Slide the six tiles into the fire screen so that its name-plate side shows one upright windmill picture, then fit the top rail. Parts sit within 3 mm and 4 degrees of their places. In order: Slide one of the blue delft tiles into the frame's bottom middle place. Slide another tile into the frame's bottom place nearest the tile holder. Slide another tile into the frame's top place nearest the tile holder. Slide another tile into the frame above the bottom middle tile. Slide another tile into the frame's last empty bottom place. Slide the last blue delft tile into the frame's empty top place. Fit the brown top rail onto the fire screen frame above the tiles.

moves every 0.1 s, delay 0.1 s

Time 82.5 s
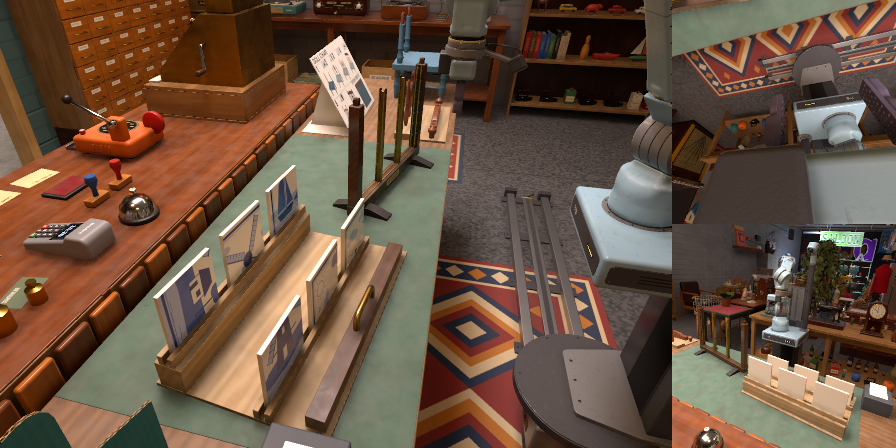C533 R554570458500600500527500596072e634501461

hold
R500497500
R500490500e500491500
R500482500e500482500
R500476500e500478500
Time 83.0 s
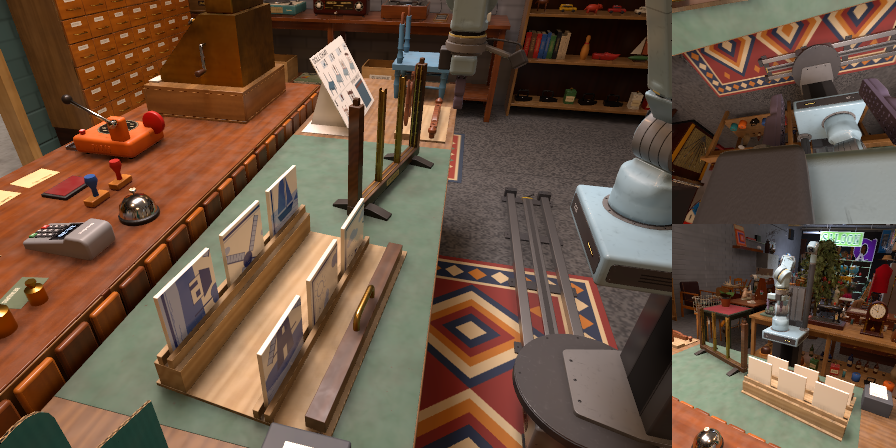C533 R554567458500600500527500596072e634500461

R500476500e501479500
R500478500e501479500
R500483500e499480500
R500491500e499485500
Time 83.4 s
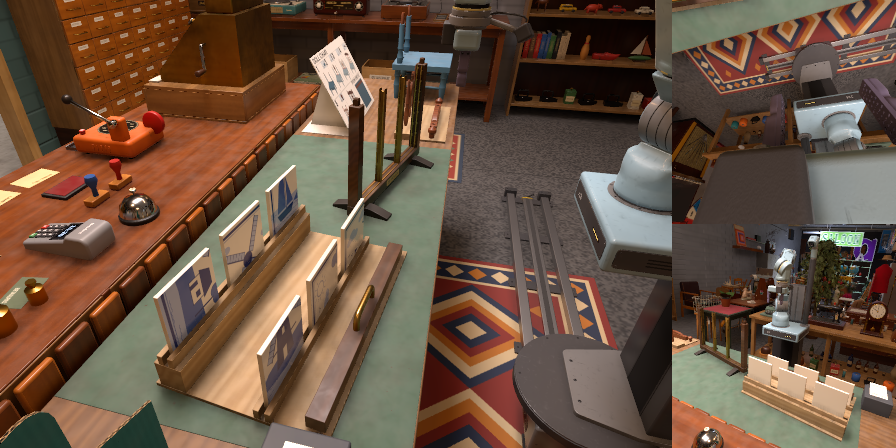C533 R555557458500600500527500596072e634490461

hold
hold
hold
hold
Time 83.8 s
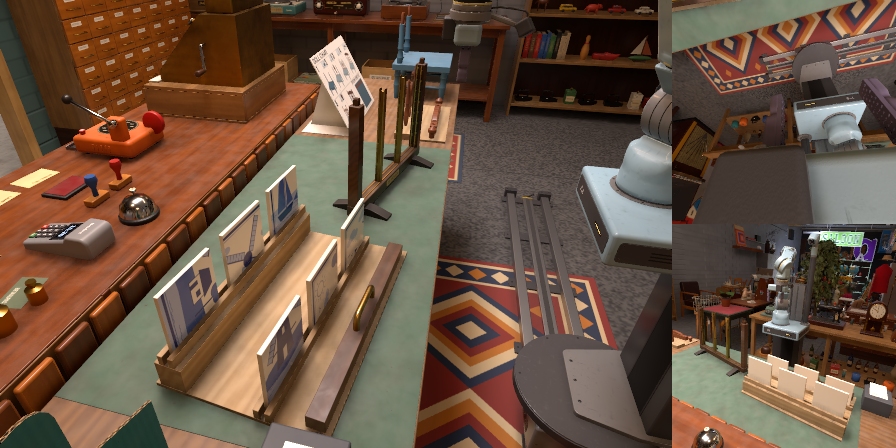C533 R555556458500600500527500596072e634487461

hold
B500504500
B500512500
B500523500
B500533500
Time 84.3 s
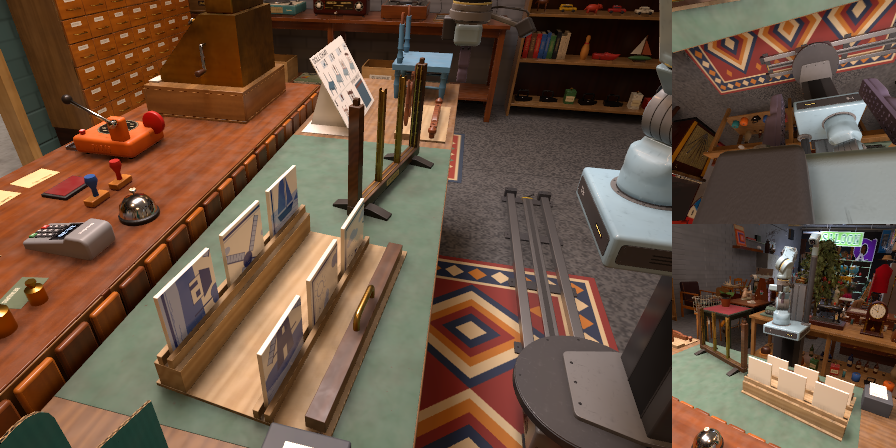C533 R554556455500600500527500596072e633487459

B500543500
B500550500
B500556500
B500560500
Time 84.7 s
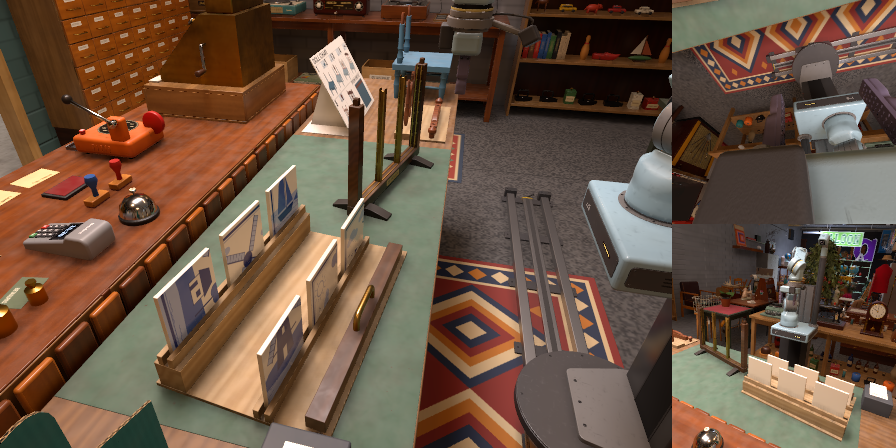C533 R548556436500600500527500596072e628487442

B500563500
B500565500
B500565500
B500563500
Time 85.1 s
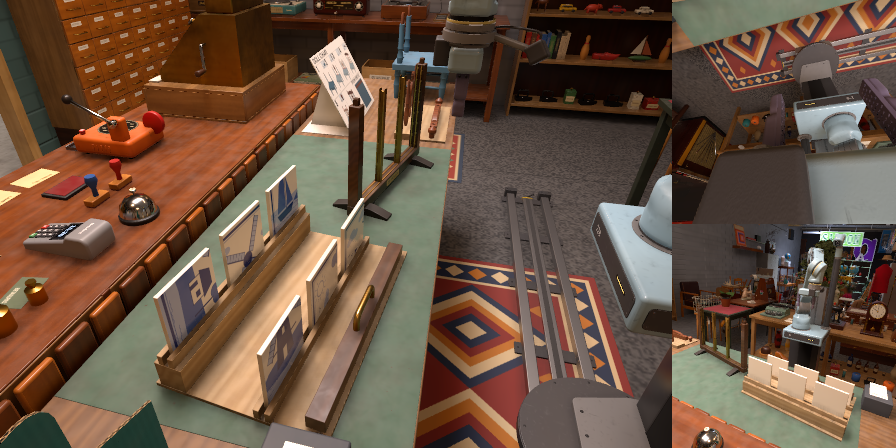C533 R541556409500600500527500596072e621487416

B500559500
B500554500
B500547500
B500540500
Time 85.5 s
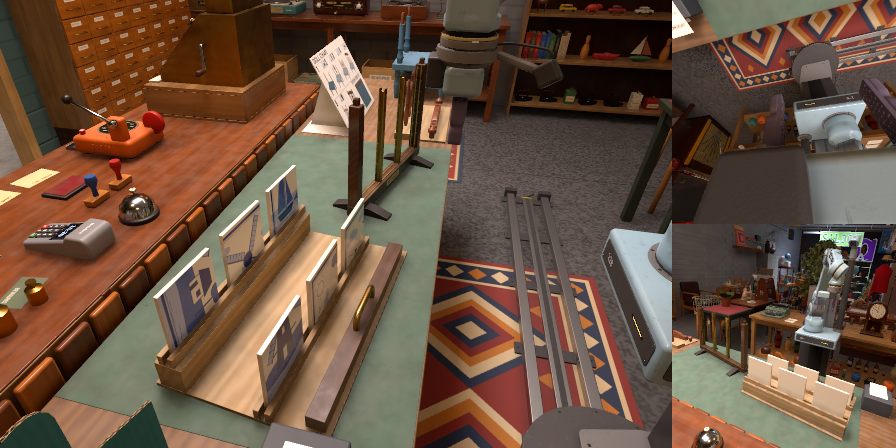C533 R534556385500600500527500596072e614487391

B500523500
hold
hold
hold
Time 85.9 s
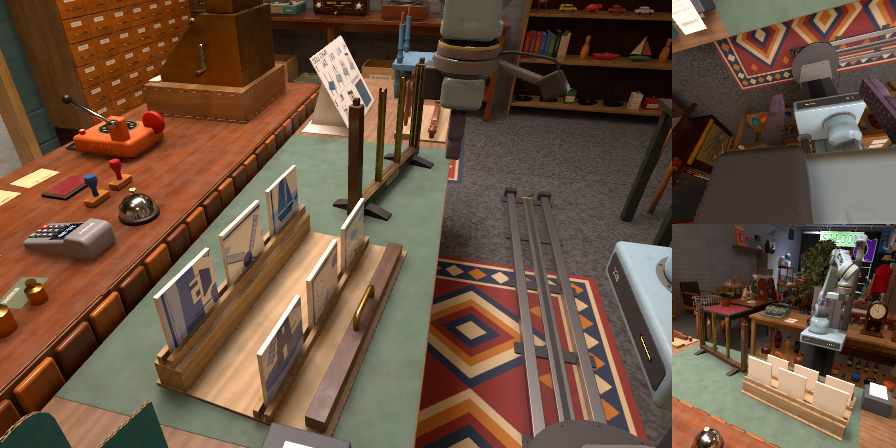C533 R532556377500600500527500596072e611487380

hold
hold
hold
hold
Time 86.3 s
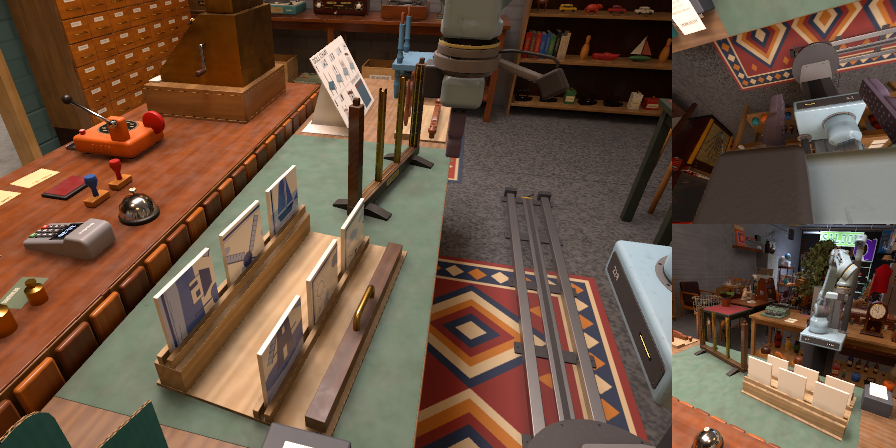C533 R532556377500600500527500596072e611487380

R495503499500500500460
R489507499500499500460
R480514498500495500460
R473519497500491500467
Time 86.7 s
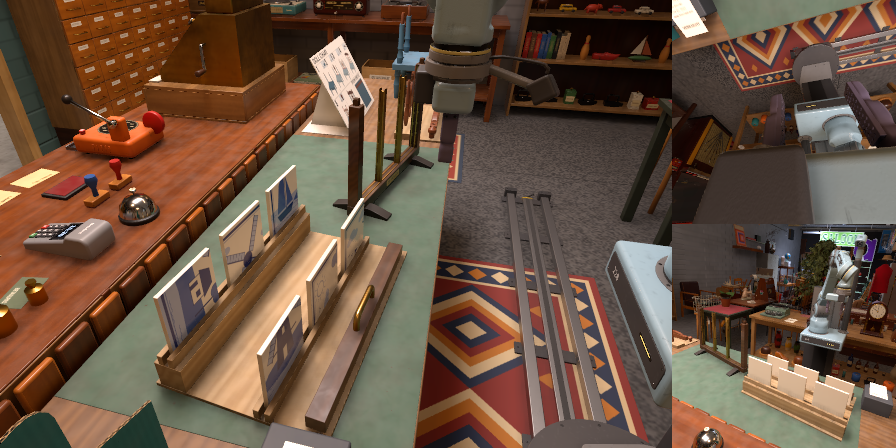C533 R529558376500600500526500597052e609488380

R471521496500486500500
R473521496500483500500
R475519497500481500500
R476518497500481500500
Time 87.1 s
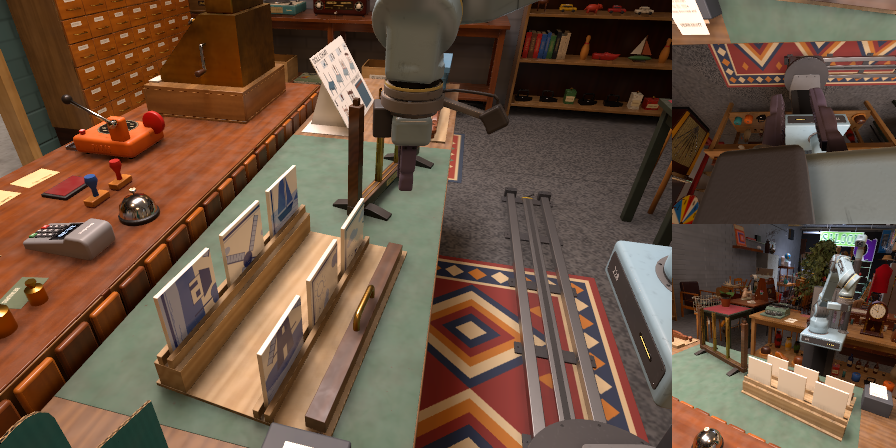C533 R517567375501600500504500600025e596495379

R477518497500481501500
R477518497500481501500
R477519497500481500500
R477520497500482500500
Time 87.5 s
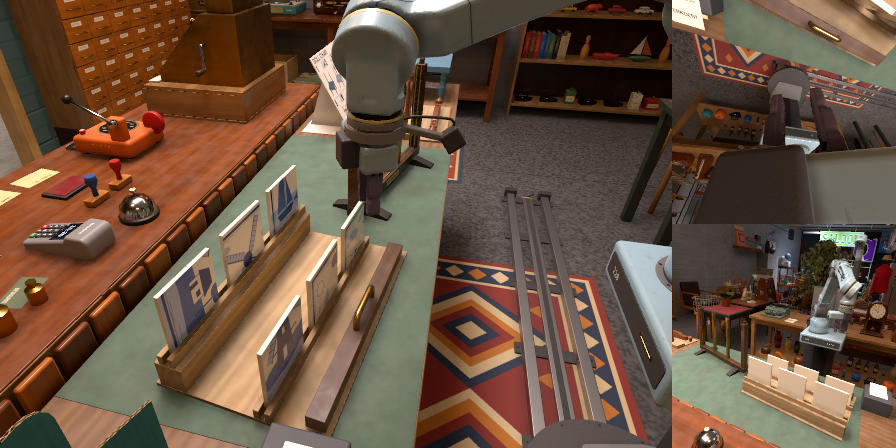C533 R506575374501600500475500597025e586503379

R478520497500482501500
R479520498500481501500
R480521498500481500500
R480522498500481500500
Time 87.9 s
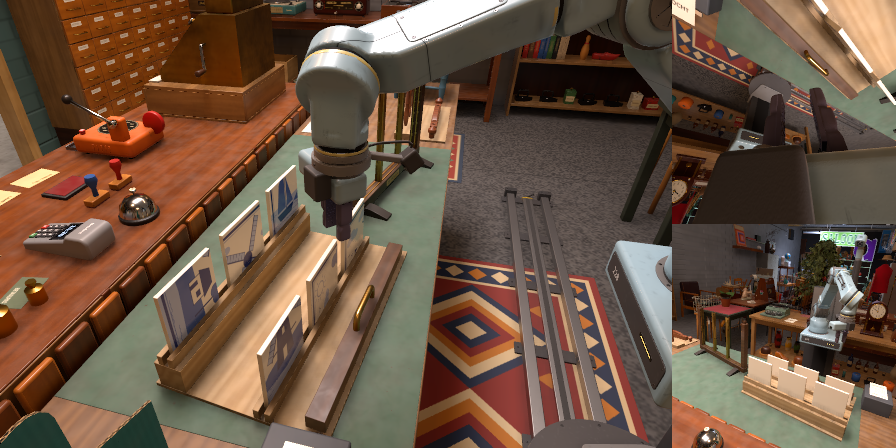C533 R497583373501600501448500586025e576513380

R480522497500481500500
R481522497500482501500
R482524498500481501500
R483524498499481500500
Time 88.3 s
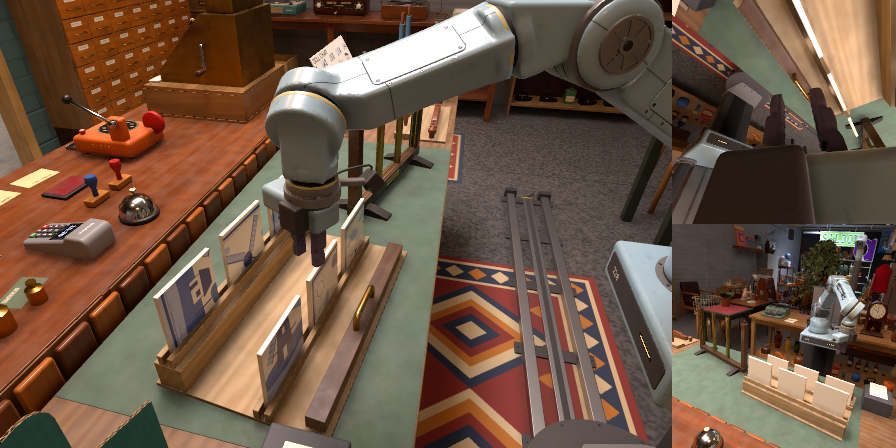C533 R488593372500600501426500567025e568524381

R483526498499482500500
R483529498500482500500
R485532498500485500500
R488533498500489500500
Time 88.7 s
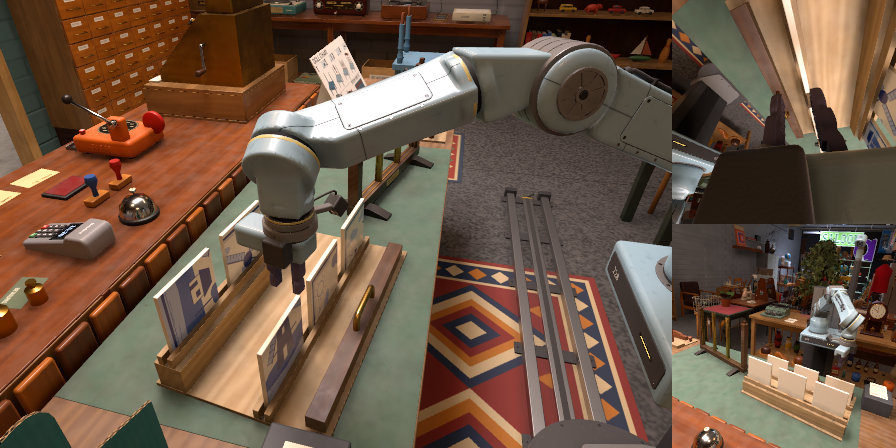C533 R481605371501600500410501544025e561537381

R493525499500494501500
R497516499
R499508500
R500503500500500500500
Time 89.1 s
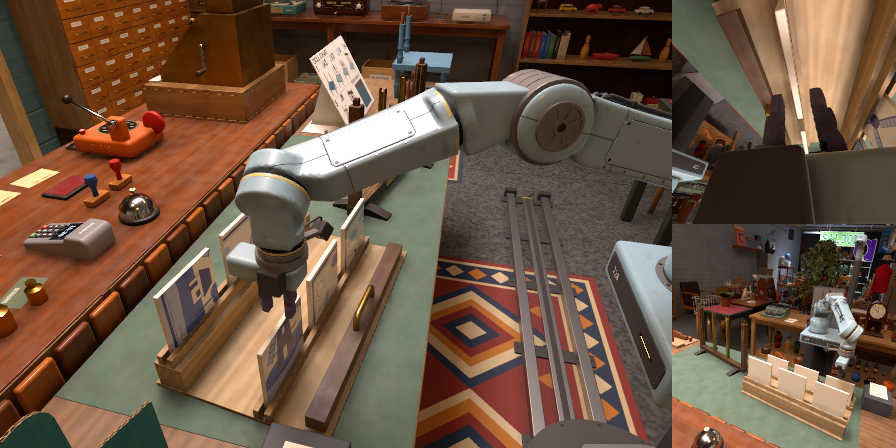C533 R478615370500600500407500537025e557546381

R500500500
hold
hold
R499504502
R499509503
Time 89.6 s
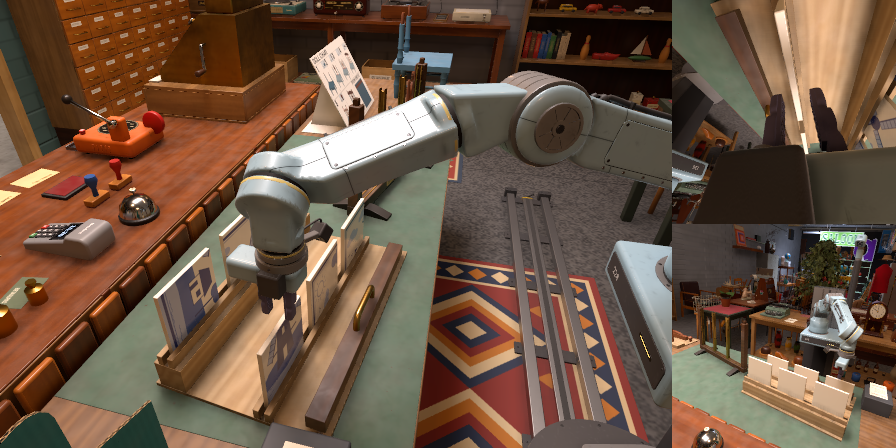C533 R478615370500600500407500537025e557547381

R499515502
R499517500
R499516500
R498513501
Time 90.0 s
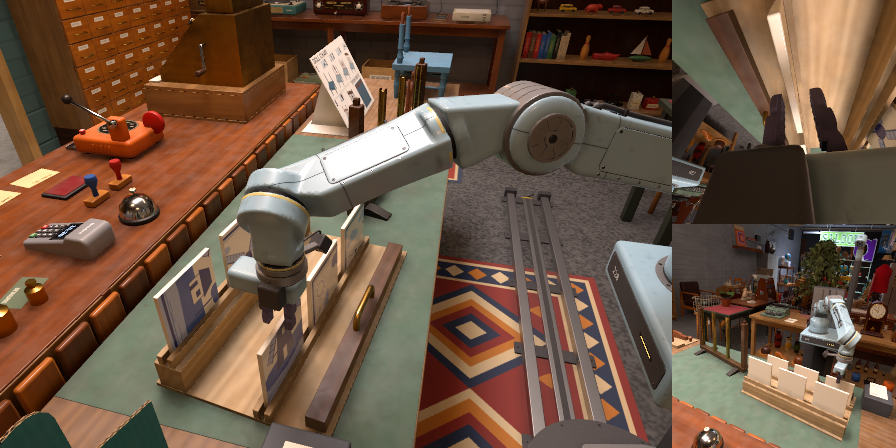C533 R478622371500600500407500537025e556550381

R498508502
R498504501
R498501501
R499500500
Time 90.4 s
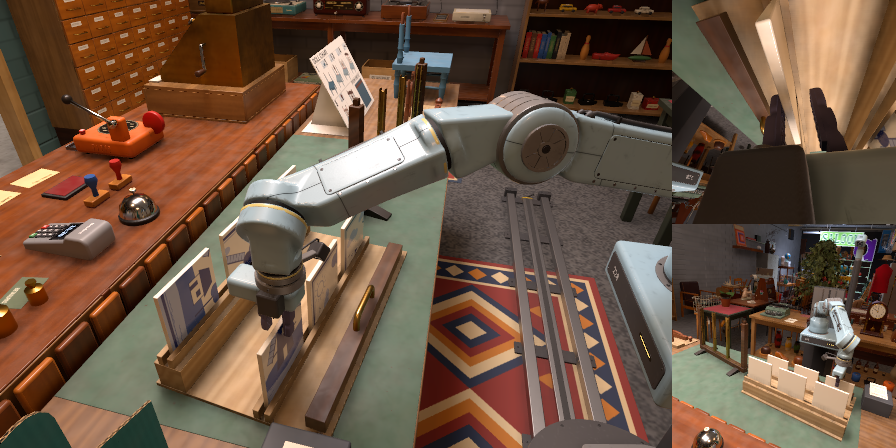C533 R477625372500600500407500537025e555553382

hold
R500500500500500500475
hold
hold
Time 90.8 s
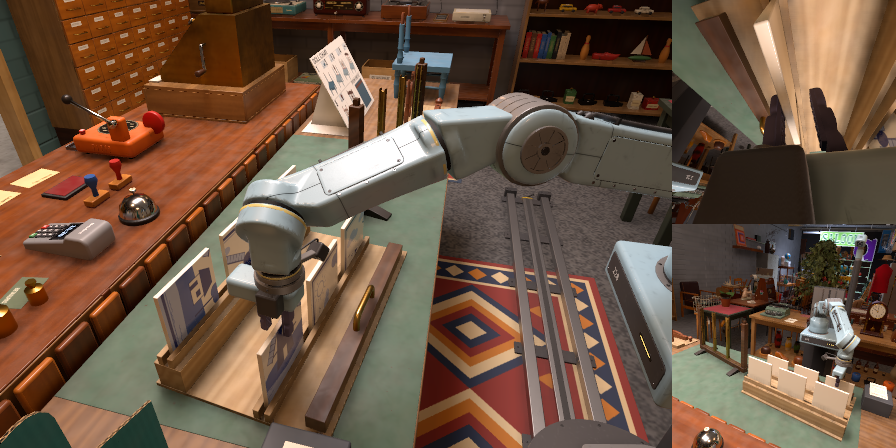C533 R477625372500600500407500537023e555553382

hold
hold
hold
hold
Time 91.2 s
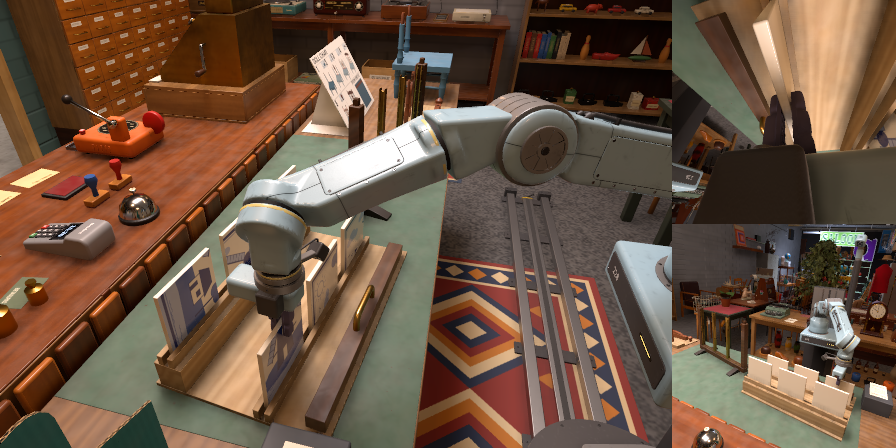C533 R477625372500600500407500537007e555553382

hold
R500496500
R500491500
R500482500
R500474500
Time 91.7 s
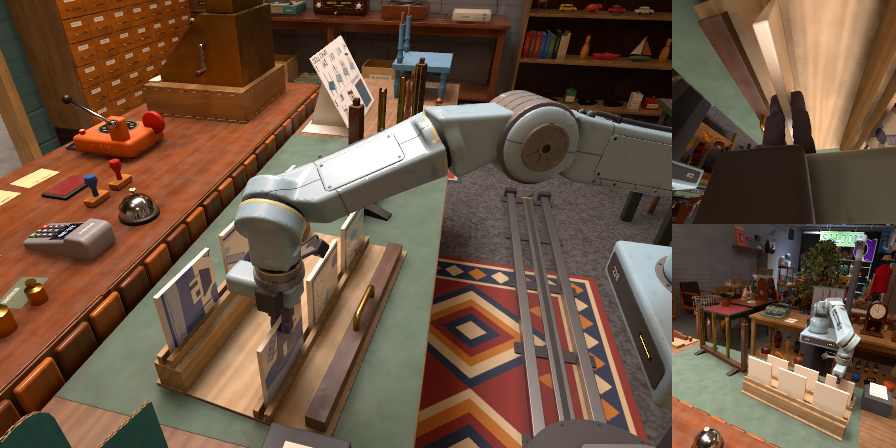C533 R477622372500600500407500537007e555553382

R500463500
R501455500
R505451500
R509451501499501500500
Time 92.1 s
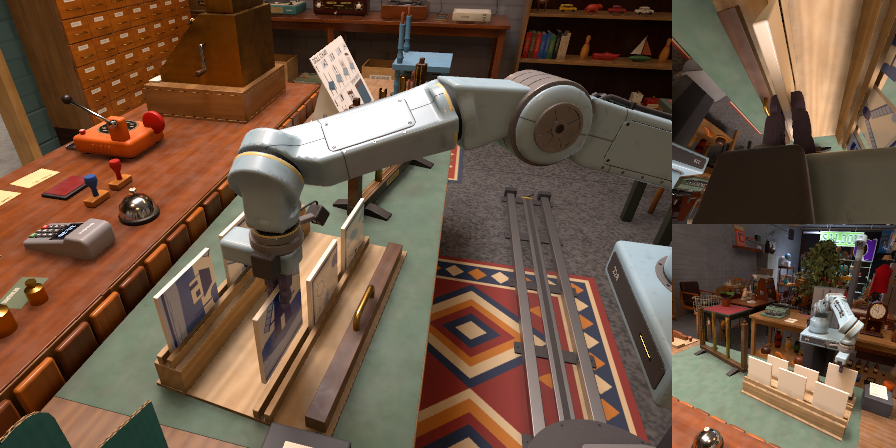C533 R477606372500600500407500537007e557546381

R514451507499502500500
R518453516498503501500
R519458525498503501500
R519462532498503501500
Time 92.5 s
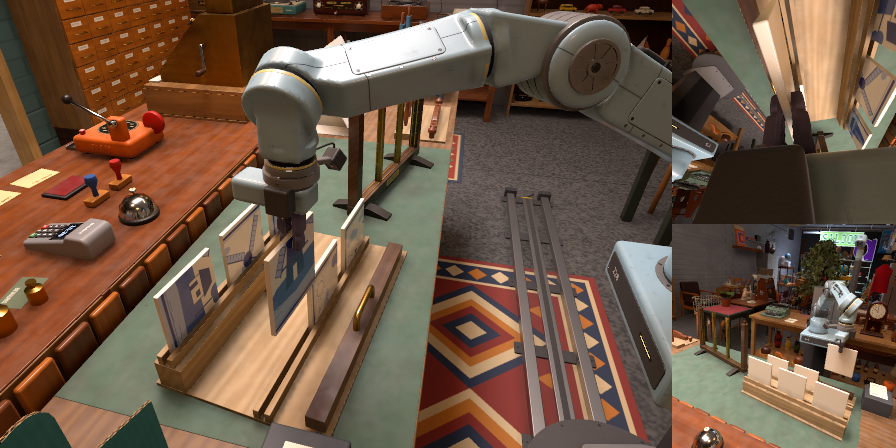C533 R483585376499600498408500540007e564530384

R518467538498503501500
R518471541498503500500
R516474544499503500500
R515477545499503501500
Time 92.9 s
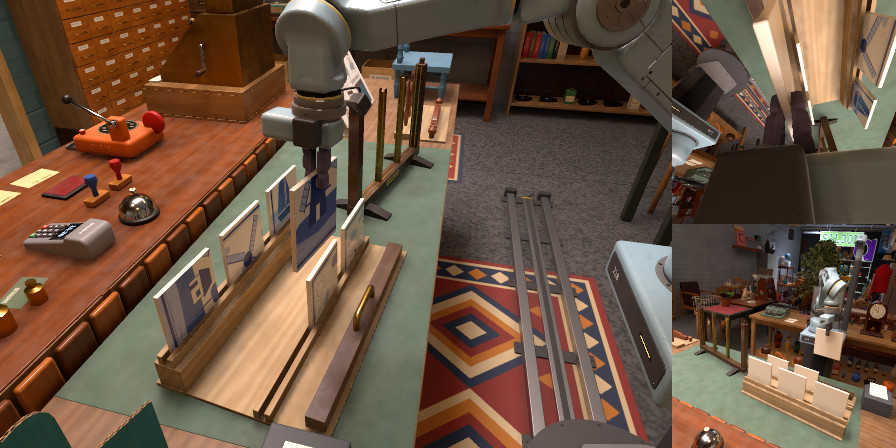C533 R492572393498600495410500544007e573516394

R515479546499503501500
R515480548499503500500
R514481549499503500500
R514482549500502500500
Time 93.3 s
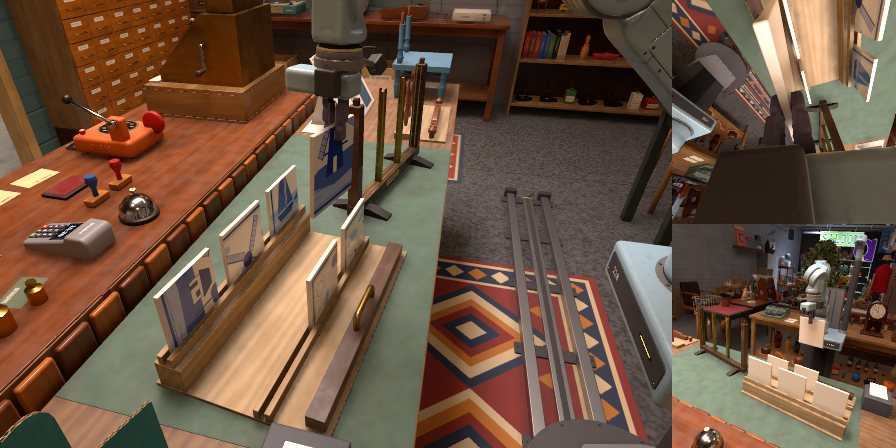C533 R498563413497600494412500548007e580509404

R515482549
R514483548
R515483548
R516483548
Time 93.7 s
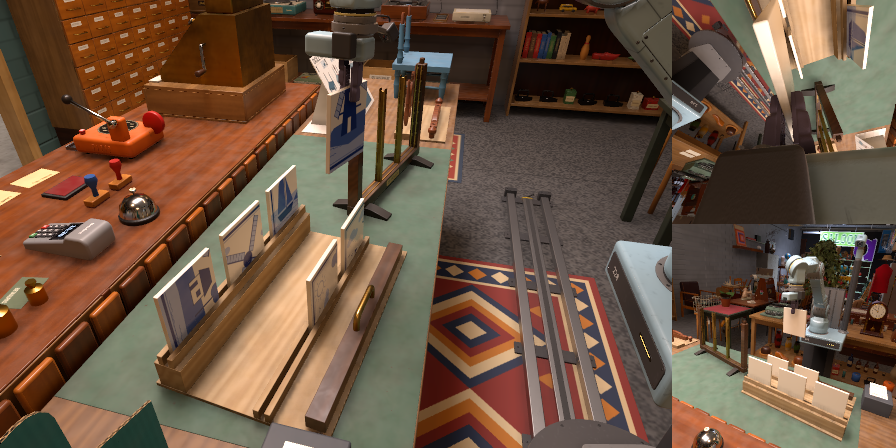C533 R505555434497600494413500549007e584508413

R517482548
R516482547
R515483541
R514485533
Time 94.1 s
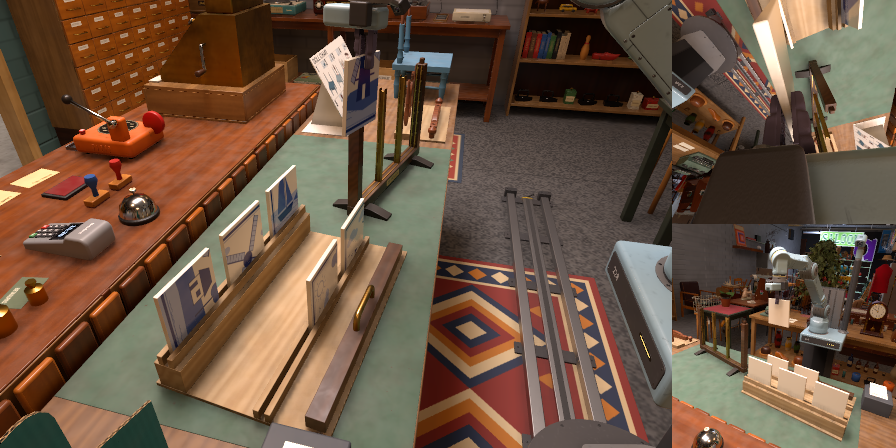C533 R512548455497600494413500549007e586509423

R510489523
R506493514
R503497506
hold
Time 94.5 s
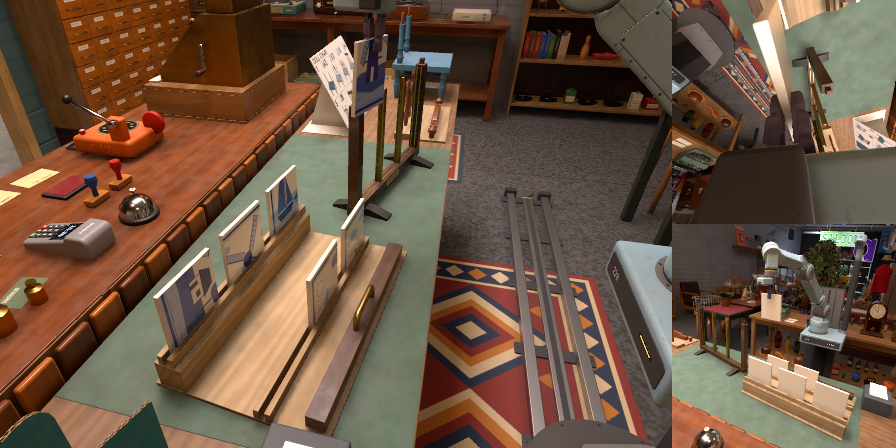C533 R516544464497600494413500549007e587511428

hold
R499499500
hold
hold
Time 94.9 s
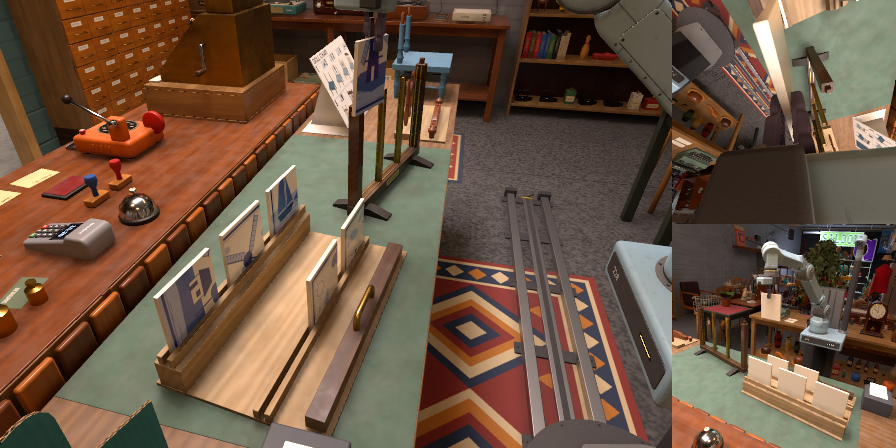C533 R516544464497600494413500549007e587511428

B500499500
B500494500
B500485500
B500473500
B500463500
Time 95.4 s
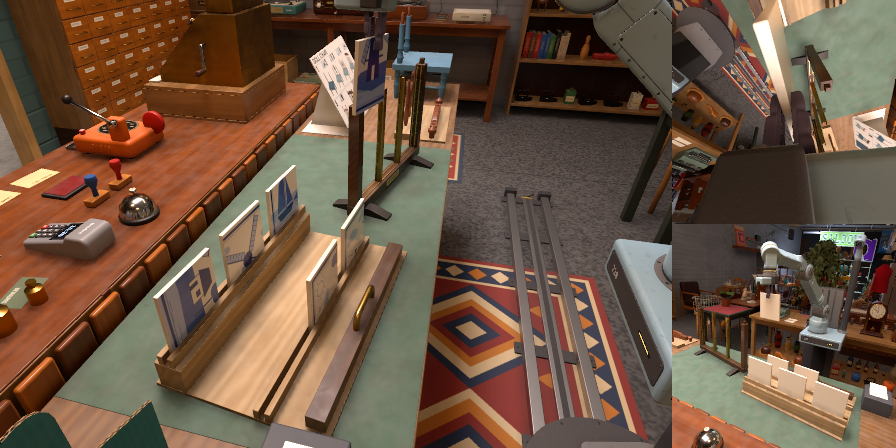C533 R516544466497600494413500549007e587511431

B500454500
B500447500
B500442500
B500437500
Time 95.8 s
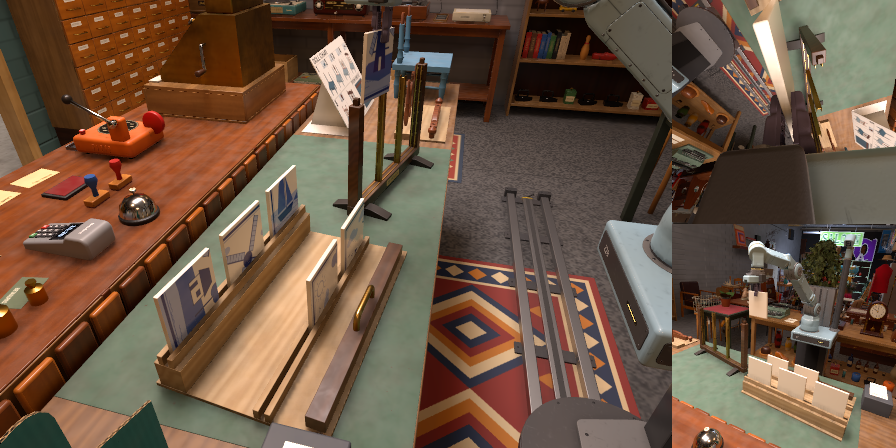C533 R522544485497600494413500549007e593511449

B500436500
B500437500
B500439500
B500442500
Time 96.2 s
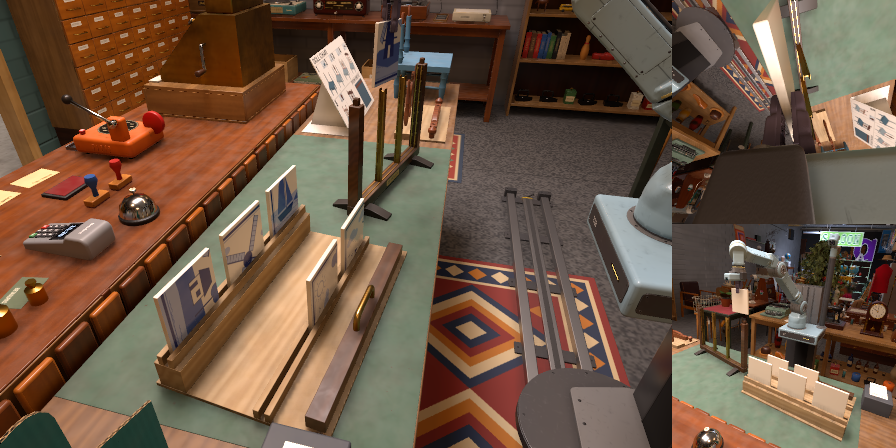C533 R529544512497600494413500549007e600511476

B500447500
B500455500
B500464500
B500474500
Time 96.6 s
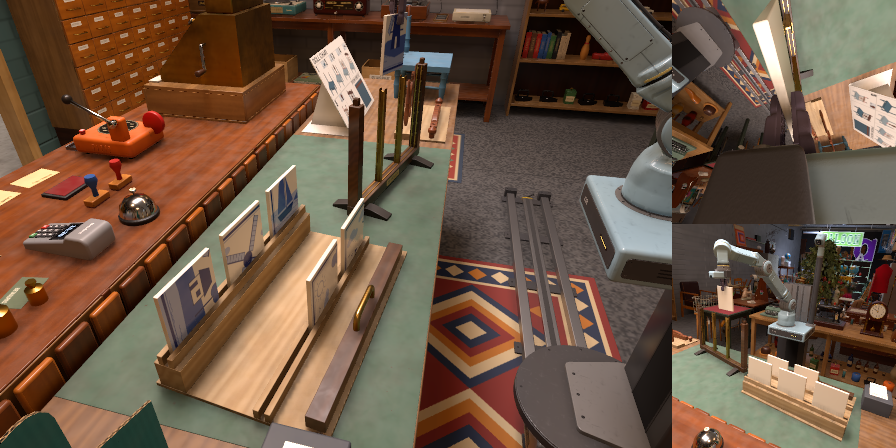C533 R536544535497600494413500549007e606511499

B500485500
hold
hold
hold
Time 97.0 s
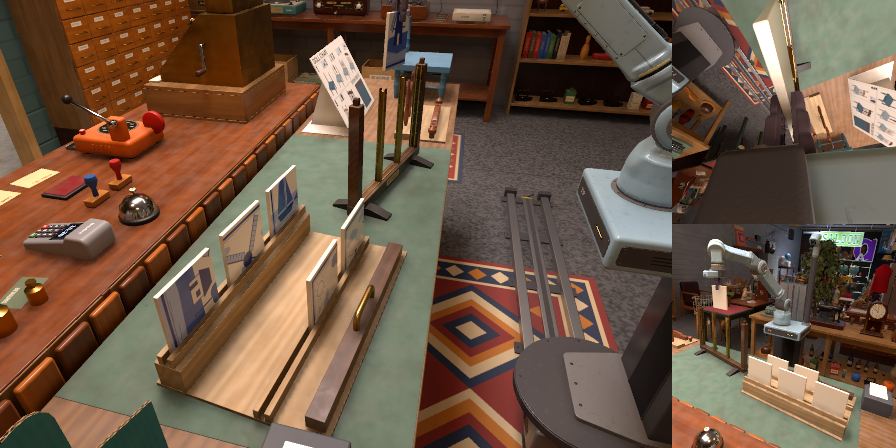C533 R538544542497600494413500549007e608511506

hold
hold
hold
R501503501
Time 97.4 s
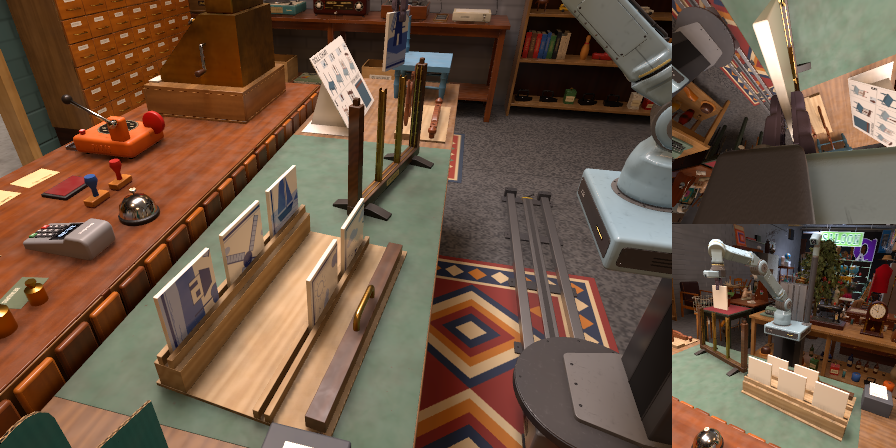C533 R537544541497600494413500549007e608511506

R501507502
R501510502
R501512502
R501514501
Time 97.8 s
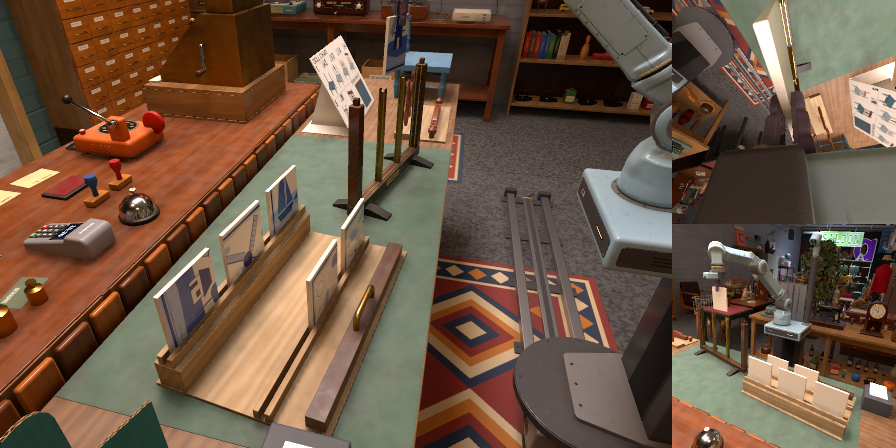C533 R538547542497600494413500549007e609511506

R500514500
R500511500
R501508501
R502505502
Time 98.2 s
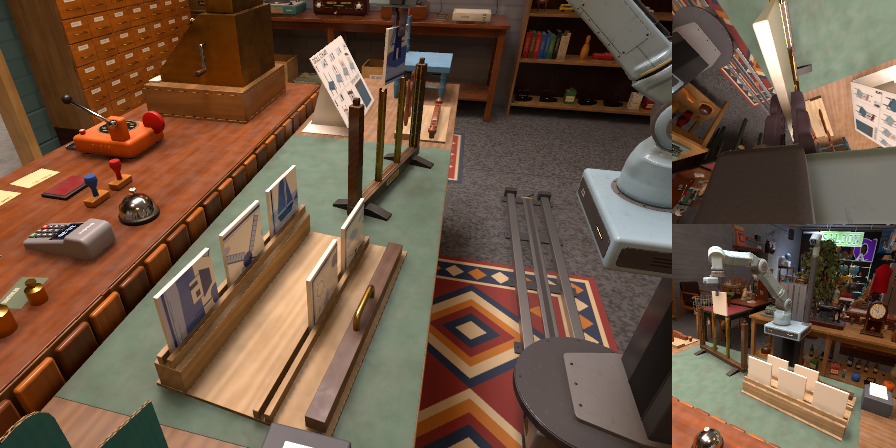C533 R538553542497600494413500549007e610510506

R502504503
R501504502
R501504501
R500505499502500499500
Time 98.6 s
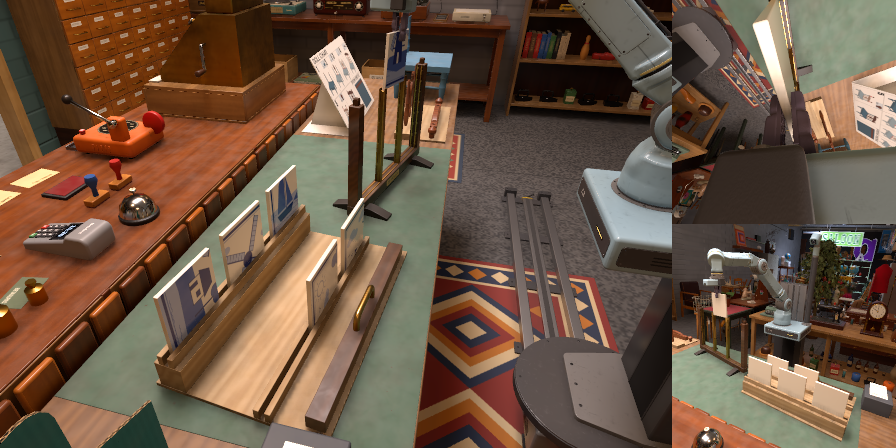C533 R538555543497600494413500549007e611509507

R499506497504500498500
R498508496504500497500
R498510497503500498500
R499512498502500499500
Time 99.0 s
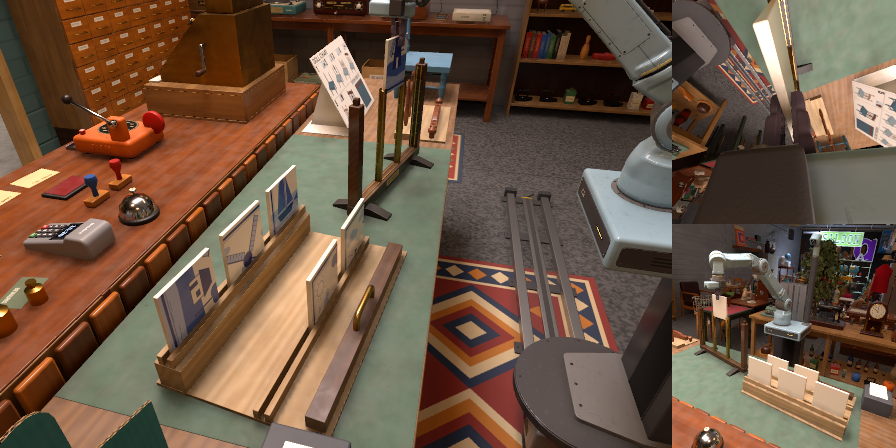C533 R538558542499600498413500549007e610509505

R499514498502500499500
R499519499
R500527499
R501536500
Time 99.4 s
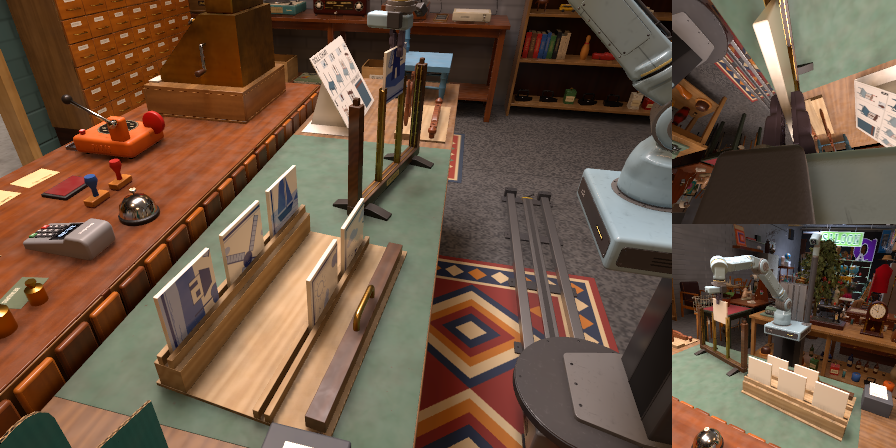C533 R537565541501600500413500549007e609510504

R500543500
R500547500
R500547500
R501547500
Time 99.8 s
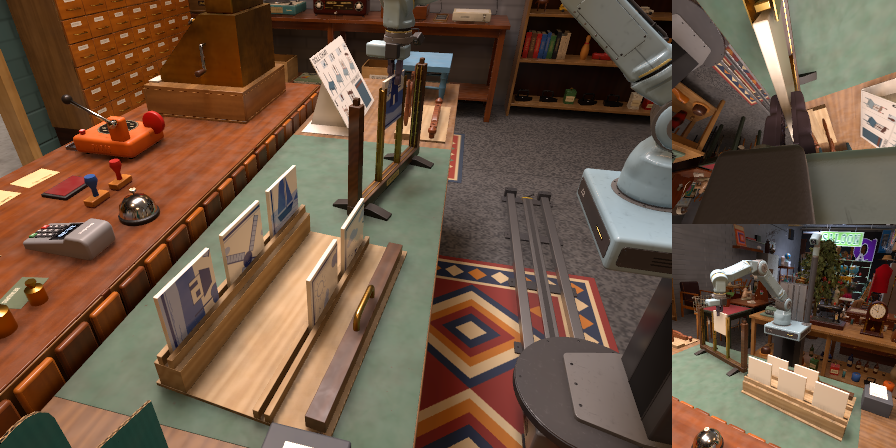C533 R537583541501600500413501549007e608512506

R500548499
R500546500
R500542500
R501534500
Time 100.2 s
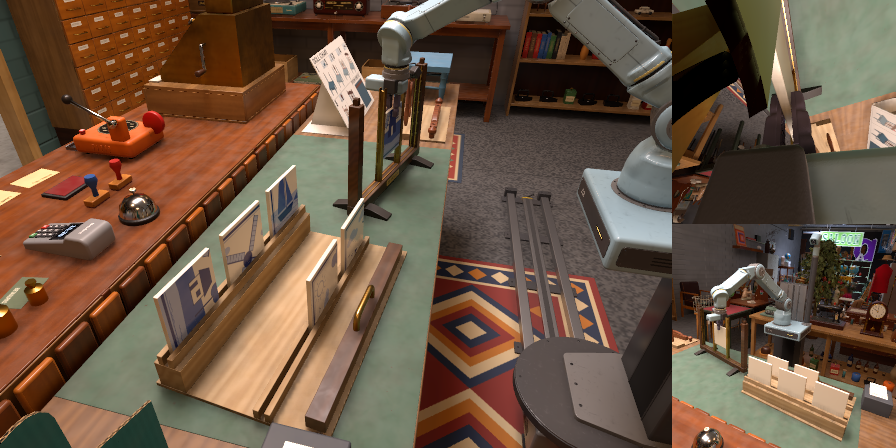C533 R537604541501600500413501549007e603519509

R501524499
R500514500
R500508500
R500503500
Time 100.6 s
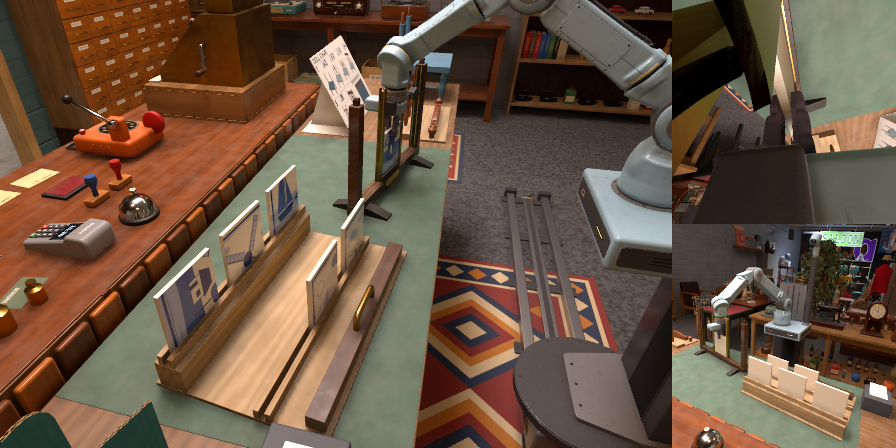C533 R537616541501600500413500549007e600524511

hold
hold
R500500500
hold
hold
hold
R500499500
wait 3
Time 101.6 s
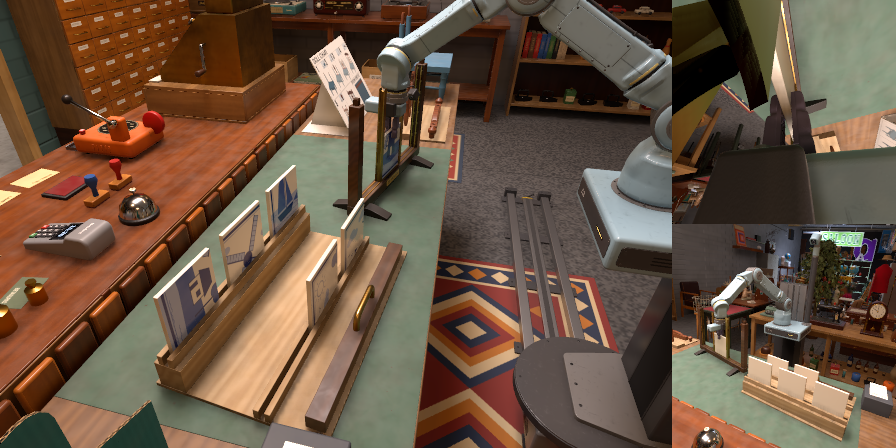C533 R537617541501600500413500549007e600524511

R500500500500500500518
hold
hold
hold
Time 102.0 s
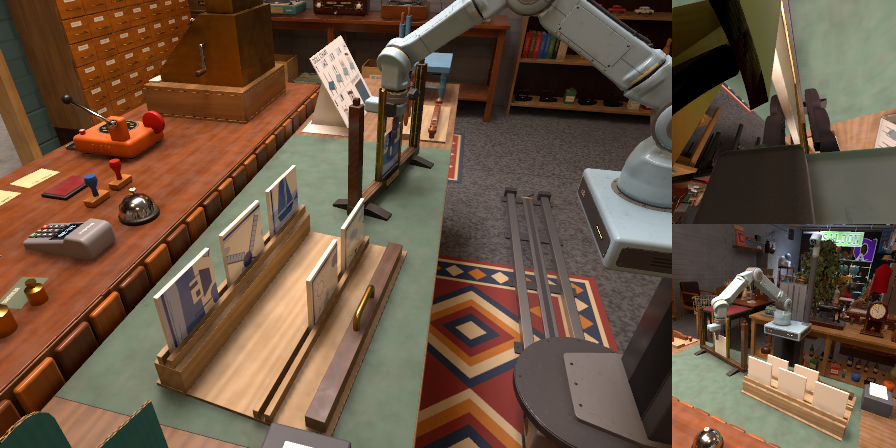C533 R537617541501600500413500549025e600524511

hold
R501501499
hold
R501501499
hold
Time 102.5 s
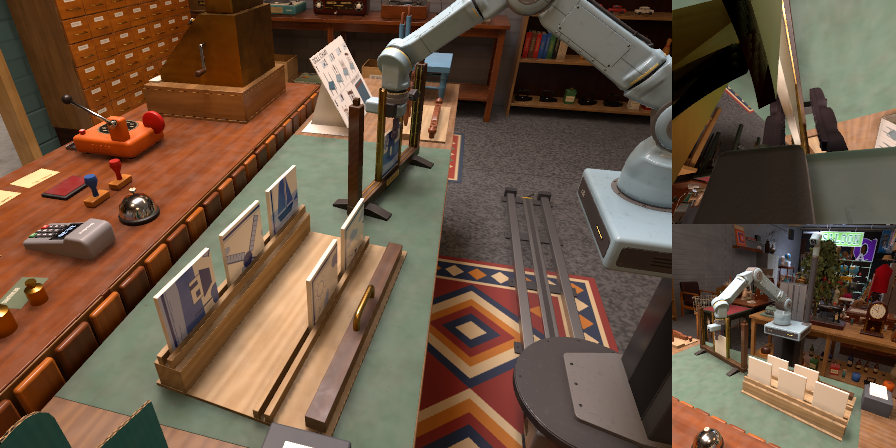C533 R538617541501600500413500549025e600524511

hold
R500499500
R500496500
R500491500
R500483500
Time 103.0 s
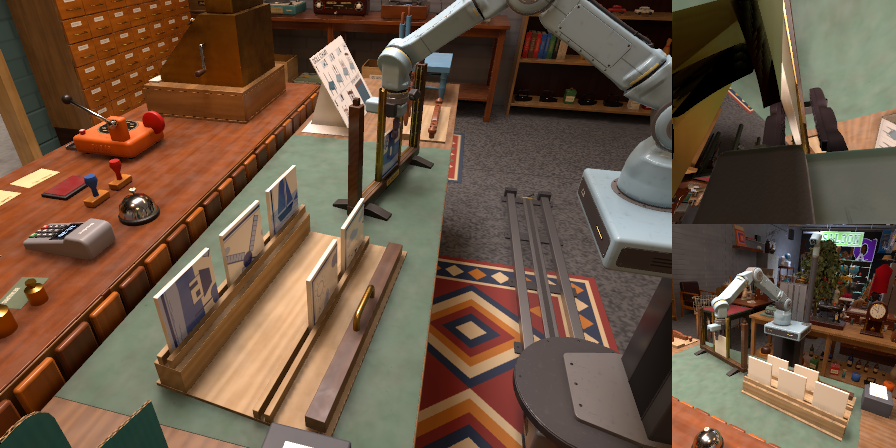C533 R538617541501600500413500549025e601524511

R500475500
R500465500
R500457500
R500450500
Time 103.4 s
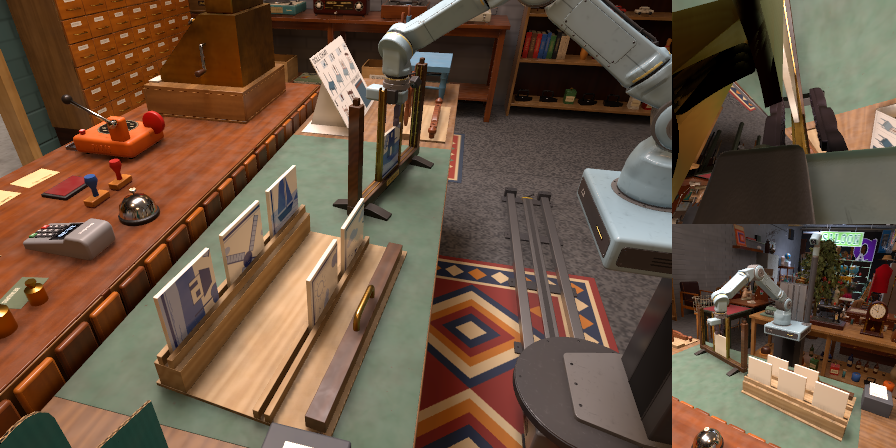C533 R538606541501600500413500549025e603519509

R499450499500500500500
R495458498501499501500
R490467496501499502500
R482470492502498504500
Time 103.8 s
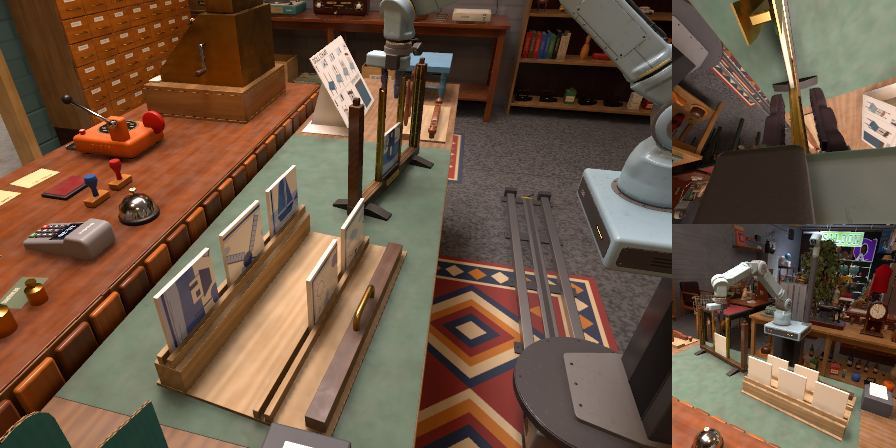C533 R537585541499600501413499549025e608512506

R476467489503496506500
R476470489503497506500
R478476491502498505500
R484484493501498503500
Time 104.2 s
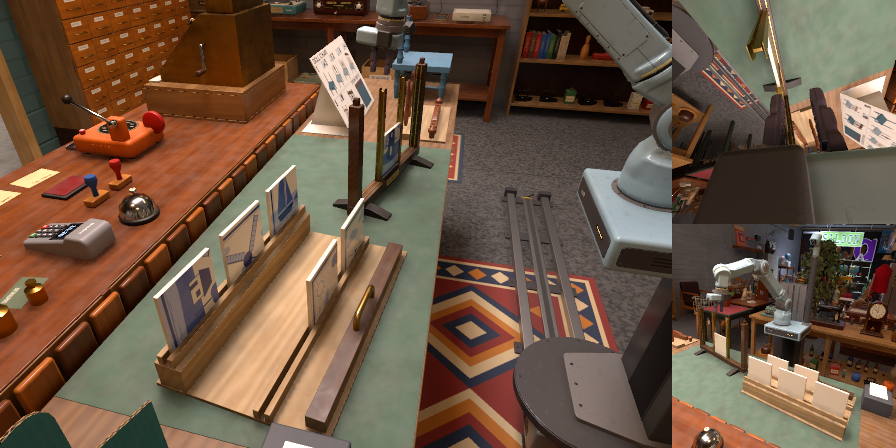C533 R528572537492600504411491545025e606512502

R491491495
R496496498
hold
hold
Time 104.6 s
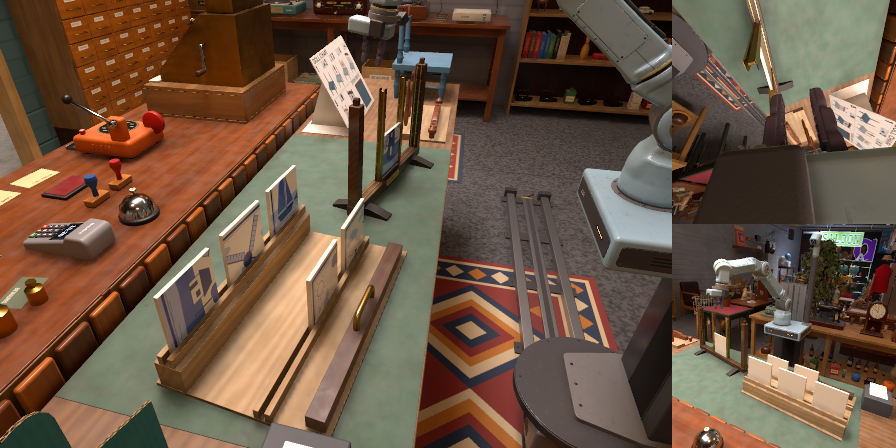C533 R523567535489599505411488544025e604513501

hold
B500503500
B500512500
B500524500
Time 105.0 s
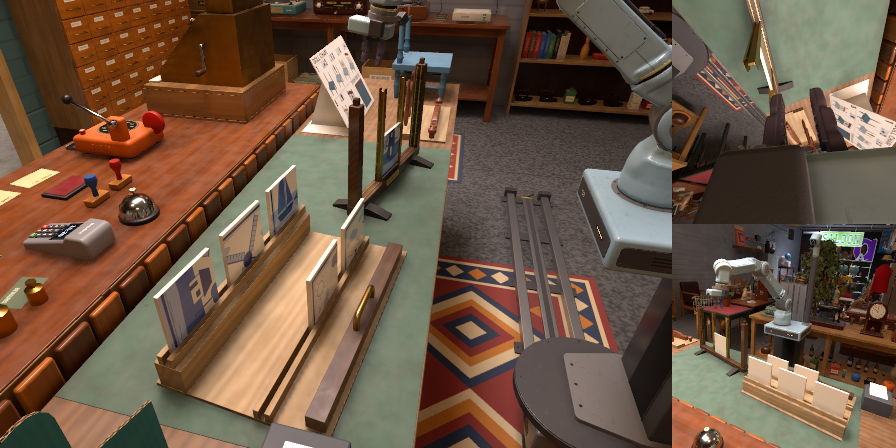C533 R523567534489599505411488544025e604513501

B500536499
B500547499
B500555499
B500559500
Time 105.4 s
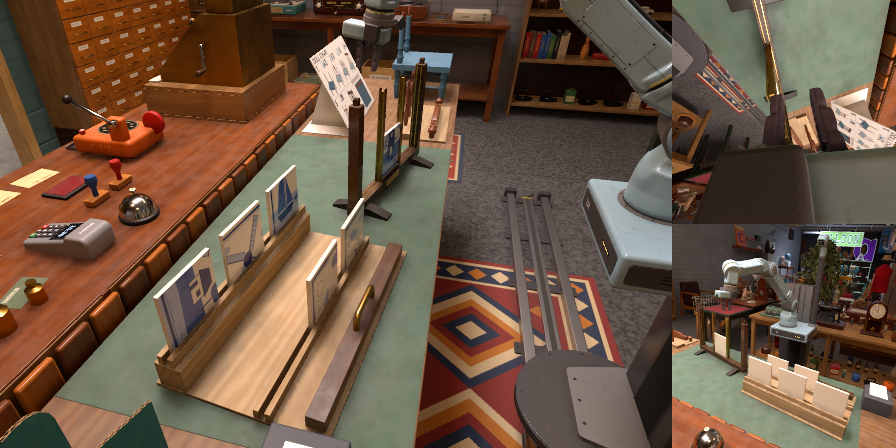C533 R519567518489599505411488544025e600513487

B500561500
B500560499
B500556499
B500549499
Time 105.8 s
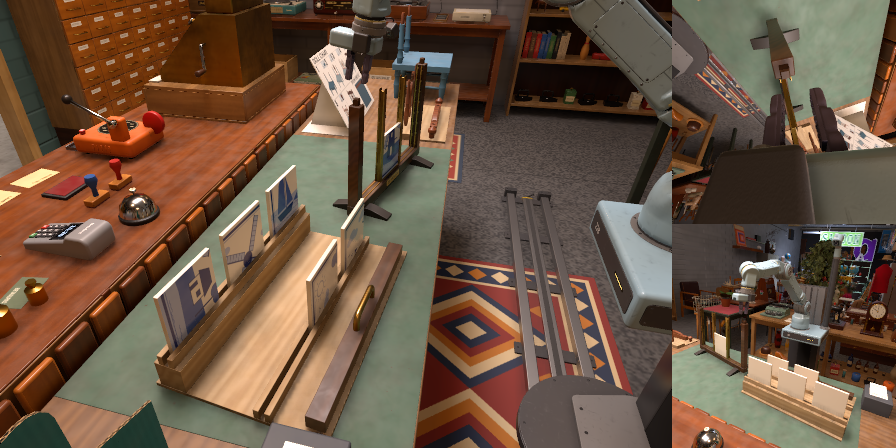C533 R511567493489599505411488544025e593513462

B500541500
B499530500
B499518500
hold
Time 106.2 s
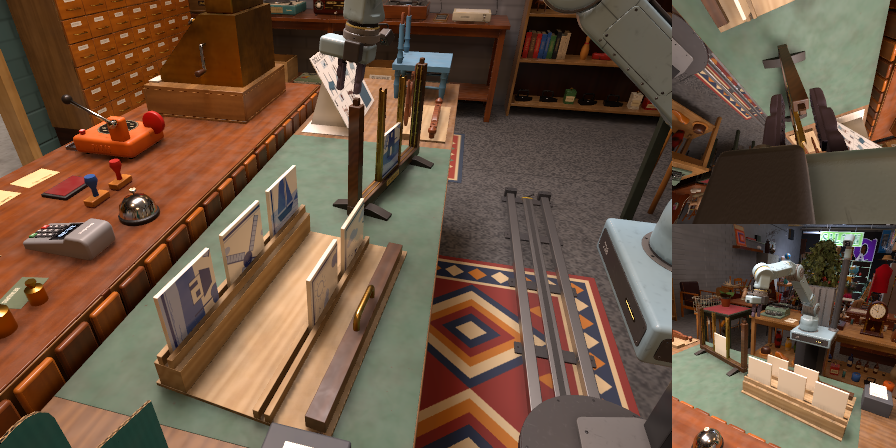C533 R507567477489599505411488544025e588513444

hold
hold
hold
hold
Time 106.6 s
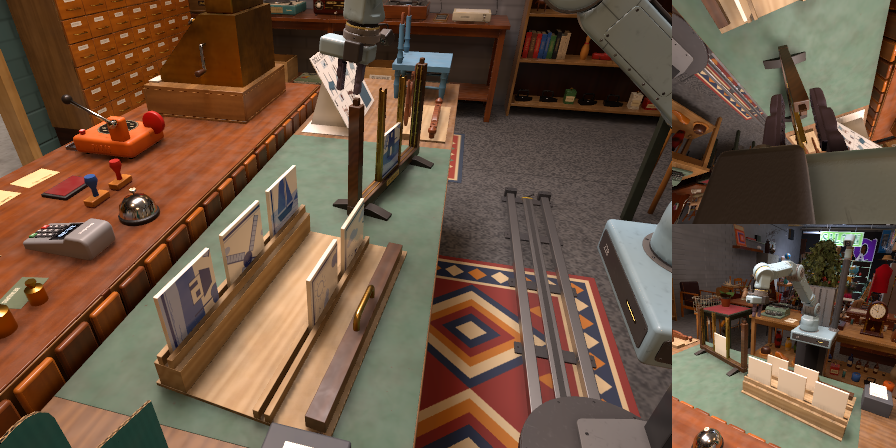C533 R507567477489599505411488544025e588513443

hold
R497502498500500500508
R492506496
R484513492500499501500
R478518488501499502500
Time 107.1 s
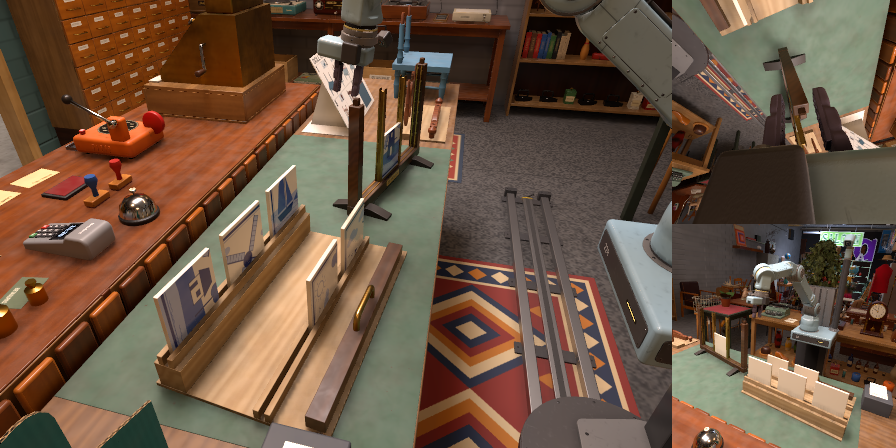C533 R506568476489599505411488544033e587515443

R472525484502498503500
R467529483502497504500
R466532483502497505500
R467534483502498505500
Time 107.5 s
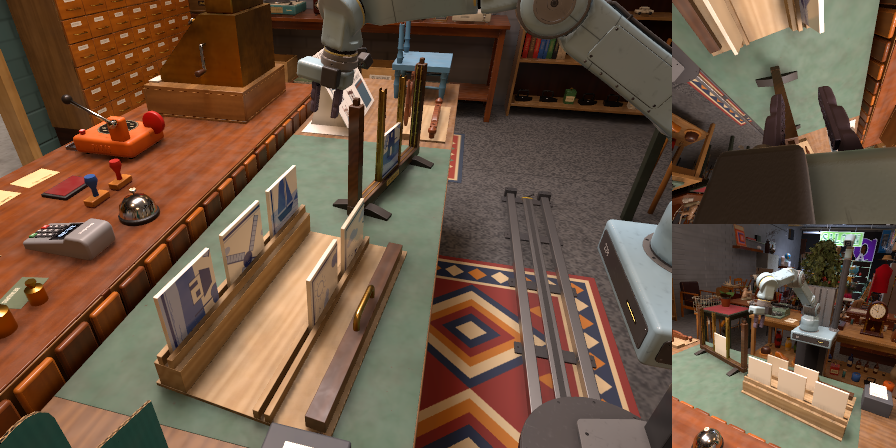C533 R494578470485599507410483541033e579524440

R468535483502497505500
R469536486502497505500
R474533490501498504500
R481529493501499503500
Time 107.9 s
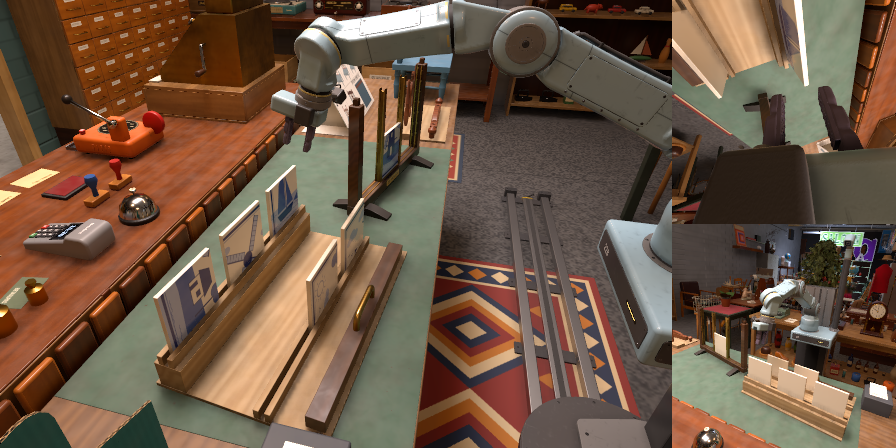C533 R480593463478597509410476537033e569537437

R488520497
R494513499
hold
R499502500
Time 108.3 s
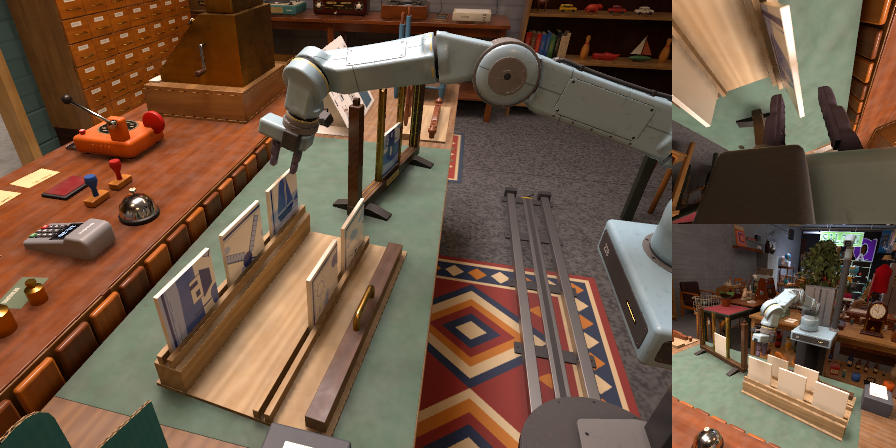C533 R474603461475596510410474536033e565547436

hold
hold
R499505502
R498510503
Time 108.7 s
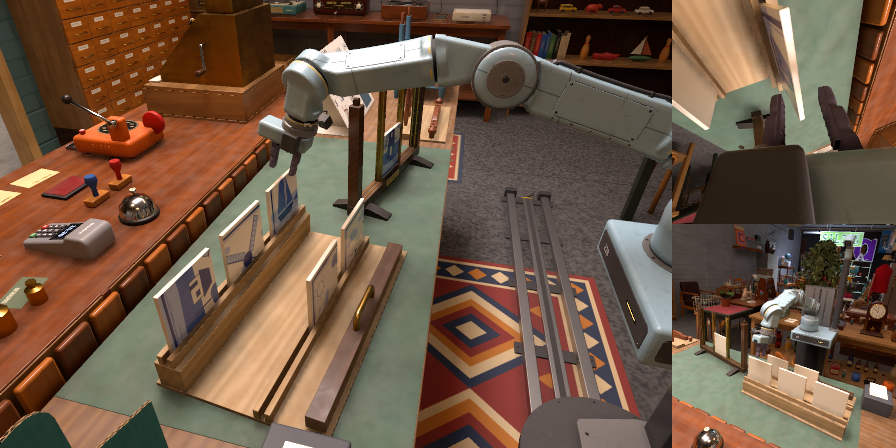C533 R474603461475596510410473536033e565548436

R496515503
R495516502
R496515501
R496512501
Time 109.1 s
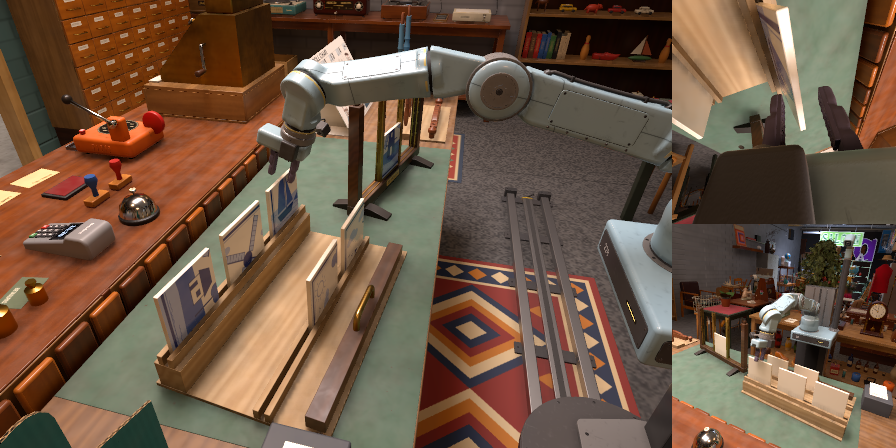C533 R472609462475596510410473536033e563554436

R497507501500500501500
R497505501
hold
hold
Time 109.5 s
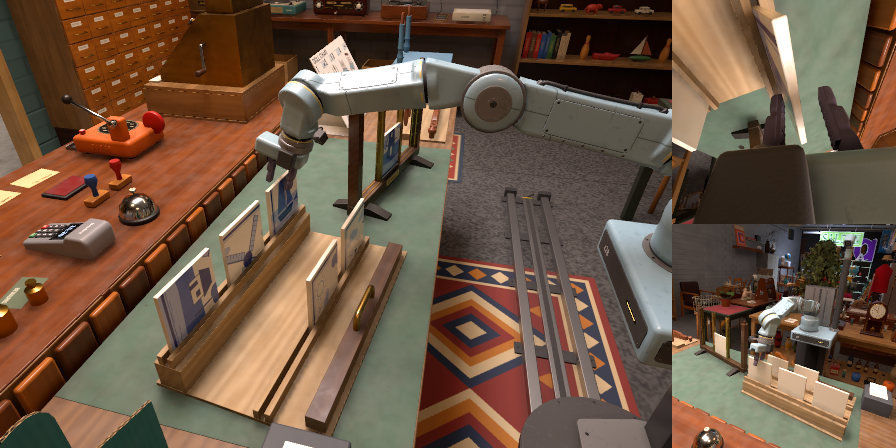C533 R471612463475596510411473536033e562559436

hold
R500499500500500500466
hold
hold
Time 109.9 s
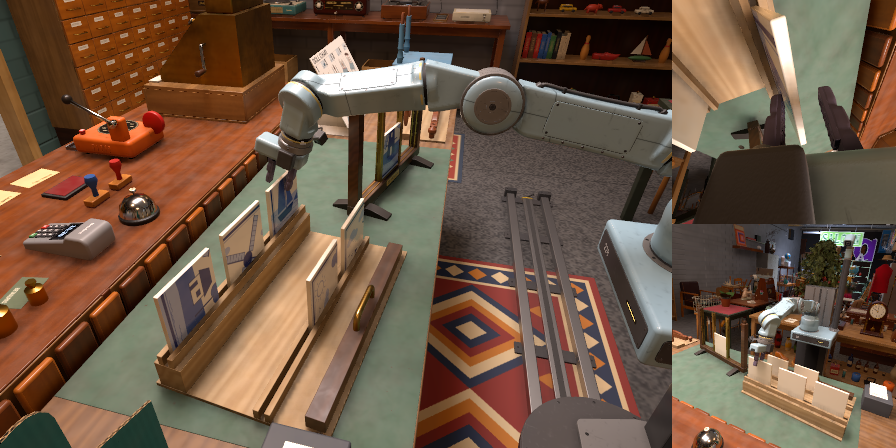C533 R471613463475596510411473536031e562559436

R500500500
hold
hold
hold
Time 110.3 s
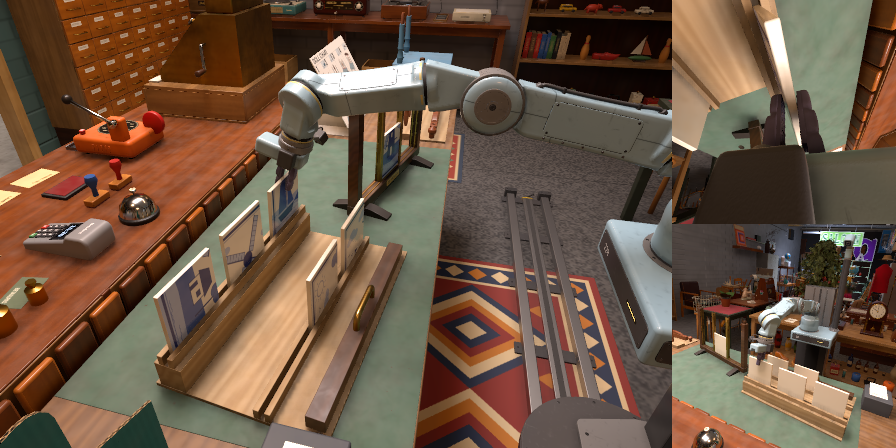C533 R471612463476596510410474536012e562559436

hold
hold
R496498502
R496496502
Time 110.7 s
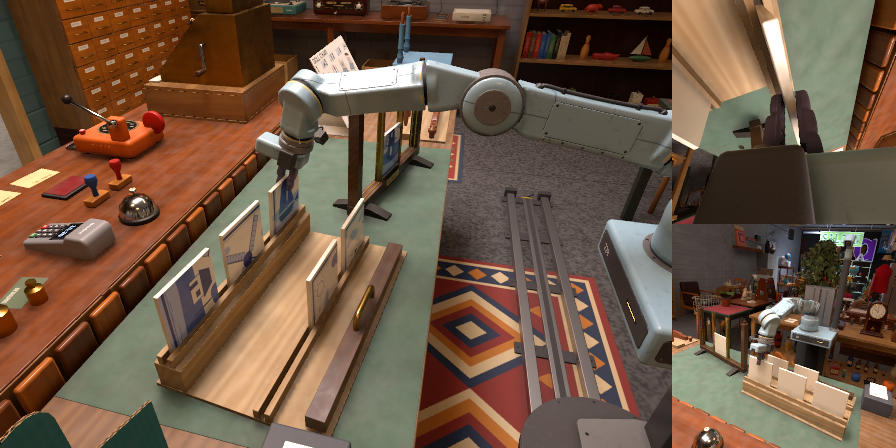C533 R471612462476597509410475536012e562559436

R497493501
R498490501
R498489501501500502500
R499492501
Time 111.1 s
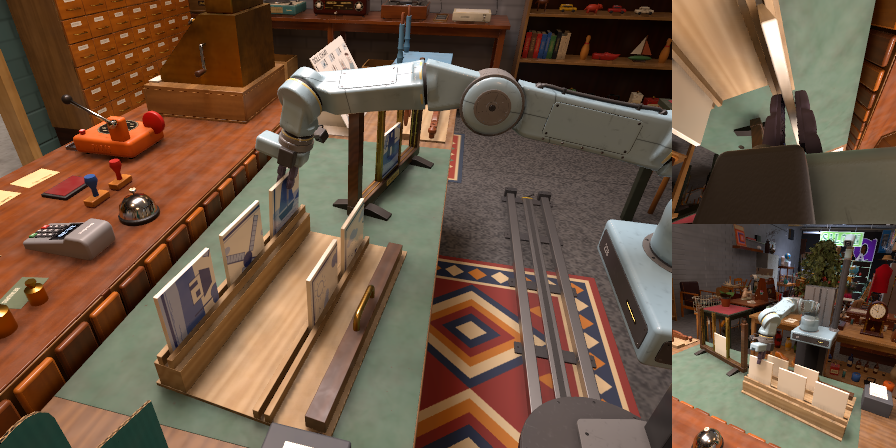C533 R472611462477597509410475536011e562559436

R498494501
R497495501501500502500
hold
hold
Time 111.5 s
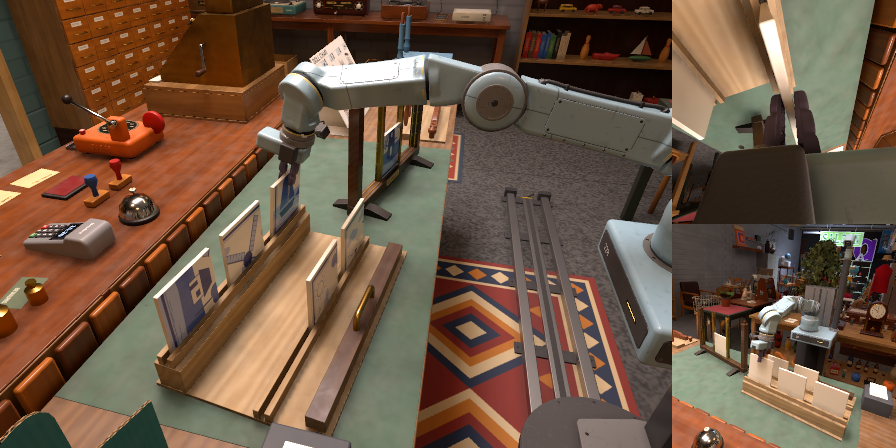C533 R473609462478597509410476536010e562558436

R498496501500500502500
R500495500500500500500
R501495500500500500500
R502496500500500500500
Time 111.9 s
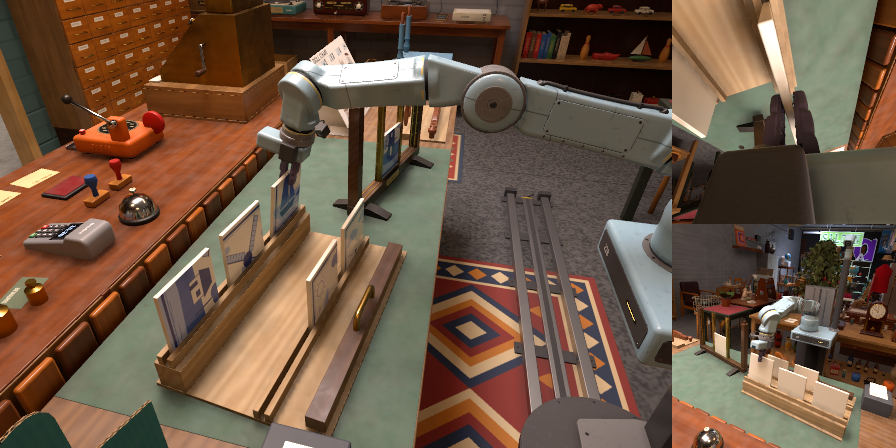C533 R473609462480598508409478536009e562558436

R502496500500500500500
R501496499500500499500
R501496499
R501496499
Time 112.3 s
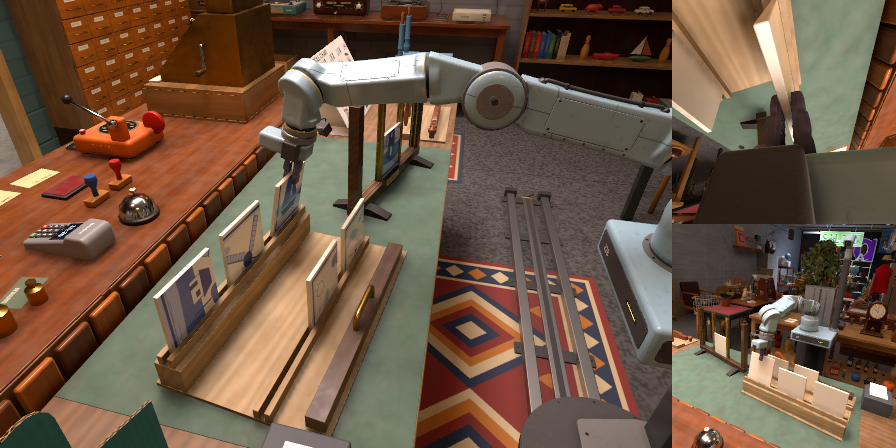C533 R475608461482598507409481536007e562557436

R502492500
R502488500
R503481499
R505476498
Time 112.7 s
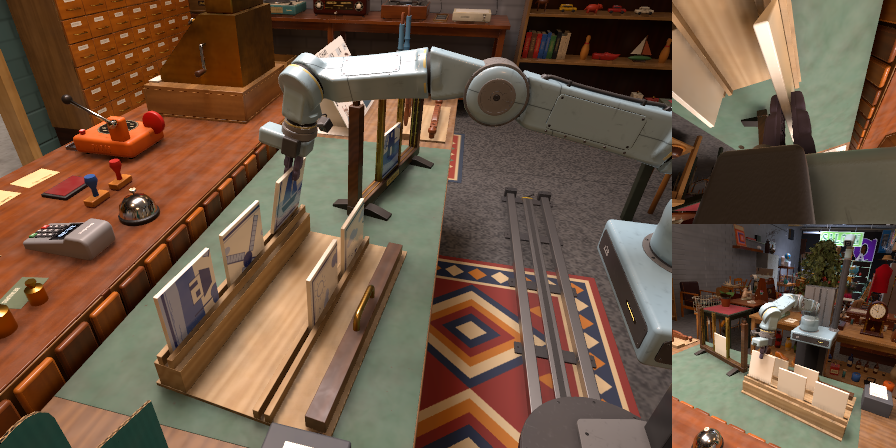C533 R475605461482598507409481536007e563554436

R508469498
R513463499500501499500
R518457499499502497500
R521454499499503495500
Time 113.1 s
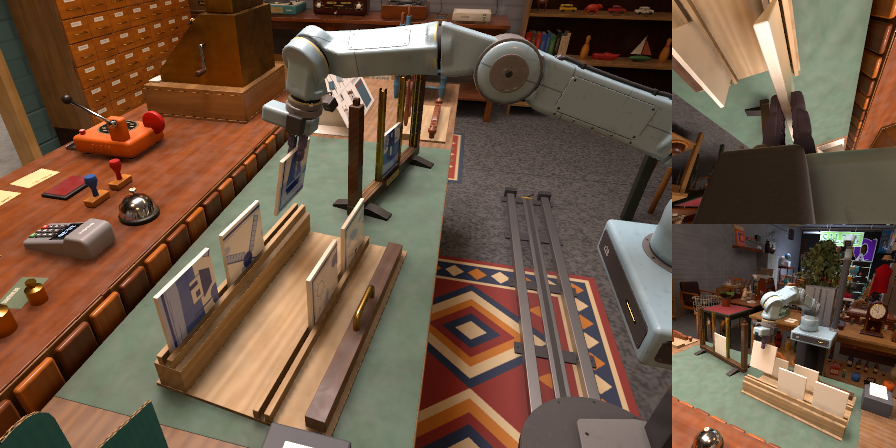C533 R479592460483598507409481537007e566544435

R523454500499504494500
R525454500498505494500
R527454500498505495500
R529455500499504495500
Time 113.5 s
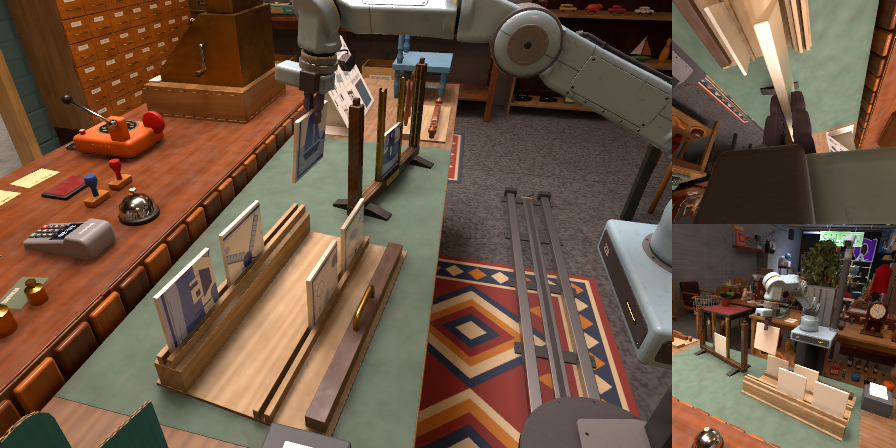C533 R489573460491599506410489542007e571533434

R530456500499504494500
R529459500498504494500
R527464499498503496500
R525470499499502497500
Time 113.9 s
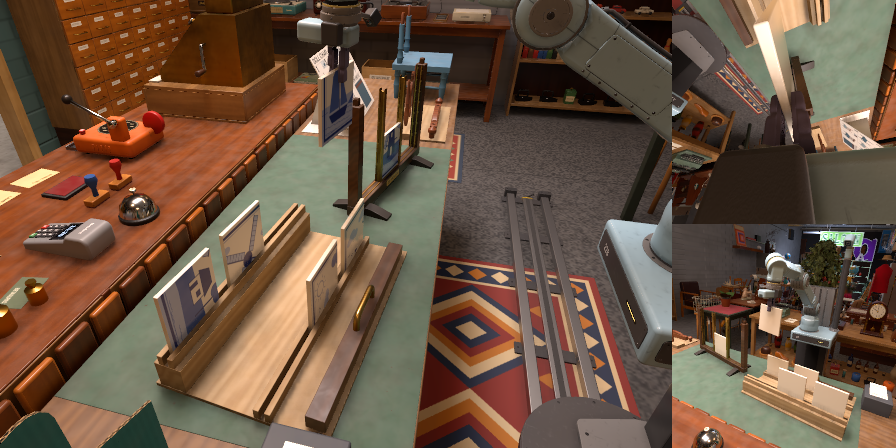C533 R501554460499600503412498548007e577523434

R518479500
R510489500
R505496500500501500500
hold
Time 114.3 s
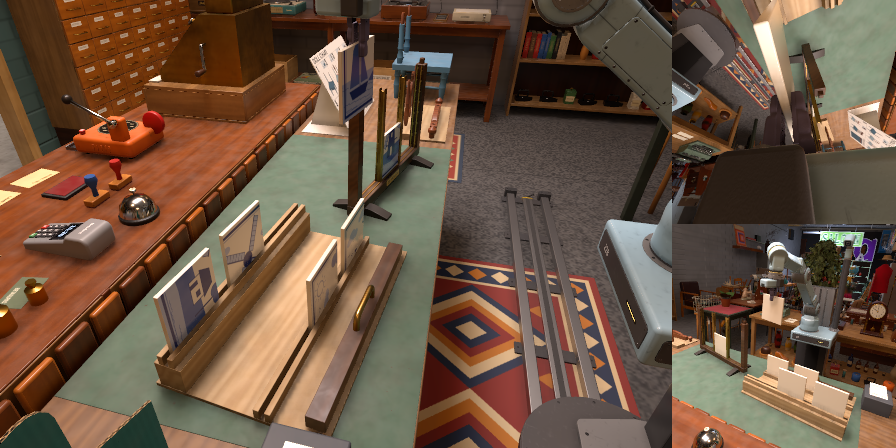C533 R509545459502600503413500550007e583515433

R500499500500500500500
R500499500
B500499500
B500492500
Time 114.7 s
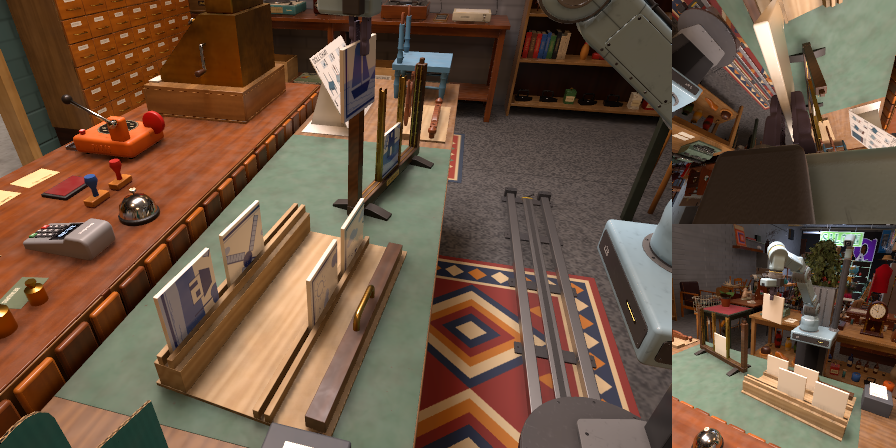C533 R509544459502600503413500550007e583514433

B501481500
B501468500
B500456501
B500448501
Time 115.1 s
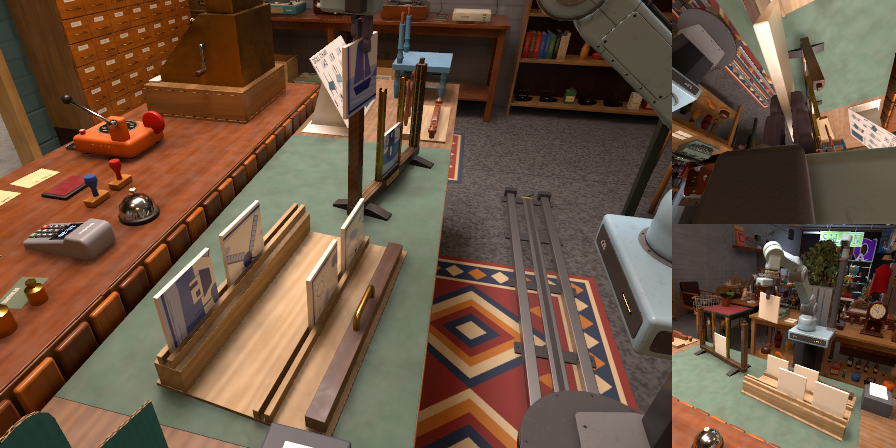C533 R511544467502600503413500550007e585514440

B500442501
B500440500
B500441501
B500446501
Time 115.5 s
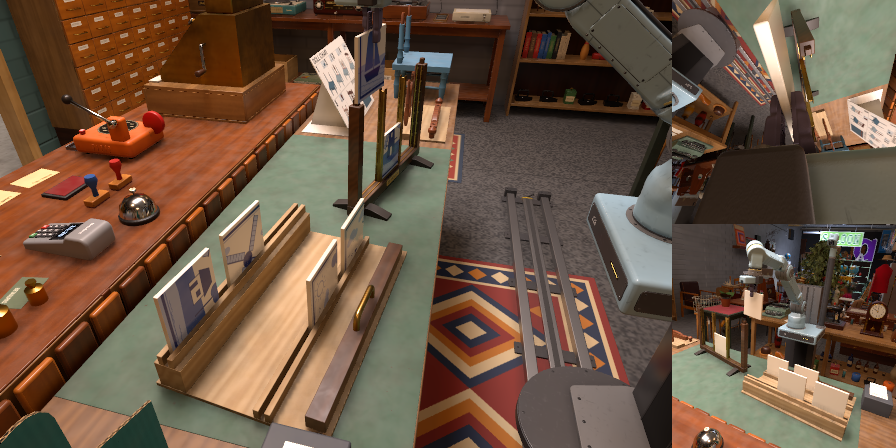C533 R518544490502600503413500550007e592514463

B500454501
B500464500
B500476500
B500489500
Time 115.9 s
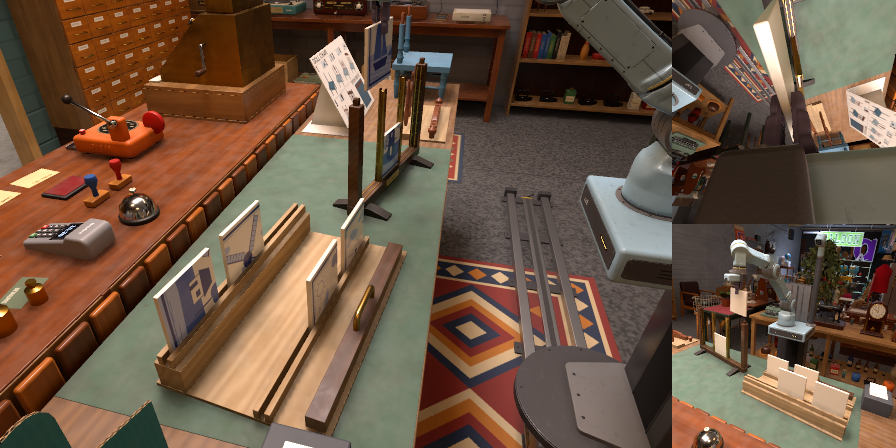C533 R524544510502600502413500550007e597514483

hold
hold
hold
hold
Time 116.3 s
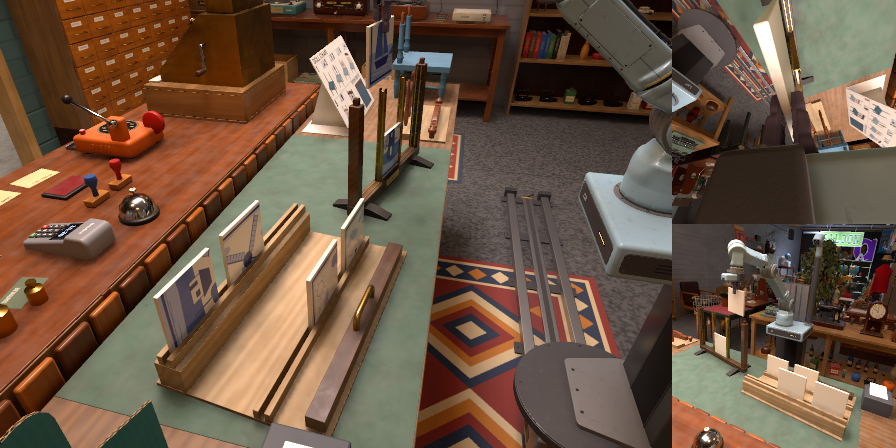C533 R524544512502600503413500550007e598514486

hold
hold
R497503500
R494507500
R491511499
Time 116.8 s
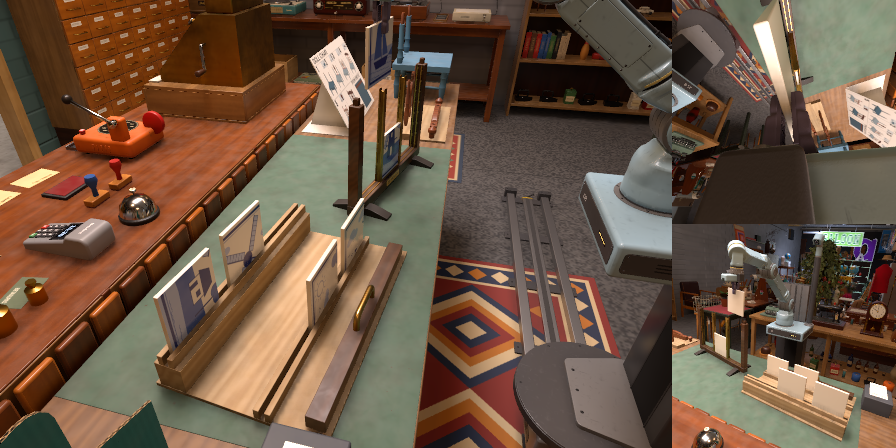C533 R523545512502600503413500550007e597515486

R491512499
R495510499
R499509500
R500507500
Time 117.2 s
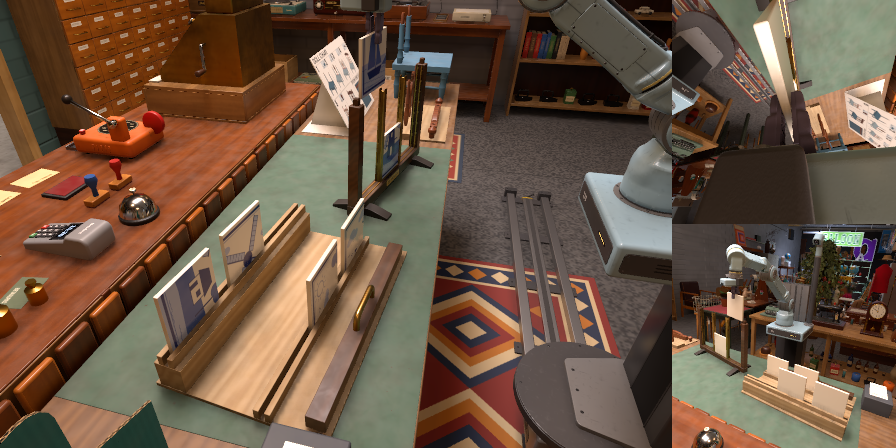C533 R520550512502600503413500550007e595518486

R499507499
R499506498
R499505497
R499504498
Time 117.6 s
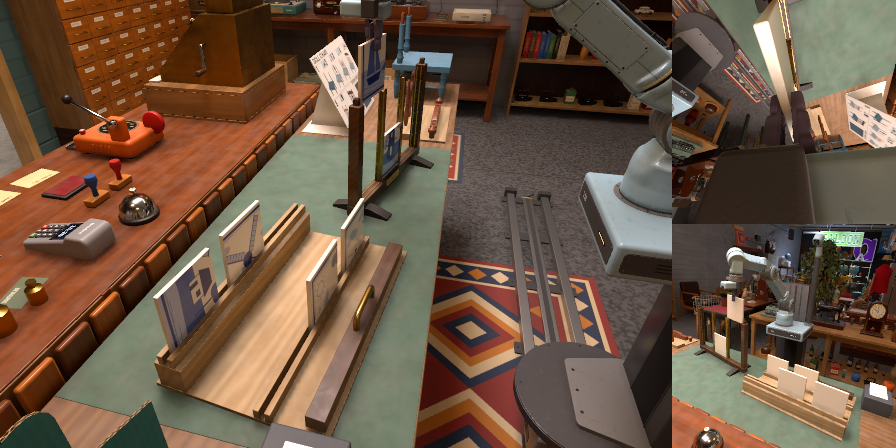C533 R520553511502600503413500550007e595517486

R500505499
R501505500
R501505502499500501500
R501507503498500501500
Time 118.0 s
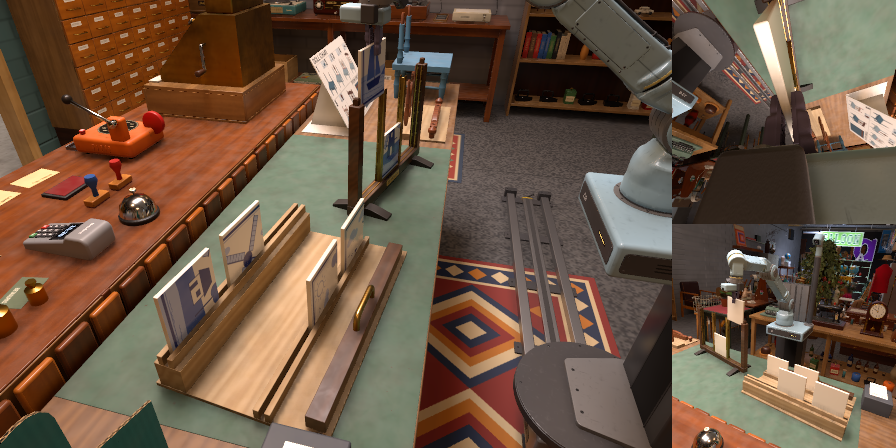C533 R520556511502600503413500550007e596517485

R502509502498500501500
R501511501499500501500
R501513501499500501500
R500520501
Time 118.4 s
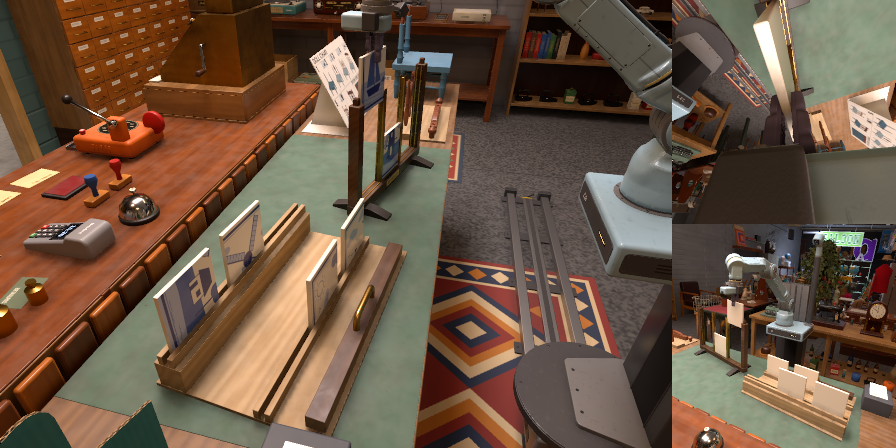C533 R520561512500600500413500550007e598515487

R500527500
R500537500
R500544500
R501547500
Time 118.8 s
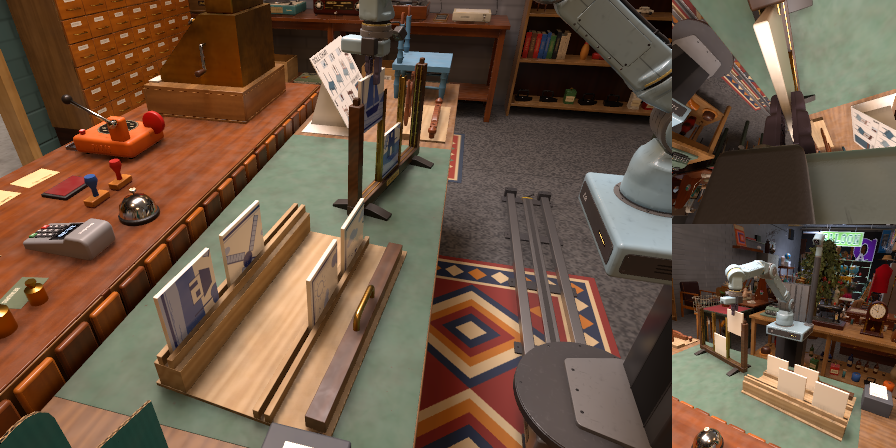C533 R521575512500600500413500550007e598515488

R501548500
R500548500
R500548500
R500546499
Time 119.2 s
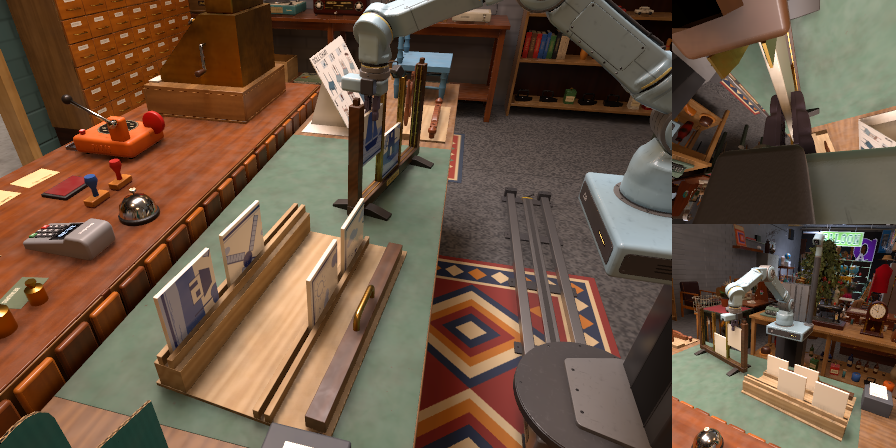C533 R521596512500600500413500550007e595519490

R500544499
R500536500
R500525500
R501515500
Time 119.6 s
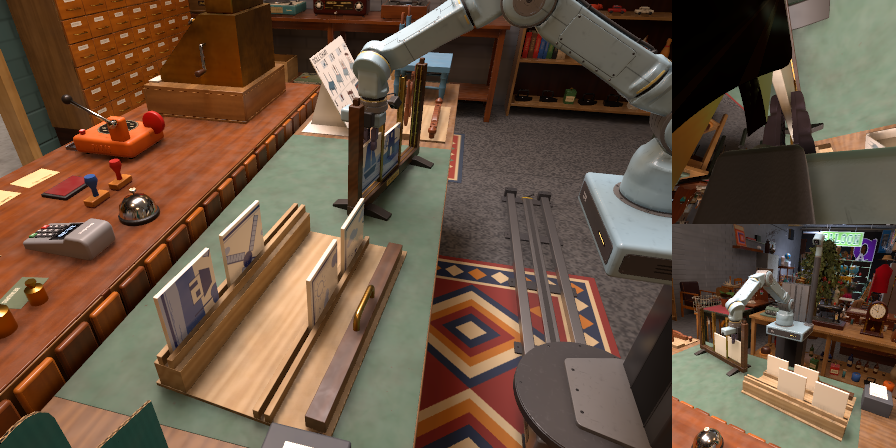C533 R521614512500600500413500550007e591526491

R500507500
R500502500
R500501500
hold
hold
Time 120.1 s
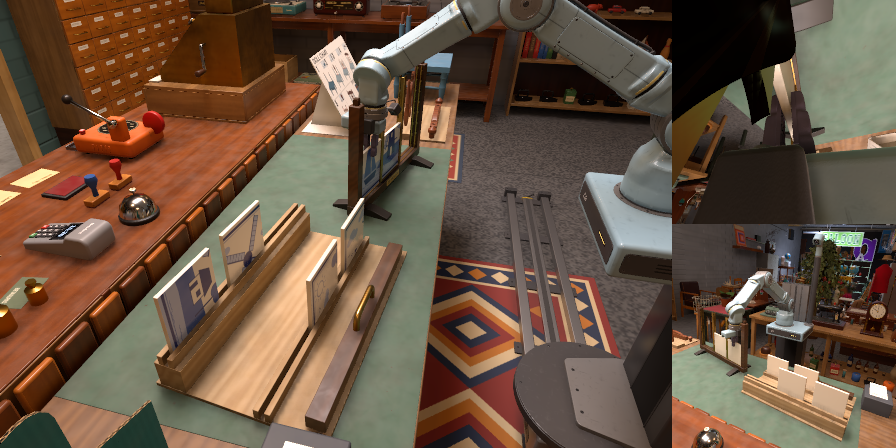C533 R521617512500600500413500550007e590528492

R500499500500500500500
hold
hold
hold
R500500500500500500518
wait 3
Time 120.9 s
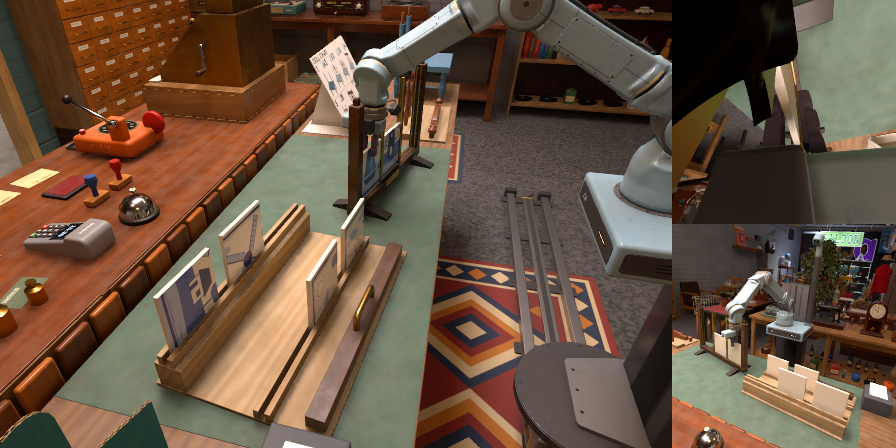C533 R521617512500600500413500550020e590528492

hold
R501501499
hold
hold
hold
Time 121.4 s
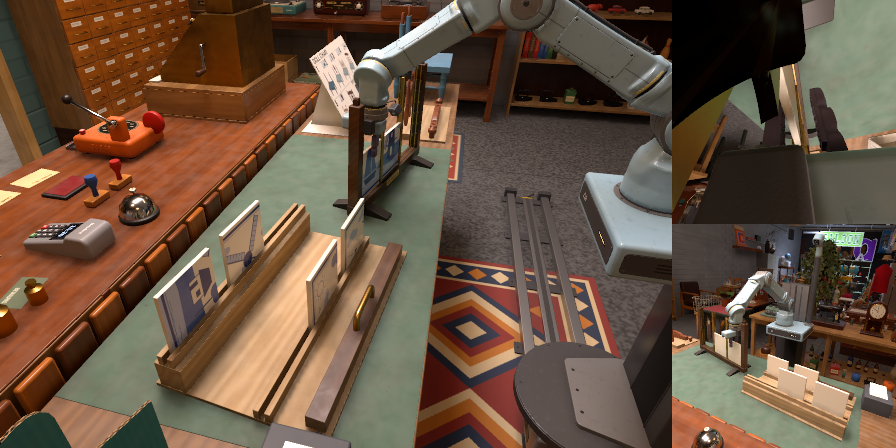C533 R521617512500600500413500550025e590528492

R500497500
R500492500
R500483500
R500474500
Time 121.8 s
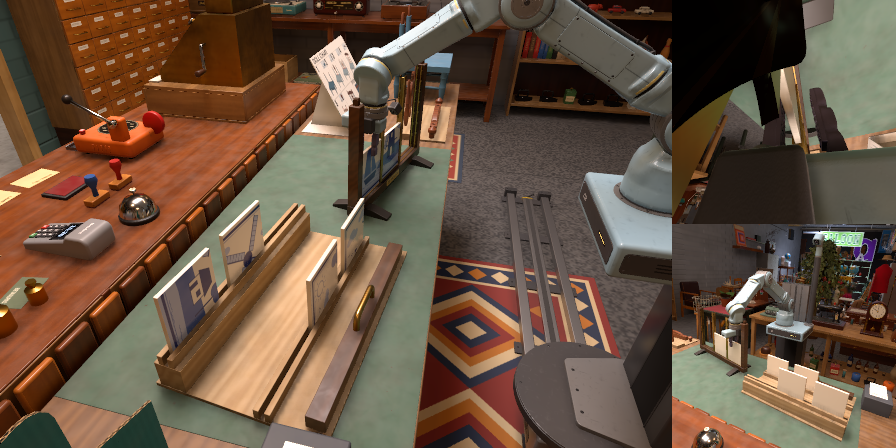C533 R521616512500600500413500550025e590527492

R500464500
R500458500
R500450500
R500448499
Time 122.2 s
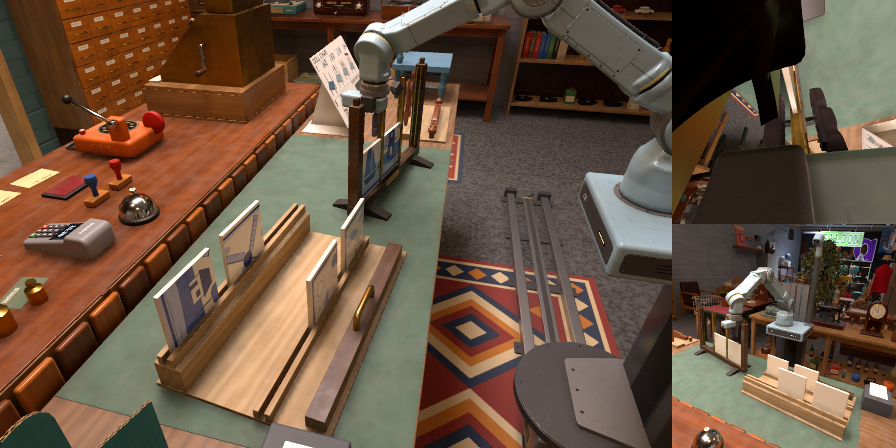C533 R521601512500600500413500550025e594521490

R498451494
R495457487499499500500
R492462476498498501500
R490467467497498501500
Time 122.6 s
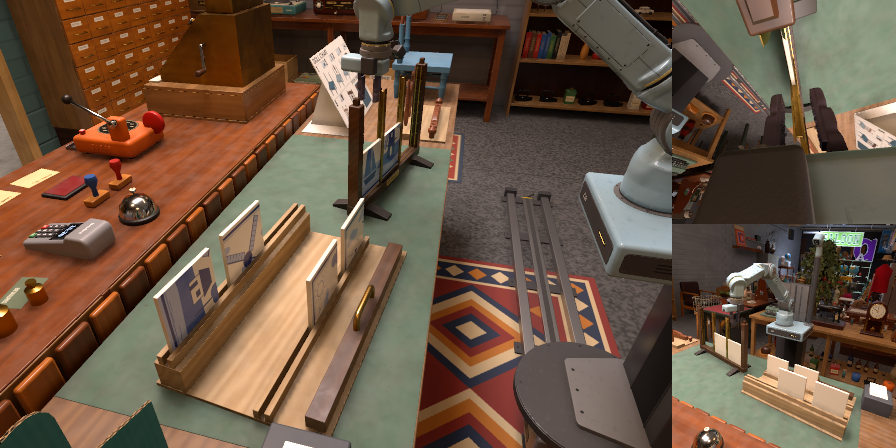C533 R520580509499600499413500549025e597516487

R488476458496498502500
R488487455496498502500
R490500453496498502500
R491512453496497502500
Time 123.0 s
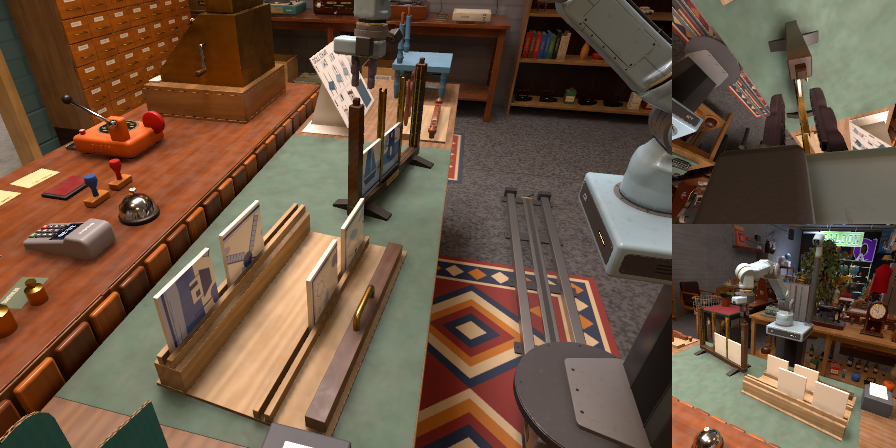C533 R515569492497600494411500547025e597514481

R493523456495497502500
R494529459495497502500
R496535463495498502500
R497539466495498502500
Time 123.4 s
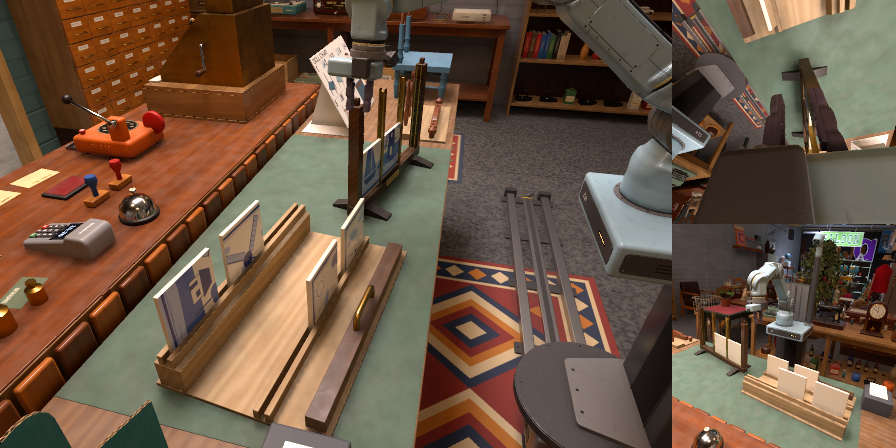C533 R512577473494599487409500543025e595515475

R497541471496498502500
R498542473496497502500
R498543474496497502500
R498543477496498502500
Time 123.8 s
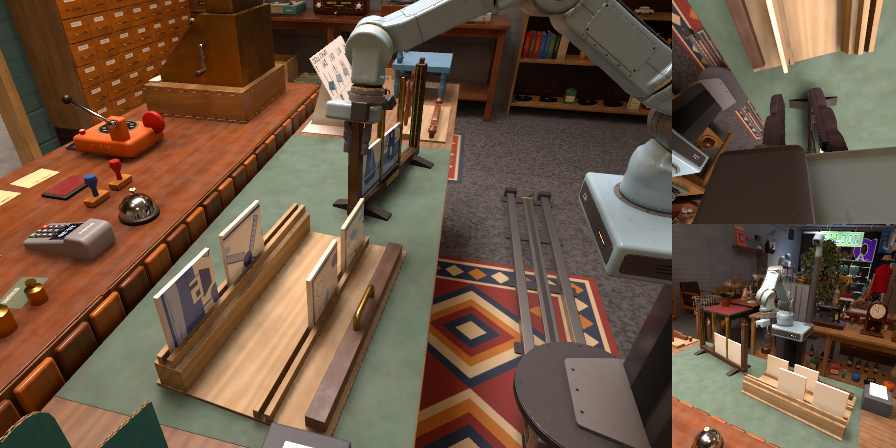C533 R510595459492598481408501539025e591519472

R499540481497499502500
R499534487
R499523492499500500500
R499514495
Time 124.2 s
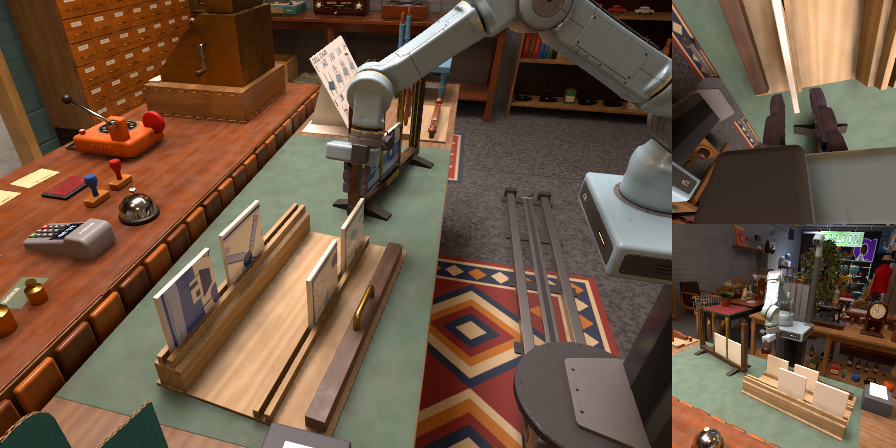C533 R509612451490597477407500537025e586526471

R499505498
hold
R500500500
hold
R500501500
R499505499
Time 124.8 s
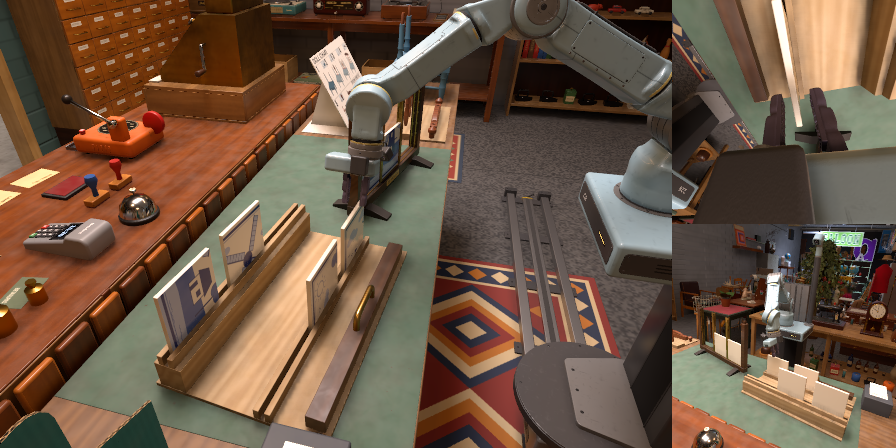C533 R509616450491597476407500537025e585529471

R499510498
R499515497
R498517496500500501500
R497516496
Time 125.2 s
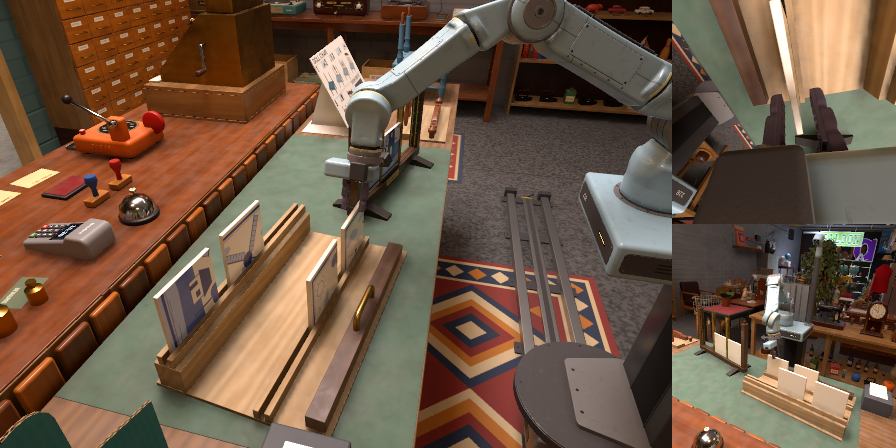C533 R509620449491597476407500537025e584531471

R497513497
R497508499
R497504501
R498501501
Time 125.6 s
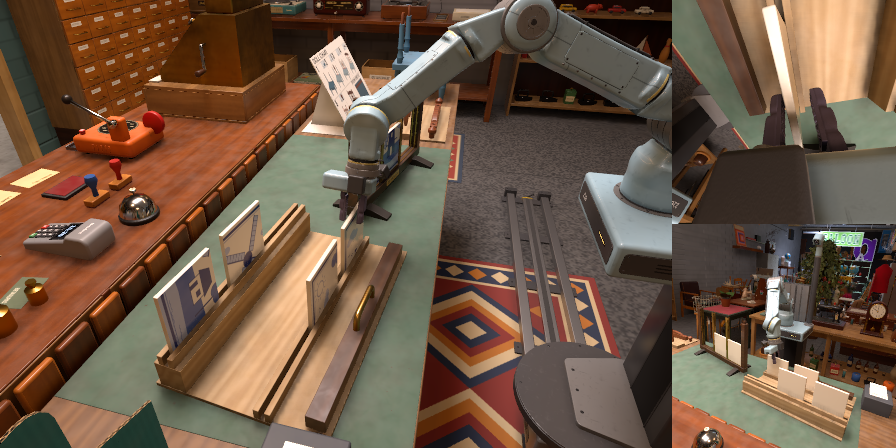C533 R507626448490597476407500537025e582535470

hold
R500500500500500500474
hold
hold
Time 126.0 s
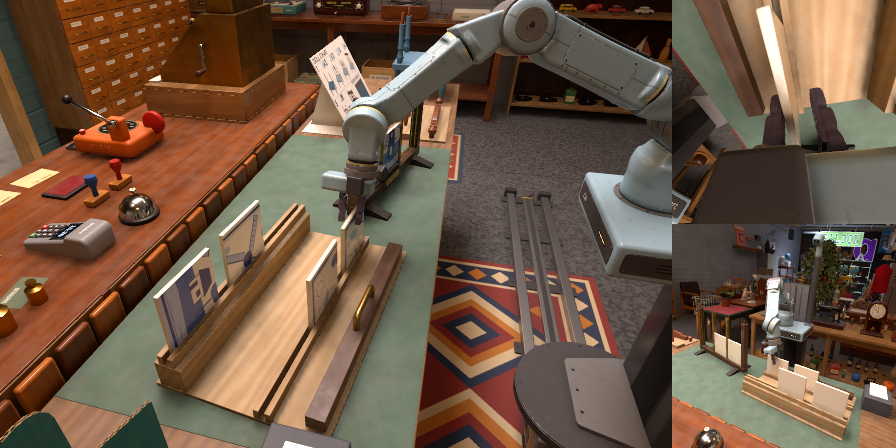C533 R507626448490597476407500537024e581535470

hold
hold
hold
hold
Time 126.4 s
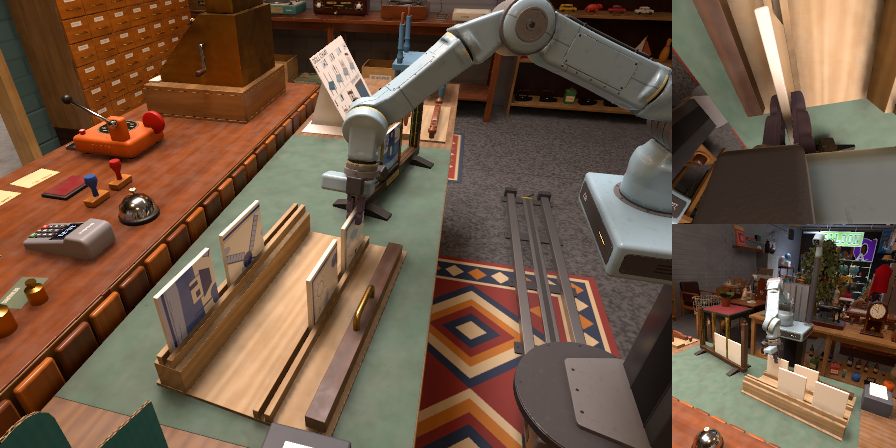C533 R507626448490597476407500537007e581536470

hold
R500496500
R500491500
R500481500
R500473500
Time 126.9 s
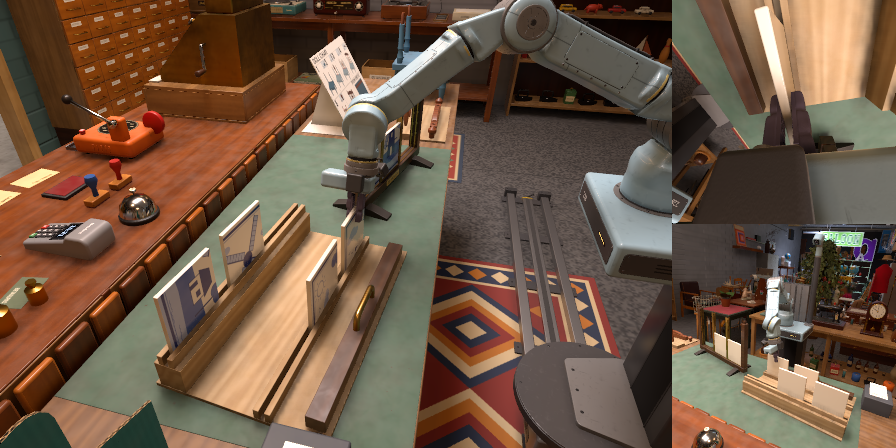C533 R507624448490597476407500537007e582535470

R500464500
R500457501
R502458506
R505462512e513480501
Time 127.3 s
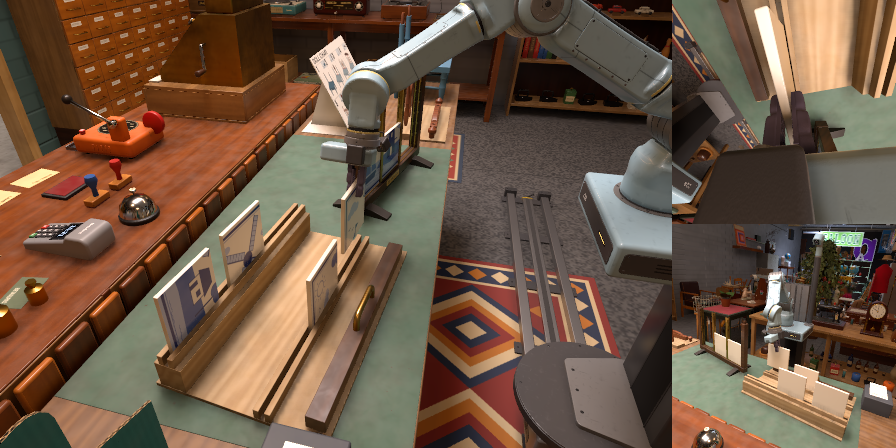C533 R507607448490597476407500537007e586527469

R507459518500501500500e515478504
R508453521500502500500
R509451525501502500500
R509452525501502499500
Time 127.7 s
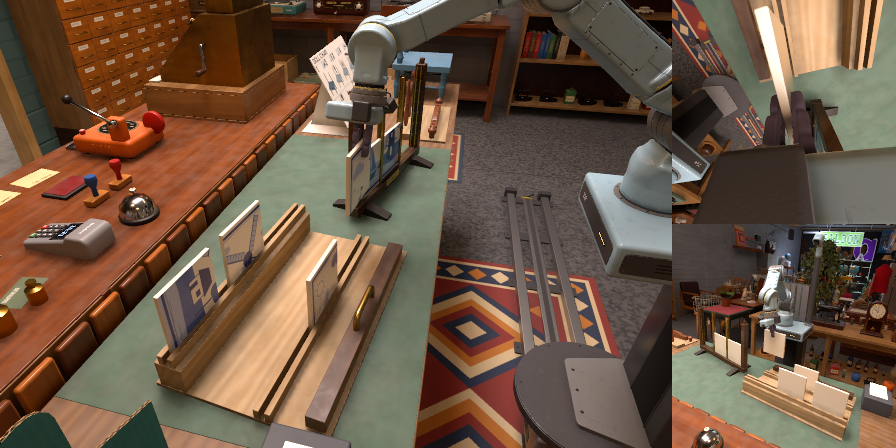C533 R510589456490597476408500539007e593518472

R509453526501503499500
R509453528500503500500
R509455531500502500500
R509457533501502500500
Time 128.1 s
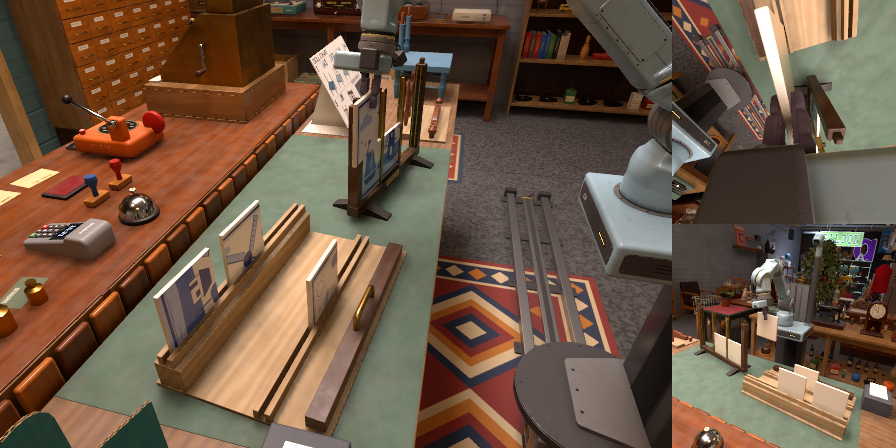C533 R515568468489597478409500542007e600510475

R509459535501503499500
R509461538500503499500
R508465541500503500500
R507471545501503500500
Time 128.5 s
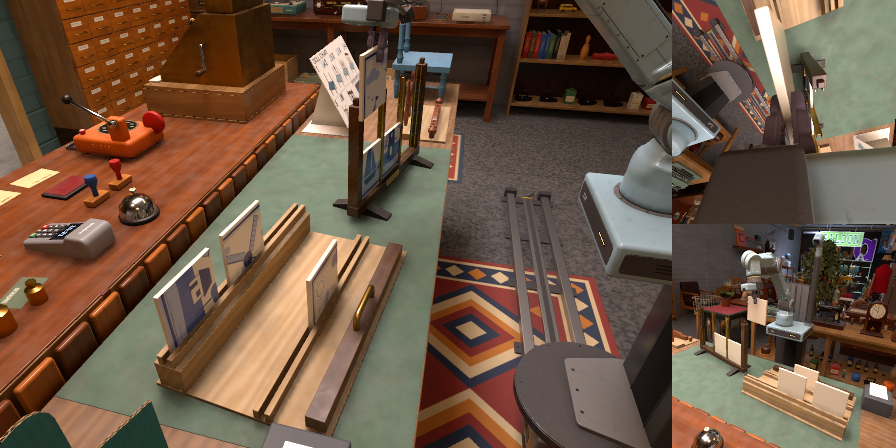C533 R519551484489597479411500546007e604507480

R506481546
R504492546500502500500
R501505541
R499514532
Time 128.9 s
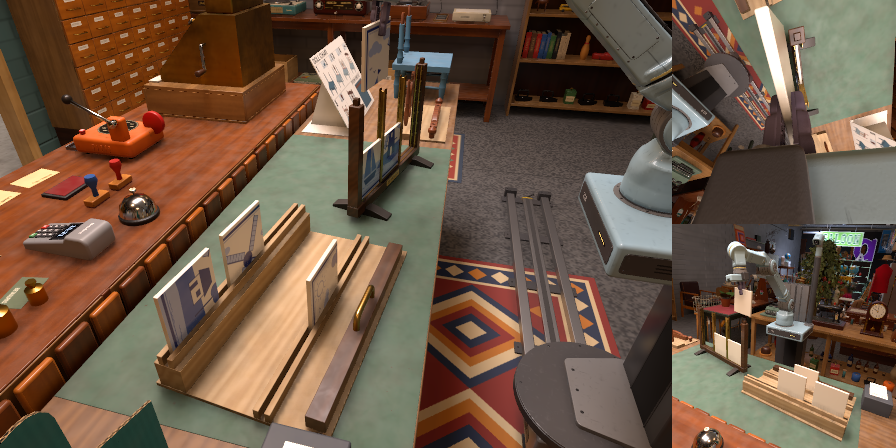C533 R521544504488597480413500549007e603510489

R498516521
R499511512
R500506505
hold
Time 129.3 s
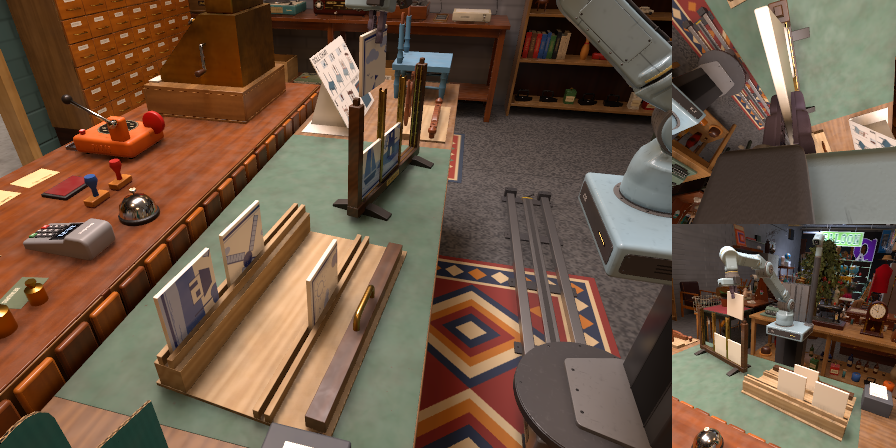C533 R521550512488597480413500549007e602514494

hold
hold
R500502499501501499500
R500505499
R500507499
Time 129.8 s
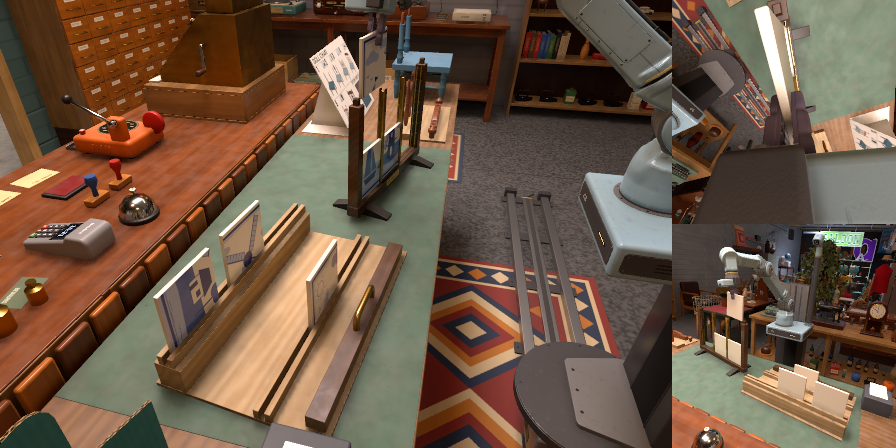C533 R520551512489598481413500550007e602514494

R500507499
R499506498
R498505497
R499505497
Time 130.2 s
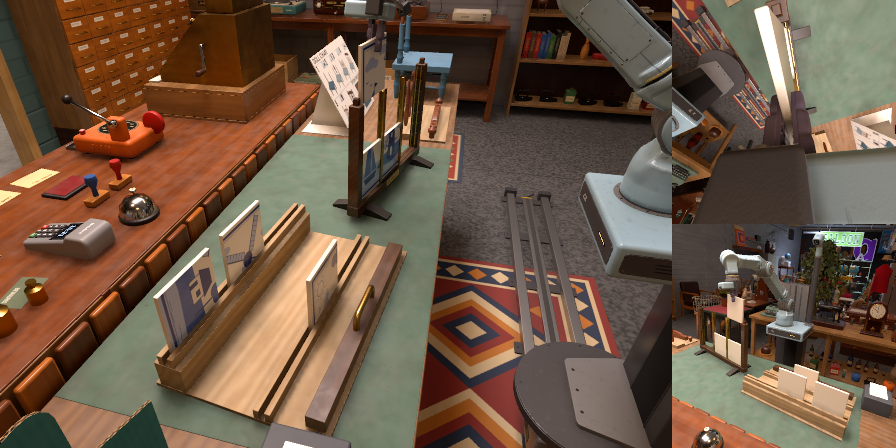C533 R520555511489598481413500550007e602513494

R500505499
R501505501499500501500
R501506502498500501500
R502507502498500501500
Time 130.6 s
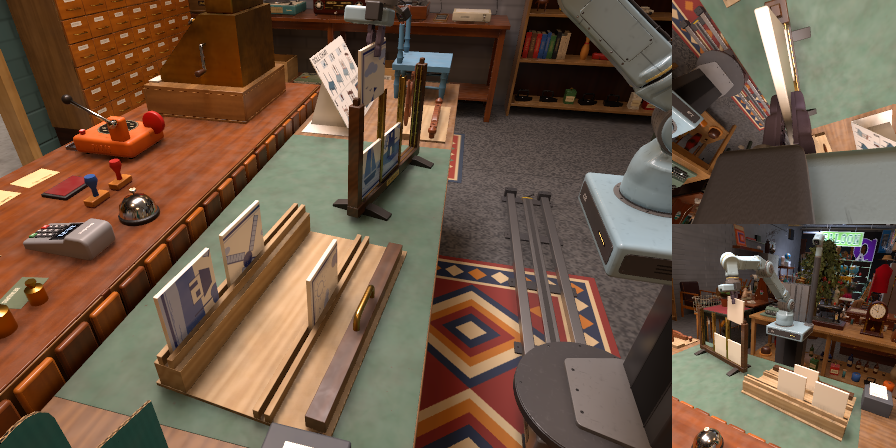C533 R520557511489597480413500550007e602513494

R501509502498500501500
R501511502
R501513501
R500516500
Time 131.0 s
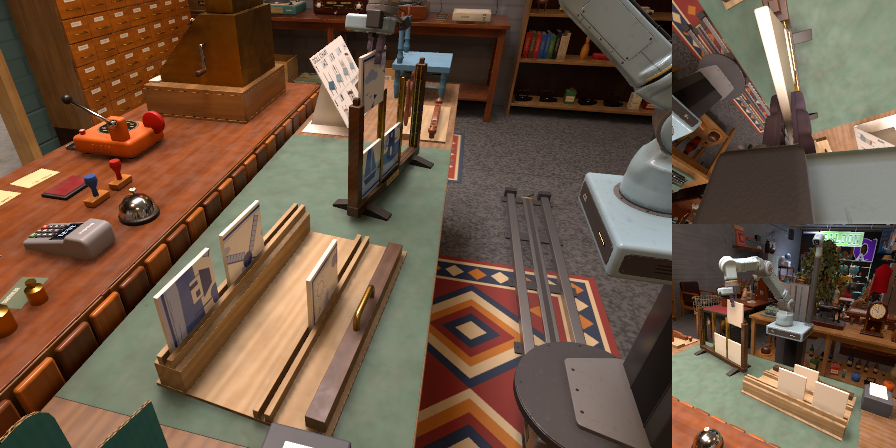C533 R520562512488597478413500550007e603513496

R500519500
R500525500
R501531500
R501532501
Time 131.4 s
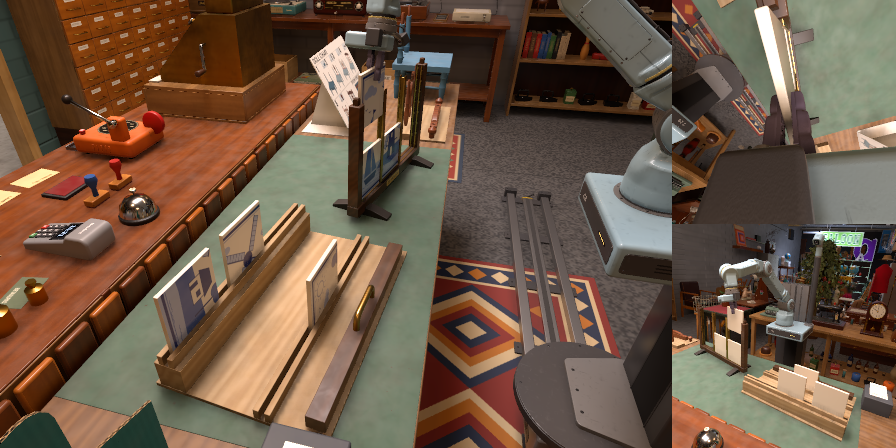C533 R520572512488597478413500550007e603513496

R500529501
R500523500
R501516500
R501510500
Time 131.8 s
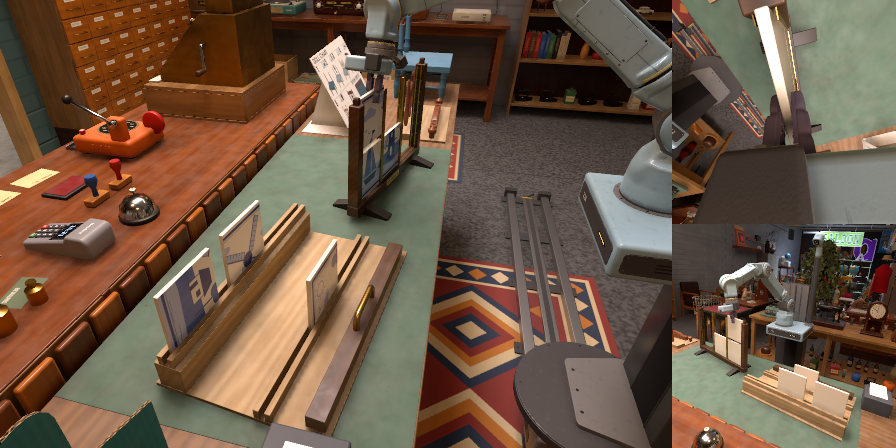C533 R520584512488597478413500550007e602516498

R500506500
R500503500
R500501500500500500500
R500501500
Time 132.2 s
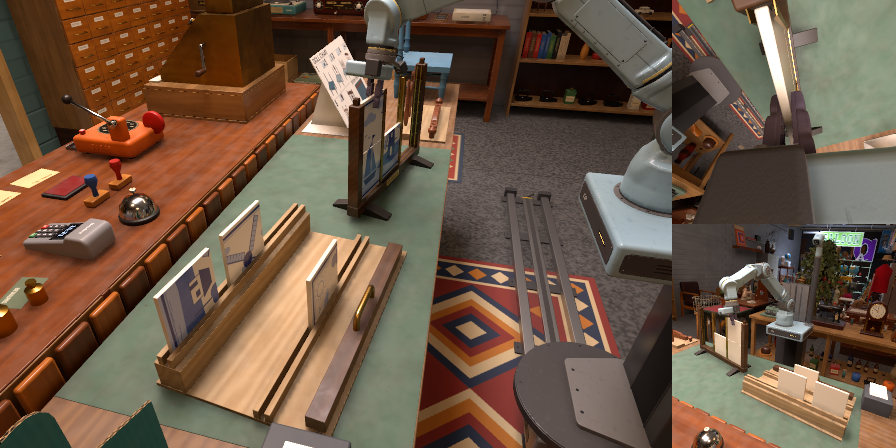C533 R521586512487597478413500550007e602516499

hold
R500499500500500500500
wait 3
R500500500500500500518
hold
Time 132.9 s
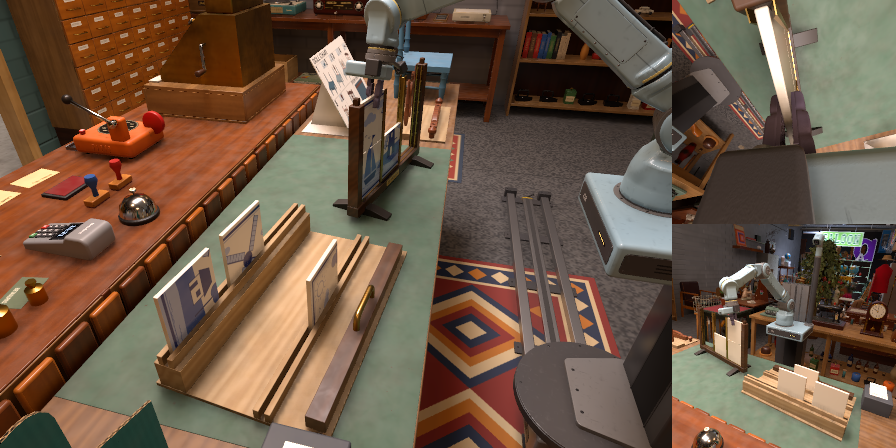C533 R521586512487597477413500550007e602516499

hold
hold
hold
R500501500
R501501499
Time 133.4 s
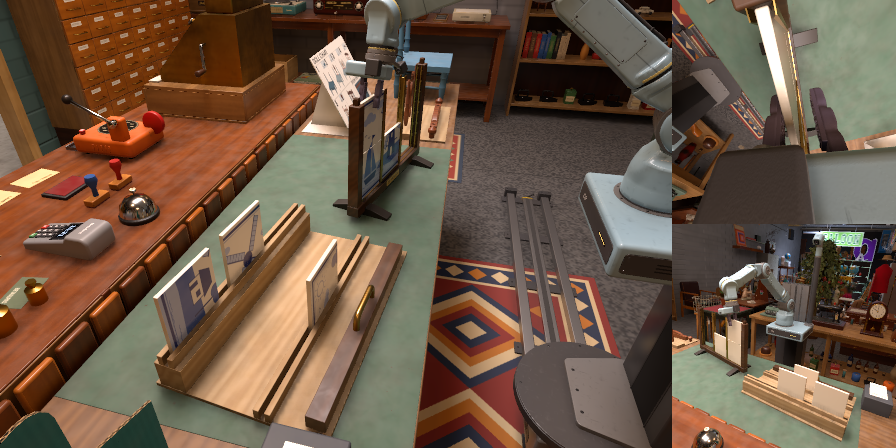C533 R521586512487597477413500550025e602516499

R501501499
hold
hold
R501497501
R502491502
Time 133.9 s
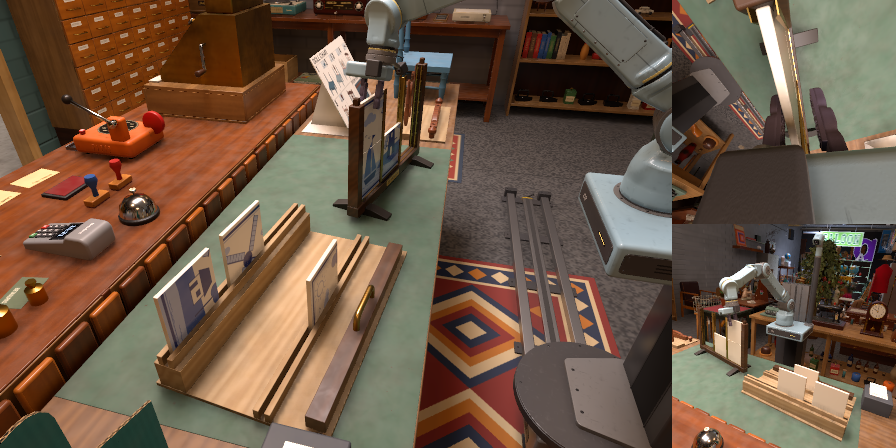C533 R521586512487597477413500550025e602516499

R502483504501500500500
R502478504
R498477502500500501500
R493479499500500503500
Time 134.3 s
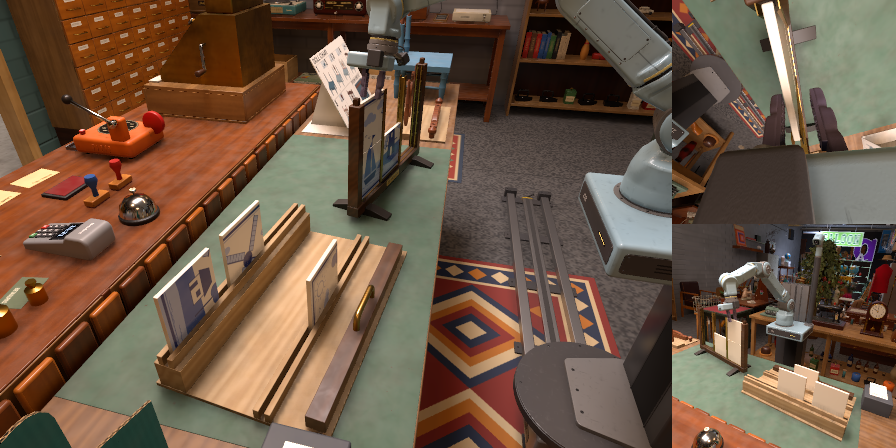C533 R522580513487597478413500550025e603514498

R485480493501499506500
R478479489502499508500
R477482488501499508500
R479488490501500506500
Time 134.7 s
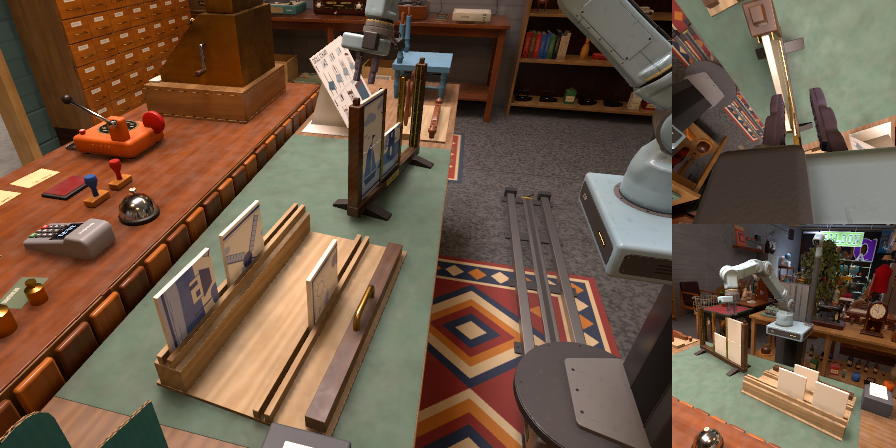C533 R516570511480596479413492549025e603513496

R484492493501500504500
R490495495
R496498498
hold
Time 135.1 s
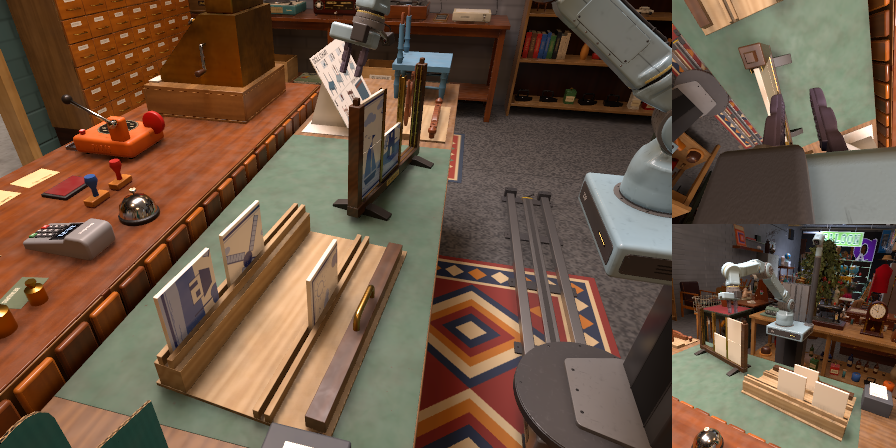C533 R509566507474595481414486548025e600516494

hold
hold
B500506500
B500516500
B500528500
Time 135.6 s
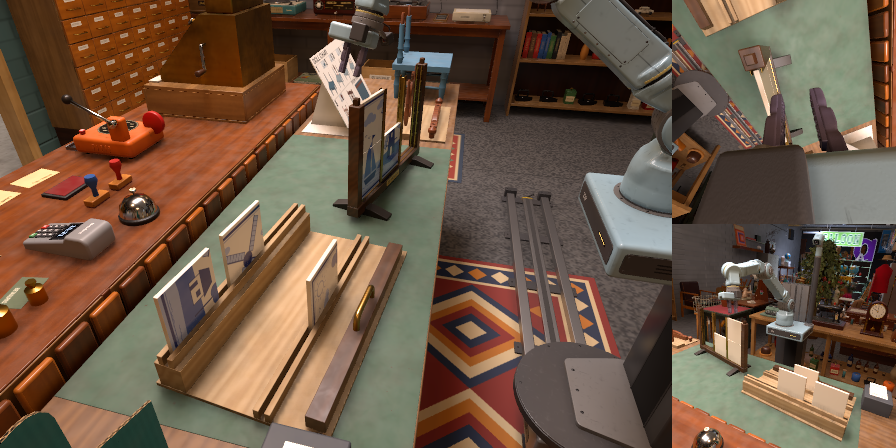C533 R508566507474594480414486549025e600516494

B500538500
B500547500
B500554500
B500559499
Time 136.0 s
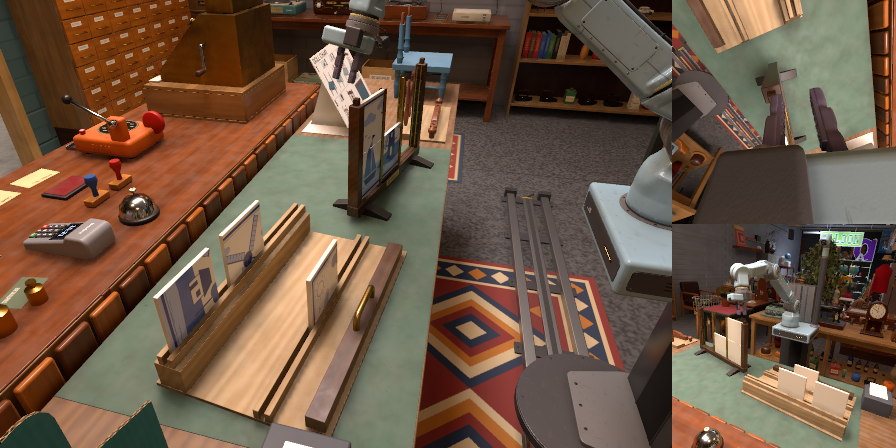C533 R504566492474594480414486548025e595516479

B500562499
B500563500
B500563500
B500560500
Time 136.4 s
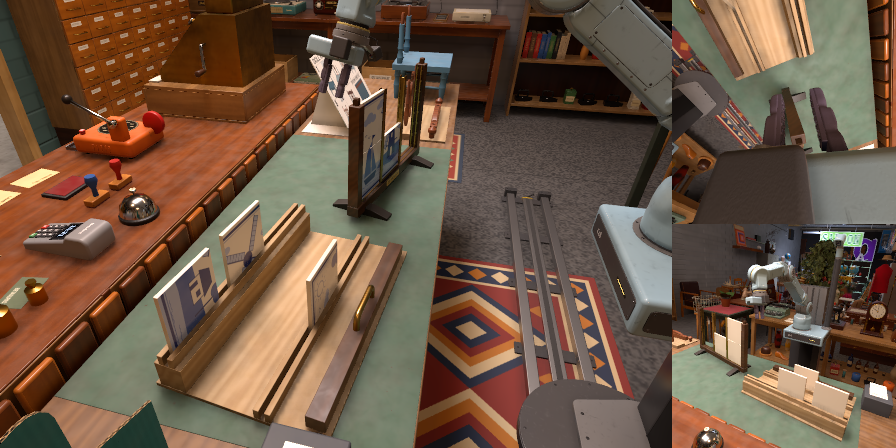C533 R497566466474594480414486549025e588516453

B500554500
B500547500
B500539500
B500529500
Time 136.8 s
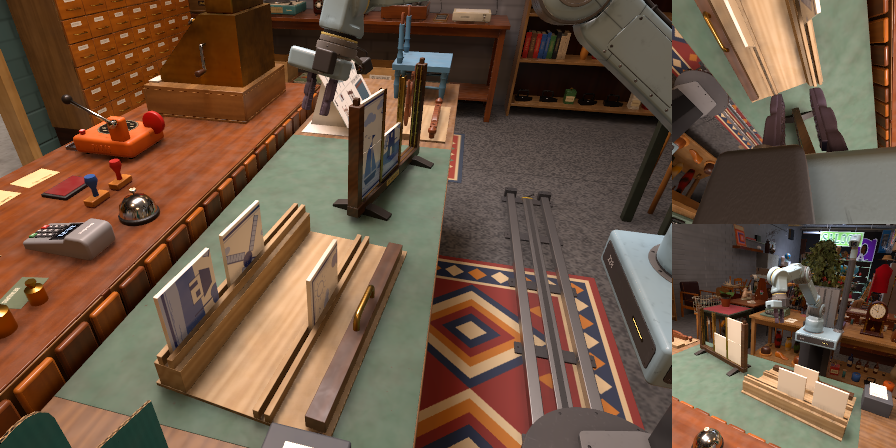C533 R490566443474595481414486549025e582516430

B500514500
hold
hold
hold
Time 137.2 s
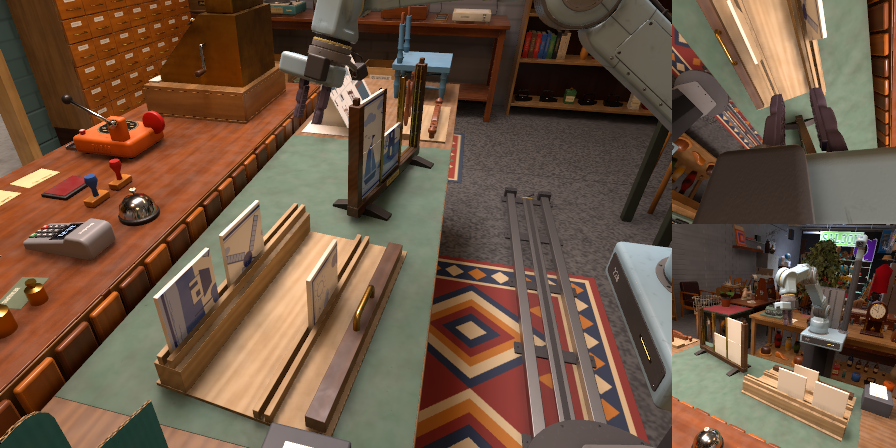C533 R488566435474595481414486549025e579516422

hold
hold
hold
R496504498500500500509
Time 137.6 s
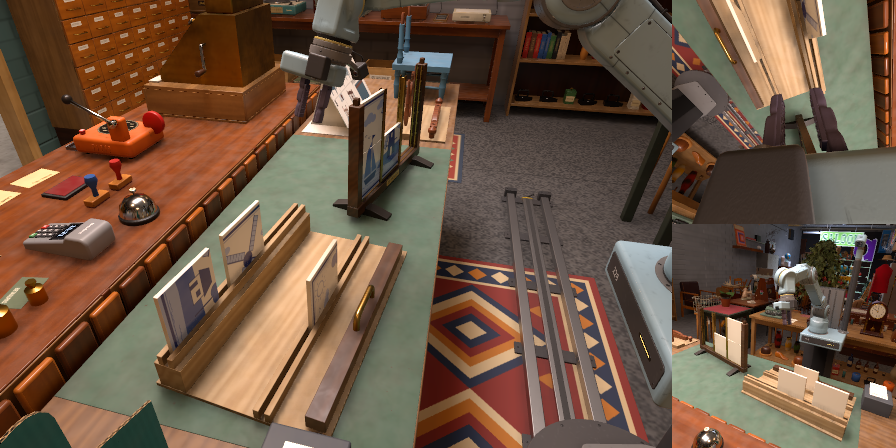C533 R488566436474595480414486549025e580516423

R490509496500500501500
R482519493500500502500
R475527491501499504500
R470536489501499507500
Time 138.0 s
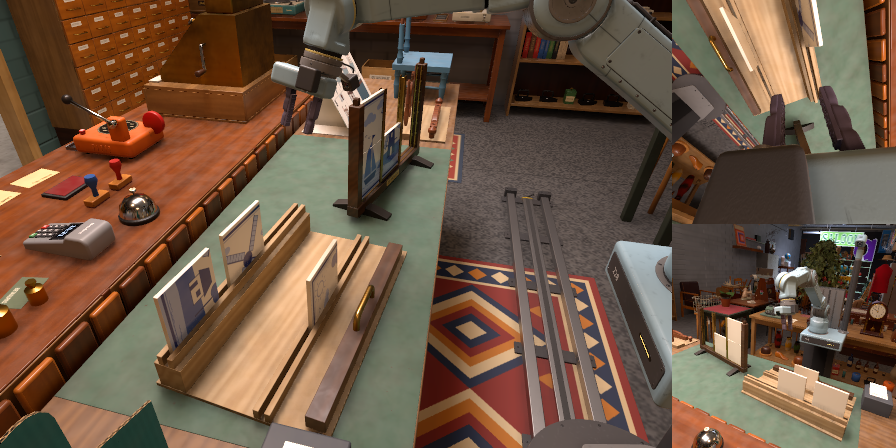C533 R483572433472594481414484548034e576520422

R468541488501499509500
R468544488502499509500
R469544489502499508500
R472542489501499506500
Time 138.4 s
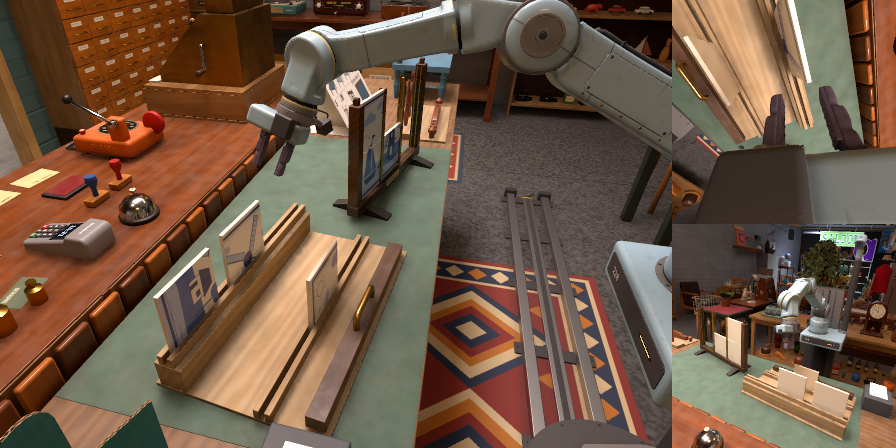C533 R469590429461591482415473546034e568531421

R477536492
R485525494
R491516496500500501500
R496507499
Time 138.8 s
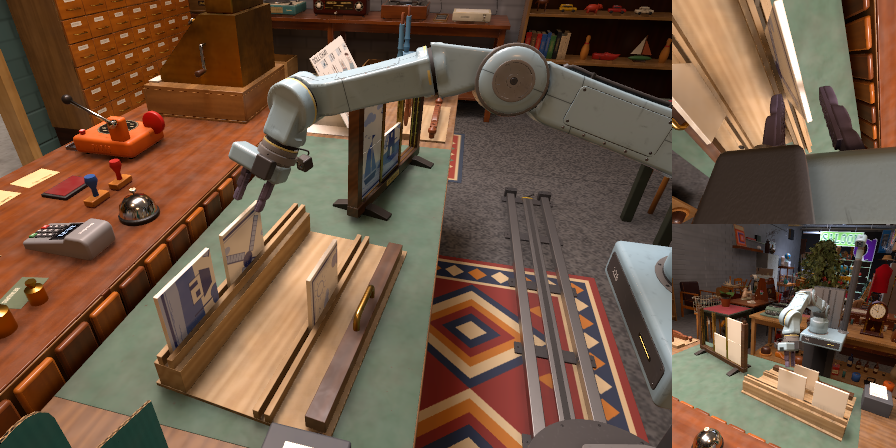C533 R460604425458589482416470545034e561545419

hold
hold
hold
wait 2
R500500501
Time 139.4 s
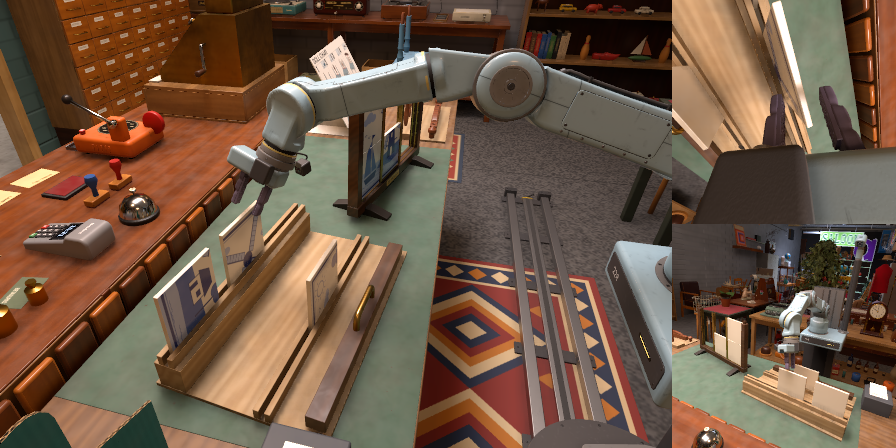C533 R460605425458589482416469545034e560547419

hold
hold
hold
R498504499
R496508498
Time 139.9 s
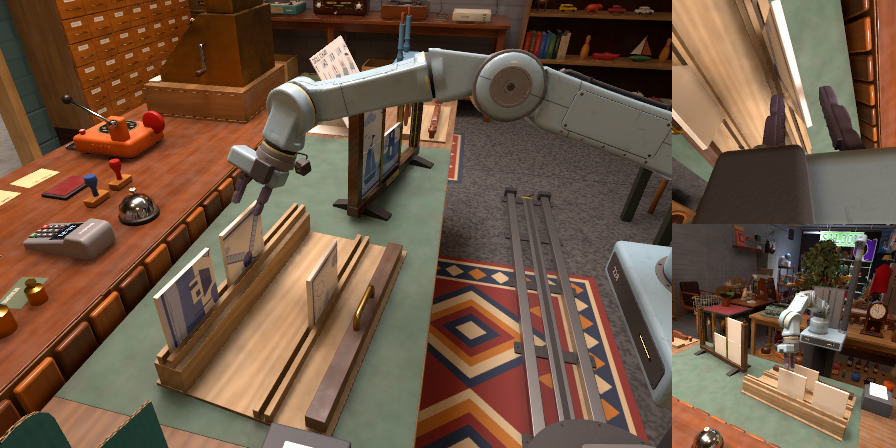C533 R459605425458589482416469545034e560548419

R494513497
R493516497
R492514497
R493511498
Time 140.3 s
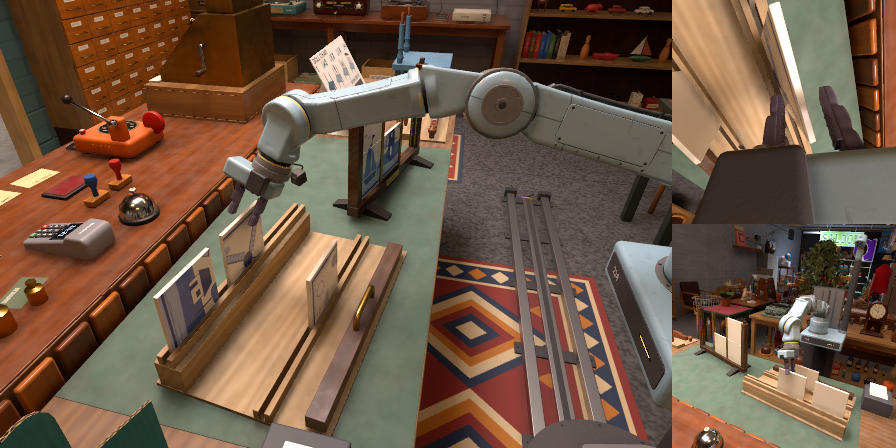C533 R457611424458589482416469545034e558554418

R495506500
R496503501
hold
R499501499
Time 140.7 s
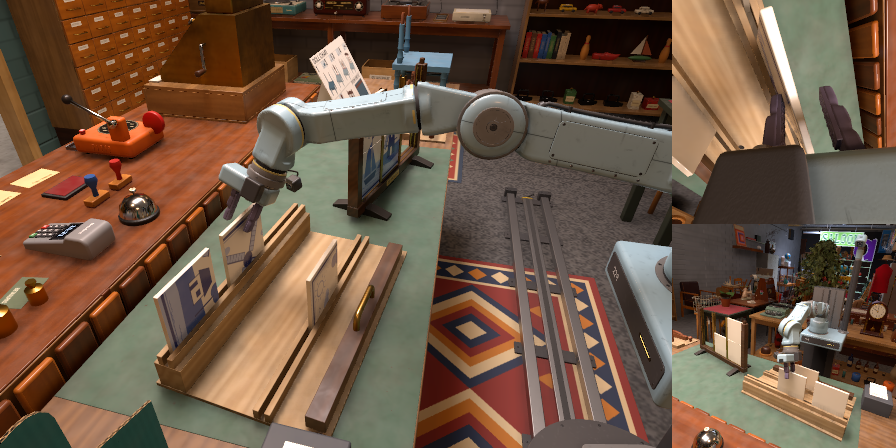C533 R455613424458589482416469545034e556561416

hold
R500500500500500500465
hold
hold
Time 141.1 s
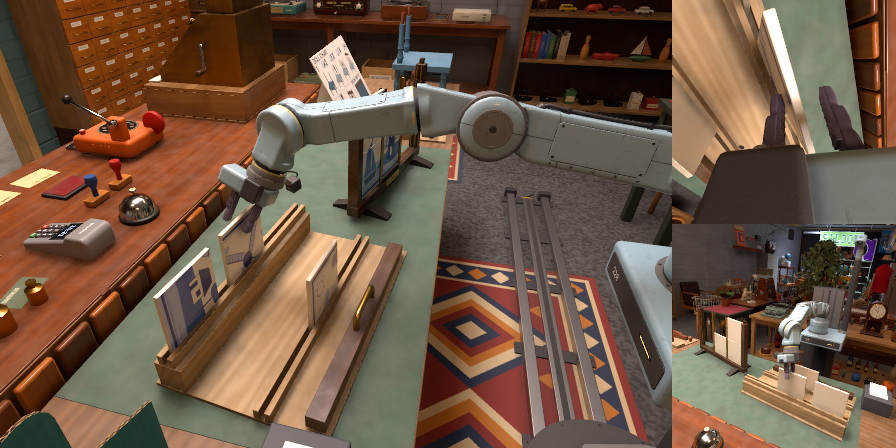C533 R455613424458589482416469545032e556562416

hold
hold
hold
hold
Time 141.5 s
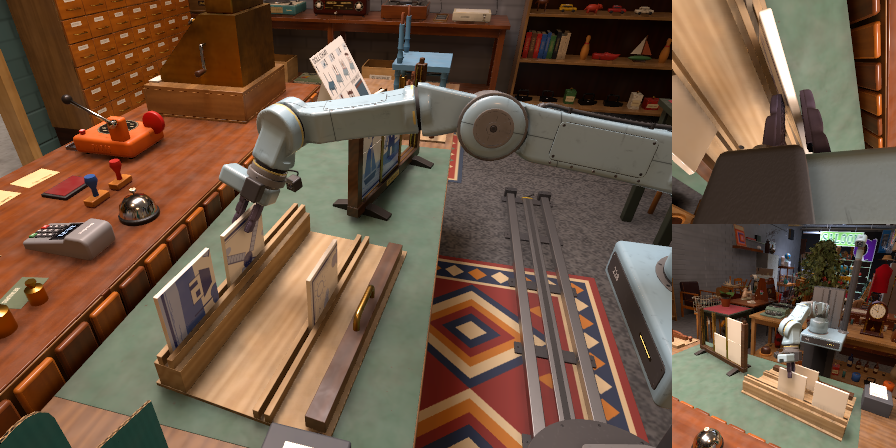C533 R455613424459589482416470545016e556562416

hold
hold
R496498501
R497495501
R497492501500501502500
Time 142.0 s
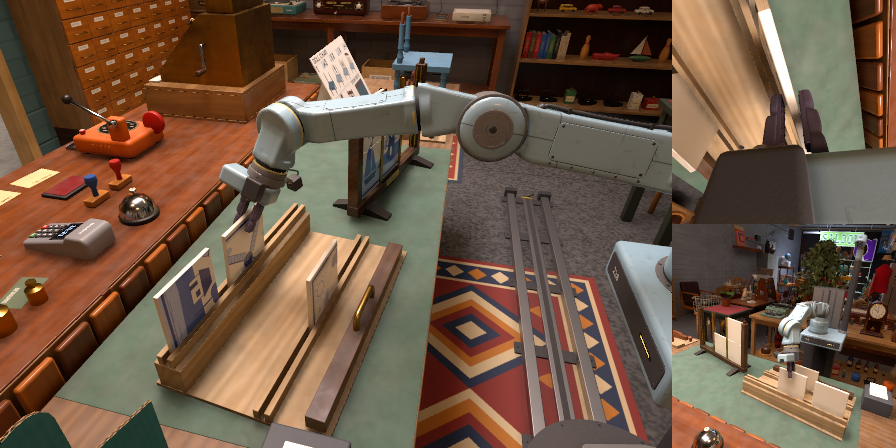C533 R456613424460590481415471544014e556562416

R497489501
R498490501501500502500
R499491501501500502500
R500493501500500501500
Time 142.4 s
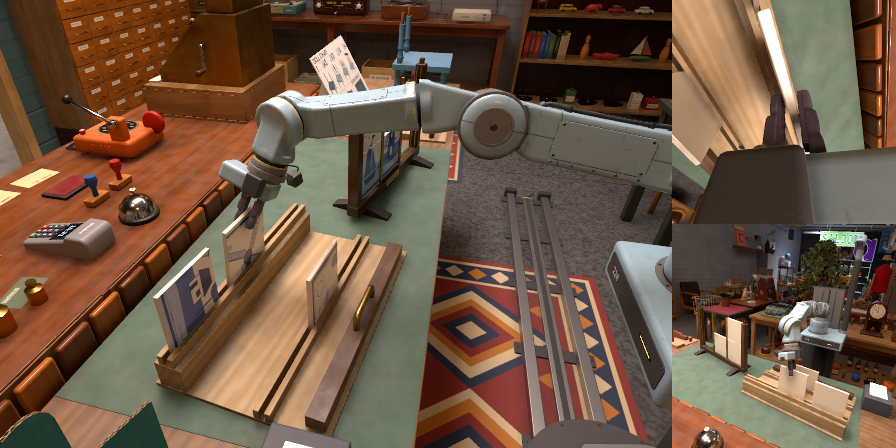C533 R456610423461590480414472543013e556561416

R500492501500499501500
R500494501500499501500
R501495501500499501500
R501495501500499501500
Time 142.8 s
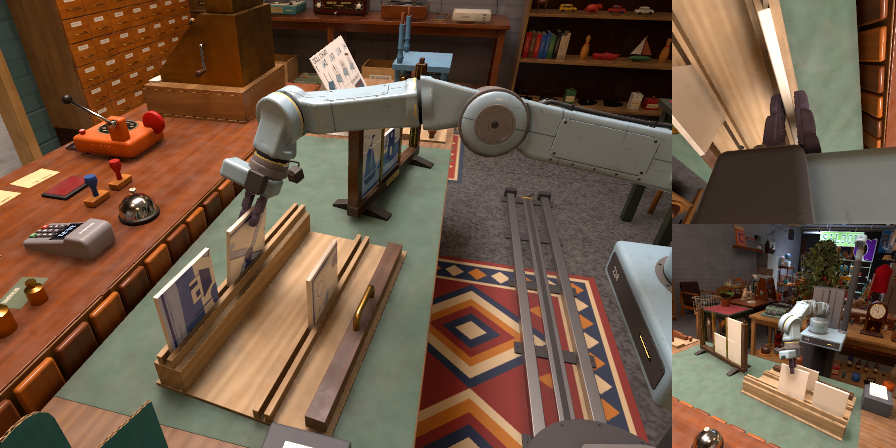C533 R458609422464591479412475540010e556560416

R501495500500499501500
R501495500500498500500
R501494500500498500500
R503493499
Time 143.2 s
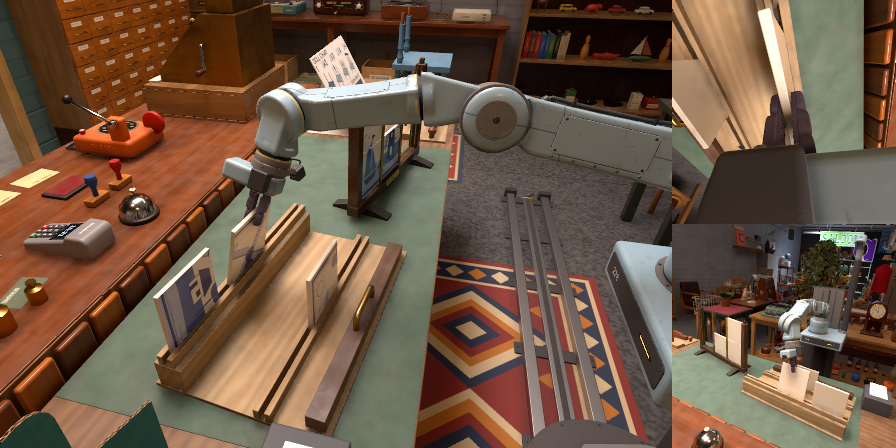C533 R460608422467591477410477537007e556559416

R504488499
R504482499
R505476499
R511470503
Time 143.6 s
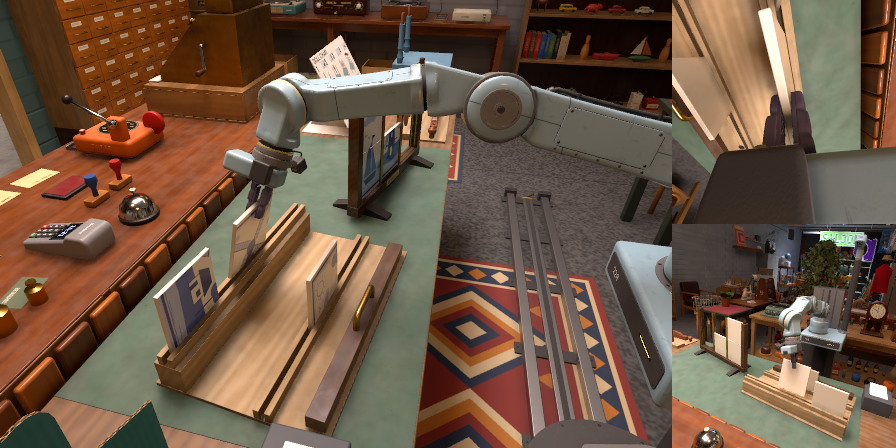C533 R461603422467591477410477536007e558554416

R518464510
R524462518499501499500
R528462522498501498500
R531464526497502497500
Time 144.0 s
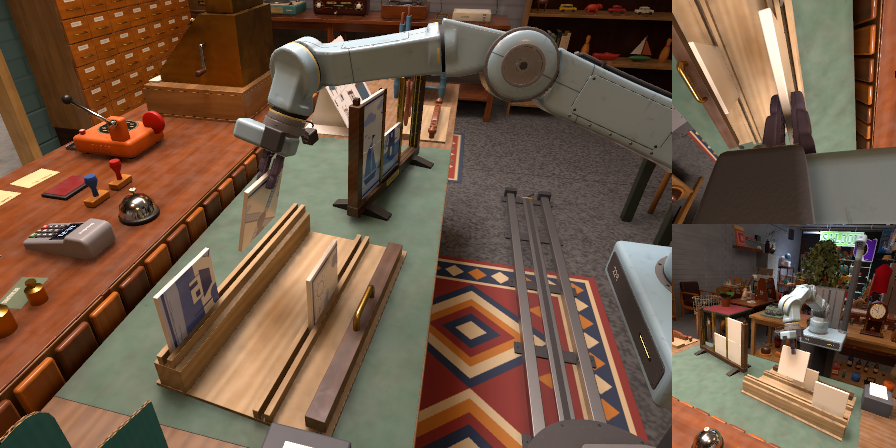C533 R468589426468592476410478537007e564538420

R533464528497503496500
R533465530496503496500
R533467530496502496500
R533468531496503495500
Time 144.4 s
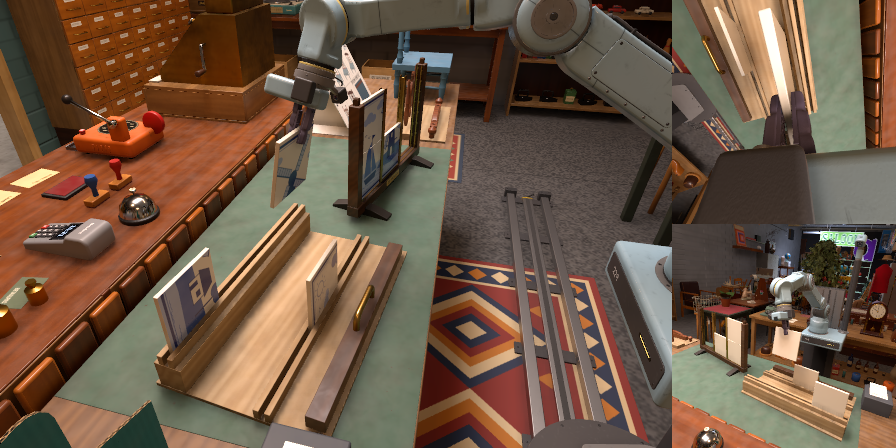C533 R482574437471592473410484541007e575525427

R533468531496503495500
R533469531496503496500
R534470532496503496500
R534470532496503496500
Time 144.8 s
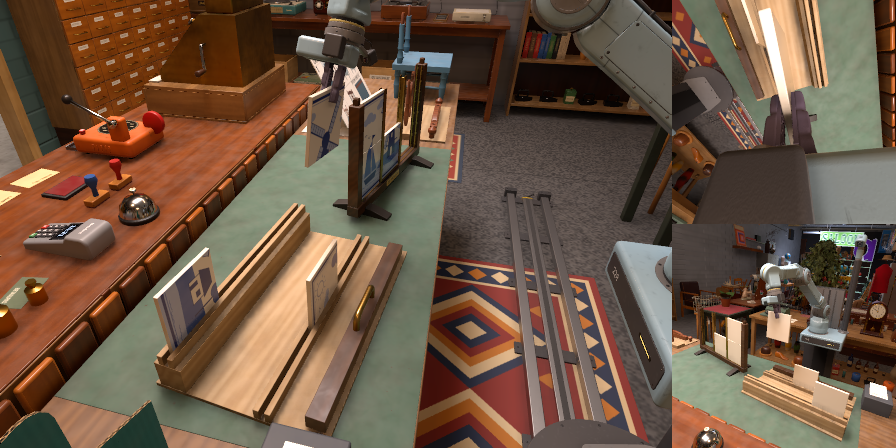C533 R497560450476592469411492546007e583518433

R533472532497503496500
R531475529498502497500
R527479525498501499500
R519486517
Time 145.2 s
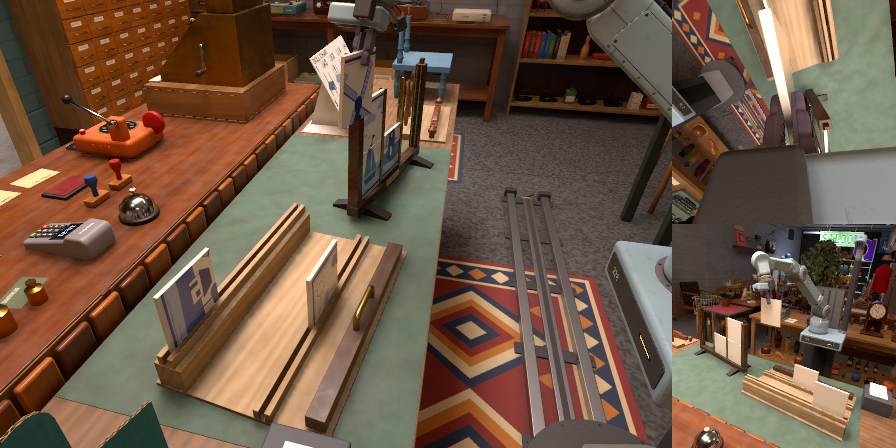C533 R511548463479592466413499549007e590515439

R512492510
R506496504
hold
hold
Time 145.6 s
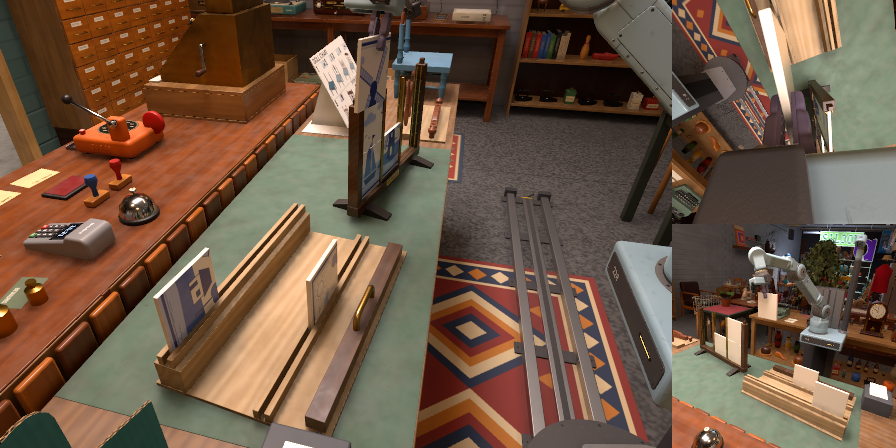C533 R517544468479591465413499550007e594513441

hold
B500499500
B500493500
B500484500
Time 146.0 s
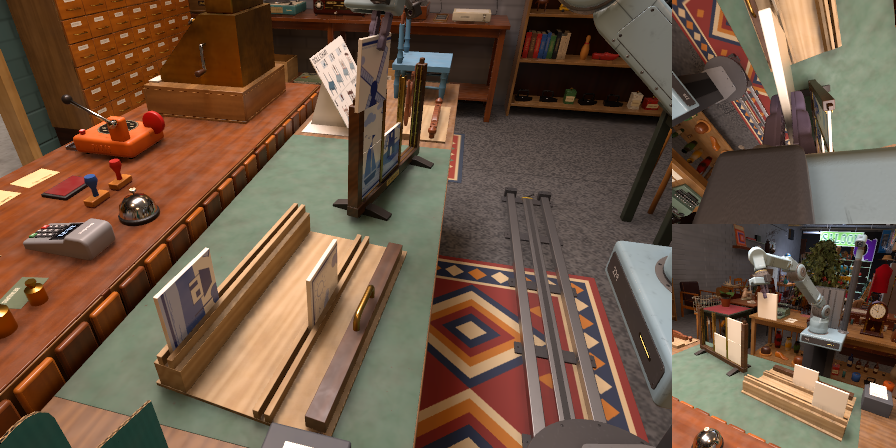C533 R517544469479591465413499550007e594513441

B500472500
B500462500
B500452500
B500446499
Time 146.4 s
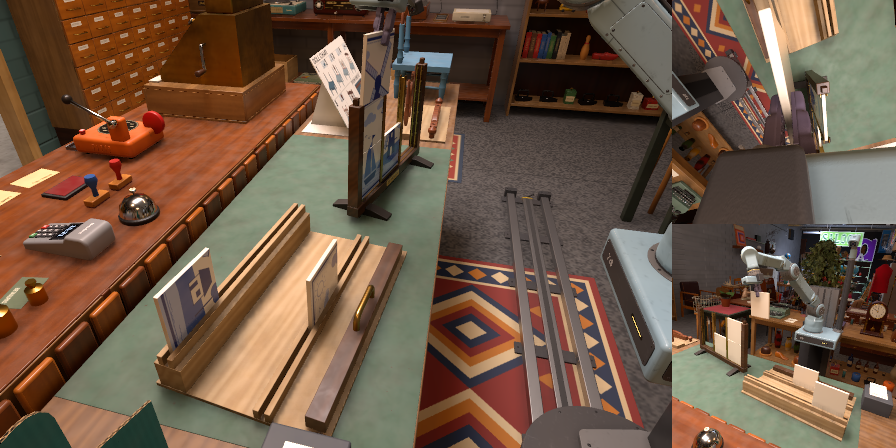C533 R521544481479591465413499550007e597513452

B500441499
B500437500
B500436500
B500438500
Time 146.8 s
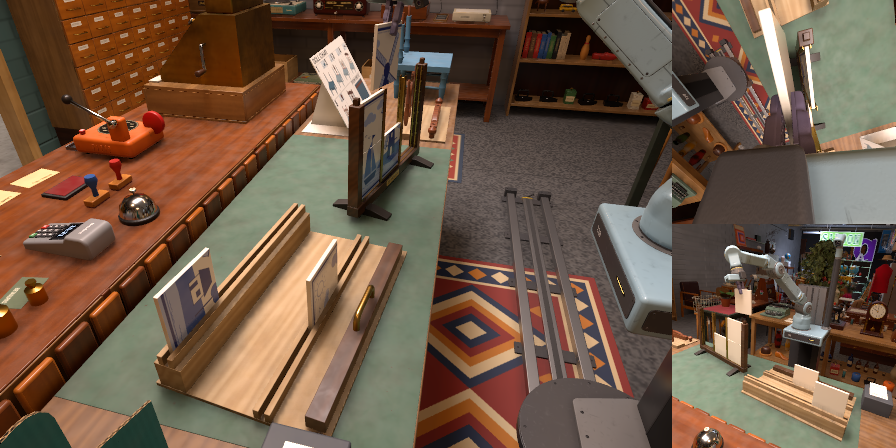C533 R528544507479591465413499550007e604513476

B501442499
B501448499
B500455500
B500464500
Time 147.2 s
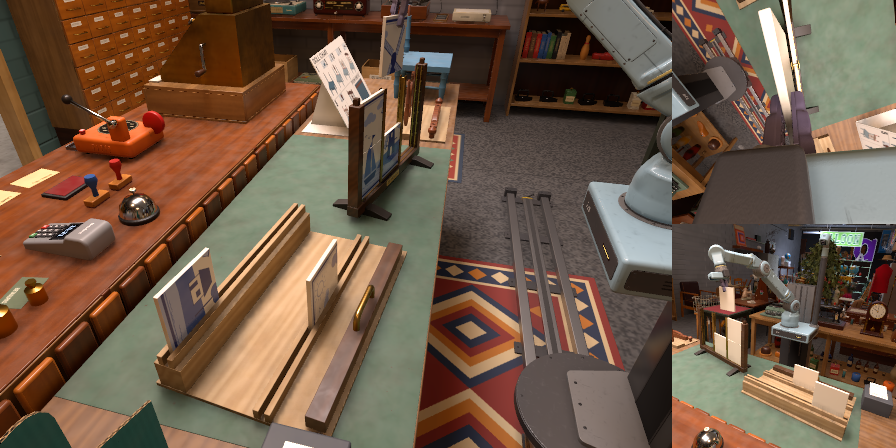C533 R535544532479591465413500550007e611513501

B500474500
B500485500
hold
hold
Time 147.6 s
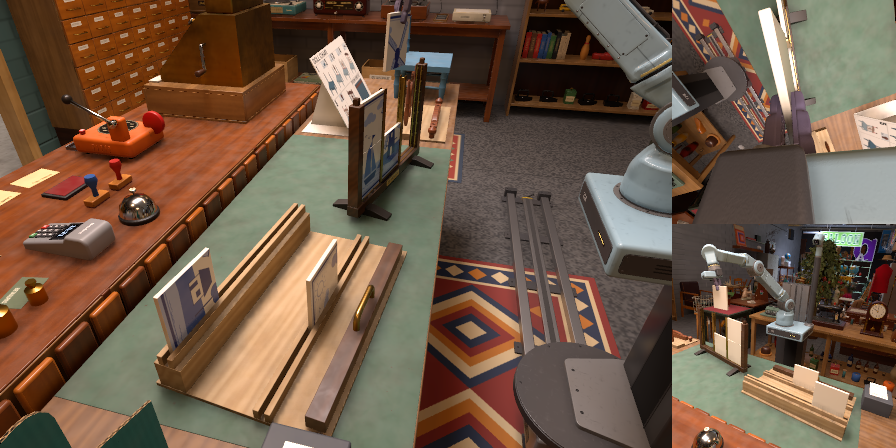C533 R538544541479591465413500550007e614513513

hold
hold
hold
hold
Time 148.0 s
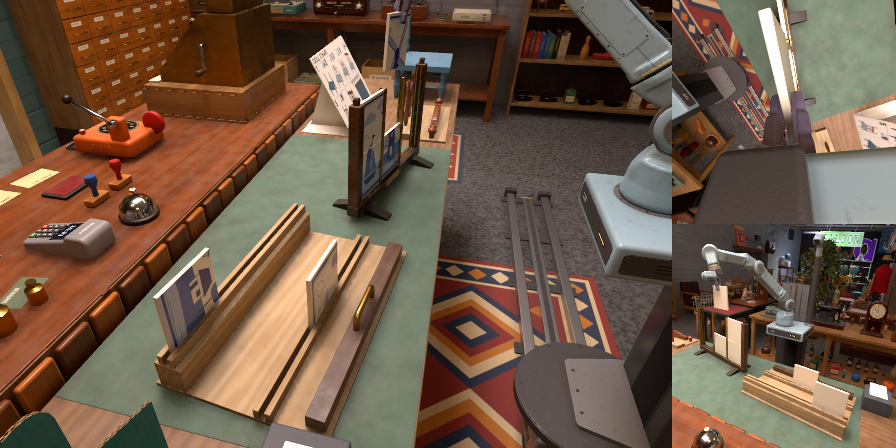C533 R538544540479591465413499550007e614513513

R500503501
R500507503
R501510504
R501512504500499500500
R500513502
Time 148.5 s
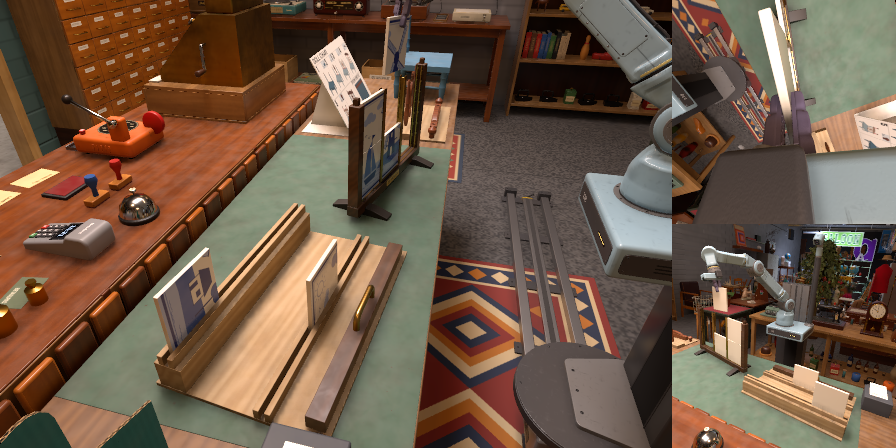C533 R538547541479591465413500550007e614514513

R499514501
R500511500
R501507501
R502505502
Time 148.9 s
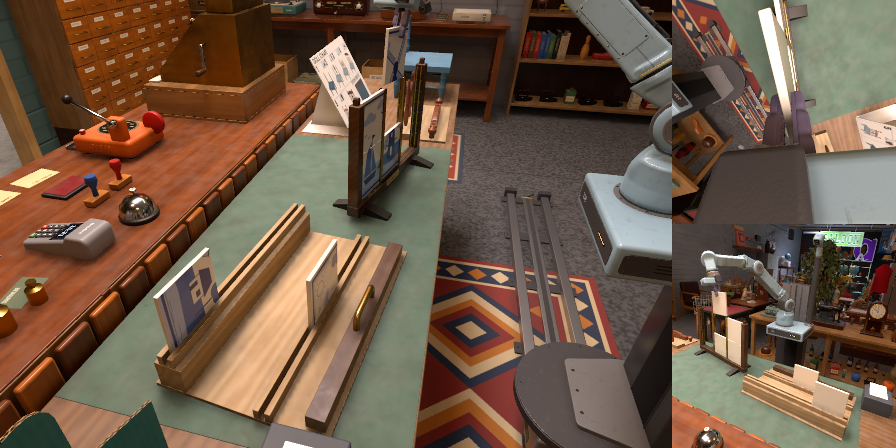C533 R538553542480591465413500549007e615514514

R502504503
R502504502
R501504501501500499500
R499505499502500499500
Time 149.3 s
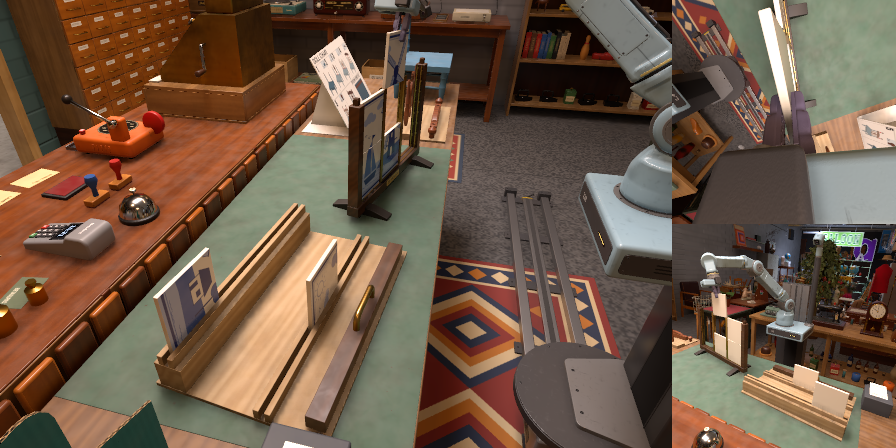C533 R538555543479591464413500549007e615514515

R498507498503500498500
R499509497504500498500
R499510497504500498500
R499511498503500498500
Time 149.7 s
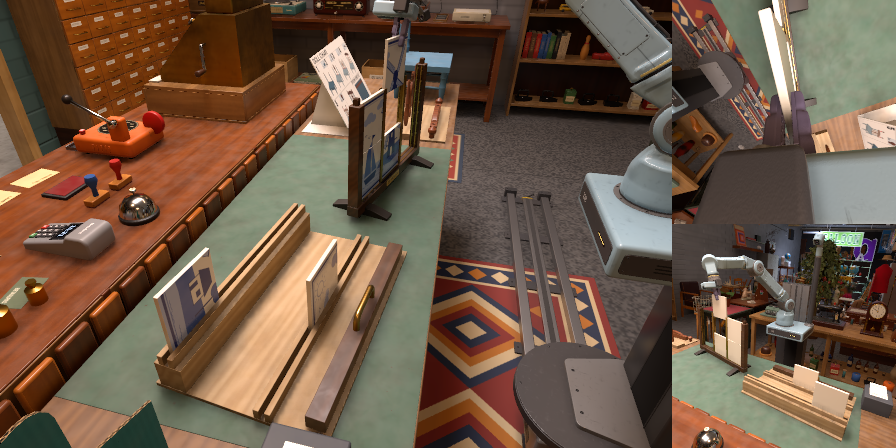C533 R537559542482593468413500549007e615513513

R499515499502500499500
R500521499
R500526500
R500534500
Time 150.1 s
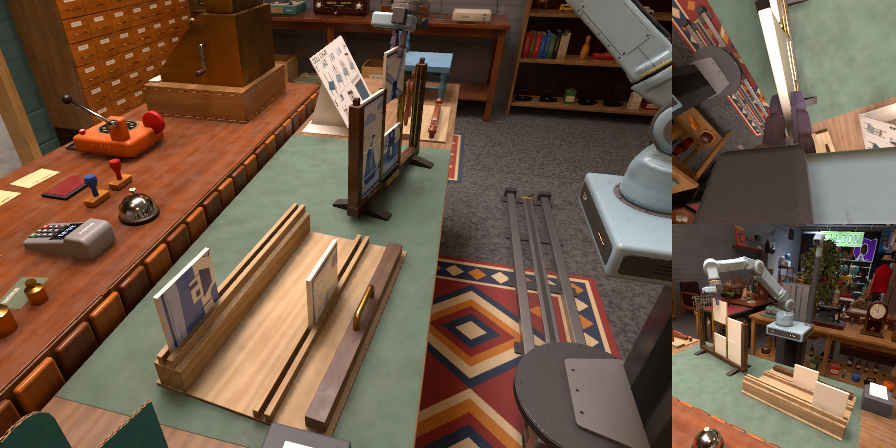C533 R537566541483594471413500549007e614513513

R500539500
R500533500
R500523500
R500514500
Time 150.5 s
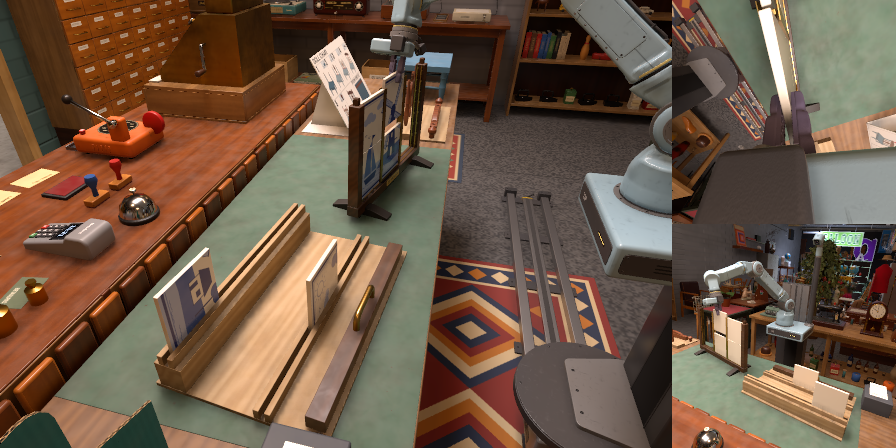C533 R537581541483594471413500549007e613515515

R500508500
R500503500
hold
hold
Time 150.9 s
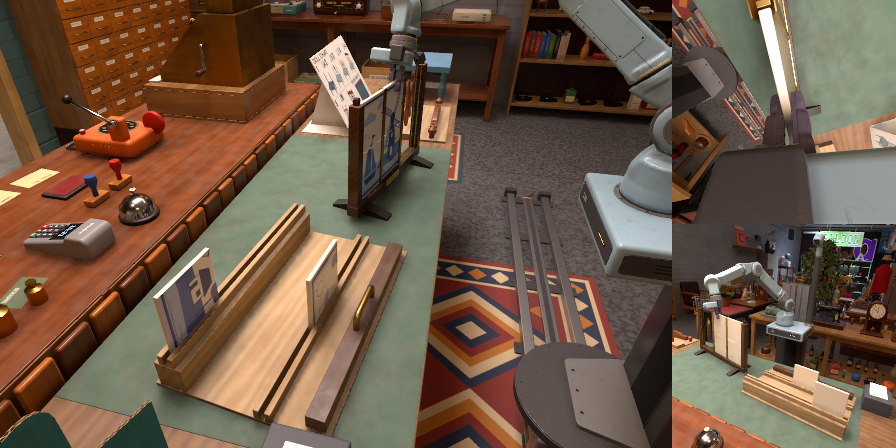C533 R537585541483594471413500549007e613516516

R500500500
hold
hold
hold
R500499500
hold
hold
hold
R500500500500500500518
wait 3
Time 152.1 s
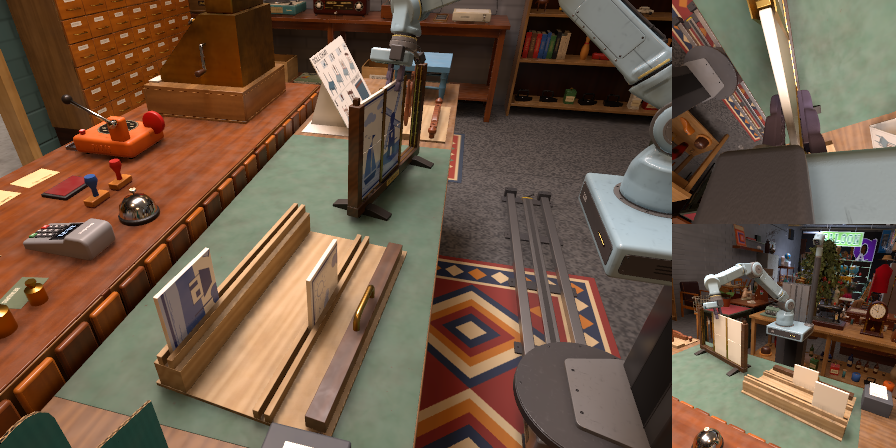C533 R537585541483594471413500549020e613516515

hold
R501501499
R501502499
hold
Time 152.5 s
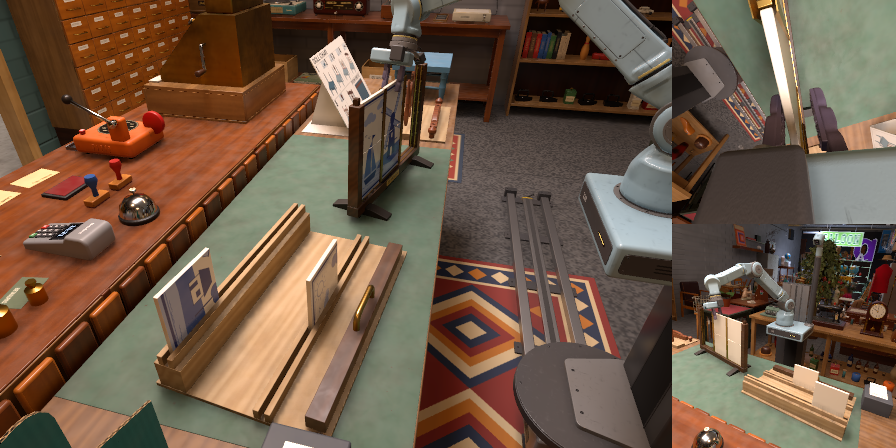C533 R537585541483594471413500549025e613516515

hold
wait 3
R500500499
hold
hold
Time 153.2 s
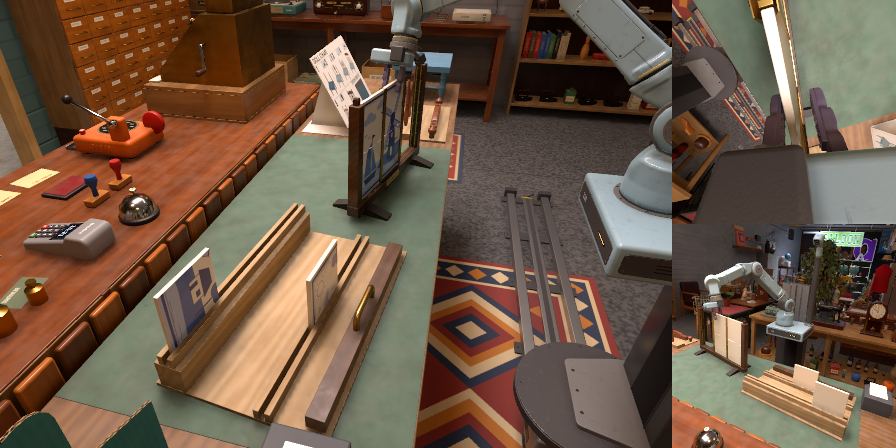C533 R537586541483594471413500549025e613516515

hold
R501496501
R502492502
R503484505
R503477506
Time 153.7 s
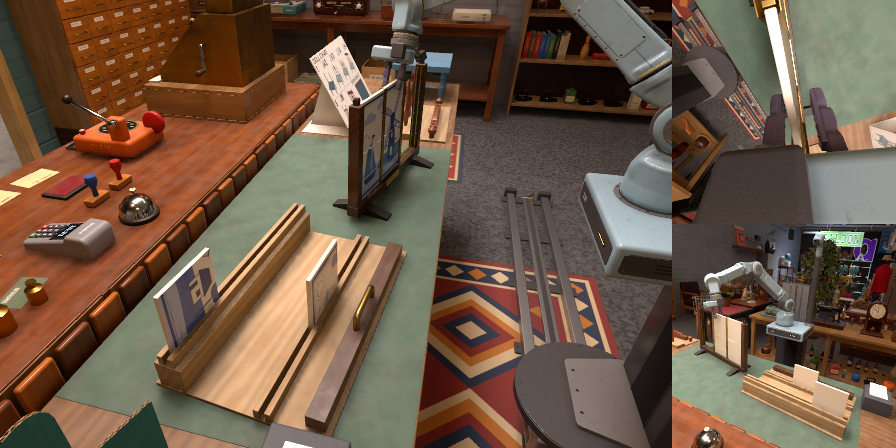C533 R538583541483594471413500549025e614516515

R500474504502501499500
R495475498504500498500
R486478488507500496500
R479481480510500494500
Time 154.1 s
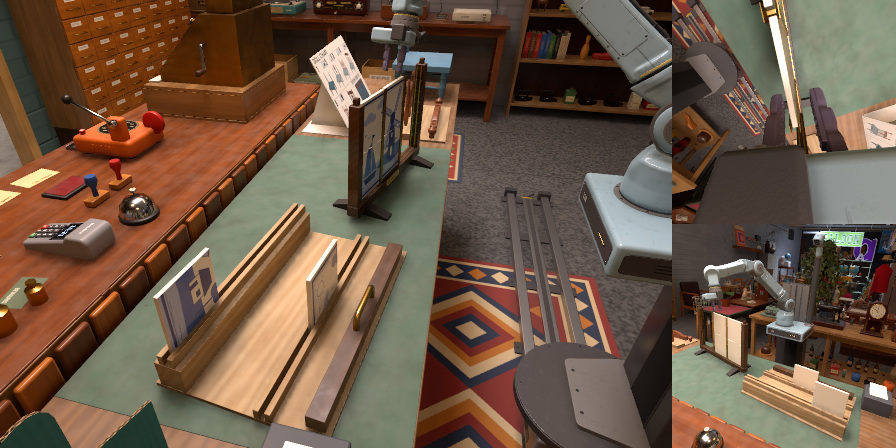C533 R537572542485596475413499549025e614514513

R473487472513500492500
R470494469514500492500
R471498470512500493500
R475499476509500495500
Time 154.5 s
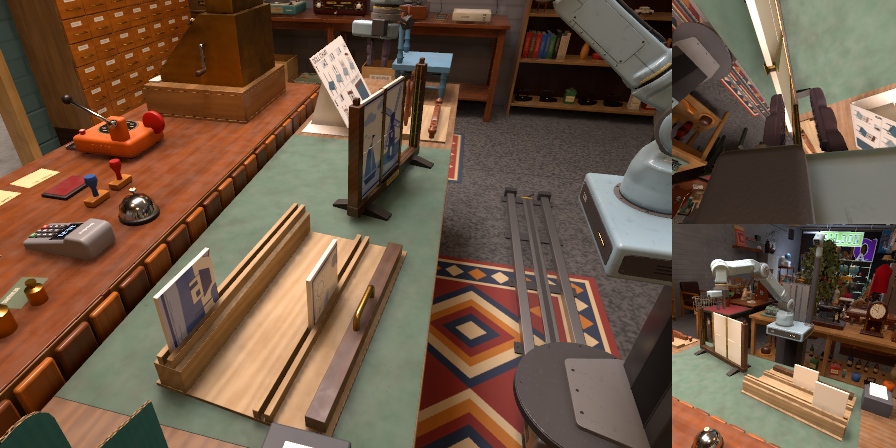C533 R525567530496600493413500550025e603516501

R483499483506500497500
R490499490
R495499495
hold
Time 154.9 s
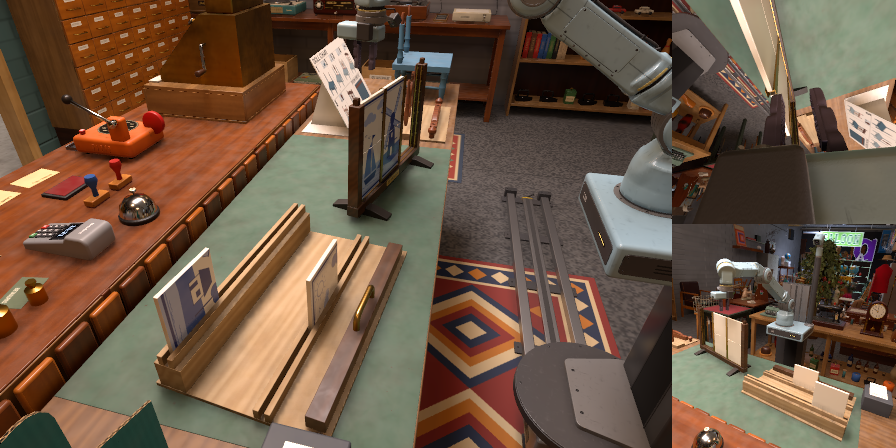C533 R518567523500600500413500550025e594523494

hold
hold
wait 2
B500506500
B500516500
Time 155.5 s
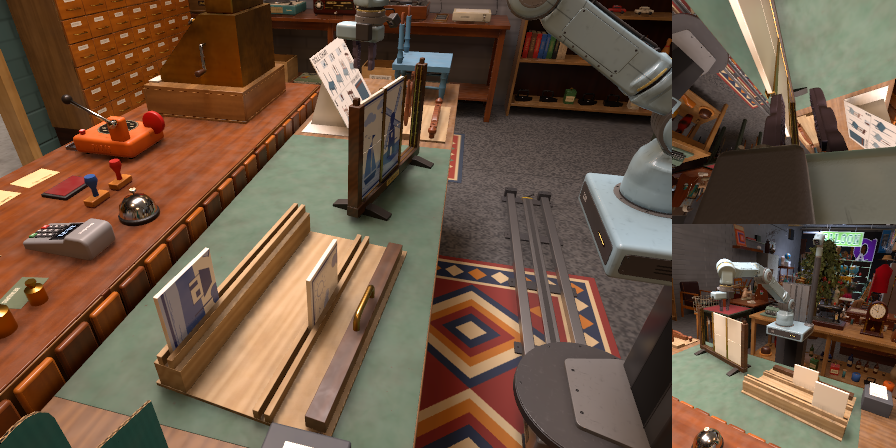C533 R518567523500600500413500550025e594523494

B500527500
B500537500
B499546500
B499554500
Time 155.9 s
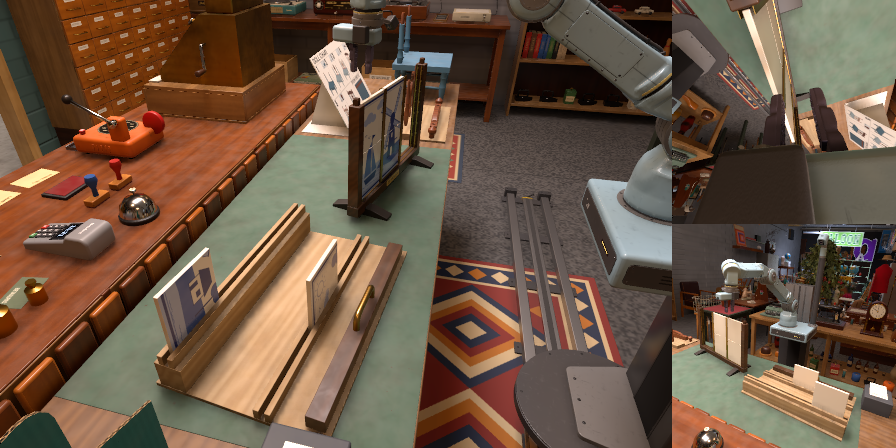C533 R515567513500600500413500550025e591523484

B500559500
B500563500
B500564500
B500563500
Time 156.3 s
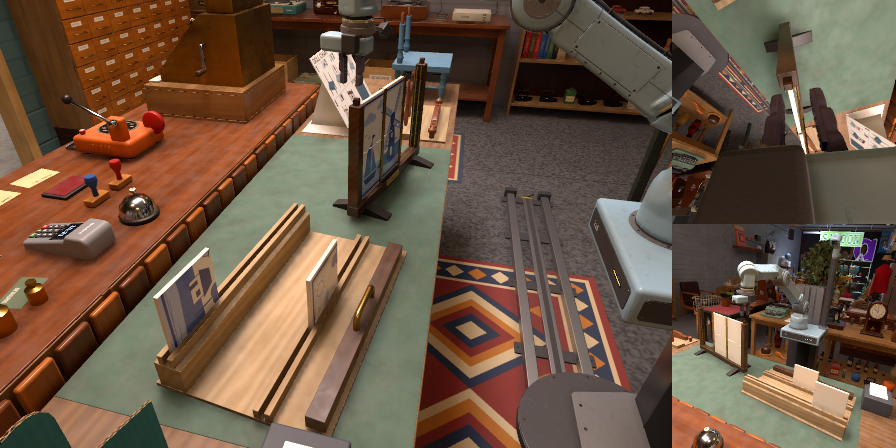C533 R508567489500600500413500550025e584523460

B499560500
B499555501
B500549501
B500541500
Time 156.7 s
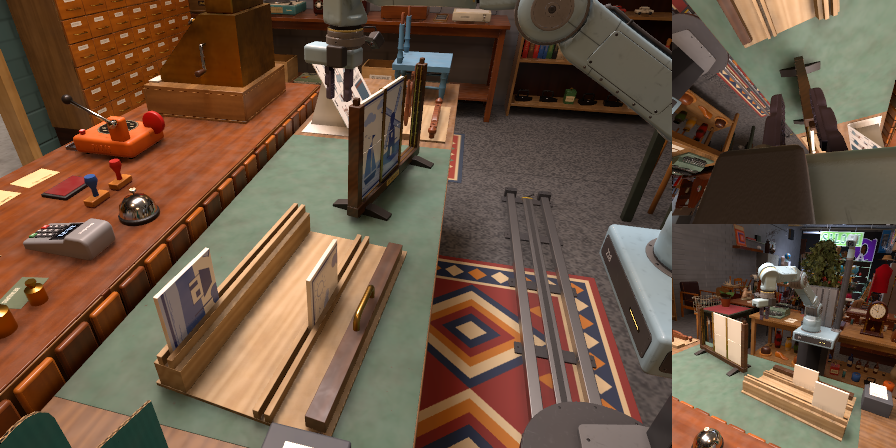C533 R502567463500600500413500549025e577523434

B500527500
hold
hold
hold
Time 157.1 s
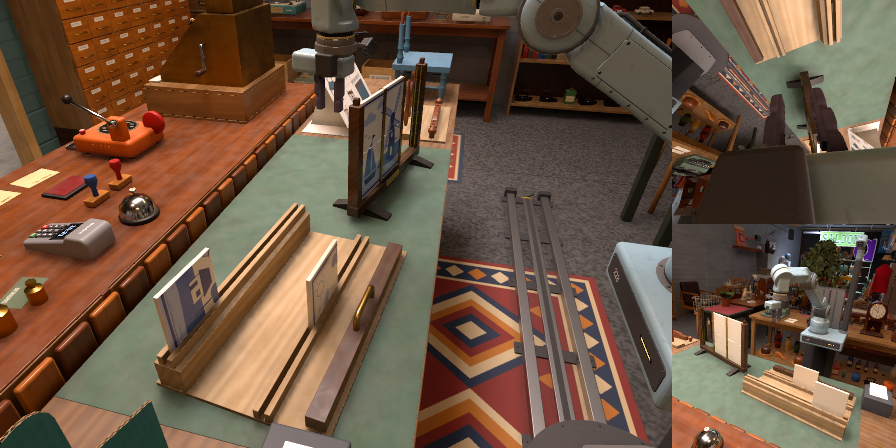C533 R498567450500600500413500549025e574523422

hold
hold
hold
hold
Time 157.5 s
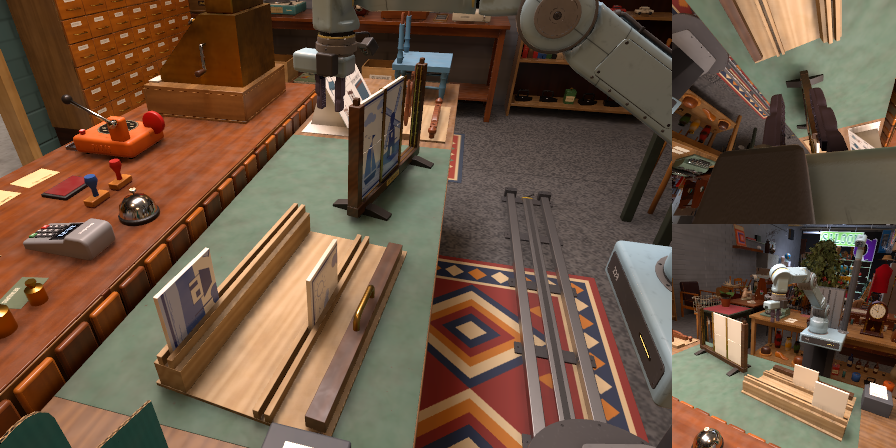C533 R498567452500600500413500549025e574523423

R499505497500500500513
R499511494500502500500
R502520491500506500500
R506529489500511500500
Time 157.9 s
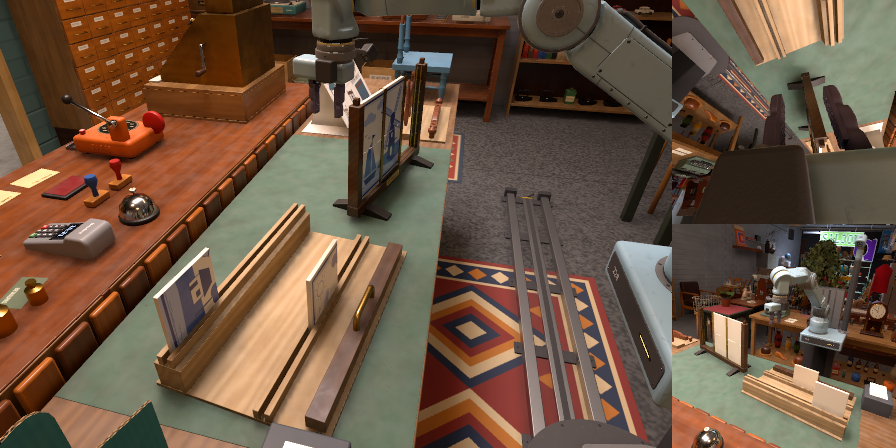C533 R498570450500600500414500551038e574523422

R508534486501520499500
R508537484501528498500
R508535483503533496500
R508531484504536494500
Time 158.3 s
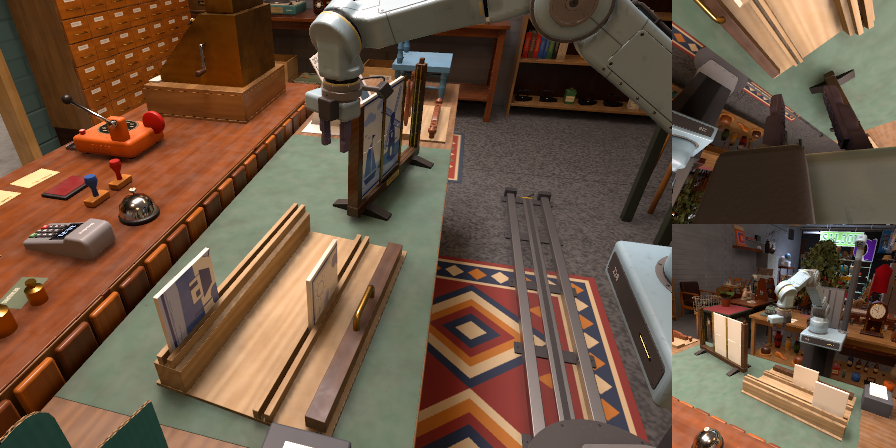C533 R501585444503600501436501577038e576519419

R507529483503537490500
R506527482502536488500
R504526479501535486500
R503525476499536485500
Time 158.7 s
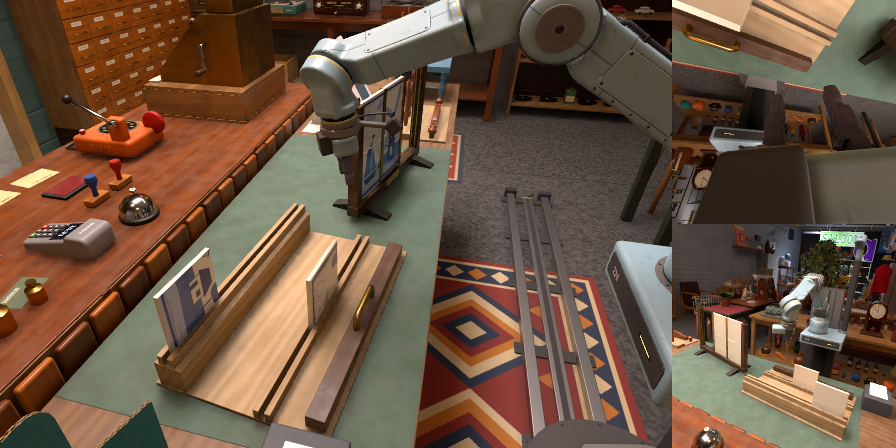C533 R504598436519598500486503599038e570524412

R500524475497536485500
R497521473495535485500
R493517471492535487500
R489514469490535488500
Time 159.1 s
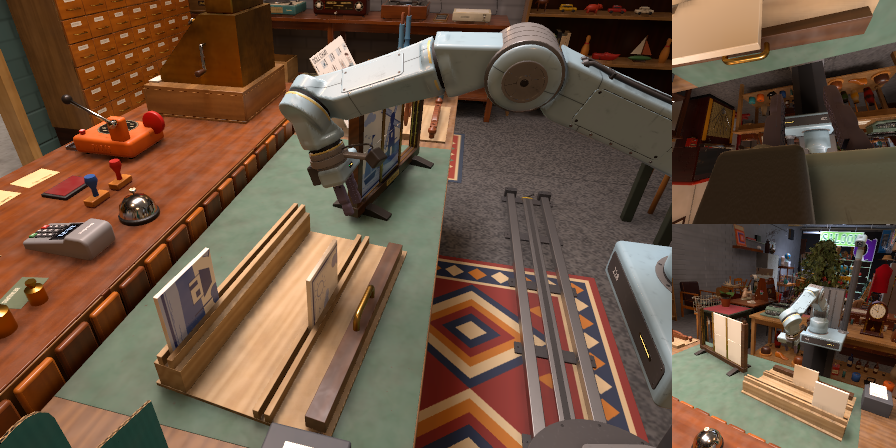C533 R503607424535591480540505592038e561539410

R484510469489535489500
R479506471488535491500
R475502473486536493500
R471497477485535495500
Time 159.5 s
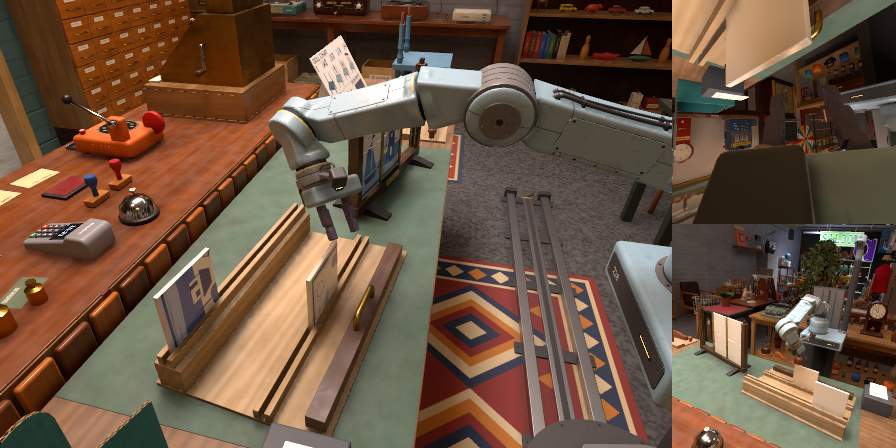C533 R495611411529580447582508557038e557553412

R467494481484535497500
R463493485483536499500
R462491491484536502500
R460490496485536504500
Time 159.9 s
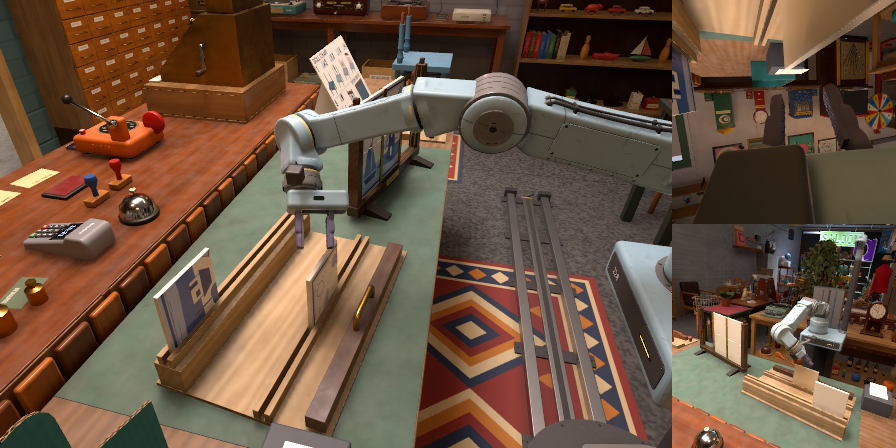C533 R481609403497564423599511505038e557557416

R459491502485536506500
R458494507485536508500e504487500
R457498511487534509500
R456503511490530510500
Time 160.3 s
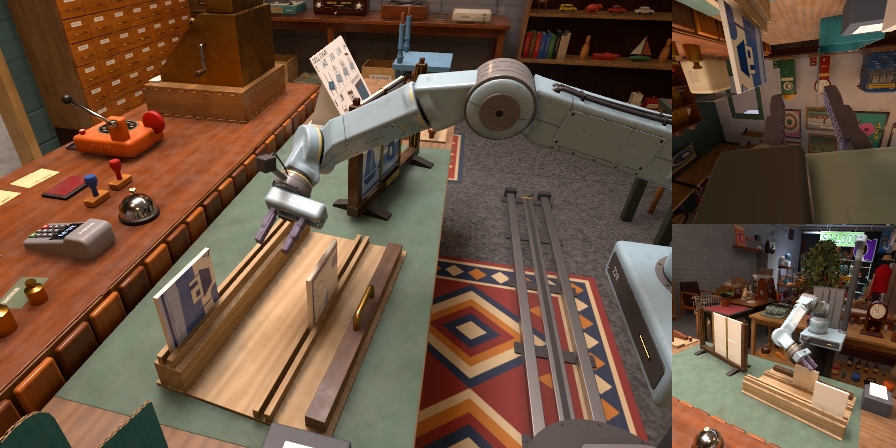C533 R463606404451544424587514452038e558552417

R459508506493523508500
R465510500496515506500
R475508496499508504500
R485505495500504502500
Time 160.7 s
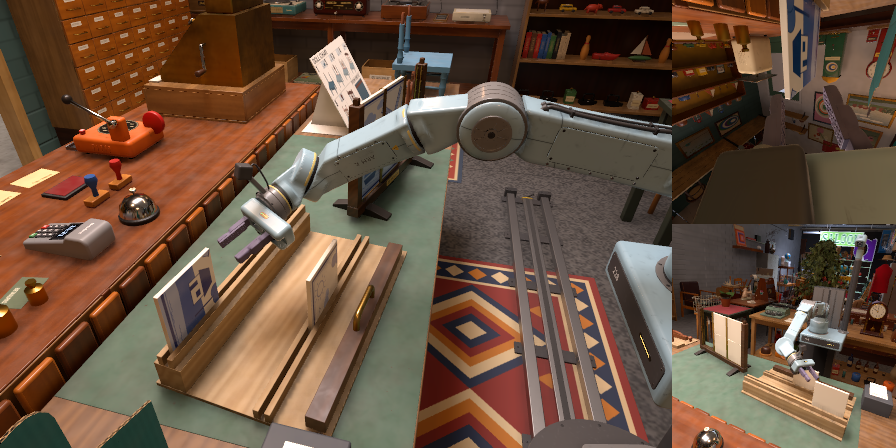C533 R447610405428531438568515428038e556560416

R493501497
hold
hold
hold
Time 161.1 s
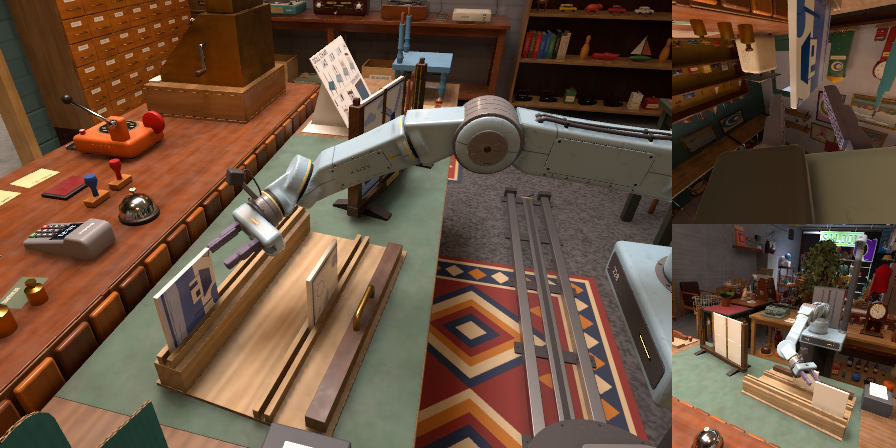C533 R444610404426530440566516427038e555565414

hold
R500501500
hold
R500501501
R500501501
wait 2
R497501496
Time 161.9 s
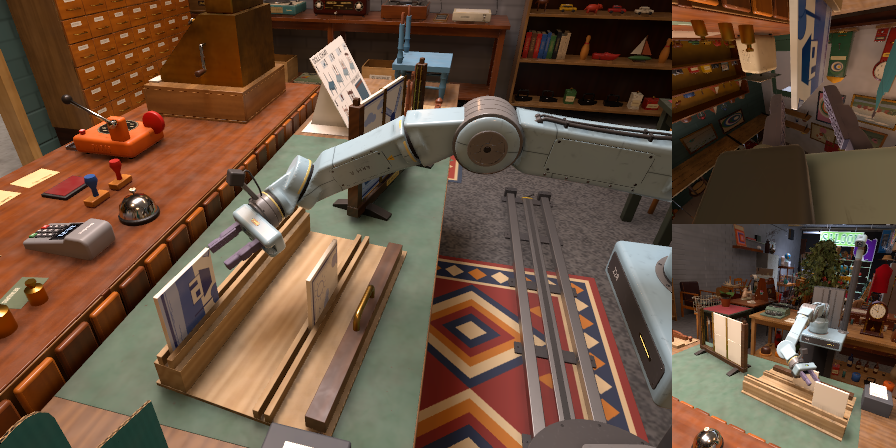C533 R444611404426530440566516427038e555565414

R494503493
R490505490
R487505489
R489505489
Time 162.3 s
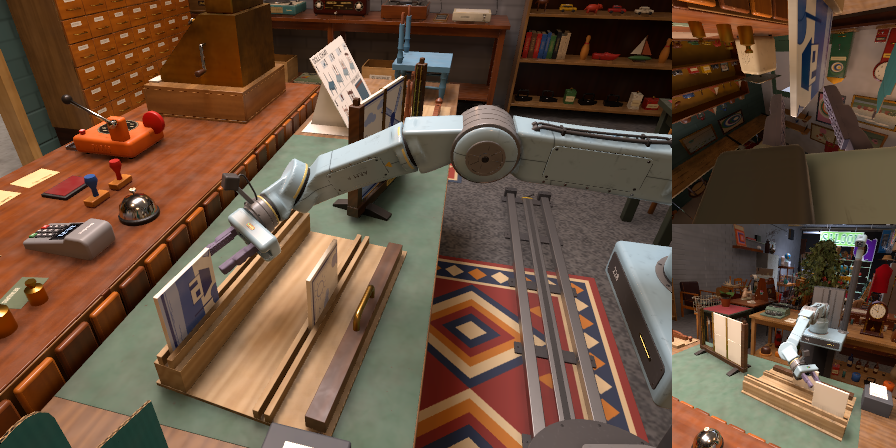C533 R442612402426530440566516427038e554570413

R492504491
R496501494
R498502495
hold
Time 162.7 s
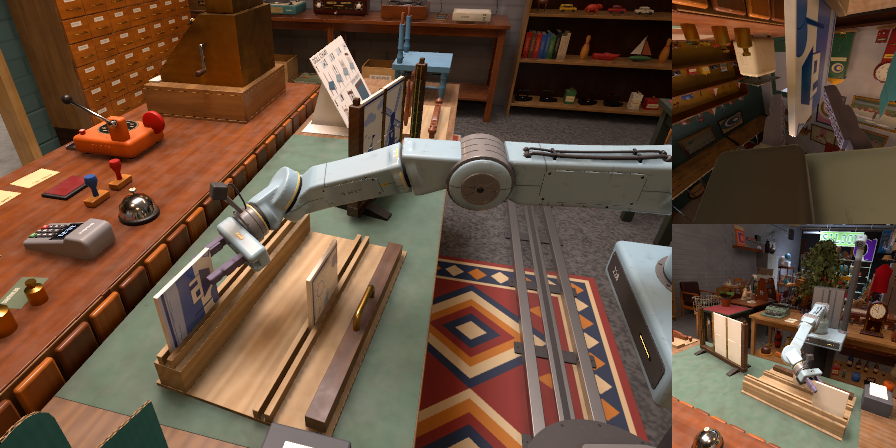C533 R438614398426531440567516427038e553579410

R500501499
R500500500500500500461
hold
hold
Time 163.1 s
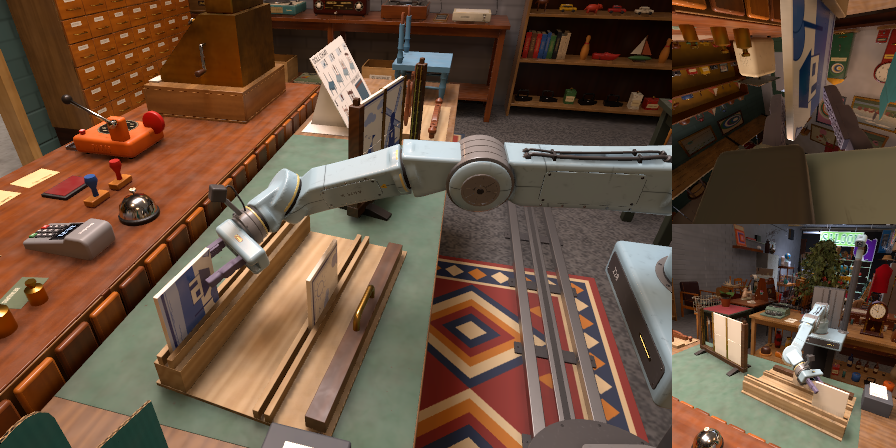C533 R438614397426530440566516427037e553580410

hold
hold
hold
hold
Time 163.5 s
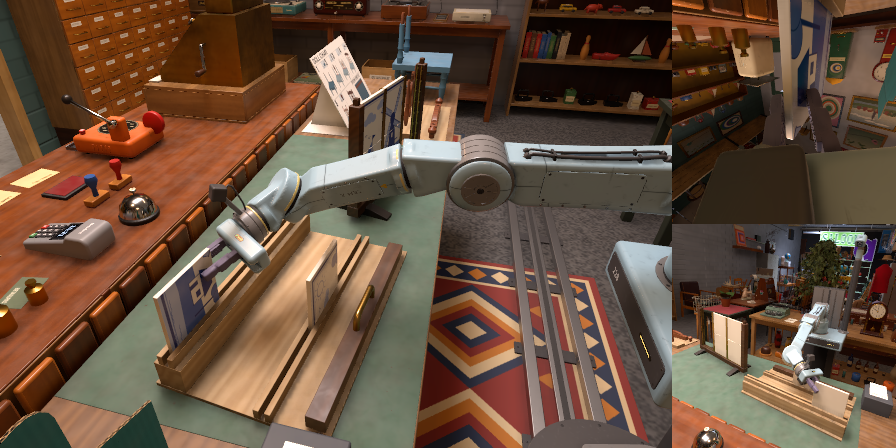C533 R438614397427531439567516428022e553580410

hold
hold
R499498505502502501500
R501495510505502500500
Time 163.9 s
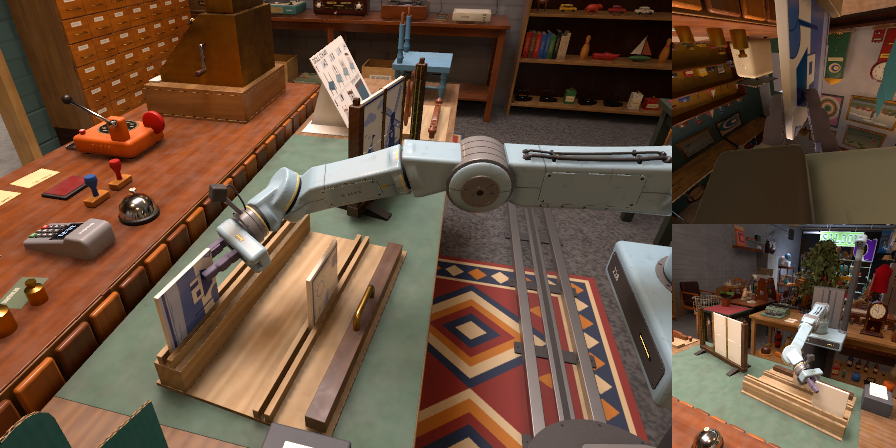C533 R439614397428531438568515428021e553580410

R503490519509503498500
R505486525512503497500
R507484528513503497500
R507485529515503497500
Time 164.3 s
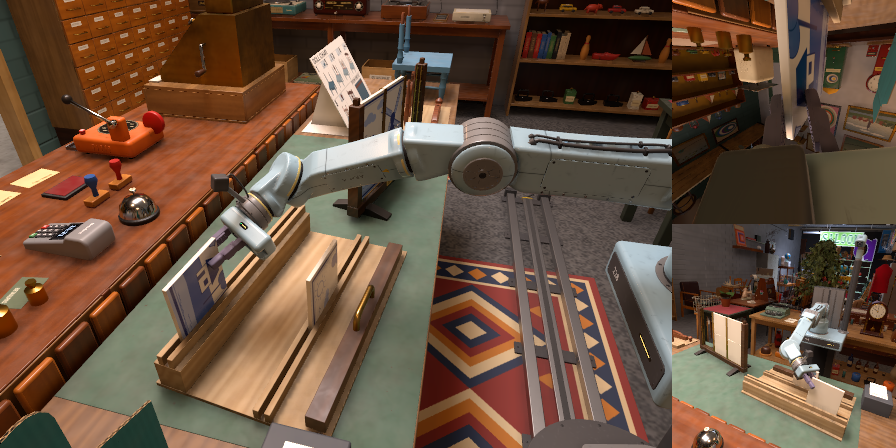C533 R441611403430540441569520431020e553571411

R507487530515503497500
R507488529515503497500
R507488529516502497500
R506489527516502497500
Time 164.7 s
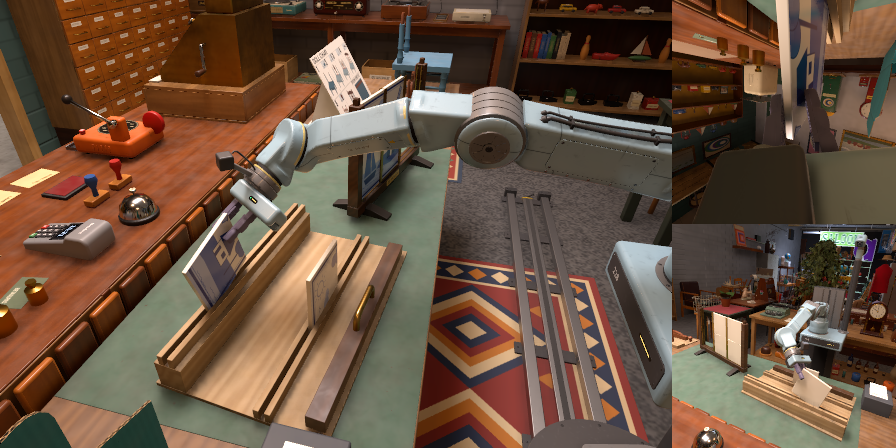C533 R446606414434557451571527435020e555561412

R506491526516502497500
R505492525516502498500
R505493525516502498500
R505493524516501498500
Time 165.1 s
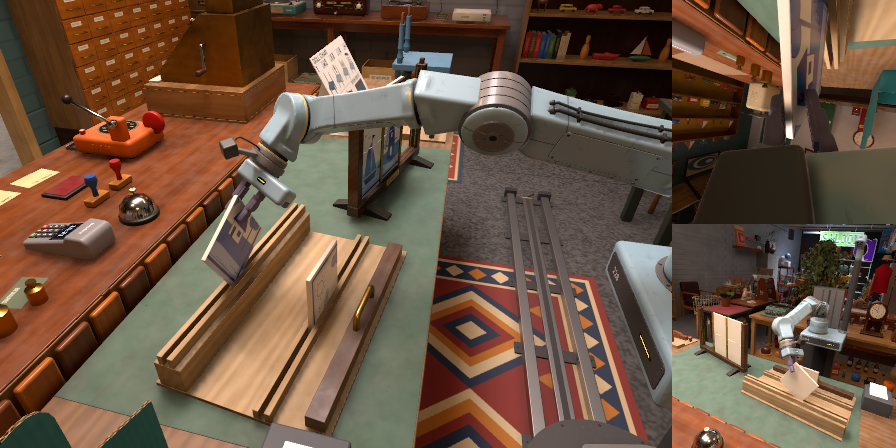C533 R450603424440572465574534442020e556556411

R505495524517501497500
R504496523517501497500
R503498521516501498500
R503499521516501498500
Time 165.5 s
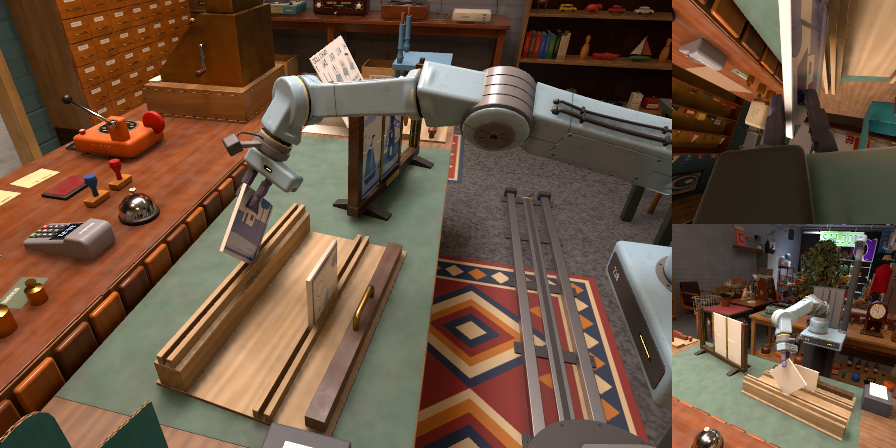C533 R454601433446582482577539450020e556554411

R503499520516500498500
R503501520517500498500
R503502519517500498500
R502503517517500498500
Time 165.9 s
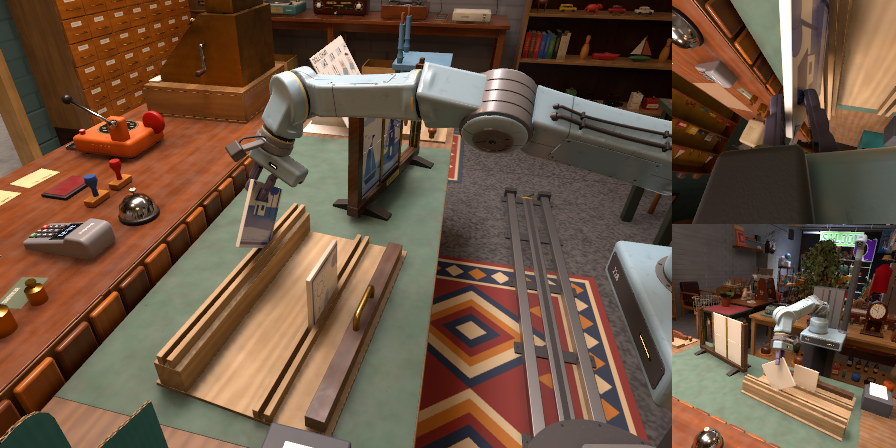C533 R457602441453589500580542459020e556554409

R501504516516500497500
R501505515516499497500
R501507514516499497500
R500507513517499497500
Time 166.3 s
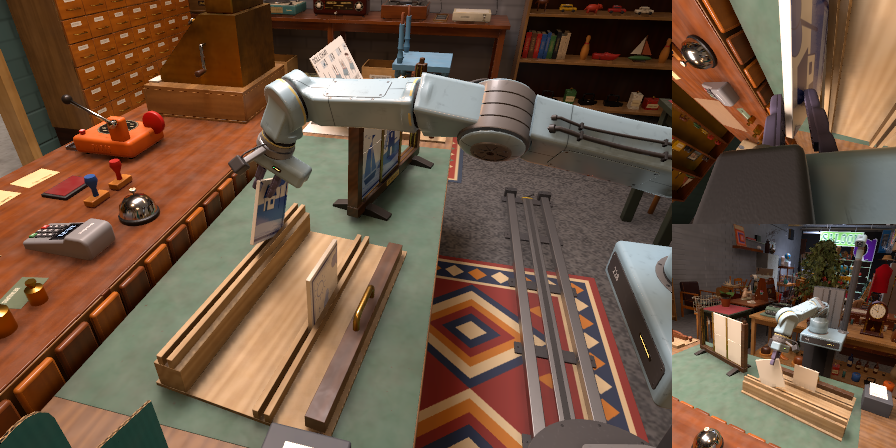C533 R460605448461590519584543468020e555557406

R500509512517499497500
R499511510516498498500
R497510506513498499500
R496508505509498499500
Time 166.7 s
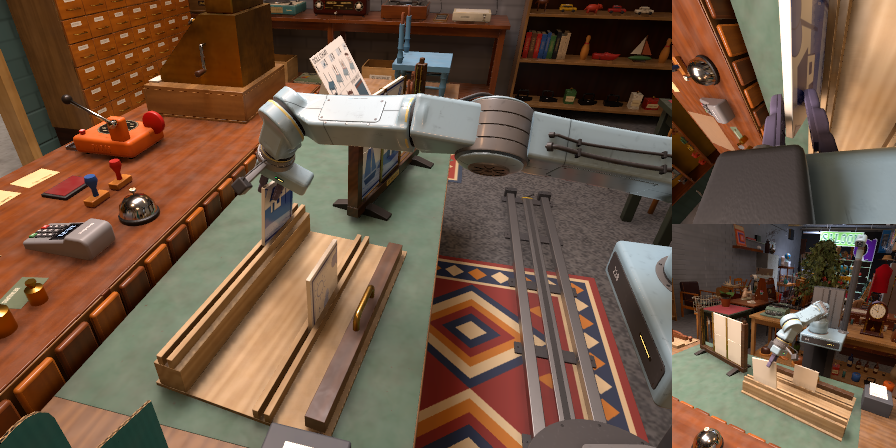C533 R461609451469587538588542477020e553562402

R496505504505498501500
hold
R496502503
hold
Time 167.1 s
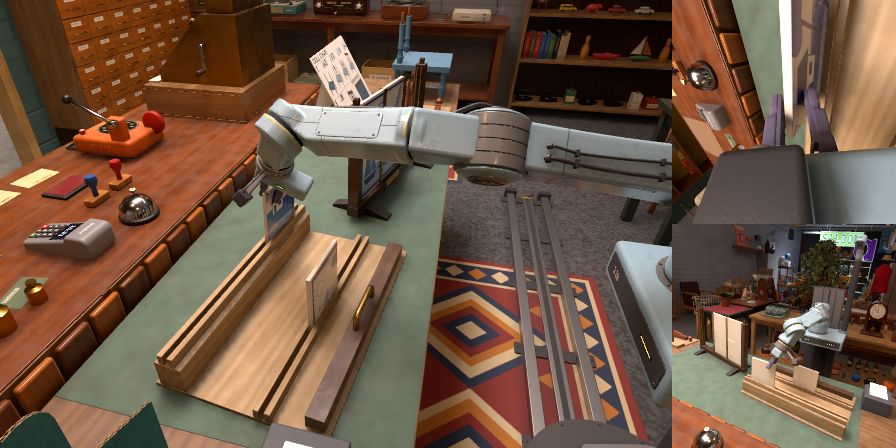C533 R462610452471585545589541480020e553564400

hold
R496503503
R496504503501498502516
R496505504
R496504504
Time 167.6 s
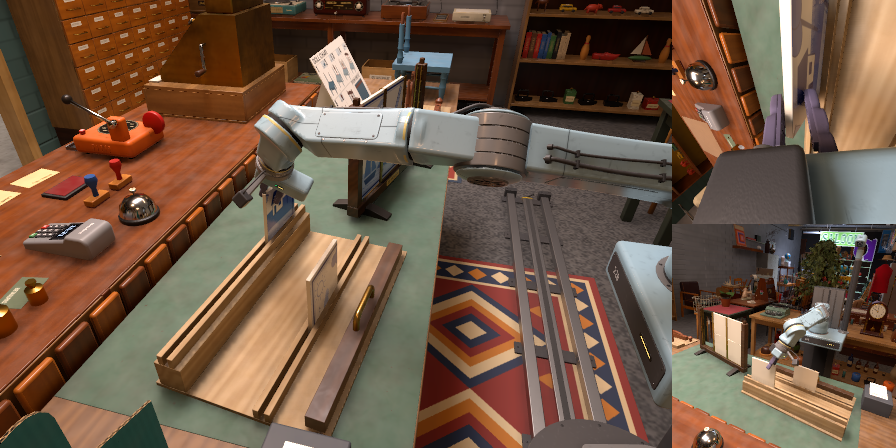C533 R461611452471584545589541480022e553565400

hold
R498498499
R497498500500500501500
R496498501
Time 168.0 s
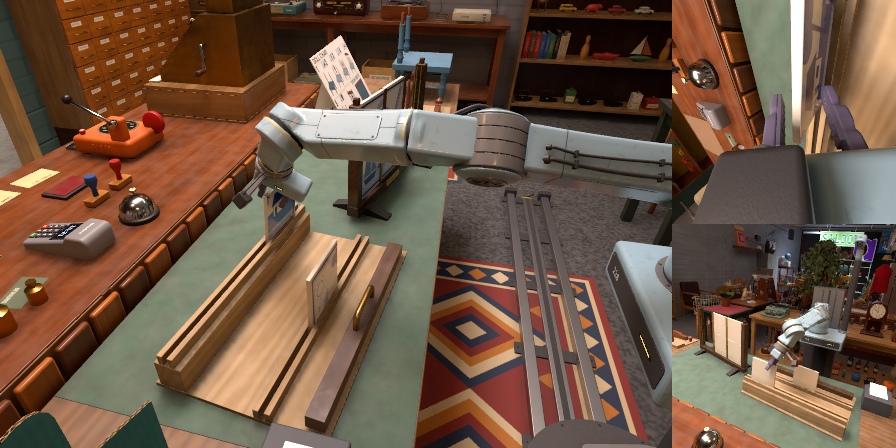C533 R460611453469584545588543482036e553565400

hold
hold
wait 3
R500499500
hold
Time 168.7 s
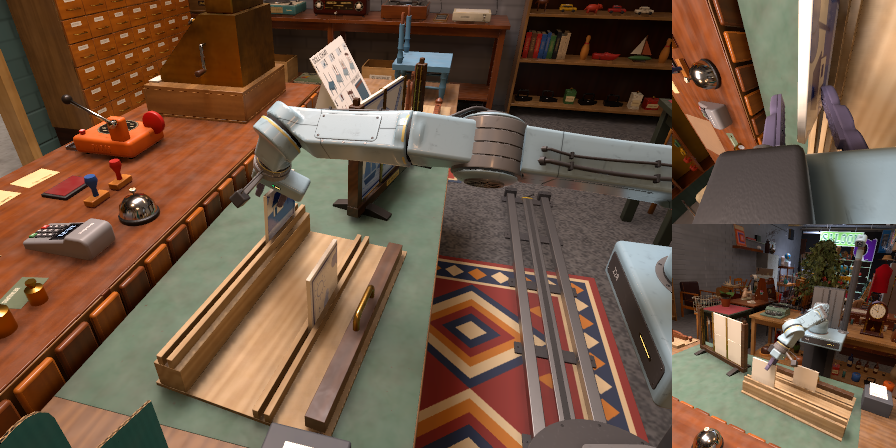C533 R459611453469583545588543481036e553567403

hold
hold
R501500501498500500500
R502500503495500501500
R504500506490500502500
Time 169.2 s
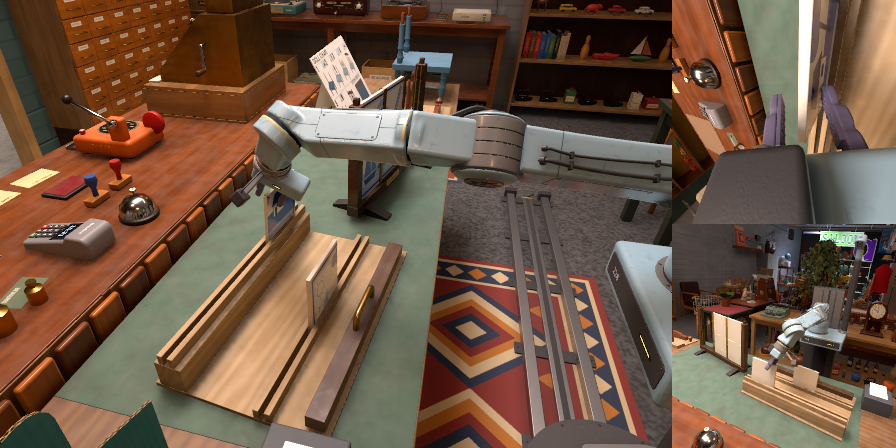C533 R460611453469584544588543481036e553566403

R506500507486501502500
R507500508484501502500
R507499508484500502500
R506499506486500502500
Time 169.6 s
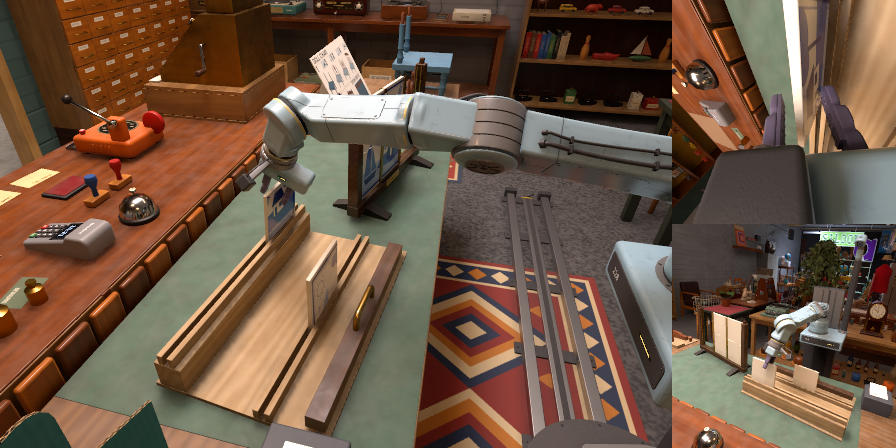C533 R462611456466590529587541472036e554562409

R504500504490500501500
R502501502495500500500
R500502502498500500500
hold
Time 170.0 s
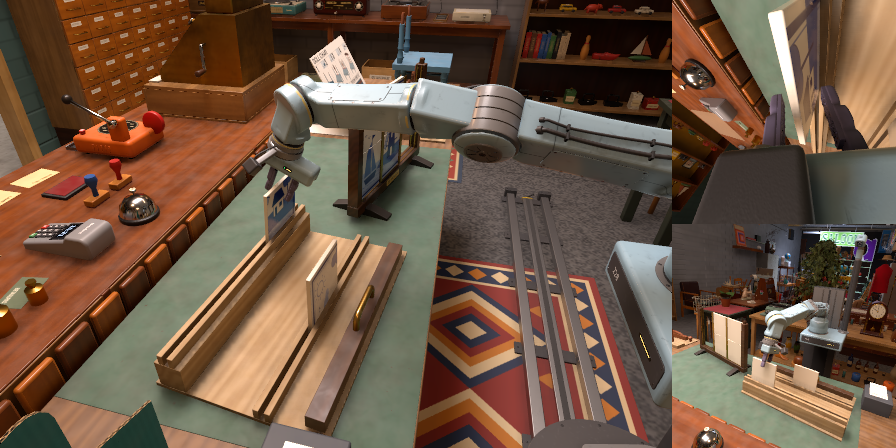C533 R464611458465592515586538466036e556562415

R500502500
hold
R500500500500500500464
hold
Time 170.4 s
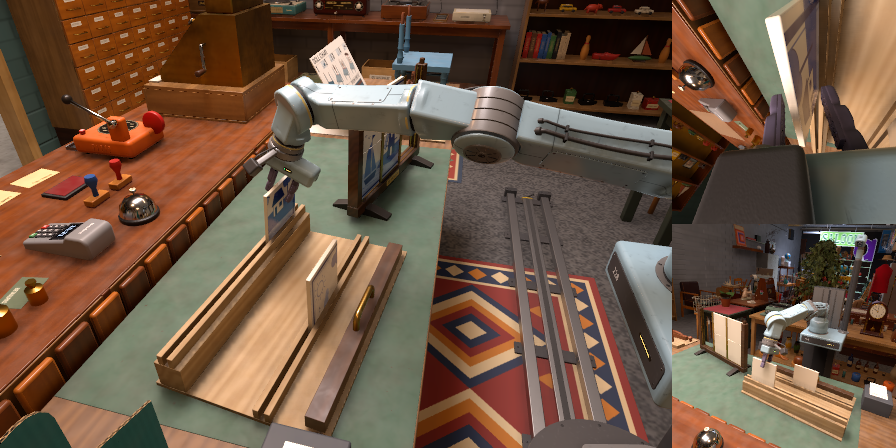C533 R464611458465592514586538466036e556562416

hold
hold
hold
hold
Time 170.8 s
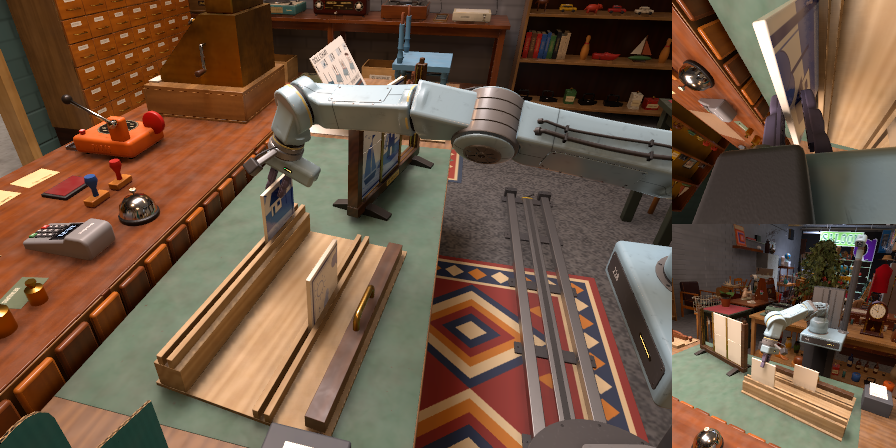C533 R464611458465593514586538466017e556562416

hold
hold
R499497500501500501500
R500495500500500500500
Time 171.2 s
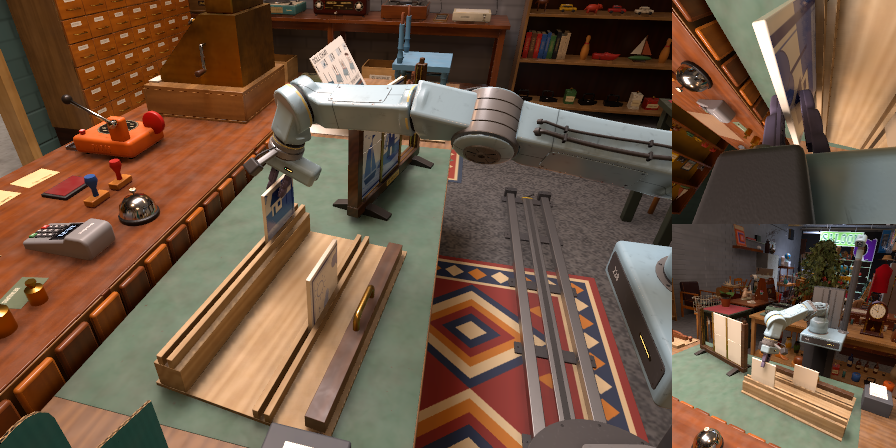C533 R464611458466593514586537465016e556563416

R501492500
R501492500500500500500
R502491499
R502493499500500499500
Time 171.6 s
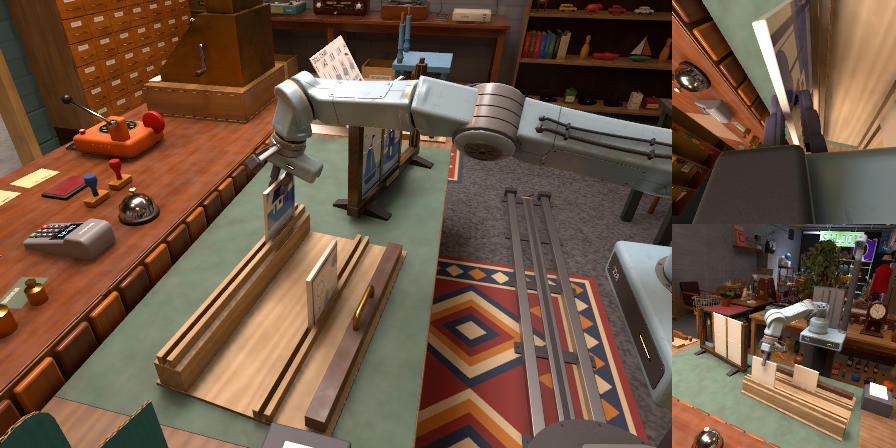C533 R466609457468594512587534465014e556561416

R504493498500500498500
R504496499499500498500
R504496498499500498500
R504496498500500498500
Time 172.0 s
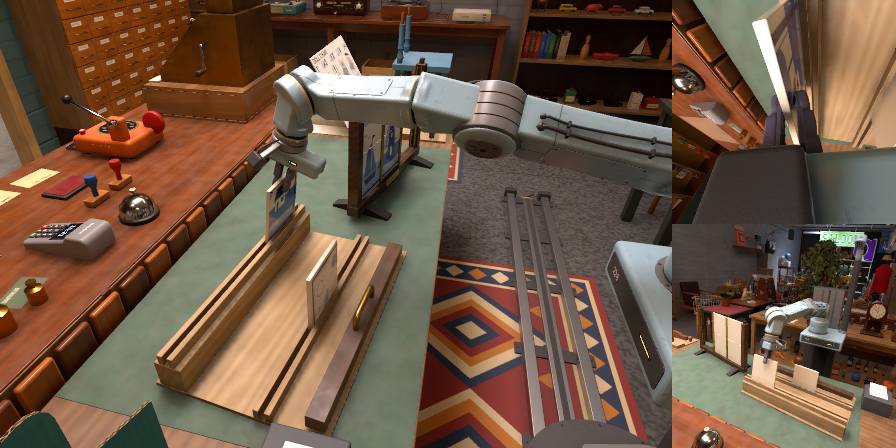C533 R468608456473596511589529464011e556560416

R504497498500500498500
R504497499499500499500
R503497499499500499500
R502496499
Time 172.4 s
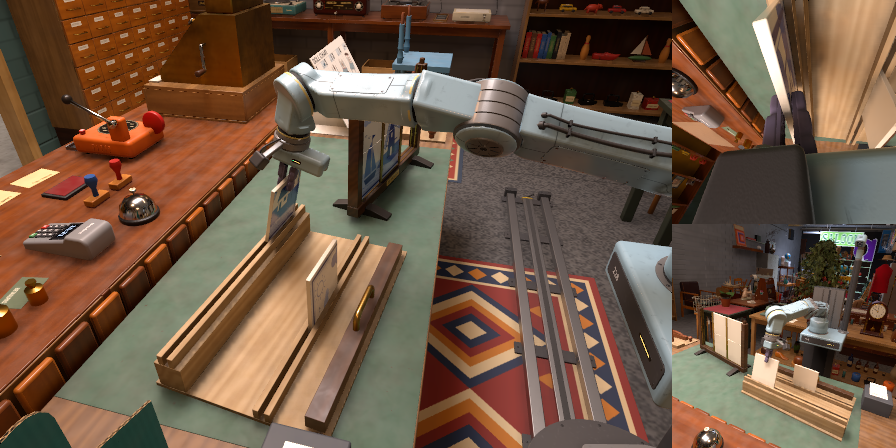C533 R471608455478597509590524464008e556559416

R502493499
R503488498
R504482498500500499500
R506476499
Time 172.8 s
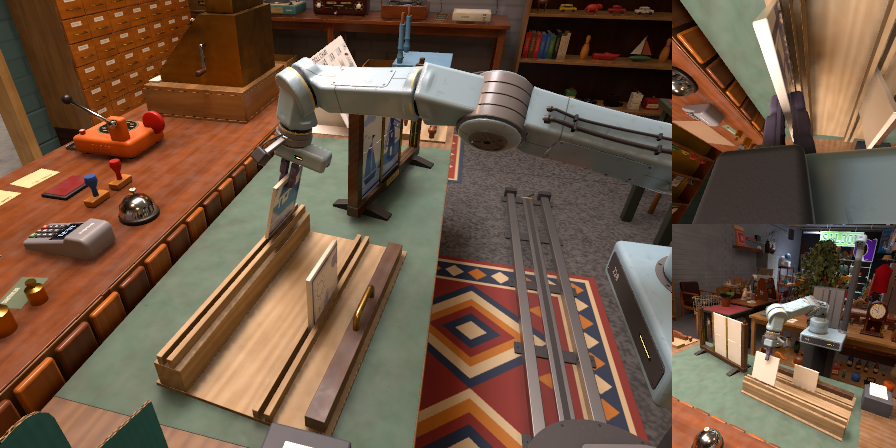C533 R472605455477597509590524464007e557555414

R511468501e505475489
R518463504e508466484
R524459507
R530458511500500499500
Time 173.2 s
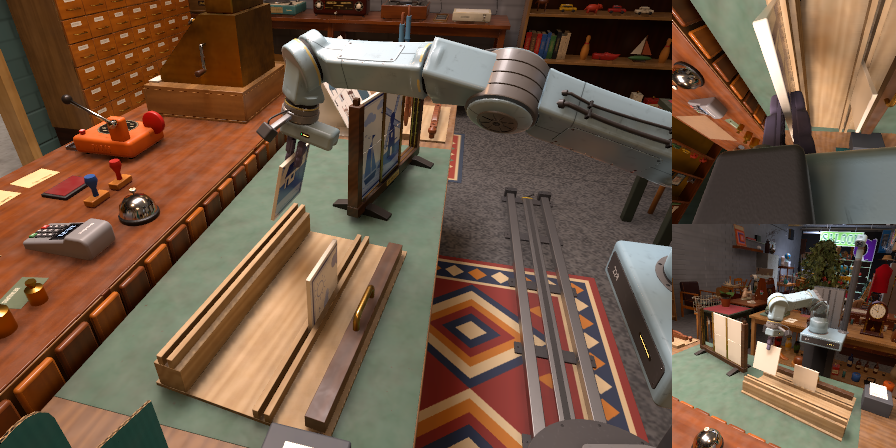C533 R477592455478597509590523464007e559545410

R534458512498501497500
R536459514497503495500
R536462516497504494500
R537462517496504493500
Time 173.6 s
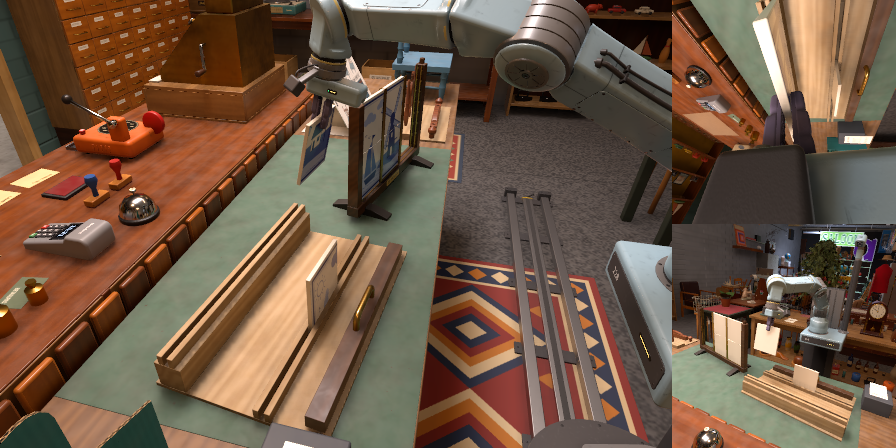C533 R491575460482598506590519462007e566529408

R538463518496504493500
R538465520496504494500
R537467520496505494500
R537467522496505494500
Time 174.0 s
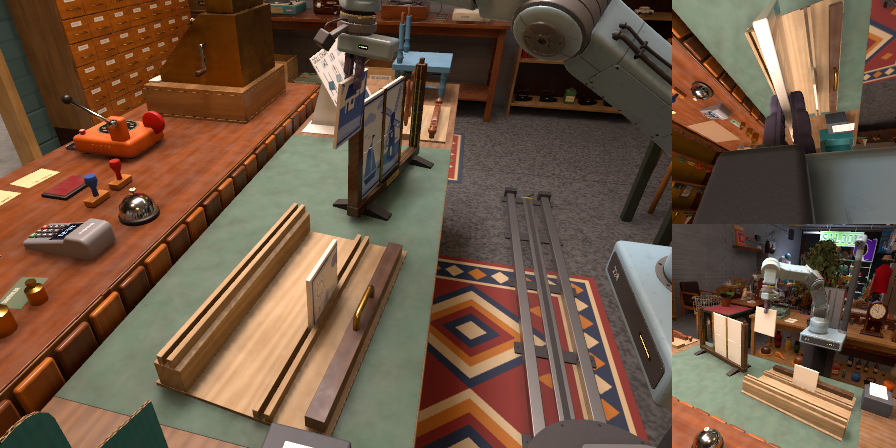C533 R507559467491600501589508456007e573521414

R534472520497503496500
R531477516498502498500
R523484510
R514491506
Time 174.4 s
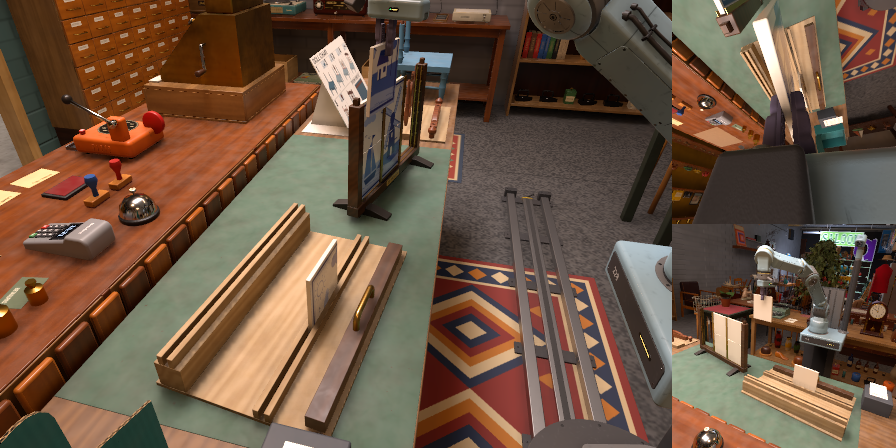C533 R522547475497600497587501451007e579515420

R506496503
hold
hold
hold
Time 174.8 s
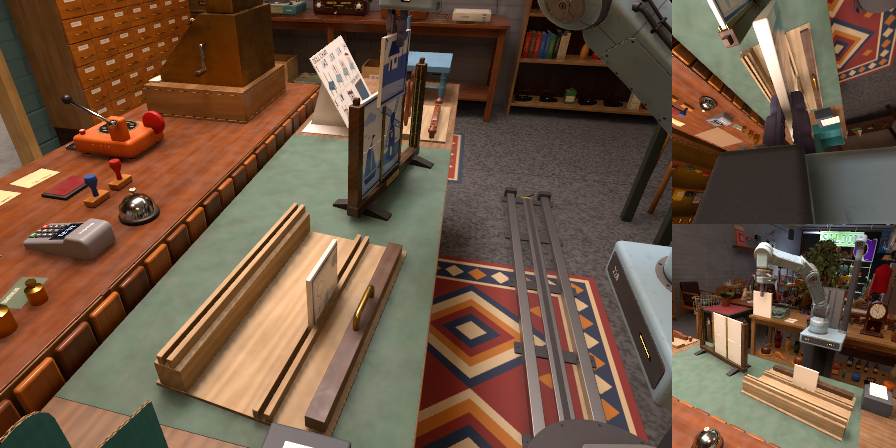C533 R526544477497600497587501451007e581513420

B500497500
B500490500
B500481500
B500471500
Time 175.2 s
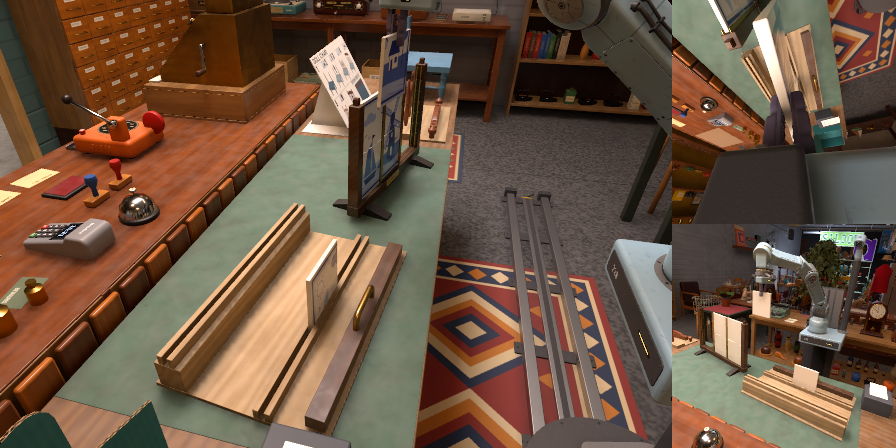C533 R526544479497600497587501451007e582513422

B500462500
B500454500
B501447500
B501442501
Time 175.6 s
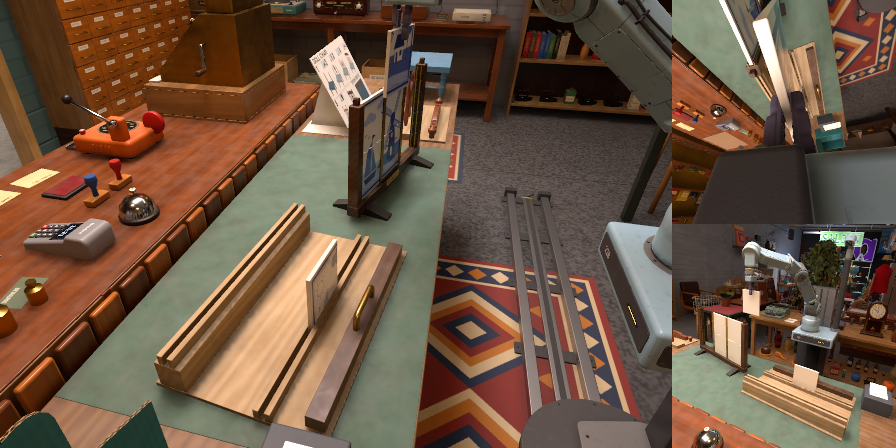C533 R531544496497600497587501450007e586513437

B500438501
B500435500
B500434500
B500435500
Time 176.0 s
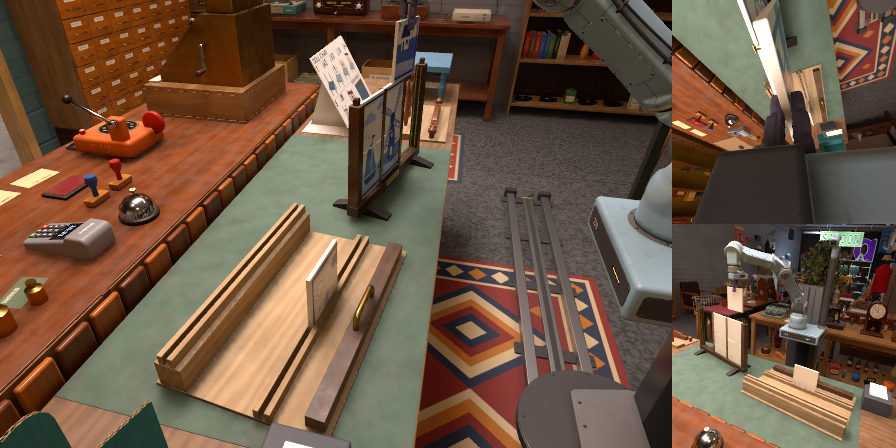C533 R538544523497600497587501451007e593513463

B500437500
B500441500
B500446501
B500452501
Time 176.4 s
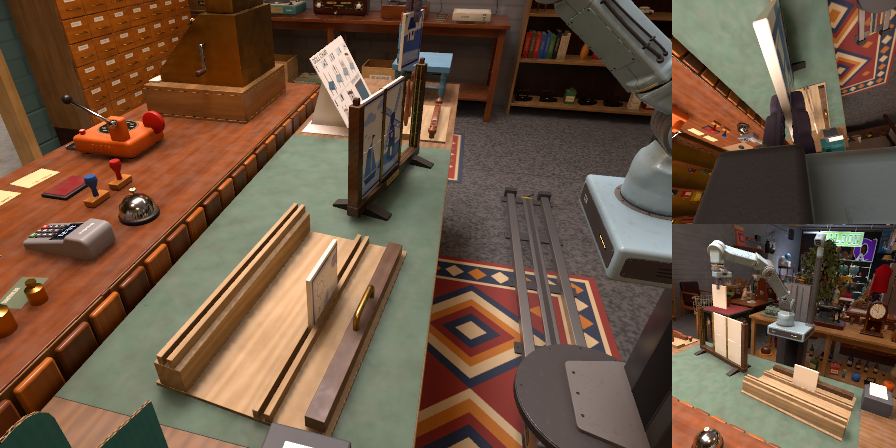C533 R546544549497600497587501451007e601513490

B500460500
B500469500
B500479500
B500488500
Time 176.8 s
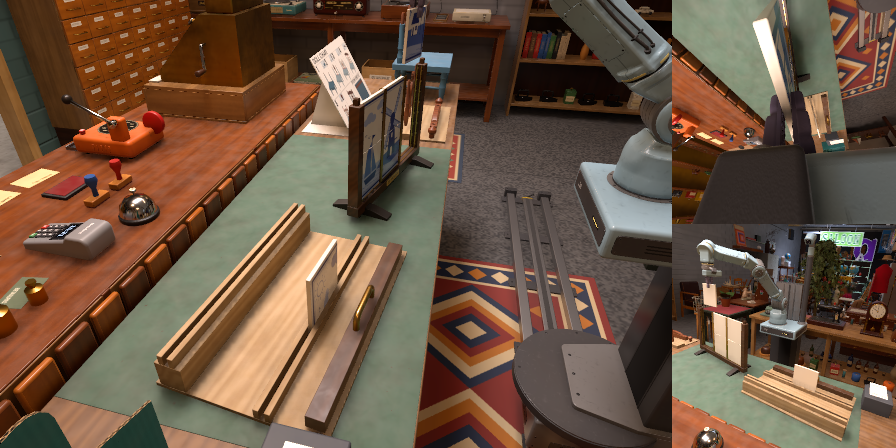C533 R550544565497600497587501451007e605513507

hold
hold
hold
hold
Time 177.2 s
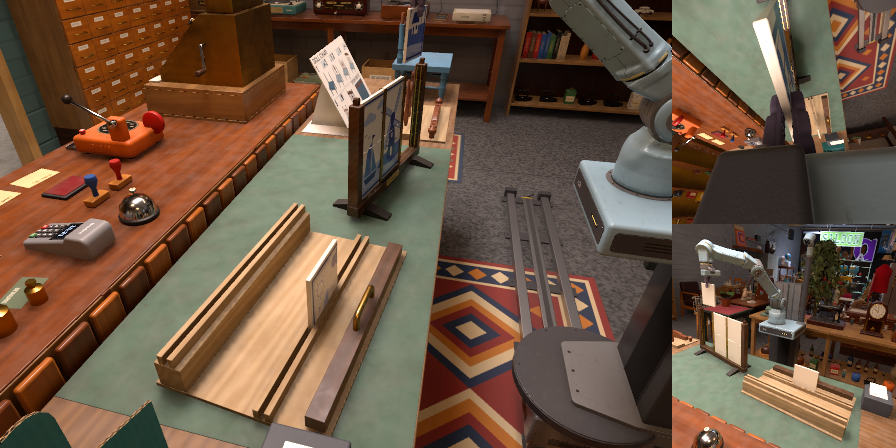C533 R550544566497600497587501451007e606513510

hold
R501503503
R501507506
R501510509
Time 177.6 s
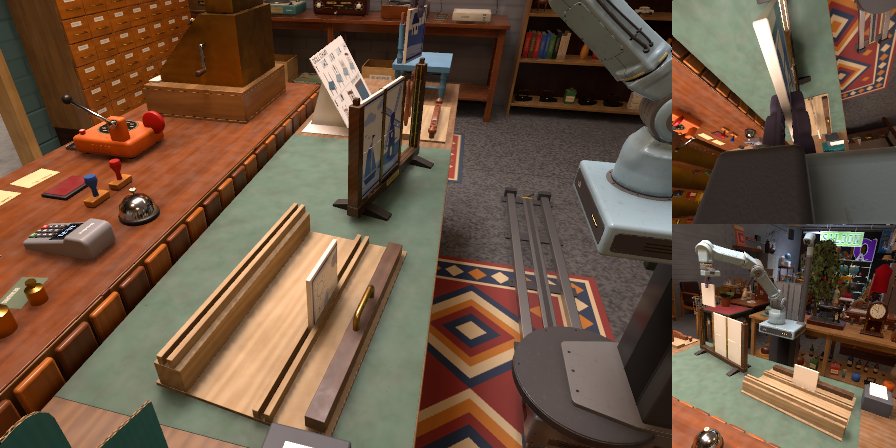C533 R551545567497600497587501451007e606513510

R502511509
R502509505
R501507502
R500507500
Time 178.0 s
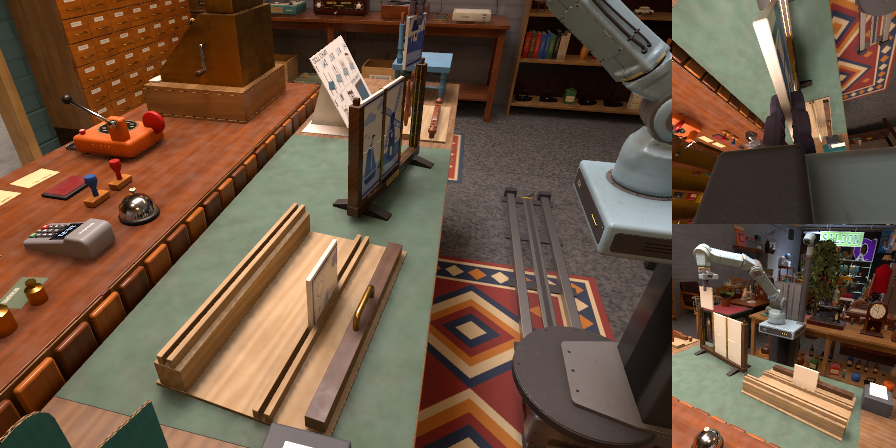C533 R551550570497600497587501451007e606515511

R500507501
R501506502
R502505503
R502505502
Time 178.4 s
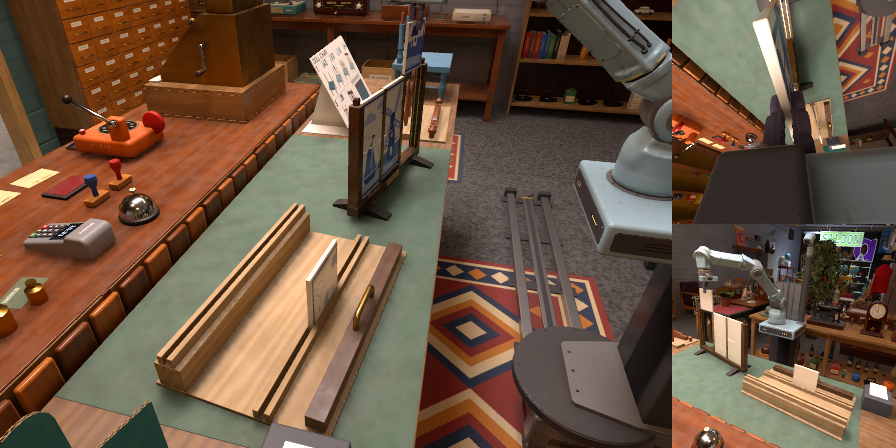C533 R551553570497600497587501451007e605515510

R501505500
R500505499501500499500
R499505498502500499500
R499508498502500499500
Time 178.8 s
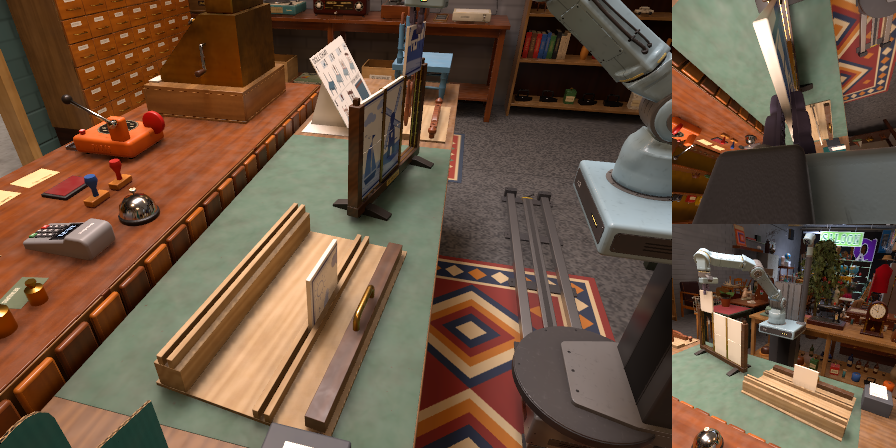C533 R552556570498600497587500451007e605515510

R499509498
R499511498501500499500
R499514499
R499520500
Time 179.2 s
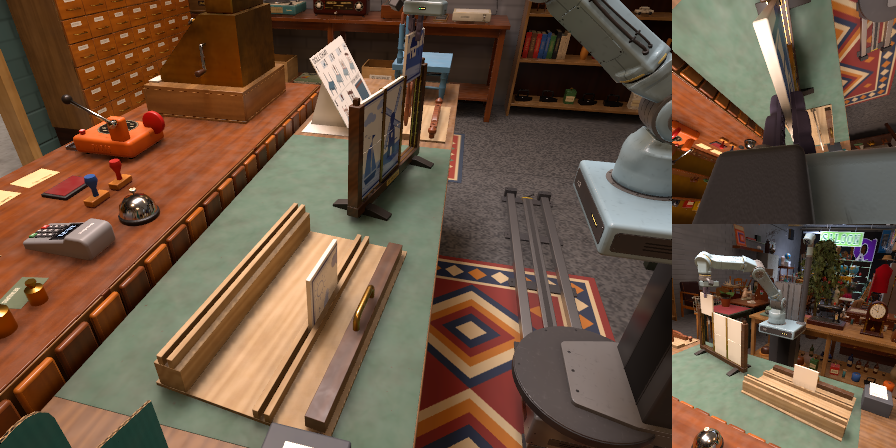C533 R551560570499600499587500451007e604515507

R500527500
R500537500
R499544499
R499547500
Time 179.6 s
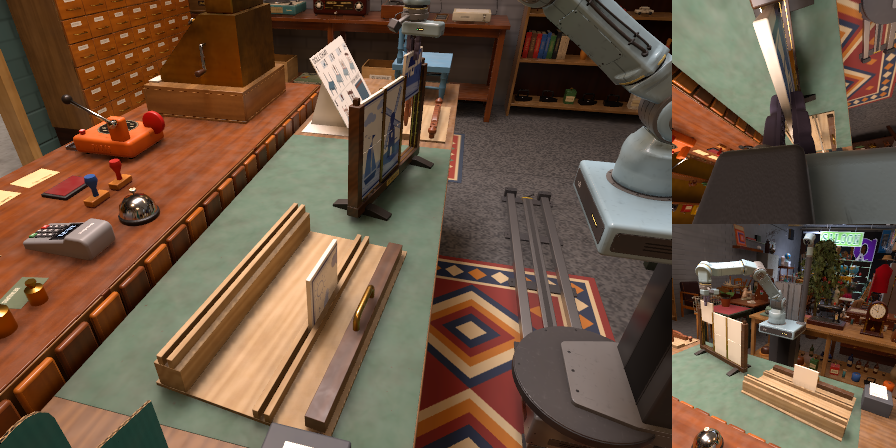C533 R551575570499600499587500451007e601517505

R500548500e486517495
R499549500e486519496
R499548500
R499547500
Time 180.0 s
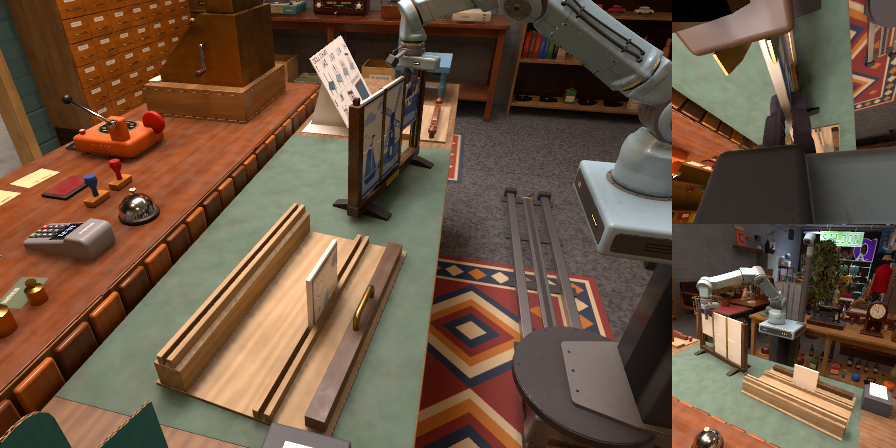C533 R551596569499600499587500451007e596524503

R499545500
R499536500
R499526501
R499514501
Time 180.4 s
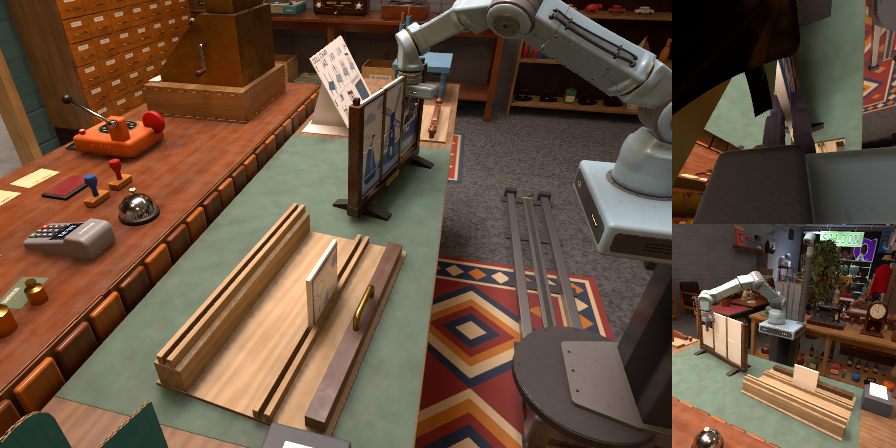C533 R551614569499600499587500451007e591532505

R499508501
hold
hold
R500500500
hold
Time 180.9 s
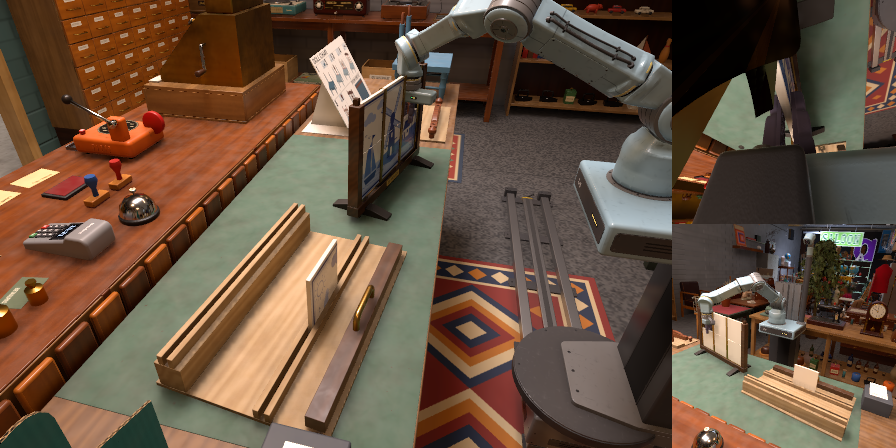C533 R551616569500600499587500451007e590534505

hold
hold
R500499500500500500500
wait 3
R500500500500500500518
hold
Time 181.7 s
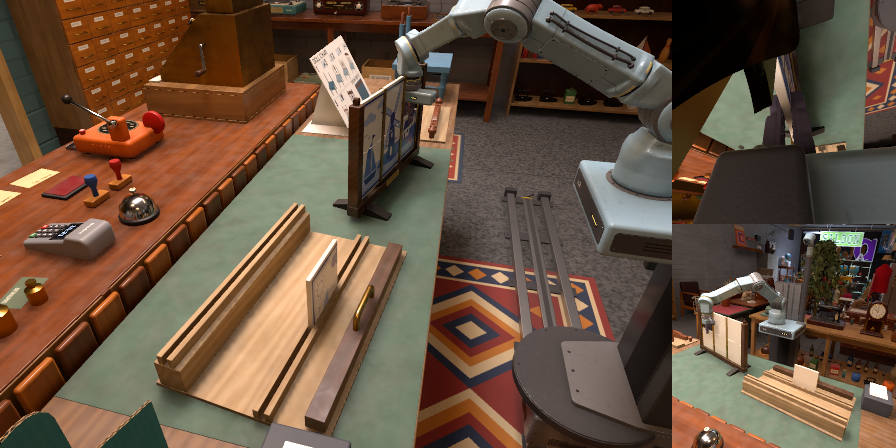C533 R551617569500600500587500451007e590534505

hold
hold
hold
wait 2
R499501501
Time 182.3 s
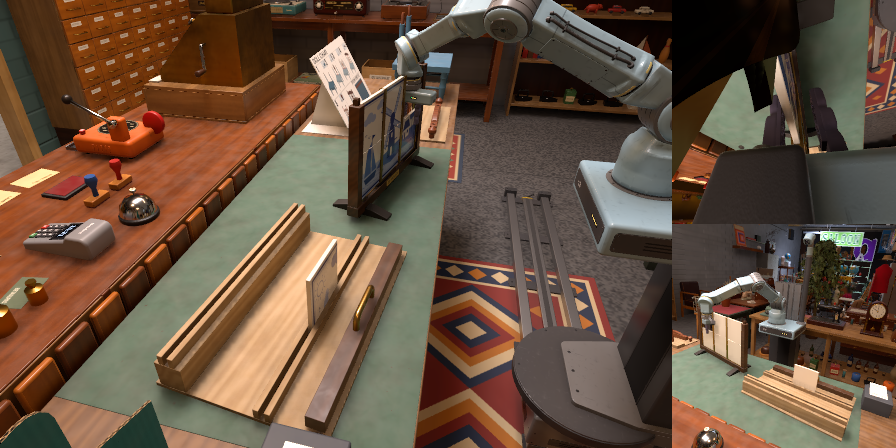C533 R551617569500600500587500451025e590534505

R498502501
hold
hold
hold
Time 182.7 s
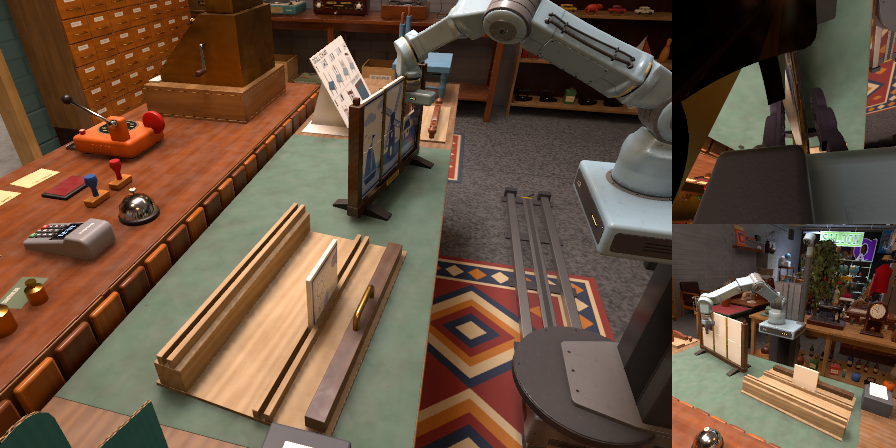C533 R550617570500600500587500451025e590535505

hold
R500496500
R500491500
R500483500
R500475500
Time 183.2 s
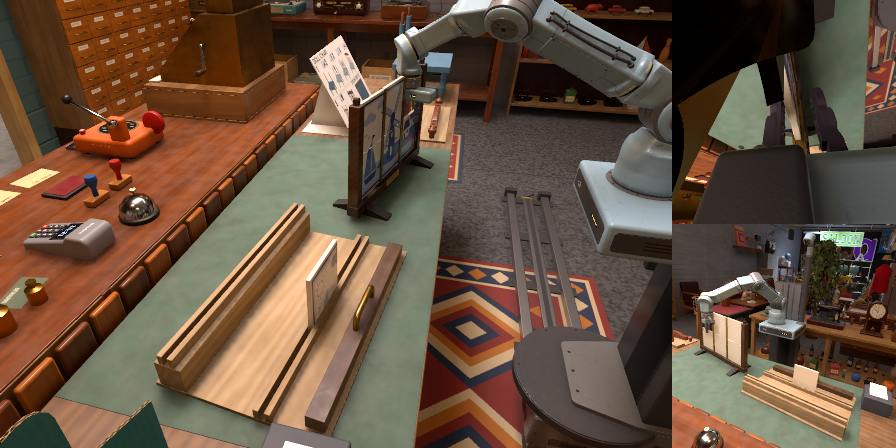C533 R550614570500600500587500451025e590534505

R500465500
R500457500
R500451500
R500449499
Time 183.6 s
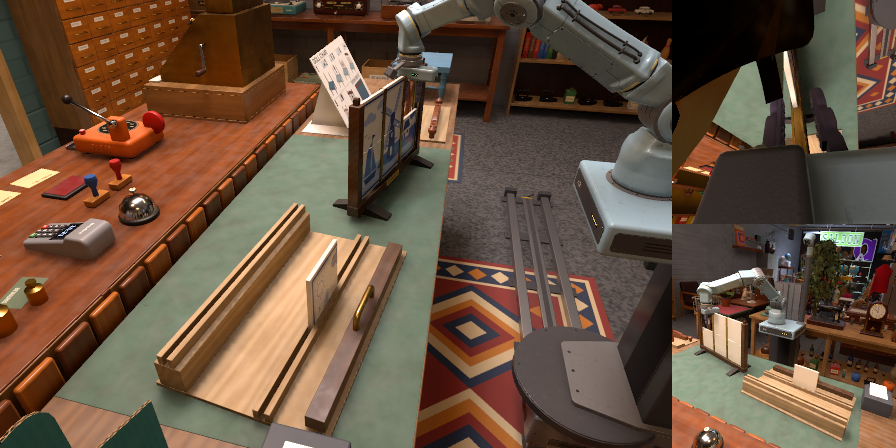C533 R550598569500600500587500451025e594527504

R499455496
R497462491
R494467483
R491469476
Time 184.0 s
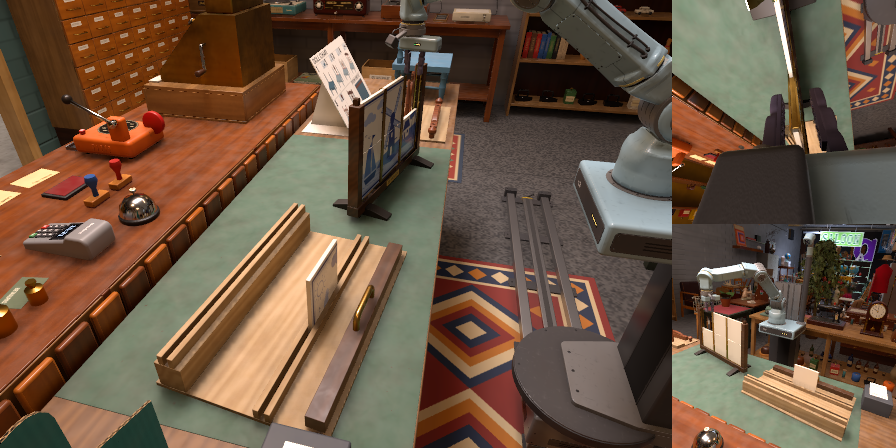C533 R549579567500600500587500451025e599519503

R487477467
R483488463
R482496463
R485499467e496501478
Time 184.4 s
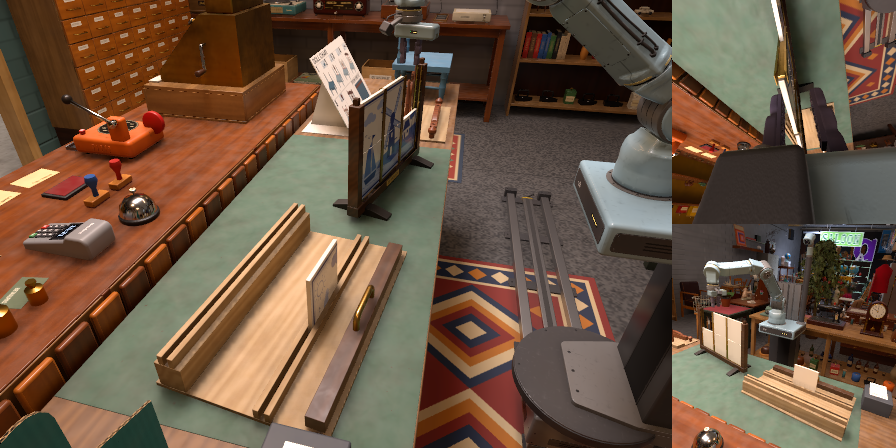C533 R543571552500600500587500451025e600515495

R489499475
R493499485
R497499494
hold
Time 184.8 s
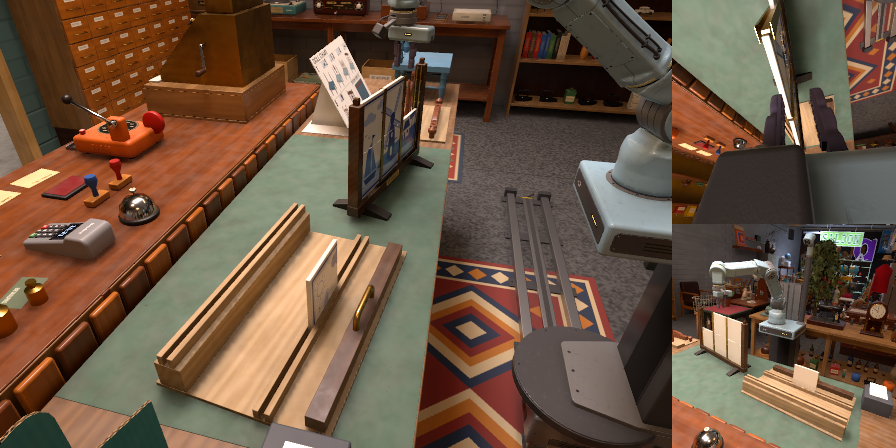C533 R539570543500600500587500451025e599515488

hold
hold
hold
B500505500
B500514500
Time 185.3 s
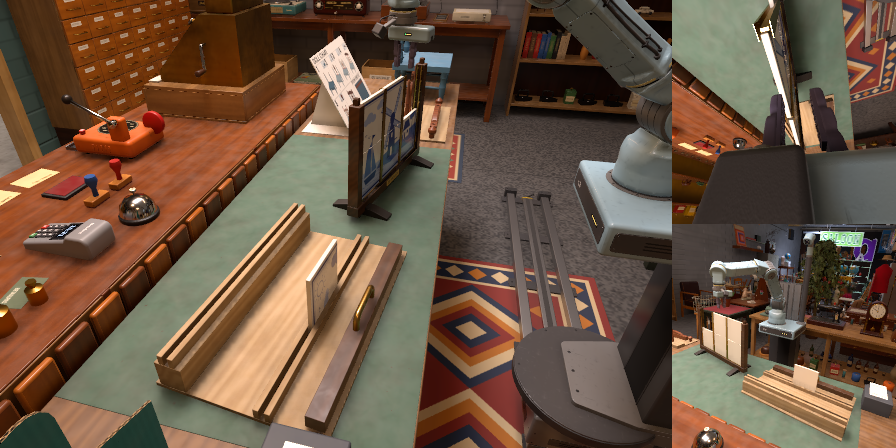C533 R539570543500600500587500451025e599515488

B500524500
B500533500
B500541499
B500549499
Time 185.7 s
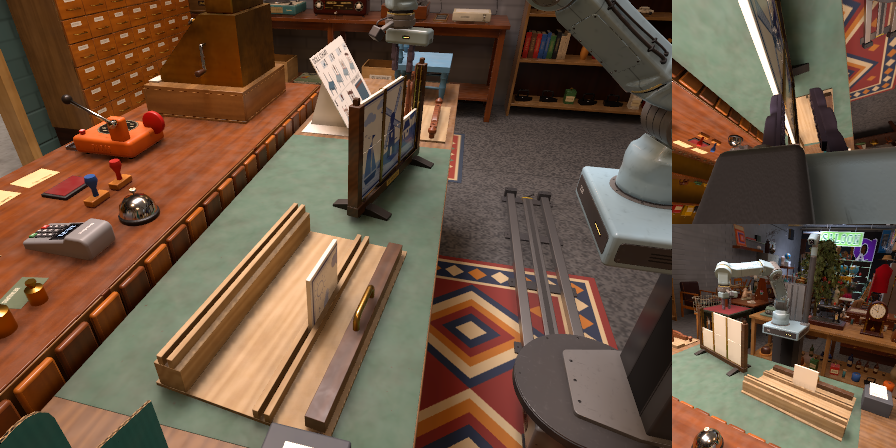C533 R536570532500600499587500451025e597515479

B500555499
B500560500
B500563500
B500565499
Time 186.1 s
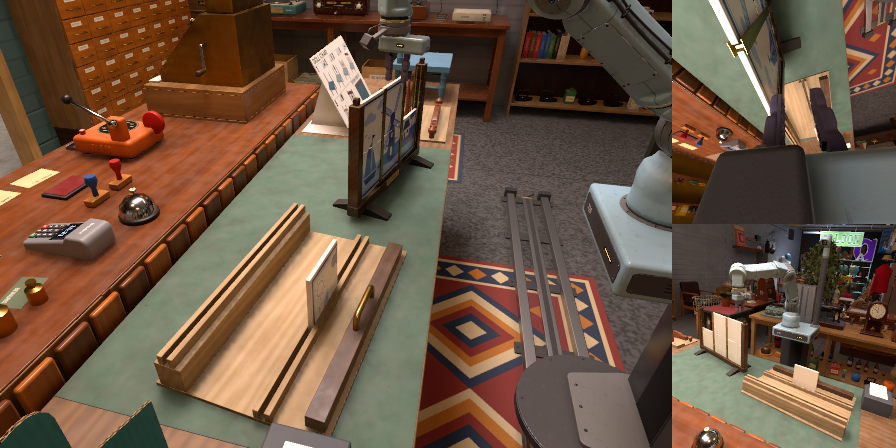C533 R529570508500600500587500450025e590515456

B500566499
B499564499
B499562499
R501499501 B500559499
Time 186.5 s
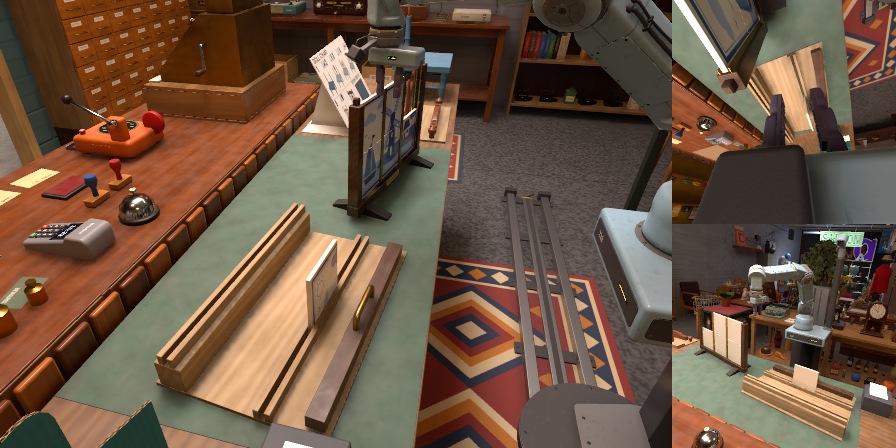C533 R522570481500600500587500450025e583515429

B500554500
B500546500
B500539500
B500530500
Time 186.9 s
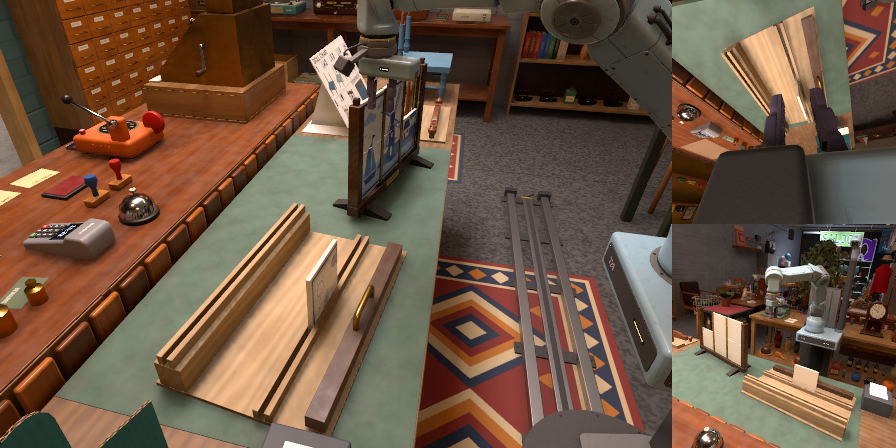C533 R516570460500600500587500450025e576515406

B500515500
hold
hold
hold
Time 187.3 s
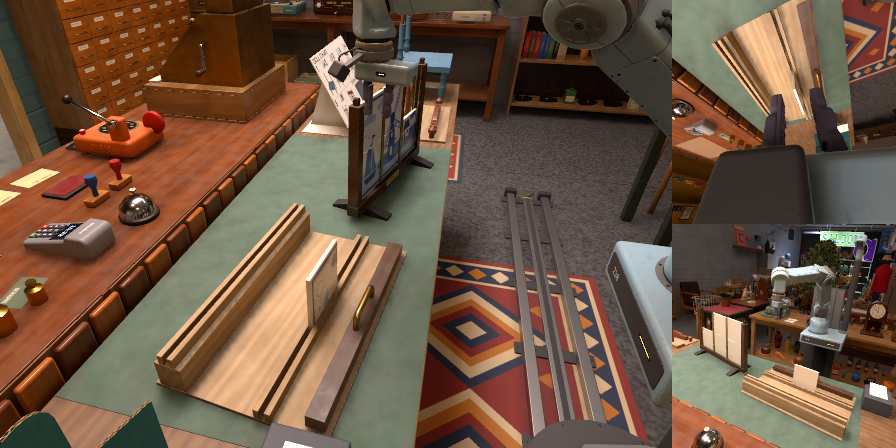C533 R514570455500600500587500450025e574515399

hold
hold
hold
hold
R498502495500499500503
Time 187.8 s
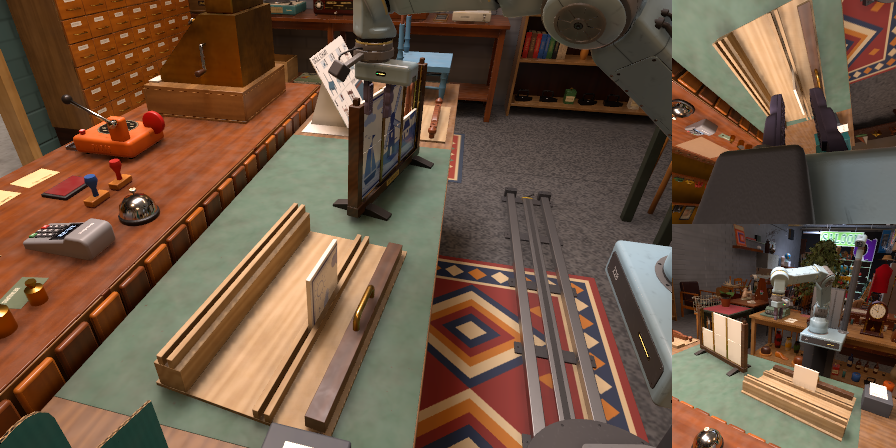C533 R514570455500600500587500450025e574515399

R495505489500497500500
R492509481500492500500
R491512476500485500500
R491513474500476500500
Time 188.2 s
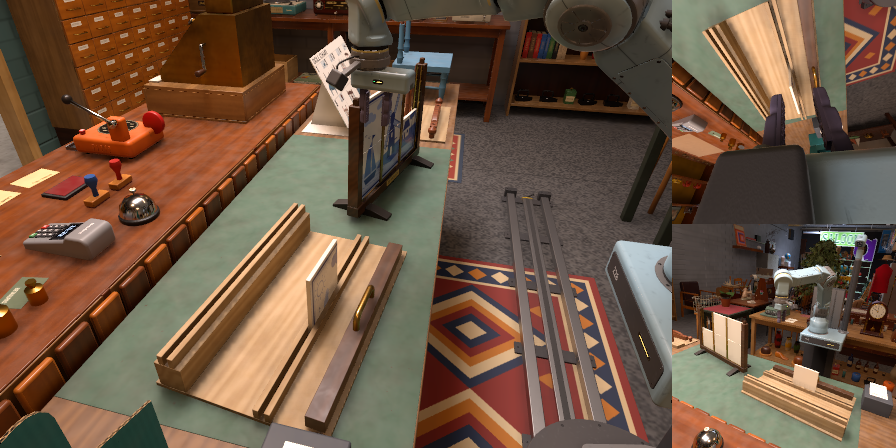C533 R512573449500600500591500458028e574515396

R491514473500468500500
R492513475500464500500
R494513477500463500500
R495512478500462500500
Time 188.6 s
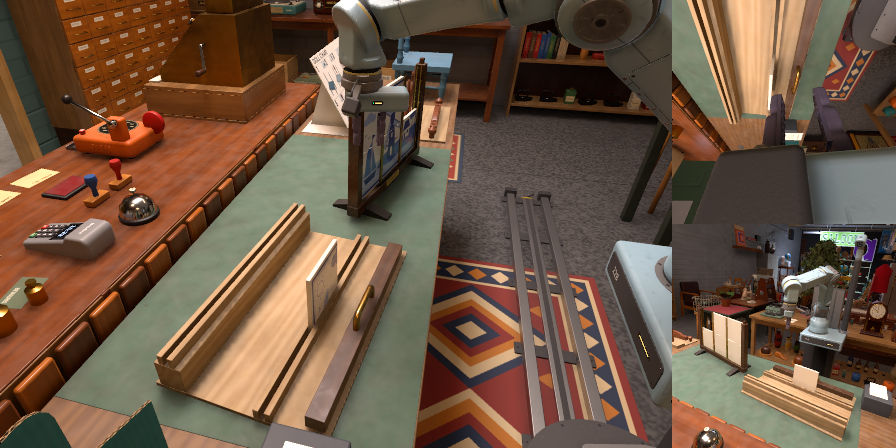C533 R508579438500600500600500506028e575514393

R495512477500462500500
R494512477499463499500
R494512477498463498500
R494512478497463496500
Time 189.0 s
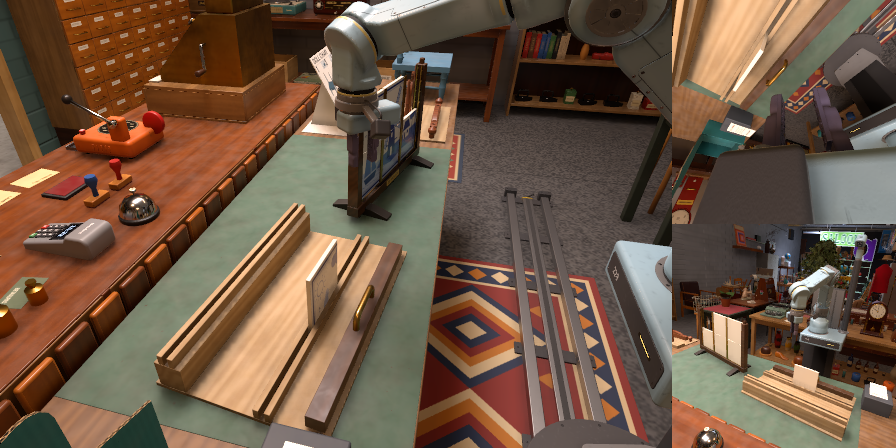C533 R506584427501600499581500559028e576513392

R494511478496463494500
R494511478495464491500e485519502
R494511479495465488500
R494511480497465487500
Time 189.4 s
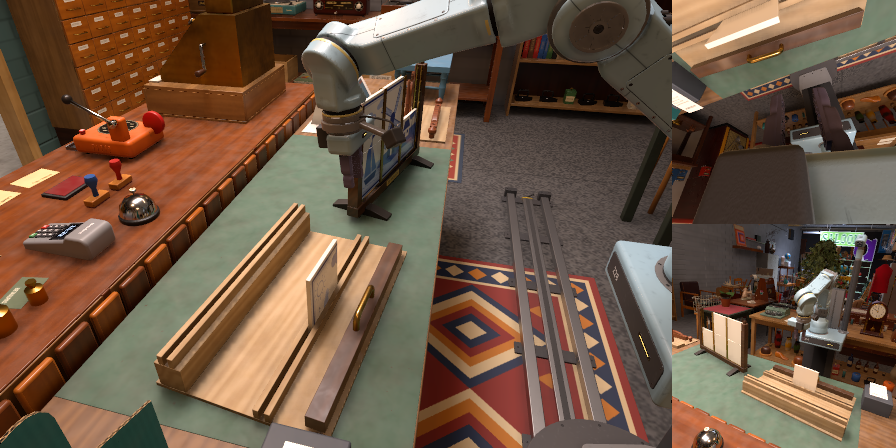C533 R503589418514599496537499593028e572518393

R494511482498465486500
R494512482500466486500
R492513483502465486500
R492513484504465487500
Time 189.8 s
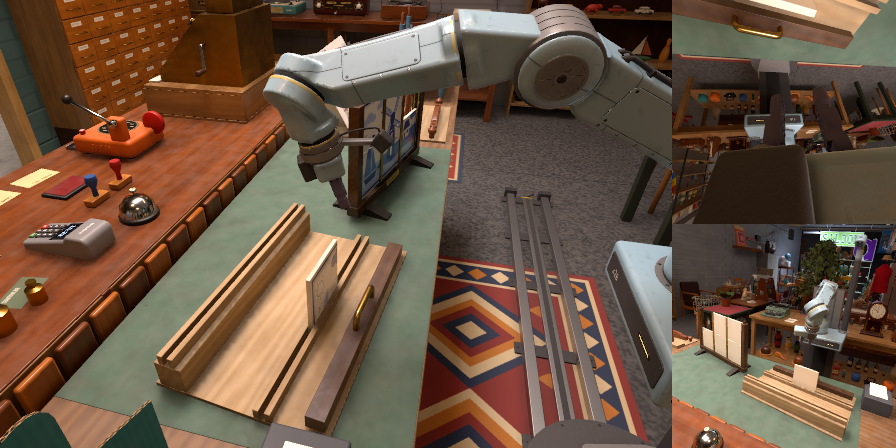C533 R500594410534594507485498599028e563531392

R491513486506465488500
R491513487508465489500
R490515487509465489500
R488517487512465490500
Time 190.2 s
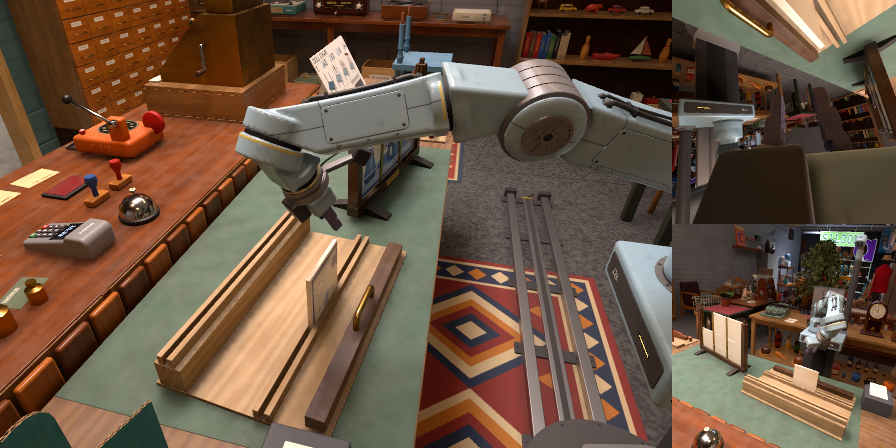C533 R496600404539585536436497577028e557545383

R487519487514467491500
R487522487516472492500
R487525487517478493500
R490529490514488495500
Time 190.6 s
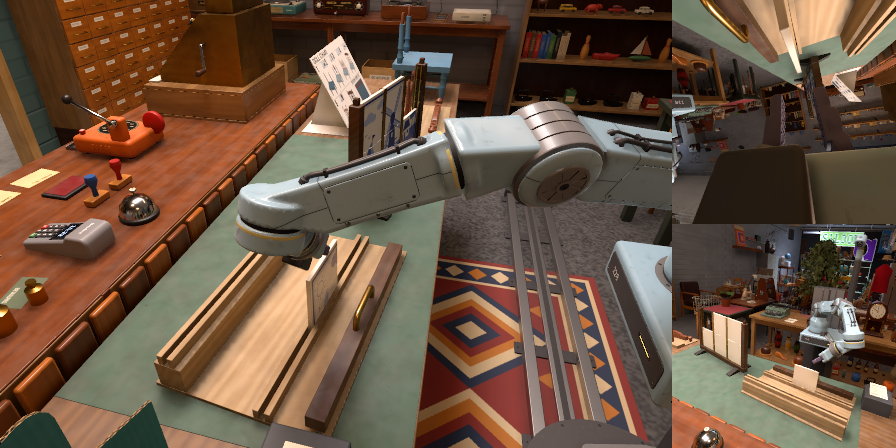C533 R490608398526569568408496540028e556554370

R494529494510496497500
R497524498506499498500
R498516500503500499500
R500508501501500500500
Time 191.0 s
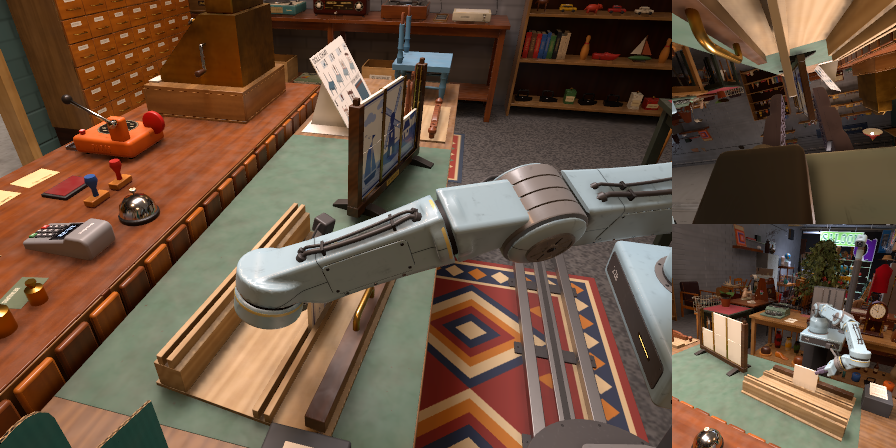C533 R488619396524558578406496532028e555570365

hold
hold
hold
R500505502
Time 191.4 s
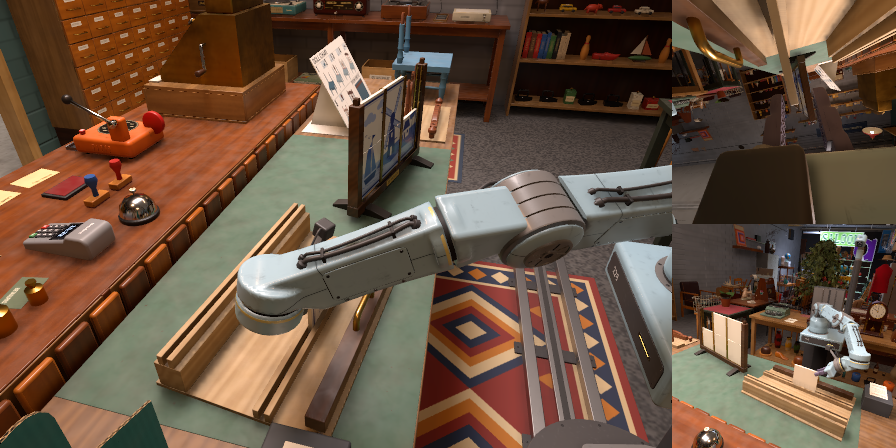C533 R488621396524557578406495532028e555573365

R500510503
R500517504
R501520503
R501521503
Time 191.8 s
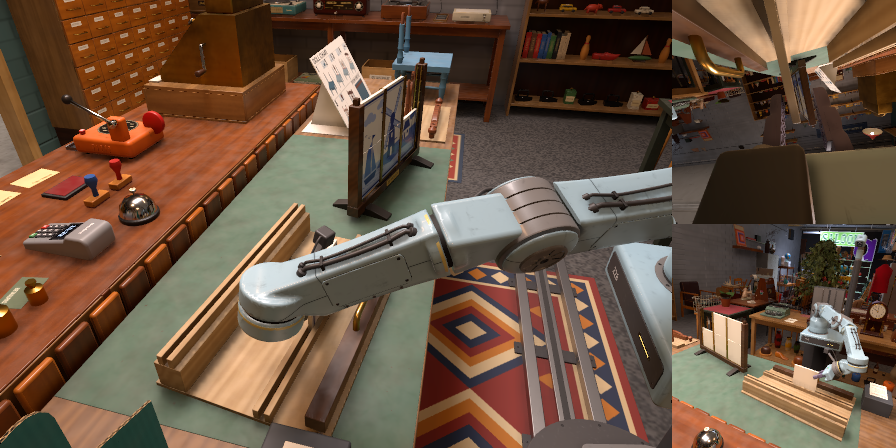C533 R488626398524557578406495533028e554575366

R501521503
R500518504
R499512503
R499508502
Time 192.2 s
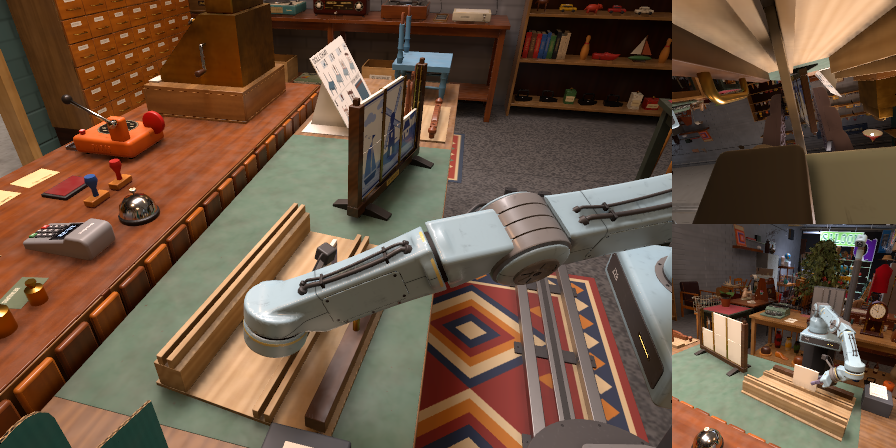C533 R488634399524557578406495533028e554581367

R498504501
R499502501
hold
hold
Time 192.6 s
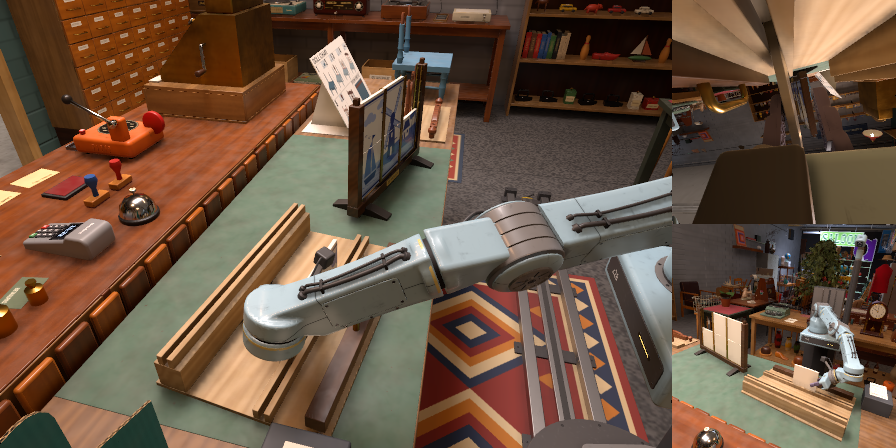C533 R488636400524557578406495533028e554585368

R500500500500500500471
hold
hold
hold
hold
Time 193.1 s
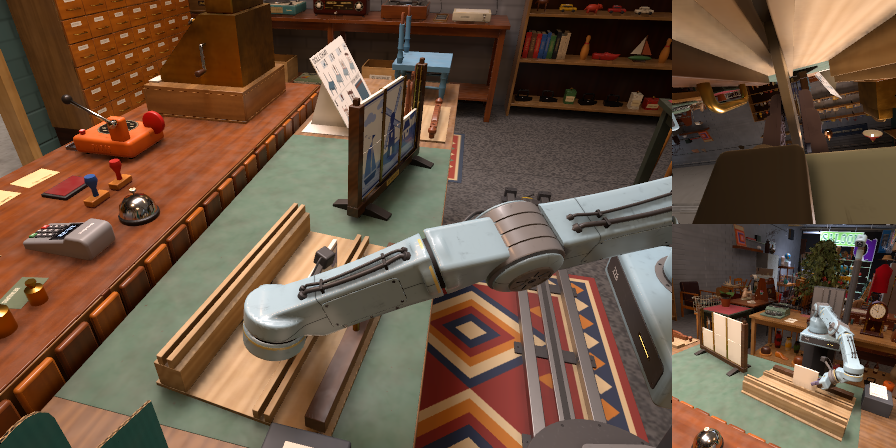C533 R488636400524557578406495533010e554585368

hold
hold
hold
R498499500501499501500
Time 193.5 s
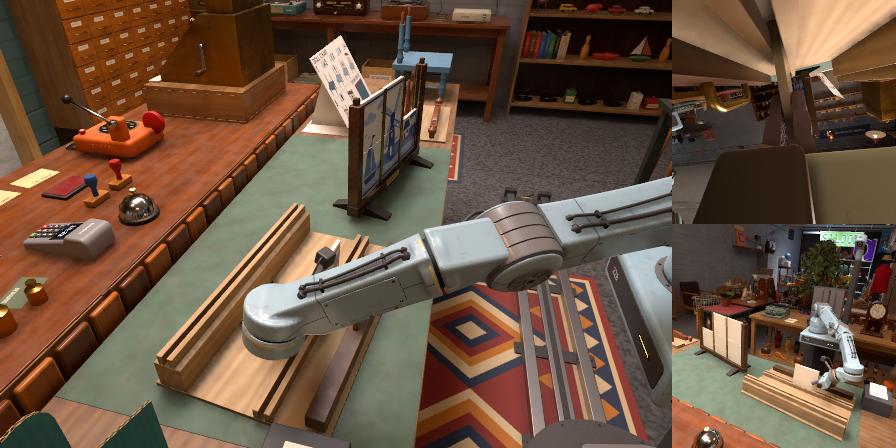C533 R488636399526558578406496534008e554586368

R499497500501501502500
R499495500
R500492499501500501500
R500488499501501501500
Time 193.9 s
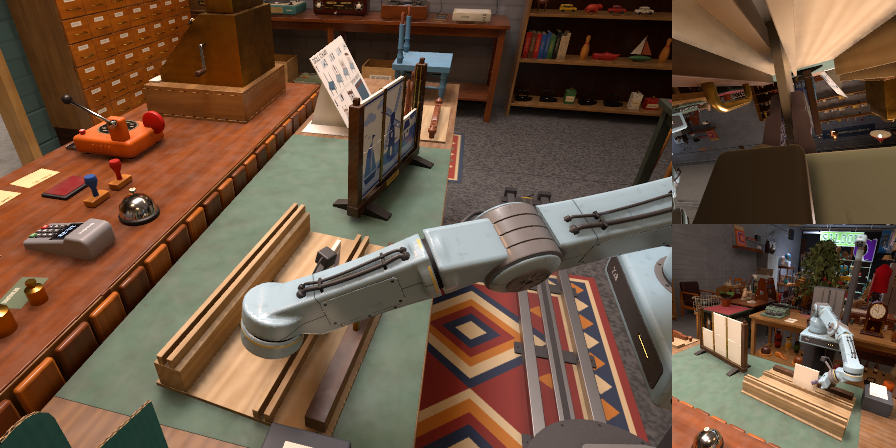C533 R488636399527558577407494536007e554586369

R500486498
R500484500
R500482500501500500500
R501477499
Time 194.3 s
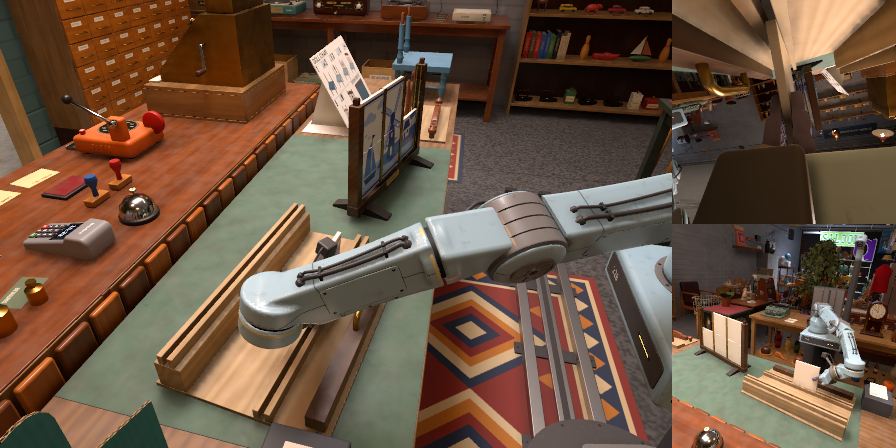C533 R488630399527558577407493537007e554581368

R503474500
R505473507
R507475514499500500500
R511473522495501502500
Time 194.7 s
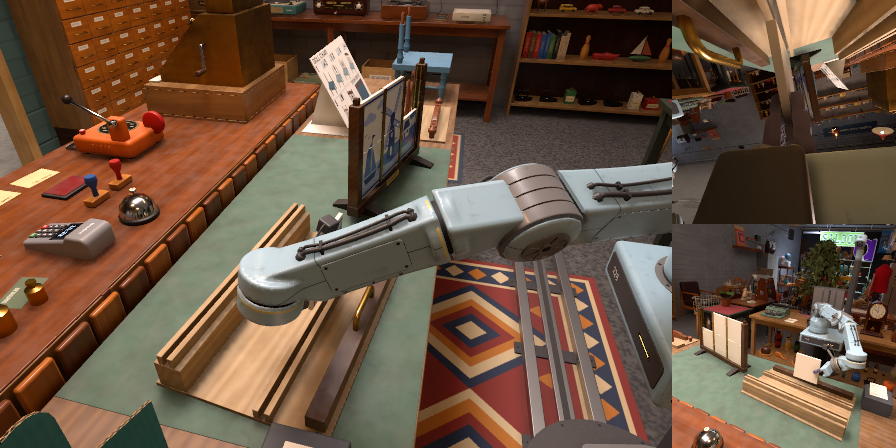C533 R489620400527558577407493537007e554569366

R514470528492501503500
R515469531488500504500
R514472530486500505500
R514473527484501506500
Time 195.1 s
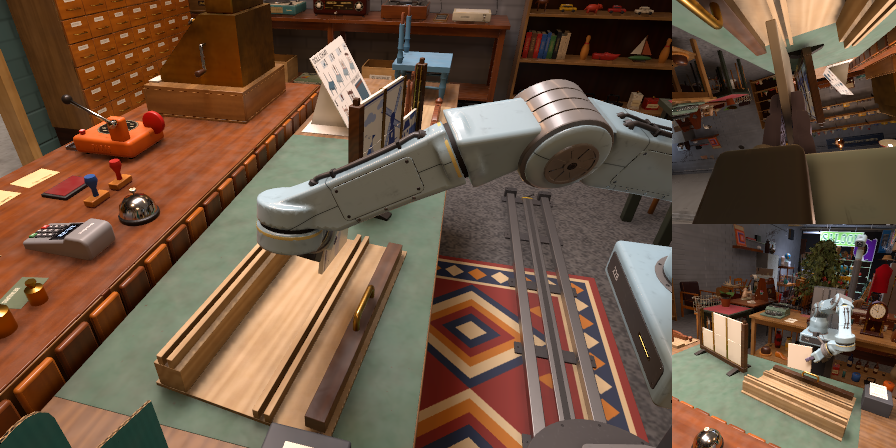C533 R495608412524568569408494538007e559544372

R513474526483501506500
R512475526484501507500
R512475526484501507500
R513475526483501506500
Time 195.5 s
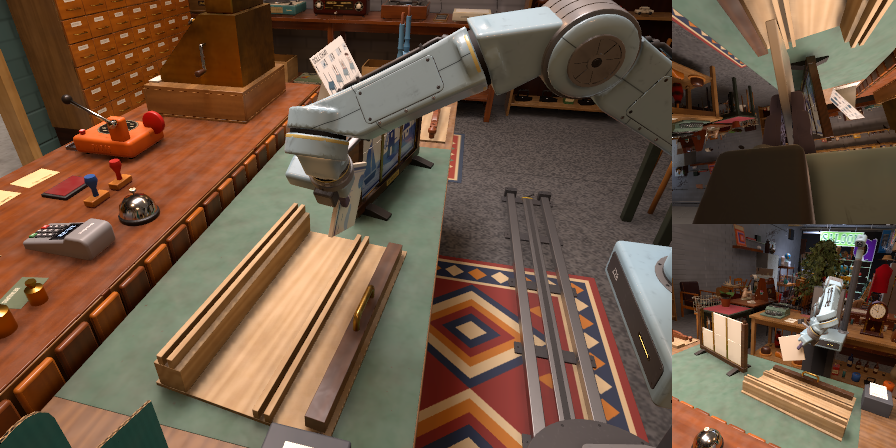C533 R501597423517585550409495541007e567524387

R512475526484501506500
R512475526484501507500
R512475526483501507500
R512475527483501507500
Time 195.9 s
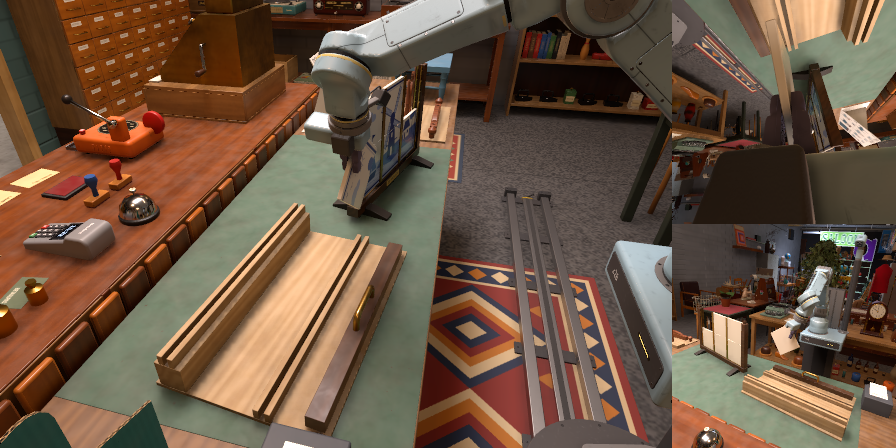C533 R506586434509596527410496543007e577512402

R512475526484501507500
R512475525484501507500
R512474527484501507500
R512475528483501507500
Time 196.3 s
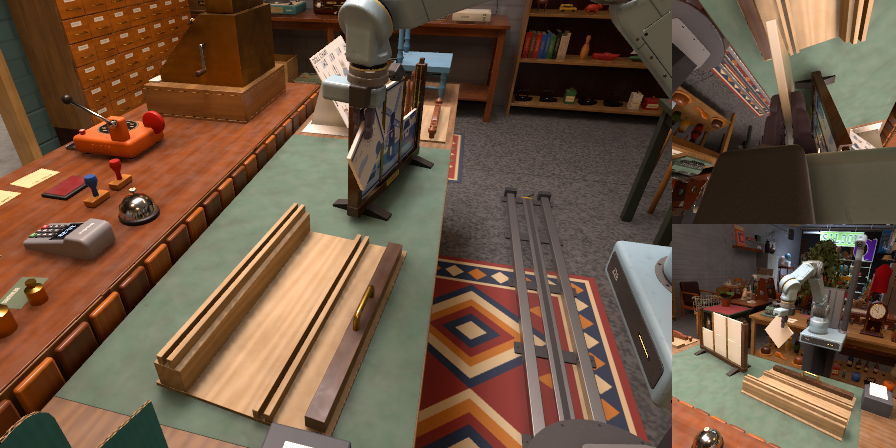C533 R511576445498600502411497545007e587506417

R512475527483501508500
R512475527484501508500
R513474527484501507500
R513475527484502507500
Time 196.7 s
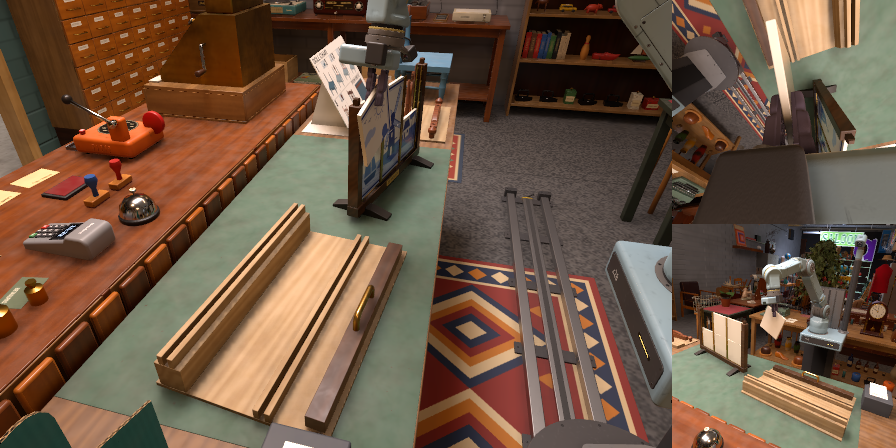C533 R517565457485596477412498547007e595505430

R513475529484502508500
R515474533485501507500
R516474536487501506500
R516478534490501505500
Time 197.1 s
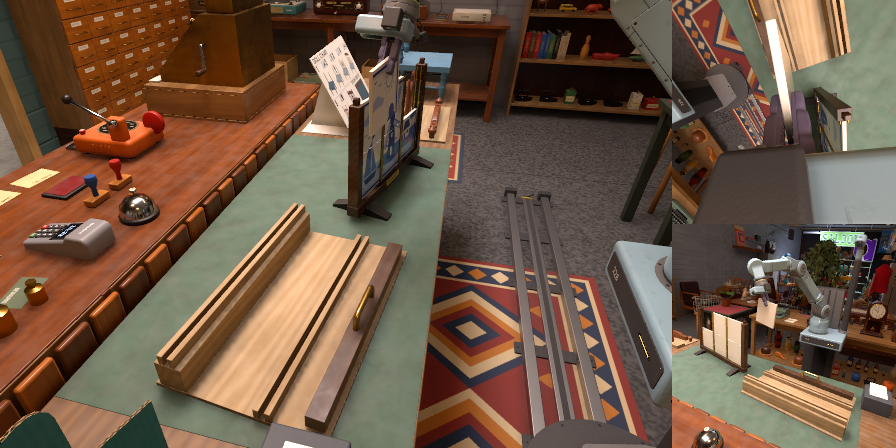C533 R523553470474586456413499549007e601509443

R514482529494501503500
R510488521
R506493513
R503497505
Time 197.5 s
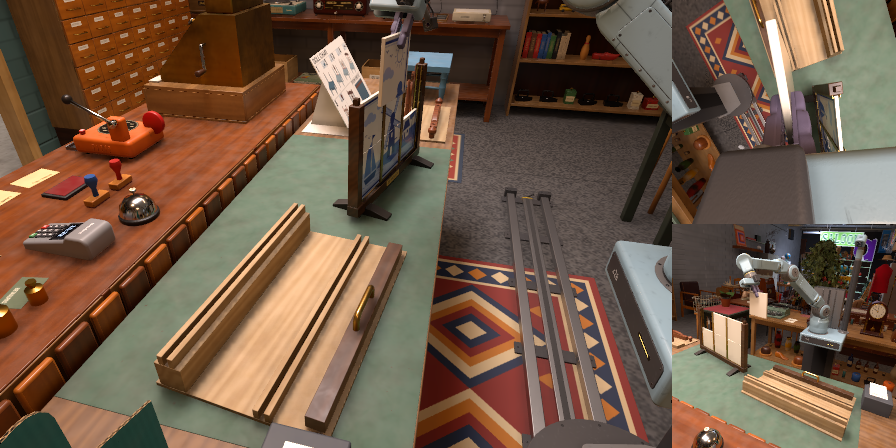C533 R529545483470580448413499550007e602516453

hold
R500500500
R500500501499500500500
hold
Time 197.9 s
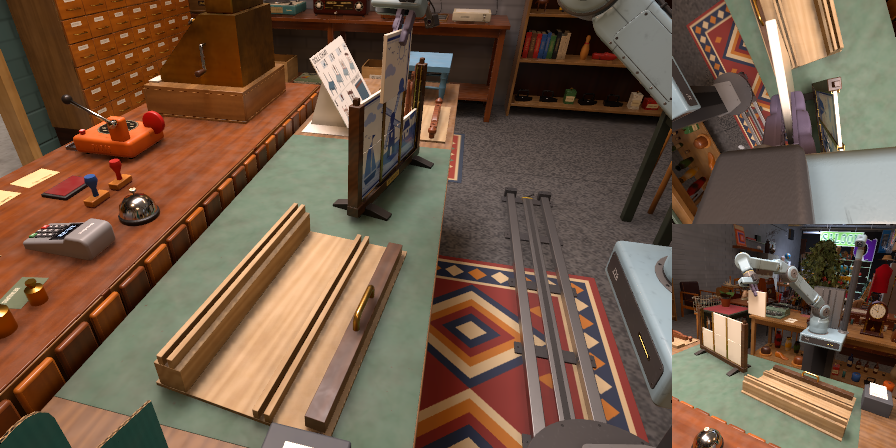C533 R530545484470580448413500550007e602517454

R500499500
B500499500
B500494500
B500486500
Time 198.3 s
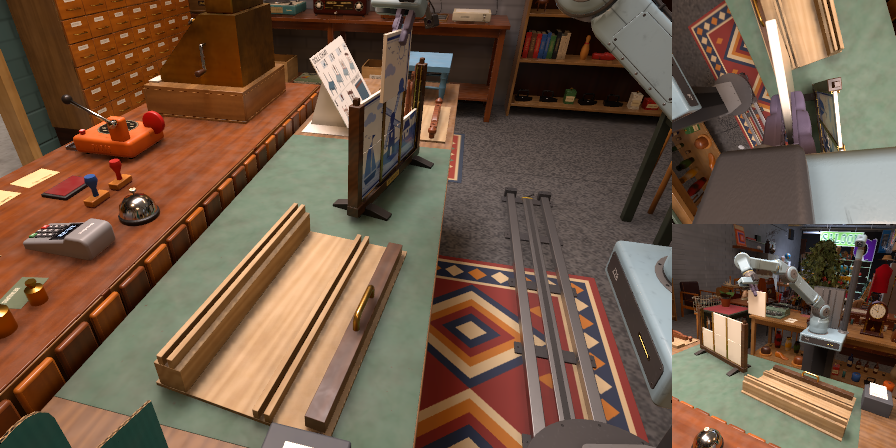C533 R530545484470580448413500550007e602518454

B500476500
B500466500
B500457500
B500450500
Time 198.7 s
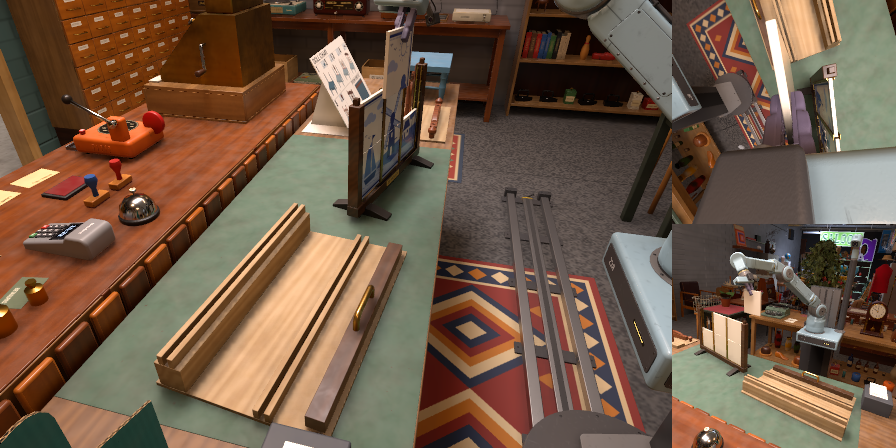C533 R532545493470580448413500550007e604518463

B501444499
B501439499
B500435500
B500434500
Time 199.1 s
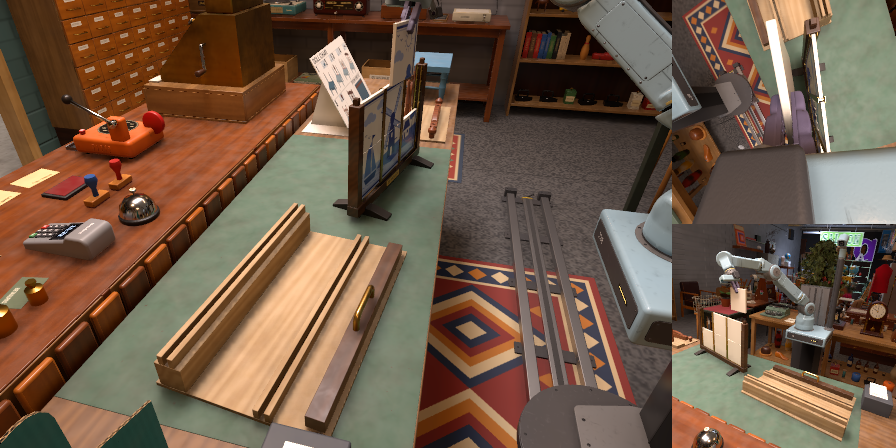C533 R538545517470580448414500550007e611518486

B500435500
B501437500
B501440500
B500445499
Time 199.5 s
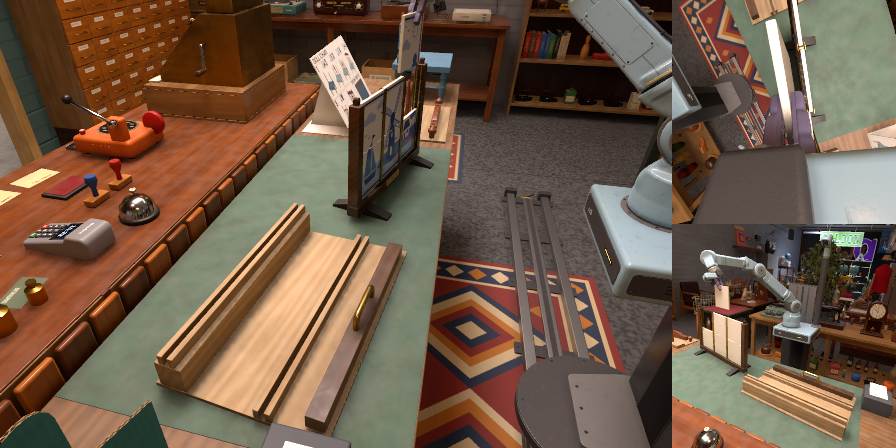C533 R547545544470580448414500550007e619518514

B500451499
B500459500
B501467500
B501477500
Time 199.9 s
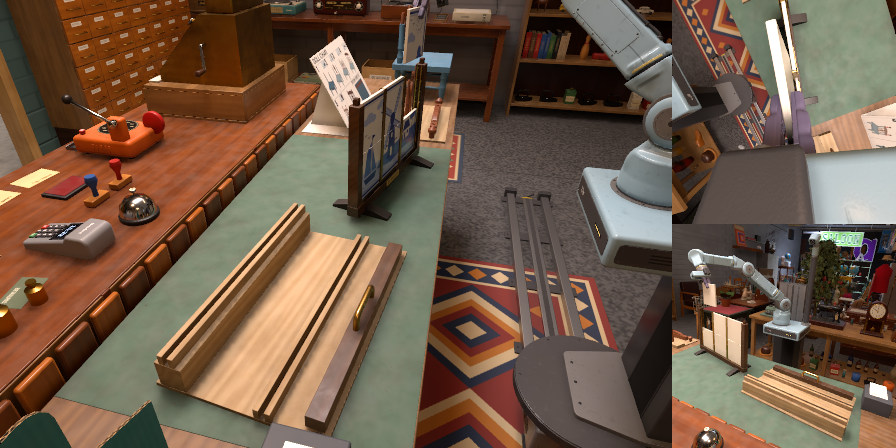C533 R553545566470580448414500550007e625518535

B500487500
hold
hold
hold
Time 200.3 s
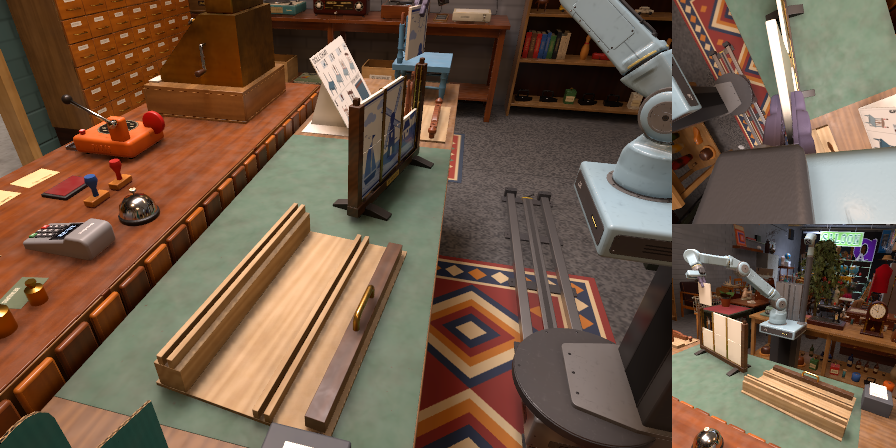C533 R554545572470580448414500550007e626518542

hold
hold
hold
R499503498
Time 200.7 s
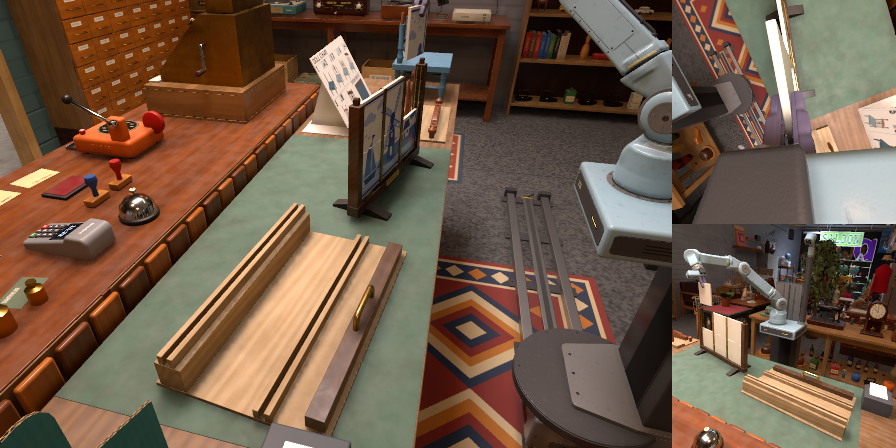C533 R554545572470580448414500550007e626518541

R498507495
R497510493500499500500
R498511493
R499510496
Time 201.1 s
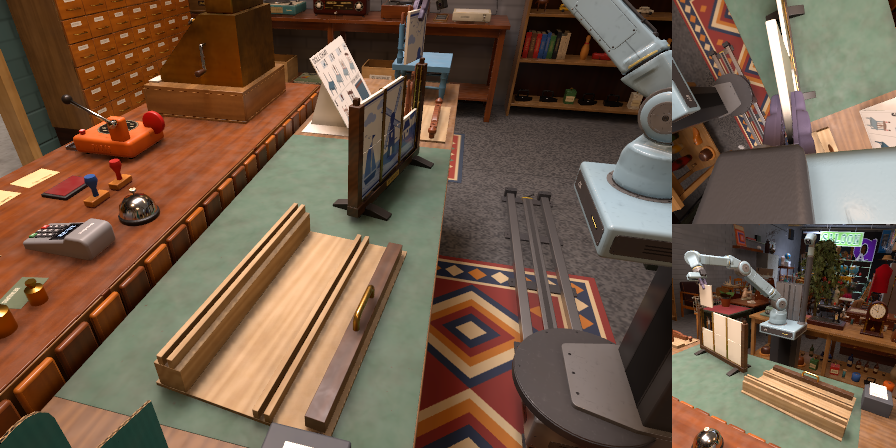C533 R553548570470580448413500550007e627517540

R500507499
R500507501
R501507501
R502506502
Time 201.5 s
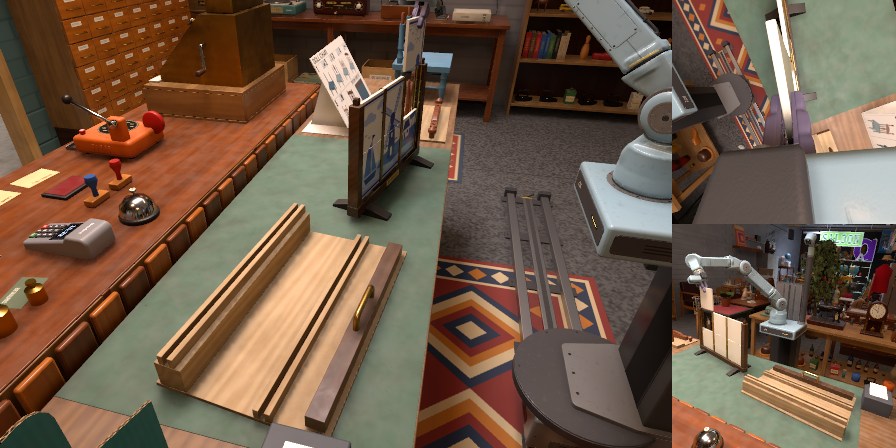C533 R553552569470580448413500550007e627516540

R502505503
R501505503
R500505501
R500505499502500500500
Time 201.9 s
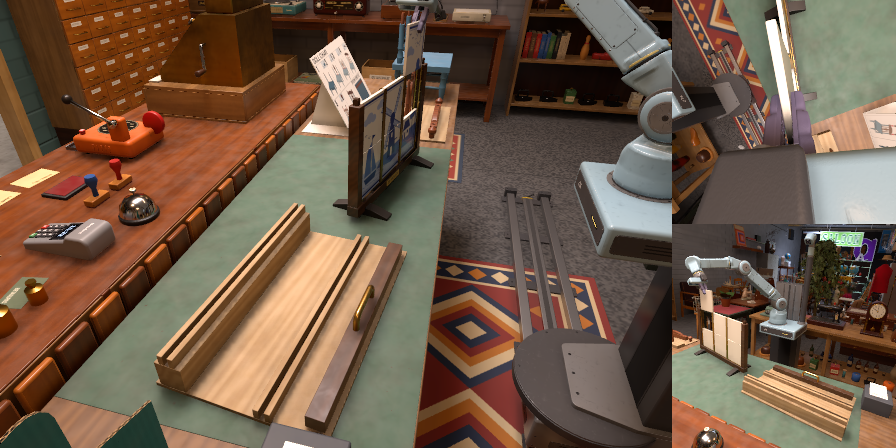C533 R553555570470579447413500549007e628516541

R500506498502500499500
R500507498502500499500
R499509498502500499500
R499511499
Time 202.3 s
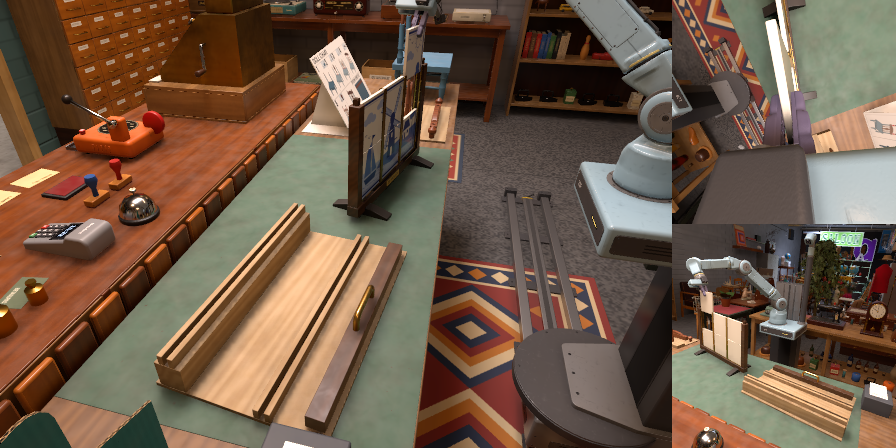C533 R553558569471581449413500549007e628515540

R499513499
R500517500
R500519500
R500525500
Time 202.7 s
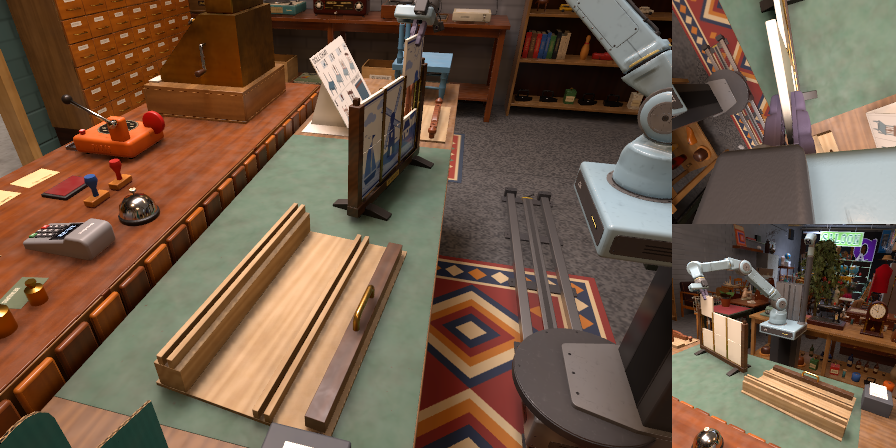C533 R553564569471582450413500549007e628515540

R500531500
R501532500
R501529500
R501523500
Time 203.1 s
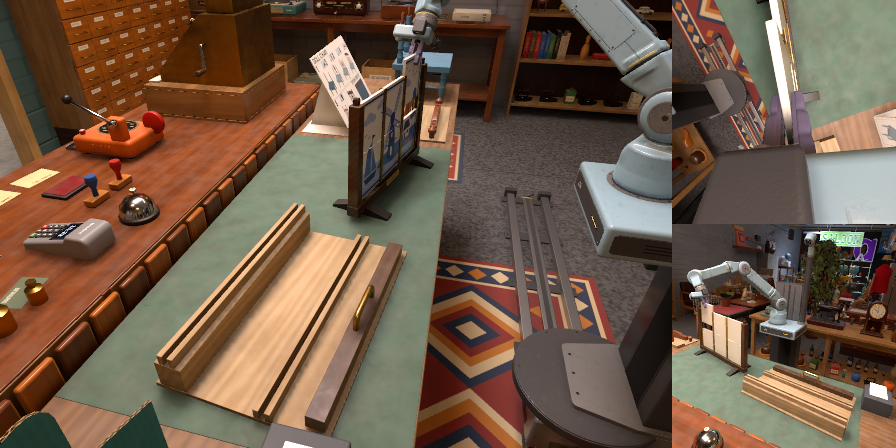C533 R553577569471582450413500549007e627518542

R500517500
R500510500
R500506500
hold
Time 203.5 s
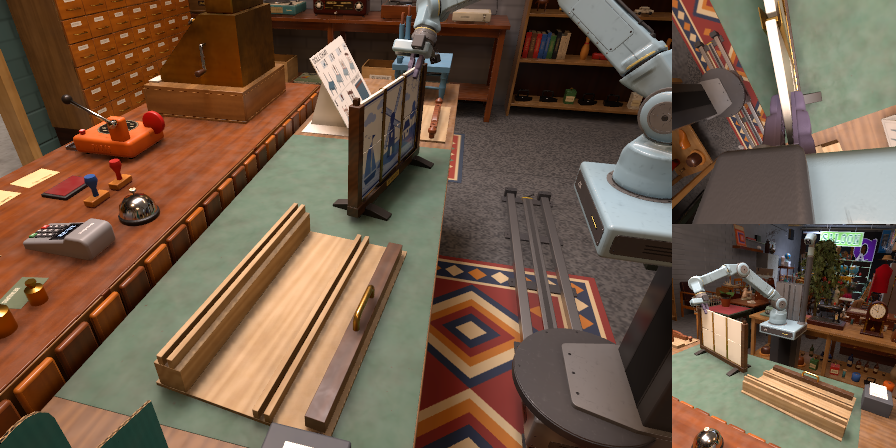C533 R553585569471582450413500549007e627520543

hold
R500499500
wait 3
R500500500500500500518
hold
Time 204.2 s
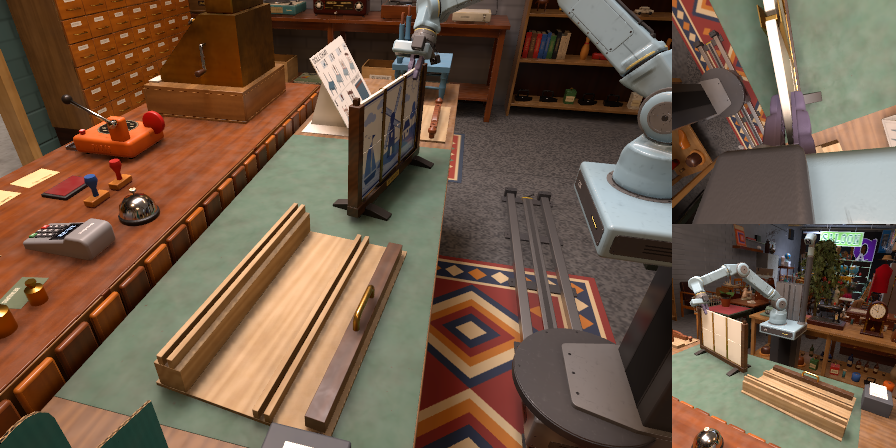C533 R553585569471582450413500549007e627520543

hold
hold
hold
R501501499
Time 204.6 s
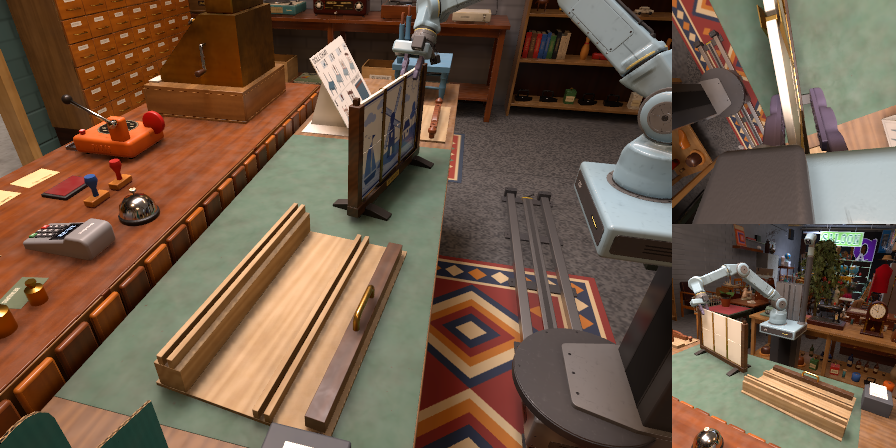C533 R553585569471582450413500549025e627520543

R501502499
hold
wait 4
R500500499
hold
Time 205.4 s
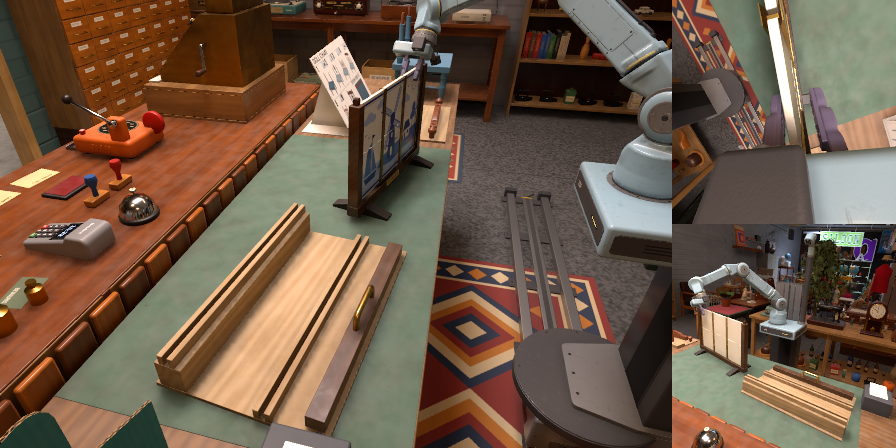C533 R553585568471582450413500549025e627520543

hold
hold
R501497502500500500521
R503493505
R505486509
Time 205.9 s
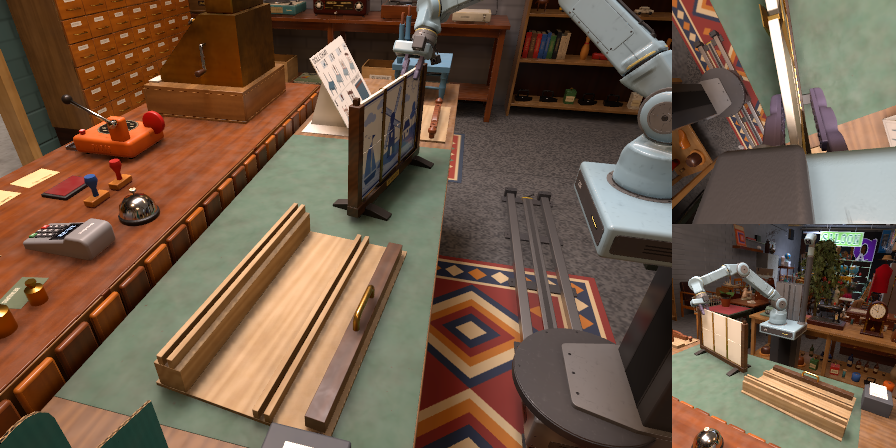C533 R554585569471582450413500549028e627519543

R506481510
R505481501
R502484489
R499485473
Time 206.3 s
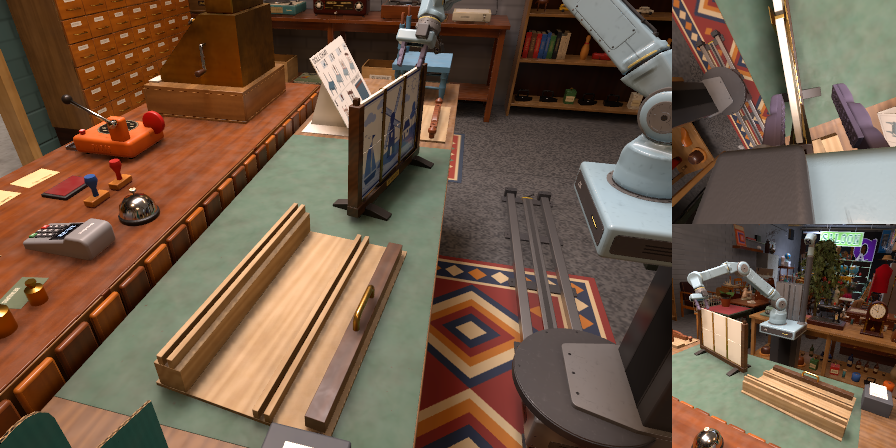C533 R556577570471582450413499550046e629518543

R497484462501500499500
R496484454
R495485449501499499500
R495487448502499499500
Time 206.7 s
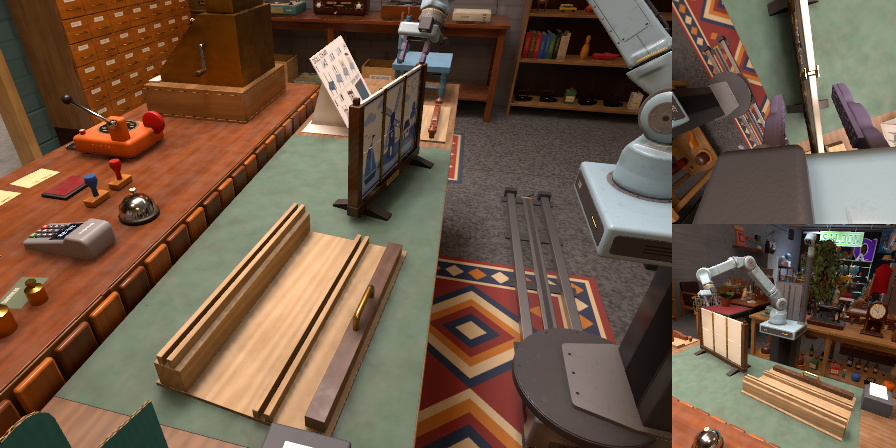C533 R554571553472583451413500549046e631507534

R494489448503499499500
R493492448503499498500
R492495447502499498500
R492498447502499499500
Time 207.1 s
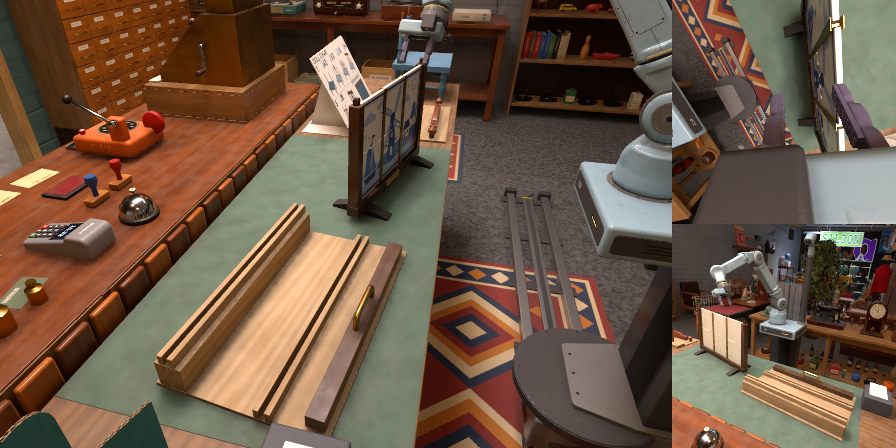C533 R551566530475585454412500548046e633498520

R492500448503499499500
R491503448503498498500
R489506448503498498500
R488511449503499499500
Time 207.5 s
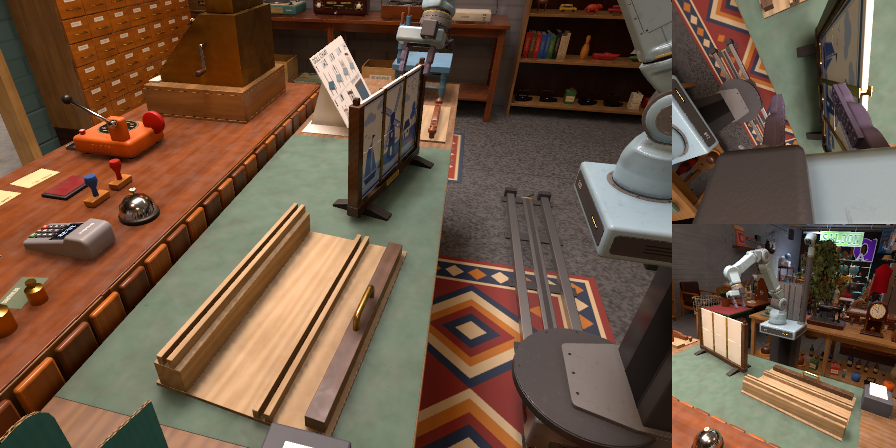C533 R547567507478587457411500546046e632494509

R489514450503499499500
R488518452503499498500
R487522454503499498500e480506478
R486526455503498499500
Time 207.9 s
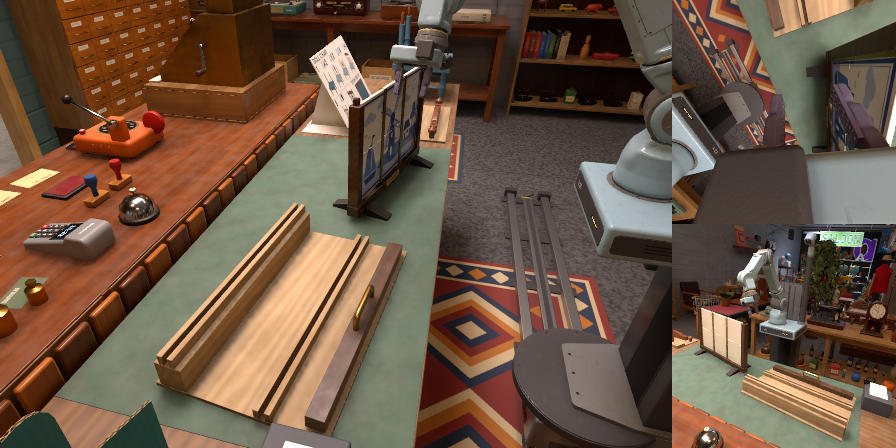C533 R542574486481590461411501545046e626494500

R486529457503498499500
R485532461503499499500
R484534461503499499500
R485534461503499499500
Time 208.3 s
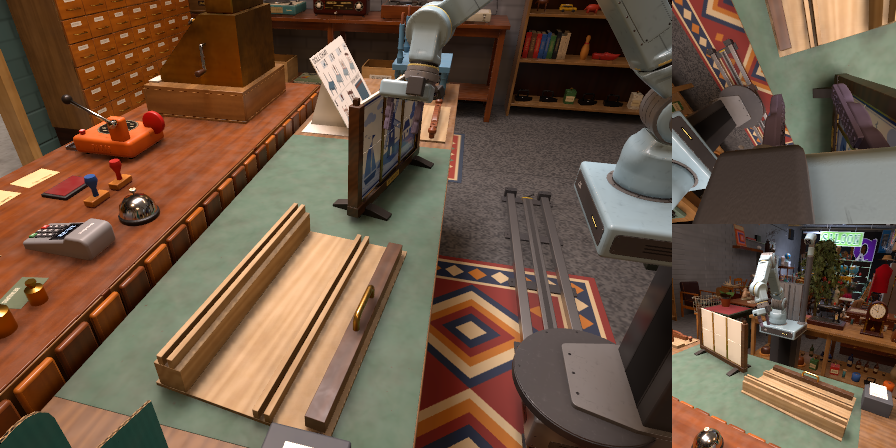C533 R535587467484592464410500543046e616499492

R485534463503499499500
R484534462503498499500
R484532461503499499500
R485530458503499499500
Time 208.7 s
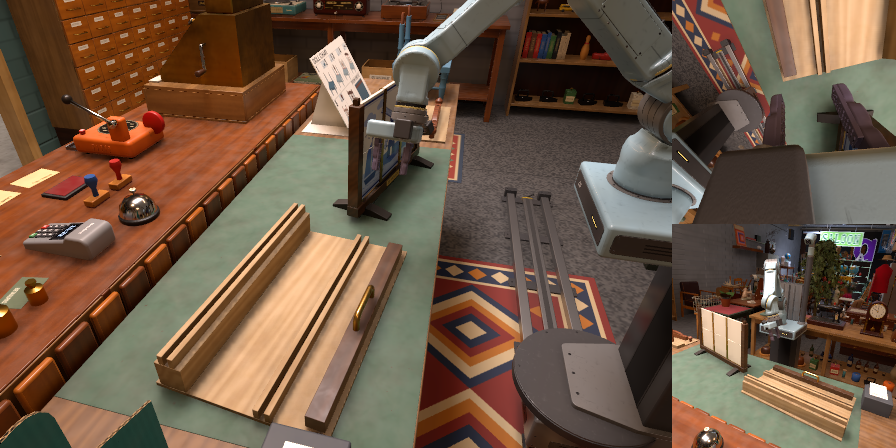C533 R528602451486594468409501540046e604509482

R486527456503499499500
R486524455503499499500
R487522453503498499500
R488522453503499499500
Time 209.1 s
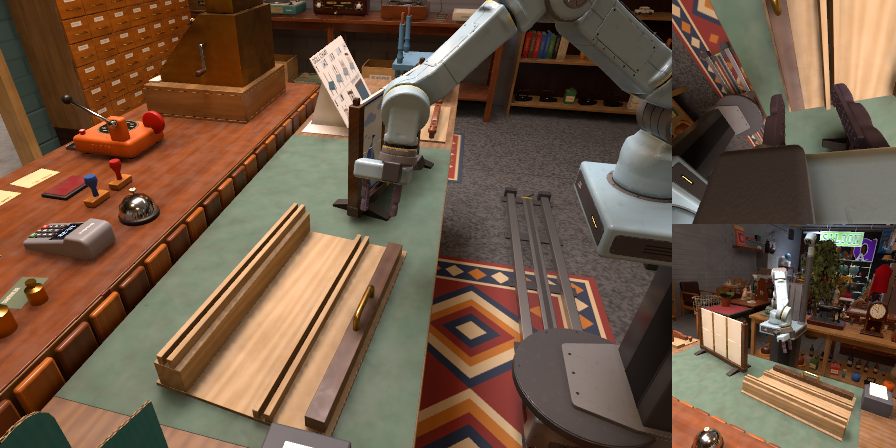C533 R522614431489595472408501539046e594521468

R489524453503499500500
R491528456502499500500
R492532459
R493534469
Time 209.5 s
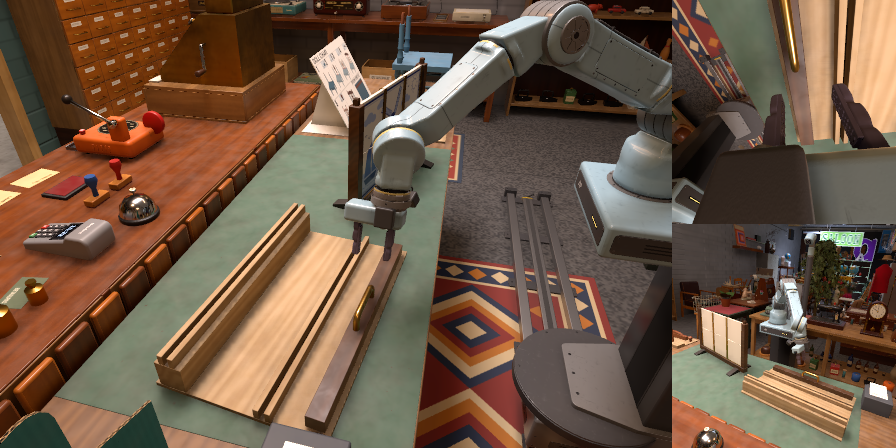C533 R517625412491596475407501537046e589535452

R494532479501500500500
R496524488
R498516494
R499507498
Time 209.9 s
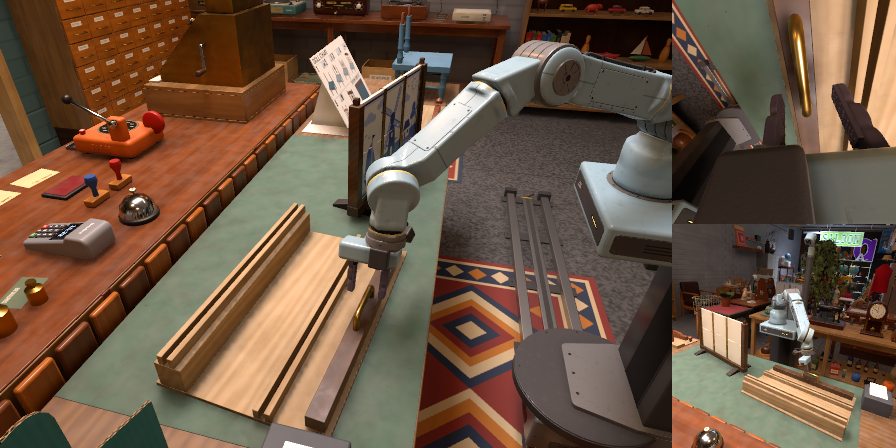C533 R515637403491597477407500537046e586550444

hold
R500500500
hold
R500501500
R500505499
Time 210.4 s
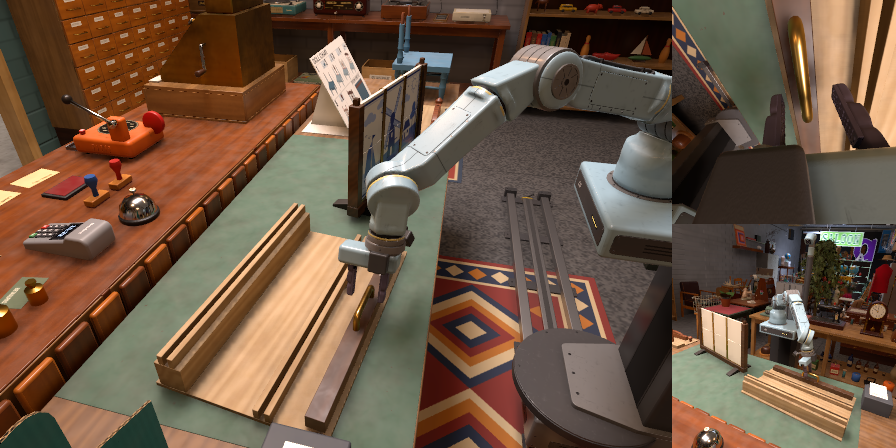C533 R514639403491597476407500537046e585551444

R500510499
R499515497
R498517496
R498516496
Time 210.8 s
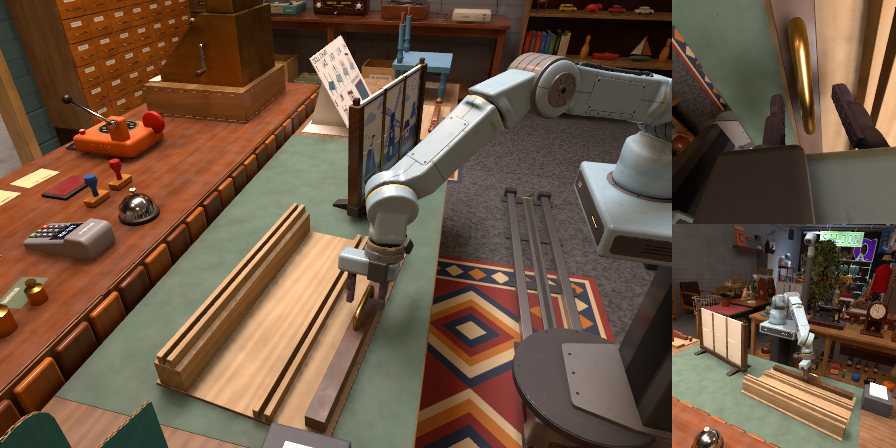C533 R514644402491597476407500537046e585555443

R497513498
R496507500
R497504501
R498501501
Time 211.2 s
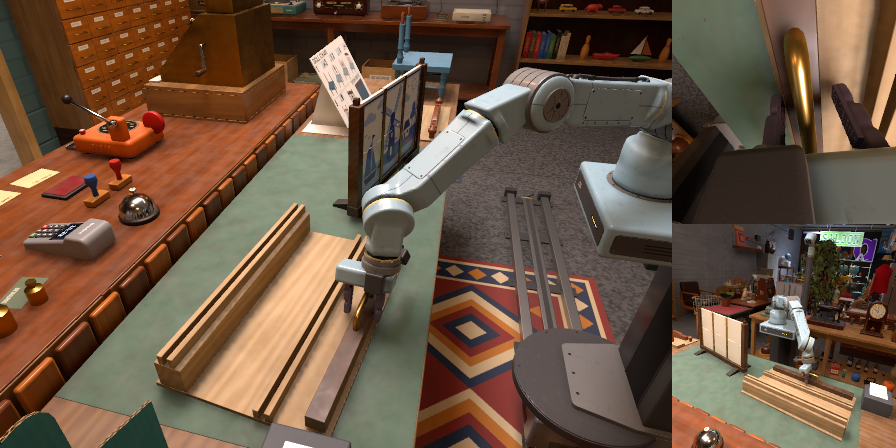C533 R513648401491597476407500537046e584561442

hold
hold
R500500500499500500460
R500500499499500500460
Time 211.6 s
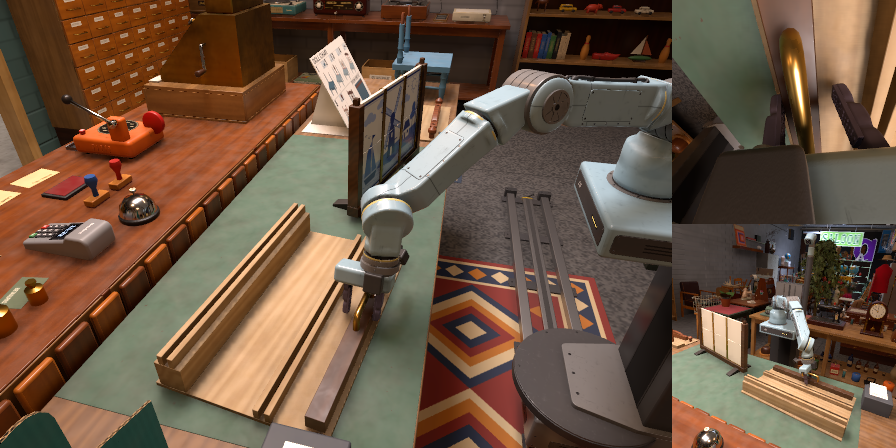C533 R513648401491597476407500537046e583561443

R500500500500500500460
R500500500500500500463
hold
hold
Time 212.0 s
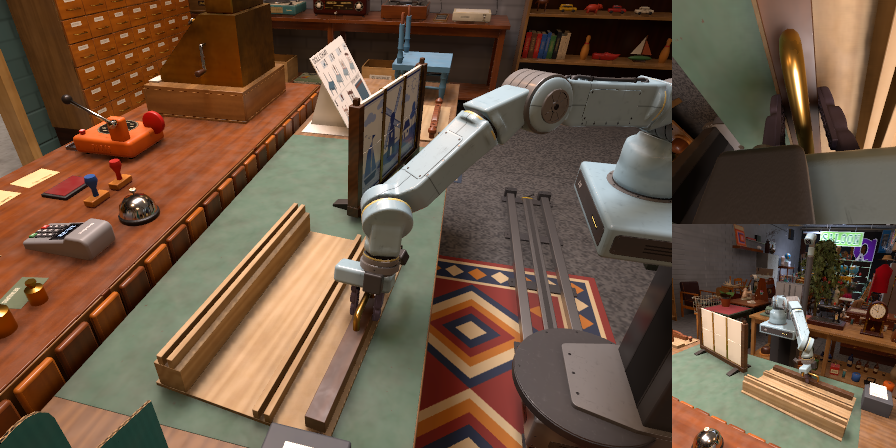C533 R512648401491597476407501537031e583561443

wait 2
R500496500
R500491500
R500481500
R500473500
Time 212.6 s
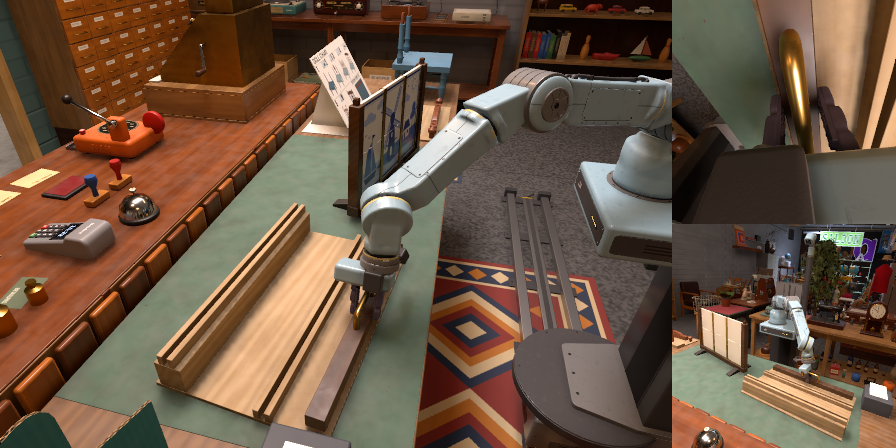C533 R512647402491597476407501537031e583560443

R500462500
R500457501e508472499
R502462509
R504473518
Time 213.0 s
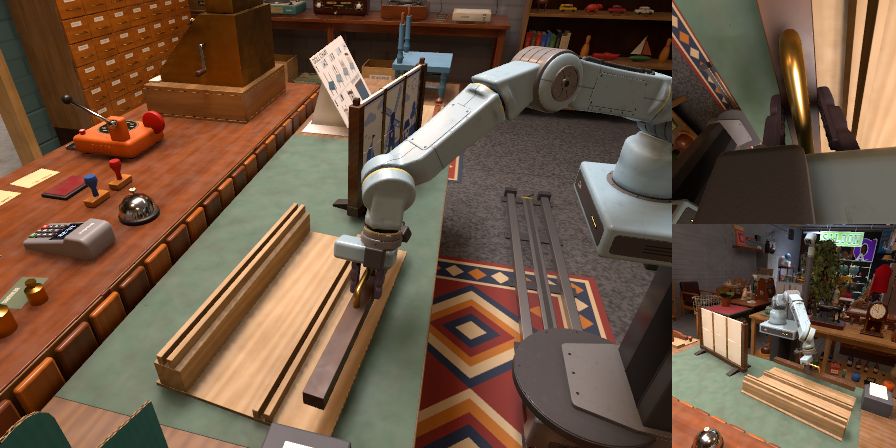C533 R512632402491597476407501537031e586550443

R505474530
R508470538
R509468544
R509469546
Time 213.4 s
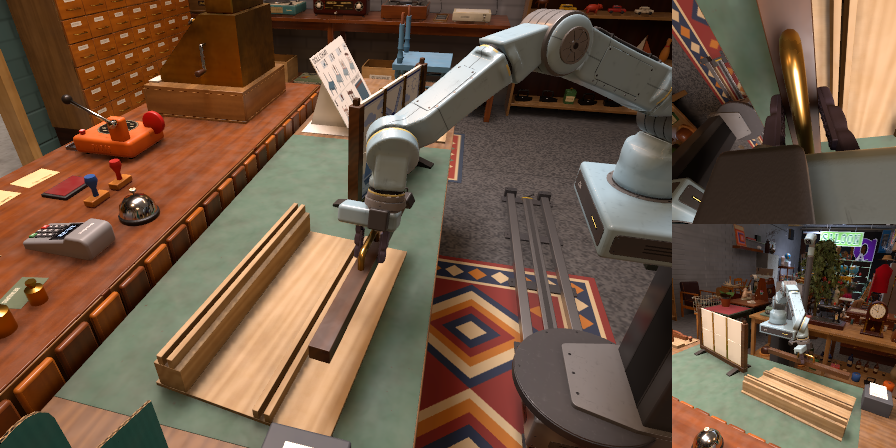C533 R515621413491597475407501537031e589536451

R509469545
R509470545
R509470546
R509470547
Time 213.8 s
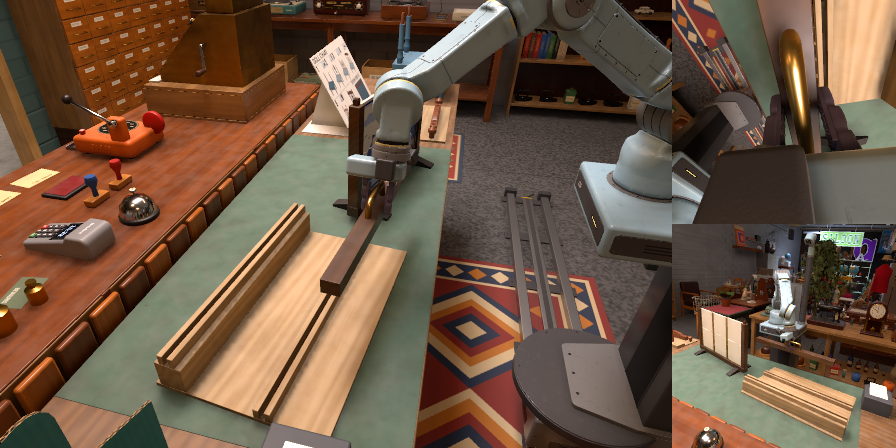C533 R519608433491596475407501537031e594522464

R509470546
R509472546500501500500
R509472547501502500500
R509472547501502500500
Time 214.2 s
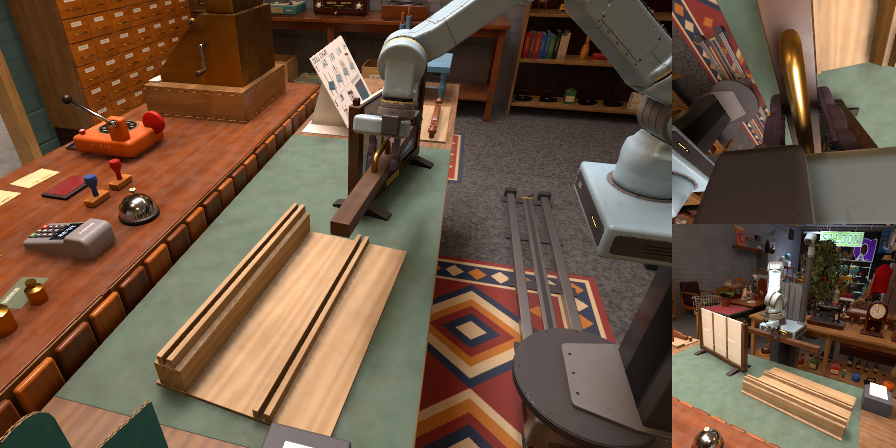C533 R524595453491596475407501538031e601511476

R509472547500502500500
R509473547499503500500e516486518
R509473548500503500500
R509474547500502500500
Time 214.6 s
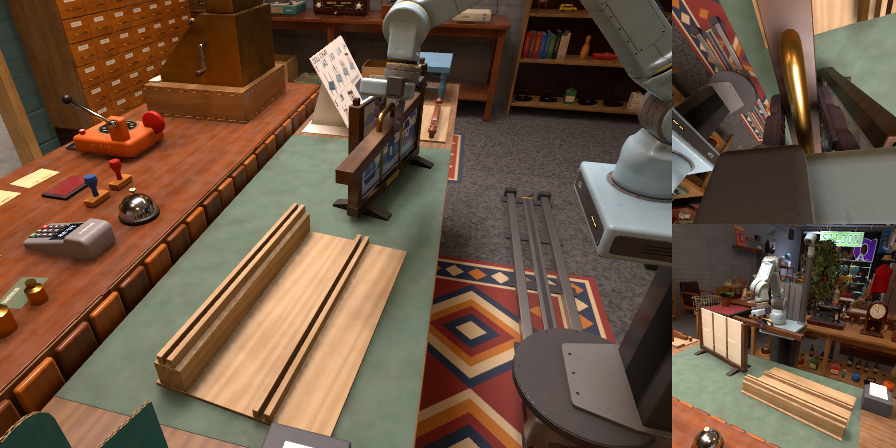C533 R528583474490597476409501541031e609504486

R508475548500502500500
R507475549500503500500
R507476549500503500500
R508478550500503500500
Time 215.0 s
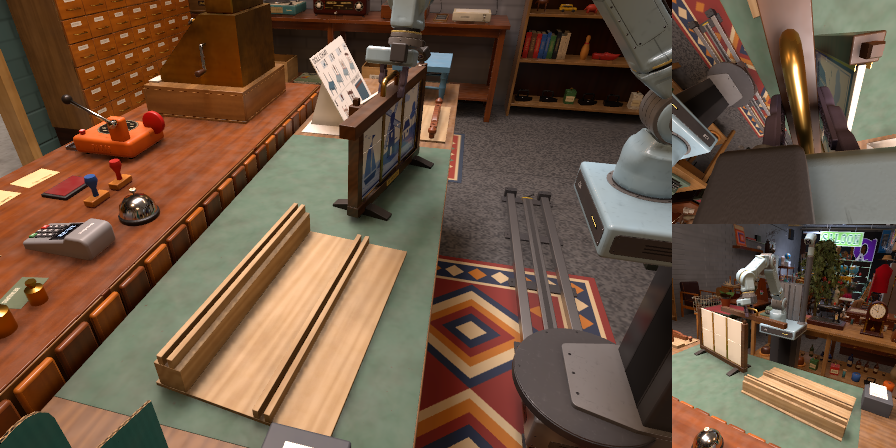C533 R532573495489597476410501544031e614501494

R509481551
R509484552500502501500
R509490553500502501500
R509497552500502500500
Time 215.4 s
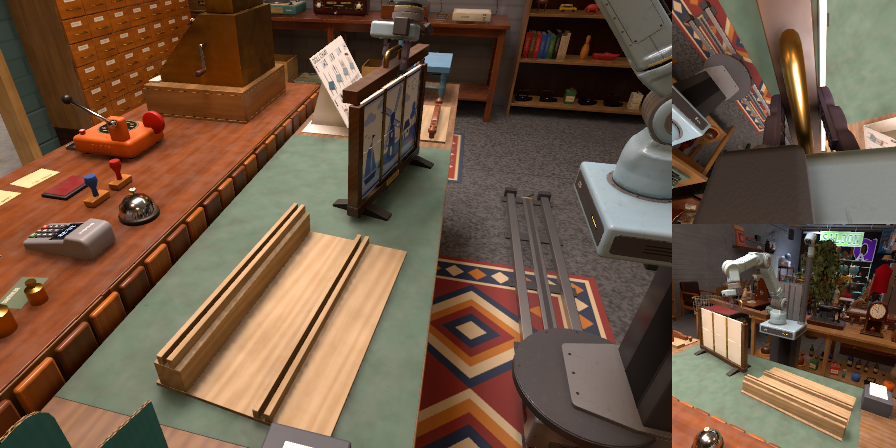C533 R536564516488596477412500547031e618501503

R508506546500502500500
R506513537
R504514523
R503511512
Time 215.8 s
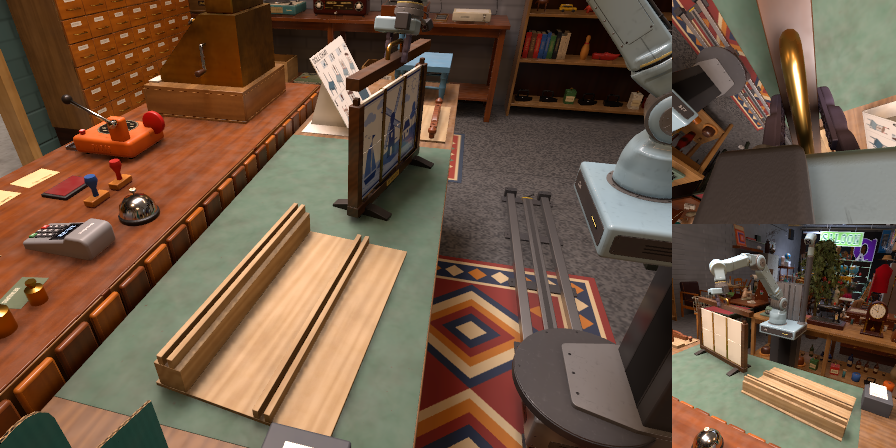C533 R539566536487596477413500549031e618504513

R501505505
hold
hold
hold
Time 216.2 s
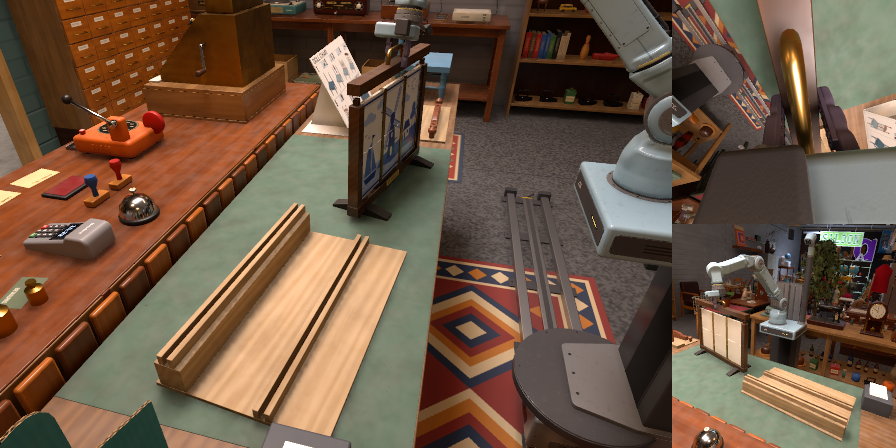C533 R540570540487596477413500549031e617506515

R501500499
R501501499500501500500
R500502499
R500503500
R500504500
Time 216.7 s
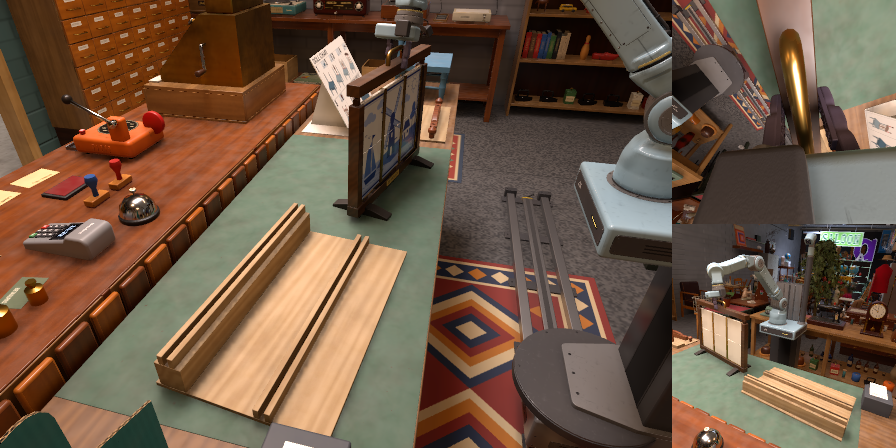C533 R540571539487596477413500550031e617505514

R500504500
R500504500
R501504500
R501505500
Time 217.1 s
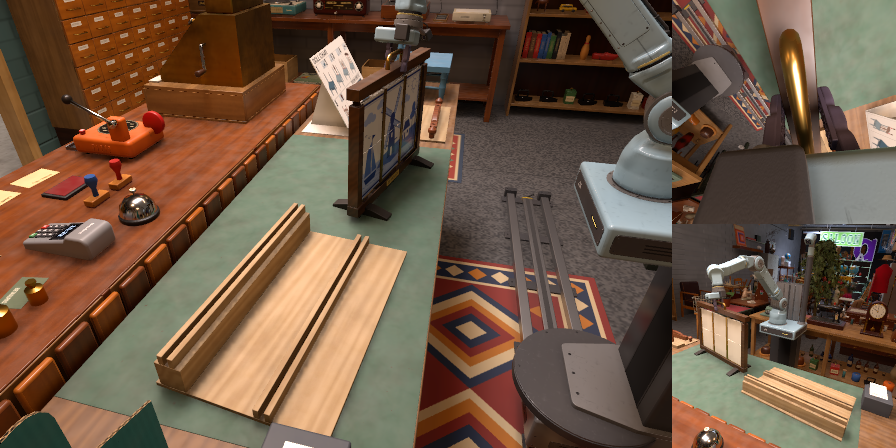C533 R540573540487596477413500550031e617506515

R500505500
R500504500
R500503500
R500502500
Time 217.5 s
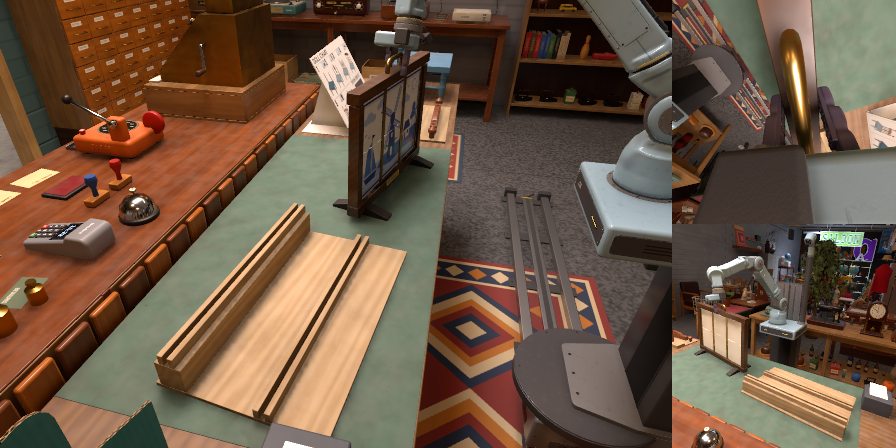C533 R540575540487596477413500550031e616506515

R500502500
R500502500
hold
hold
R500499500
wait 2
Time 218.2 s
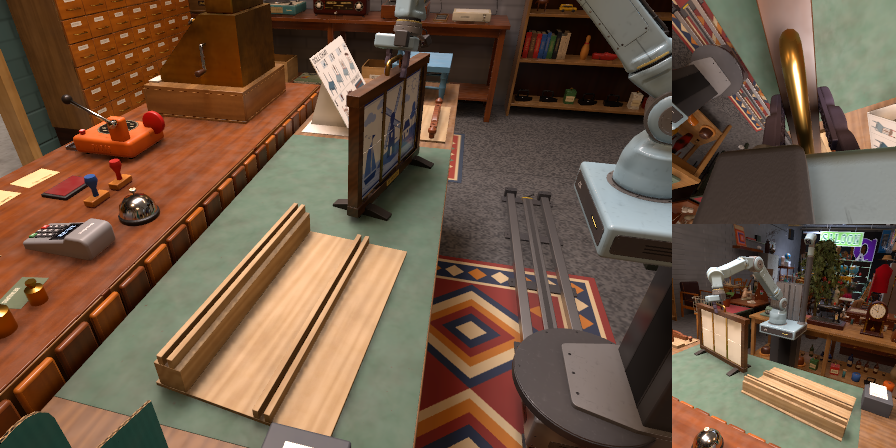C533 R540576540487596477413500550031e616507515

hold
R500500500500500500514
hold
hold
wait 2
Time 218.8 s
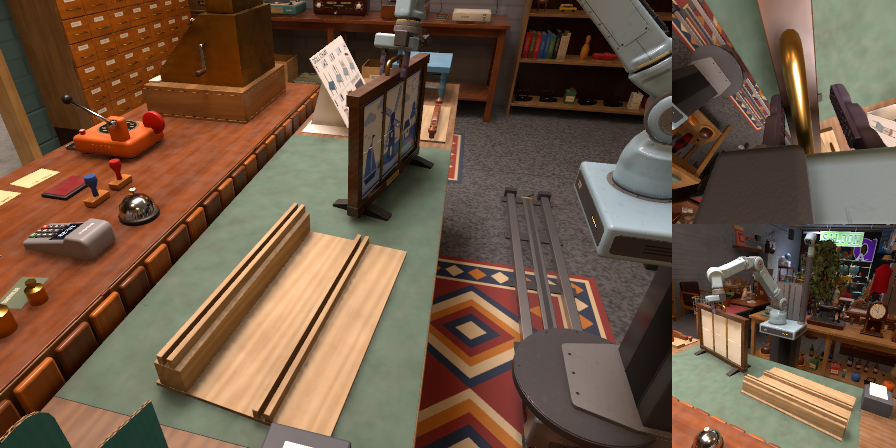C533 R540576540487596477413500550046e616507515

R502502499
R503502498
hold
hold
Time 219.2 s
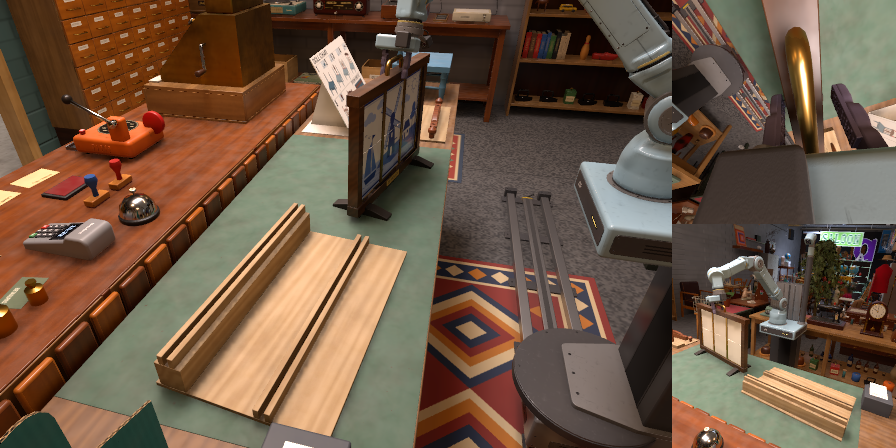C533 R541577539487596477413500550046e617506515

hold
R500496501
R501490501
R502481502
R502473503
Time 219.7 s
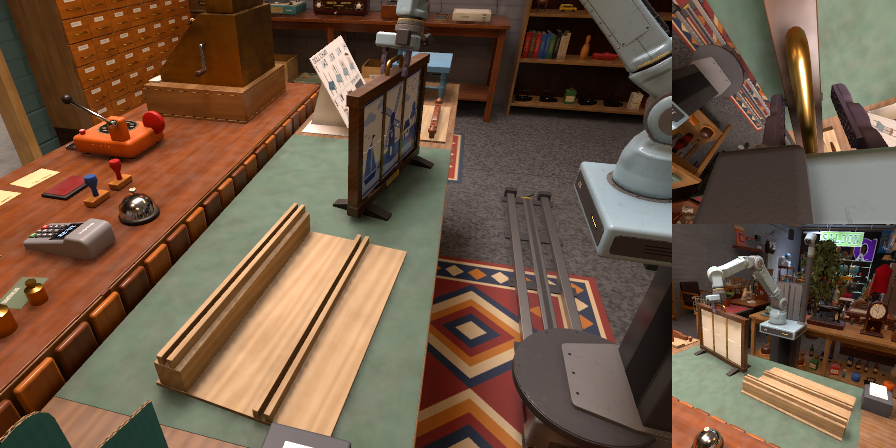C533 R541575539487596477413500550046e617506515

R502465504
R502460505
R502462505
R502469504
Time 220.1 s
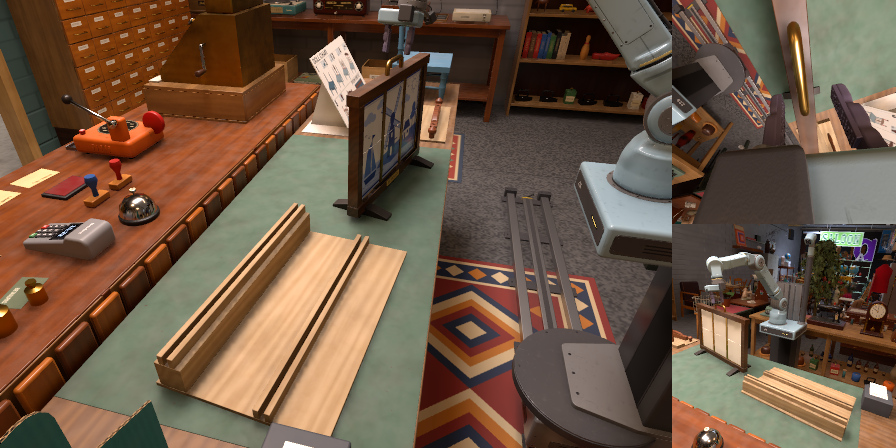C533 R542560541487596477413500550046e619504514

R502479502
R501487501
R500494501
hold
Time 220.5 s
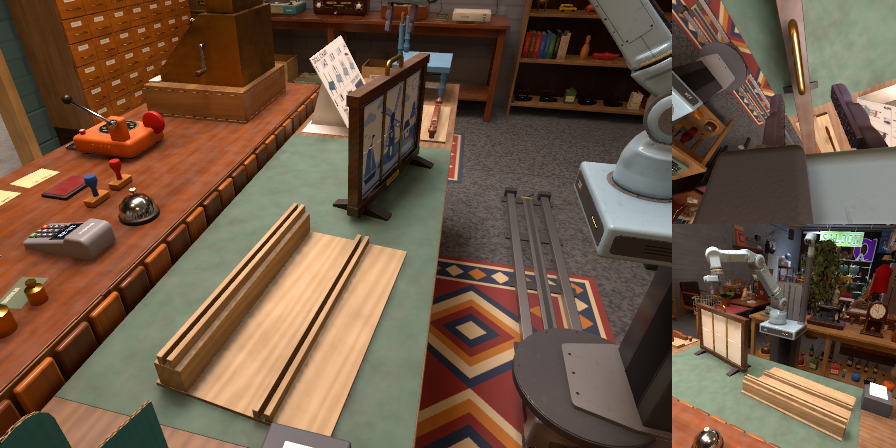C533 R542550542487596477413500550046e620503514

hold
hold
hold
hold
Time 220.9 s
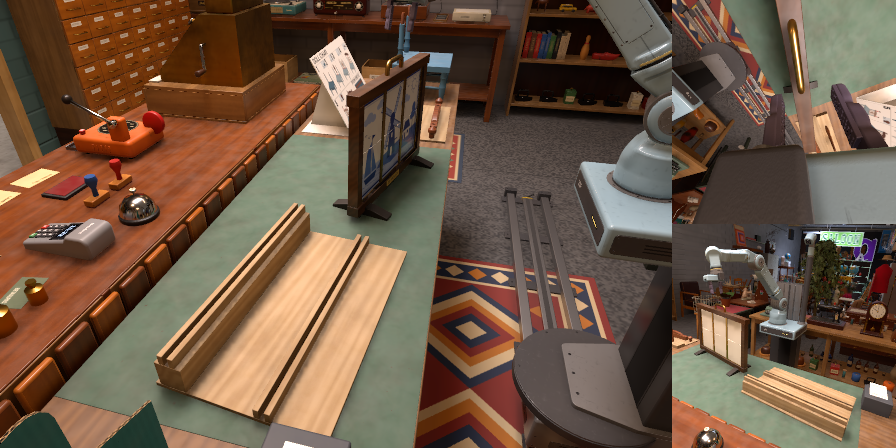C533 R542549542487596477413500550046e620503514

hold
hold
hold
hold
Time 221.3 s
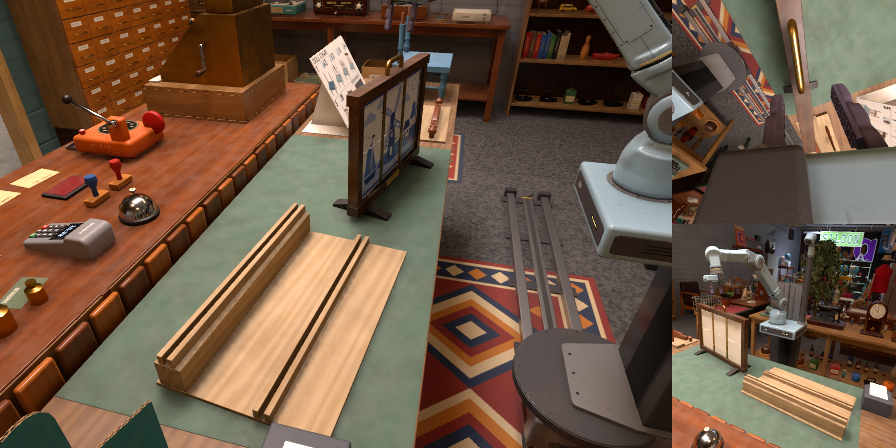C533 R542549542487596477413500550046e620503514

done
